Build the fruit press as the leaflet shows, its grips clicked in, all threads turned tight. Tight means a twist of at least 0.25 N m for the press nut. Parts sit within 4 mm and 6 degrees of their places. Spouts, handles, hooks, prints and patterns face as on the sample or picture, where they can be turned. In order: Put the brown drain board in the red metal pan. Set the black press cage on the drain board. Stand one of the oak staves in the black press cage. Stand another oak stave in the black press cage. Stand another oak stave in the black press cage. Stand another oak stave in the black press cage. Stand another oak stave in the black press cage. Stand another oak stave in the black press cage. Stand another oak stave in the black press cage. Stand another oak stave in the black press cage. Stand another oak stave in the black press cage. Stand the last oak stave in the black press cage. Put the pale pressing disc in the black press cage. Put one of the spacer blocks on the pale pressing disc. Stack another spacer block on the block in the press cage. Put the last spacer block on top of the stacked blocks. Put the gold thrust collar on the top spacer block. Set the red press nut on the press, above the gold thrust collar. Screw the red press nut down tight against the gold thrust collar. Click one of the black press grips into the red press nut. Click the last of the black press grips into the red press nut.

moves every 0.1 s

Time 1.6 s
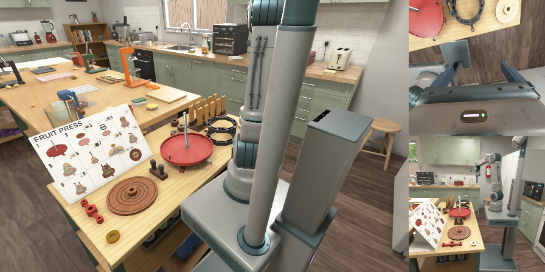C532 R566567486500600500573500569110e542497401

hold
B498500497
B491500488
B482500475
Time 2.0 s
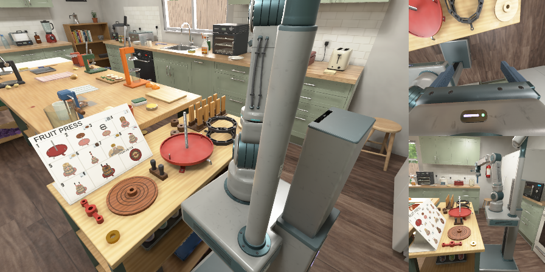C532 R572567483500600500575500566110e545497399

B473501462
R502499499 B466502451
R502500499 B459502443
B453503437
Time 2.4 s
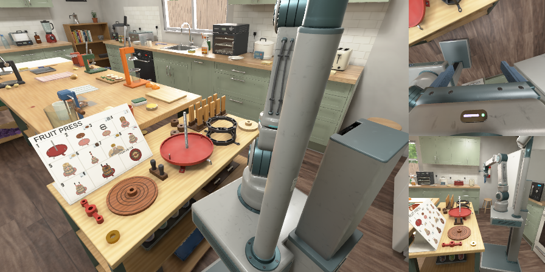C532 R597567467500600500583500555110e556497390

B448503431
B445504425
B444504424
B444504423
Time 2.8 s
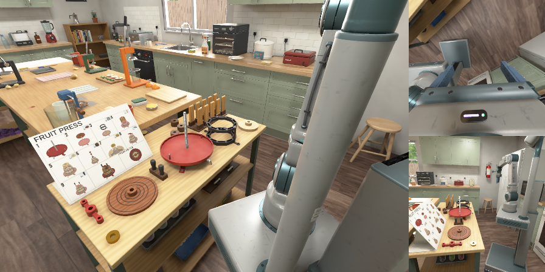C532 R632567435500600500594500535110e574497369

B445504426
B447504428
B451504434
B456503442
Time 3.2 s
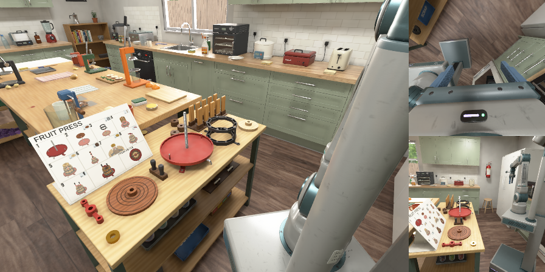C532 R657567397500600500599500514110e587497345

B463502452
B470502461
R499500502 B478501471
B487501483
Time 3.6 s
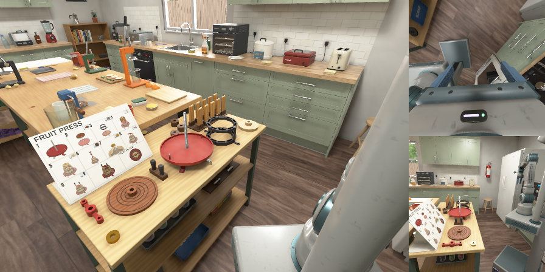C532 R667567376500600500600500503110e592497330

R499500502 B496501494
B506501493
B516501486
B526500475
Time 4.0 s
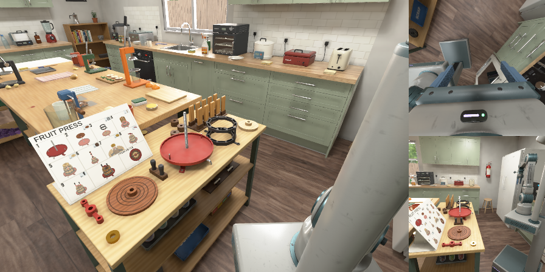C532 R667567378500600500600500501110e592497331

B535500464
B543499457
B550498451
R501500500 B557497446
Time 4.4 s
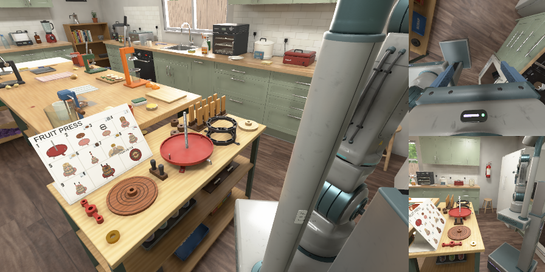C532 R676567387500600500599500489110e595497347

R501500500 B562496443
B566496442
B568496441
B568495441
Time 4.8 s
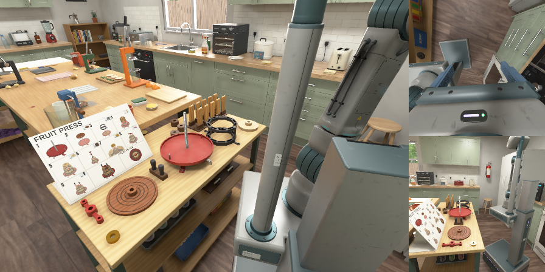C532 R690567398500600500596500473110e604497372

B567495441
B564495446
B560496453
B554497457
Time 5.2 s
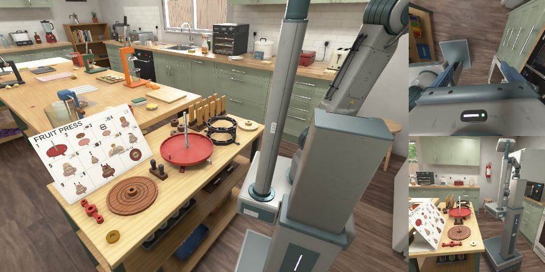C532 R706567406500600500590500457110e616497395

B548497463
B540497468
B531498477
B521498487
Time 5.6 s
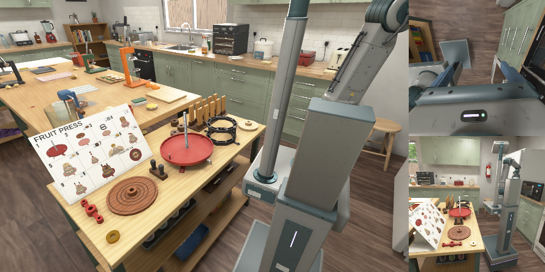C532 R715567410500600500586500449110e626497408

R499500500 B511499495
B503499500
B501499505
B502499512
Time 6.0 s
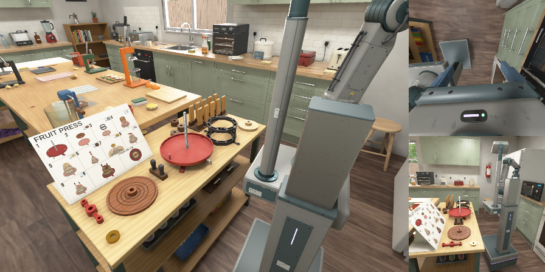C532 R716567412500600500586500449110e627497411

B504499520
R500500501 B505499529
B507499537
B508499544
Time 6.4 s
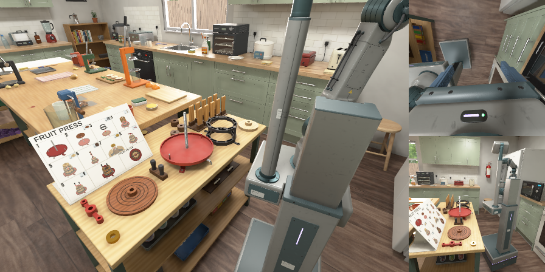C532 R715567424500600500590500457110e627497415

R500500501 B510499551
B511499558
B512499565
R500500501 B512500571
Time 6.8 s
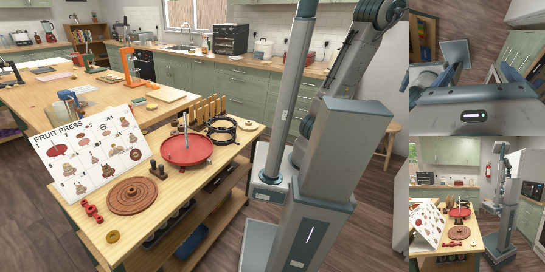C532 R711567447500600500596500473110e626497422

B513500576
B514500580
B515500583
B516500587
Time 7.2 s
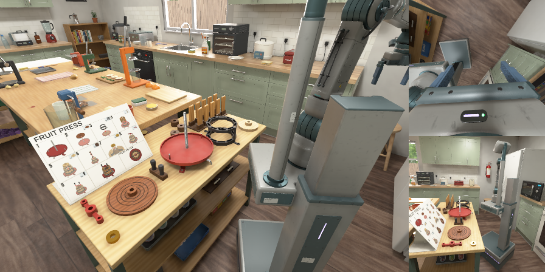C532 R700567475500600500600500495110e622497432

R499499500 B517500590
B517501593
B516501595
R500500500 B516501594
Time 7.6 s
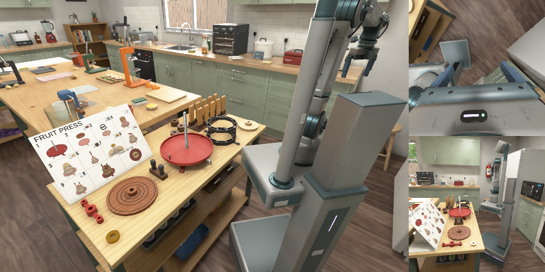C532 R679567503500600500598500520110e615497442

B517501591
B517501590
B516501589
B516501586
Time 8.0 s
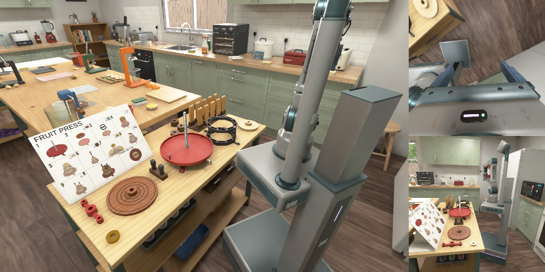C532 R653567525500600500590500543110e606497450

B515501582
B514501578
B513501573
B513501567
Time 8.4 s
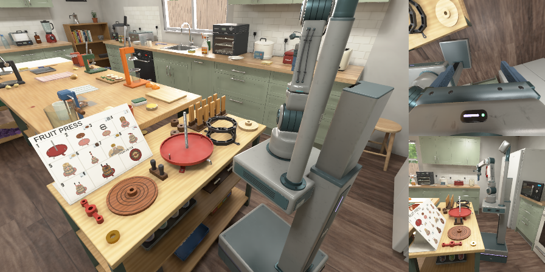C532 R627567538500600500579500562110e597497455

B512501561
B510500554
B509500547
R501500499 B508500540
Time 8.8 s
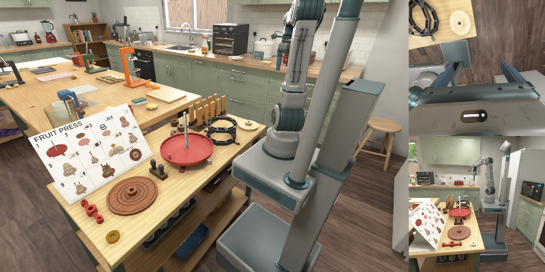C532 R608567544500600500569500573110e590497458

R501500500 B506500533
B505500525
B503500516
R501500500 B502500508
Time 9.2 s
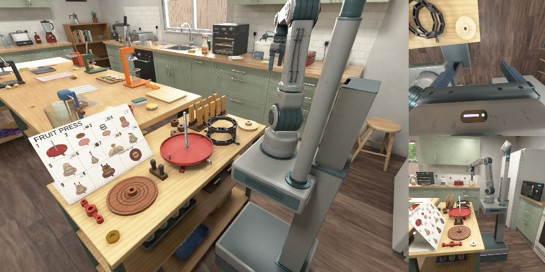C532 R598567546500600500563500577110e586497458

hold
hold
hold
R495502496500500500460 B500500500
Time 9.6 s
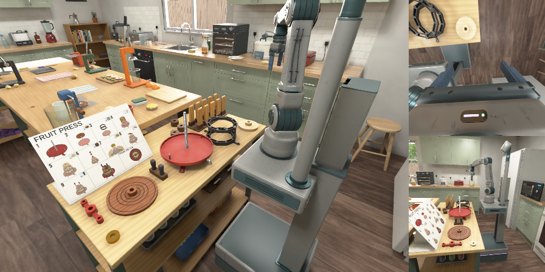C532 R598567546500600500563500577110e586497458

R489504490499501499460
R479507482498502498460
R469511475498503497489
R464513470497503496500
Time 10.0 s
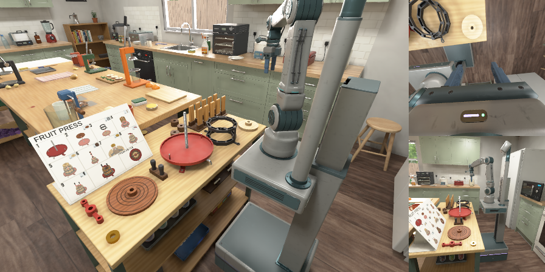C532 R588571537504600497566500575066e585496452

R462513467497503496500
R461514468497503497500
R461514468496503497500
R461514467496504497500
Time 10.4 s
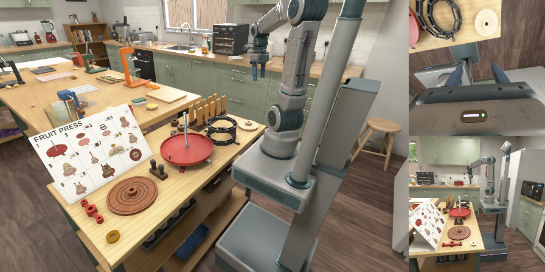C532 R571577523509599492569500572066e584496444

R461514467496504497500
R461513467496503497500
R460513468496503497500
R460514468496504497500
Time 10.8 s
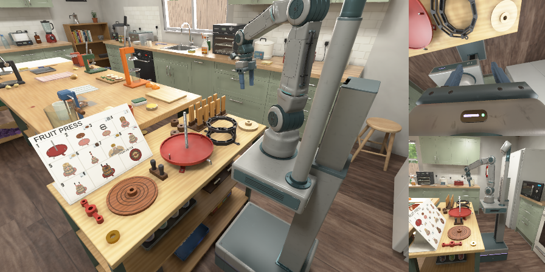C532 R553583508514598486573499568066e583496441

R461514467496504497500
R461514467496503498500
R461513468496503498500
R461513468497503497500
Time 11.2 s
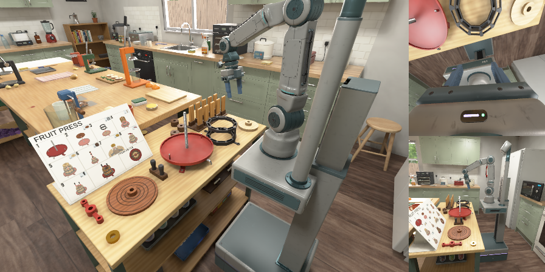C532 R536589494517596480577500564066e580496444

R460513468496504497500
R460513468496504498500
R461514468496503498500
R461514467496503498500
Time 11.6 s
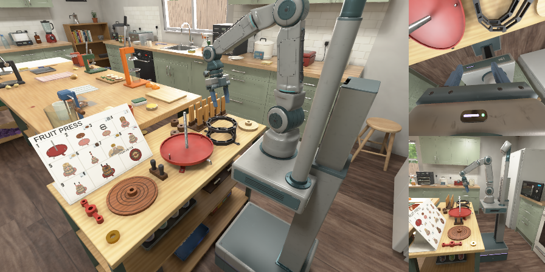C532 R519595479520594474580499560066e574497451

R460513467496504498500
R460513468496504498500
R460513468496503498500
R460513468496503498500
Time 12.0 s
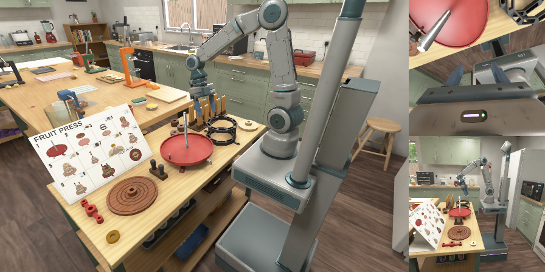C532 R501601464523592467583499556066e562500460

R460513468496504498500e468514521
R460513468496504498500
R460513468496503498500
R459513467496503498500
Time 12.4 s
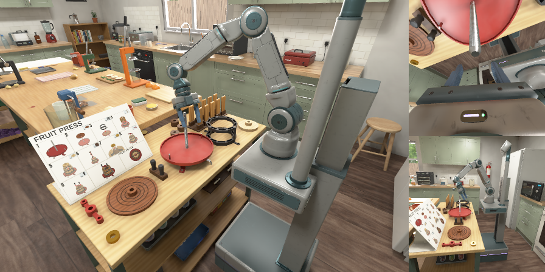C532 R484607450525589461585499552066e547507467

R459513467496504499500
R460513467495504499500
R460513467495503499500
R459513468496503498500
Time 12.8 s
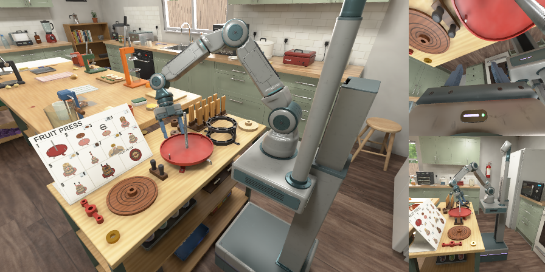C532 R466613435525585454588500547066e531517469

R459513468496504498500
R460513467496504499500
R460513467495504499500
R459513468495504499500
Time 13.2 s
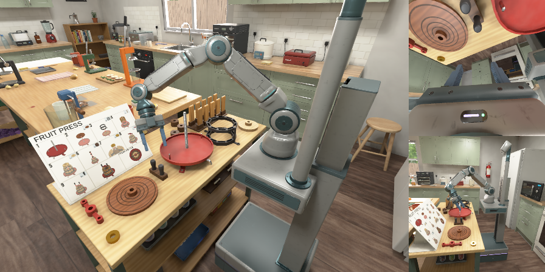C532 R448618421525581447591499542066e515531466

R459514469496504499500
R461518469496503499500
R463523470496503499500
R468532475496503499500
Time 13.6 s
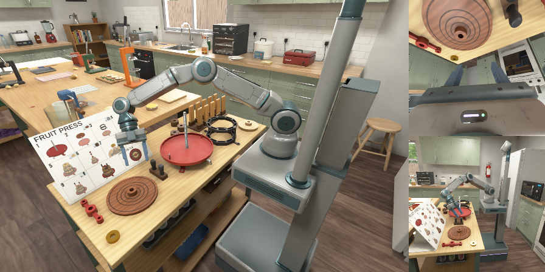C532 R432628407525577441592499538066e501548458

R474539480497502500500
R482542487498502500500
R488541492
R494532497
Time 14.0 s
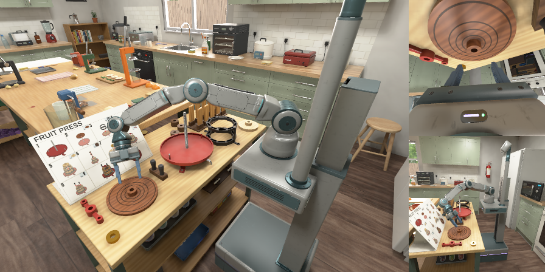C532 R425645402525575439593499536066e493567453

R498520499
R500509501
hold
hold
hold
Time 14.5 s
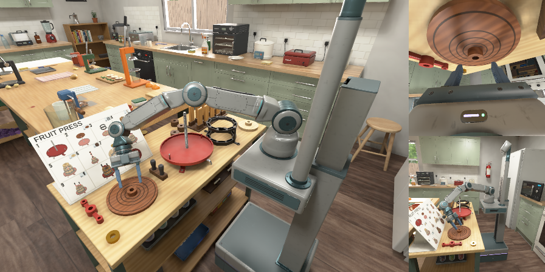C532 R425649402524575439593499536066e492571452

R500504499499500500500
R499509499
R499516499
R500519499500501500500
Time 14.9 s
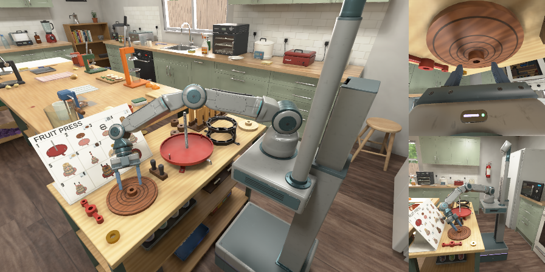C532 R425653401524575438593500536066e491574452

R500518499
R500512500
R500506500
hold
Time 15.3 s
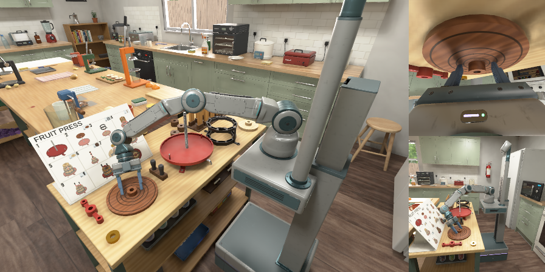C532 R425659401524575438594500535066e490578451

hold
R500500500500500500460
R500500500500500500460
R500500500500500500460
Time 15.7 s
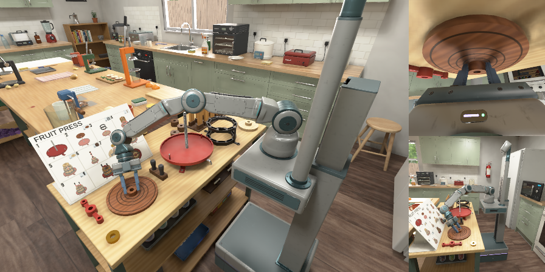C532 R425659401524575438594499535038e490578451

R500500500500500500490
R500499500500500500490
R500493500500500500490
R500483500
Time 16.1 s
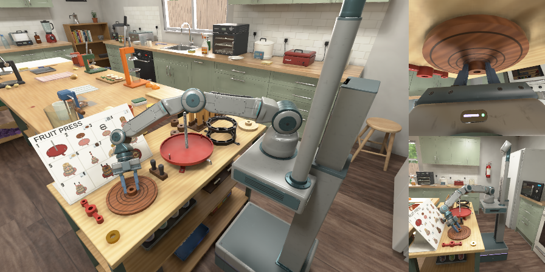C532 R425657401524575438594499535038e490577451

R501467501e505479507
R503455503
R505448506
R507445508
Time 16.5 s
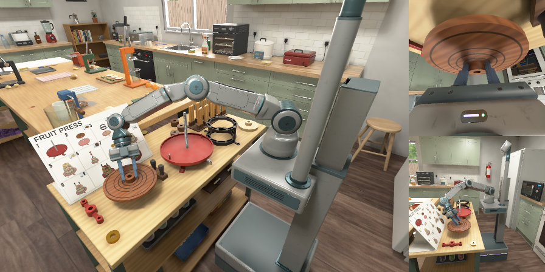C532 R426638403524575438594500535038e493565454

R511446513
R514449518
R517452522
R520455525
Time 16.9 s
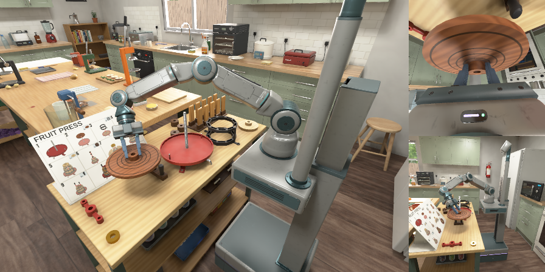C532 R432616411524575438594500535038e501548460

R524458529
R526462533
R528467536
R530471538
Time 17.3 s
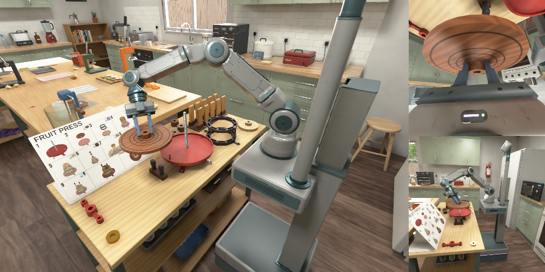C532 R444600425523575438594500535038e513533467

R531474539
R531476539
R531477540e531480515
R531476540e531482514
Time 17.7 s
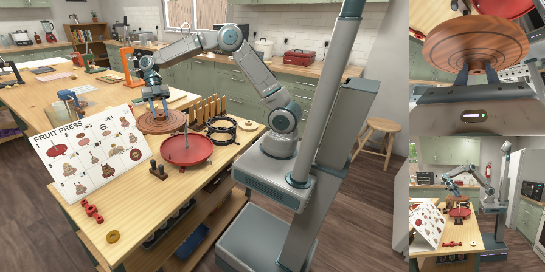C532 R457590442523575438594500535038e527522474

R531476541
R531477540
R531480540
R530486539
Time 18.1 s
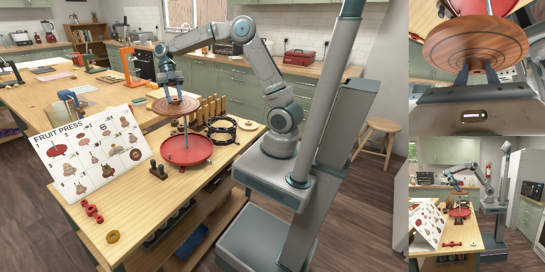C532 R471581460523575438593500536038e540515477

R525504532
R517521523
R508525513
R503519505
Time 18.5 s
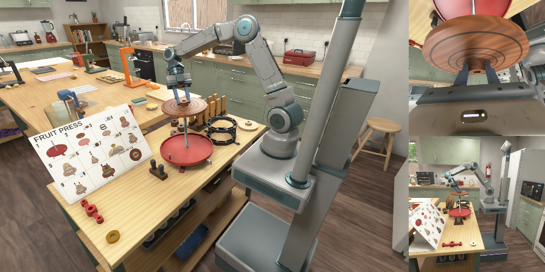C532 R477588468524575438593500536038e544514480

R501509501
hold
R500499500
hold
R500500500
R499504500
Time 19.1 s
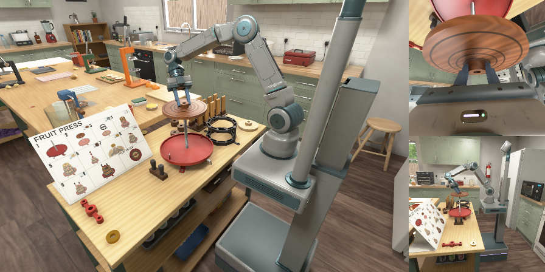C532 R477590468524575438593500536038e543515481

R499509499
R500511499
R500510500
R500512501
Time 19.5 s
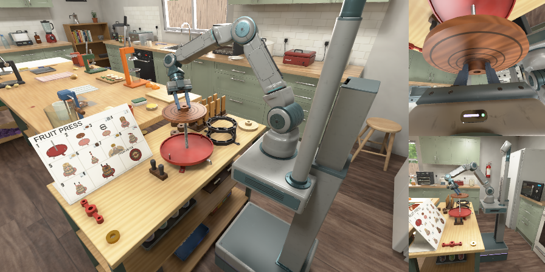C532 R477594468524575438593500536038e542516482

R500517501
R501526500
R500535500
R500540501e490516514
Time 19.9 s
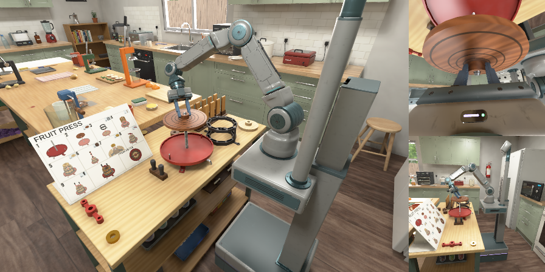C532 R477606468524575438593500536038e539520485

R500541501
R501541501
R501541500
R500542500
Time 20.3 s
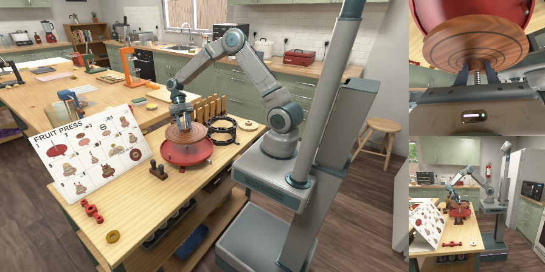C532 R477624468524575438593500536038e533528490

R500541500
R500536500
R500530500
R500521501
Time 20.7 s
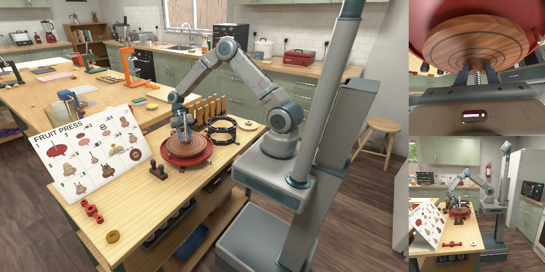C532 R477641468524575438593500536038e528536494

R500512501
R501505500
R501501500
hold
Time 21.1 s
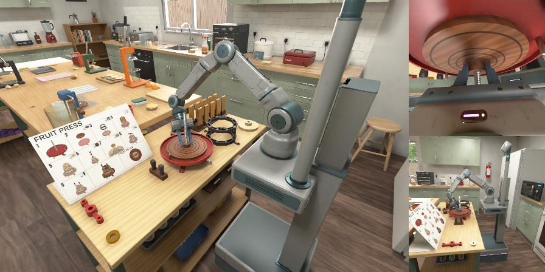C532 R477644468524575438593500536038e526538495

hold
R500500500500500500524
hold
hold
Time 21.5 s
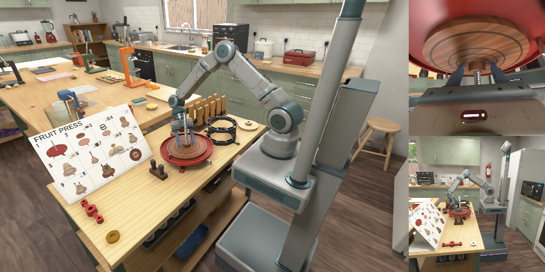C532 R477644468524575438593500536062e526538495

hold
R500496500
R500490500
R500478500500500500490
R501464500
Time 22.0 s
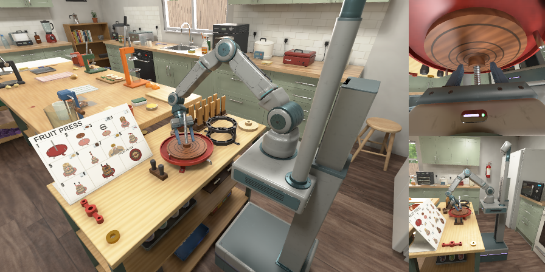C532 R477640468524575438593500536053e528535494

R501454499
R500449499e518475490
R500447500
R500447501
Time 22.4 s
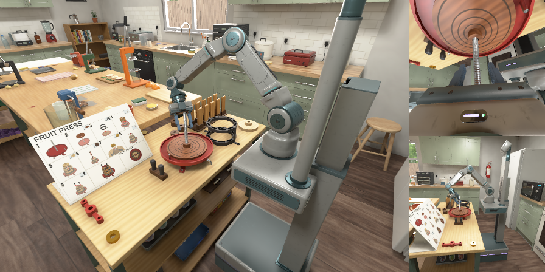C532 R477618468524575438593500536052e536524489

R501449501500501500500
R502453503501503500500
R505465510503505501500
R509482518506509502500
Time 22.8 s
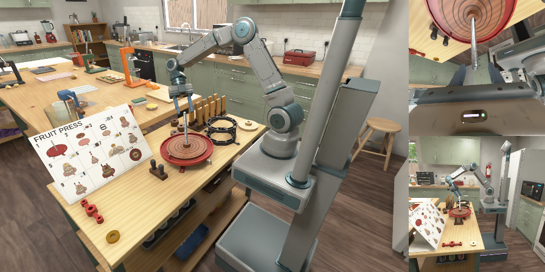C532 R478598470520577439595500532052e543515483

R512499524508512502500
R514511528509514502500
R514517529510515501500
R514519530510515501500
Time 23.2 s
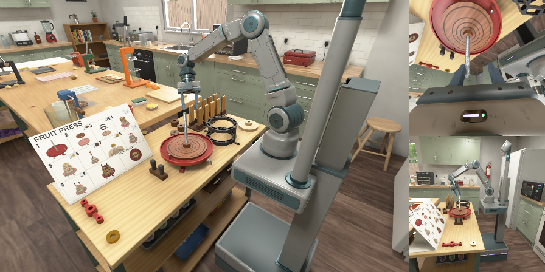C532 R484601482507585448599500512052e551510479

R515519530511515501500
R515519530511515500500
R515519530511515499500
R516519530511515499500
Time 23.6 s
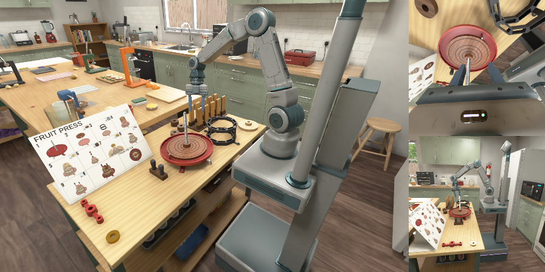C532 R490610495496592461599499489052e556508478

R516519530511515498500
R516518530510515497500
R516518530510515497500
R517519530510515497500
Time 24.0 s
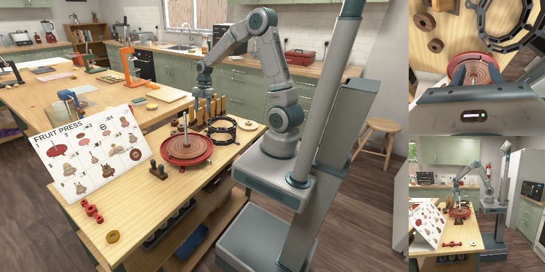C532 R497618508493597477594499466052e557507477

R517518530510515496500
R517518530510514495500
R517517529509514495500e495505506
R517517527508514495500
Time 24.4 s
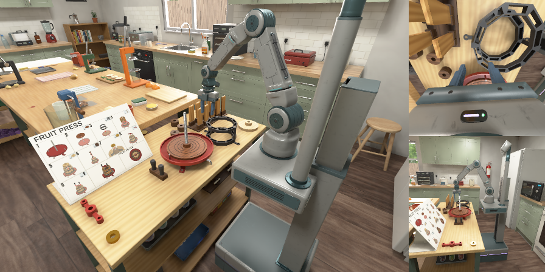C532 R505626521496600493584499446052e555508479

R513517521506511496500
R507516512504506497500
R503511505502502498500
R501505502
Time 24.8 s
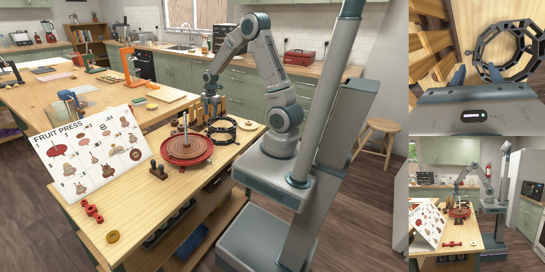C532 R508633527500600499578499437052e551511482

hold
hold
hold
R500504500
R500510500
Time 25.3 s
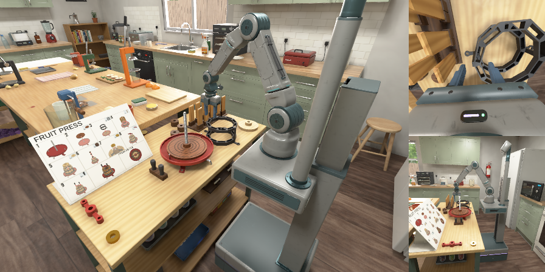C532 R509634527500600499578499437052e551512482

R500518500
R501522500
R501524500
R500523500501500501500
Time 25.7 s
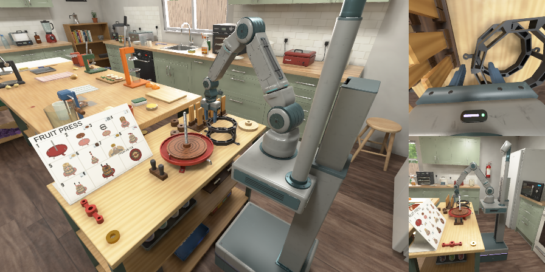C532 R509643527500600499578499437052e547515486

R499519500
R500513500
R500507500
hold
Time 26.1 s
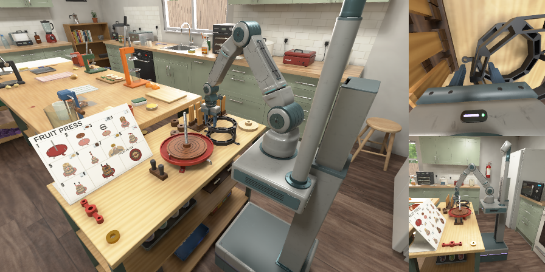C532 R509649527500600500578500437052e545518489

hold
R500500500500500500460
R500500500500500500460
R500500500500500500460
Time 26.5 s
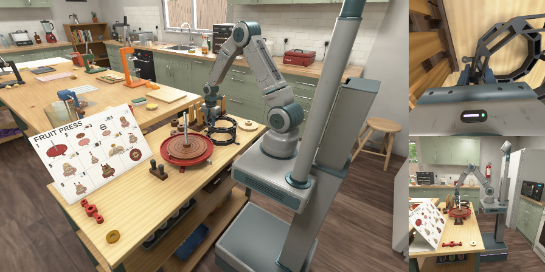C532 R509649527500600500578500437025e545518489

R500499500500500500490
R500498500500500500490
R500493500500500500490
R500484500
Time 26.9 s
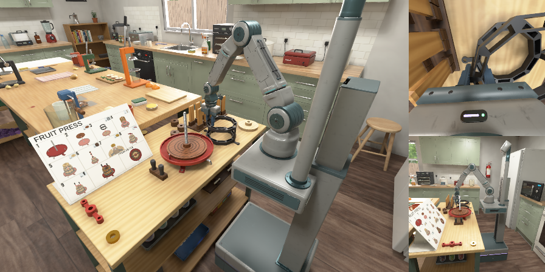C532 R508648527499600501578502437025e545518488

R500470498499499499500
R499457496498497498500
R496450492499495498500
R494448488499494499500
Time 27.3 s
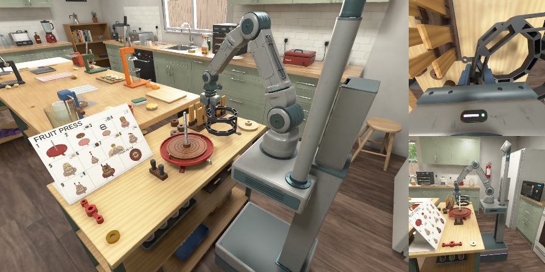C532 R507629525500600500581500441025e551510480

R491450484499491500500
R489452481499488499500
R486456476500486499500
R484459472500484499500
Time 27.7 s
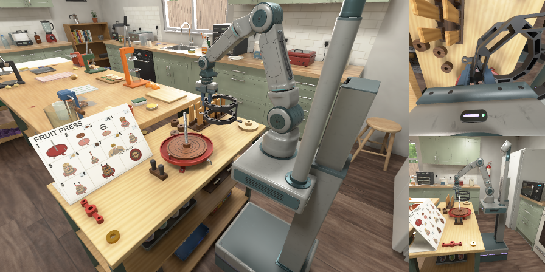C532 R502609516499600500591501458025e559503468

R483464471499483499500
R483469471499483499500
R483474470499482499500
R483476469499482499500
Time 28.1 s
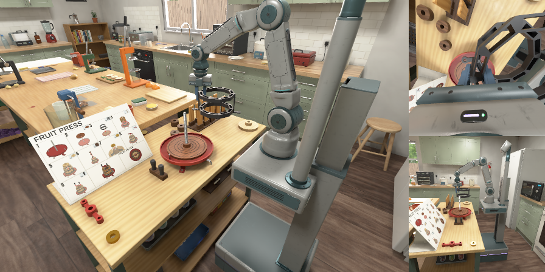C532 R494597503499600499599501484025e562500460

R483479470500483499500
R483481470500483499500
R483481471500482499500
R483481470500482498500
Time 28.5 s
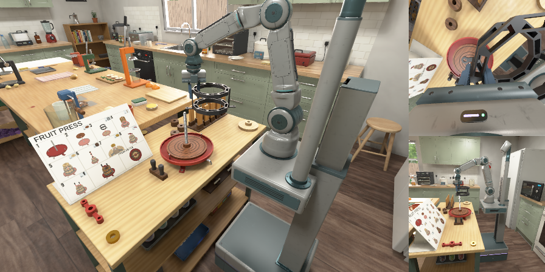C532 R486589490499600500599501511025e563499456

R483481470500482498500
R483482470500483499500
R483483470500483499500
R483484471500482499500
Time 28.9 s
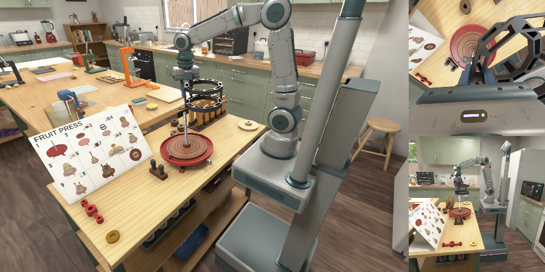C532 R479582476500600499593501537025e562499453

R482488471500482499500e492503502
R483491470500483499500e490503503
R484496471500483498500
R484503470501482498500
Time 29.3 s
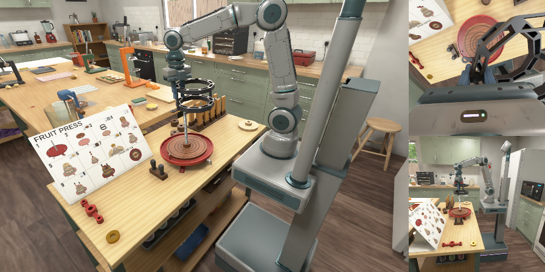C532 R471579463500600499579501561025e558500454

R483516472501483499500
R485529474501484499500
R489540481500489499500
R493546488501493499500
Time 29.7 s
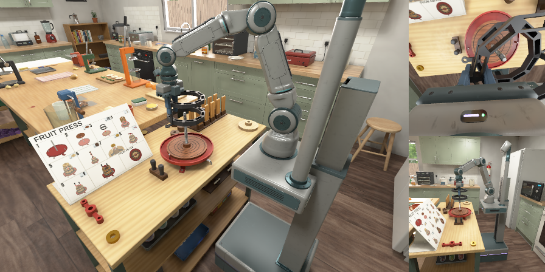C532 R465594453500600498565502576025e549503456

R498549494501497499500
R500549498
R501546501501500498500
R502542502
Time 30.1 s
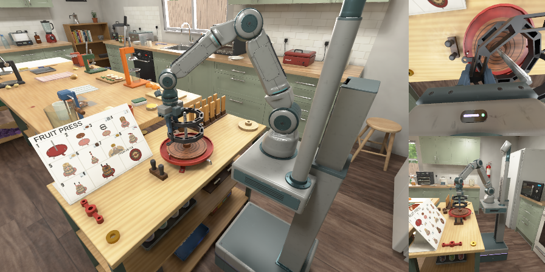C532 R464616452500600497563502578025e540508459

R501530501
R501517500
R501506501
R502500501502500499500
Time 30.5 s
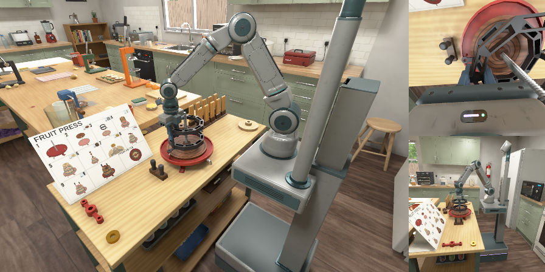C532 R464624452500600498563502578025e535512461

hold
R501497500502500499500
hold
R500499500502500499500
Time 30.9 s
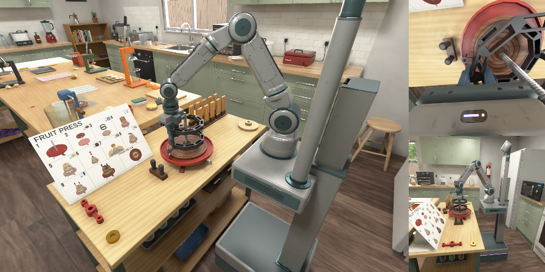C532 R464624452500600499563501578025e535511460

R500503500
R500506499502501499500
R500508499
R500508500
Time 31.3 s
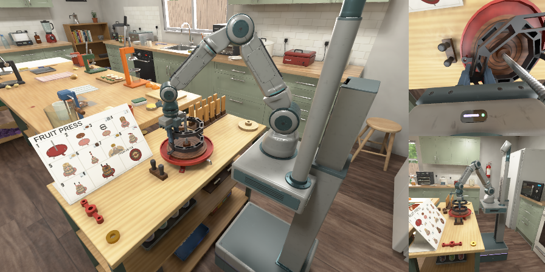C532 R464627451500600500564500577025e533513460

R500508501
R501507501
R501507500
R501507500
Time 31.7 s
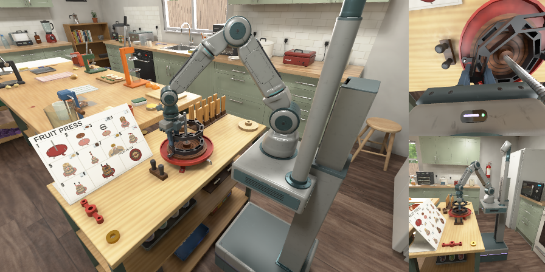C532 R464631451500600500564500577025e531514460

R501504500
hold
hold
R501500501500500500526
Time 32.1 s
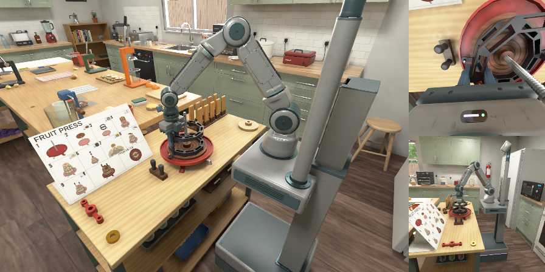C532 R464632451500600499564501577026e530515461

hold
R500501500501500499500
hold
R500496500
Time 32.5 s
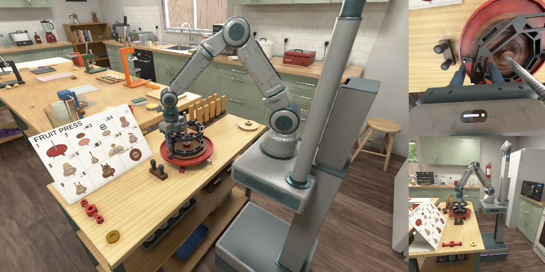C532 R464632451500600500564500577052e530515460

R501489501e507496502
R501477501e513492501
R500464500e519487497
R500454502500499500484e523485495
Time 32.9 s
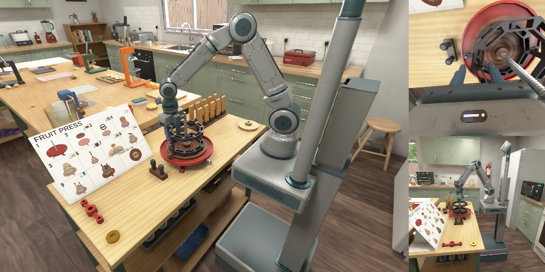C532 R464620452500600500564500577049e535511460

R501449506500497500500e524485496
R501450514500494500500
R502454523500489500500
R502465530500485499500
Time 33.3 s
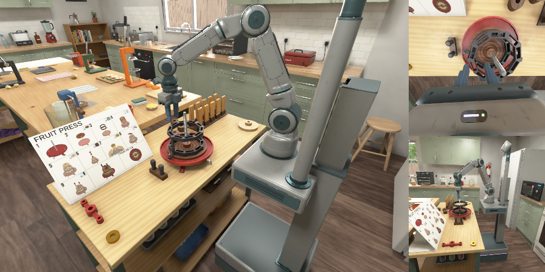C532 R464599459500600500553500585036e546506459

R503478536500483499500
R502490538500482500500
R503498539500481500500
R503504539500481500500
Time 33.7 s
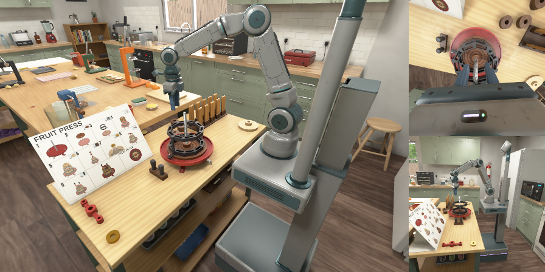C532 R466595476500600500528500596036e548506465

R502509539500482500500
R503512538500482500500
R503514538500481500500
R505515538500481500500
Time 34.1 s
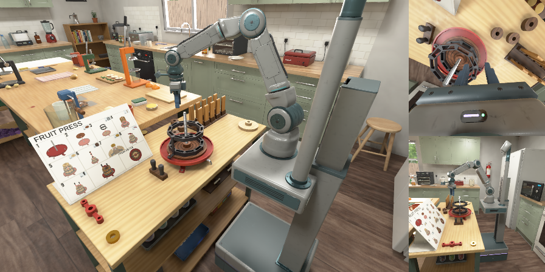C532 R467601493500600499501501600036e548509473

R508515537501482500500
R512515535501482500500e506508522
R516515533500481500500
R519515534500481500500
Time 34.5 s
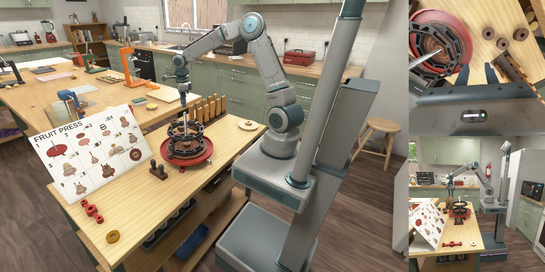C532 R473608508500600499473500596036e550513483

R520515533500482499500
R520514532500482500500
R520515533500481500500
R521515533500481500500
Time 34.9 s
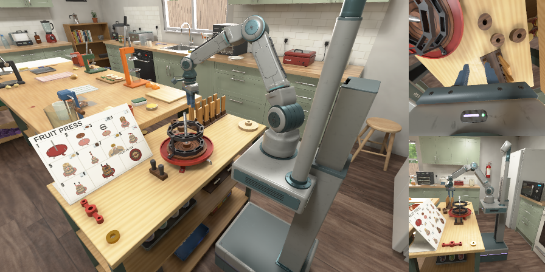C532 R482614523500600499447500585036e554515491

R520515533500482500500
R519514532500482500500
R518513530500483500500
R515511524500486500500
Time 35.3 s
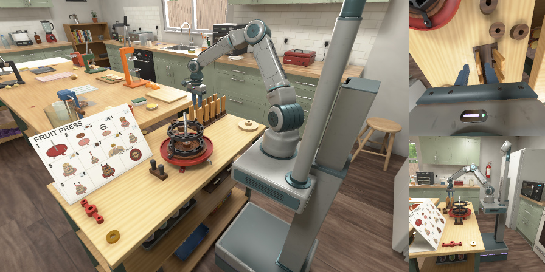C532 R490620536500600499427500568036e559520499

R510508516500491500500
R505504509501495500500
R502501504
hold
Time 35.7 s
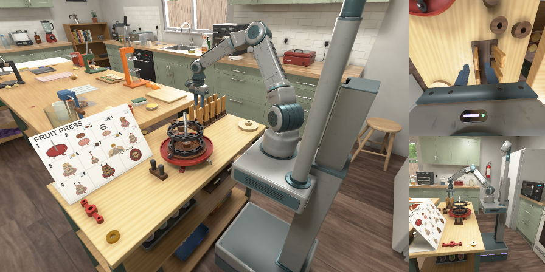C532 R492622540500600500422500563036e561522502

hold
hold
R501506499
R501513499
R501521500
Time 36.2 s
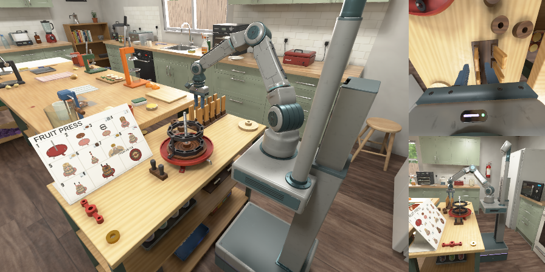C532 R492625540500600500423500563036e560522503

R501524500
R500522499
R500516499
R500508500
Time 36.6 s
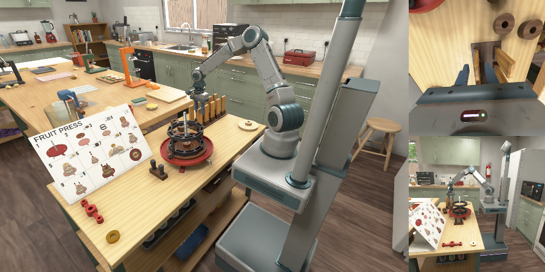C532 R492634539500600500423500563036e558526505

hold
R500500500
R500500500500500500464
hold
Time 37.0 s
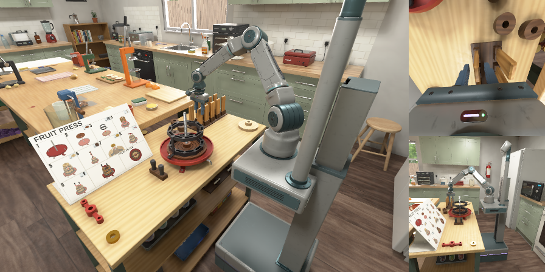C532 R492634539500600500423500563018e558526506

hold
hold
R500499500
R500494500
R500488500
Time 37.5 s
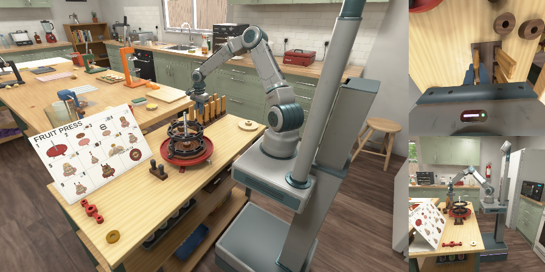C532 R492634540500600500423500563010e558526505

R500483500
R500480500
R500476499500501500500e508492494
R499471496500502500500
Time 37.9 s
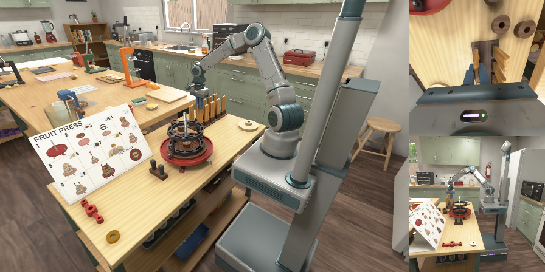C532 R492625539500600500423500564010e561523503

R497463489500504500500
R494458479500508500500
R492460468500513500500
R491466461500515500500
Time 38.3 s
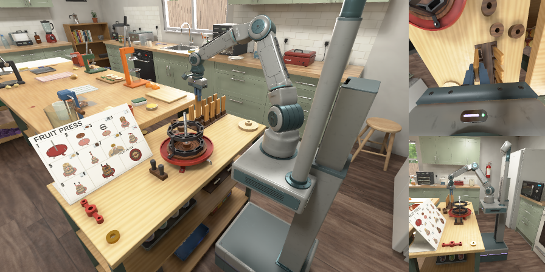C532 R490608531499600500431499573010e563514493

R490469458500517499500
R489470457499517500500
R489471456499517500500
R490470457500517500500
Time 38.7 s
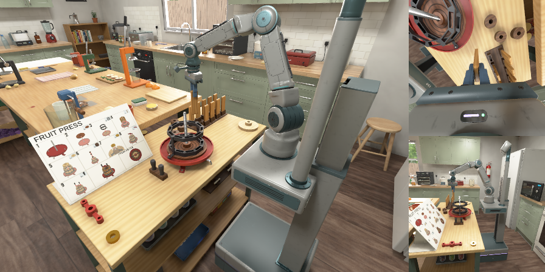C532 R485595512500600500452500588010e562506479

R490470457500517500500
R489470457500518500500
R489470457500518500500
R489470457500517500500
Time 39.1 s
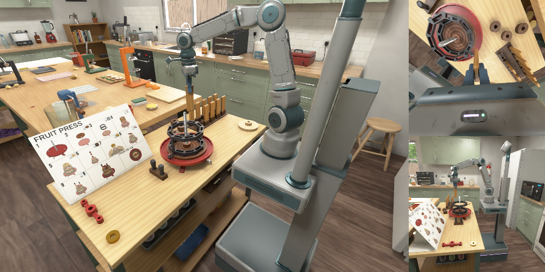C532 R481581493500600500477500597010e563502466

R489470457499517500500
R489471457499517500500
R489474456500518500500
R489478455500518500500
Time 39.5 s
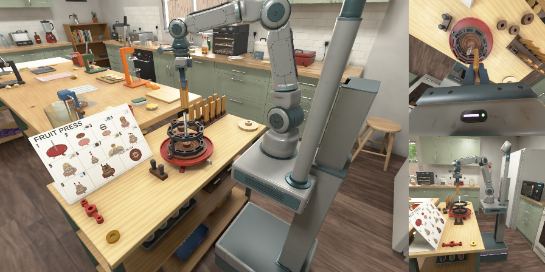C532 R475568471500600500506500600010e562500457

R489487455499518500500
R489499456499518500500
R490519462500516500500
R492535470500512500500
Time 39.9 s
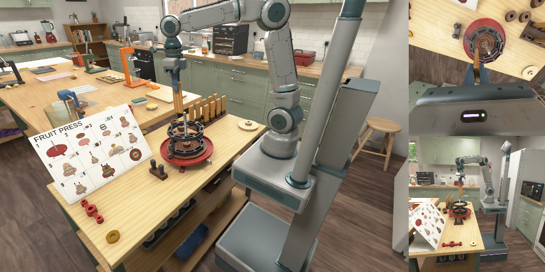C532 R471569455501600500528500596010e559500455

R495544482499508500500
R498543491499504500500
R499533497
R500520499
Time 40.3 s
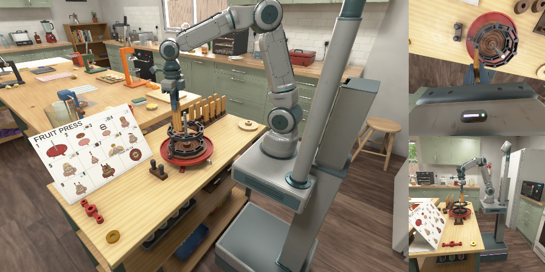C532 R470586449501600499536501593010e554502457

R500509500e498501505
Re500501504
hold
hold
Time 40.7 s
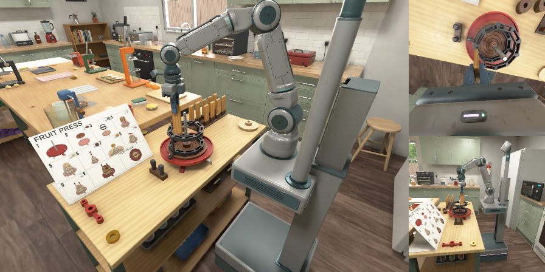C532 R470589449501600499536501593010e553503458

hold
hold
R501505501500501500500
R501510501
R500512501
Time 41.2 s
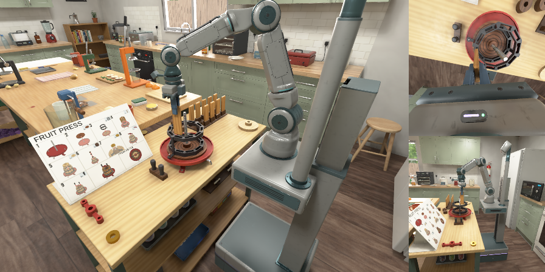C532 R470591449501600499536501593010e553503458

R500512500
R500514500
R500517500
R500524500
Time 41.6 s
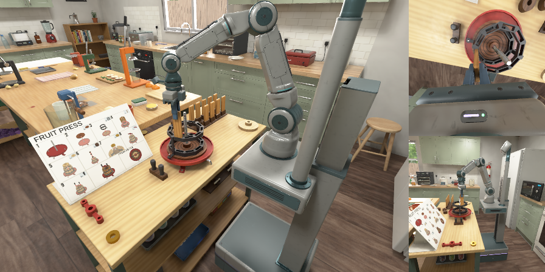C532 R470597450501600499536501593010e551504460

R500531500
R500533500
R500531500
R501525500
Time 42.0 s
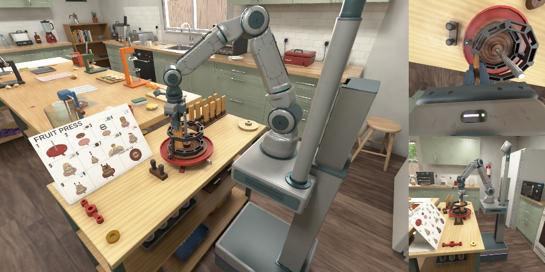C532 R470611449501600499536501593010e545507462

R501518501
R500514500
R500511500
R500506500
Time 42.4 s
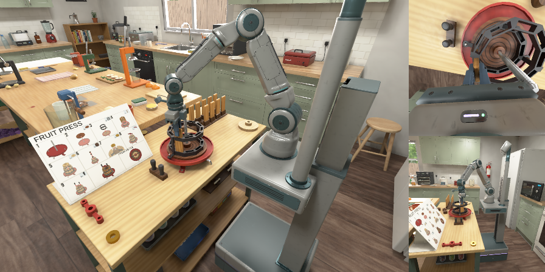C532 R470618449501600499536501593010e541509463

hold
hold
R500500500500500500526
hold
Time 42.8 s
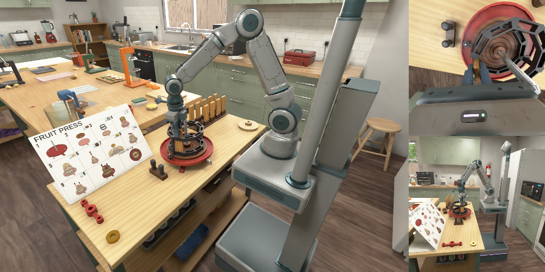C532 R470618449501600499536501593031e541509463

hold
hold
R500497501
R500491501
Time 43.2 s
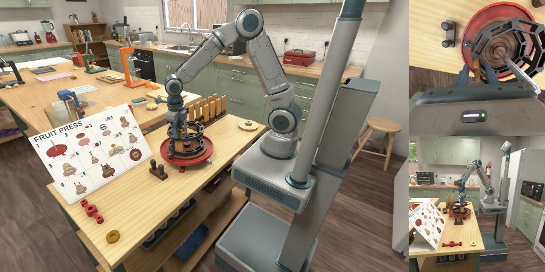C532 R470618449501600499536501593036e541509463

R500479500
R500466500
R501457504500498500500
R502453511500496500500e521490497
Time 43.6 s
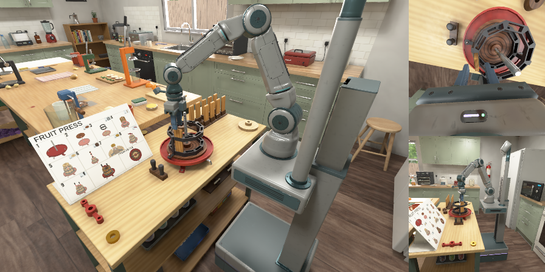C532 R470605450500600499535501594036e548505461

R502459522500492500500
R503472536500487500500
R504488544500484499500
R504502548500483499500
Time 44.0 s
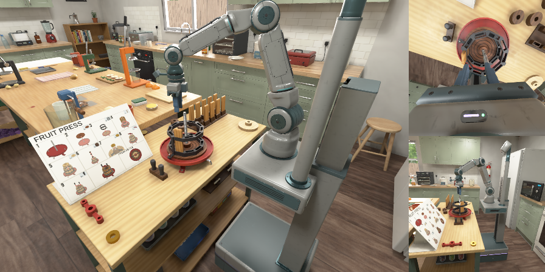C532 R471592464500600499518501598036e554503463

R504512549501483500500
R504516549501483500500
R505517549500482500500
R504518549500482500500
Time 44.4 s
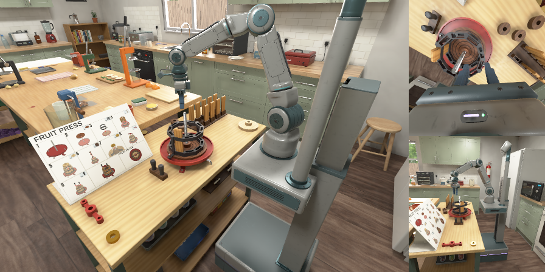C532 R473598486500600499492501600036e554506473

R504518549500482500500
R504518548500483500500e500515531
R504518549501483500500e501517532
R504518549501482501500
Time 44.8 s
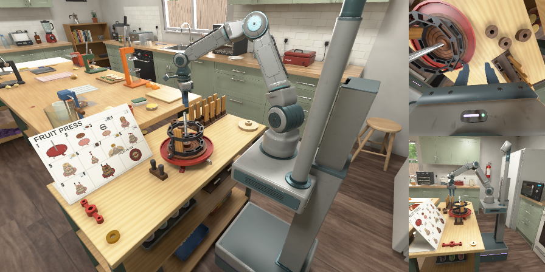C532 R475606507500600500466500594036e554513486

R504517548500482501500
R504517548500483500500
R504518549500483500500
R504518548500482500500
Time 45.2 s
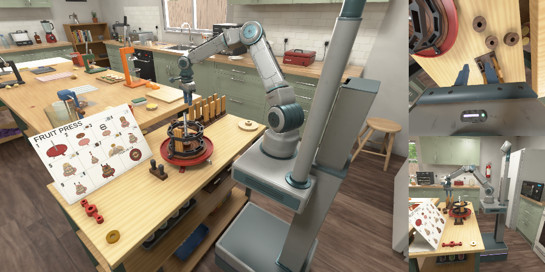C532 R477614529500600499443501582036e554522499

R504517546501483500500
R503515544501484501500
R502512535500487501500
R502509524500492500500
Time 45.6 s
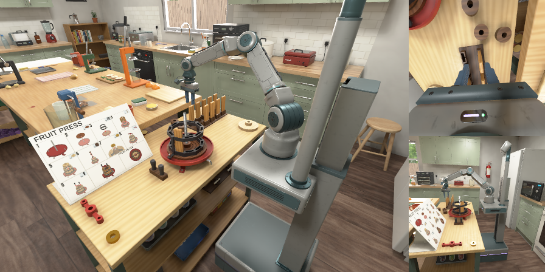C532 R478621547499600499425500566036e553533510

R501505513501496500500
R500501504501498500500
hold
hold
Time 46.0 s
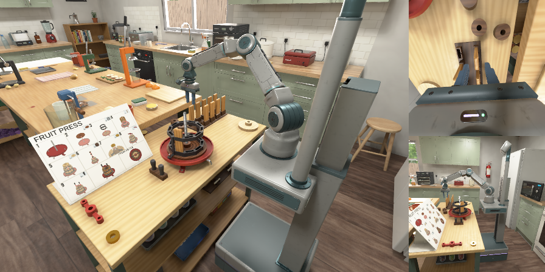C532 R478622550499600500423500563036e553535511

R500500500
R500503500
R501509500
R501517500
R501524500
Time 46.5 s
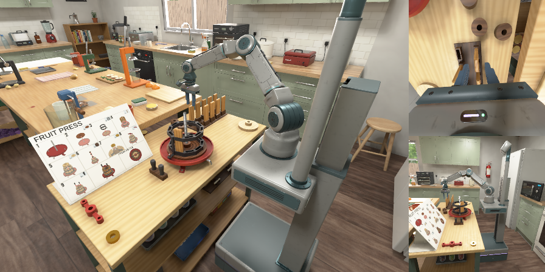C532 R479626550499600500423500563036e553536512

R500524500
R500519500
R500512500
R500505500
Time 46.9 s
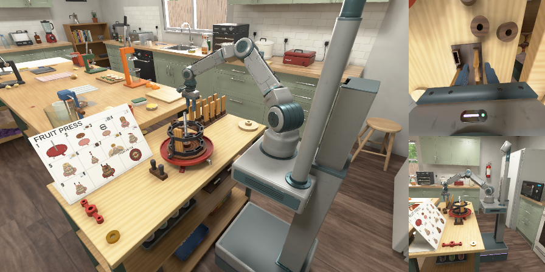C532 R479634550499600500423500563036e551539514

hold
hold
R500500500500500500464
hold
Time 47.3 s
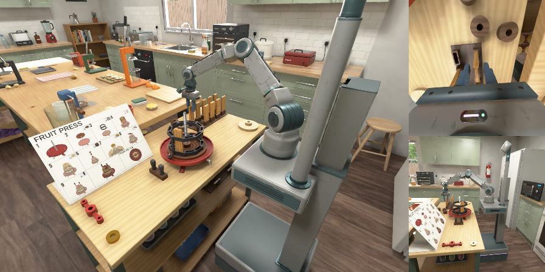C532 R479635550499600500423500563015e551539514

hold
hold
R500497500
R500491500
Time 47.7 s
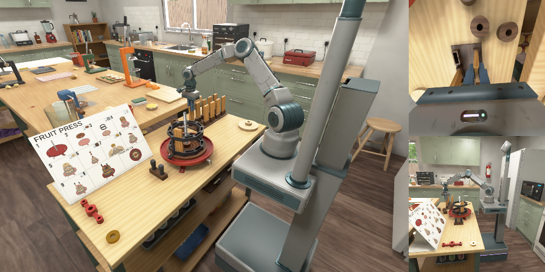C532 R479634550499600500423500563010e551539514

R500486500e504496499
R500482500
R500479500
R500476499
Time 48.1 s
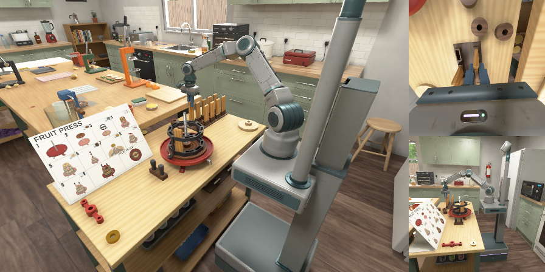C532 R479626550499600500423499563010e553537512

R500469498500501499500
R500459495
R500453490499502500500
R501451485500503500500
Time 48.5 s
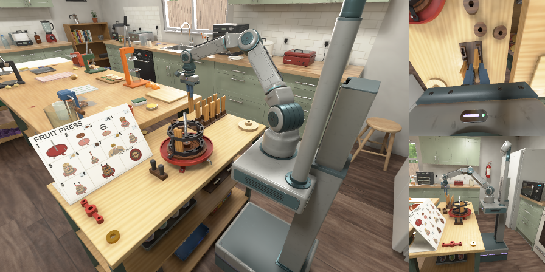C532 R479608548500600500424500565010e554530507

R501453479500504500500
R501456472500504500500e509478480
R501461467500505500500
R502466463499507500500
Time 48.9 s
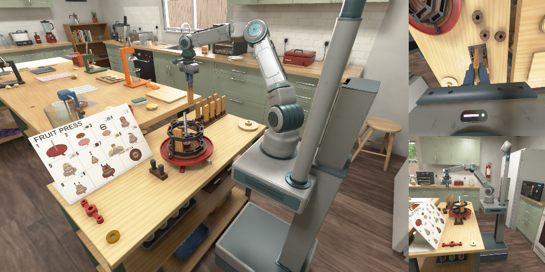C532 R479589535499600500429500571010e558520498

R501471457499508500500
R501475454500508500500
R502480452500508499500
R502484451499509499500
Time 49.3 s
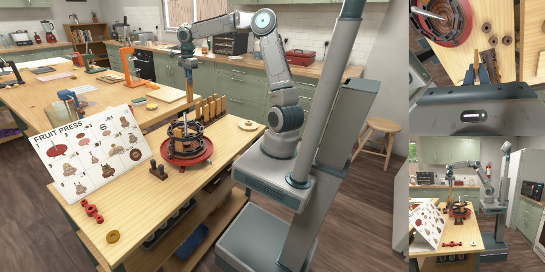C532 R480579515500600500438500579010e562510485

R501486450499509500500
R502486450500509500500
R502486450500509500500
R501486450500509500500
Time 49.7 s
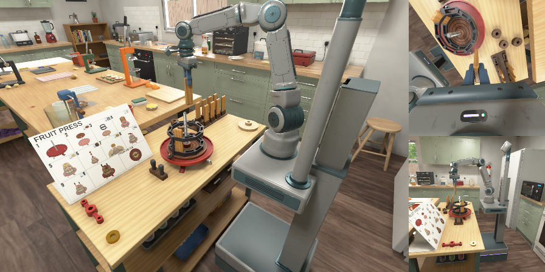C532 R480573492500600500450500587010e565503470

R501486451500509500500
R502486450499508500500
R502486450499509500500
R502487450500509500500
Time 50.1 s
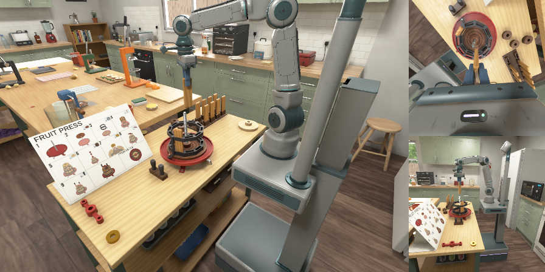C532 R481566470500600499462501593010e568499458

R501493451500509500500
R501503452500508500500
R501517460499507500500
R501530473499505500500
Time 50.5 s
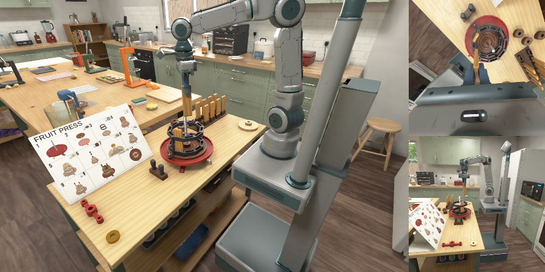C532 R481572450500600499474501596010e569498450

R500532486
R500524495500501500500
R501513499
R501505500
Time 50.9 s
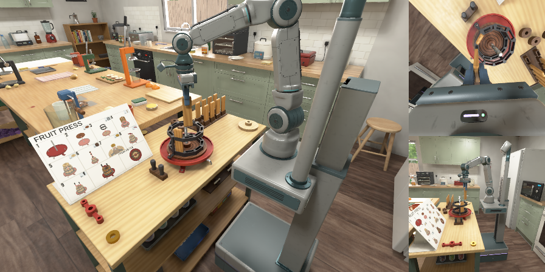C532 R482579449500600499475501597010e567498452

hold
hold
hold
R500506500
R500513500e497501508
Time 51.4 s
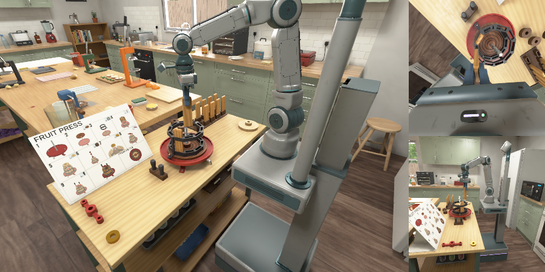C532 R482581449500600499475501597010e567498452

R500522501
R500527501
R500525500
R500518500
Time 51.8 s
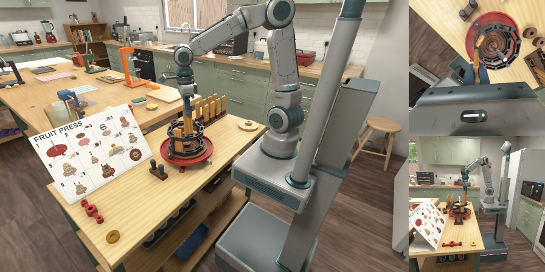C532 R481591449500600499475501597010e563499457

R501515500
R501515500
R500523500
R500531500500499500500
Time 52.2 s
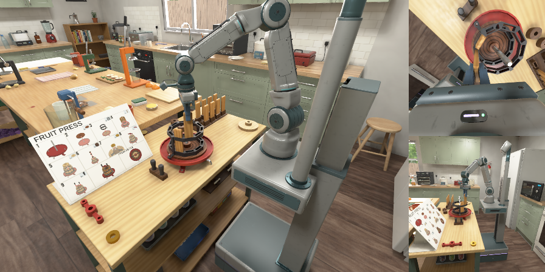C532 R482599449500600499475501597010e560501460

R500534500
R500533500
R501527501
R500520500
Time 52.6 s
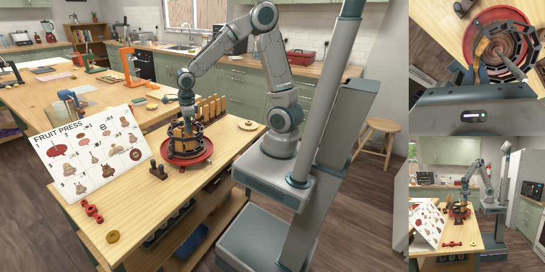C532 R481613449500600499474501597010e553504465

R501514500
R500511500
R500506501
R500502500
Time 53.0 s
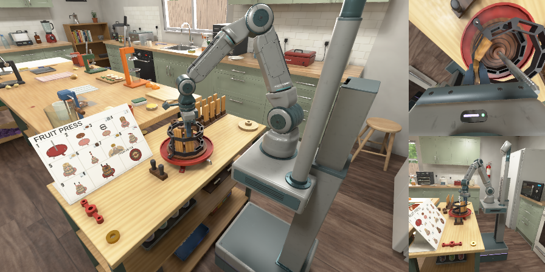C532 R481618449500600499474501597010e550506466

hold
hold
R500500500500500500526
hold
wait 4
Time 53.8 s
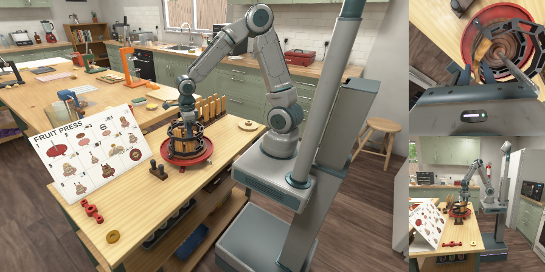C532 R481618449500600499474501597036e550506466

hold
hold
R500496500
R500490500
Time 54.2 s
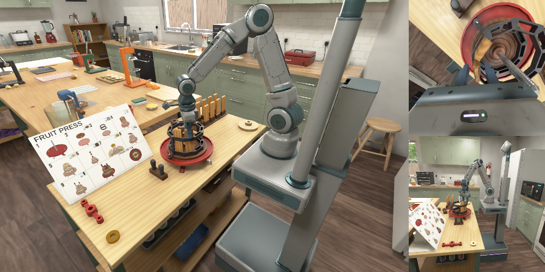C532 R481618449500600499474501597036e550506466

R501479500
R500466501
R501458506500499500500
R503456514500498500500e526490489
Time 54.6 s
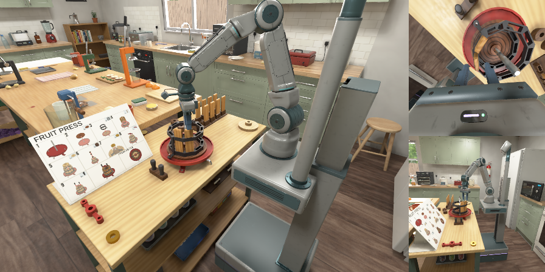C532 R482604450500600499473501596036e558502461

R506465527500496500500
R508480540500493500500
R509496547500491499500
R510508549500491499500
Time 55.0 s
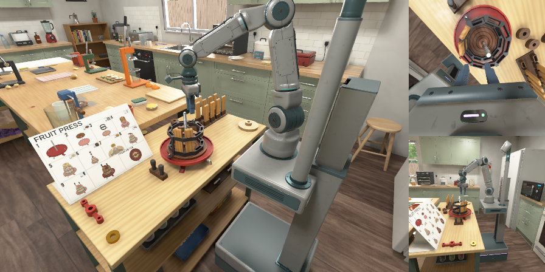C532 R485595468500600499463501593036e566500463

R510514550500492500500
R510516549500492500500
R510516549501492500500
R510516549501491500500
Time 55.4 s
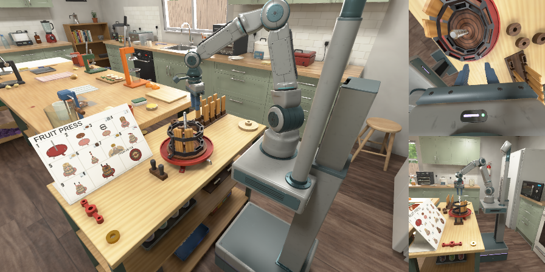C532 R489601487500600499453500588036e566502470

R510515548500491500500e503511530
R510515549500492500500e504512532
R510515550500492500500
R509515548500492500500
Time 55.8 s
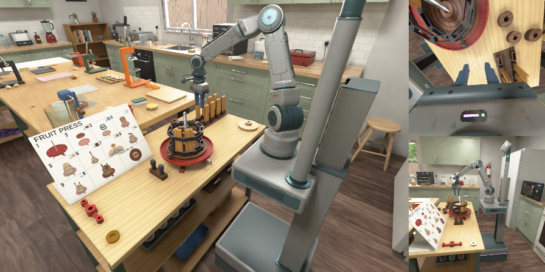C532 R494608509500600499442501581036e568507484

R509515548501492500500
R510515549501491500500
R510515549500491500500
R509515549500492500500
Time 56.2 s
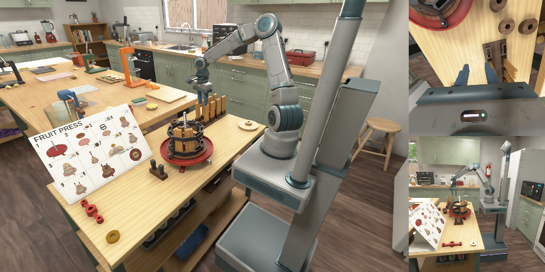C532 R498615530500600499431501573036e569515496

R509515547501492500500
R509514544501492501500
R507511535500494501500
R505507524500496500500
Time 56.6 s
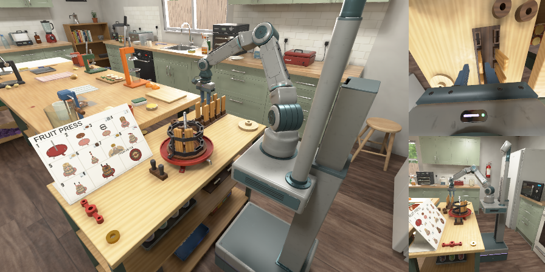C532 R502621549499600499424500565036e570524507

R502504513e502509509
hold
hold
hold
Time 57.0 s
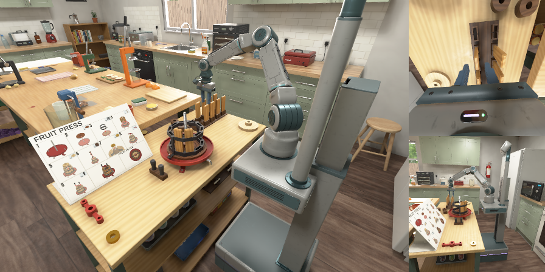C532 R502622552500600499423500564036e571526509

hold
hold
R500506500
R500513500500499500500
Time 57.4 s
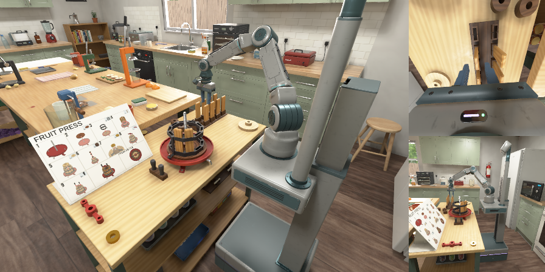C532 R502623552500600500423500564036e570526510

R500520500
R500524499
R500522499
R500516501
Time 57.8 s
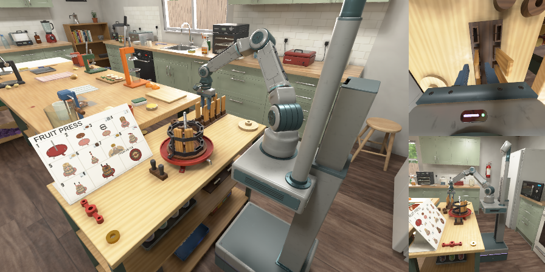C532 R502633552500600499422500563036e569531513

R500508500
hold
hold
R500500500500500500464
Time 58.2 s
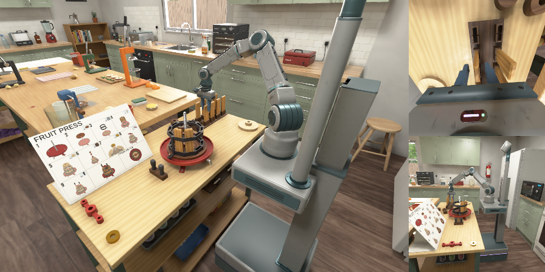C532 R502634552500600500422500563036e568531513

hold
hold
hold
R500499500
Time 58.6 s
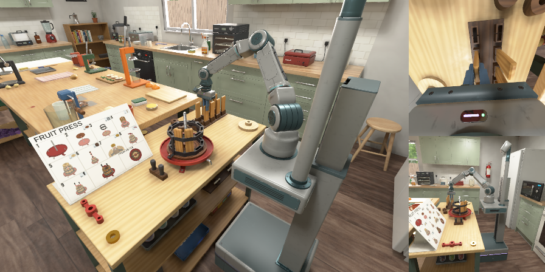C532 R502634552500600499422500563010e568531513

R500494500
R500488500
R501483500
R500480500
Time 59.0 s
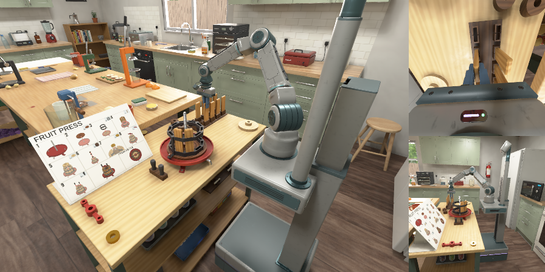C532 R502629552500600500422500563010e569529512

R500476500
R499471498
R497463493500498500500
R494455487500495500500
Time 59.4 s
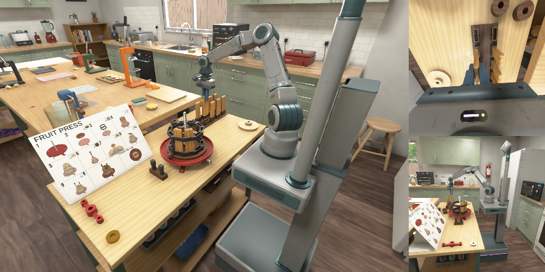C532 R501614550499600500421500561010e571524507

R491455479500491500500e505482482
R487460470500489500500e503484482
R484469463500486500500
R481476457500484500500
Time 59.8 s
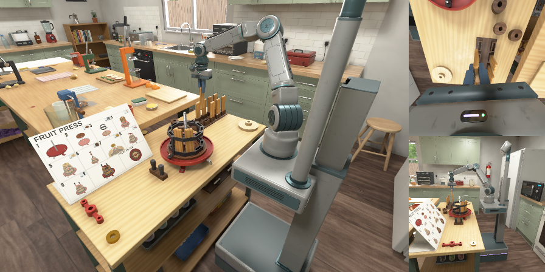C532 R495598536499600500411499545010e572516498

R480483454500482500500
R480488453500482500500
R479490453499482500500
R479490452499482499500
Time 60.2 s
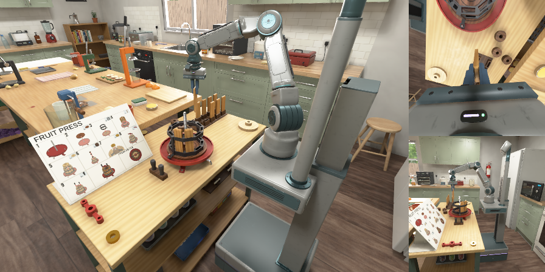C532 R486593516499600500402499520010e569512491

R479490452500482500500
R479490452500482500500
R479489453500482500500e488500495
R479489454500482500500
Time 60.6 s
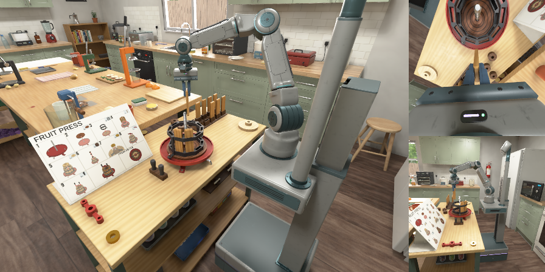C532 R477588495500600500400500492010e564510487

R479490453499482500500
R479489452499481500500
R479489452500481500500
R479490453500482501500
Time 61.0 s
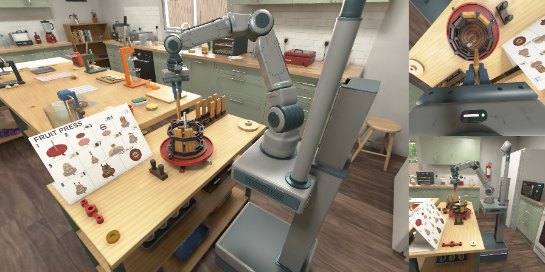C532 R468583474500600500406500465010e556511484

R480490455500483500500
R482490460500485500500
R487493471500489500500
R493496482500493501500
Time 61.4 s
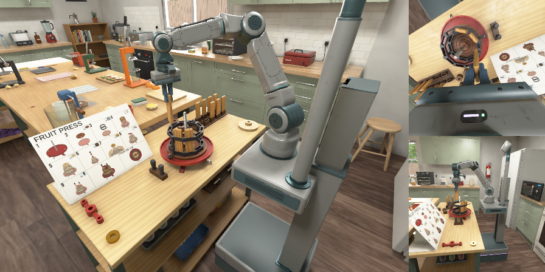C532 R461580458500600500415500447010e547513481

R497498492
R499499498499499500500
hold
hold
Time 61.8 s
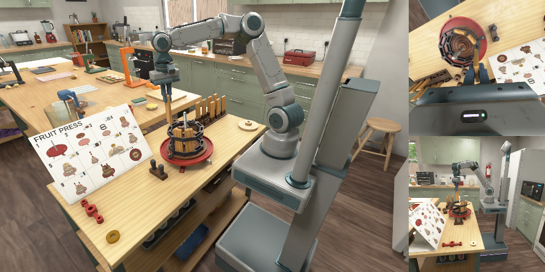C532 R461580457499600499416499445010e546513480

R501506500
R501514500
R500523501
R500528500
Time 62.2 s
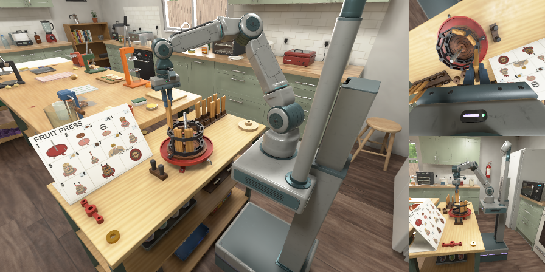C532 R461587457500600499416499445010e545514482

R501525500500501500500
R501518500
R501515500e496506506
R500516500
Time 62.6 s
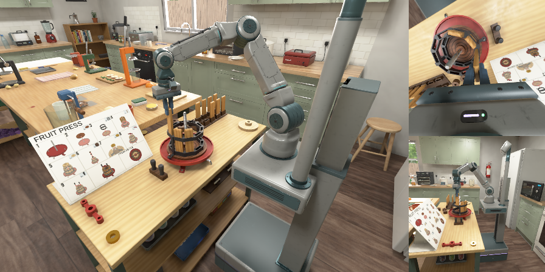C532 R461596457499600499416499446010e543516484

R500523501
R500530500
R500534500
R501534500
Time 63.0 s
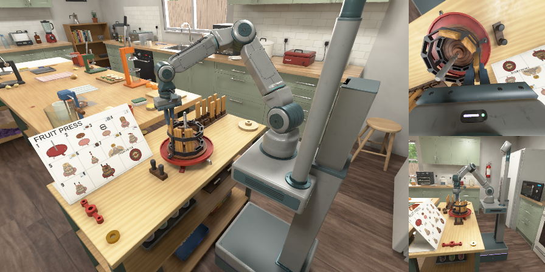C532 R461609457500600499416499446010e540520486

R501527500
R500520501
R500515501
R500511500
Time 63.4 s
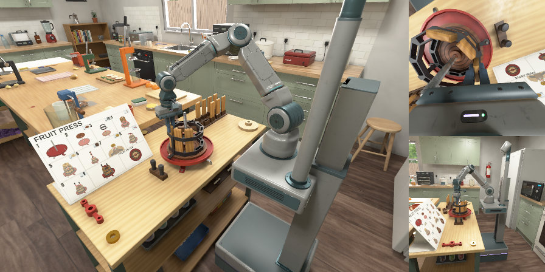C532 R461618457499600499416499446010e537523488

R501506500
hold
hold
R500500500
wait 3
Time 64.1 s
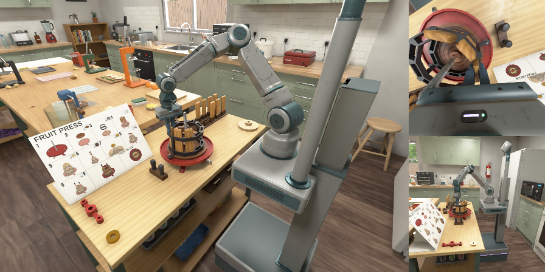C532 R461618457499600499416499446010e536523487

R500500500500500500526
hold
hold
hold
hold
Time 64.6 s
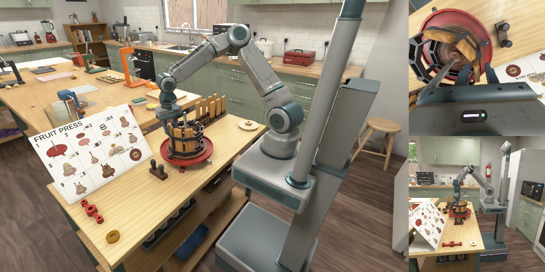C532 R461618457499600499416499446036e536523487

R500495500
R501489500
R501477501
R501466503
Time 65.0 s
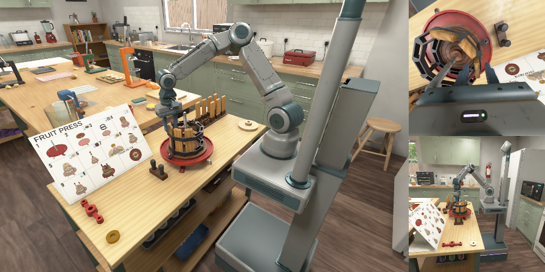C532 R461613457499600499416499446036e538521487

R503469512500504500500
R507480525500509499500
R510494538500513499500
R512504546500516500500
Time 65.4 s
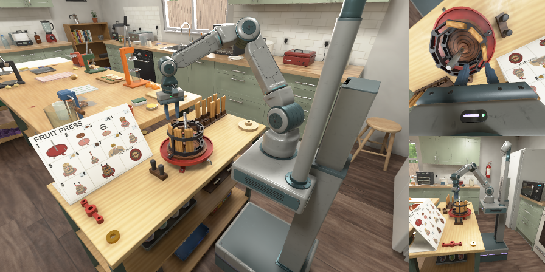C532 R463604467500600499410500456036e545517487

R513509549500517500500
R513510549500517500500
R513509549500516500500e514504515
R513509549500516500500
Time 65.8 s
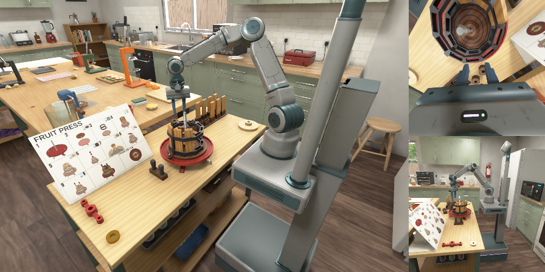C532 R469608489500600499402499480036e552518493

R513509549500517500500
R513509549500517500500
R513509549501517500500
R513509549501517500500
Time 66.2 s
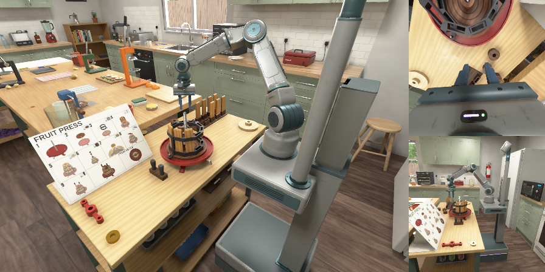C532 R475612510500600499400500506036e556520498

R512509549500517500500
R512509549500516500500
R513509549500516500500
R513509549501517500500e504515517
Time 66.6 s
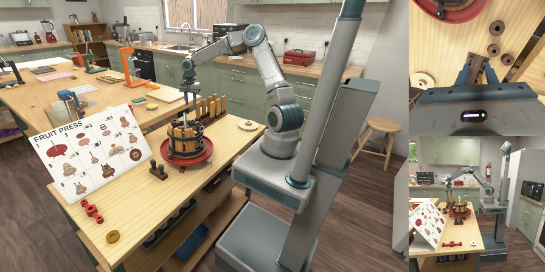C532 R480616532500600499405500531036e558525504

R513509549501517500500
R513509549500517500500
R512508546500516500500
R510508542501514500500
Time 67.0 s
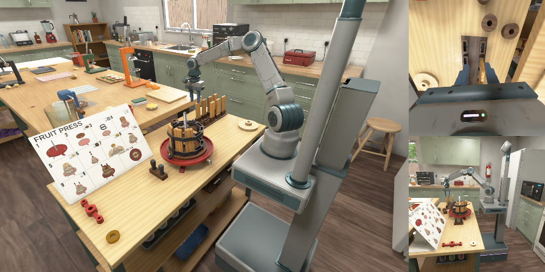C532 R486620553500600499416500554036e559533512

R508506532501510500500
R505504521500507500500
R502502510500504500500
hold
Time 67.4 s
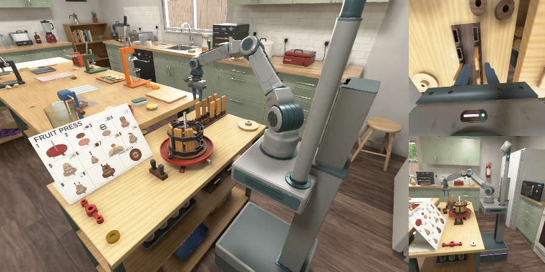C532 R489622563500600499423500564036e558537515

hold
hold
hold
R501506500
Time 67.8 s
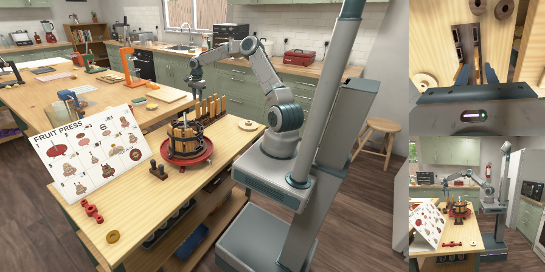C532 R489623563500600499423500563036e558537515

R501513500
R501520500
R500524499
R500521500
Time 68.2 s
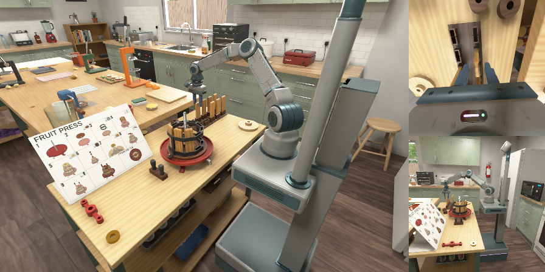C532 R489631563500600499423500563036e557540516

R500516500
R500508500
hold
hold
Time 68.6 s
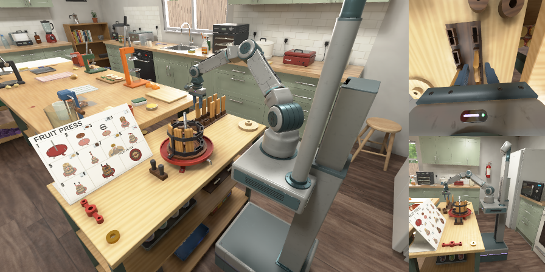C532 R489635563500600499423500563036e557542517

R500500500500500500464
hold
hold
hold
R500497500
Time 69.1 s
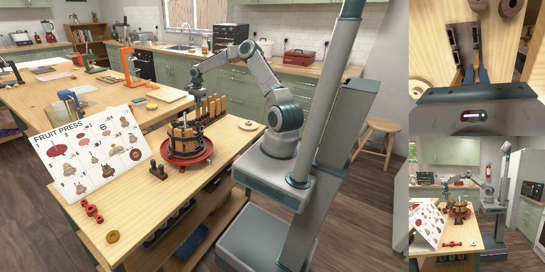C532 R489635563500600499423500563010e557542517

R500491500
R500485500
R500482500
R500479499
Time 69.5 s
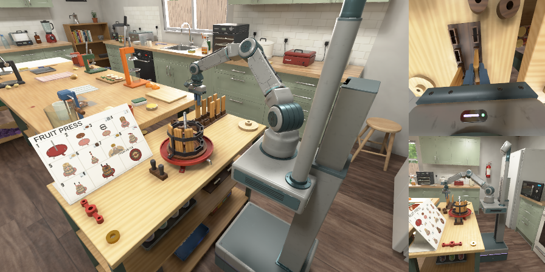C532 R489629563500600499423500563010e557539516

R500474498
R500467493e506485491
R501460485e509479487
R501460474e510473481
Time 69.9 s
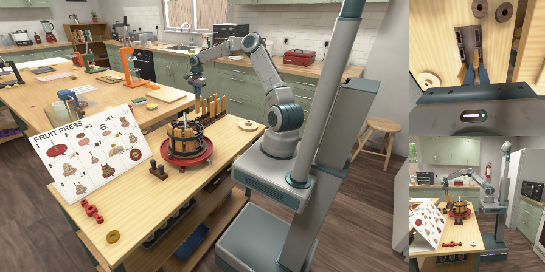C532 R489615560500600499423500563010e560532512

R502467462e510470476
R502476454e511470473
R502482450e510472472
R502485449e509474471
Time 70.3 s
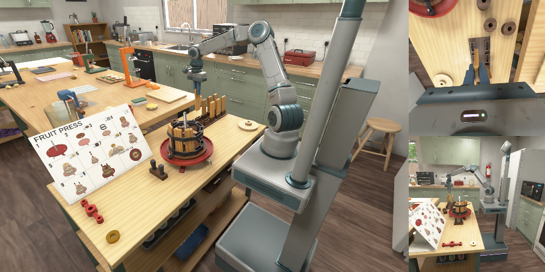C532 R489603541499600500423500563010e564519500

R502486449e508476470
R502486449e507477469
R502486448e507479469
R501486448
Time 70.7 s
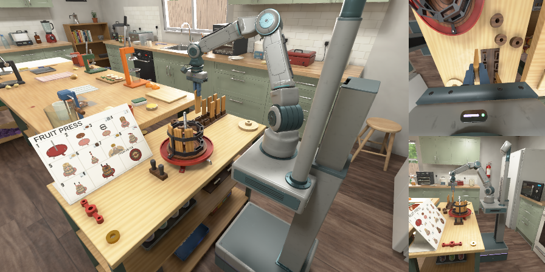C532 R490597518499600500422500563010e568509487

R502486449
R502485450
R502485450
R501486449
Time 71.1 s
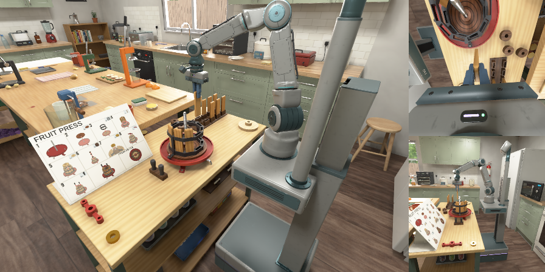C532 R491591496499600500422500563010e570502471

R501486449
R501486449
R502486449
R502486451
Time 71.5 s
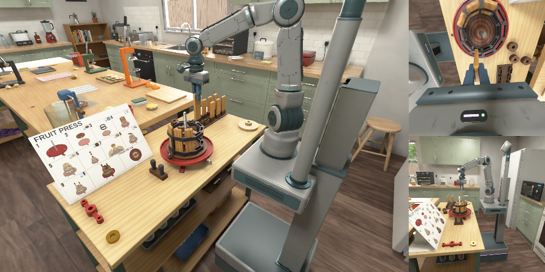C532 R491584474499600499422500563010e573497453

R501487454
R500489463500500500500
R501493475
R501496486
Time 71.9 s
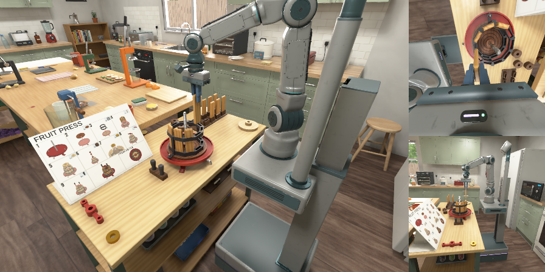C532 R492580457500600500422500563010e575496441

hold
hold
hold
hold
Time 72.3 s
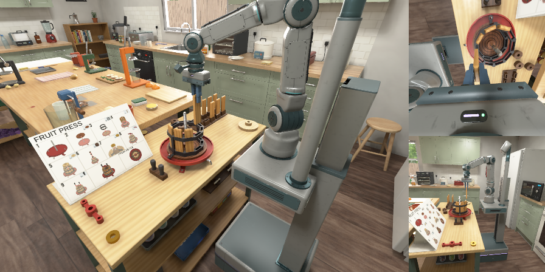C532 R492579456500600499422500563010e576496440

R500505500
R500513500
R500522500
R500528500
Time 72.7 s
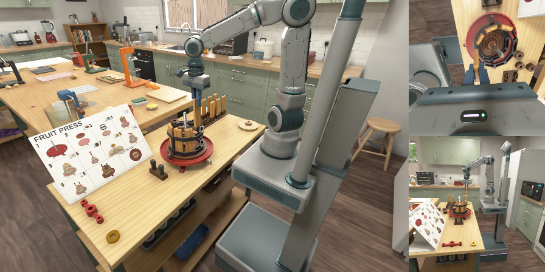C532 R492585456500600499422500563010e574496444

R500525500
R500518500
R500514500
R501516500
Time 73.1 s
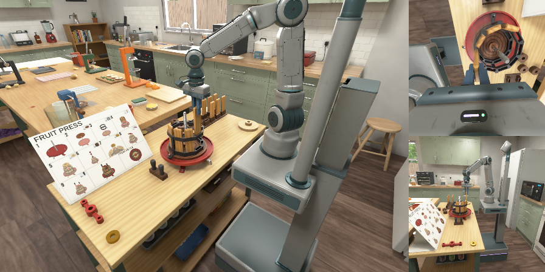C532 R492595456500600499422500563010e571497453

R500523500e492504522
R500530500
R500534501
R500534500
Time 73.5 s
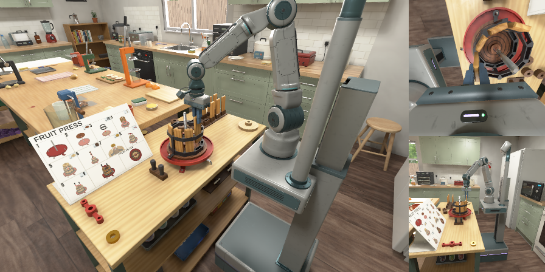C532 R492606456500600499422500563010e566500462

R500527500
R500519500
R501514500
R501511500
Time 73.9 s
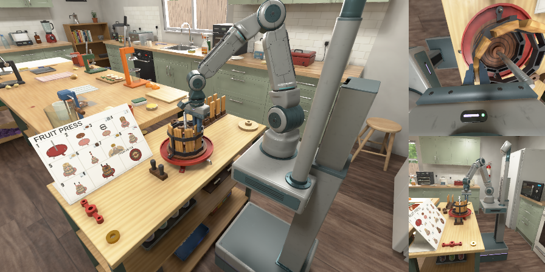C532 R492616455500600499422500563010e560503467

R500506500
R500502500
hold
hold
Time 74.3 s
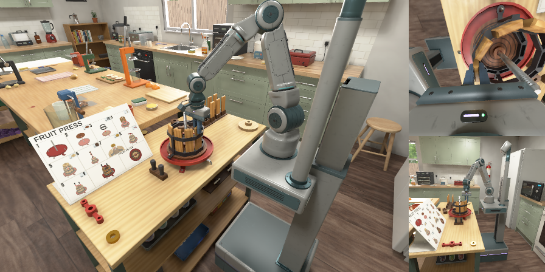C532 R492618455500600499422500563010e559503468

R500500500500500500526
hold
hold
hold
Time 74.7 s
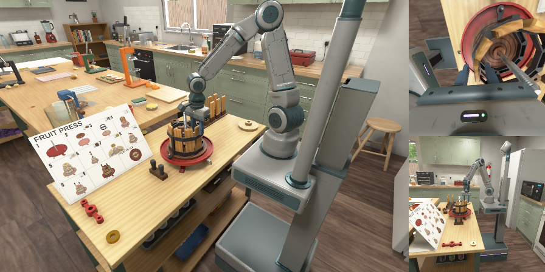C532 R492618455500600499423500563036e559503468

R500496500
R500490500
R500480501
R500468502
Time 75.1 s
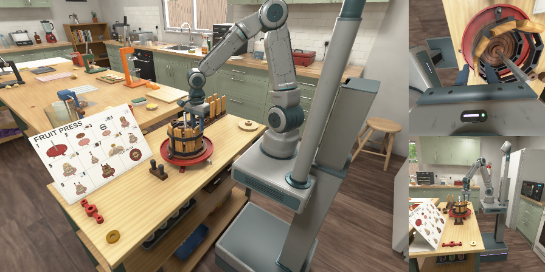C532 R492612456500600499422500563036e562502466

R503467509
R505477522
R507491536
R508502546
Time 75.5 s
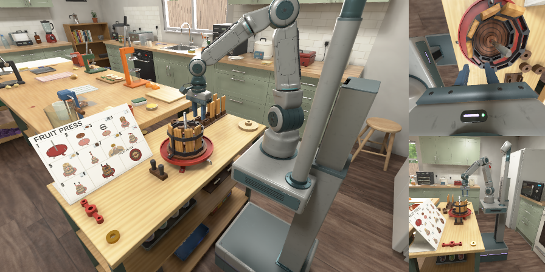C532 R494603467499600499422500563036e570499460

R509508549e504505523
R510510550
R510510551
R509509550
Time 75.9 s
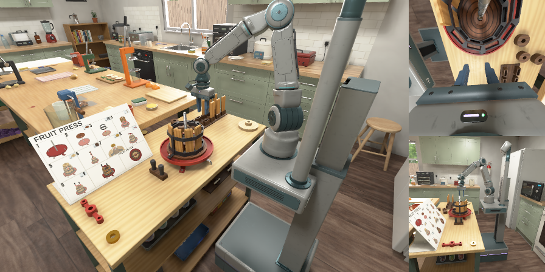C532 R498608489499600499422500563036e571501471

R509509550
R510509550
R510509550
R509509550
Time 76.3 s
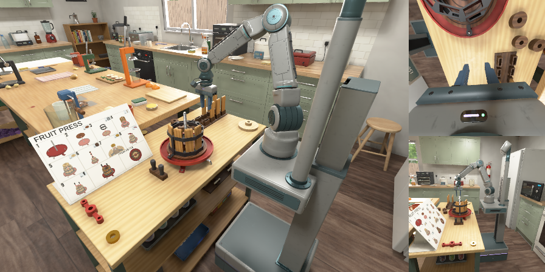C532 R502612511499600499423500563036e573506482

R509509550
R509509550
R509509550e506519530
R509509550e506520529
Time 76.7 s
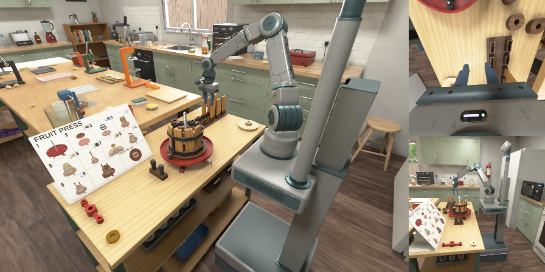C532 R506616534499600499423500563036e575513495

R510509551
R509509550
R508508548
R508508546
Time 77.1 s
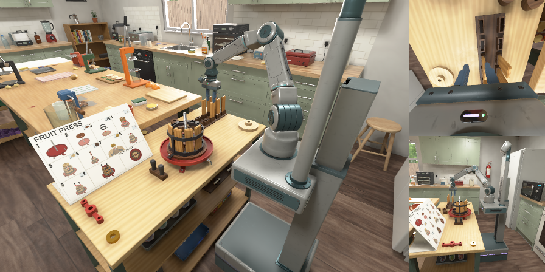C532 R511620555500600499423500563036e576523506

R507507537
R504505525
R502502513
hold
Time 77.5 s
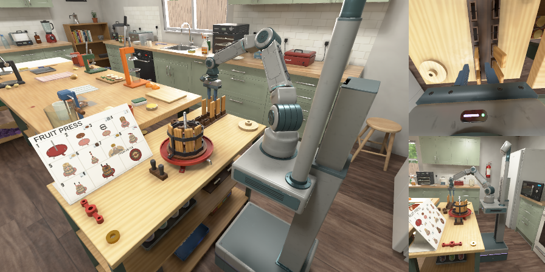C532 R512622565500600500423500563036e575529512

hold
R500499500
hold
R500503500
R500509499
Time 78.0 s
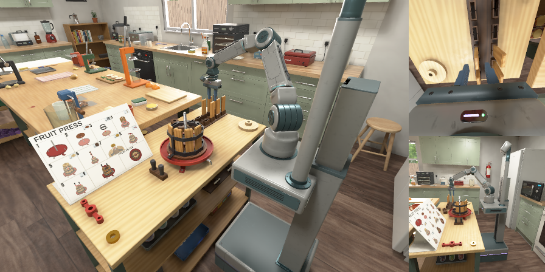C532 R512622565500600500423500563036e575529512

R499517499
R499523500
R500524500
R501519500
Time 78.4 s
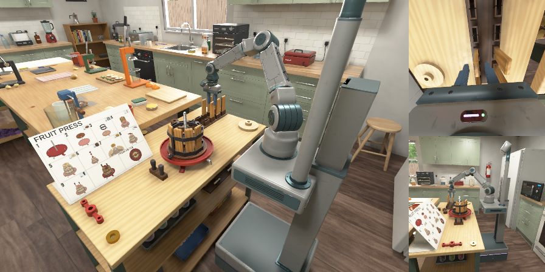C532 R512631565500600500423500564036e574532515

R500512500
R500505500
R500501500
R501499500500500500464
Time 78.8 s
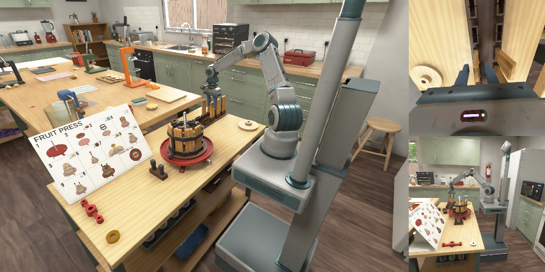C532 R512634565500600500423500563036e573534516

hold
R500500500
hold
R500499500
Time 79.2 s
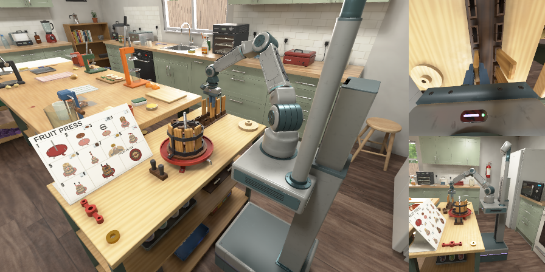C532 R512634565500600500423500563010e574533516

R500494500
R500488500
R500483499
R499481499
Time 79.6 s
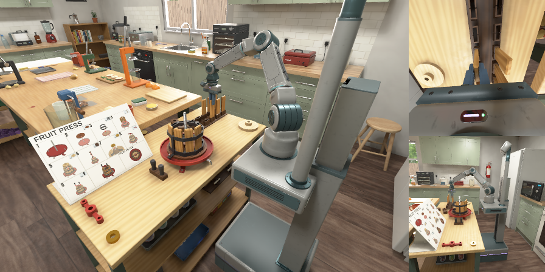C532 R512629565500600500423500563010e574531514

R499476499500499500500
R498471496e505490492
R493466487500498500500
R486464476500496500500
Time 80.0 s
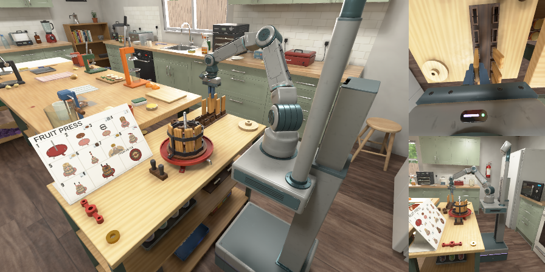C532 R510616561499600500421500561010e576526510

R480470465500493500500
R477478458500492500500
R475483456499492500500
R474484456499492500500
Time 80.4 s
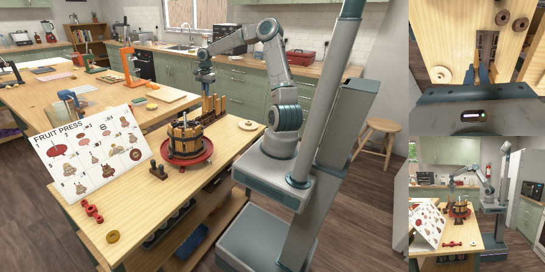C532 R500606543499600500414500552010e573518501

R474485456500492500500
R475485455500491500500e492490485
R475484455499491500500
R475484456499492500500
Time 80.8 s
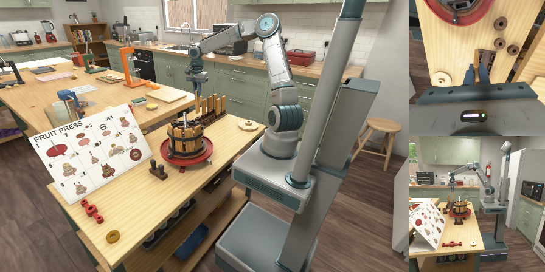C532 R487598521499600499408500539010e567513492

R474484456500492500500
R474485455500492500500
R475484456500492500500
R475484456500491500500
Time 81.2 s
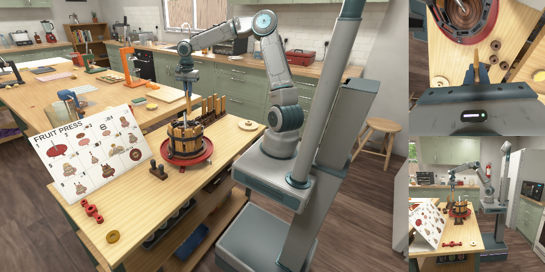C532 R477592504500600500404500528010e563511488

R474484455499491501500
R474484456499492500500
R475484456500492500500e481503493
R475485456500492500500
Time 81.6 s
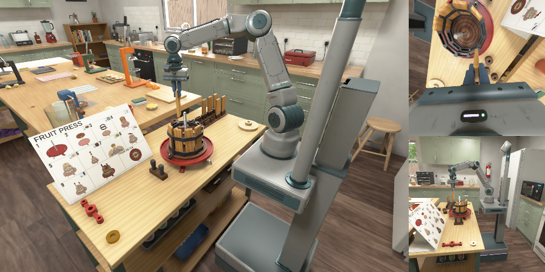C532 R466585484500600499401500516010e555511483

R476485459500492500500
R478486462500492501500
R484490472500495501500
R490494483499497500500
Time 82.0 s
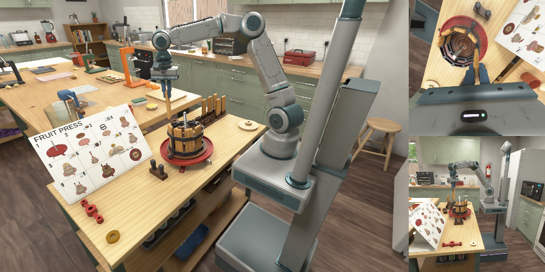C532 R458580470499600499400499507010e547513479

R496497493
hold
hold
R500500500
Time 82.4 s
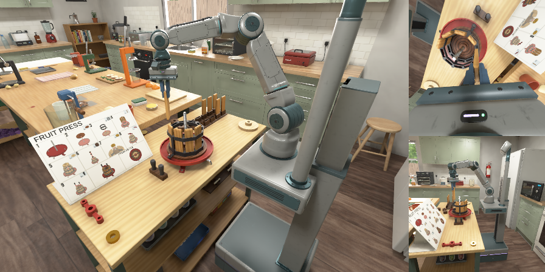C532 R457579469500600498400500506010e545513479

R499501500
R500506500
R501513501
R501522501501500500500
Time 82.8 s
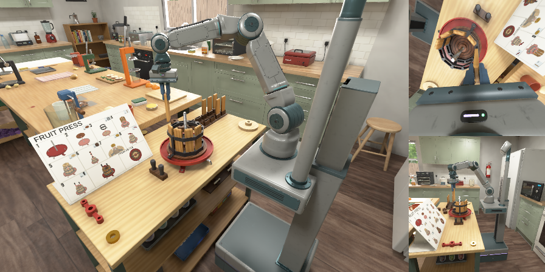C532 R457583469500600499400500506010e545514480

R500528501
R500525500
R500519501
R501515500
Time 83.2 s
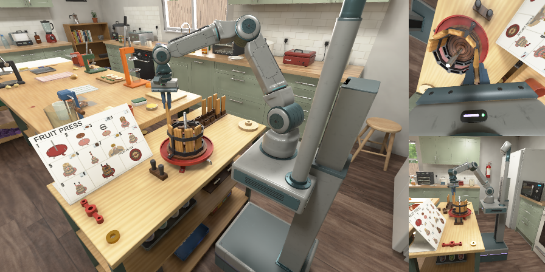C532 R457594469500600499400500506010e543515481

R500515500
R500523500
R500531500
R500535500e491510510
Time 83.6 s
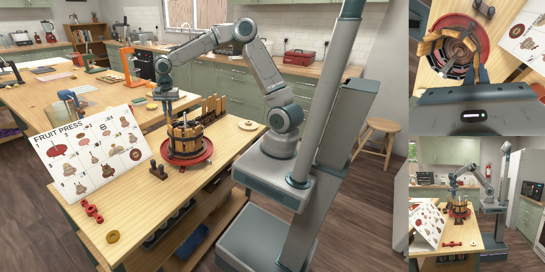C532 R457605469500600499400500506010e541518483

R500533500e491511510
R501528501
R501520500
R500514500
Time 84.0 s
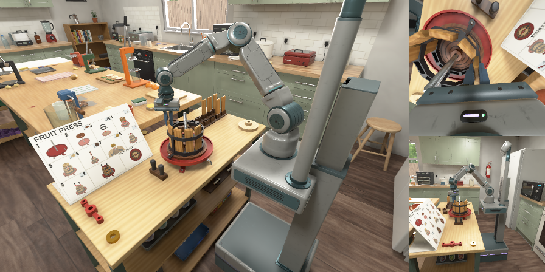C532 R457616469500600499400500506010e537522486

R500511500
R500507500
hold
hold
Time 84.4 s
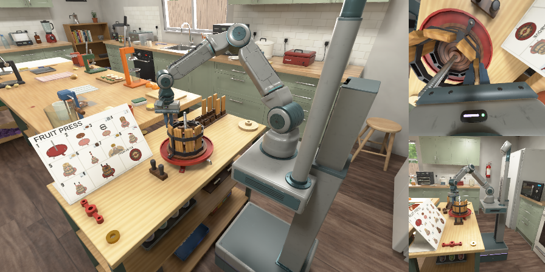C532 R457618469500600499400500506010e536523487

R500501500500500500526
hold
hold
hold
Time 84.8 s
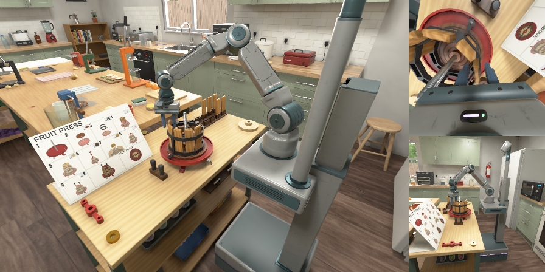C532 R457619469500600499400500506036e536523487

R500496500
R500490500
R501479501
R501466502
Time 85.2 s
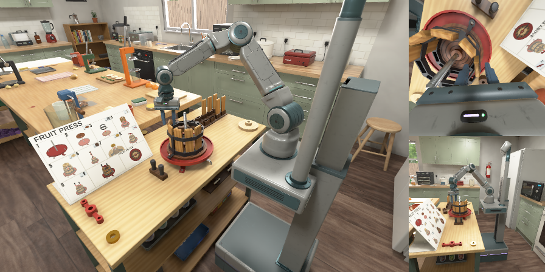C532 R457612469500600499400500506036e538521486

R504466511500502500500
R510478523500504500500
R514492536500506500500
R517502545500507500500
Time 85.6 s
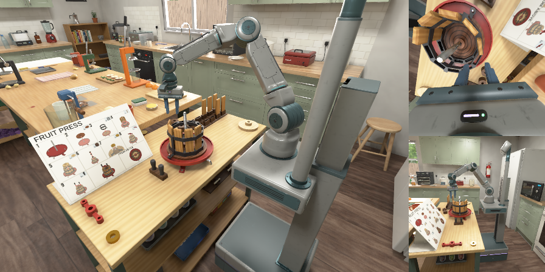C532 R462604481499600499401499513036e545517486

R519508548500508500500e518502516
R519510549500509500500e517504517
R519510549500509500500e515504516
R519509549500508499500
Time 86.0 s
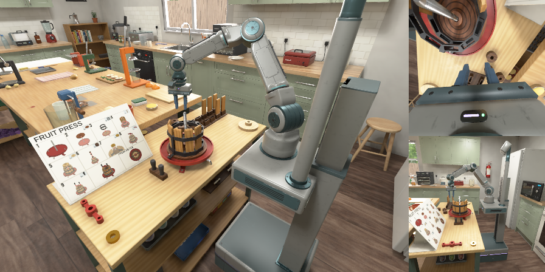C532 R470608502499600499403499525036e553518493

R519509549500508499500
R519509549500508500500
R519509549501508500500
R519509549501508500500
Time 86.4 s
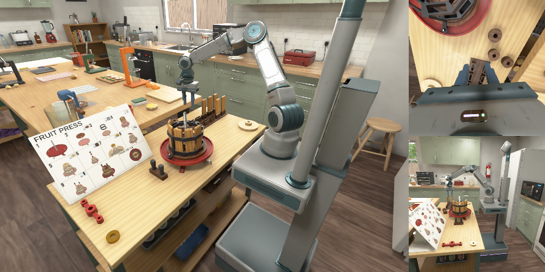C532 R479612524500600500407500537036e558521499

R519509549500509500500
R519509549500509500500
R519509549500508500500e509515519
R518509548500508500500e508517519
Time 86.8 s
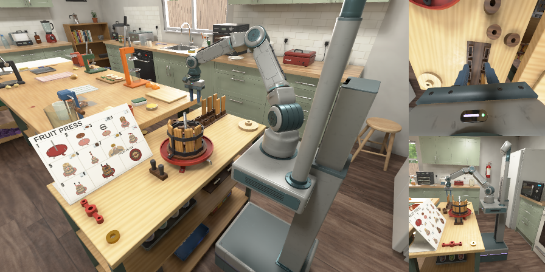C532 R487616545500600499413500549036e561526507

R519509549501508500500e507518518
R519509549501508500500e505519517
R518509547500508500500
R516508545500508500500
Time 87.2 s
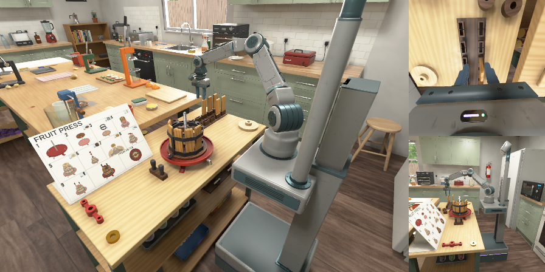C532 R495620566500600499419500559036e563535515

R513506537501507500500
R509504524501504500500
R505502513500502500500
hold
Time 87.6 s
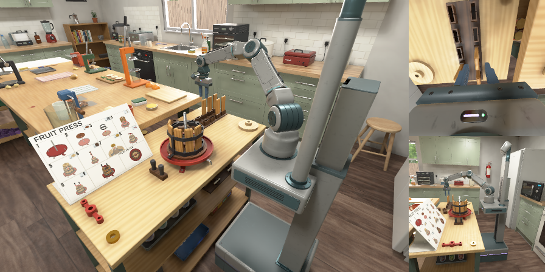C532 R499622576500600499423500564036e563541519

hold
hold
R500500500
R501503500
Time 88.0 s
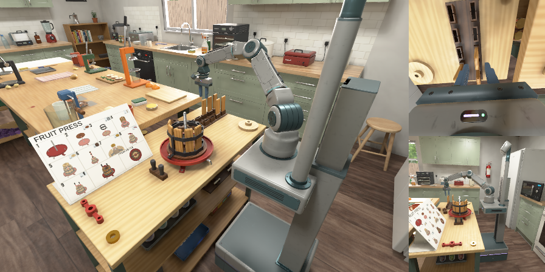C532 R499622576500600499423500564036e563541519

R501509500
R500516500
R500523499
R500524499
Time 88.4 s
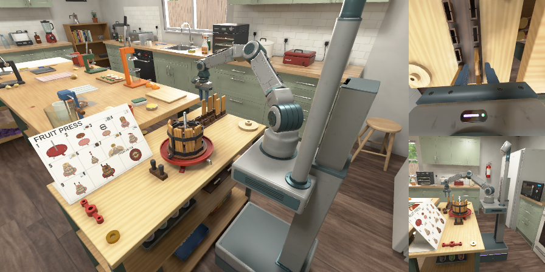C532 R499630575500600499423500564036e563543520

R500519500501500501500
R500512500
R500505500500500500500
R500501500
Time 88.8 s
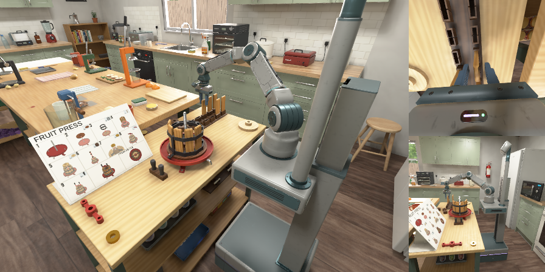C532 R499635576499600500423499564036e563545521

hold
R500500500500500500464
hold
R500500500
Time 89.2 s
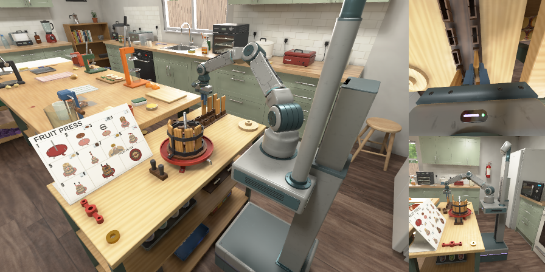C532 R499635576499600500423500564010e562545521

hold
R500499500
R500494500
R500488500
R500484500
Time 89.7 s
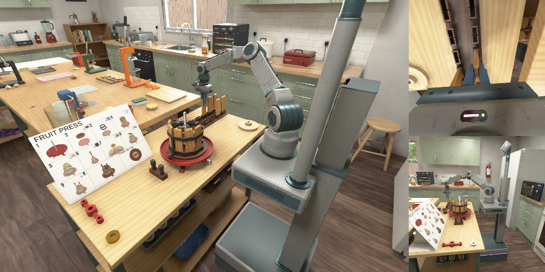C532 R499632576499600500423500564010e563544521

R500481499
R500477498
R500473494500499500500
R500471481500497500500
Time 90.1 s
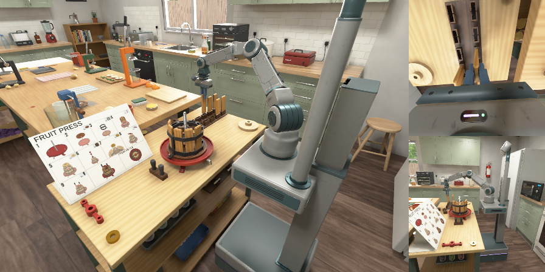C532 R499623574499600500422499563010e563540518

R500471467500494500500e512472483
R500475457500493500500e514470480
R499480452500492500500
R499483450499492499500
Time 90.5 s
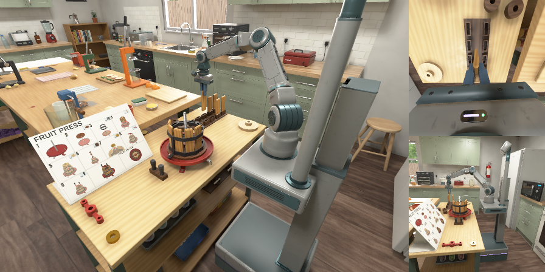C532 R499612557499600501416499555010e569526509

R499483450499492499500
R499483451499492500500
R499482450499491500500
R499482450500491500500
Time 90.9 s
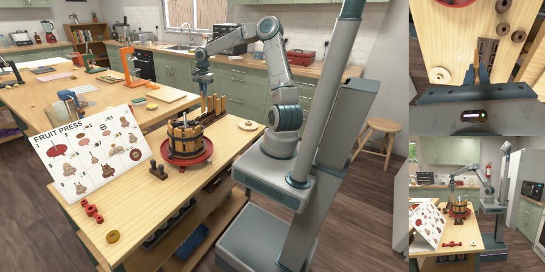C532 R498604536499600500410499544010e572515497

R499483451500492500500
R499483450499492500500e507482472
R499483451499492500500e507483472
R499482451500492499500e505484469
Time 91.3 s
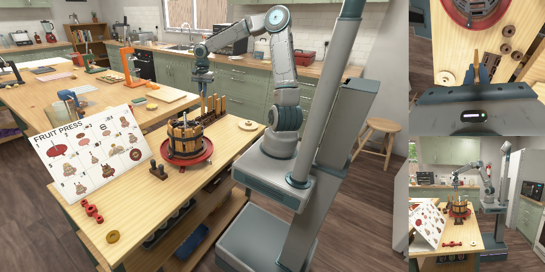C532 R497595511499600500405499531010e576505480

R499482451500492499500
R499483451499491500500
R499483451499492500500
R499483451499492500500
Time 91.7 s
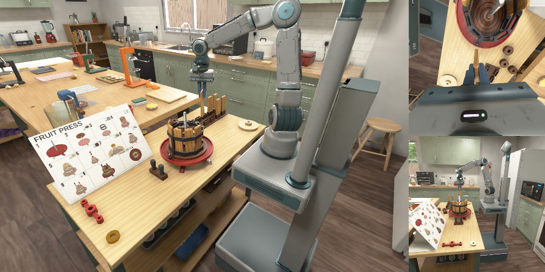C532 R497588492499600500402499520010e577500467

R499483452500492500500
R499485460500493500500
R499488466499495499500
R499490472499496500500e488499440
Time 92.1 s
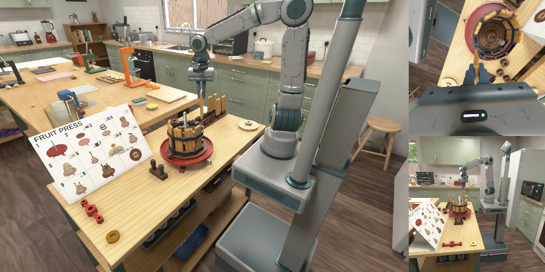C532 R496582474499600500400500510010e576496445

R499492479500496500500e491502448
R500494484500497500500
R500497495
hold
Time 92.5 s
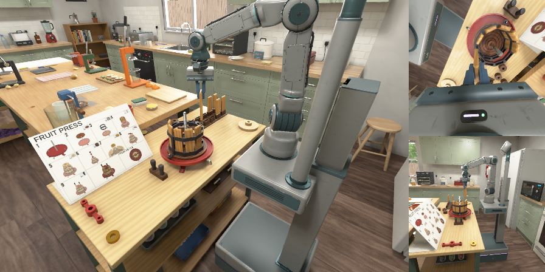C532 R496579467500600499400500505010e573497430

hold
R500506500
R500513500
R500522500e498499511
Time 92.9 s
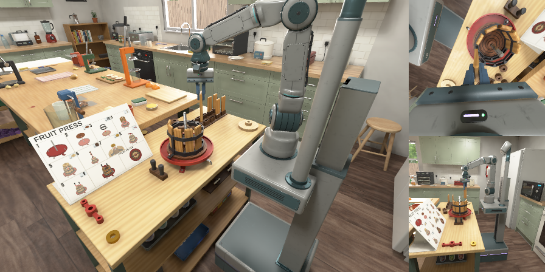C532 R496582467500600499400500505010e573497433

R501528500e492500501
R500525500501500501500e488502492
R500519500
R500515500
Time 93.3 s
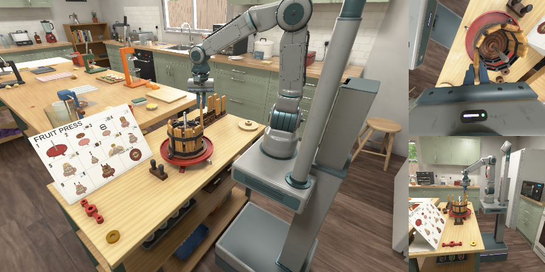C532 R496592467499600500400499505010e569497432

R500516500
R500524500
R501531500
R501535501
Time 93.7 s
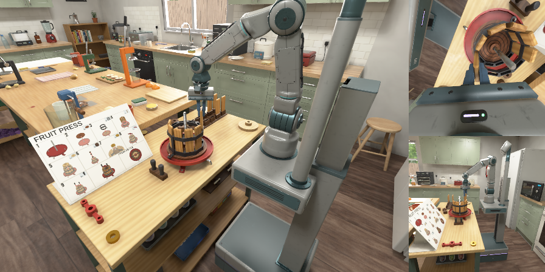C532 R496602467498600500400498505010e562499427

R501533501500500499500
R501527500
R501520500
R501515500
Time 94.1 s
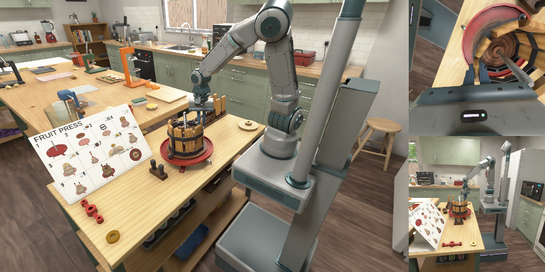C532 R496614467498600500400498505010e552503423

R501511500
R501506500
hold
hold
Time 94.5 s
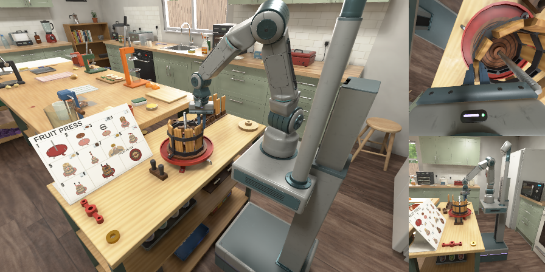C532 R496617467498600500400498505010e550504423

hold
R500500500500500500500
hold
hold
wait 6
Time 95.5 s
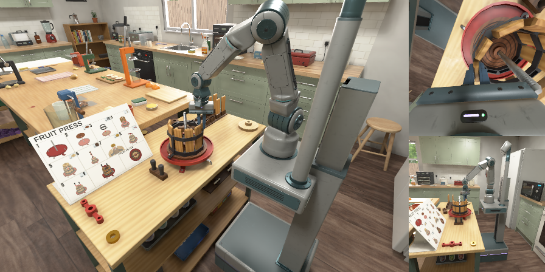C532 R496617467498600500400498505010e550504423

R500500500500500500526
hold
hold
hold
R500497500
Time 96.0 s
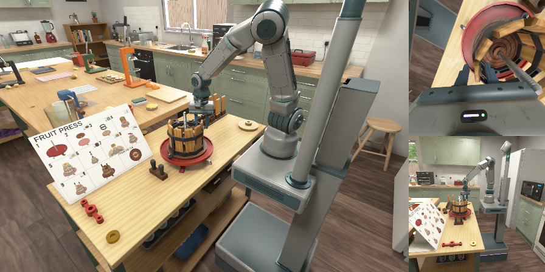C532 R496617467498600500400498505036e550504423

R500492500
R501484500
R501471501
R502466508500501499500
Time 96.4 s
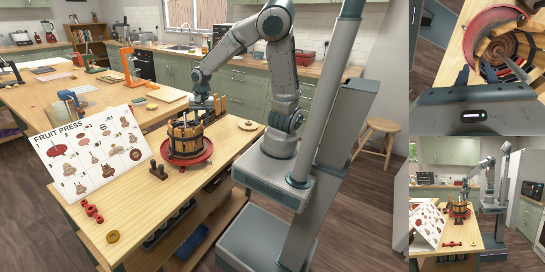C532 R496610467498600500400498505036e556501424

R505475522500504499500
R508489534500506500500
R510501544500507500500
R512508549500508500500
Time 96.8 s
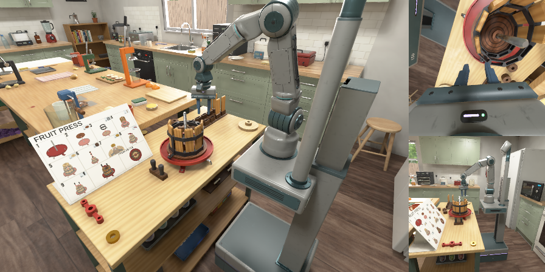C532 R499603480499600500401499513036e556501429

R512511551500509499500
R513510551500509500500
R513510550500509500500
R513510550500508500500
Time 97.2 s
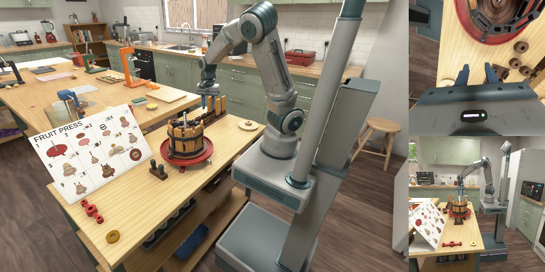C532 R506608506499600500404499527036e538507439

R512510551500508500500
R512510551500509500500
R513510551500509500500
R512510550501508500500
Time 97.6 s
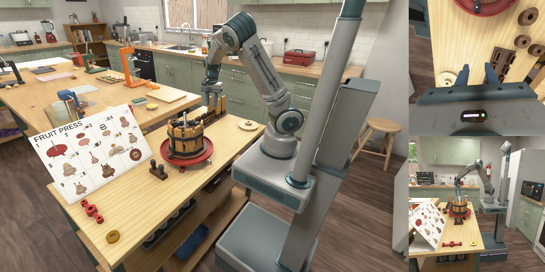C532 R511613528500600499408500539036e527516454

R512510550501508500500
R513510551500509500500
R513511551500509500500
R512510550501508500500e485530538
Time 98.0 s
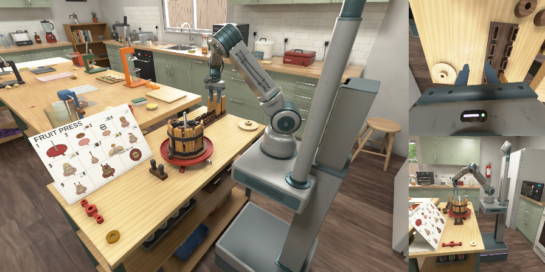C532 R516617548500600499413500550036e523523468

R511509547501508500500e482535534
R510508543500508500500e474547530
R509506533500506500500e471552521
R505504522501503500500e474550513
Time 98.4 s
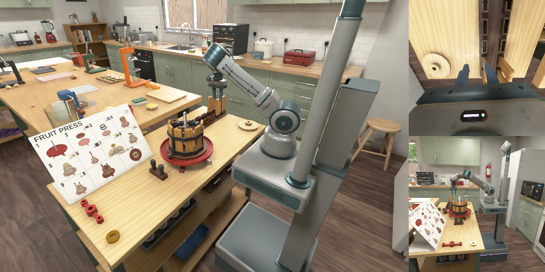C532 R520620566500600499419501559036e512543481

R504502516501503501500e475557511
R503501513501502501500e476566510
R499501507e485546506
Re495516501
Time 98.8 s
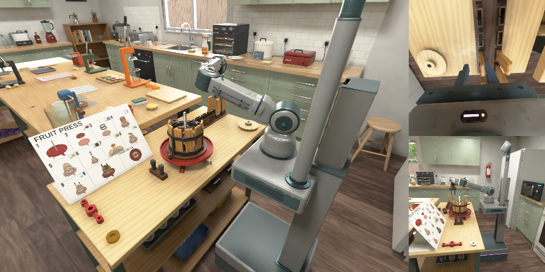C532 R521621571500600500420500561036e504566485

hold
hold
hold
R500494500
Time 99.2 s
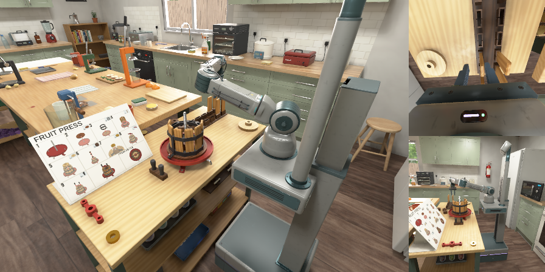C532 R521621571500600500421500561036e503566485

R501486498e502489497
R505478490e504473489
R510473479e506459480
R516474468e505458471
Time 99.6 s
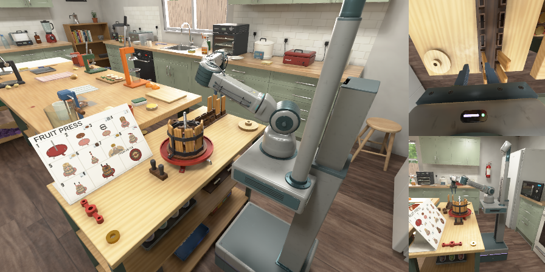C532 R524611565499600500421499561036e506551477

R519479460
R520481457
R520480456e504472462
R520480457e515459460
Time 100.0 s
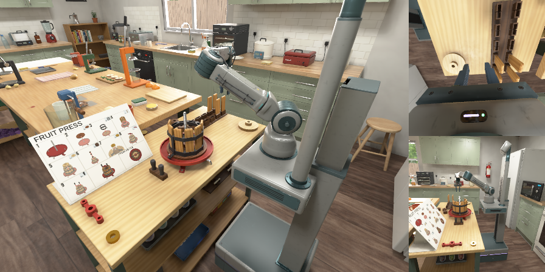C532 R532604549499600500421499561036e506542464

R520481457e527450458
R520482459e532452460
R517484464e533460464
R512489474e529470474
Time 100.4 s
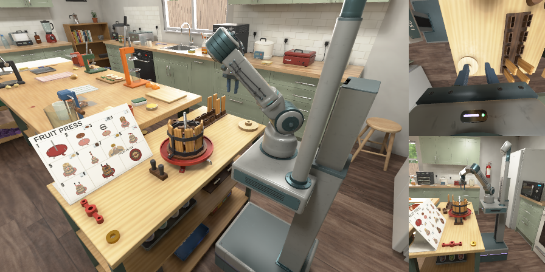C532 R540596531499600500421499561036e519522447

R508493484e523479484
Re512489493
R501499499
R500500500
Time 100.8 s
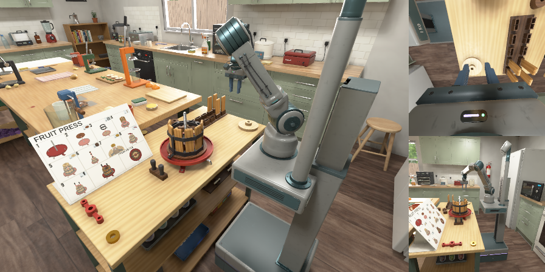C532 R542595527499600500421500561036e525516443

hold
hold
R499498500
R498495501501499500500
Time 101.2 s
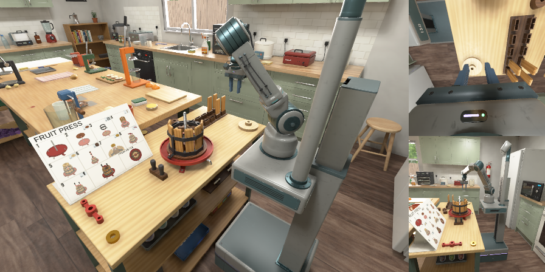C532 R542594527500600500421500561036e525516443

R497491501502499501500
R495487502503498502500
R494482502504498503500e515490490
R493477502504498503500e519487489
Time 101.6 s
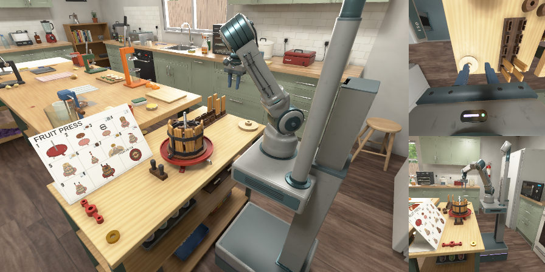C532 R540587528496600505419494559036e529513440

R493473502505498504500e521486488
R493471504506497505500e524486488
R494468504506497506500e528485489
R495466504506498506500e531484490
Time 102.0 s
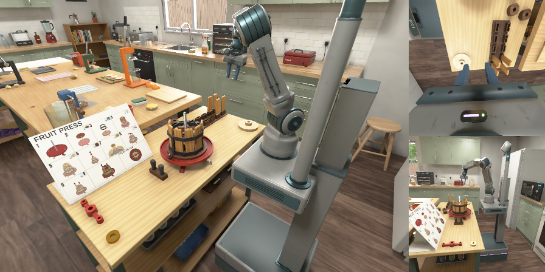C532 R537574529488598513418483554036e539507434

R497465505505498507500e534484493
R499466506505498508500e538485497
R502467508504498508500e540486500
R503470510503499508500e541487505
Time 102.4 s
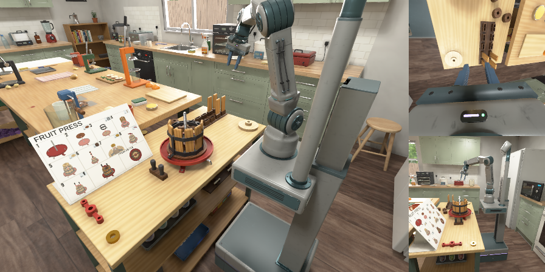C532 R537559532477595519419470551036e555501432

R505474513502500508500e542488511
R507479517501500508500e541490517
R508485520500500507500e539493523
R507492524499501506500e536496528
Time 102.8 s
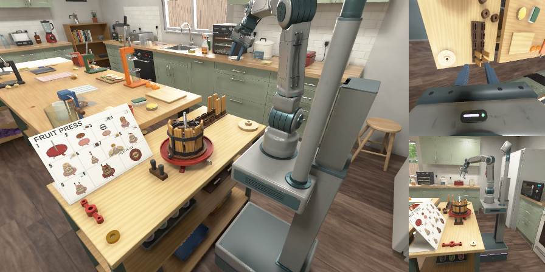C532 R540551540467592520423461551036e573496439

R506499526497502506500e531499533
R505507529496502504500e526502538
R502514530495502503500e520504541
R499521531495502501500e513507543
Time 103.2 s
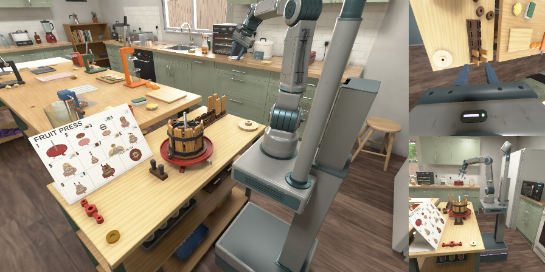C532 R542556553462591515427461556036e585497456

R496528531494502499500e506510544
R493533530494502498500e500512544
R491538528495502496500e494514542
R489540525495502494500e488516539
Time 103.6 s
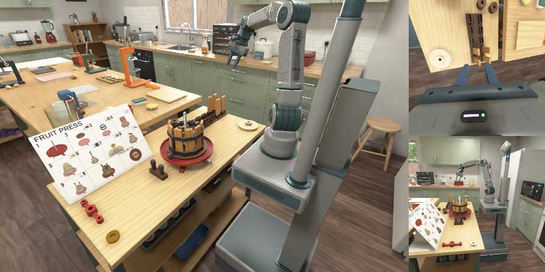C532 R539571566467594507427470561036e585502475

R487542522495502493500e483517537
R485542519496501493500e480517534
R485542516497500492500e478518530
R486540513498500491500e476518525
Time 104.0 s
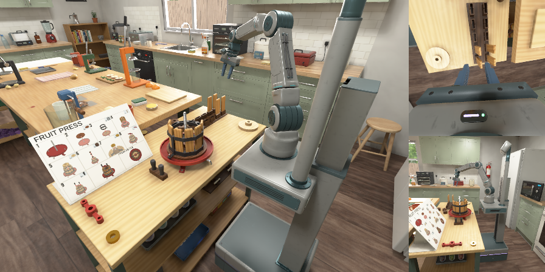C532 R532590573479598501425483564036e577510490

R486537511498500491500e474518521
R486534508499500492500e475517518
R487531507500499492500e476516514
R489526505500499492500e478514511
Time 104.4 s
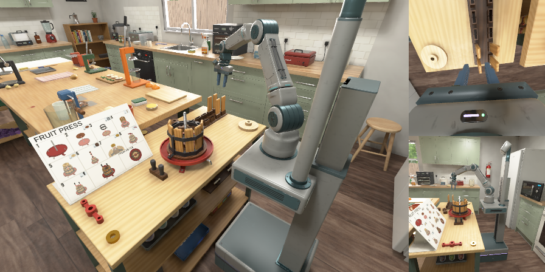C532 R526605577491600500423494563036e566518499

R491522504500499493500e481512509
R493518503500499495500e484510506
R494514502501499496500
R495510501501500497500
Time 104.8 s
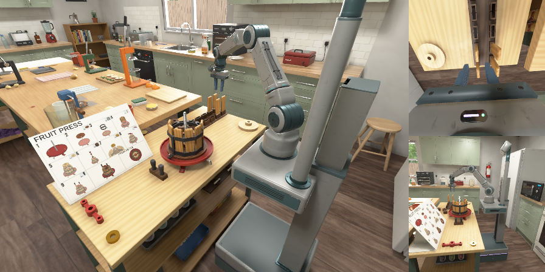C532 R523612578499600500422499562036e559522502

R497505500
R500502500500500499500
hold
hold
hold
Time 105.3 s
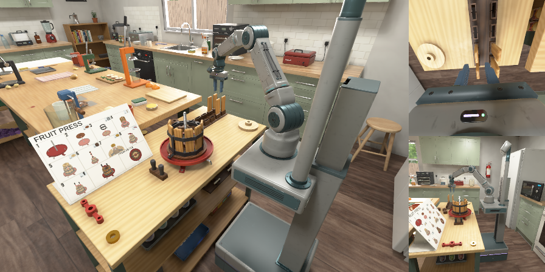C532 R522613578500600500422500562036e557523502

R500504500
R500510500
R499518499
R499523498
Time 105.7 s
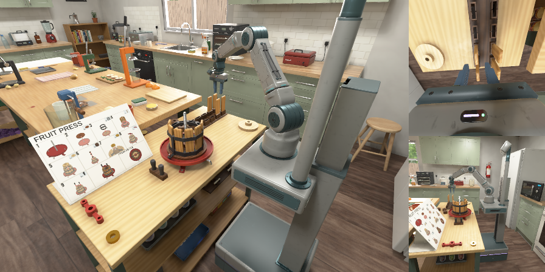C532 R522617578500600500422500562036e557524503

R499525498500501501500
R500526499
R500525500
R500523500
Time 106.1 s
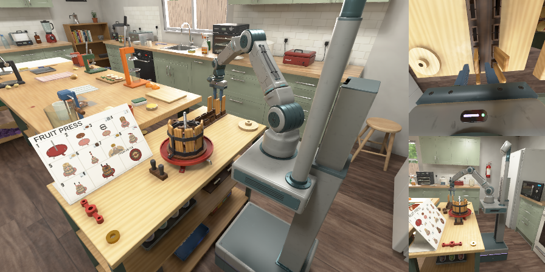C532 R522629577499600500422500563036e556528506

R500518500
R500513500
hold
R500502500
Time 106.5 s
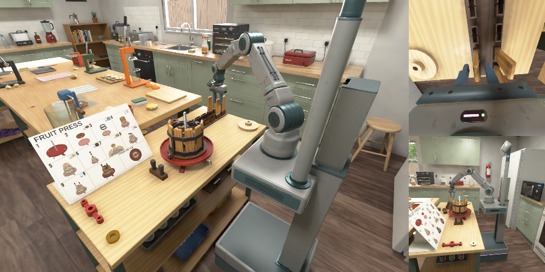C532 R522635577499600500422500563036e555530508

hold
R500500500500500500464
hold
hold
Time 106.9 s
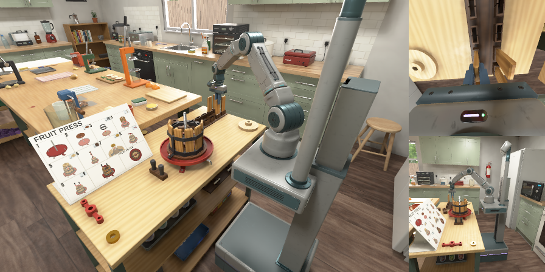C532 R522635577499600500422500563010e555530508

R500499500
R500496500
R500491500
R500485500
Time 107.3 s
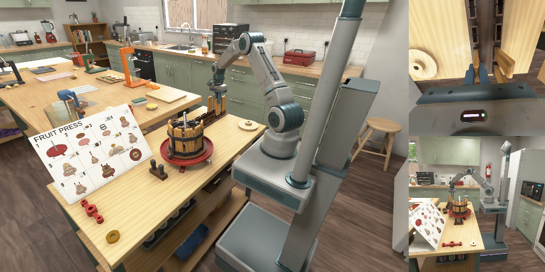C532 R522633577500600500422500563010e555530508

R500482500
R500478499
R498473497
R493471488
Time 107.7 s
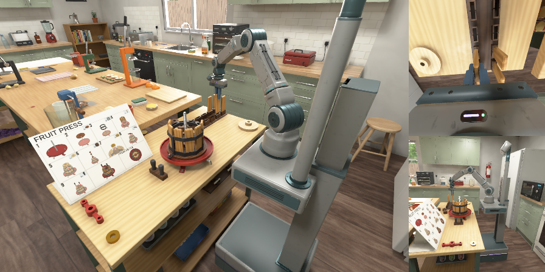C532 R522623577499600500422500563010e557526504

R484471474
R477475463
R474479457
R473482456
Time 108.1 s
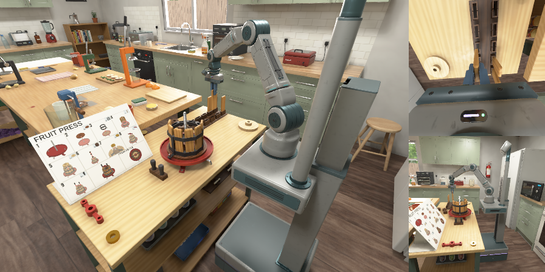C532 R513612563499600500422499563010e556517493

R473483456e493484470
R473483457
R473483456
R474483457
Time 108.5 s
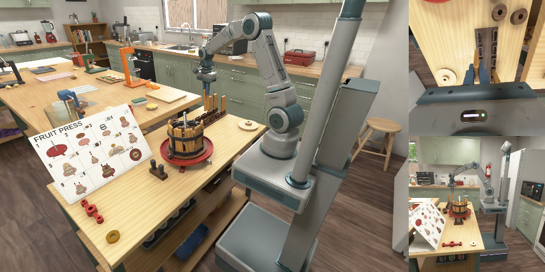C532 R501605543500600500422500563010e554510481

R473483457
R472483457
R473483456
R473483456
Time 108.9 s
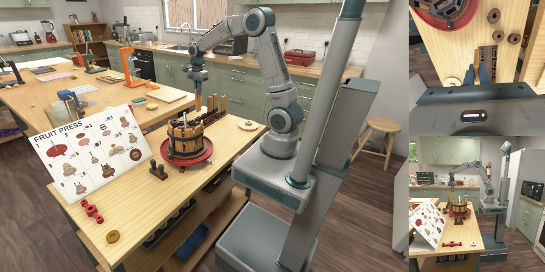C532 R489597524500600500422500563010e553506471

R473483457
R473483457
R473483457
R473483457
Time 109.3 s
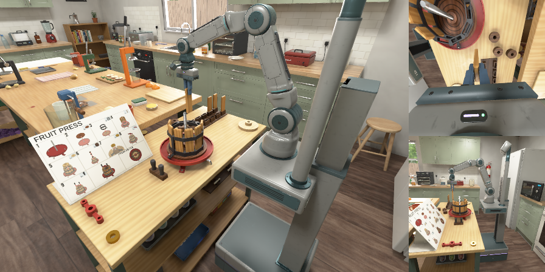C532 R477590505500600500422500563010e552504464

R473483457
R473484458
R475484460
R480487467
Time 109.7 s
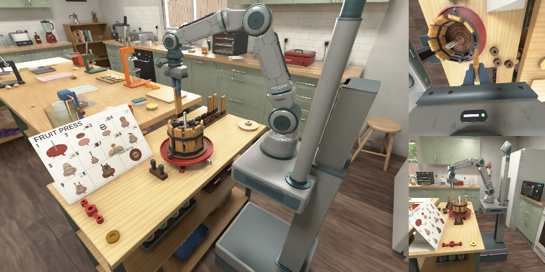C532 R466583487500600500422500563010e548505459

R486491478
R493495489
R497498496
hold
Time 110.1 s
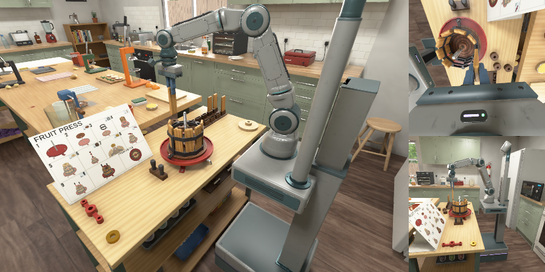C532 R462580480500600500422500563010e547505457

hold
hold
R501506501
R500513500
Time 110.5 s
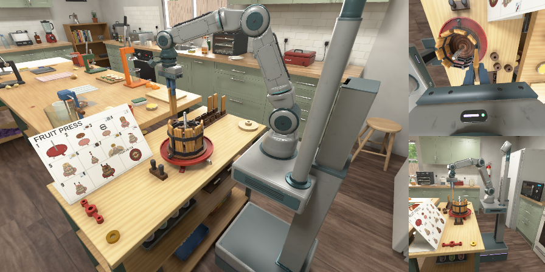C532 R462582480500600500422500563010e546505458

R499522500
R499528500
R499525500
R500519500
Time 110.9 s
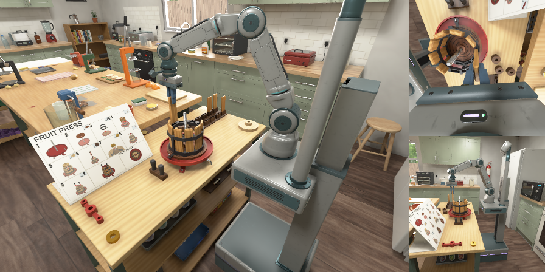C532 R461592480500600500422500563010e544507459

R500515500
R500516500
R500522500
R500530500
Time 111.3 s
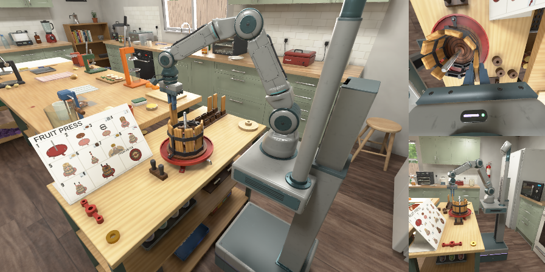C532 R461601480500600500422500563010e542508460

R500534500
R500534500
R500527500
R500520500
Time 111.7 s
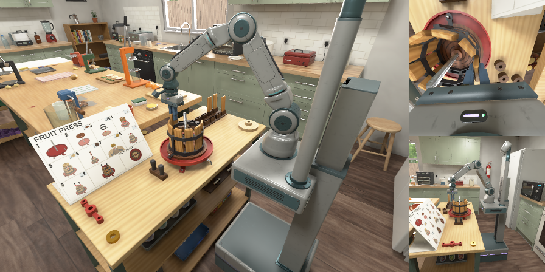C532 R461615480500600500422500563010e537511462

R500515500
R501512500
hold
R500501500
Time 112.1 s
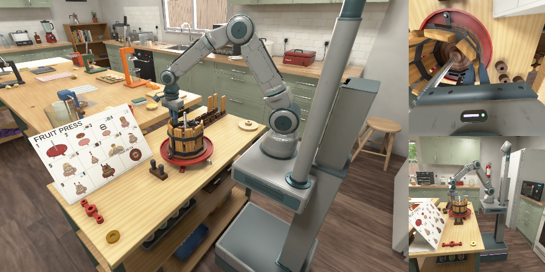C532 R462619480500600500422500563010e535512463

hold
hold
R500500501500500500526
hold
hold
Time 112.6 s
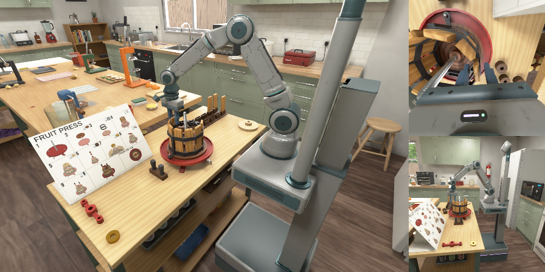C532 R461619480500600500422500563036e535513463

hold
R500496500
R500489500
R501478500
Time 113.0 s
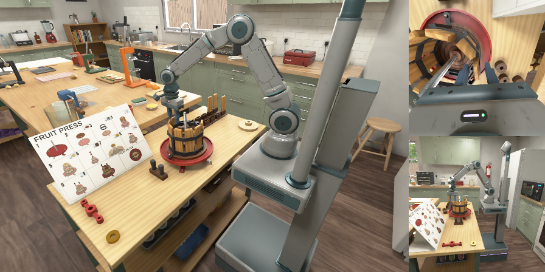C532 R461617480500600500422500563036e536512463

R501466502
R505467511
R511479525
R517493538
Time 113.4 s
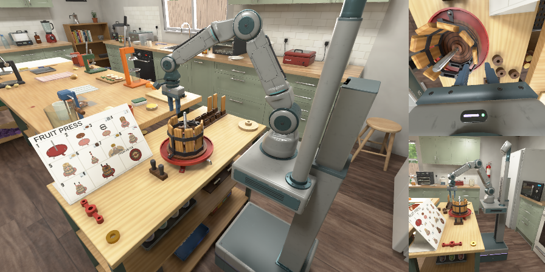C532 R464605485500600500422500563036e542509462

R520503545
R521508548
R522510549e502504515
R522509550
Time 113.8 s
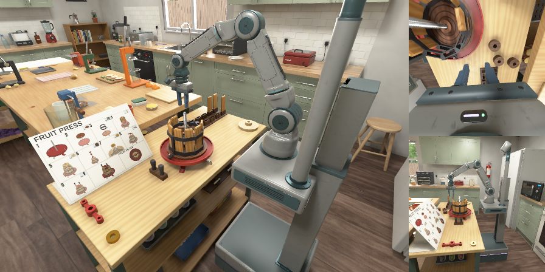C532 R473607506500600499422500563036e544509469

R521509549
R521509550
R522509550
R521509549
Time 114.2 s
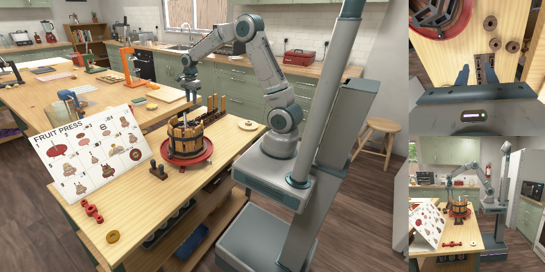C532 R482611528500600499422500563036e545513479

R521509548
R521509549
R521509549
R522509549
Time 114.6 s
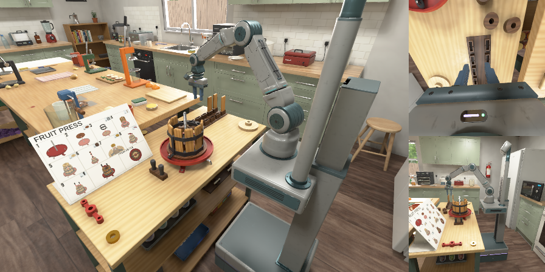C532 R491615549500600499422500563036e546519490

R522509549
R521509550
R521509549
R520509548
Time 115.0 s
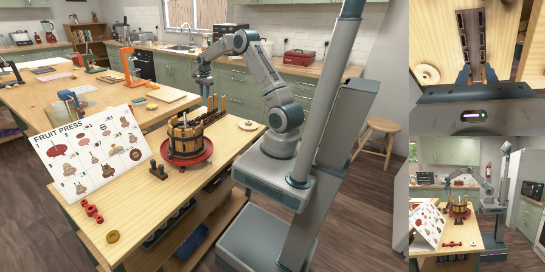C532 R501619571500600499422500563036e548528503

R519508545
R516507537
R511505525
R506502513
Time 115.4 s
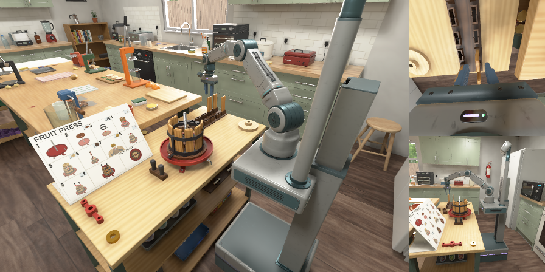C532 R508622587500600499422500563036e550539513

R502500505
hold
hold
hold
R500506499
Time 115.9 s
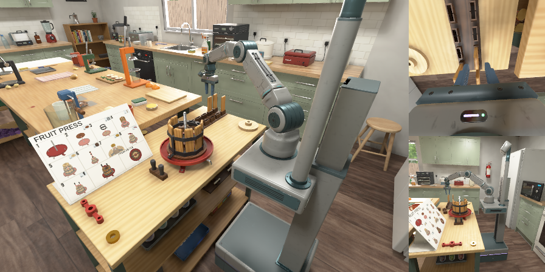C532 R509622588500600500422500563036e550540513

R500513499
R500521499
R500524500
R500522499
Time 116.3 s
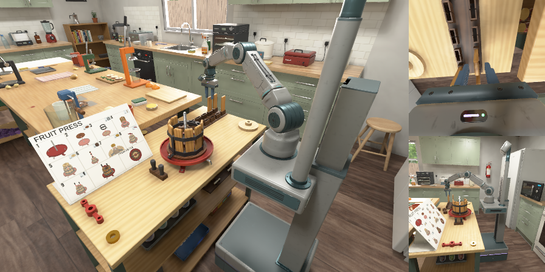C532 R509630588500600500422500563036e549542515

R500516500
R500508500
hold
hold
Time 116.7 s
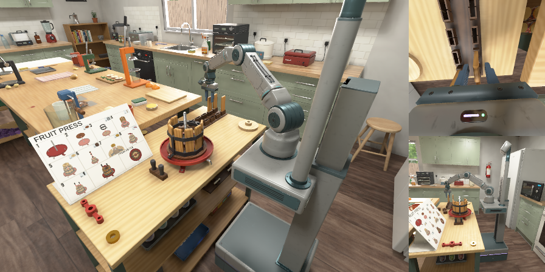C532 R509635588500600500422500563036e549544515

R500500500500500500464
R500500500
hold
hold
R500499500
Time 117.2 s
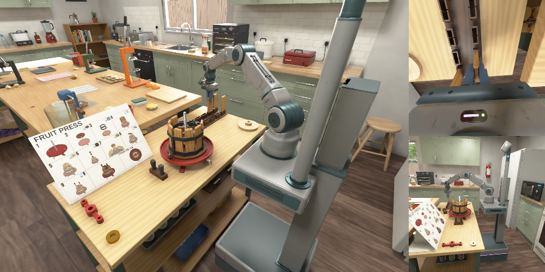C532 R509635588500600500422500563010e549544516

R500494500
R500488500
R500483500
R500480500
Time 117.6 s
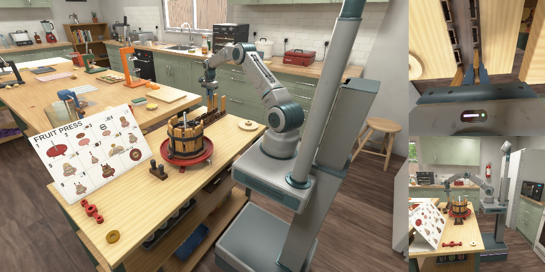C532 R508631588500600500422500563010e549542515

R500476498
R500473493500498500500
R498471480500493500500
R496472466500489499500
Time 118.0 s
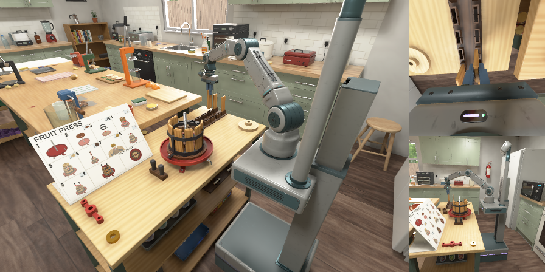C532 R508618582500600500418500558010e552531507

R494476456500486499500
R492480451500484500500
R493483450499483500500
R493483450499483500500
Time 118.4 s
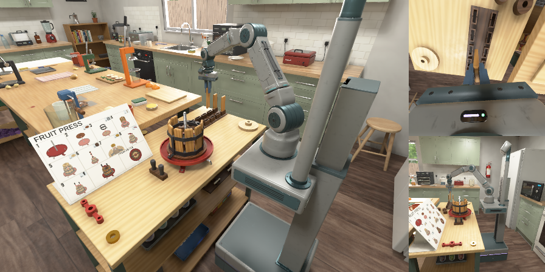C532 R505610564500600500408500539010e555520496

R493483450500484500500
R493482450500484500500
R493482450499484500500
R493483450499484499500
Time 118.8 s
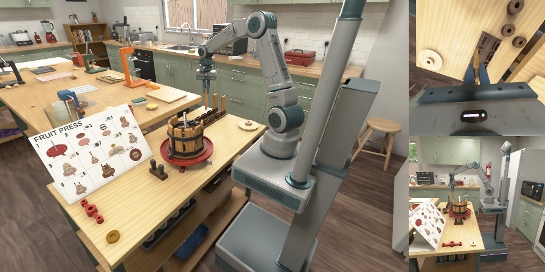C532 R502602542500600500401499515010e559509482

R493483451499484499500
R493483450499483500500
R493483451500483500500
R493483451500484500500
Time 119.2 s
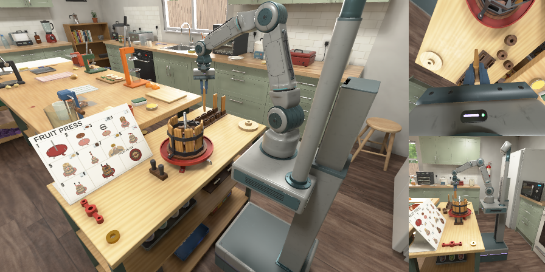C532 R499595520500600500400500490010e564502469

R493483451499484500500
R493483451499483500500
R493482451500484500500
R493482451500484500500
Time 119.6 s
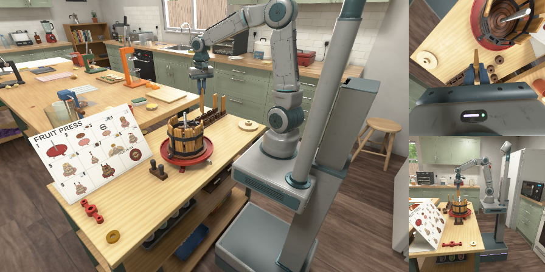C532 R495586496500600500407500463010e570498454

R494484454500485500500
R494486459499486500500
R495489470499490500500
R497493481500494499500
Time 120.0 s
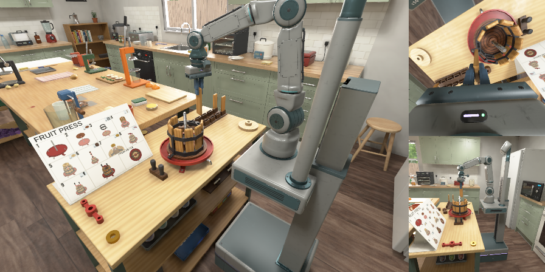C532 R493580480500600500415500447010e572497448

R499497491500497500500
hold
hold
hold
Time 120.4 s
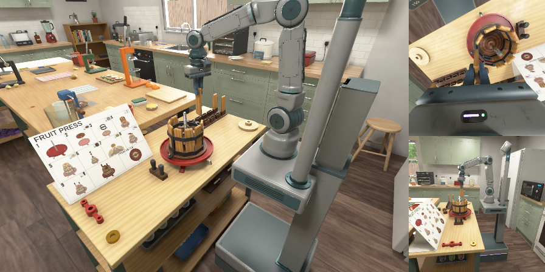C532 R493580479500600500416500445010e573497447

hold
hold
R500506500
R500513500
R500522500
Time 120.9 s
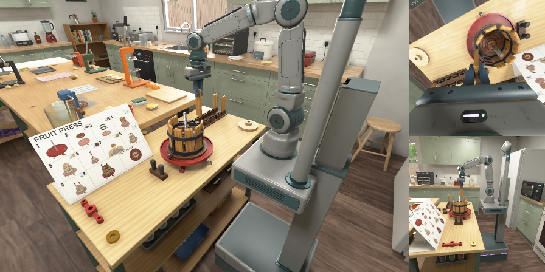C532 R493583479500600500416500446010e572497448

R501527500499500500500
R501524501
R501518501
R500514500
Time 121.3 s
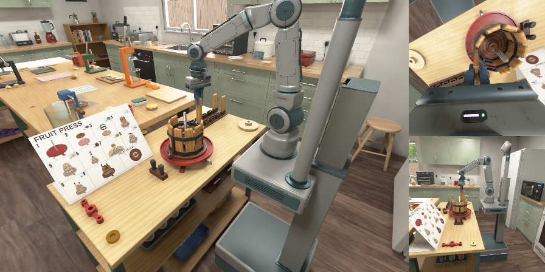C532 R493593479500600499416499446010e569498451

R500515500
R500523500
R500531500
R500534500
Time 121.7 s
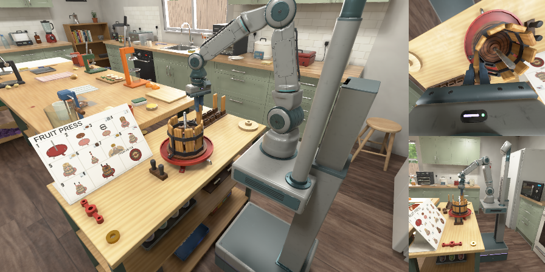C532 R493603479500600499416500446010e566499455

R500533500
R500527500
R500520500
R501514500
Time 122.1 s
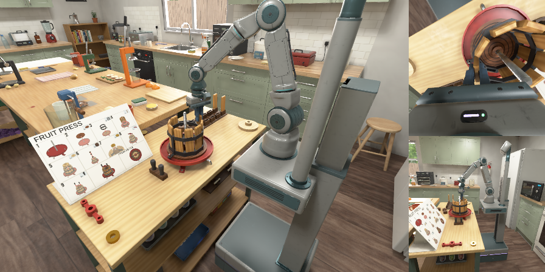C532 R493615479500600499416499446010e560501461

R501511500
R500506500
hold
R500500500
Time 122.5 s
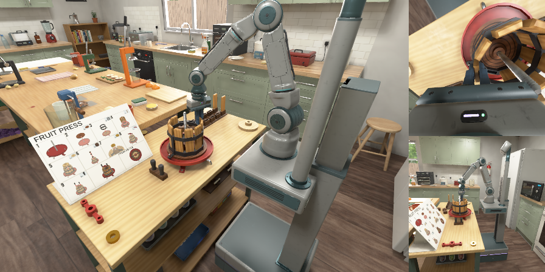C532 R493618478500600499416499446010e559502462

hold
R500500500500500500526
hold
hold
hold
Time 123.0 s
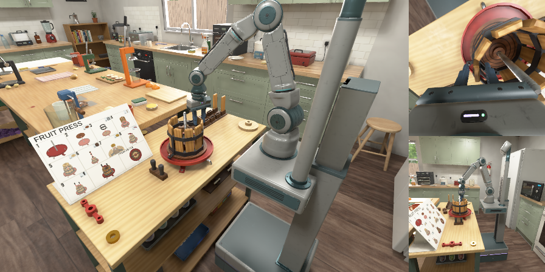C532 R493618478500600499416499446036e559502462

R500499500
R500493500
R500485501
R501472502
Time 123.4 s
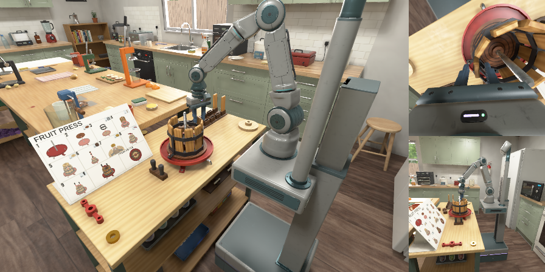C532 R493614479500600499416499446036e560501461

R503464505500502500500
R507472518500506500500
R511486532500510500500
R515499544500514500500
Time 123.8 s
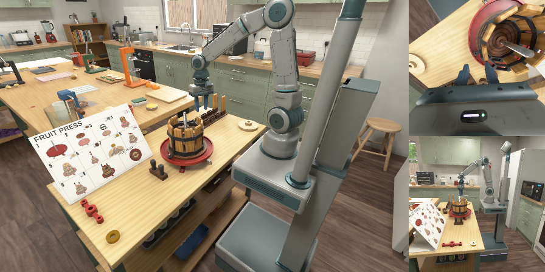C532 R497604489499600499411499455036e566499457

R517506549500516500500
R518509550500517500500
R518509551500517500500
R518509550500516500500
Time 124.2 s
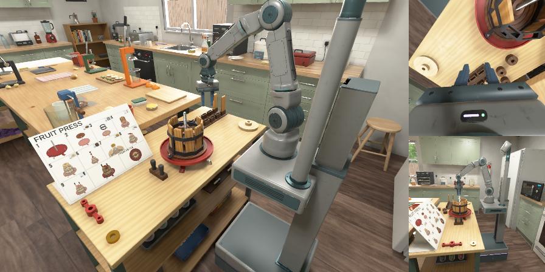C532 R505608511499600499402499479036e565501465

R518509550501516500500
R518509551501516500500
R518509551500516500500
R518509551500517500500
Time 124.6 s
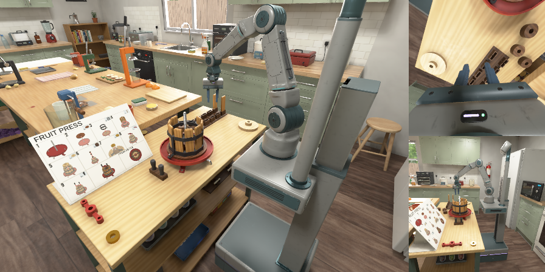C532 R512612533499600499400499504036e564505476

R518510550501517500500
R517509550501516500500
R517509550500516500500e494517527
R518509551500517500500
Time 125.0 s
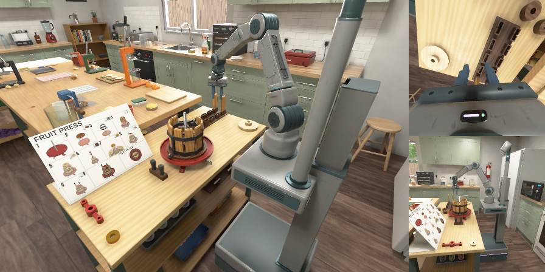C532 R520616555499600499404499529036e562512489

R517509550501517500500
R518509551501516500500
R518509550500516500500
R516509548500515500500
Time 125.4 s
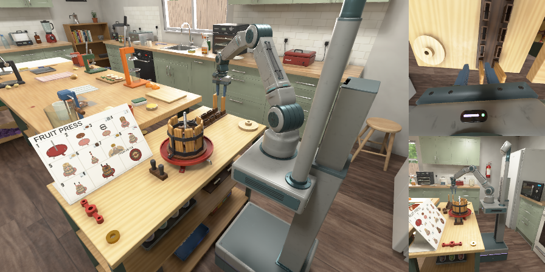C532 R528620577499600499414500552036e561522502

R515508544501514500500
R511505532501511500500
R507503520500506500500
R502501509500503500500
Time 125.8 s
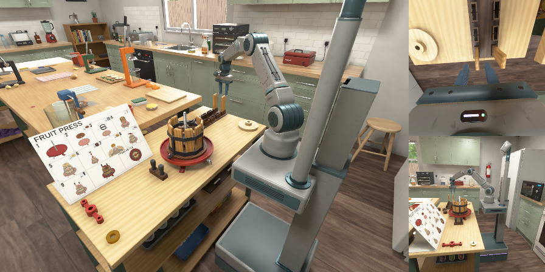C532 R532622590499600499422500563036e561532511

hold
R500500499
hold
R500501500
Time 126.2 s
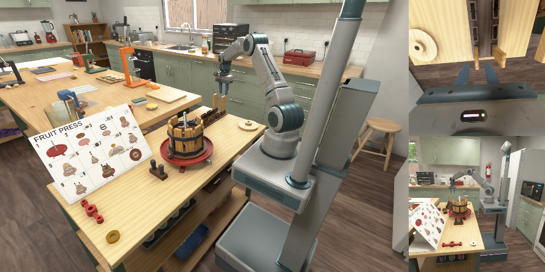C532 R532622590499600500422500563036e561532512

R500506500
R500513499501499499500
R500520499
R500524499
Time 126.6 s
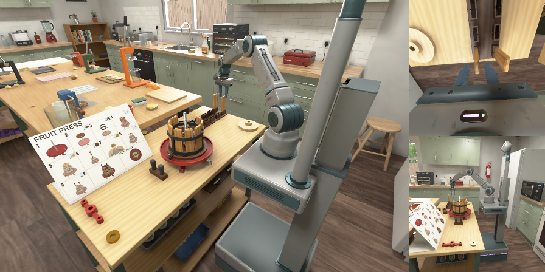C532 R532629589500600500422500562036e560533513

R500522500
R500516500
R500508500
hold
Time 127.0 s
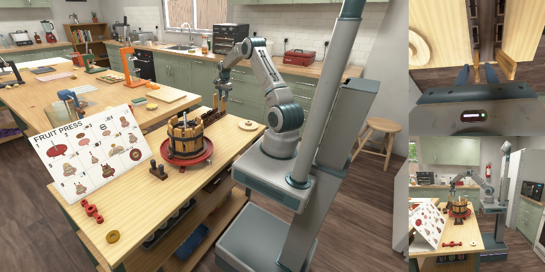C532 R532635589500600500422500562036e560536515

hold
R500499500500500500464
hold
hold
hold
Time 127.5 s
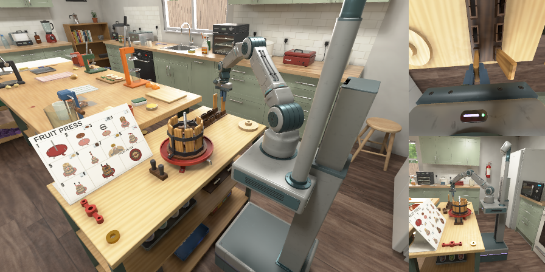C532 R532635589500600500422500562010e560536515

hold
R500495500
R500489500
R500483500
R500480500
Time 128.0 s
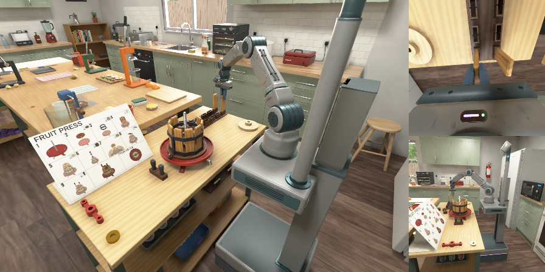C532 R532631590500600501422500562010e560534513

R499477498
R497475495500501500500
R491472484500503500500
R484472472500505500500
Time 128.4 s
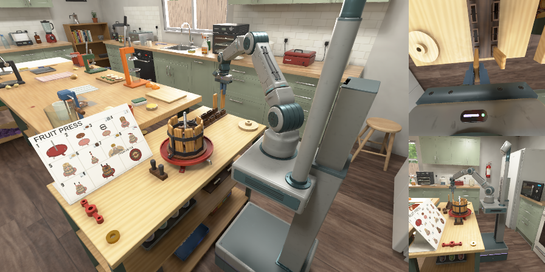C532 R530618585500600501424500565010e560526506

R478476462500506500500
R476482458499507500500
R475484458499508500500
R475484458500508500500
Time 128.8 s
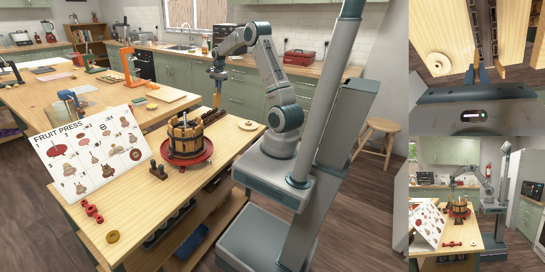C532 R520611569500600500430500572010e558518496

R475484457500507500500
R475484457499507500500
R475485457499508500500
R475485457500508500500
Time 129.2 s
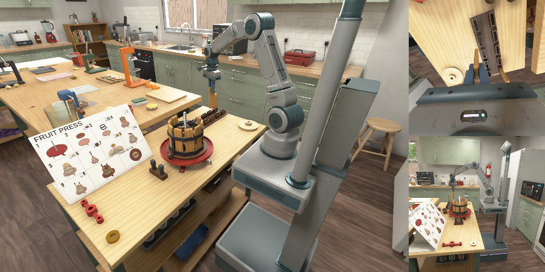C532 R508603548500600500440500580010e556509480

R475484457500507500500
R475484458500507500500
R475484458499508500500
R475484457499508500500
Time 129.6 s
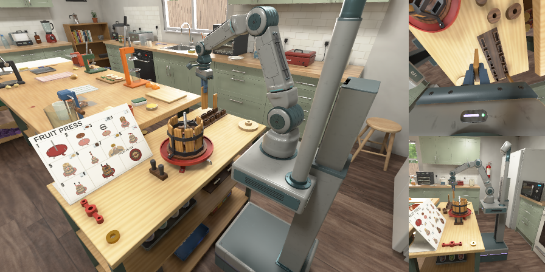C532 R497596529500600500450500587010e556505470

R475484458500507500500
R475484458500507500500
R475485458500507500500
R474484458500507500500
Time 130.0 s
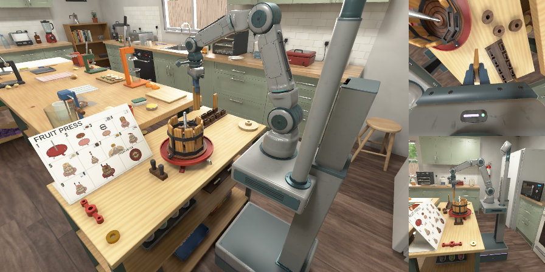C532 R487590513501600501459500591010e556503464

R474484458499508500500
R475484458499508500500
R477485461500507500500
R479487464500506500500
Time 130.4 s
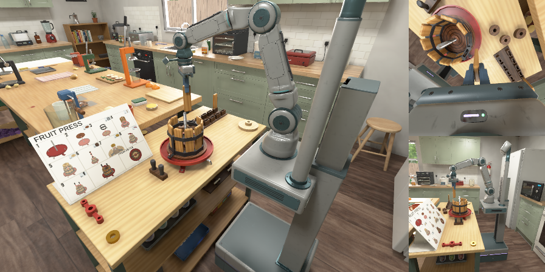C532 R476583495501600500469500595010e554502458

R484490474500504500500
R490494485500503500500
R496497494
hold
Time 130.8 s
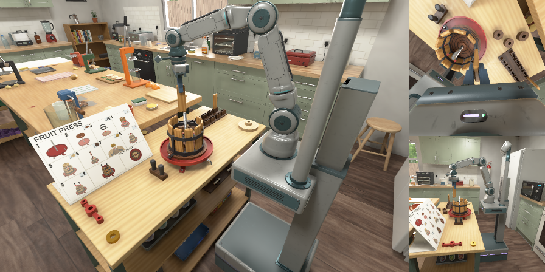C532 R471580487501600501474500597010e552503456

hold
hold
R500506500
R500513500
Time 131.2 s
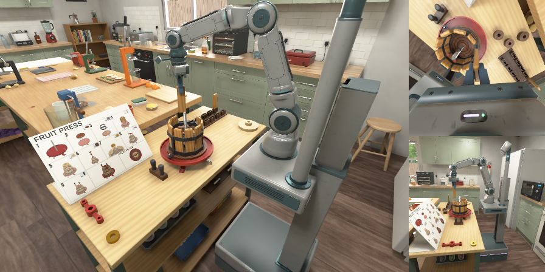C532 R471583487501600500474500597010e552503456

R500522500e495501499
R500528500499500501500e493502500
R500525500
R500519501
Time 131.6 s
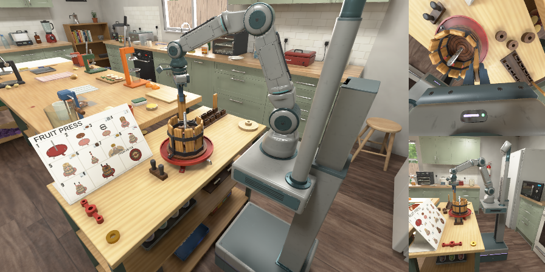C532 R471592487500600500474501597010e550504457

R500514500
R500515500
R500523500
R500531500
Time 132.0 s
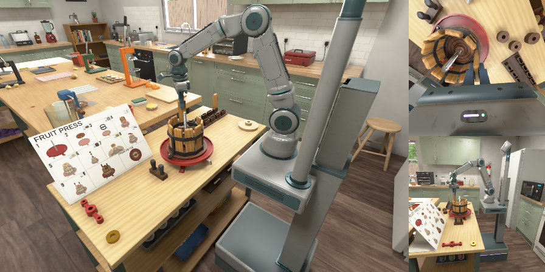C532 R471601487500600499474501597010e547505458

R500534500
R500534500
R500527500
R500520500
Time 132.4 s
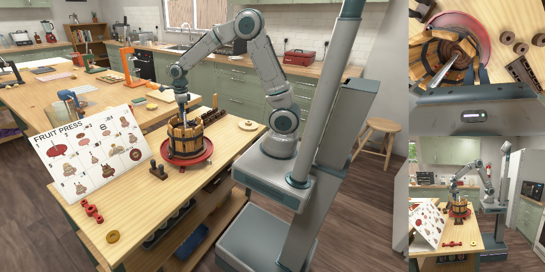C532 R471615487500600499474501597010e542508461

R501514500
R500511500
R500506500
R500502500
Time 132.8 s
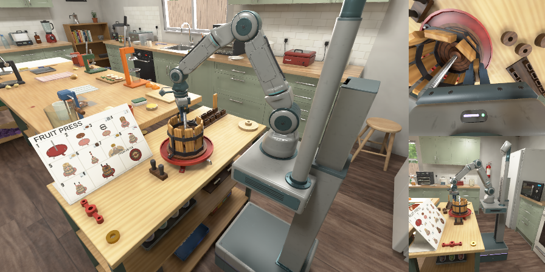C532 R471619487500600500474501597010e540509461

hold
hold
R500501500500500500526
hold
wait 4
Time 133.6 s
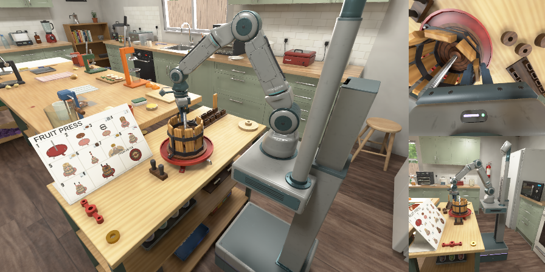C532 R471619487500600500474500597033e540509461

hold
hold
R500496501
R500490501
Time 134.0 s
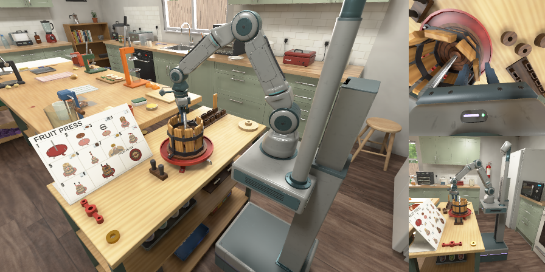C532 R471618487500600500474500597036e540509461

R501479501
R501467501
R504467509500498500500
R509477521500496500500
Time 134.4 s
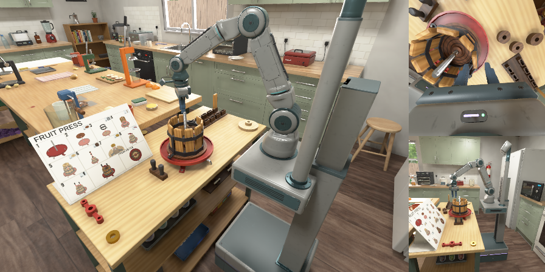C532 R472605490500600500472500596036e545506460

R515490534500495499500
R518501543500494500500
R519507547500493500500
R520509548500492500500
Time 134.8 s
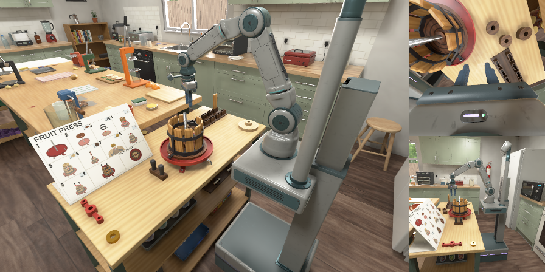C532 R480606508500600500463500593036e548507466

R520509547500492500500
R520508547500493500500
R520508547500493500500
R520509548501493500500
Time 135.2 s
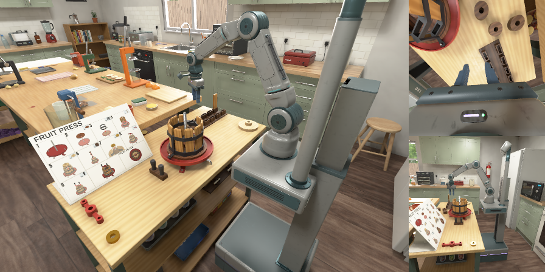C532 R489610529500600499452501588036e548510475

R520508548501492500500
R519508547500492500500
R520509547500493500500
R520509548501493500500
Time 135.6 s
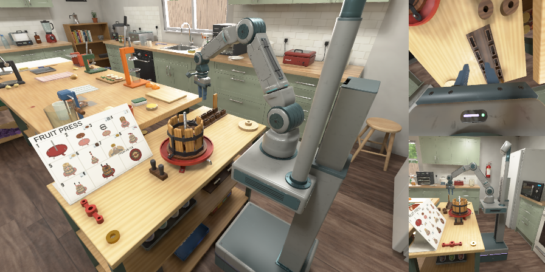C532 R498614550500600499443501582036e549516487

R520508548501492500500
R519508547500492500500
R519508548500493500500
R519508548500493500500
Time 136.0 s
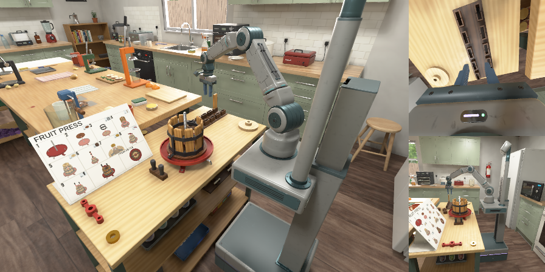C532 R506617571500600499434501575036e551524500

R520508547501493500500
R520509547501493500500
R519508546500493500500
R517508544500493500500
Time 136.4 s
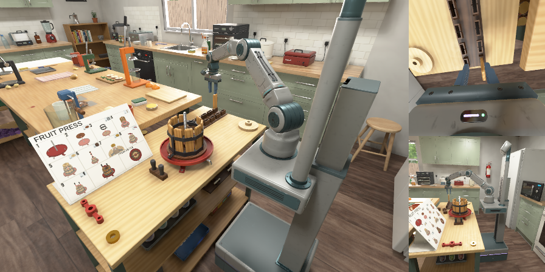C532 R515621592500600499426501567036e553538513

R514506535501494500500
R509504523501496500500
R505502513
hold
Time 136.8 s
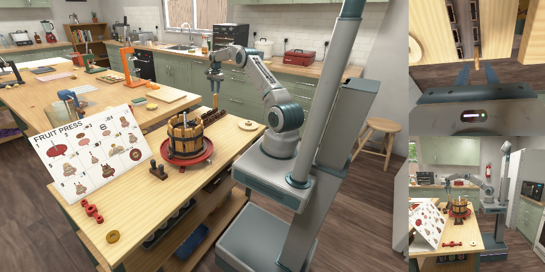C532 R519623601500600500423500563036e554549521

hold
hold
hold
R500506500500499501500
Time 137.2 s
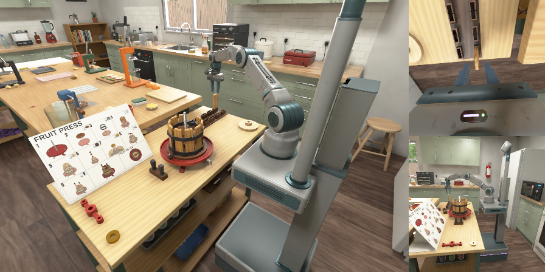C532 R519623600500600500423500563036e554549521

R500513499
R500520500
R500524500
R500522500
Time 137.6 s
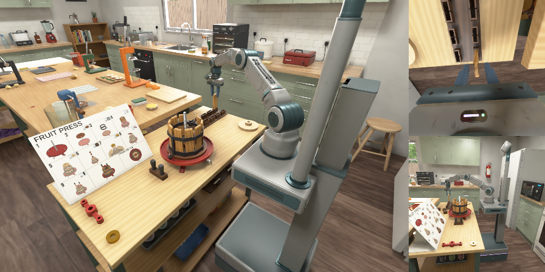C532 R519632600499600500422500563036e554551522

R501515500
R501508499
R500503500
hold
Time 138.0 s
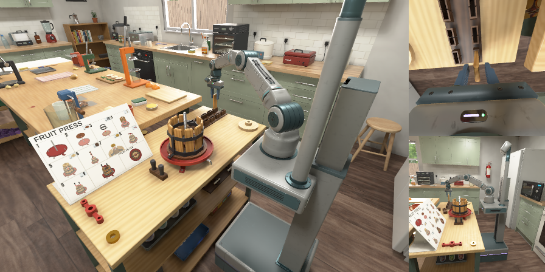C532 R519635600499600500422499563036e554552522

hold
R500500500500500500464
hold
hold
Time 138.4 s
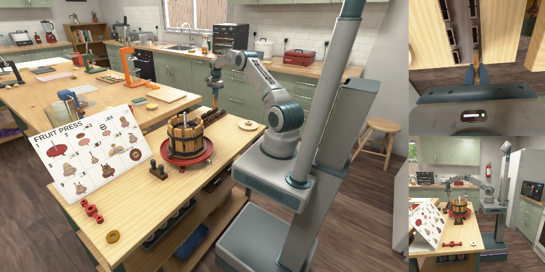C532 R519635600499600500422500563010e554552522

hold
R500499500
R500494500
R500488499
R500483499
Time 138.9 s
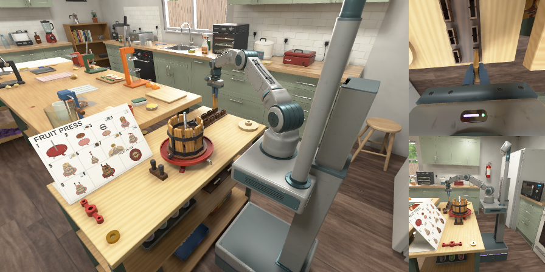C532 R519632600499600500422499563010e555551522

R500481500
R500477499
R499474495500502500500
R495472482500506500500
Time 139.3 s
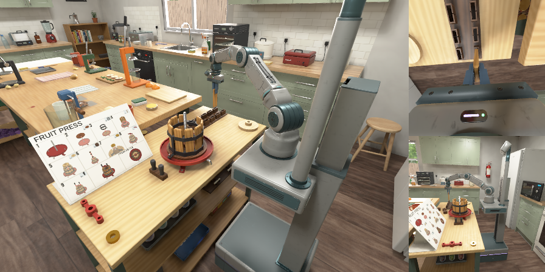C532 R518621599499600500424499565010e555543518

R490472469500510500500
R487476458500513500500
R486481453499514500500e494460465
R486484452499515500500
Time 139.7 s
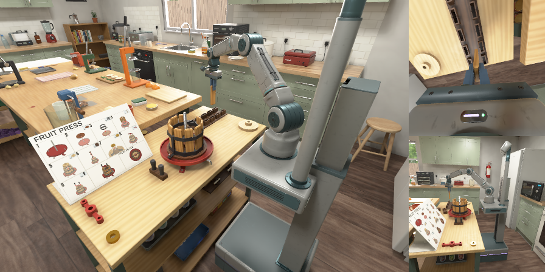C532 R513613583499600500435499576010e554530507

R486484453499515500500
R486484453500515500500
R486484453500515500500
R485484452499515499500
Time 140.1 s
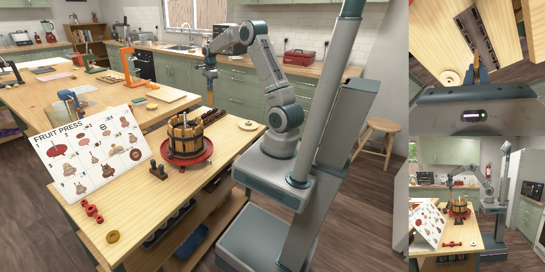C532 R507606562499600501455499589010e553517492

R485484453499515499500
R485484453500515500500
R486484452500515500500
R486484452499515500500
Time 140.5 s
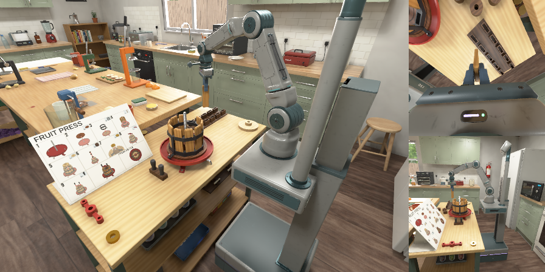C532 R500598542500600501476499597010e554508477

R485484453499515500500
R485484453499515500500
R486484453499515500500
R486484453500515500500
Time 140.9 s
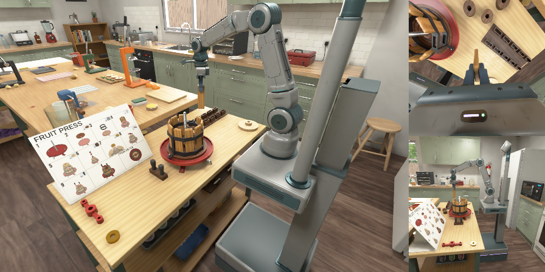C532 R494591521500600500499500600010e557503465

R485484453500515500500
R485484453499515500500
R485484454499515500500
R487485456499514500500
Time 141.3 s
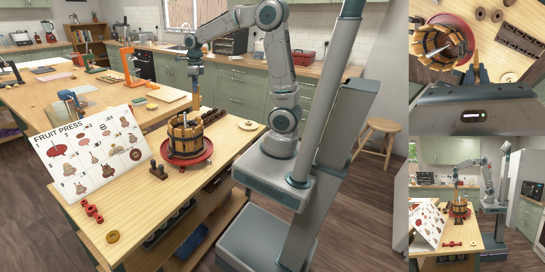C532 R487584500500600500521500598010e560500456

R488487461500512500500
R491490472500509500500
R494494483500506500500
R497497492
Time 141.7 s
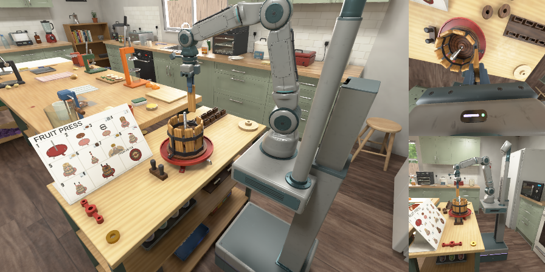C532 R483580487500600500535500594010e562499452

hold
hold
hold
hold
R500506500
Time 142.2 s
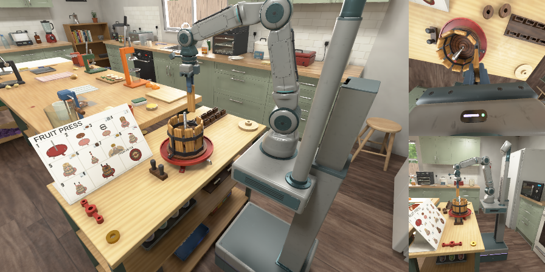C532 R483580486500600500536500593010e562499451

R500513500
R500523501
R500528501
R500525500
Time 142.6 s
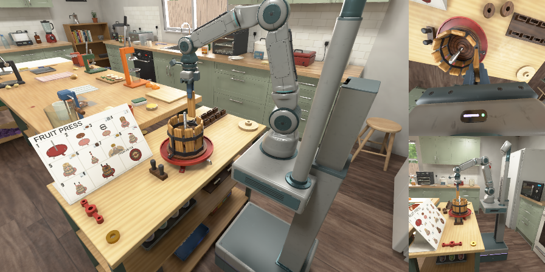C532 R483590487500600500536500593010e559500453

R501519500
R501515500
R500516500
R500523500
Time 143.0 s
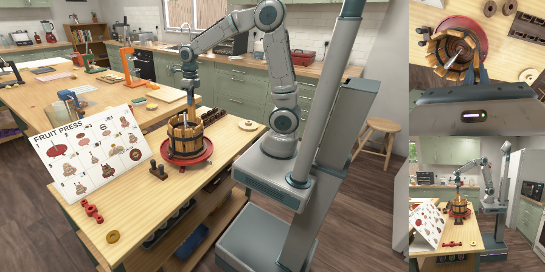C532 R483597487500600500536500593010e557500454

R500530500
R500534500
R500534500
R500527500
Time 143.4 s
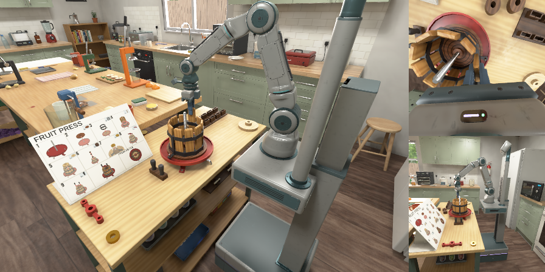C532 R483611486500600500535500593010e551503457

R500520500
R500515500
R500511500
R500506500
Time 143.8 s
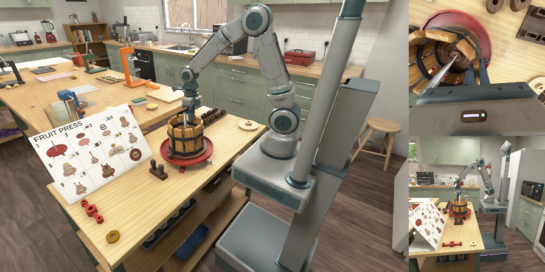C532 R483618486500600500535500593010e548505459

hold
hold
R500501500500500500526
hold
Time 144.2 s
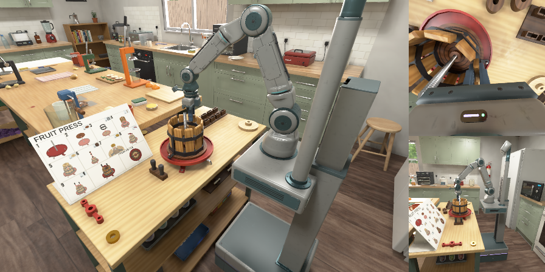C532 R483619486500600500536500593012e548505459

hold
hold
R500496500
R500489500
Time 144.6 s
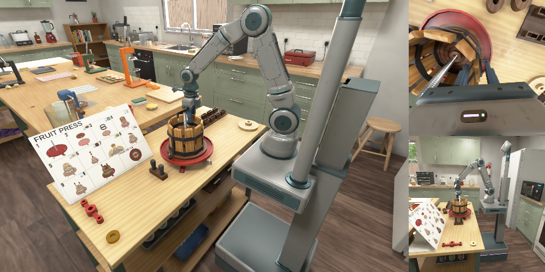C532 R483618486500600500536500593036e548505459

R501479501
R502468501
R508469505499501499532
R519482513499501497500
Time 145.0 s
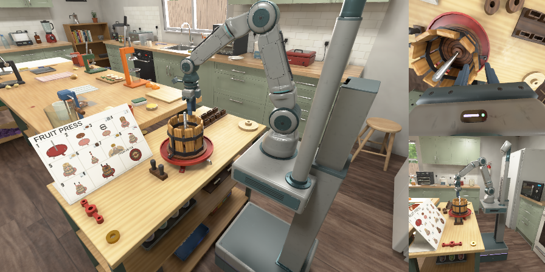C532 R485607487500600500536500593041e554502456

R529499521498500496500
R536512525498500496500
R540519527498501496500
R542521528498501495500
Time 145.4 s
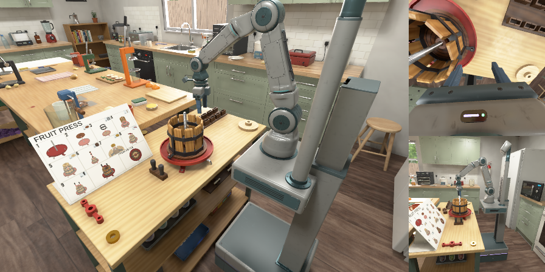C532 R499610498506600497537501593068e557501459

R542521528498501495500
R541521529499501495500
R541521528498500495500
R541520528498500495500
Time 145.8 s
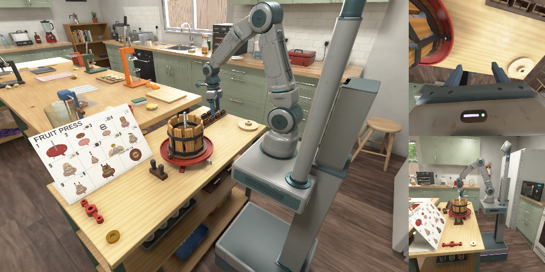C532 R518619510513599494538501593068e557503466

R541520529498501495500
R541520528499501495500
R541520528499501495500
R541520528498501495500
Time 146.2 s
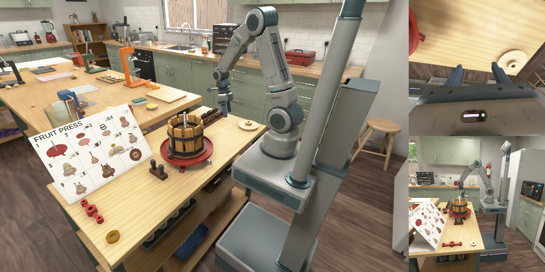C532 R538629524521597490539501592068e556508479

R541520529498501495500
R541520529498500495500
R541520528498500495500
R540520529499501495500
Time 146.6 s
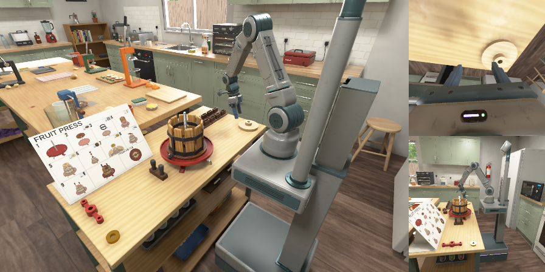C532 R554637535527595487540501592068e555513488

R539520528499501495500
R537519526498501495500
R529517520499500496500
R516515511500500498500
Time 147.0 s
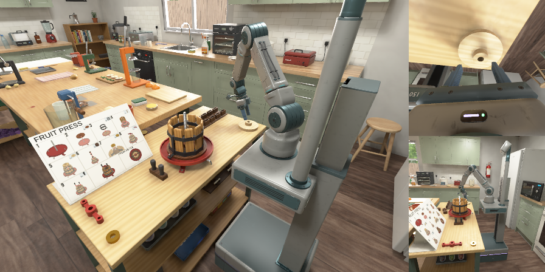C532 R569646546534593484541501591068e556522500

R505511504
hold
hold
hold
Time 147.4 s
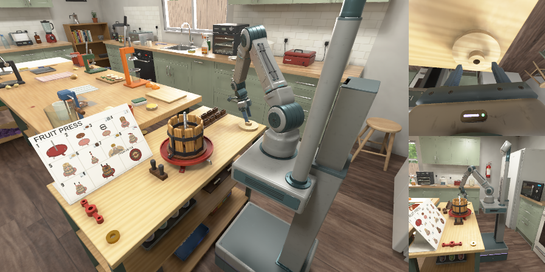C532 R571649547534593484541500591068e556524502

hold
R500504499
R501508499
R501513499
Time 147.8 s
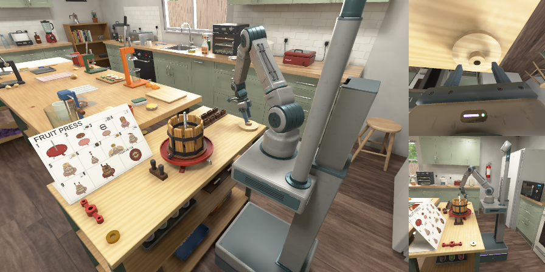C532 R571650547534593485541500591068e556525503

R501517500500500499500
R500515500
R500510500
R500505500
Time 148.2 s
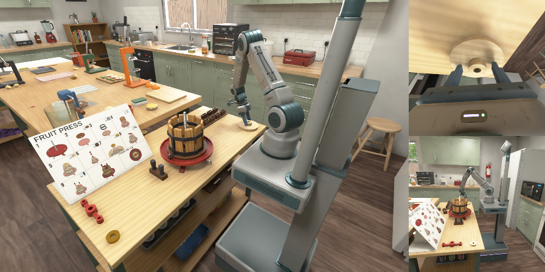C532 R571657547535592484541500591068e554529506

hold
hold
R500500500500500500470
hold
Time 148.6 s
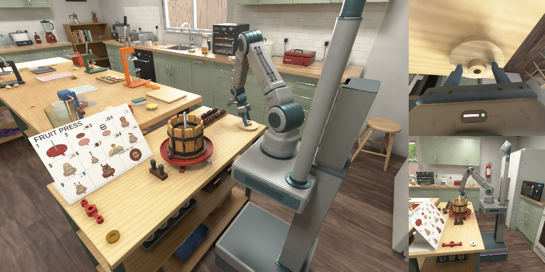C532 R571657547535592485541500591066e554529506

hold
hold
R500498499
R500493499500500500495
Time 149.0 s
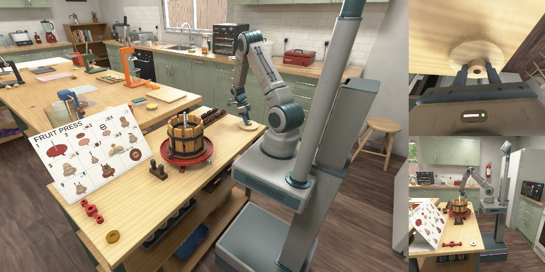C532 R571657547535592484541500591042e554529506

R500484499
R497470498
R494458495
R488453490
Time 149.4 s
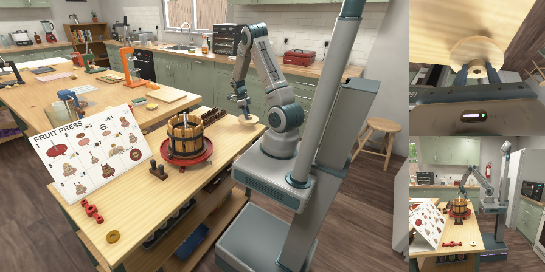C532 R569642546535593485541500591042e556521499

R482453484
R475458479
R470463475
R466470471
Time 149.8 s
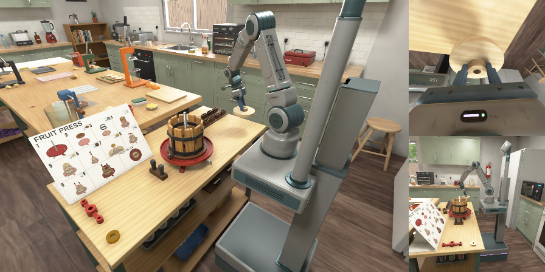C532 R558625536535593485541499591042e558511484

R464475469
R462478469
R462479468
R462480468
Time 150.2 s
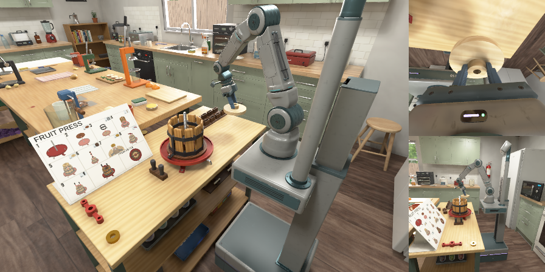C532 R541615522535592485541499591042e557505473

R462480468
R461479468
R461479468
R462479469
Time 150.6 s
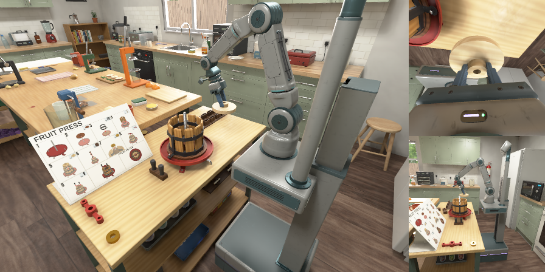C532 R522605506535592485541499591042e556503463

R462480468
R461479468
R461479468
R462479469
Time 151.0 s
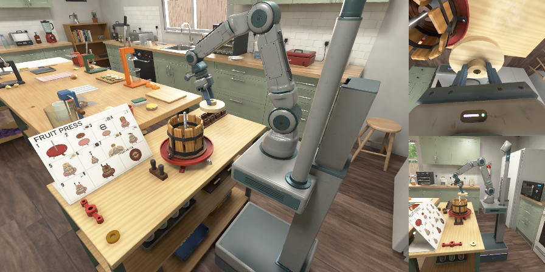C532 R507597494535592485541499591042e554502460

R462480469
R461480468
R461480468
R462479468
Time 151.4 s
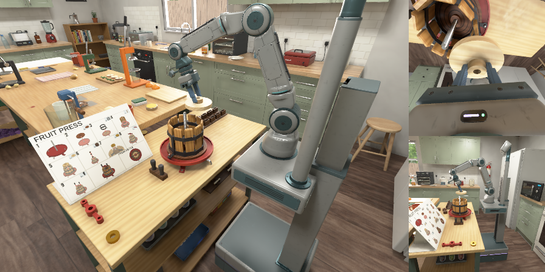C532 R490588479535592485541500591042e549504457

R463480469
R467488473
R473498479
R484507488
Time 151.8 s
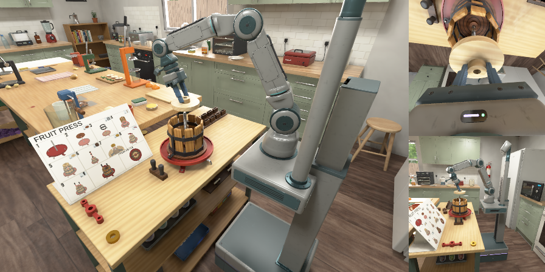C532 R477585468535592485541500591042e541507456

R494512495500500501500
R500509499
hold
hold
hold
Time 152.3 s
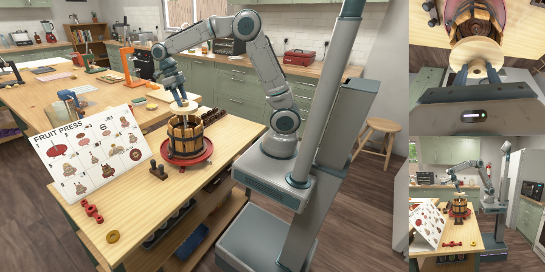C532 R476588468534593485541500591042e539508456

R500505501
R500511501500500499500
R500513501
R500512500
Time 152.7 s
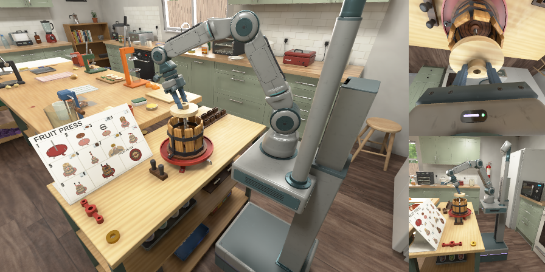C532 R476592468535592485541500591042e538509456

R500513500e496503497
R500517500
R500527499
R500536500
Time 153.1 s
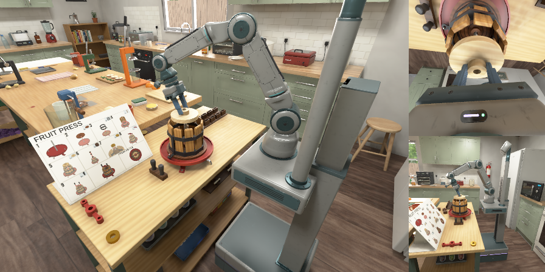C532 R476600468535592485541500591042e535511456

R500541501
R500543500
R500540500
R500534500
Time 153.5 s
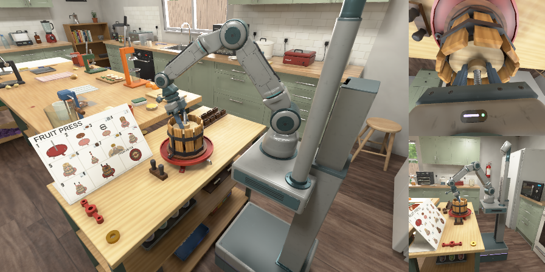C532 R476619468535592485541500591042e528516458

R500523500
R500513500
R500505500
hold
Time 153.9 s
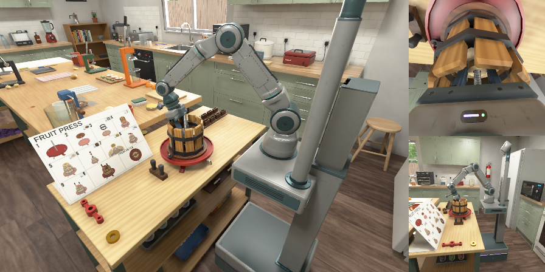C532 R476626468535592485541500591042e525519459

hold
R501500500500500500518
hold
hold
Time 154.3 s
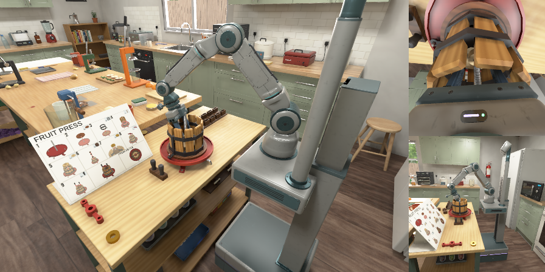C532 R476626468535592485541500591060e525519459

hold
R500498501
R500493501
R499485501500500500516
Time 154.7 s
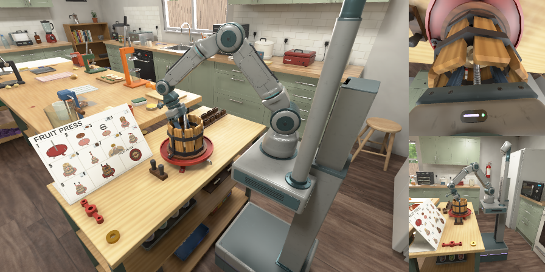C532 R476624468535592485541500591063e526518459

R498471502500501500500
R494461505500503500500
R486460514500508500500
R477466522500513500500
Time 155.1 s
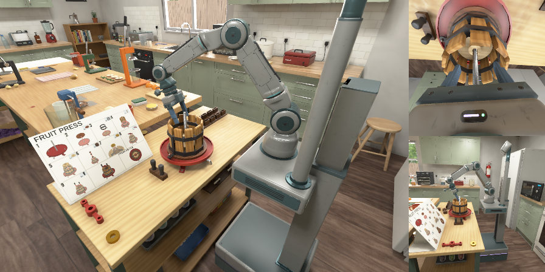C532 R472608472533593482549500587076e530515459

R470482528500516500500
R467496531500517500500
R468507530500517500500
R472511527500515500500
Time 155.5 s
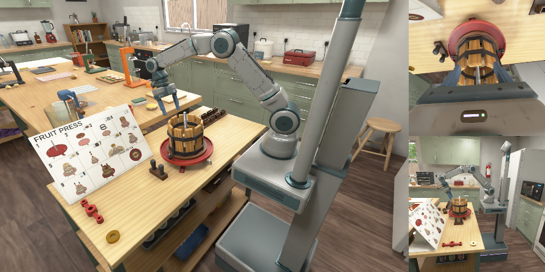C532 R458607485528593474568500573076e521524466

R483512526500513500500
R493513527500512501500
R498518534500514501500
R499524541501516500500
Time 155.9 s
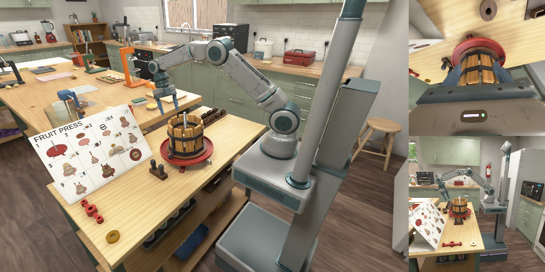C532 R455614499522593469582500557076e517532474

R499533541500515500500
R499538536500514501500
R499543529501512501500
R499547523501509500500
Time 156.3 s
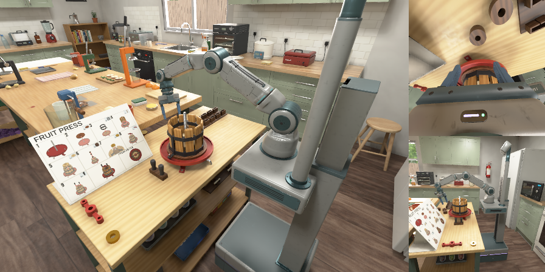C532 R455631513515593466592500540076e514544484

R499548515500506500500
R499545509500503500500
R500533504
R500520501
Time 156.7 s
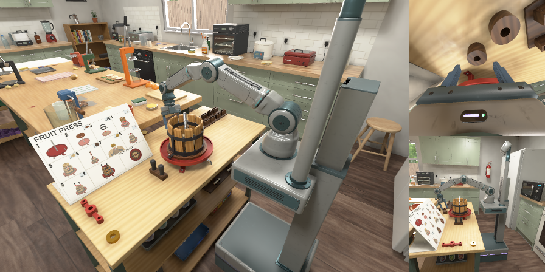C532 R454648517514593465593499536076e511555489

R500509500
hold
hold
hold
hold
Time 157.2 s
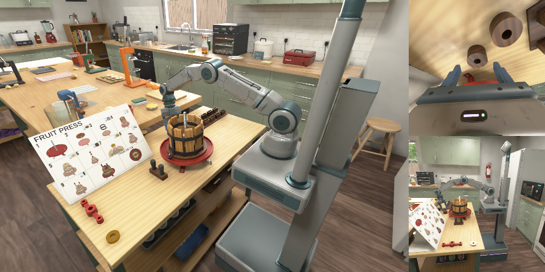C532 R454650517514593465593499536076e510556489

R501503500
R501508500500501501500
R501514500
R501517500
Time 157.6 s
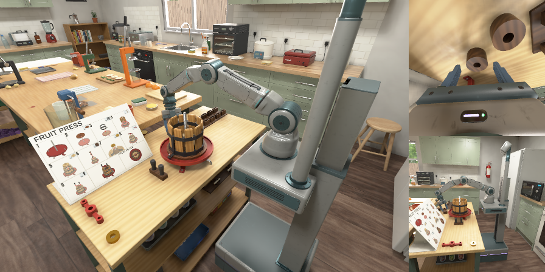C532 R455654517513593465593500535076e510557490

R500515500
R500511500
R500505500
hold
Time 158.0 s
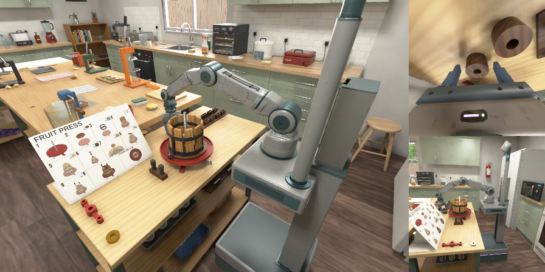C532 R455658517513593465594500535076e509560491

R500500500
R500500500500500500472
hold
hold
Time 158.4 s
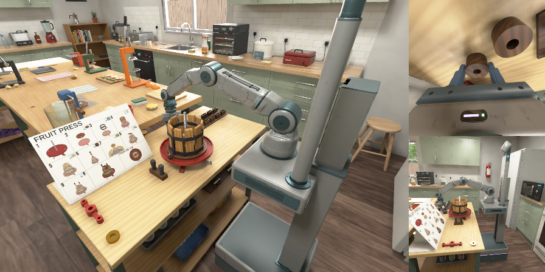C532 R455658517513593465594500535052e509560491

hold
R501496500
R501490500500500500495
R500479500
R500466499
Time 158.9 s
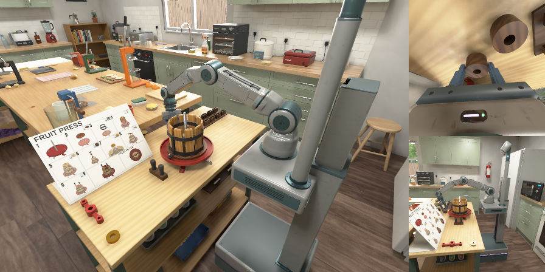C532 R455653517513593465594500535052e510557490

R502456497
R504451494
R505450490
R506450487
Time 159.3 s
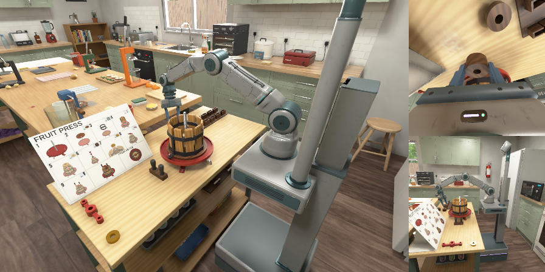C532 R456630513513593465594500535052e516540484

R508452483
R510454479
R512456475
R513458472
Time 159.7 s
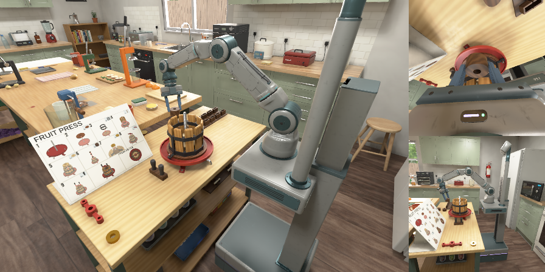C532 R460613505513593465593500536052e522529478

R515461469
R516465465
R517468463
R518470462
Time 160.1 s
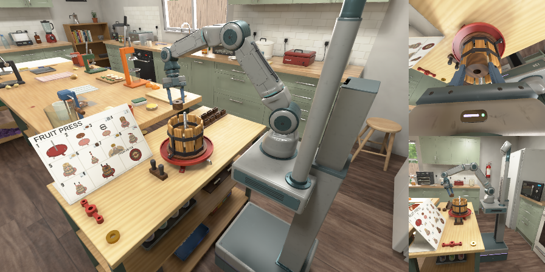C532 R467597491513593466593500536052e532516468

R518472461
R518473460
R516480464
R514491470
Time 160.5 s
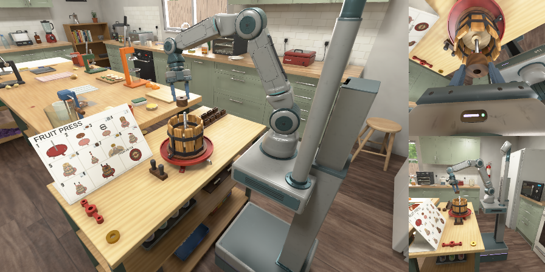C532 R474586474513593466593500536052e544506458

R509502480
R504509491
R501510497499500500500
hold
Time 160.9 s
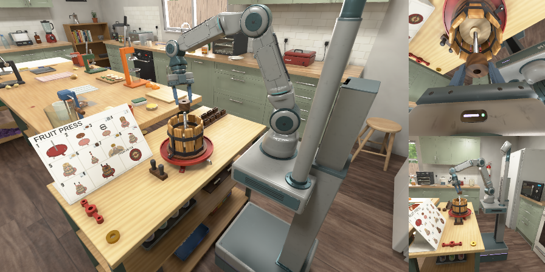C532 R477588468513593465593500536052e547505456

hold
hold
R500505501
R500511501501500500500
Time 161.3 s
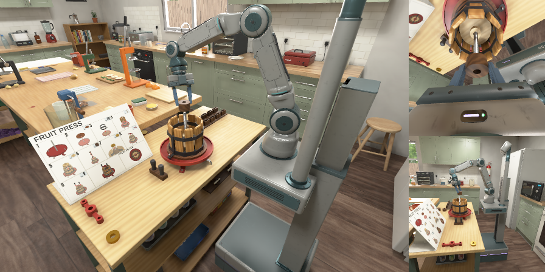C532 R477590468513593465593500536052e546505456

R499513501
R499512500
R500513500
R500517500
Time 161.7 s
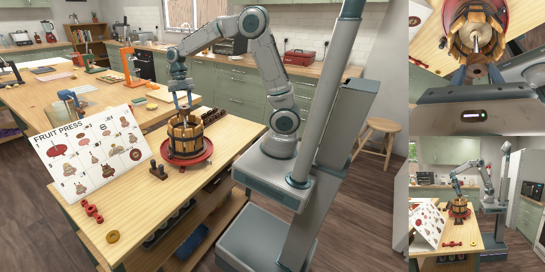C532 R477595468513593466593500536052e545506457

R500527500
R500537500
R500542500
R501542501
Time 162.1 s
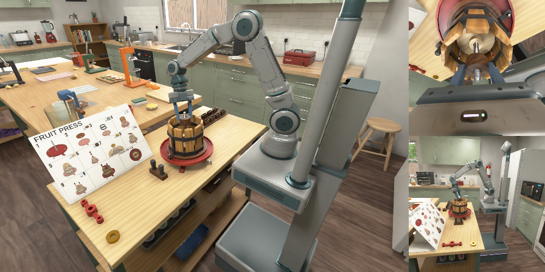C532 R477610468513593465593500536052e539509459

R501539501
R500533500
R500523500
R500514500
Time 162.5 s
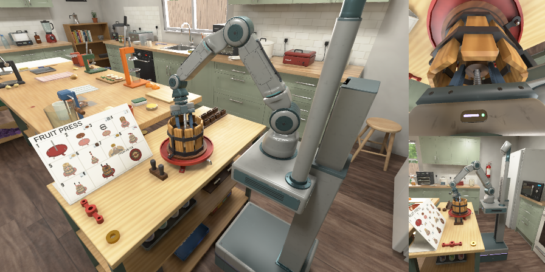C532 R477625468513593466593500536052e532514462

hold
R500501500
hold
hold
R500499500500500500518
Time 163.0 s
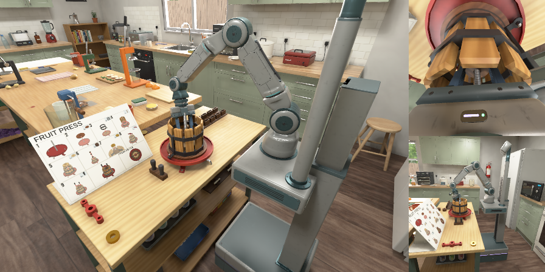C532 R477626468513593466593500536052e532514462

hold
hold
hold
R500499501
R500494501
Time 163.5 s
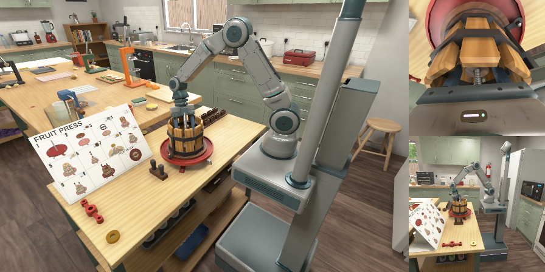C532 R477626468513593466593500536070e532514462

R500486501500500500506
R500474502501500500500
R499464506501501500500
R497461518503502501500
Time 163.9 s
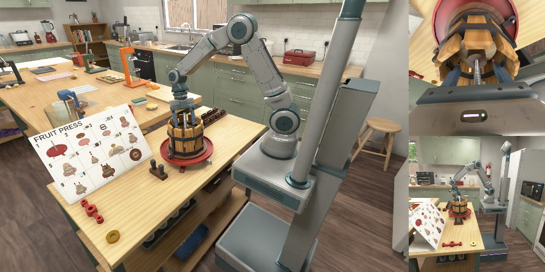C532 R476615470513593466594500535076e537511460

R494467531505503501500
R492483541506505502500
R490500548507506502500
R489512550507505502500
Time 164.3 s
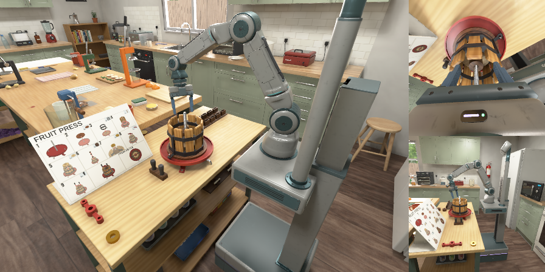C532 R473607486508596474596500529076e538511463

R489518550507505502500
R490520549508505502500
R491520549508506502500e483516513
R490521548508505502500
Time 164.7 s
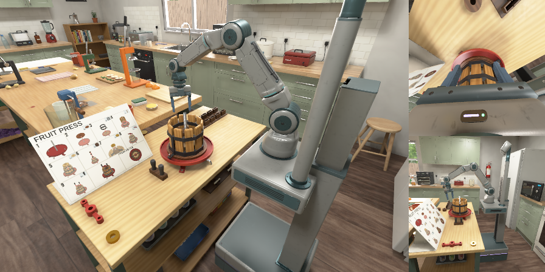C532 R469615508504599484598499521076e530518470

R490522547508505502500
R491526545507505502500
R492531541507505501500
R493537534506504501500
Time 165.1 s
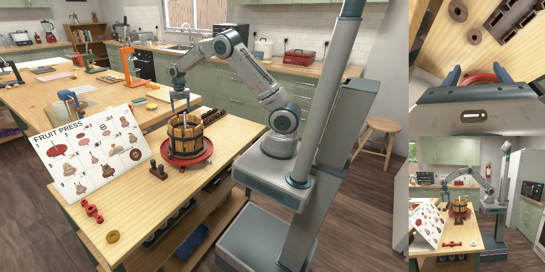C532 R465627528501600494599499513076e523528478

R494542527505503501500
R496543518
R497541511502501501500
R499531505
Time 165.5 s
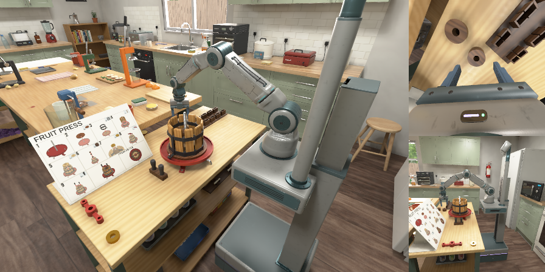C532 R463645536500600499599500510076e517539484

R500518502
R500508500501500500500
hold
hold
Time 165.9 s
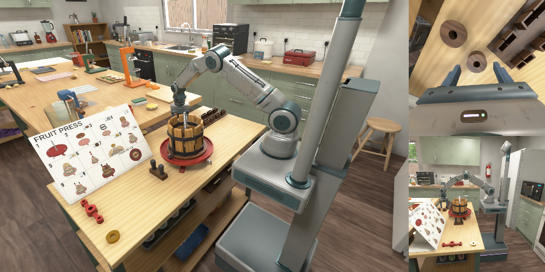C532 R463651537500600500599500510076e515542485

hold
R500503500
R500508500
R500515500499500500500
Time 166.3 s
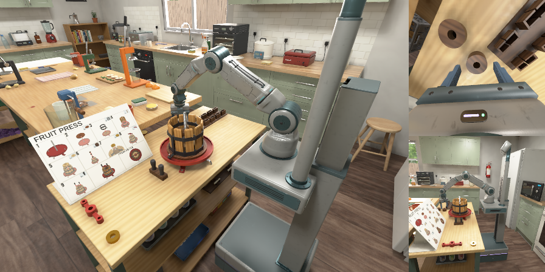C532 R463653537500600500599500510076e515543485

R500518501
R500516501
R499510500
R500505500
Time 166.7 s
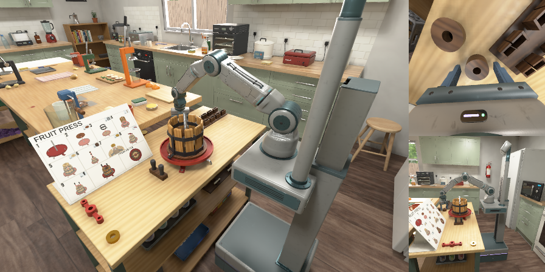C532 R463659537500600499599500510076e513547487

R500502500
hold
R500499500500500501472
hold
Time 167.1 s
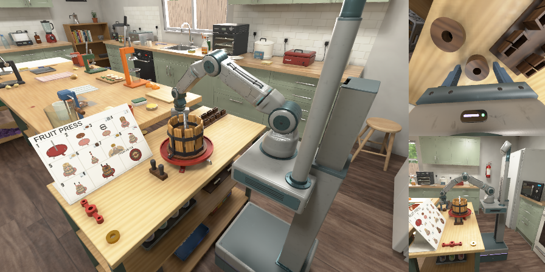C532 R463659537499600499599501510058e513547487

hold
hold
R500499500
R500494500500500500494
R500486499
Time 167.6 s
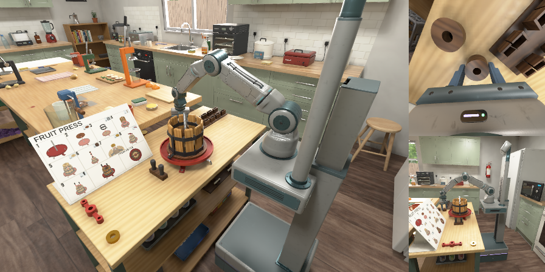C532 R463658537499600499599501510053e514546487

R501473497
R501461495
R502454491
R503452487
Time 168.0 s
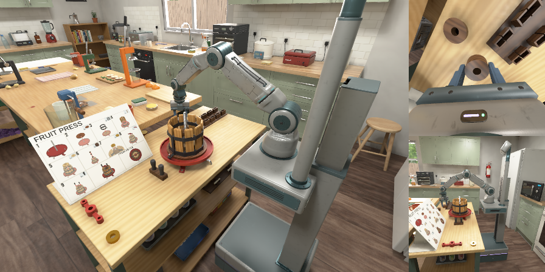C532 R463643535499600500599501510053e518537483

R505453481
R506455476
R506458472
R507461468
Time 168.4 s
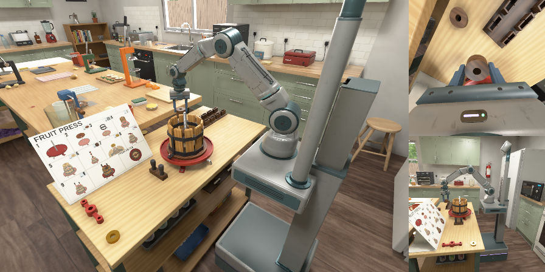C532 R465621523499600500599501510053e527520470

R508465464
R508468461
R508471458
R509472457
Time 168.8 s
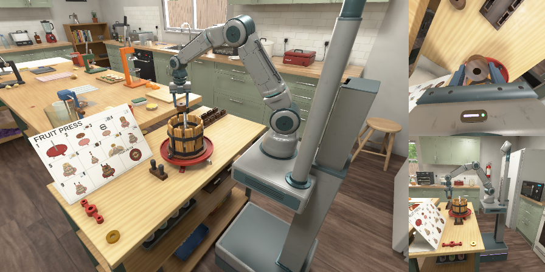C532 R468609508499600500599501510053e535512461

R509473457499499499500
R509473458
R508473458
R509473457
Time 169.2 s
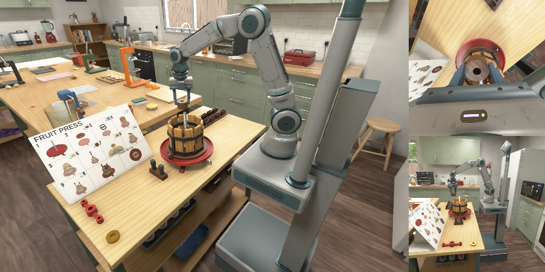C532 R472597489500600499599500511053e546504452

R509473458
R508475460
R507485466
R505496474
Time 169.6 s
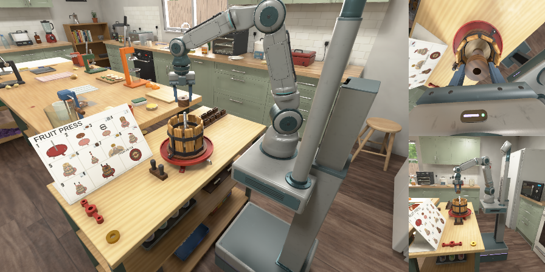C532 R476587472500600500599500511053e556500446

R503506485
R501511494
R500508499
hold
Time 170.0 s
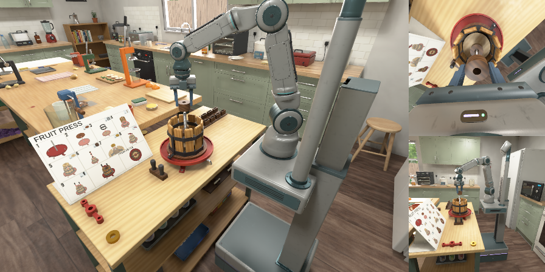C532 R477590468500600499599500511053e557500445

hold
hold
R500505501
R500511501501500501500
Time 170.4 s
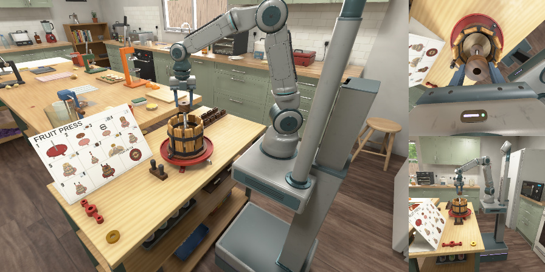C532 R477591468500600499599500511053e556500445

R500513501
R500512500
R500514500
R500519500
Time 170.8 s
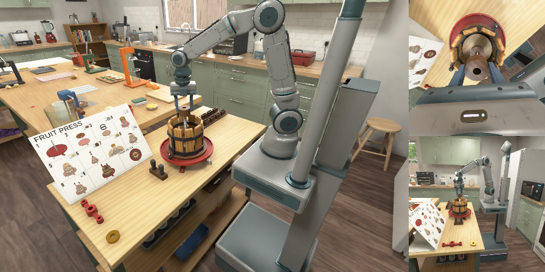C532 R476599468499600500599501511053e553501445

R501529500
R501537500
R500538500
R500533500
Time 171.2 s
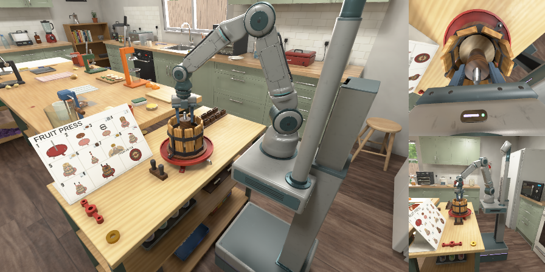C532 R477615468499600500599501511053e546504447

R500523500
R500514500
hold
R500501500
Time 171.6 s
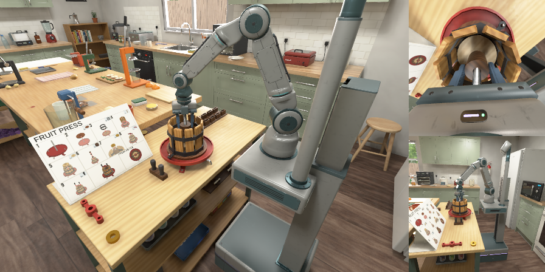C532 R477619468499600500599501511053e544505447

hold
hold
R501500500500500500517
hold
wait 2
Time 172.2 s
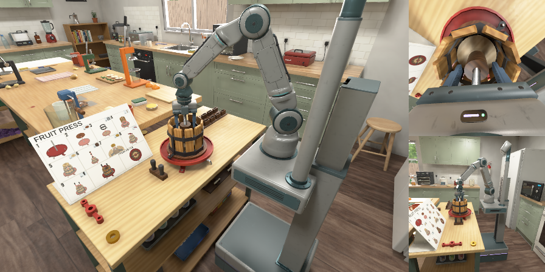C532 R477619468499600500599501511070e544505447

R500496500
R500490500
R499480504500500500506
R497470511
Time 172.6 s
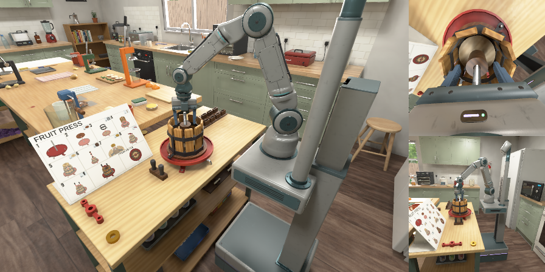C532 R476612469499600500599501511076e546504447

R492472524
R488485538
R485499548
R484506551
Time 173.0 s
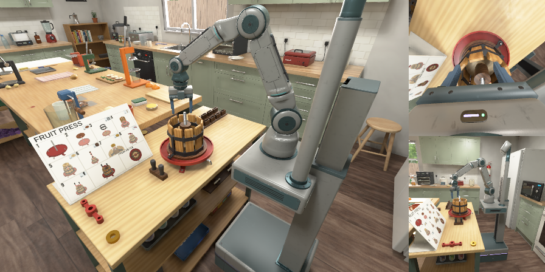C532 R471607487500600500599500511076e543505451

R484508551
R484509551
R484510551
R484510551
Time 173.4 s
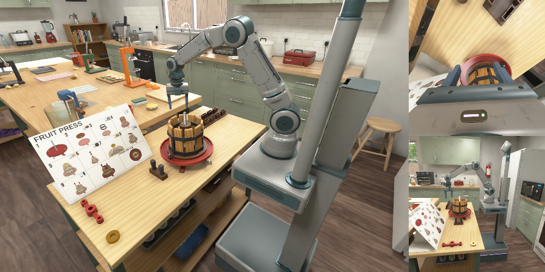C532 R464611509500600500599500511076e532514462

R483509551
R483509551
R484511550
R485515549501501500500
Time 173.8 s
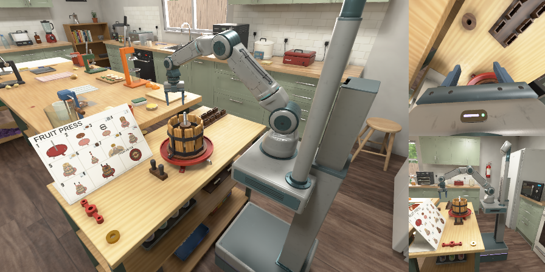C532 R457616531500600499599500511076e523527476

R485522547
R486529543
R488536537
R490543529
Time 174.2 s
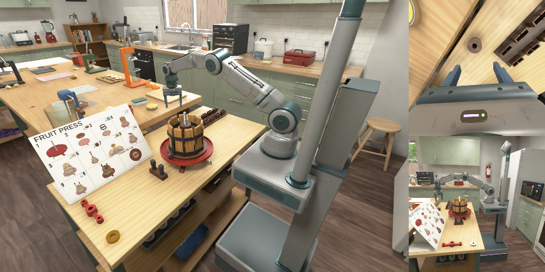C532 R452630549500600500599500510076e515546489

R493547521
R496547514
R497539507
R498526503
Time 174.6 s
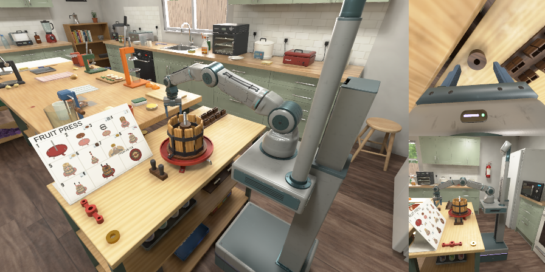C532 R450648554500600500599500510076e512562496

R499514501
R500505500
hold
hold
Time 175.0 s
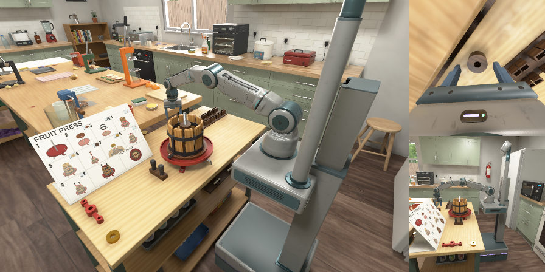C532 R450651554500600500599500510076e511564496

hold
R501505500
R501510500
R500516500499499500500
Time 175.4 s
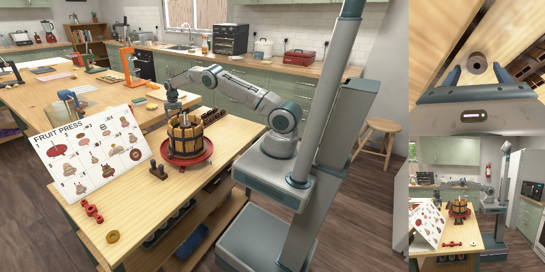C532 R450654554500600500599501510076e511565496

R500519500
R500518500
R500512499
R500506500
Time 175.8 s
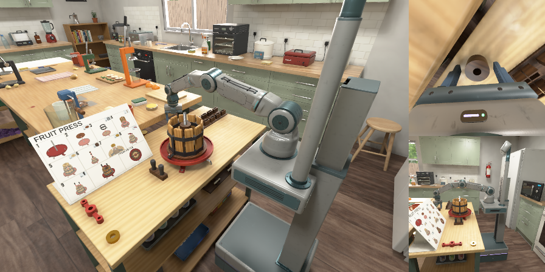C532 R450660553500600499599501511076e511569497

hold
hold
R500499500500500500472
hold
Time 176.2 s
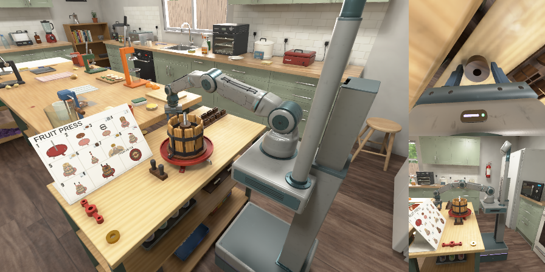C532 R450660554500600499599501511052e511570498

hold
hold
R501499500
R501494499500500500496
R500486499
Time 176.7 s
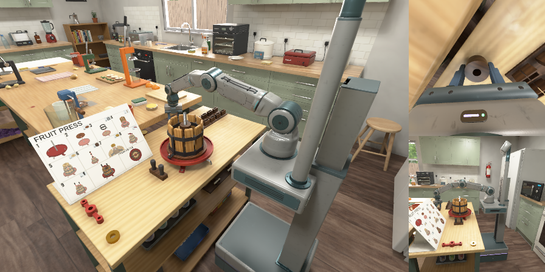C532 R450659553499600499599501511051e511569497

R501473496
R503462491
R507456482
R509457475
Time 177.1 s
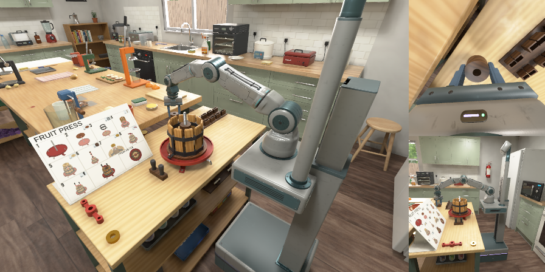C532 R452640547499600499599501511051e514550491

R510462467
R512467462
R513470459
R514471459
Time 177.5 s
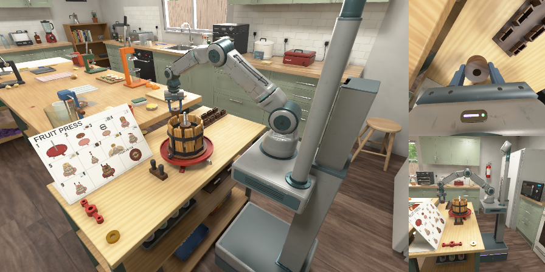C532 R457628532499600500599501511051e518535481

R514471459
R513471459
R513471459
R513472459
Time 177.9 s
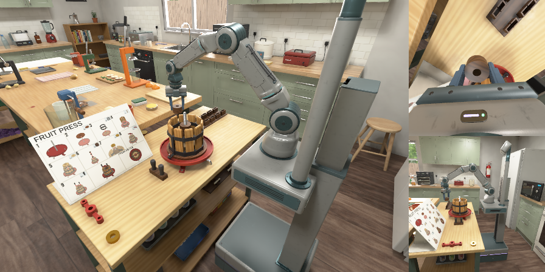C532 R462615514499600500599501511051e527520468

R513472459
R513472458
R513472458
R513471459
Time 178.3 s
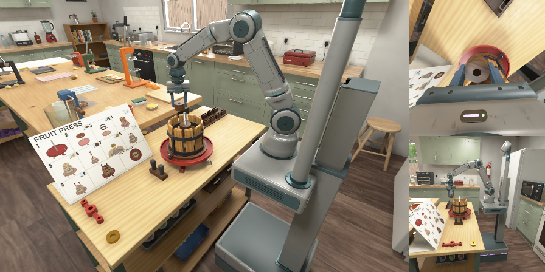C532 R468603495499600500599501511051e538509457

R513471459
R513472459
R513472460
R512474462
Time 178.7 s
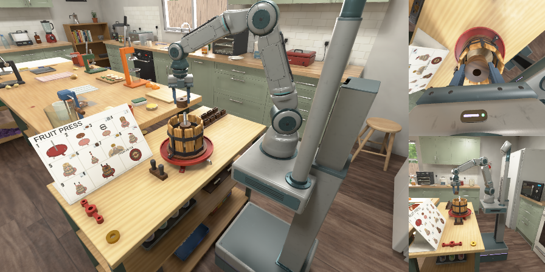C532 R474590478500600500599500511051e551502449

R511484467
R508495474
R504506485
R501511494
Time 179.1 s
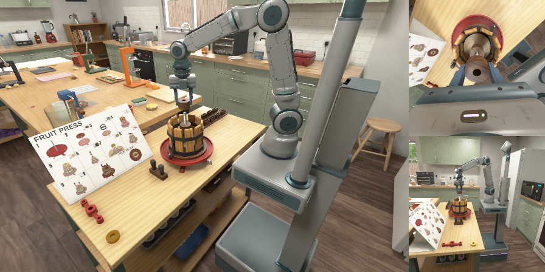C532 R477590468500600500599500511051e557500445

R500508499
hold
hold
R500505501
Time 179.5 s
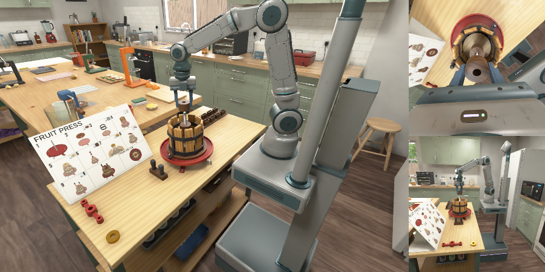C532 R476591468500600500599500511051e557500445

R500509501
R500511501
R501510501
R501510500
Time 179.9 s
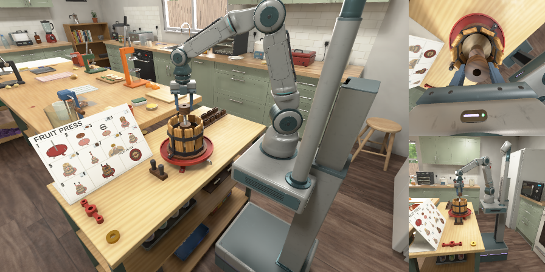C532 R477596468500600500599500511051e555500446

R500511500
R500517500
R500524500
R500526500
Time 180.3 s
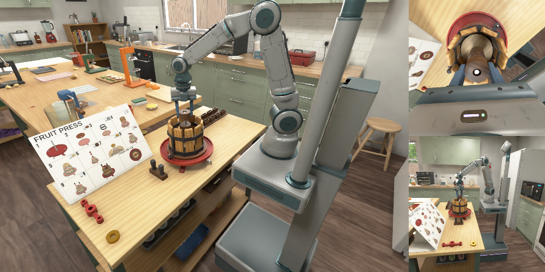C532 R477604468500600500599500511051e552501446

R500523500
R500516500
R500510500
R500504500
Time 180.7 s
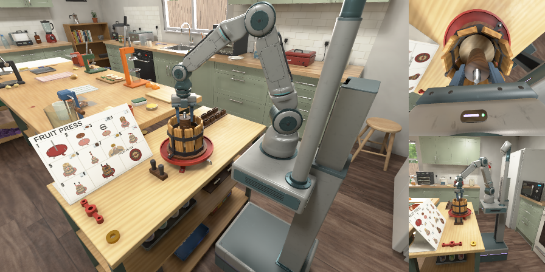C532 R477611468500600500599500511051e548503447

hold
hold
R500500500500501500519
hold
hold
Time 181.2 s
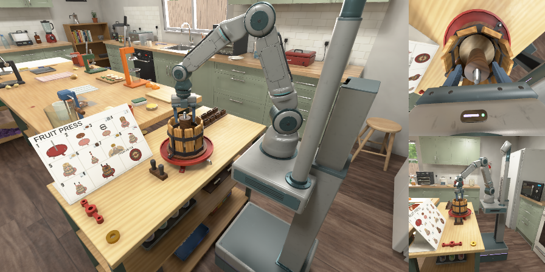C532 R477611468500600500599500510070e548503447

hold
R500497500
R500490500
R499479498500499500496
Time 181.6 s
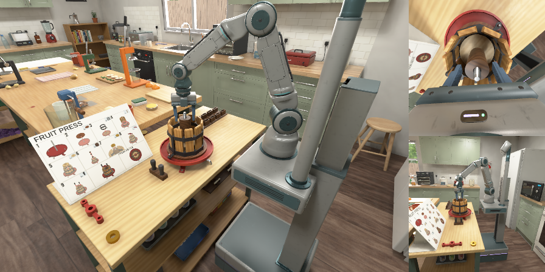C532 R476608468500600500599500510068e549503447

R497468493500498500500
R493470483501495500500
R487484471502492500500
R481500462503490500500
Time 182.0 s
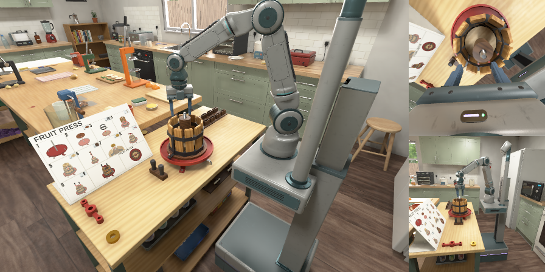C532 R472598459500600502598500519066e552501444

R479514459503489501500e483506485
R479520458503489501500
R480523457503489501500
R479523458502489501500
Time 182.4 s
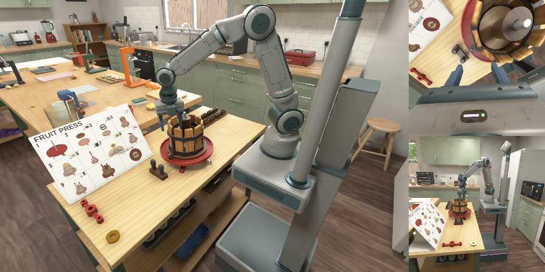C532 R463607440498600506593500535066e544505438

R479522458502489501500
R479522458503489502500
R479522457503488502500
R479522457502488502500
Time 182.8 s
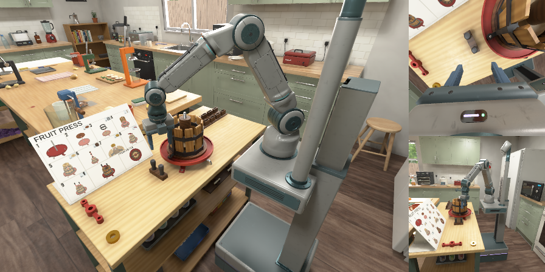C532 R454617421495599510586500551066e533511430

R479523457502489502500
R479522457502489502500
R479522457502489502500
R478522458502489502500
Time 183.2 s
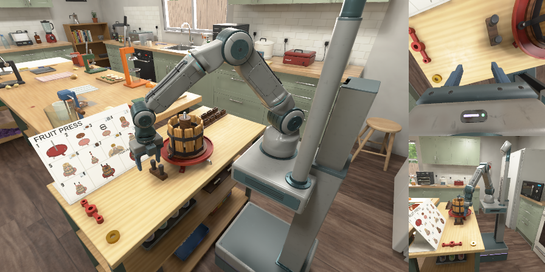C532 R445627403491599512576500565066e524520421

R478522457502489502500
R479522457502489502500
R479522457502489503500
R479522457502488503500
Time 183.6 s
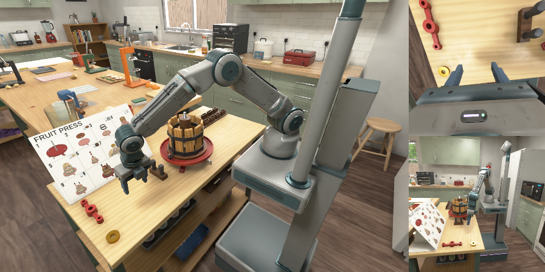C532 R436637383486598513564500576066e515533410

R479522456502488503500
R478522457501489503500
R478522456501489503500
R479522458501489503500
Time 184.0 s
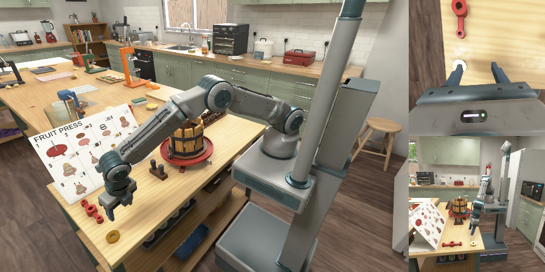C532 R426647364480597512550500586066e509550399

R481521460501490503500
R485519470501492502500
R492516484
R497511494500498501500
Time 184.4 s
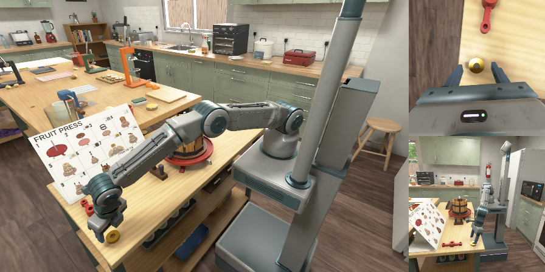C532 R421655354477597512542499591066e505567392

R499504499
hold
R500500501
hold
R500502500
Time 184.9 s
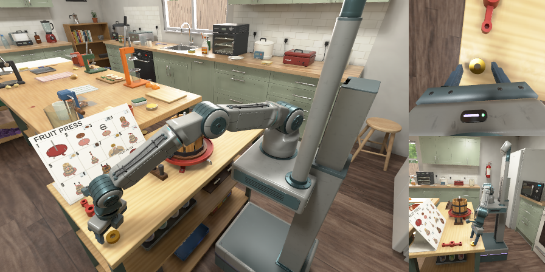C532 R421655354476596511542500591066e505568392

R500504501
R500509501499500500500
R500515501
R500516500
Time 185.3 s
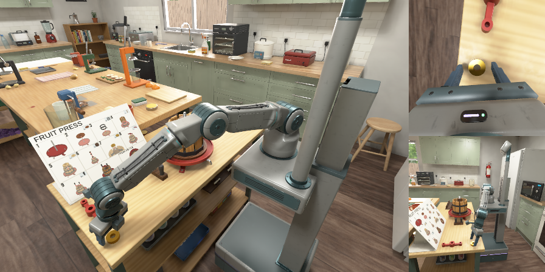C532 R421659354476597510542500591066e505570392

R500512500
R500506500
hold
hold
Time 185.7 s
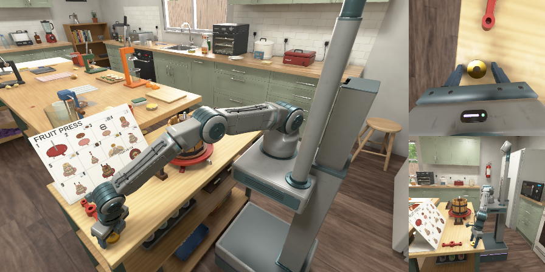C532 R421663354476597511542500591066e504573392

R500500500500500500472
hold
hold
hold
R501499500
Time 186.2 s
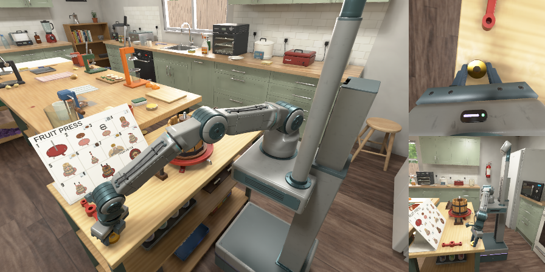C532 R421663354476597510542500591043e504573392

R501493501500500500494
R501485503
R505474511
R510466520
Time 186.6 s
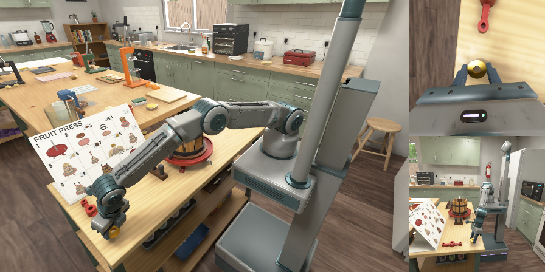C532 R423655357476597510542501591043e505566393

R516465532
R520471540500500499500
R521474544
R521474543
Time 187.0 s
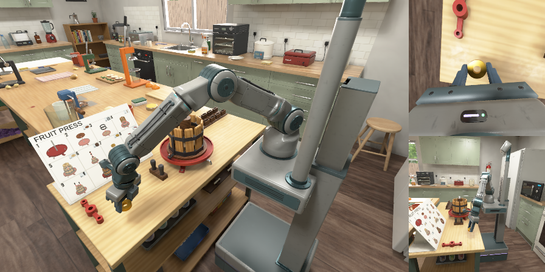C532 R431642374476597510541501591043e511543403

R522474543
R522475543
R521475543
R521474543
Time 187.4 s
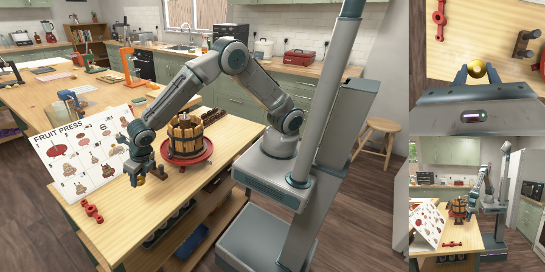C532 R440631392476597510541501591043e520526414

R521474543
R521475543
R521475543
R521475543
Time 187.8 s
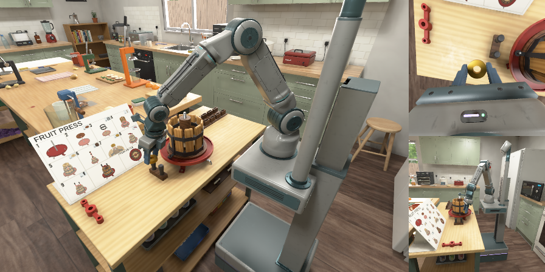C532 R449620411476597510541501591043e531513425

R521474542
R521475542
R521475543
R521475543
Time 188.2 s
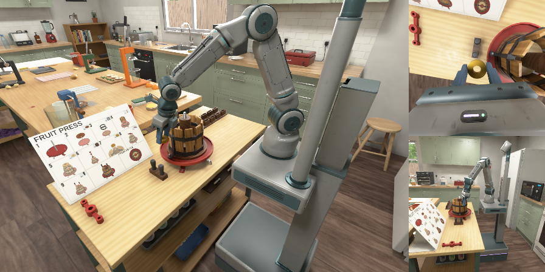C532 R458609430476597510541500591043e544505435

R521474542
R521474542
R521475542
R521475542
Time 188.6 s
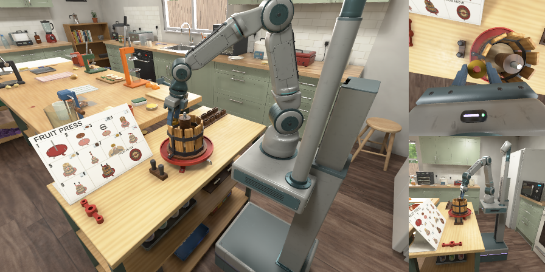C532 R467598449477597510541500591043e557499441

R520475542
R520477541
R517485536
R514495528500500500500
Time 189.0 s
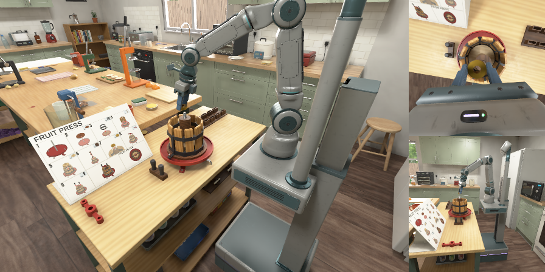C532 R475590466476597510541501591043e569497444

R508506516
R503511507
R500509502
hold
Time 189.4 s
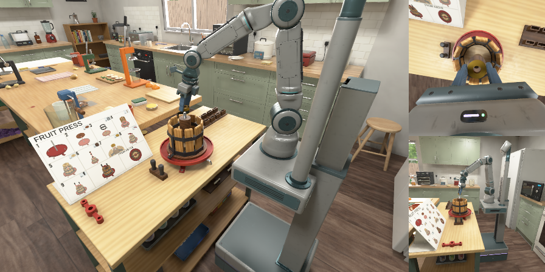C532 R476594468477597510541500591043e568497444

hold
hold
R499505500
R499510500
R499511500
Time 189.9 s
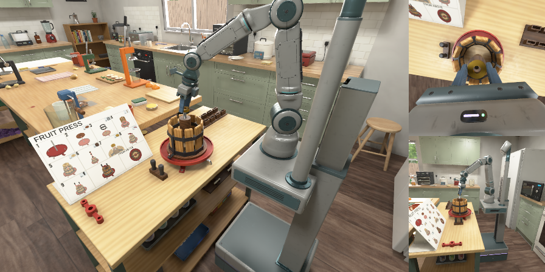C532 R476596468477597510541500591043e566497444

R500511499
R500513499
R500514500
R500513500
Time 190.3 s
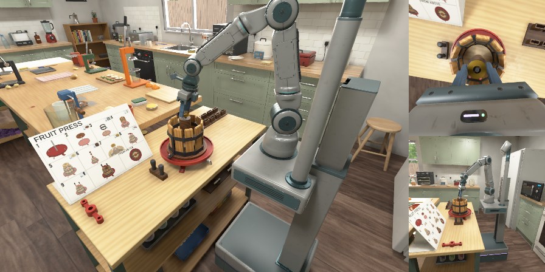C532 R475602468477597510541500591043e563498445

R501510500
R500505500
hold
hold
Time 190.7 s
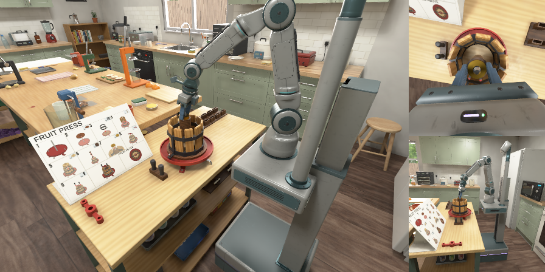C532 R475604468477597510541500591043e562498445

hold
R500500500500500501517
hold
hold
hold
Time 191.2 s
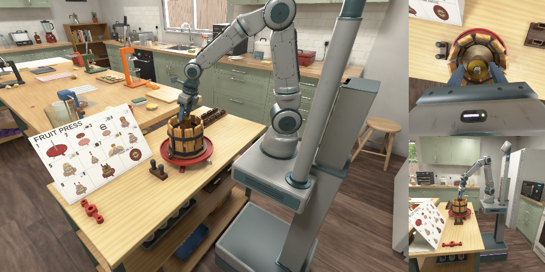C532 R475604468476596510541501591060e562498445

R500498500
R501494500
R500486500
R500477501
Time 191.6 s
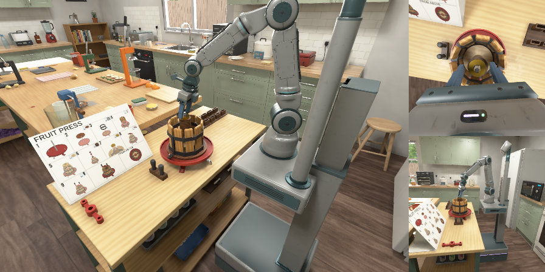C532 R475600468476596510541501591060e564498445

R500471501
R500470500
R500474500
R500483500500500499500
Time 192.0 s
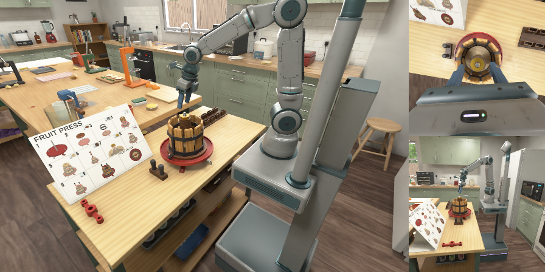C532 R475588468476596510541501591060e569497444

R500491500
hold
hold
hold
R500500500 B499500498
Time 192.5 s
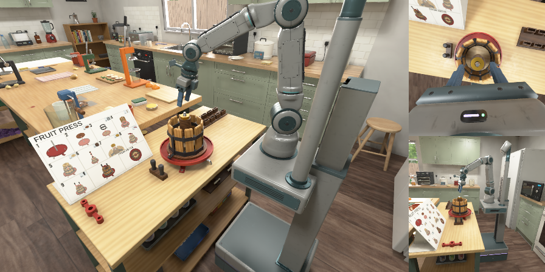C532 R475587468476597510541500591060e570497444

B497500490
B494500479
R501500501 B490500466
B487501456
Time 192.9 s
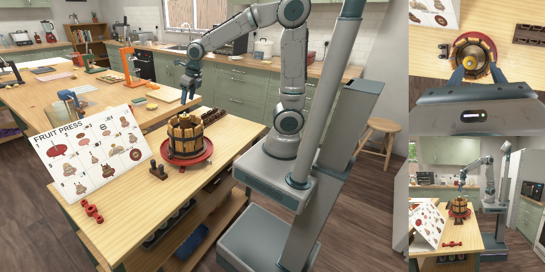C532 R481587475477597512548500588060e572497444

B484501448
B482501441
B480501435
R501499501 B478502428
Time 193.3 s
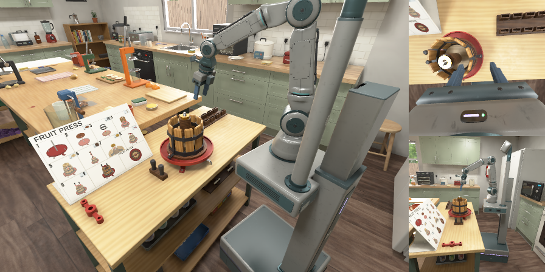C532 R497587490480597516563500578060e581497442

B477502424
B477502422
B476502423
B476502422
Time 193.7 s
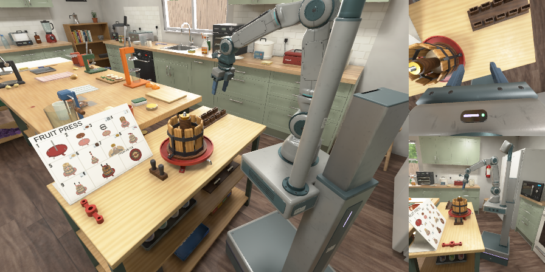C532 R521587504484597520580500561060e591497438

B477502424
B478502428
B479502434
B481501441
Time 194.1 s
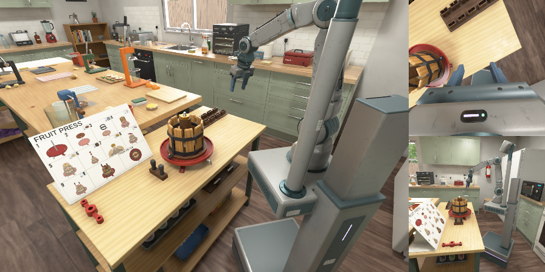C532 R548587512489597523592500540060e601497430

B484501448
R499501500 B487501456
B490501465
R499500500 B493501476
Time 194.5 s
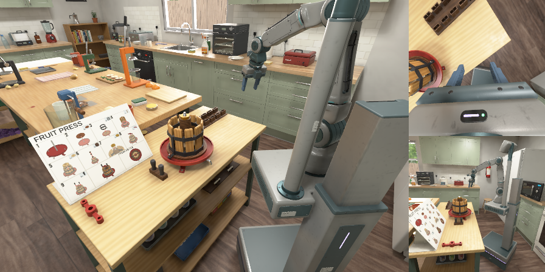C532 R560587514492597524595500530060e604497427

B496501487
R499500500 B497501498
B491501512
B481500528
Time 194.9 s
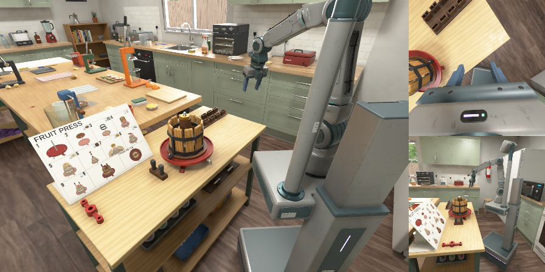C532 R559587511492597524595501531060e605497425

R499499497 B470499546
B461498561
B455497569
R500499499 B451497575
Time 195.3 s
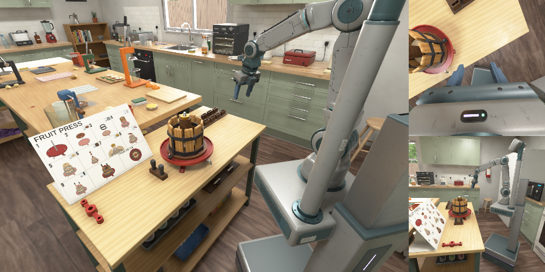C532 R542587482488597523589500546060e602497408

B450496576
B451496575
B454496569
B460497558
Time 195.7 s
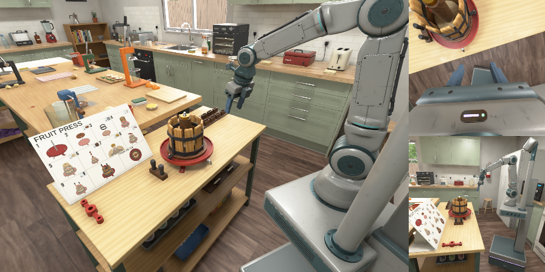C532 R529587445483597520577500564060e603497385

R501500501 B468498545
B478498531
B489499516
R501501503 B500499507
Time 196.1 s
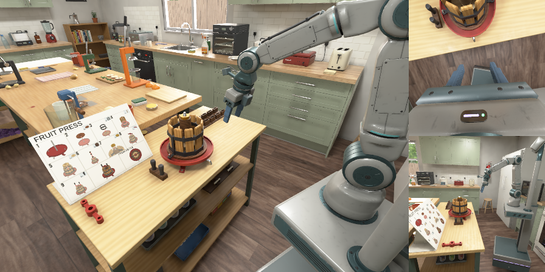C532 R526587429482597518571500570060e606497373

R500501503 B510499510
B519499525
B528500542
R499500499 B537501556
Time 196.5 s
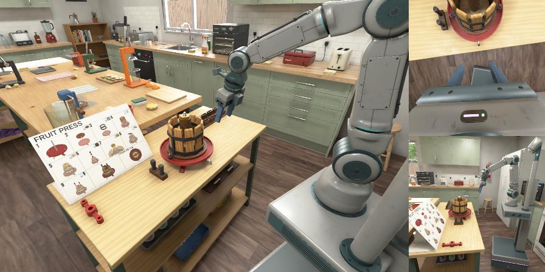C532 R515587430480597517565500576060e600497378

B544502566
R499501500 B549503572
R499501500500499500500 B551503576
B553504578
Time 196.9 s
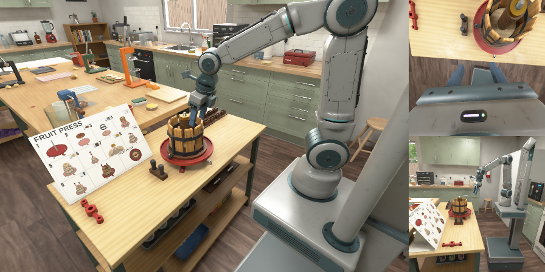C532 R489587423477597512547500588060e584497390

B553504578
B552504576
B548503568
B543503561
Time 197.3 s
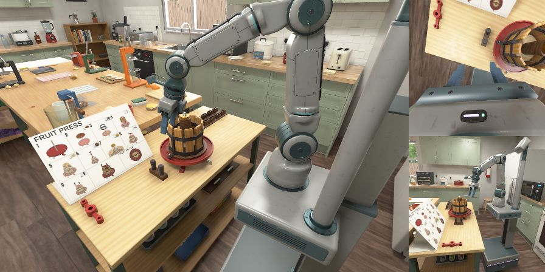C532 R462587408475597506525500597060e559497399

B535502551
B527502539
B518501525
R501499501 B509501511
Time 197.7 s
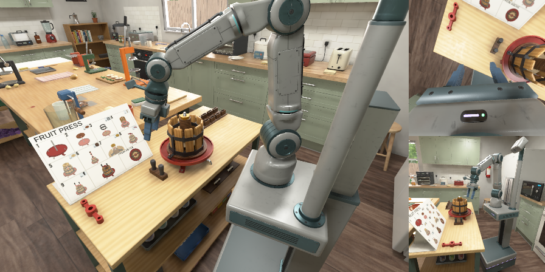C532 R453587401475597504516500599060e552497401

R501499502500501500500
hold
hold
hold
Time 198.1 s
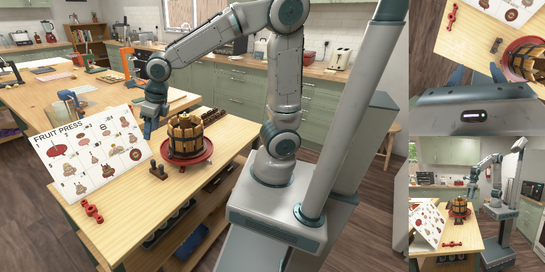C532 R454587401475597504518500598060e551497401

hold
hold
R495504498500501499503 B500500500
R488509496500503499500
R477516492499505498500
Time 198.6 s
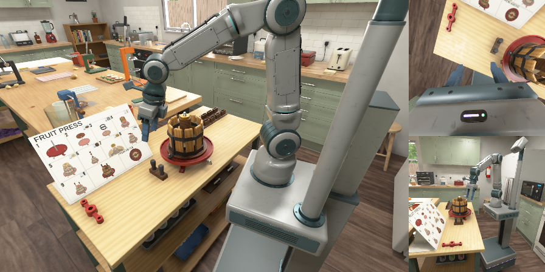C532 R450590400476597505521500598063e544498400

R468523489499507496500
R462528487499509495500
R459530486499509495500
R459530486499509496500
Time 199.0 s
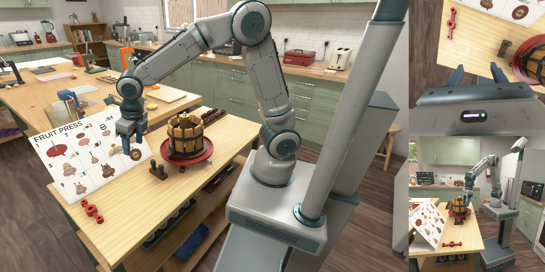C532 R436600395483598506532500595063e526504398

R459530486498510496500
R459530485498510496500
R458530486498509496500
R458530486498509497500
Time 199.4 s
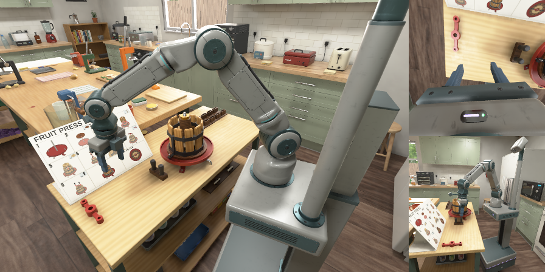C532 R418614389491599505545500589063e504519393

R459530485498509497500
R460531485497509496500
R461534486497509497500
R465539488498508498500
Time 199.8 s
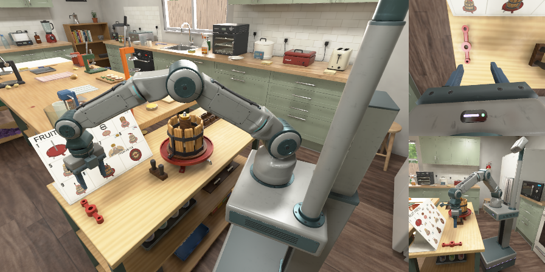C532 R401628382498600502557500582063e486540390

R472542490498506498500
R480544493498504499500
R487543496499502500500
R494532498
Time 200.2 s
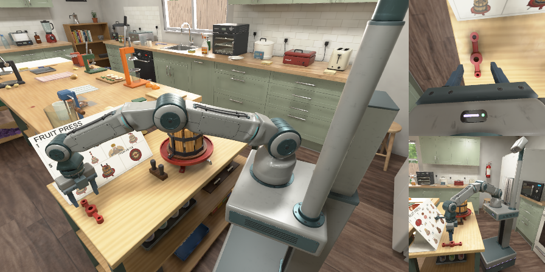C532 R392647379501600500563500578063e476563389

R498520499
R499509500
R500503500500501500500
hold
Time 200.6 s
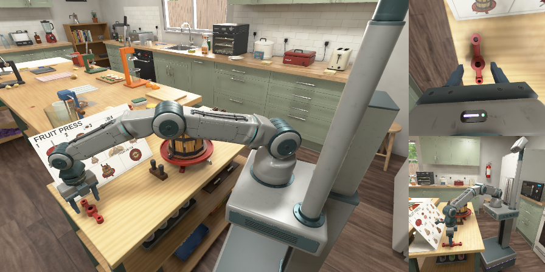C532 R391653379500600500563500578063e474566389

hold
R501506501
R502513501499500500500
R502517501
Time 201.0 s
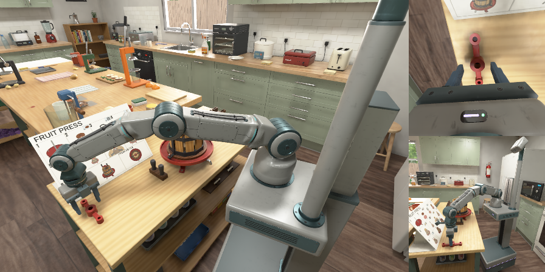C532 R392656379501600500563500577063e474567389

R501515501
R501509500
R500503500
hold
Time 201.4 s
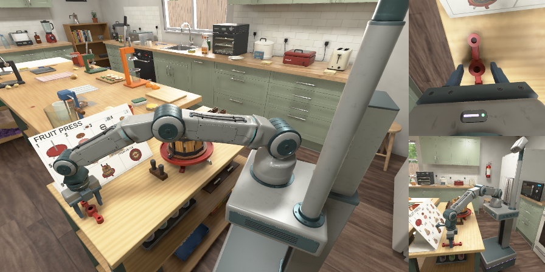C532 R392660379501600499563500577063e474569389

hold
R500500500500500500460
R500500500500500500460
R500500500500500500460
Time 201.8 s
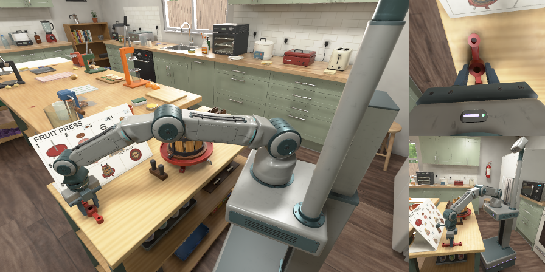C532 R392660379501600499563500577037e474570389

R500500500500500500490
R500499500500500500490
R501493501500499500490
R502484502
R508472508500496500500
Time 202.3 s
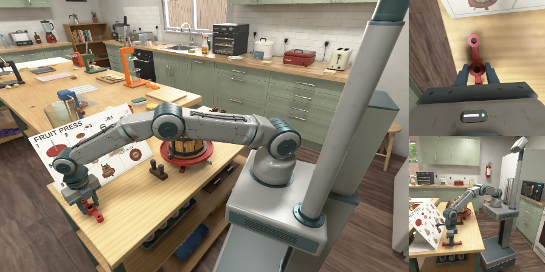C532 R392657379501600499563500578037e474567389

R515463516500491500500
R523464524500486500500
R529469529500483500500
R531472531500482500500
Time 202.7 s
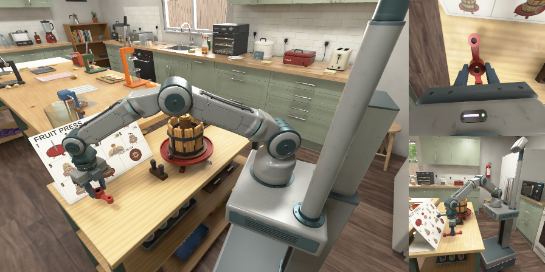C532 R401643389500600499547500589037e481547395

R531472531500482500500
R530472530500481500500
R530473531500481499500
R530473531500482499500
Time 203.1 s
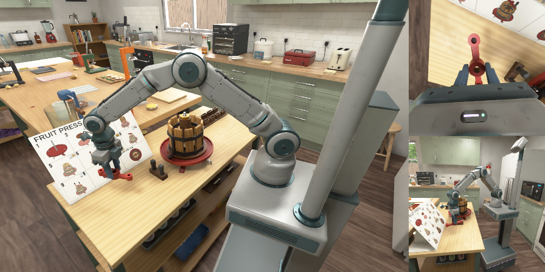C532 R414631402500600499520501598037e492530404

R530473531500482500500
R531472530500482500500
R531472531501482499500
R530473531501481499500
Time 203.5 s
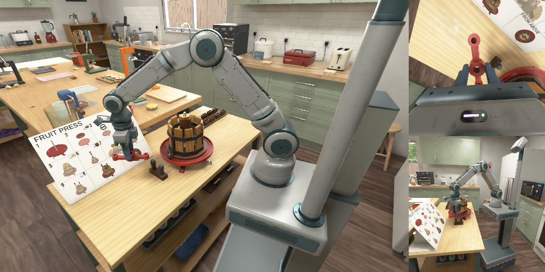C532 R427619416500600500492500600037e505518412

R529473531500481500500
R530473530500482500500
R530473531500482500500
R530473530500482500500
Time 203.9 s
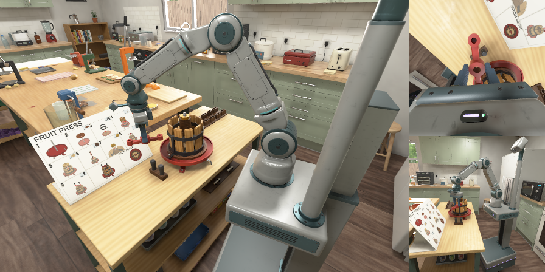C532 R440608429500600500465500594037e519509417

R530473531500482499500
R530473530500481499500
R530473530500481500500
R529473531500482500500
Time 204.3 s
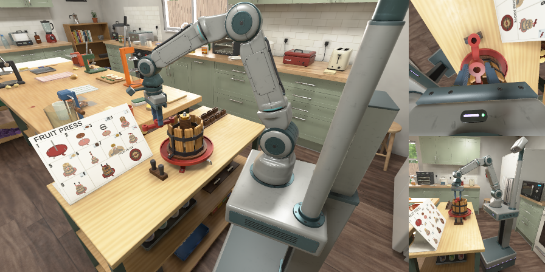C532 R453596443500600500440500580037e532504419

R530473531500482500500
R529473530500481500500
R530474530500481500500
R529478530500482499500
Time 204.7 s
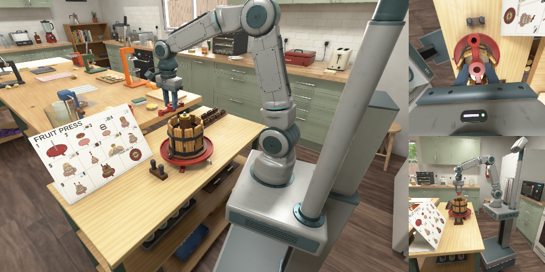C532 R466585456499600499420500560037e542500418

R527485529500483499500
R522503523500486500500
R516518516500490500500
R509522508500495500500
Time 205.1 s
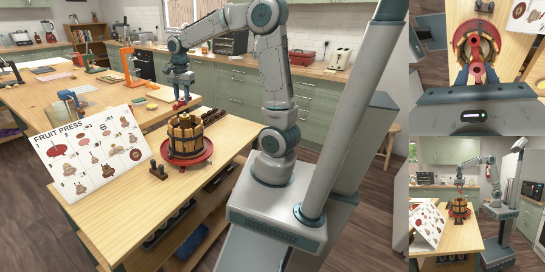C532 R476585467500600499409500542037e546499419

R503517503
R500509500
hold
R500499500
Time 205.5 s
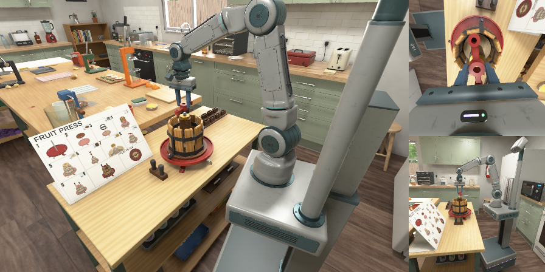C532 R476590467500600499409500541037e545500420

hold
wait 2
R500503501
R500506501501500500500
R501509501
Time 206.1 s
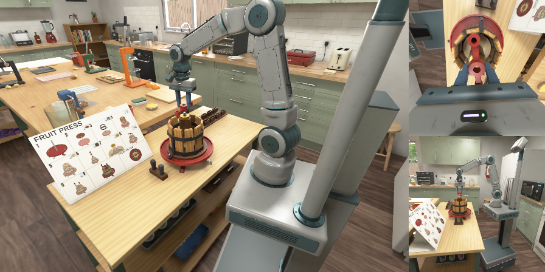C532 R476592468500600500409500541037e545500421

R501509501
R500507501
R500504500500502499500
R500502500500511500500
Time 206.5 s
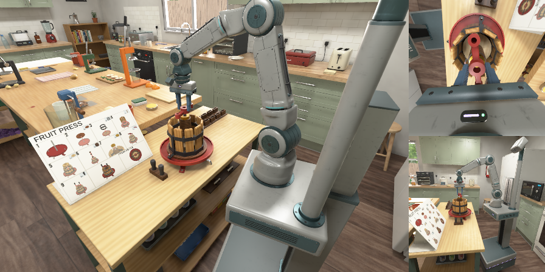C532 R476595468500600500410500544037e544500422

R500502500500522500500
R500502500500536500500
R500502500500547500500
R500501500500552500500
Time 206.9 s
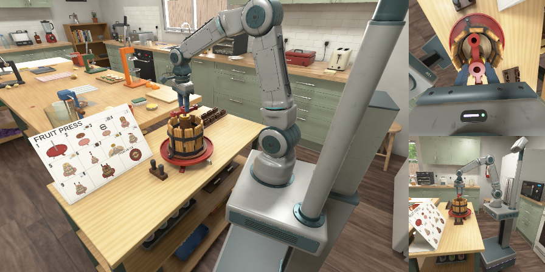C532 R476595468500600500448500586037e543500421

R500501500500552500500
R500501500500552500500
R500501500500552500500
R500501500500552500500
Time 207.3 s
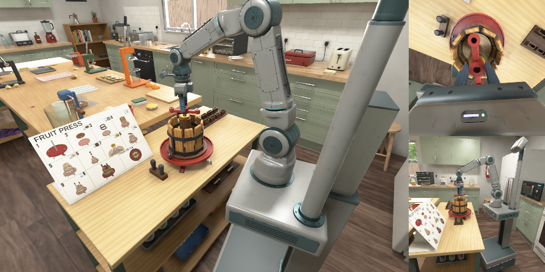C532 R476595468500600500524500597037e542501420

R500501500500552500500
R500501500500552500500
R500501500500552500500
R500501500500552500500
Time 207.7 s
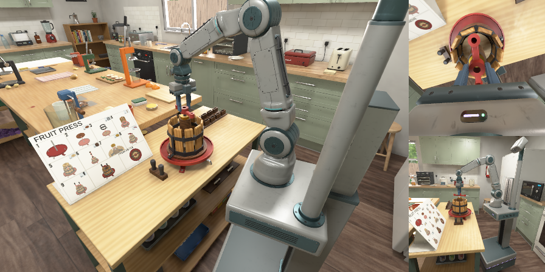C532 R476595468500600500586500551037e541501419

R501500500500552500500
R501500500500552500500
R500500500500550501500
R500500500500541501500
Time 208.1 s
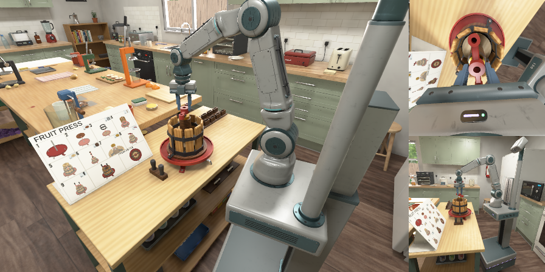C532 R477595469500600500598500479037e540501417

R500500500500530501511
R500500500500516501500
hold
R500500500
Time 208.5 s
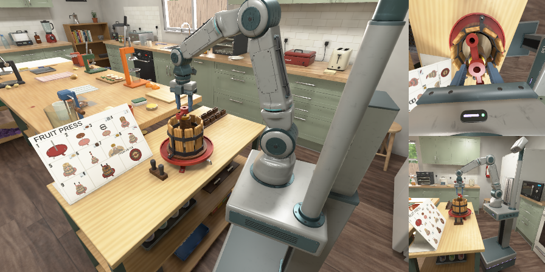C532 R477595468500600500591500459048e540500417

R500499500500500500500
R500496500
R501492500
R506490498
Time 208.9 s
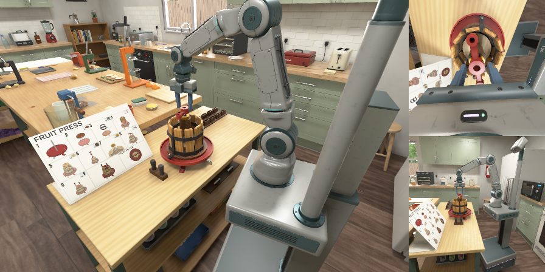C532 R477593468500600500591500459048e541500416

R512491497500500500460
R519496495500500500460
R523499494500500500460
R520500495500500500485
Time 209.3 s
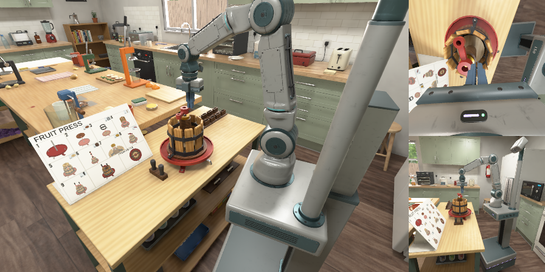C532 R485591466499600500591501459000e547498413

R513500497
R505501499
hold
hold
hold
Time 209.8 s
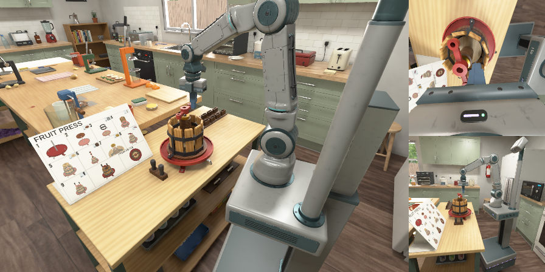C532 R487591466499600500591501459000e550498412

R499508496
R496515491
R490517486
R483515483
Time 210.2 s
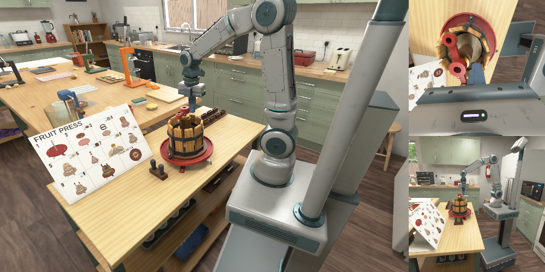C532 R485596462499600500591500459000e548498412

R472510486
R463503493
R462500508
R466500522
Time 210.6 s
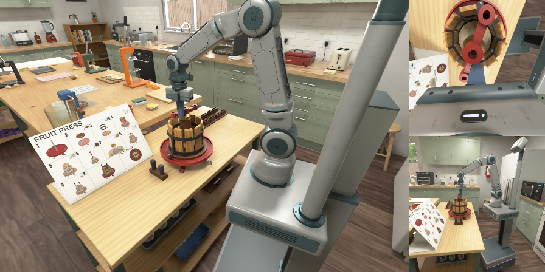C532 R472599460500600500591500459000e538501415

R480501535
R496501541
R514500537
R528500530
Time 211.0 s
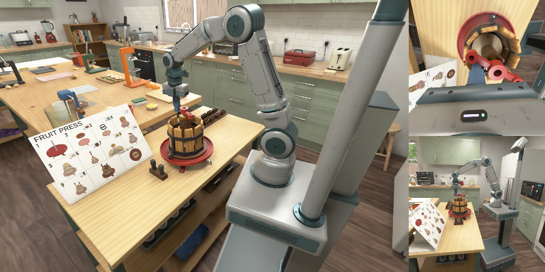C532 R469600475500600499591500459000e531505422

R537500514
R540500498
R535500481
R526500469
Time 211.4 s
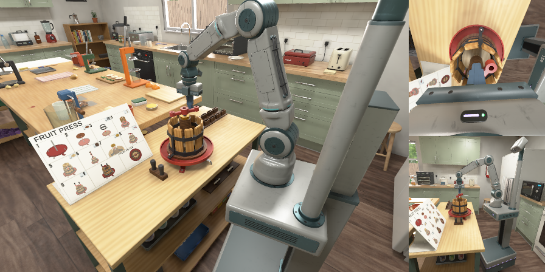C532 R484599476499600500591501459000e541501419

R509501461
R492501460
R476501468
R465500480
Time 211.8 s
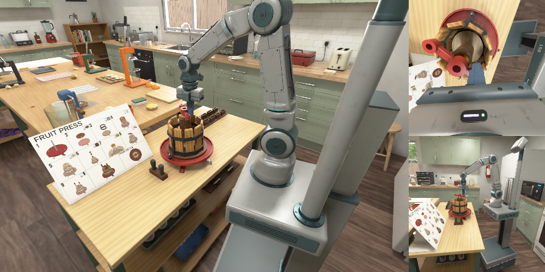C532 R483600460499600500591501459000e546499413

R460501498
R462501513
R472501528
R486500537
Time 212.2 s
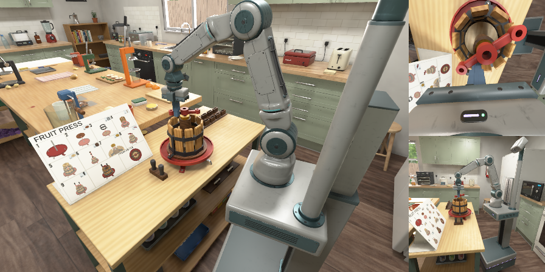C532 R467600464500600500591500459000e533503418

R504500540
R519501536
R532501524
R539500509
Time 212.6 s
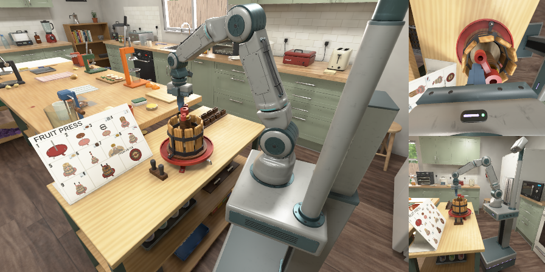C532 R474601479499600499591500459000e533504423

R538500491
R533500477
R519500465
R503500460
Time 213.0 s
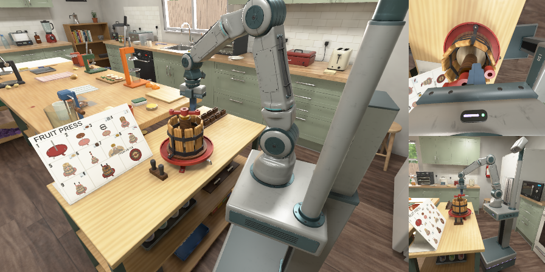C532 R487600470499600500591501459000e544499416

R486501463
R473501471
R463501487
R459501502
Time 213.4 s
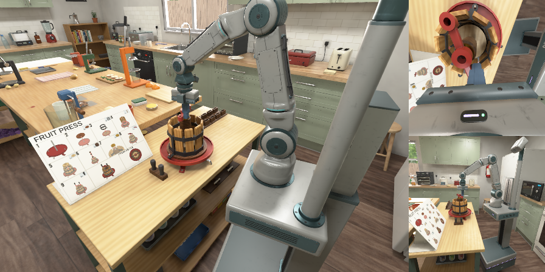C532 R477601458499600500591501459000e542500414

R465501519
R476501532
R493500540
R509500540
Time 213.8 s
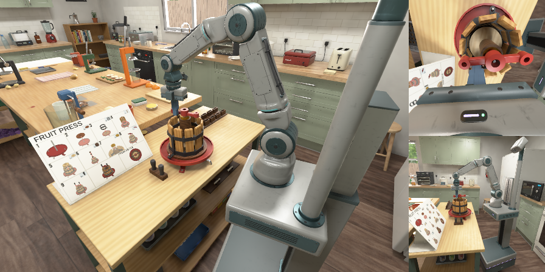C532 R467601470500600500591500459000e531504421

R524500531
R535500519
R540500502
R538501486
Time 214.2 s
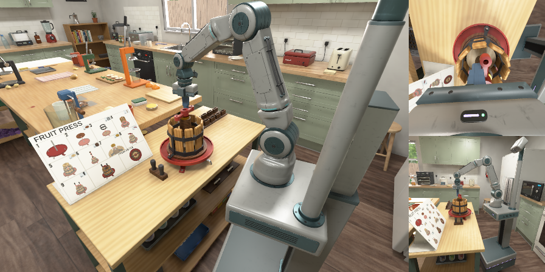C532 R480601479499600500591501459000e537503422

R528501472
R514501463
R496501460
R481500464
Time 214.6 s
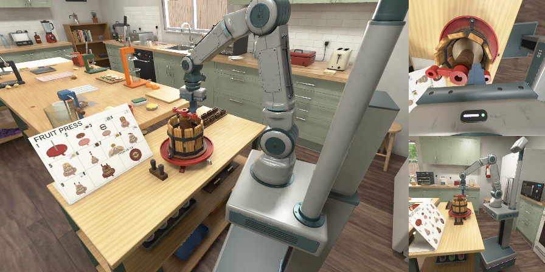C532 R486602465499600500591501459000e546499414

R468500477
R460500492
R461501510
R467501523
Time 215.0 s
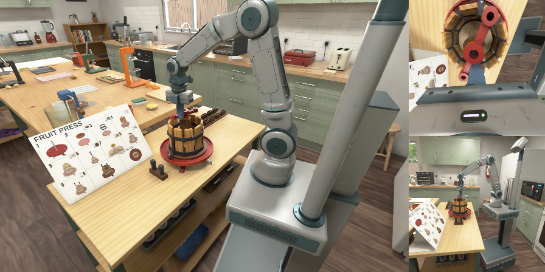C532 R471602460500600500591500459000e537501416

R482501535
R497500541
R515500537
R528501529
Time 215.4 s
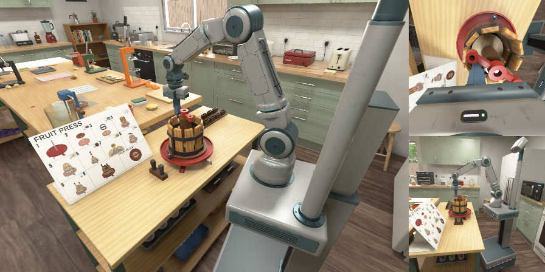C532 R469602475500600499591500459000e531505423

R531500516
R526500505
R519500498
R514500497
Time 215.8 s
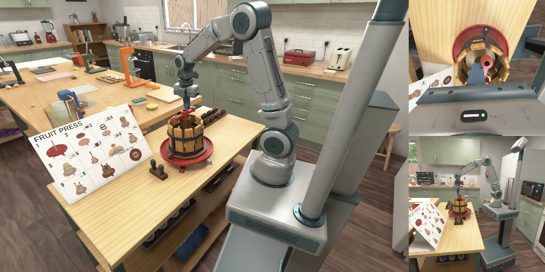C532 R479602479498600500591501459000e536503423

R511500498
hold
R509500500
hold
R507500500
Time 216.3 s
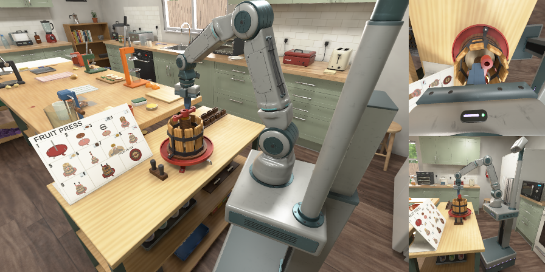C532 R479602479498600500591502459000e537502422

R500498502500500499500
R492496504
R492490503500500500500
R494485499500499500500
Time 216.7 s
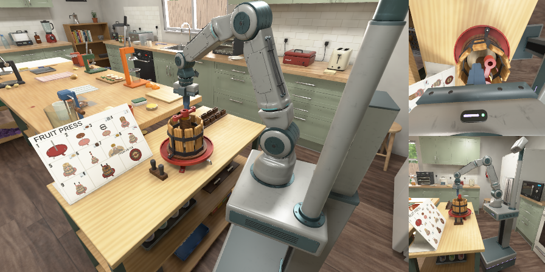C532 R478600480498600500591502458000e536503423

R499473497
R499465493500497500540
R498471481500493500540
R496483468500489499533
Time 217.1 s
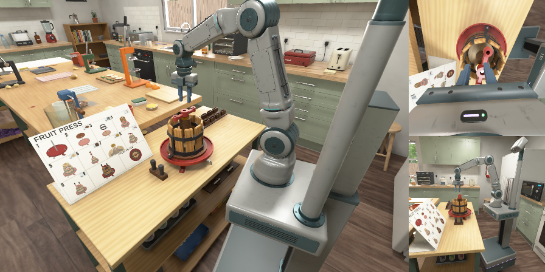C532 R477588476497600501593503464040e541501419

R495498458500485499500
R495510454499483499500
R496515455499483499500
R496514459500485499500
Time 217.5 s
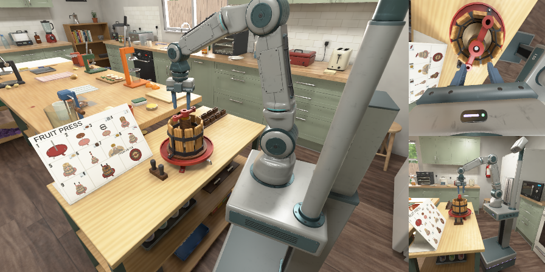C532 R475590457499600500599501487048e545499413

R492512468500488500500
R488511476500489500500
R479515477500488500500
R472521474500486499500
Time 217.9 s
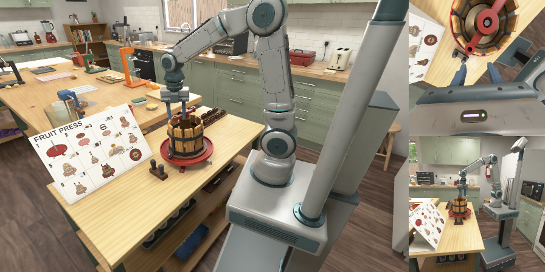C532 R469596445499600500600501505048e543499411

R469528473500485499500
R471533475500486500500
R475538479500488500500
R479543482500490500500
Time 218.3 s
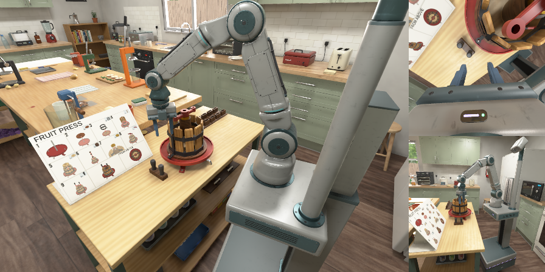C532 R457610434501600500597499526048e529504413

R484547487500493500500
R489548490500494500500
R493546493500496501500e472518510
R495542496500498501500e476517509
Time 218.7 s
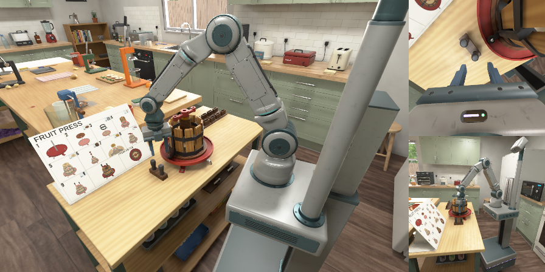C532 R451631429501600500594499535048e515512416

R498531499
R500519500
R501508500
hold
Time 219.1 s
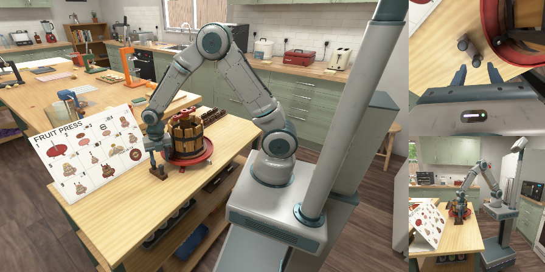C532 R451641428500600500594500535048e509516417

hold
hold
hold
R499505500500499500500
R499512499
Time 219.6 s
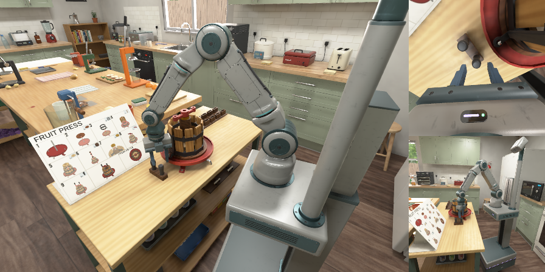C532 R451642428500600500593500536048e509516418

R499519499
R499523500
R500520500
R500515500
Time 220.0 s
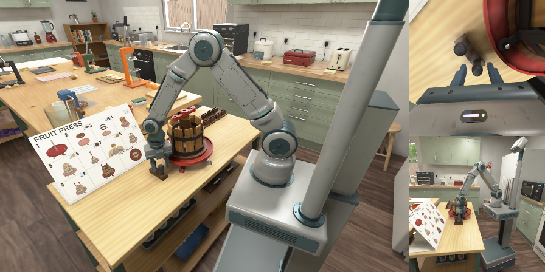C532 R450651428500600500593500536048e504521418

R500508500
hold
hold
R501499500500500500460
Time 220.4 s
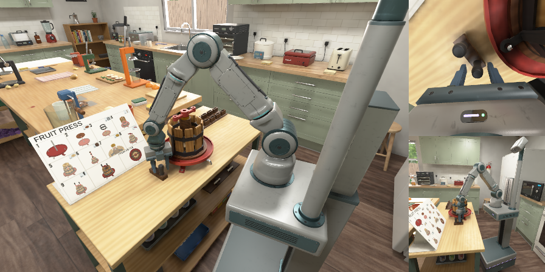C532 R450652428500600500593500536048e502522419

R501500500500500500460
R500500500500500500460
R500500500500500500490
R500499500500500500490
R500494500500500500490
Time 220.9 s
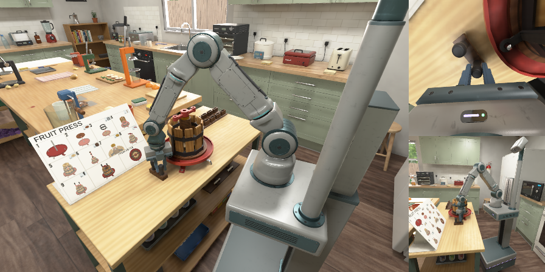C532 R451652428500600500593500536024e503522419

R500488500
R500479500
R501472501
R504461502
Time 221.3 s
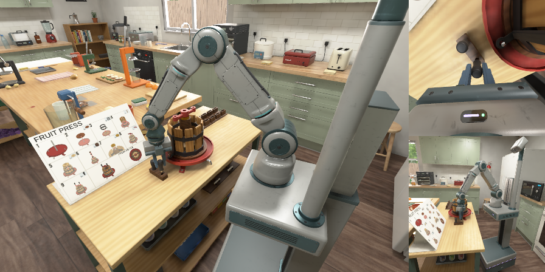C532 R450644428500600500593500536024e508517417

R506453504
R510449507
R513449509
R517451512
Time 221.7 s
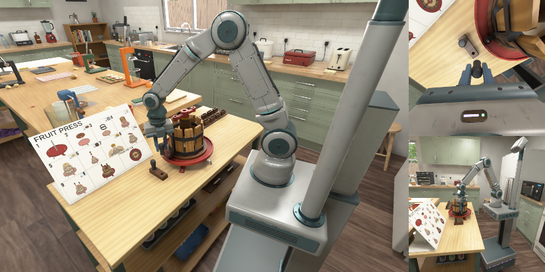C532 R454622431500600500593500536024e522507415

R520454515
R525457518
R528460520
R531464522
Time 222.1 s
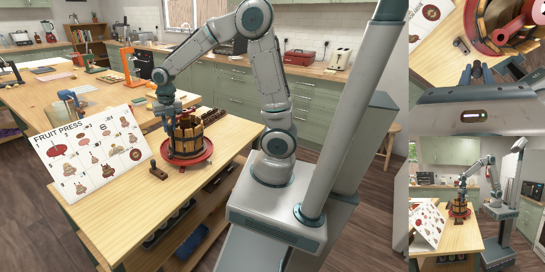C532 R465603438500600500593500536024e538500412

R532468524
R528474522
R522479520
R515481525
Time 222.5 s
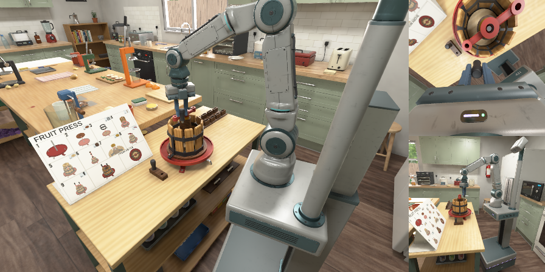C532 R478590449500600500593500536024e550497410

R511479532
R510476539
R511475543500499500500
R511478545
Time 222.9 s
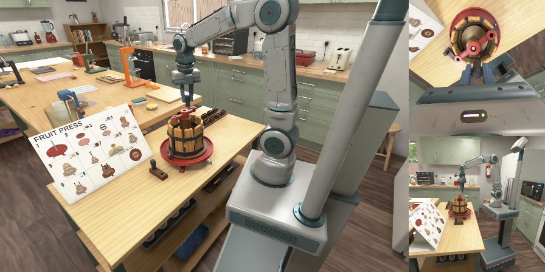C532 R482581464500600500593500537024e550498412

R511485543
R508503534500500499500
R506519524
R502523513
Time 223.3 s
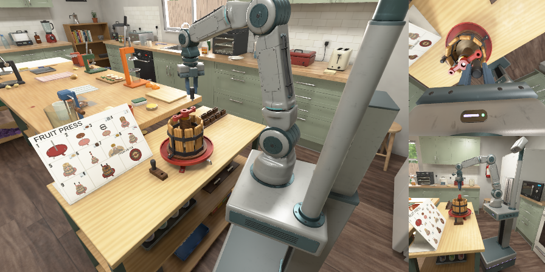C532 R486581480501600499593499537024e546499419

R501517504
R501509500
hold
hold
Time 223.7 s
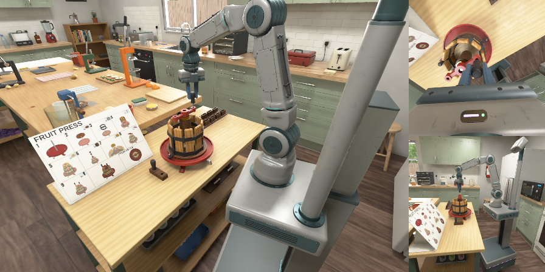C532 R486586481501600500593499537024e545500420

hold
R500501499
R500503499500500501500
R500505500499500501500
R501506500
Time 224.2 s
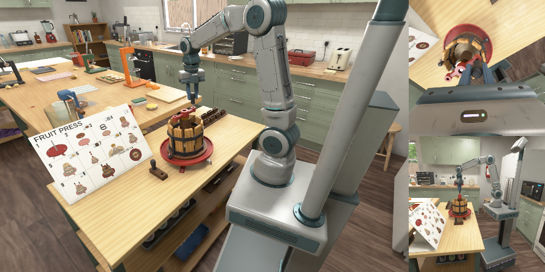C532 R486587480500600499593500537024e544500420

R500506500
R500505500
R500505500
R500506500
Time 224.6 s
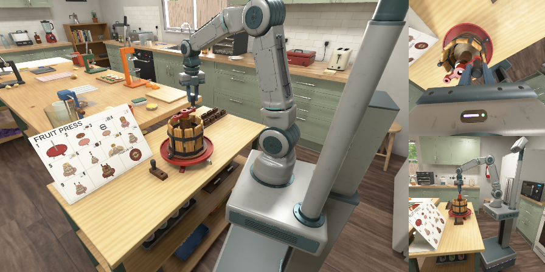C532 R486590481500600499593500537024e544500421

R500506500
R500505500
R500505500
R500505500
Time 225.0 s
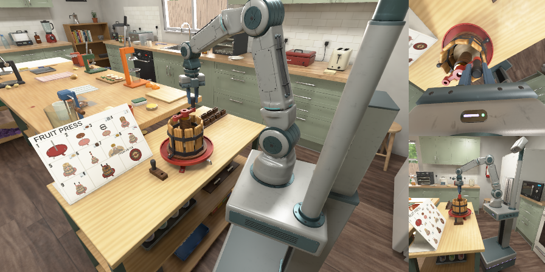C532 R486592481500600499593501537024e543500421

R500507500
R500510500
R500512500
R500515500
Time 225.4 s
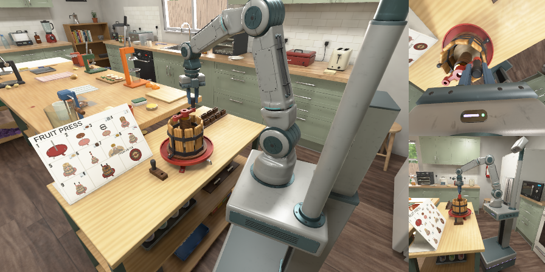C532 R486592481499600500593501537024e543500421

R500516499
R500519499
R500521499
R499501500
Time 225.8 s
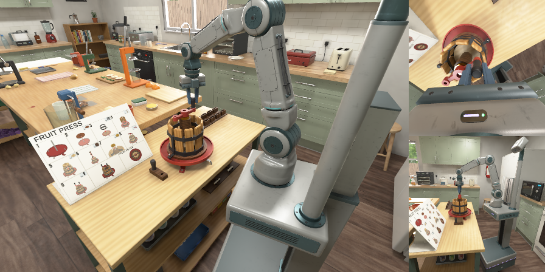C532 R486592481499600500593501537024e543500421

R499501500499500499500
hold
hold
hold
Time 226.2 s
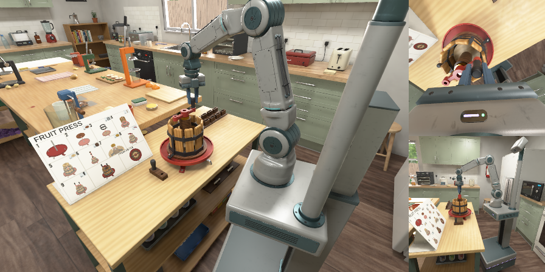C532 R486592481499600499593501537024e543501421

hold
R500499500
R500498500
hold
hold
hold
R500500500
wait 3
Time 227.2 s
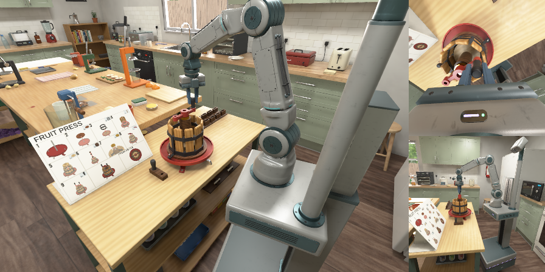C532 R486592481499600499593501537024e543500421

R500500500500500500520
hold
hold
hold
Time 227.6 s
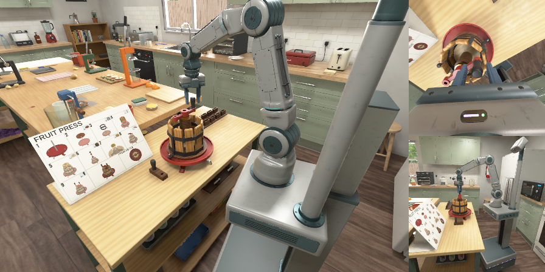C532 R486592481499600499593501537044e543500421

R500497500
R500491499
R500481499
R499471498
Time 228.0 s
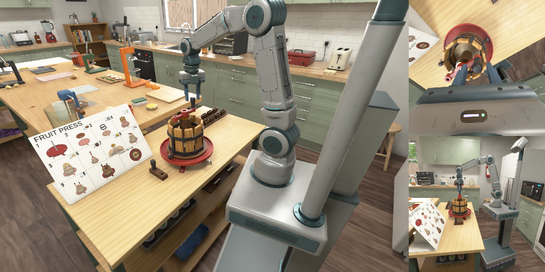C532 R486586480499600499593501537044e545500420

R494470494500500500504
R485481486
R475495477
R468507470
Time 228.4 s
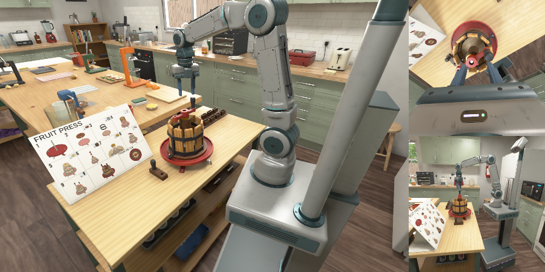C532 R478580473499600499593501537048e545499418

R465514467
R464517467500501499500
R464518467
R465519467
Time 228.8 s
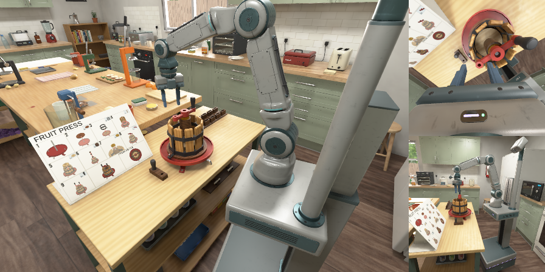C532 R462587458501600499593500536048e537501417

R467522469
R468527471
R469531473
R473535475
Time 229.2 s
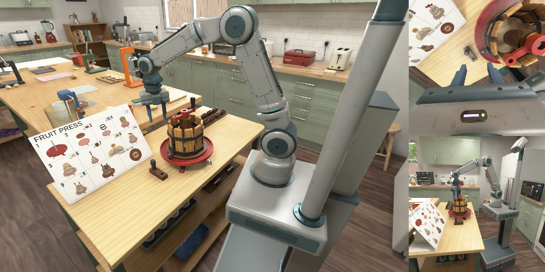C532 R449600445501600499593500536048e527505417

R477540478
R481544482
R485547486
R490549491
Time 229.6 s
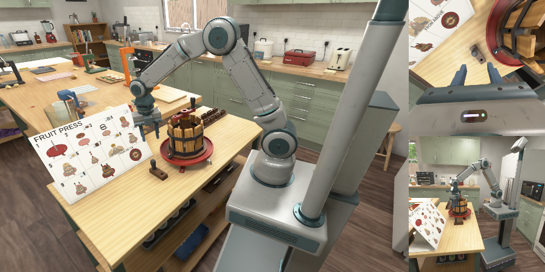C532 R441619438501600499593500536048e515512417

R493549494
R496546497
R499539499501500500500
R500527500
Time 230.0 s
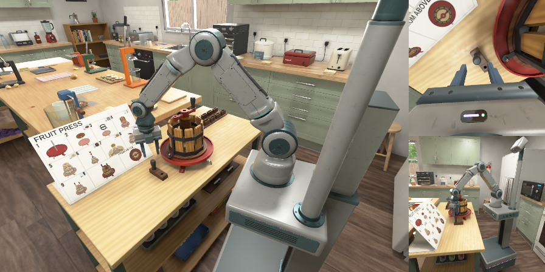C532 R440638437501600500593499536048e505520419

R500515500
R501506500
hold
hold
R500500500
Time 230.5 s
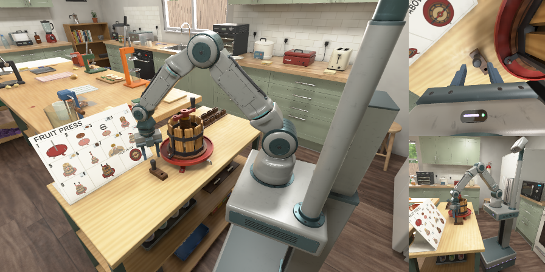C532 R440641437501600500593499536048e503522419

R500502500
R500507500499500501500
R500514500
R500521501
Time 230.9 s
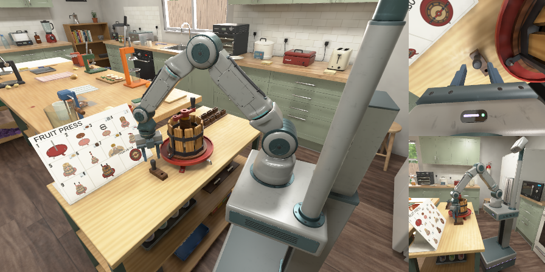C532 R440645437500600499593501536048e500525421

R500523500
R500518500
R501512500
R500506500
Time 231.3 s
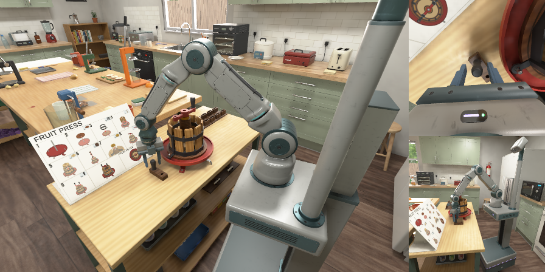C532 R440652437500600499593501536048e498527421

hold
hold
R500499500500500500460
R500499500500500500460
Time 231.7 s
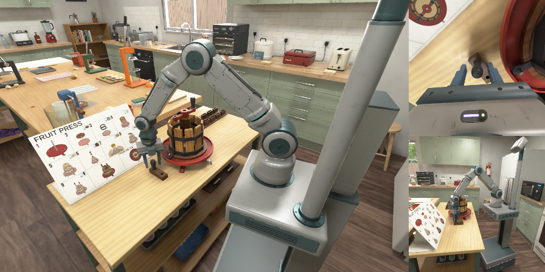C532 R440652437500600499593501536024e497528421

R500500500500500500464
hold
R500498500
R500493500
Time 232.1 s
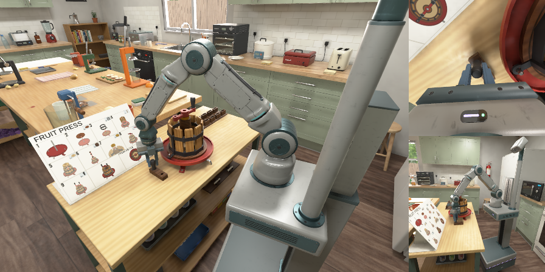C532 R439651437500600499593501536024e498527421

R500485500
R501478500
R501469501
R502459501
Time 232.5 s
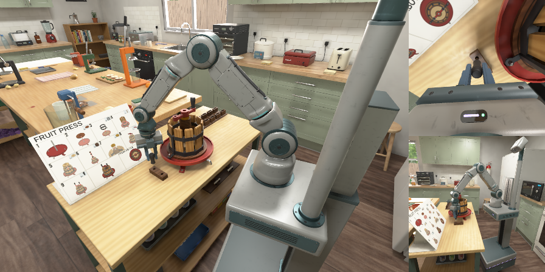C532 R440641437500600499593501536024e502523420

R504451502
R506449504
R509449507
R512450509
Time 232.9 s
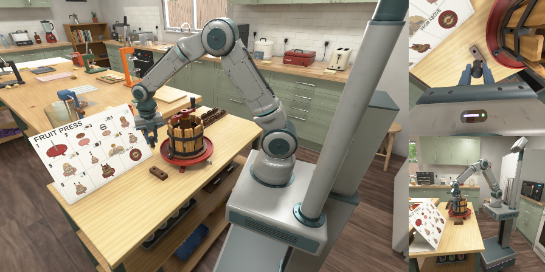C532 R443618439500600499593501536024e514513417

R515450511
R518452513
R521455515
R525458517
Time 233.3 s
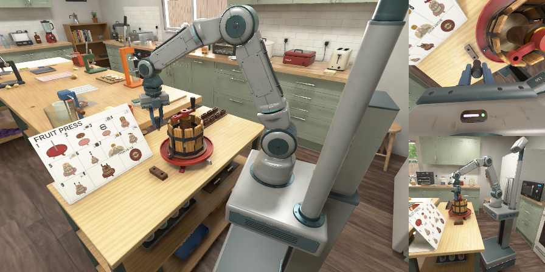C532 R451598445499600499593501536024e527505416

R527460519
R529463520
R528471520
R525484517
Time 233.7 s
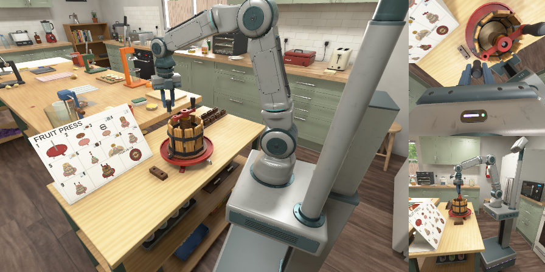C532 R463583454499600499593501536024e539500414

R518497513
R509507507
R503511503
hold
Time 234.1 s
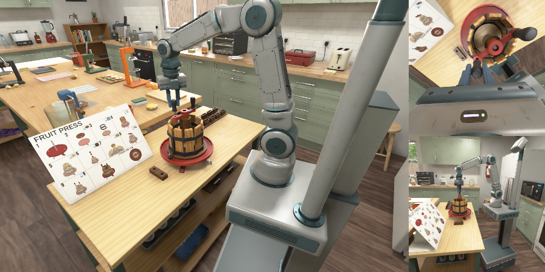C532 R467586456500600499593500536024e541500414

R500502500
hold
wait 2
R500503499
R500505499
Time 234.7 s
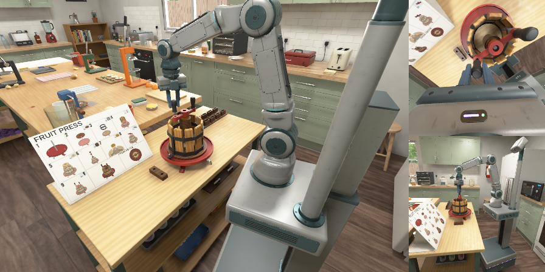C532 R467586456500600499593500536024e541500414

R500506499
R501505500
R501505500
R500505500
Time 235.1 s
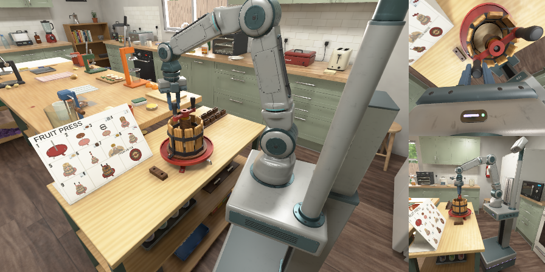C532 R467589456500600499593500536024e540500415

R500506500
R500506500
R500505500
R500505500
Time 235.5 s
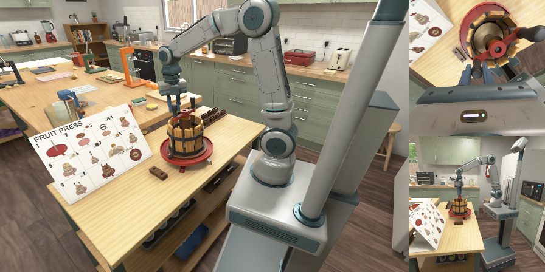C532 R467591456500600499593500536024e539500415

R500506500
R500507500
R500509500499500499500
R500512500
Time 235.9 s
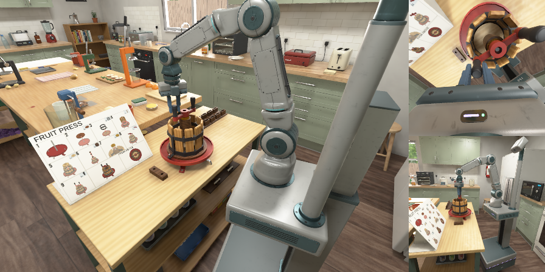C532 R467592456500600499593501536024e539500415

R500514500
R500516499
R500518499
R500521499
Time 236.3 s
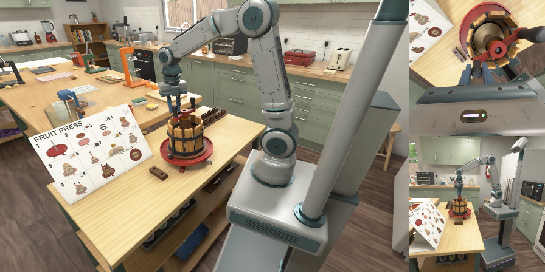C532 R467592456499600499593501536024e539501415

R499501500500500499500
hold
hold
hold
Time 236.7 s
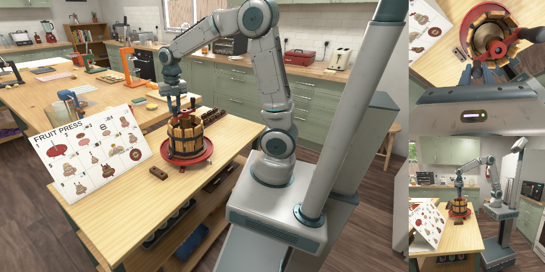C532 R467592456500600499593501536024e539501415

hold
hold
R500499499
R500498499
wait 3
R500500500500500500500
hold
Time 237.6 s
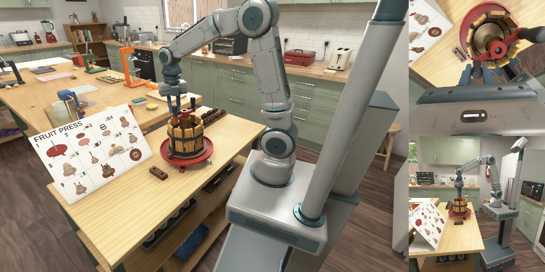C532 R467592456500600499593501536024e539500415

hold
hold
R500500499500500500520
hold
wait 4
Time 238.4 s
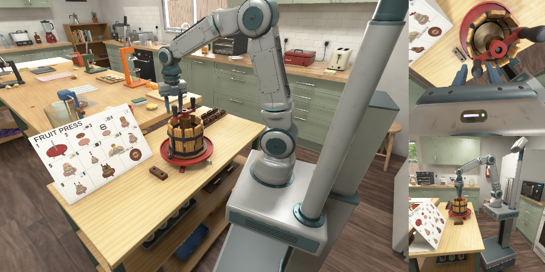C532 R467592456500600499593501536044e539500415

R500497501
R500490500500500499500
R500481500
R500468500
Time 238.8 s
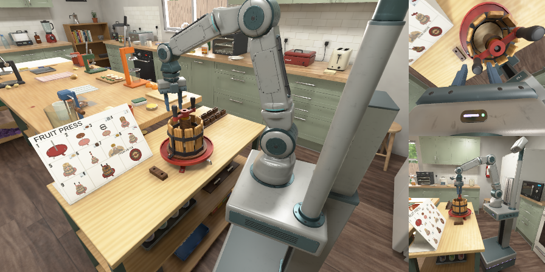C532 R467588456500600499593500536044e540500415

R505460498500500500540
R515460492500500500540
R526465486500500500540
R536475480500500500527
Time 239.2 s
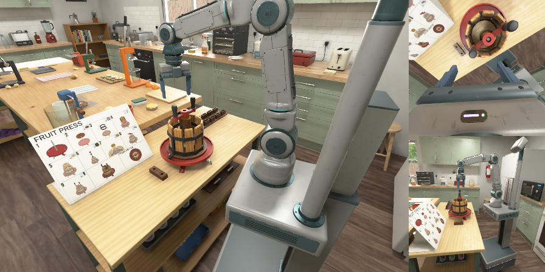C532 R473571453500600499593500536092e549497410

R541483477
R540486477
R534489481
R523493487
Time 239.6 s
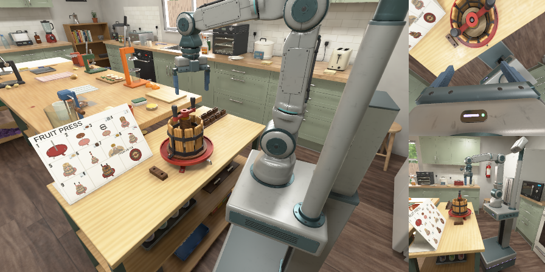C532 R490564443500600499593500536110e567496401

R513496493
R505498497
hold
hold
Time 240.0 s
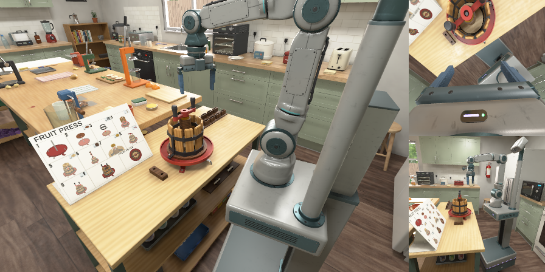C532 R493563441500600499593500536110e571496399

hold
hold
hold
hold
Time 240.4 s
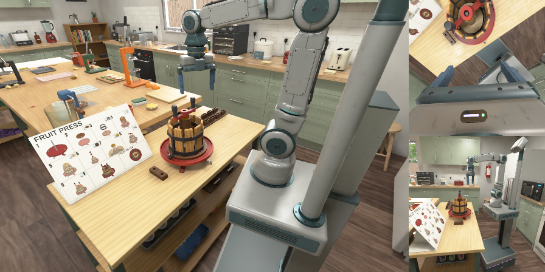C532 R493563441500600499593500536110e571496399

hold
hold
hold
hold
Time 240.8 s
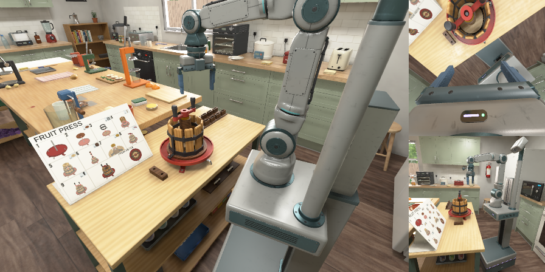C532 R493563441500600499593500536110e571496399

done
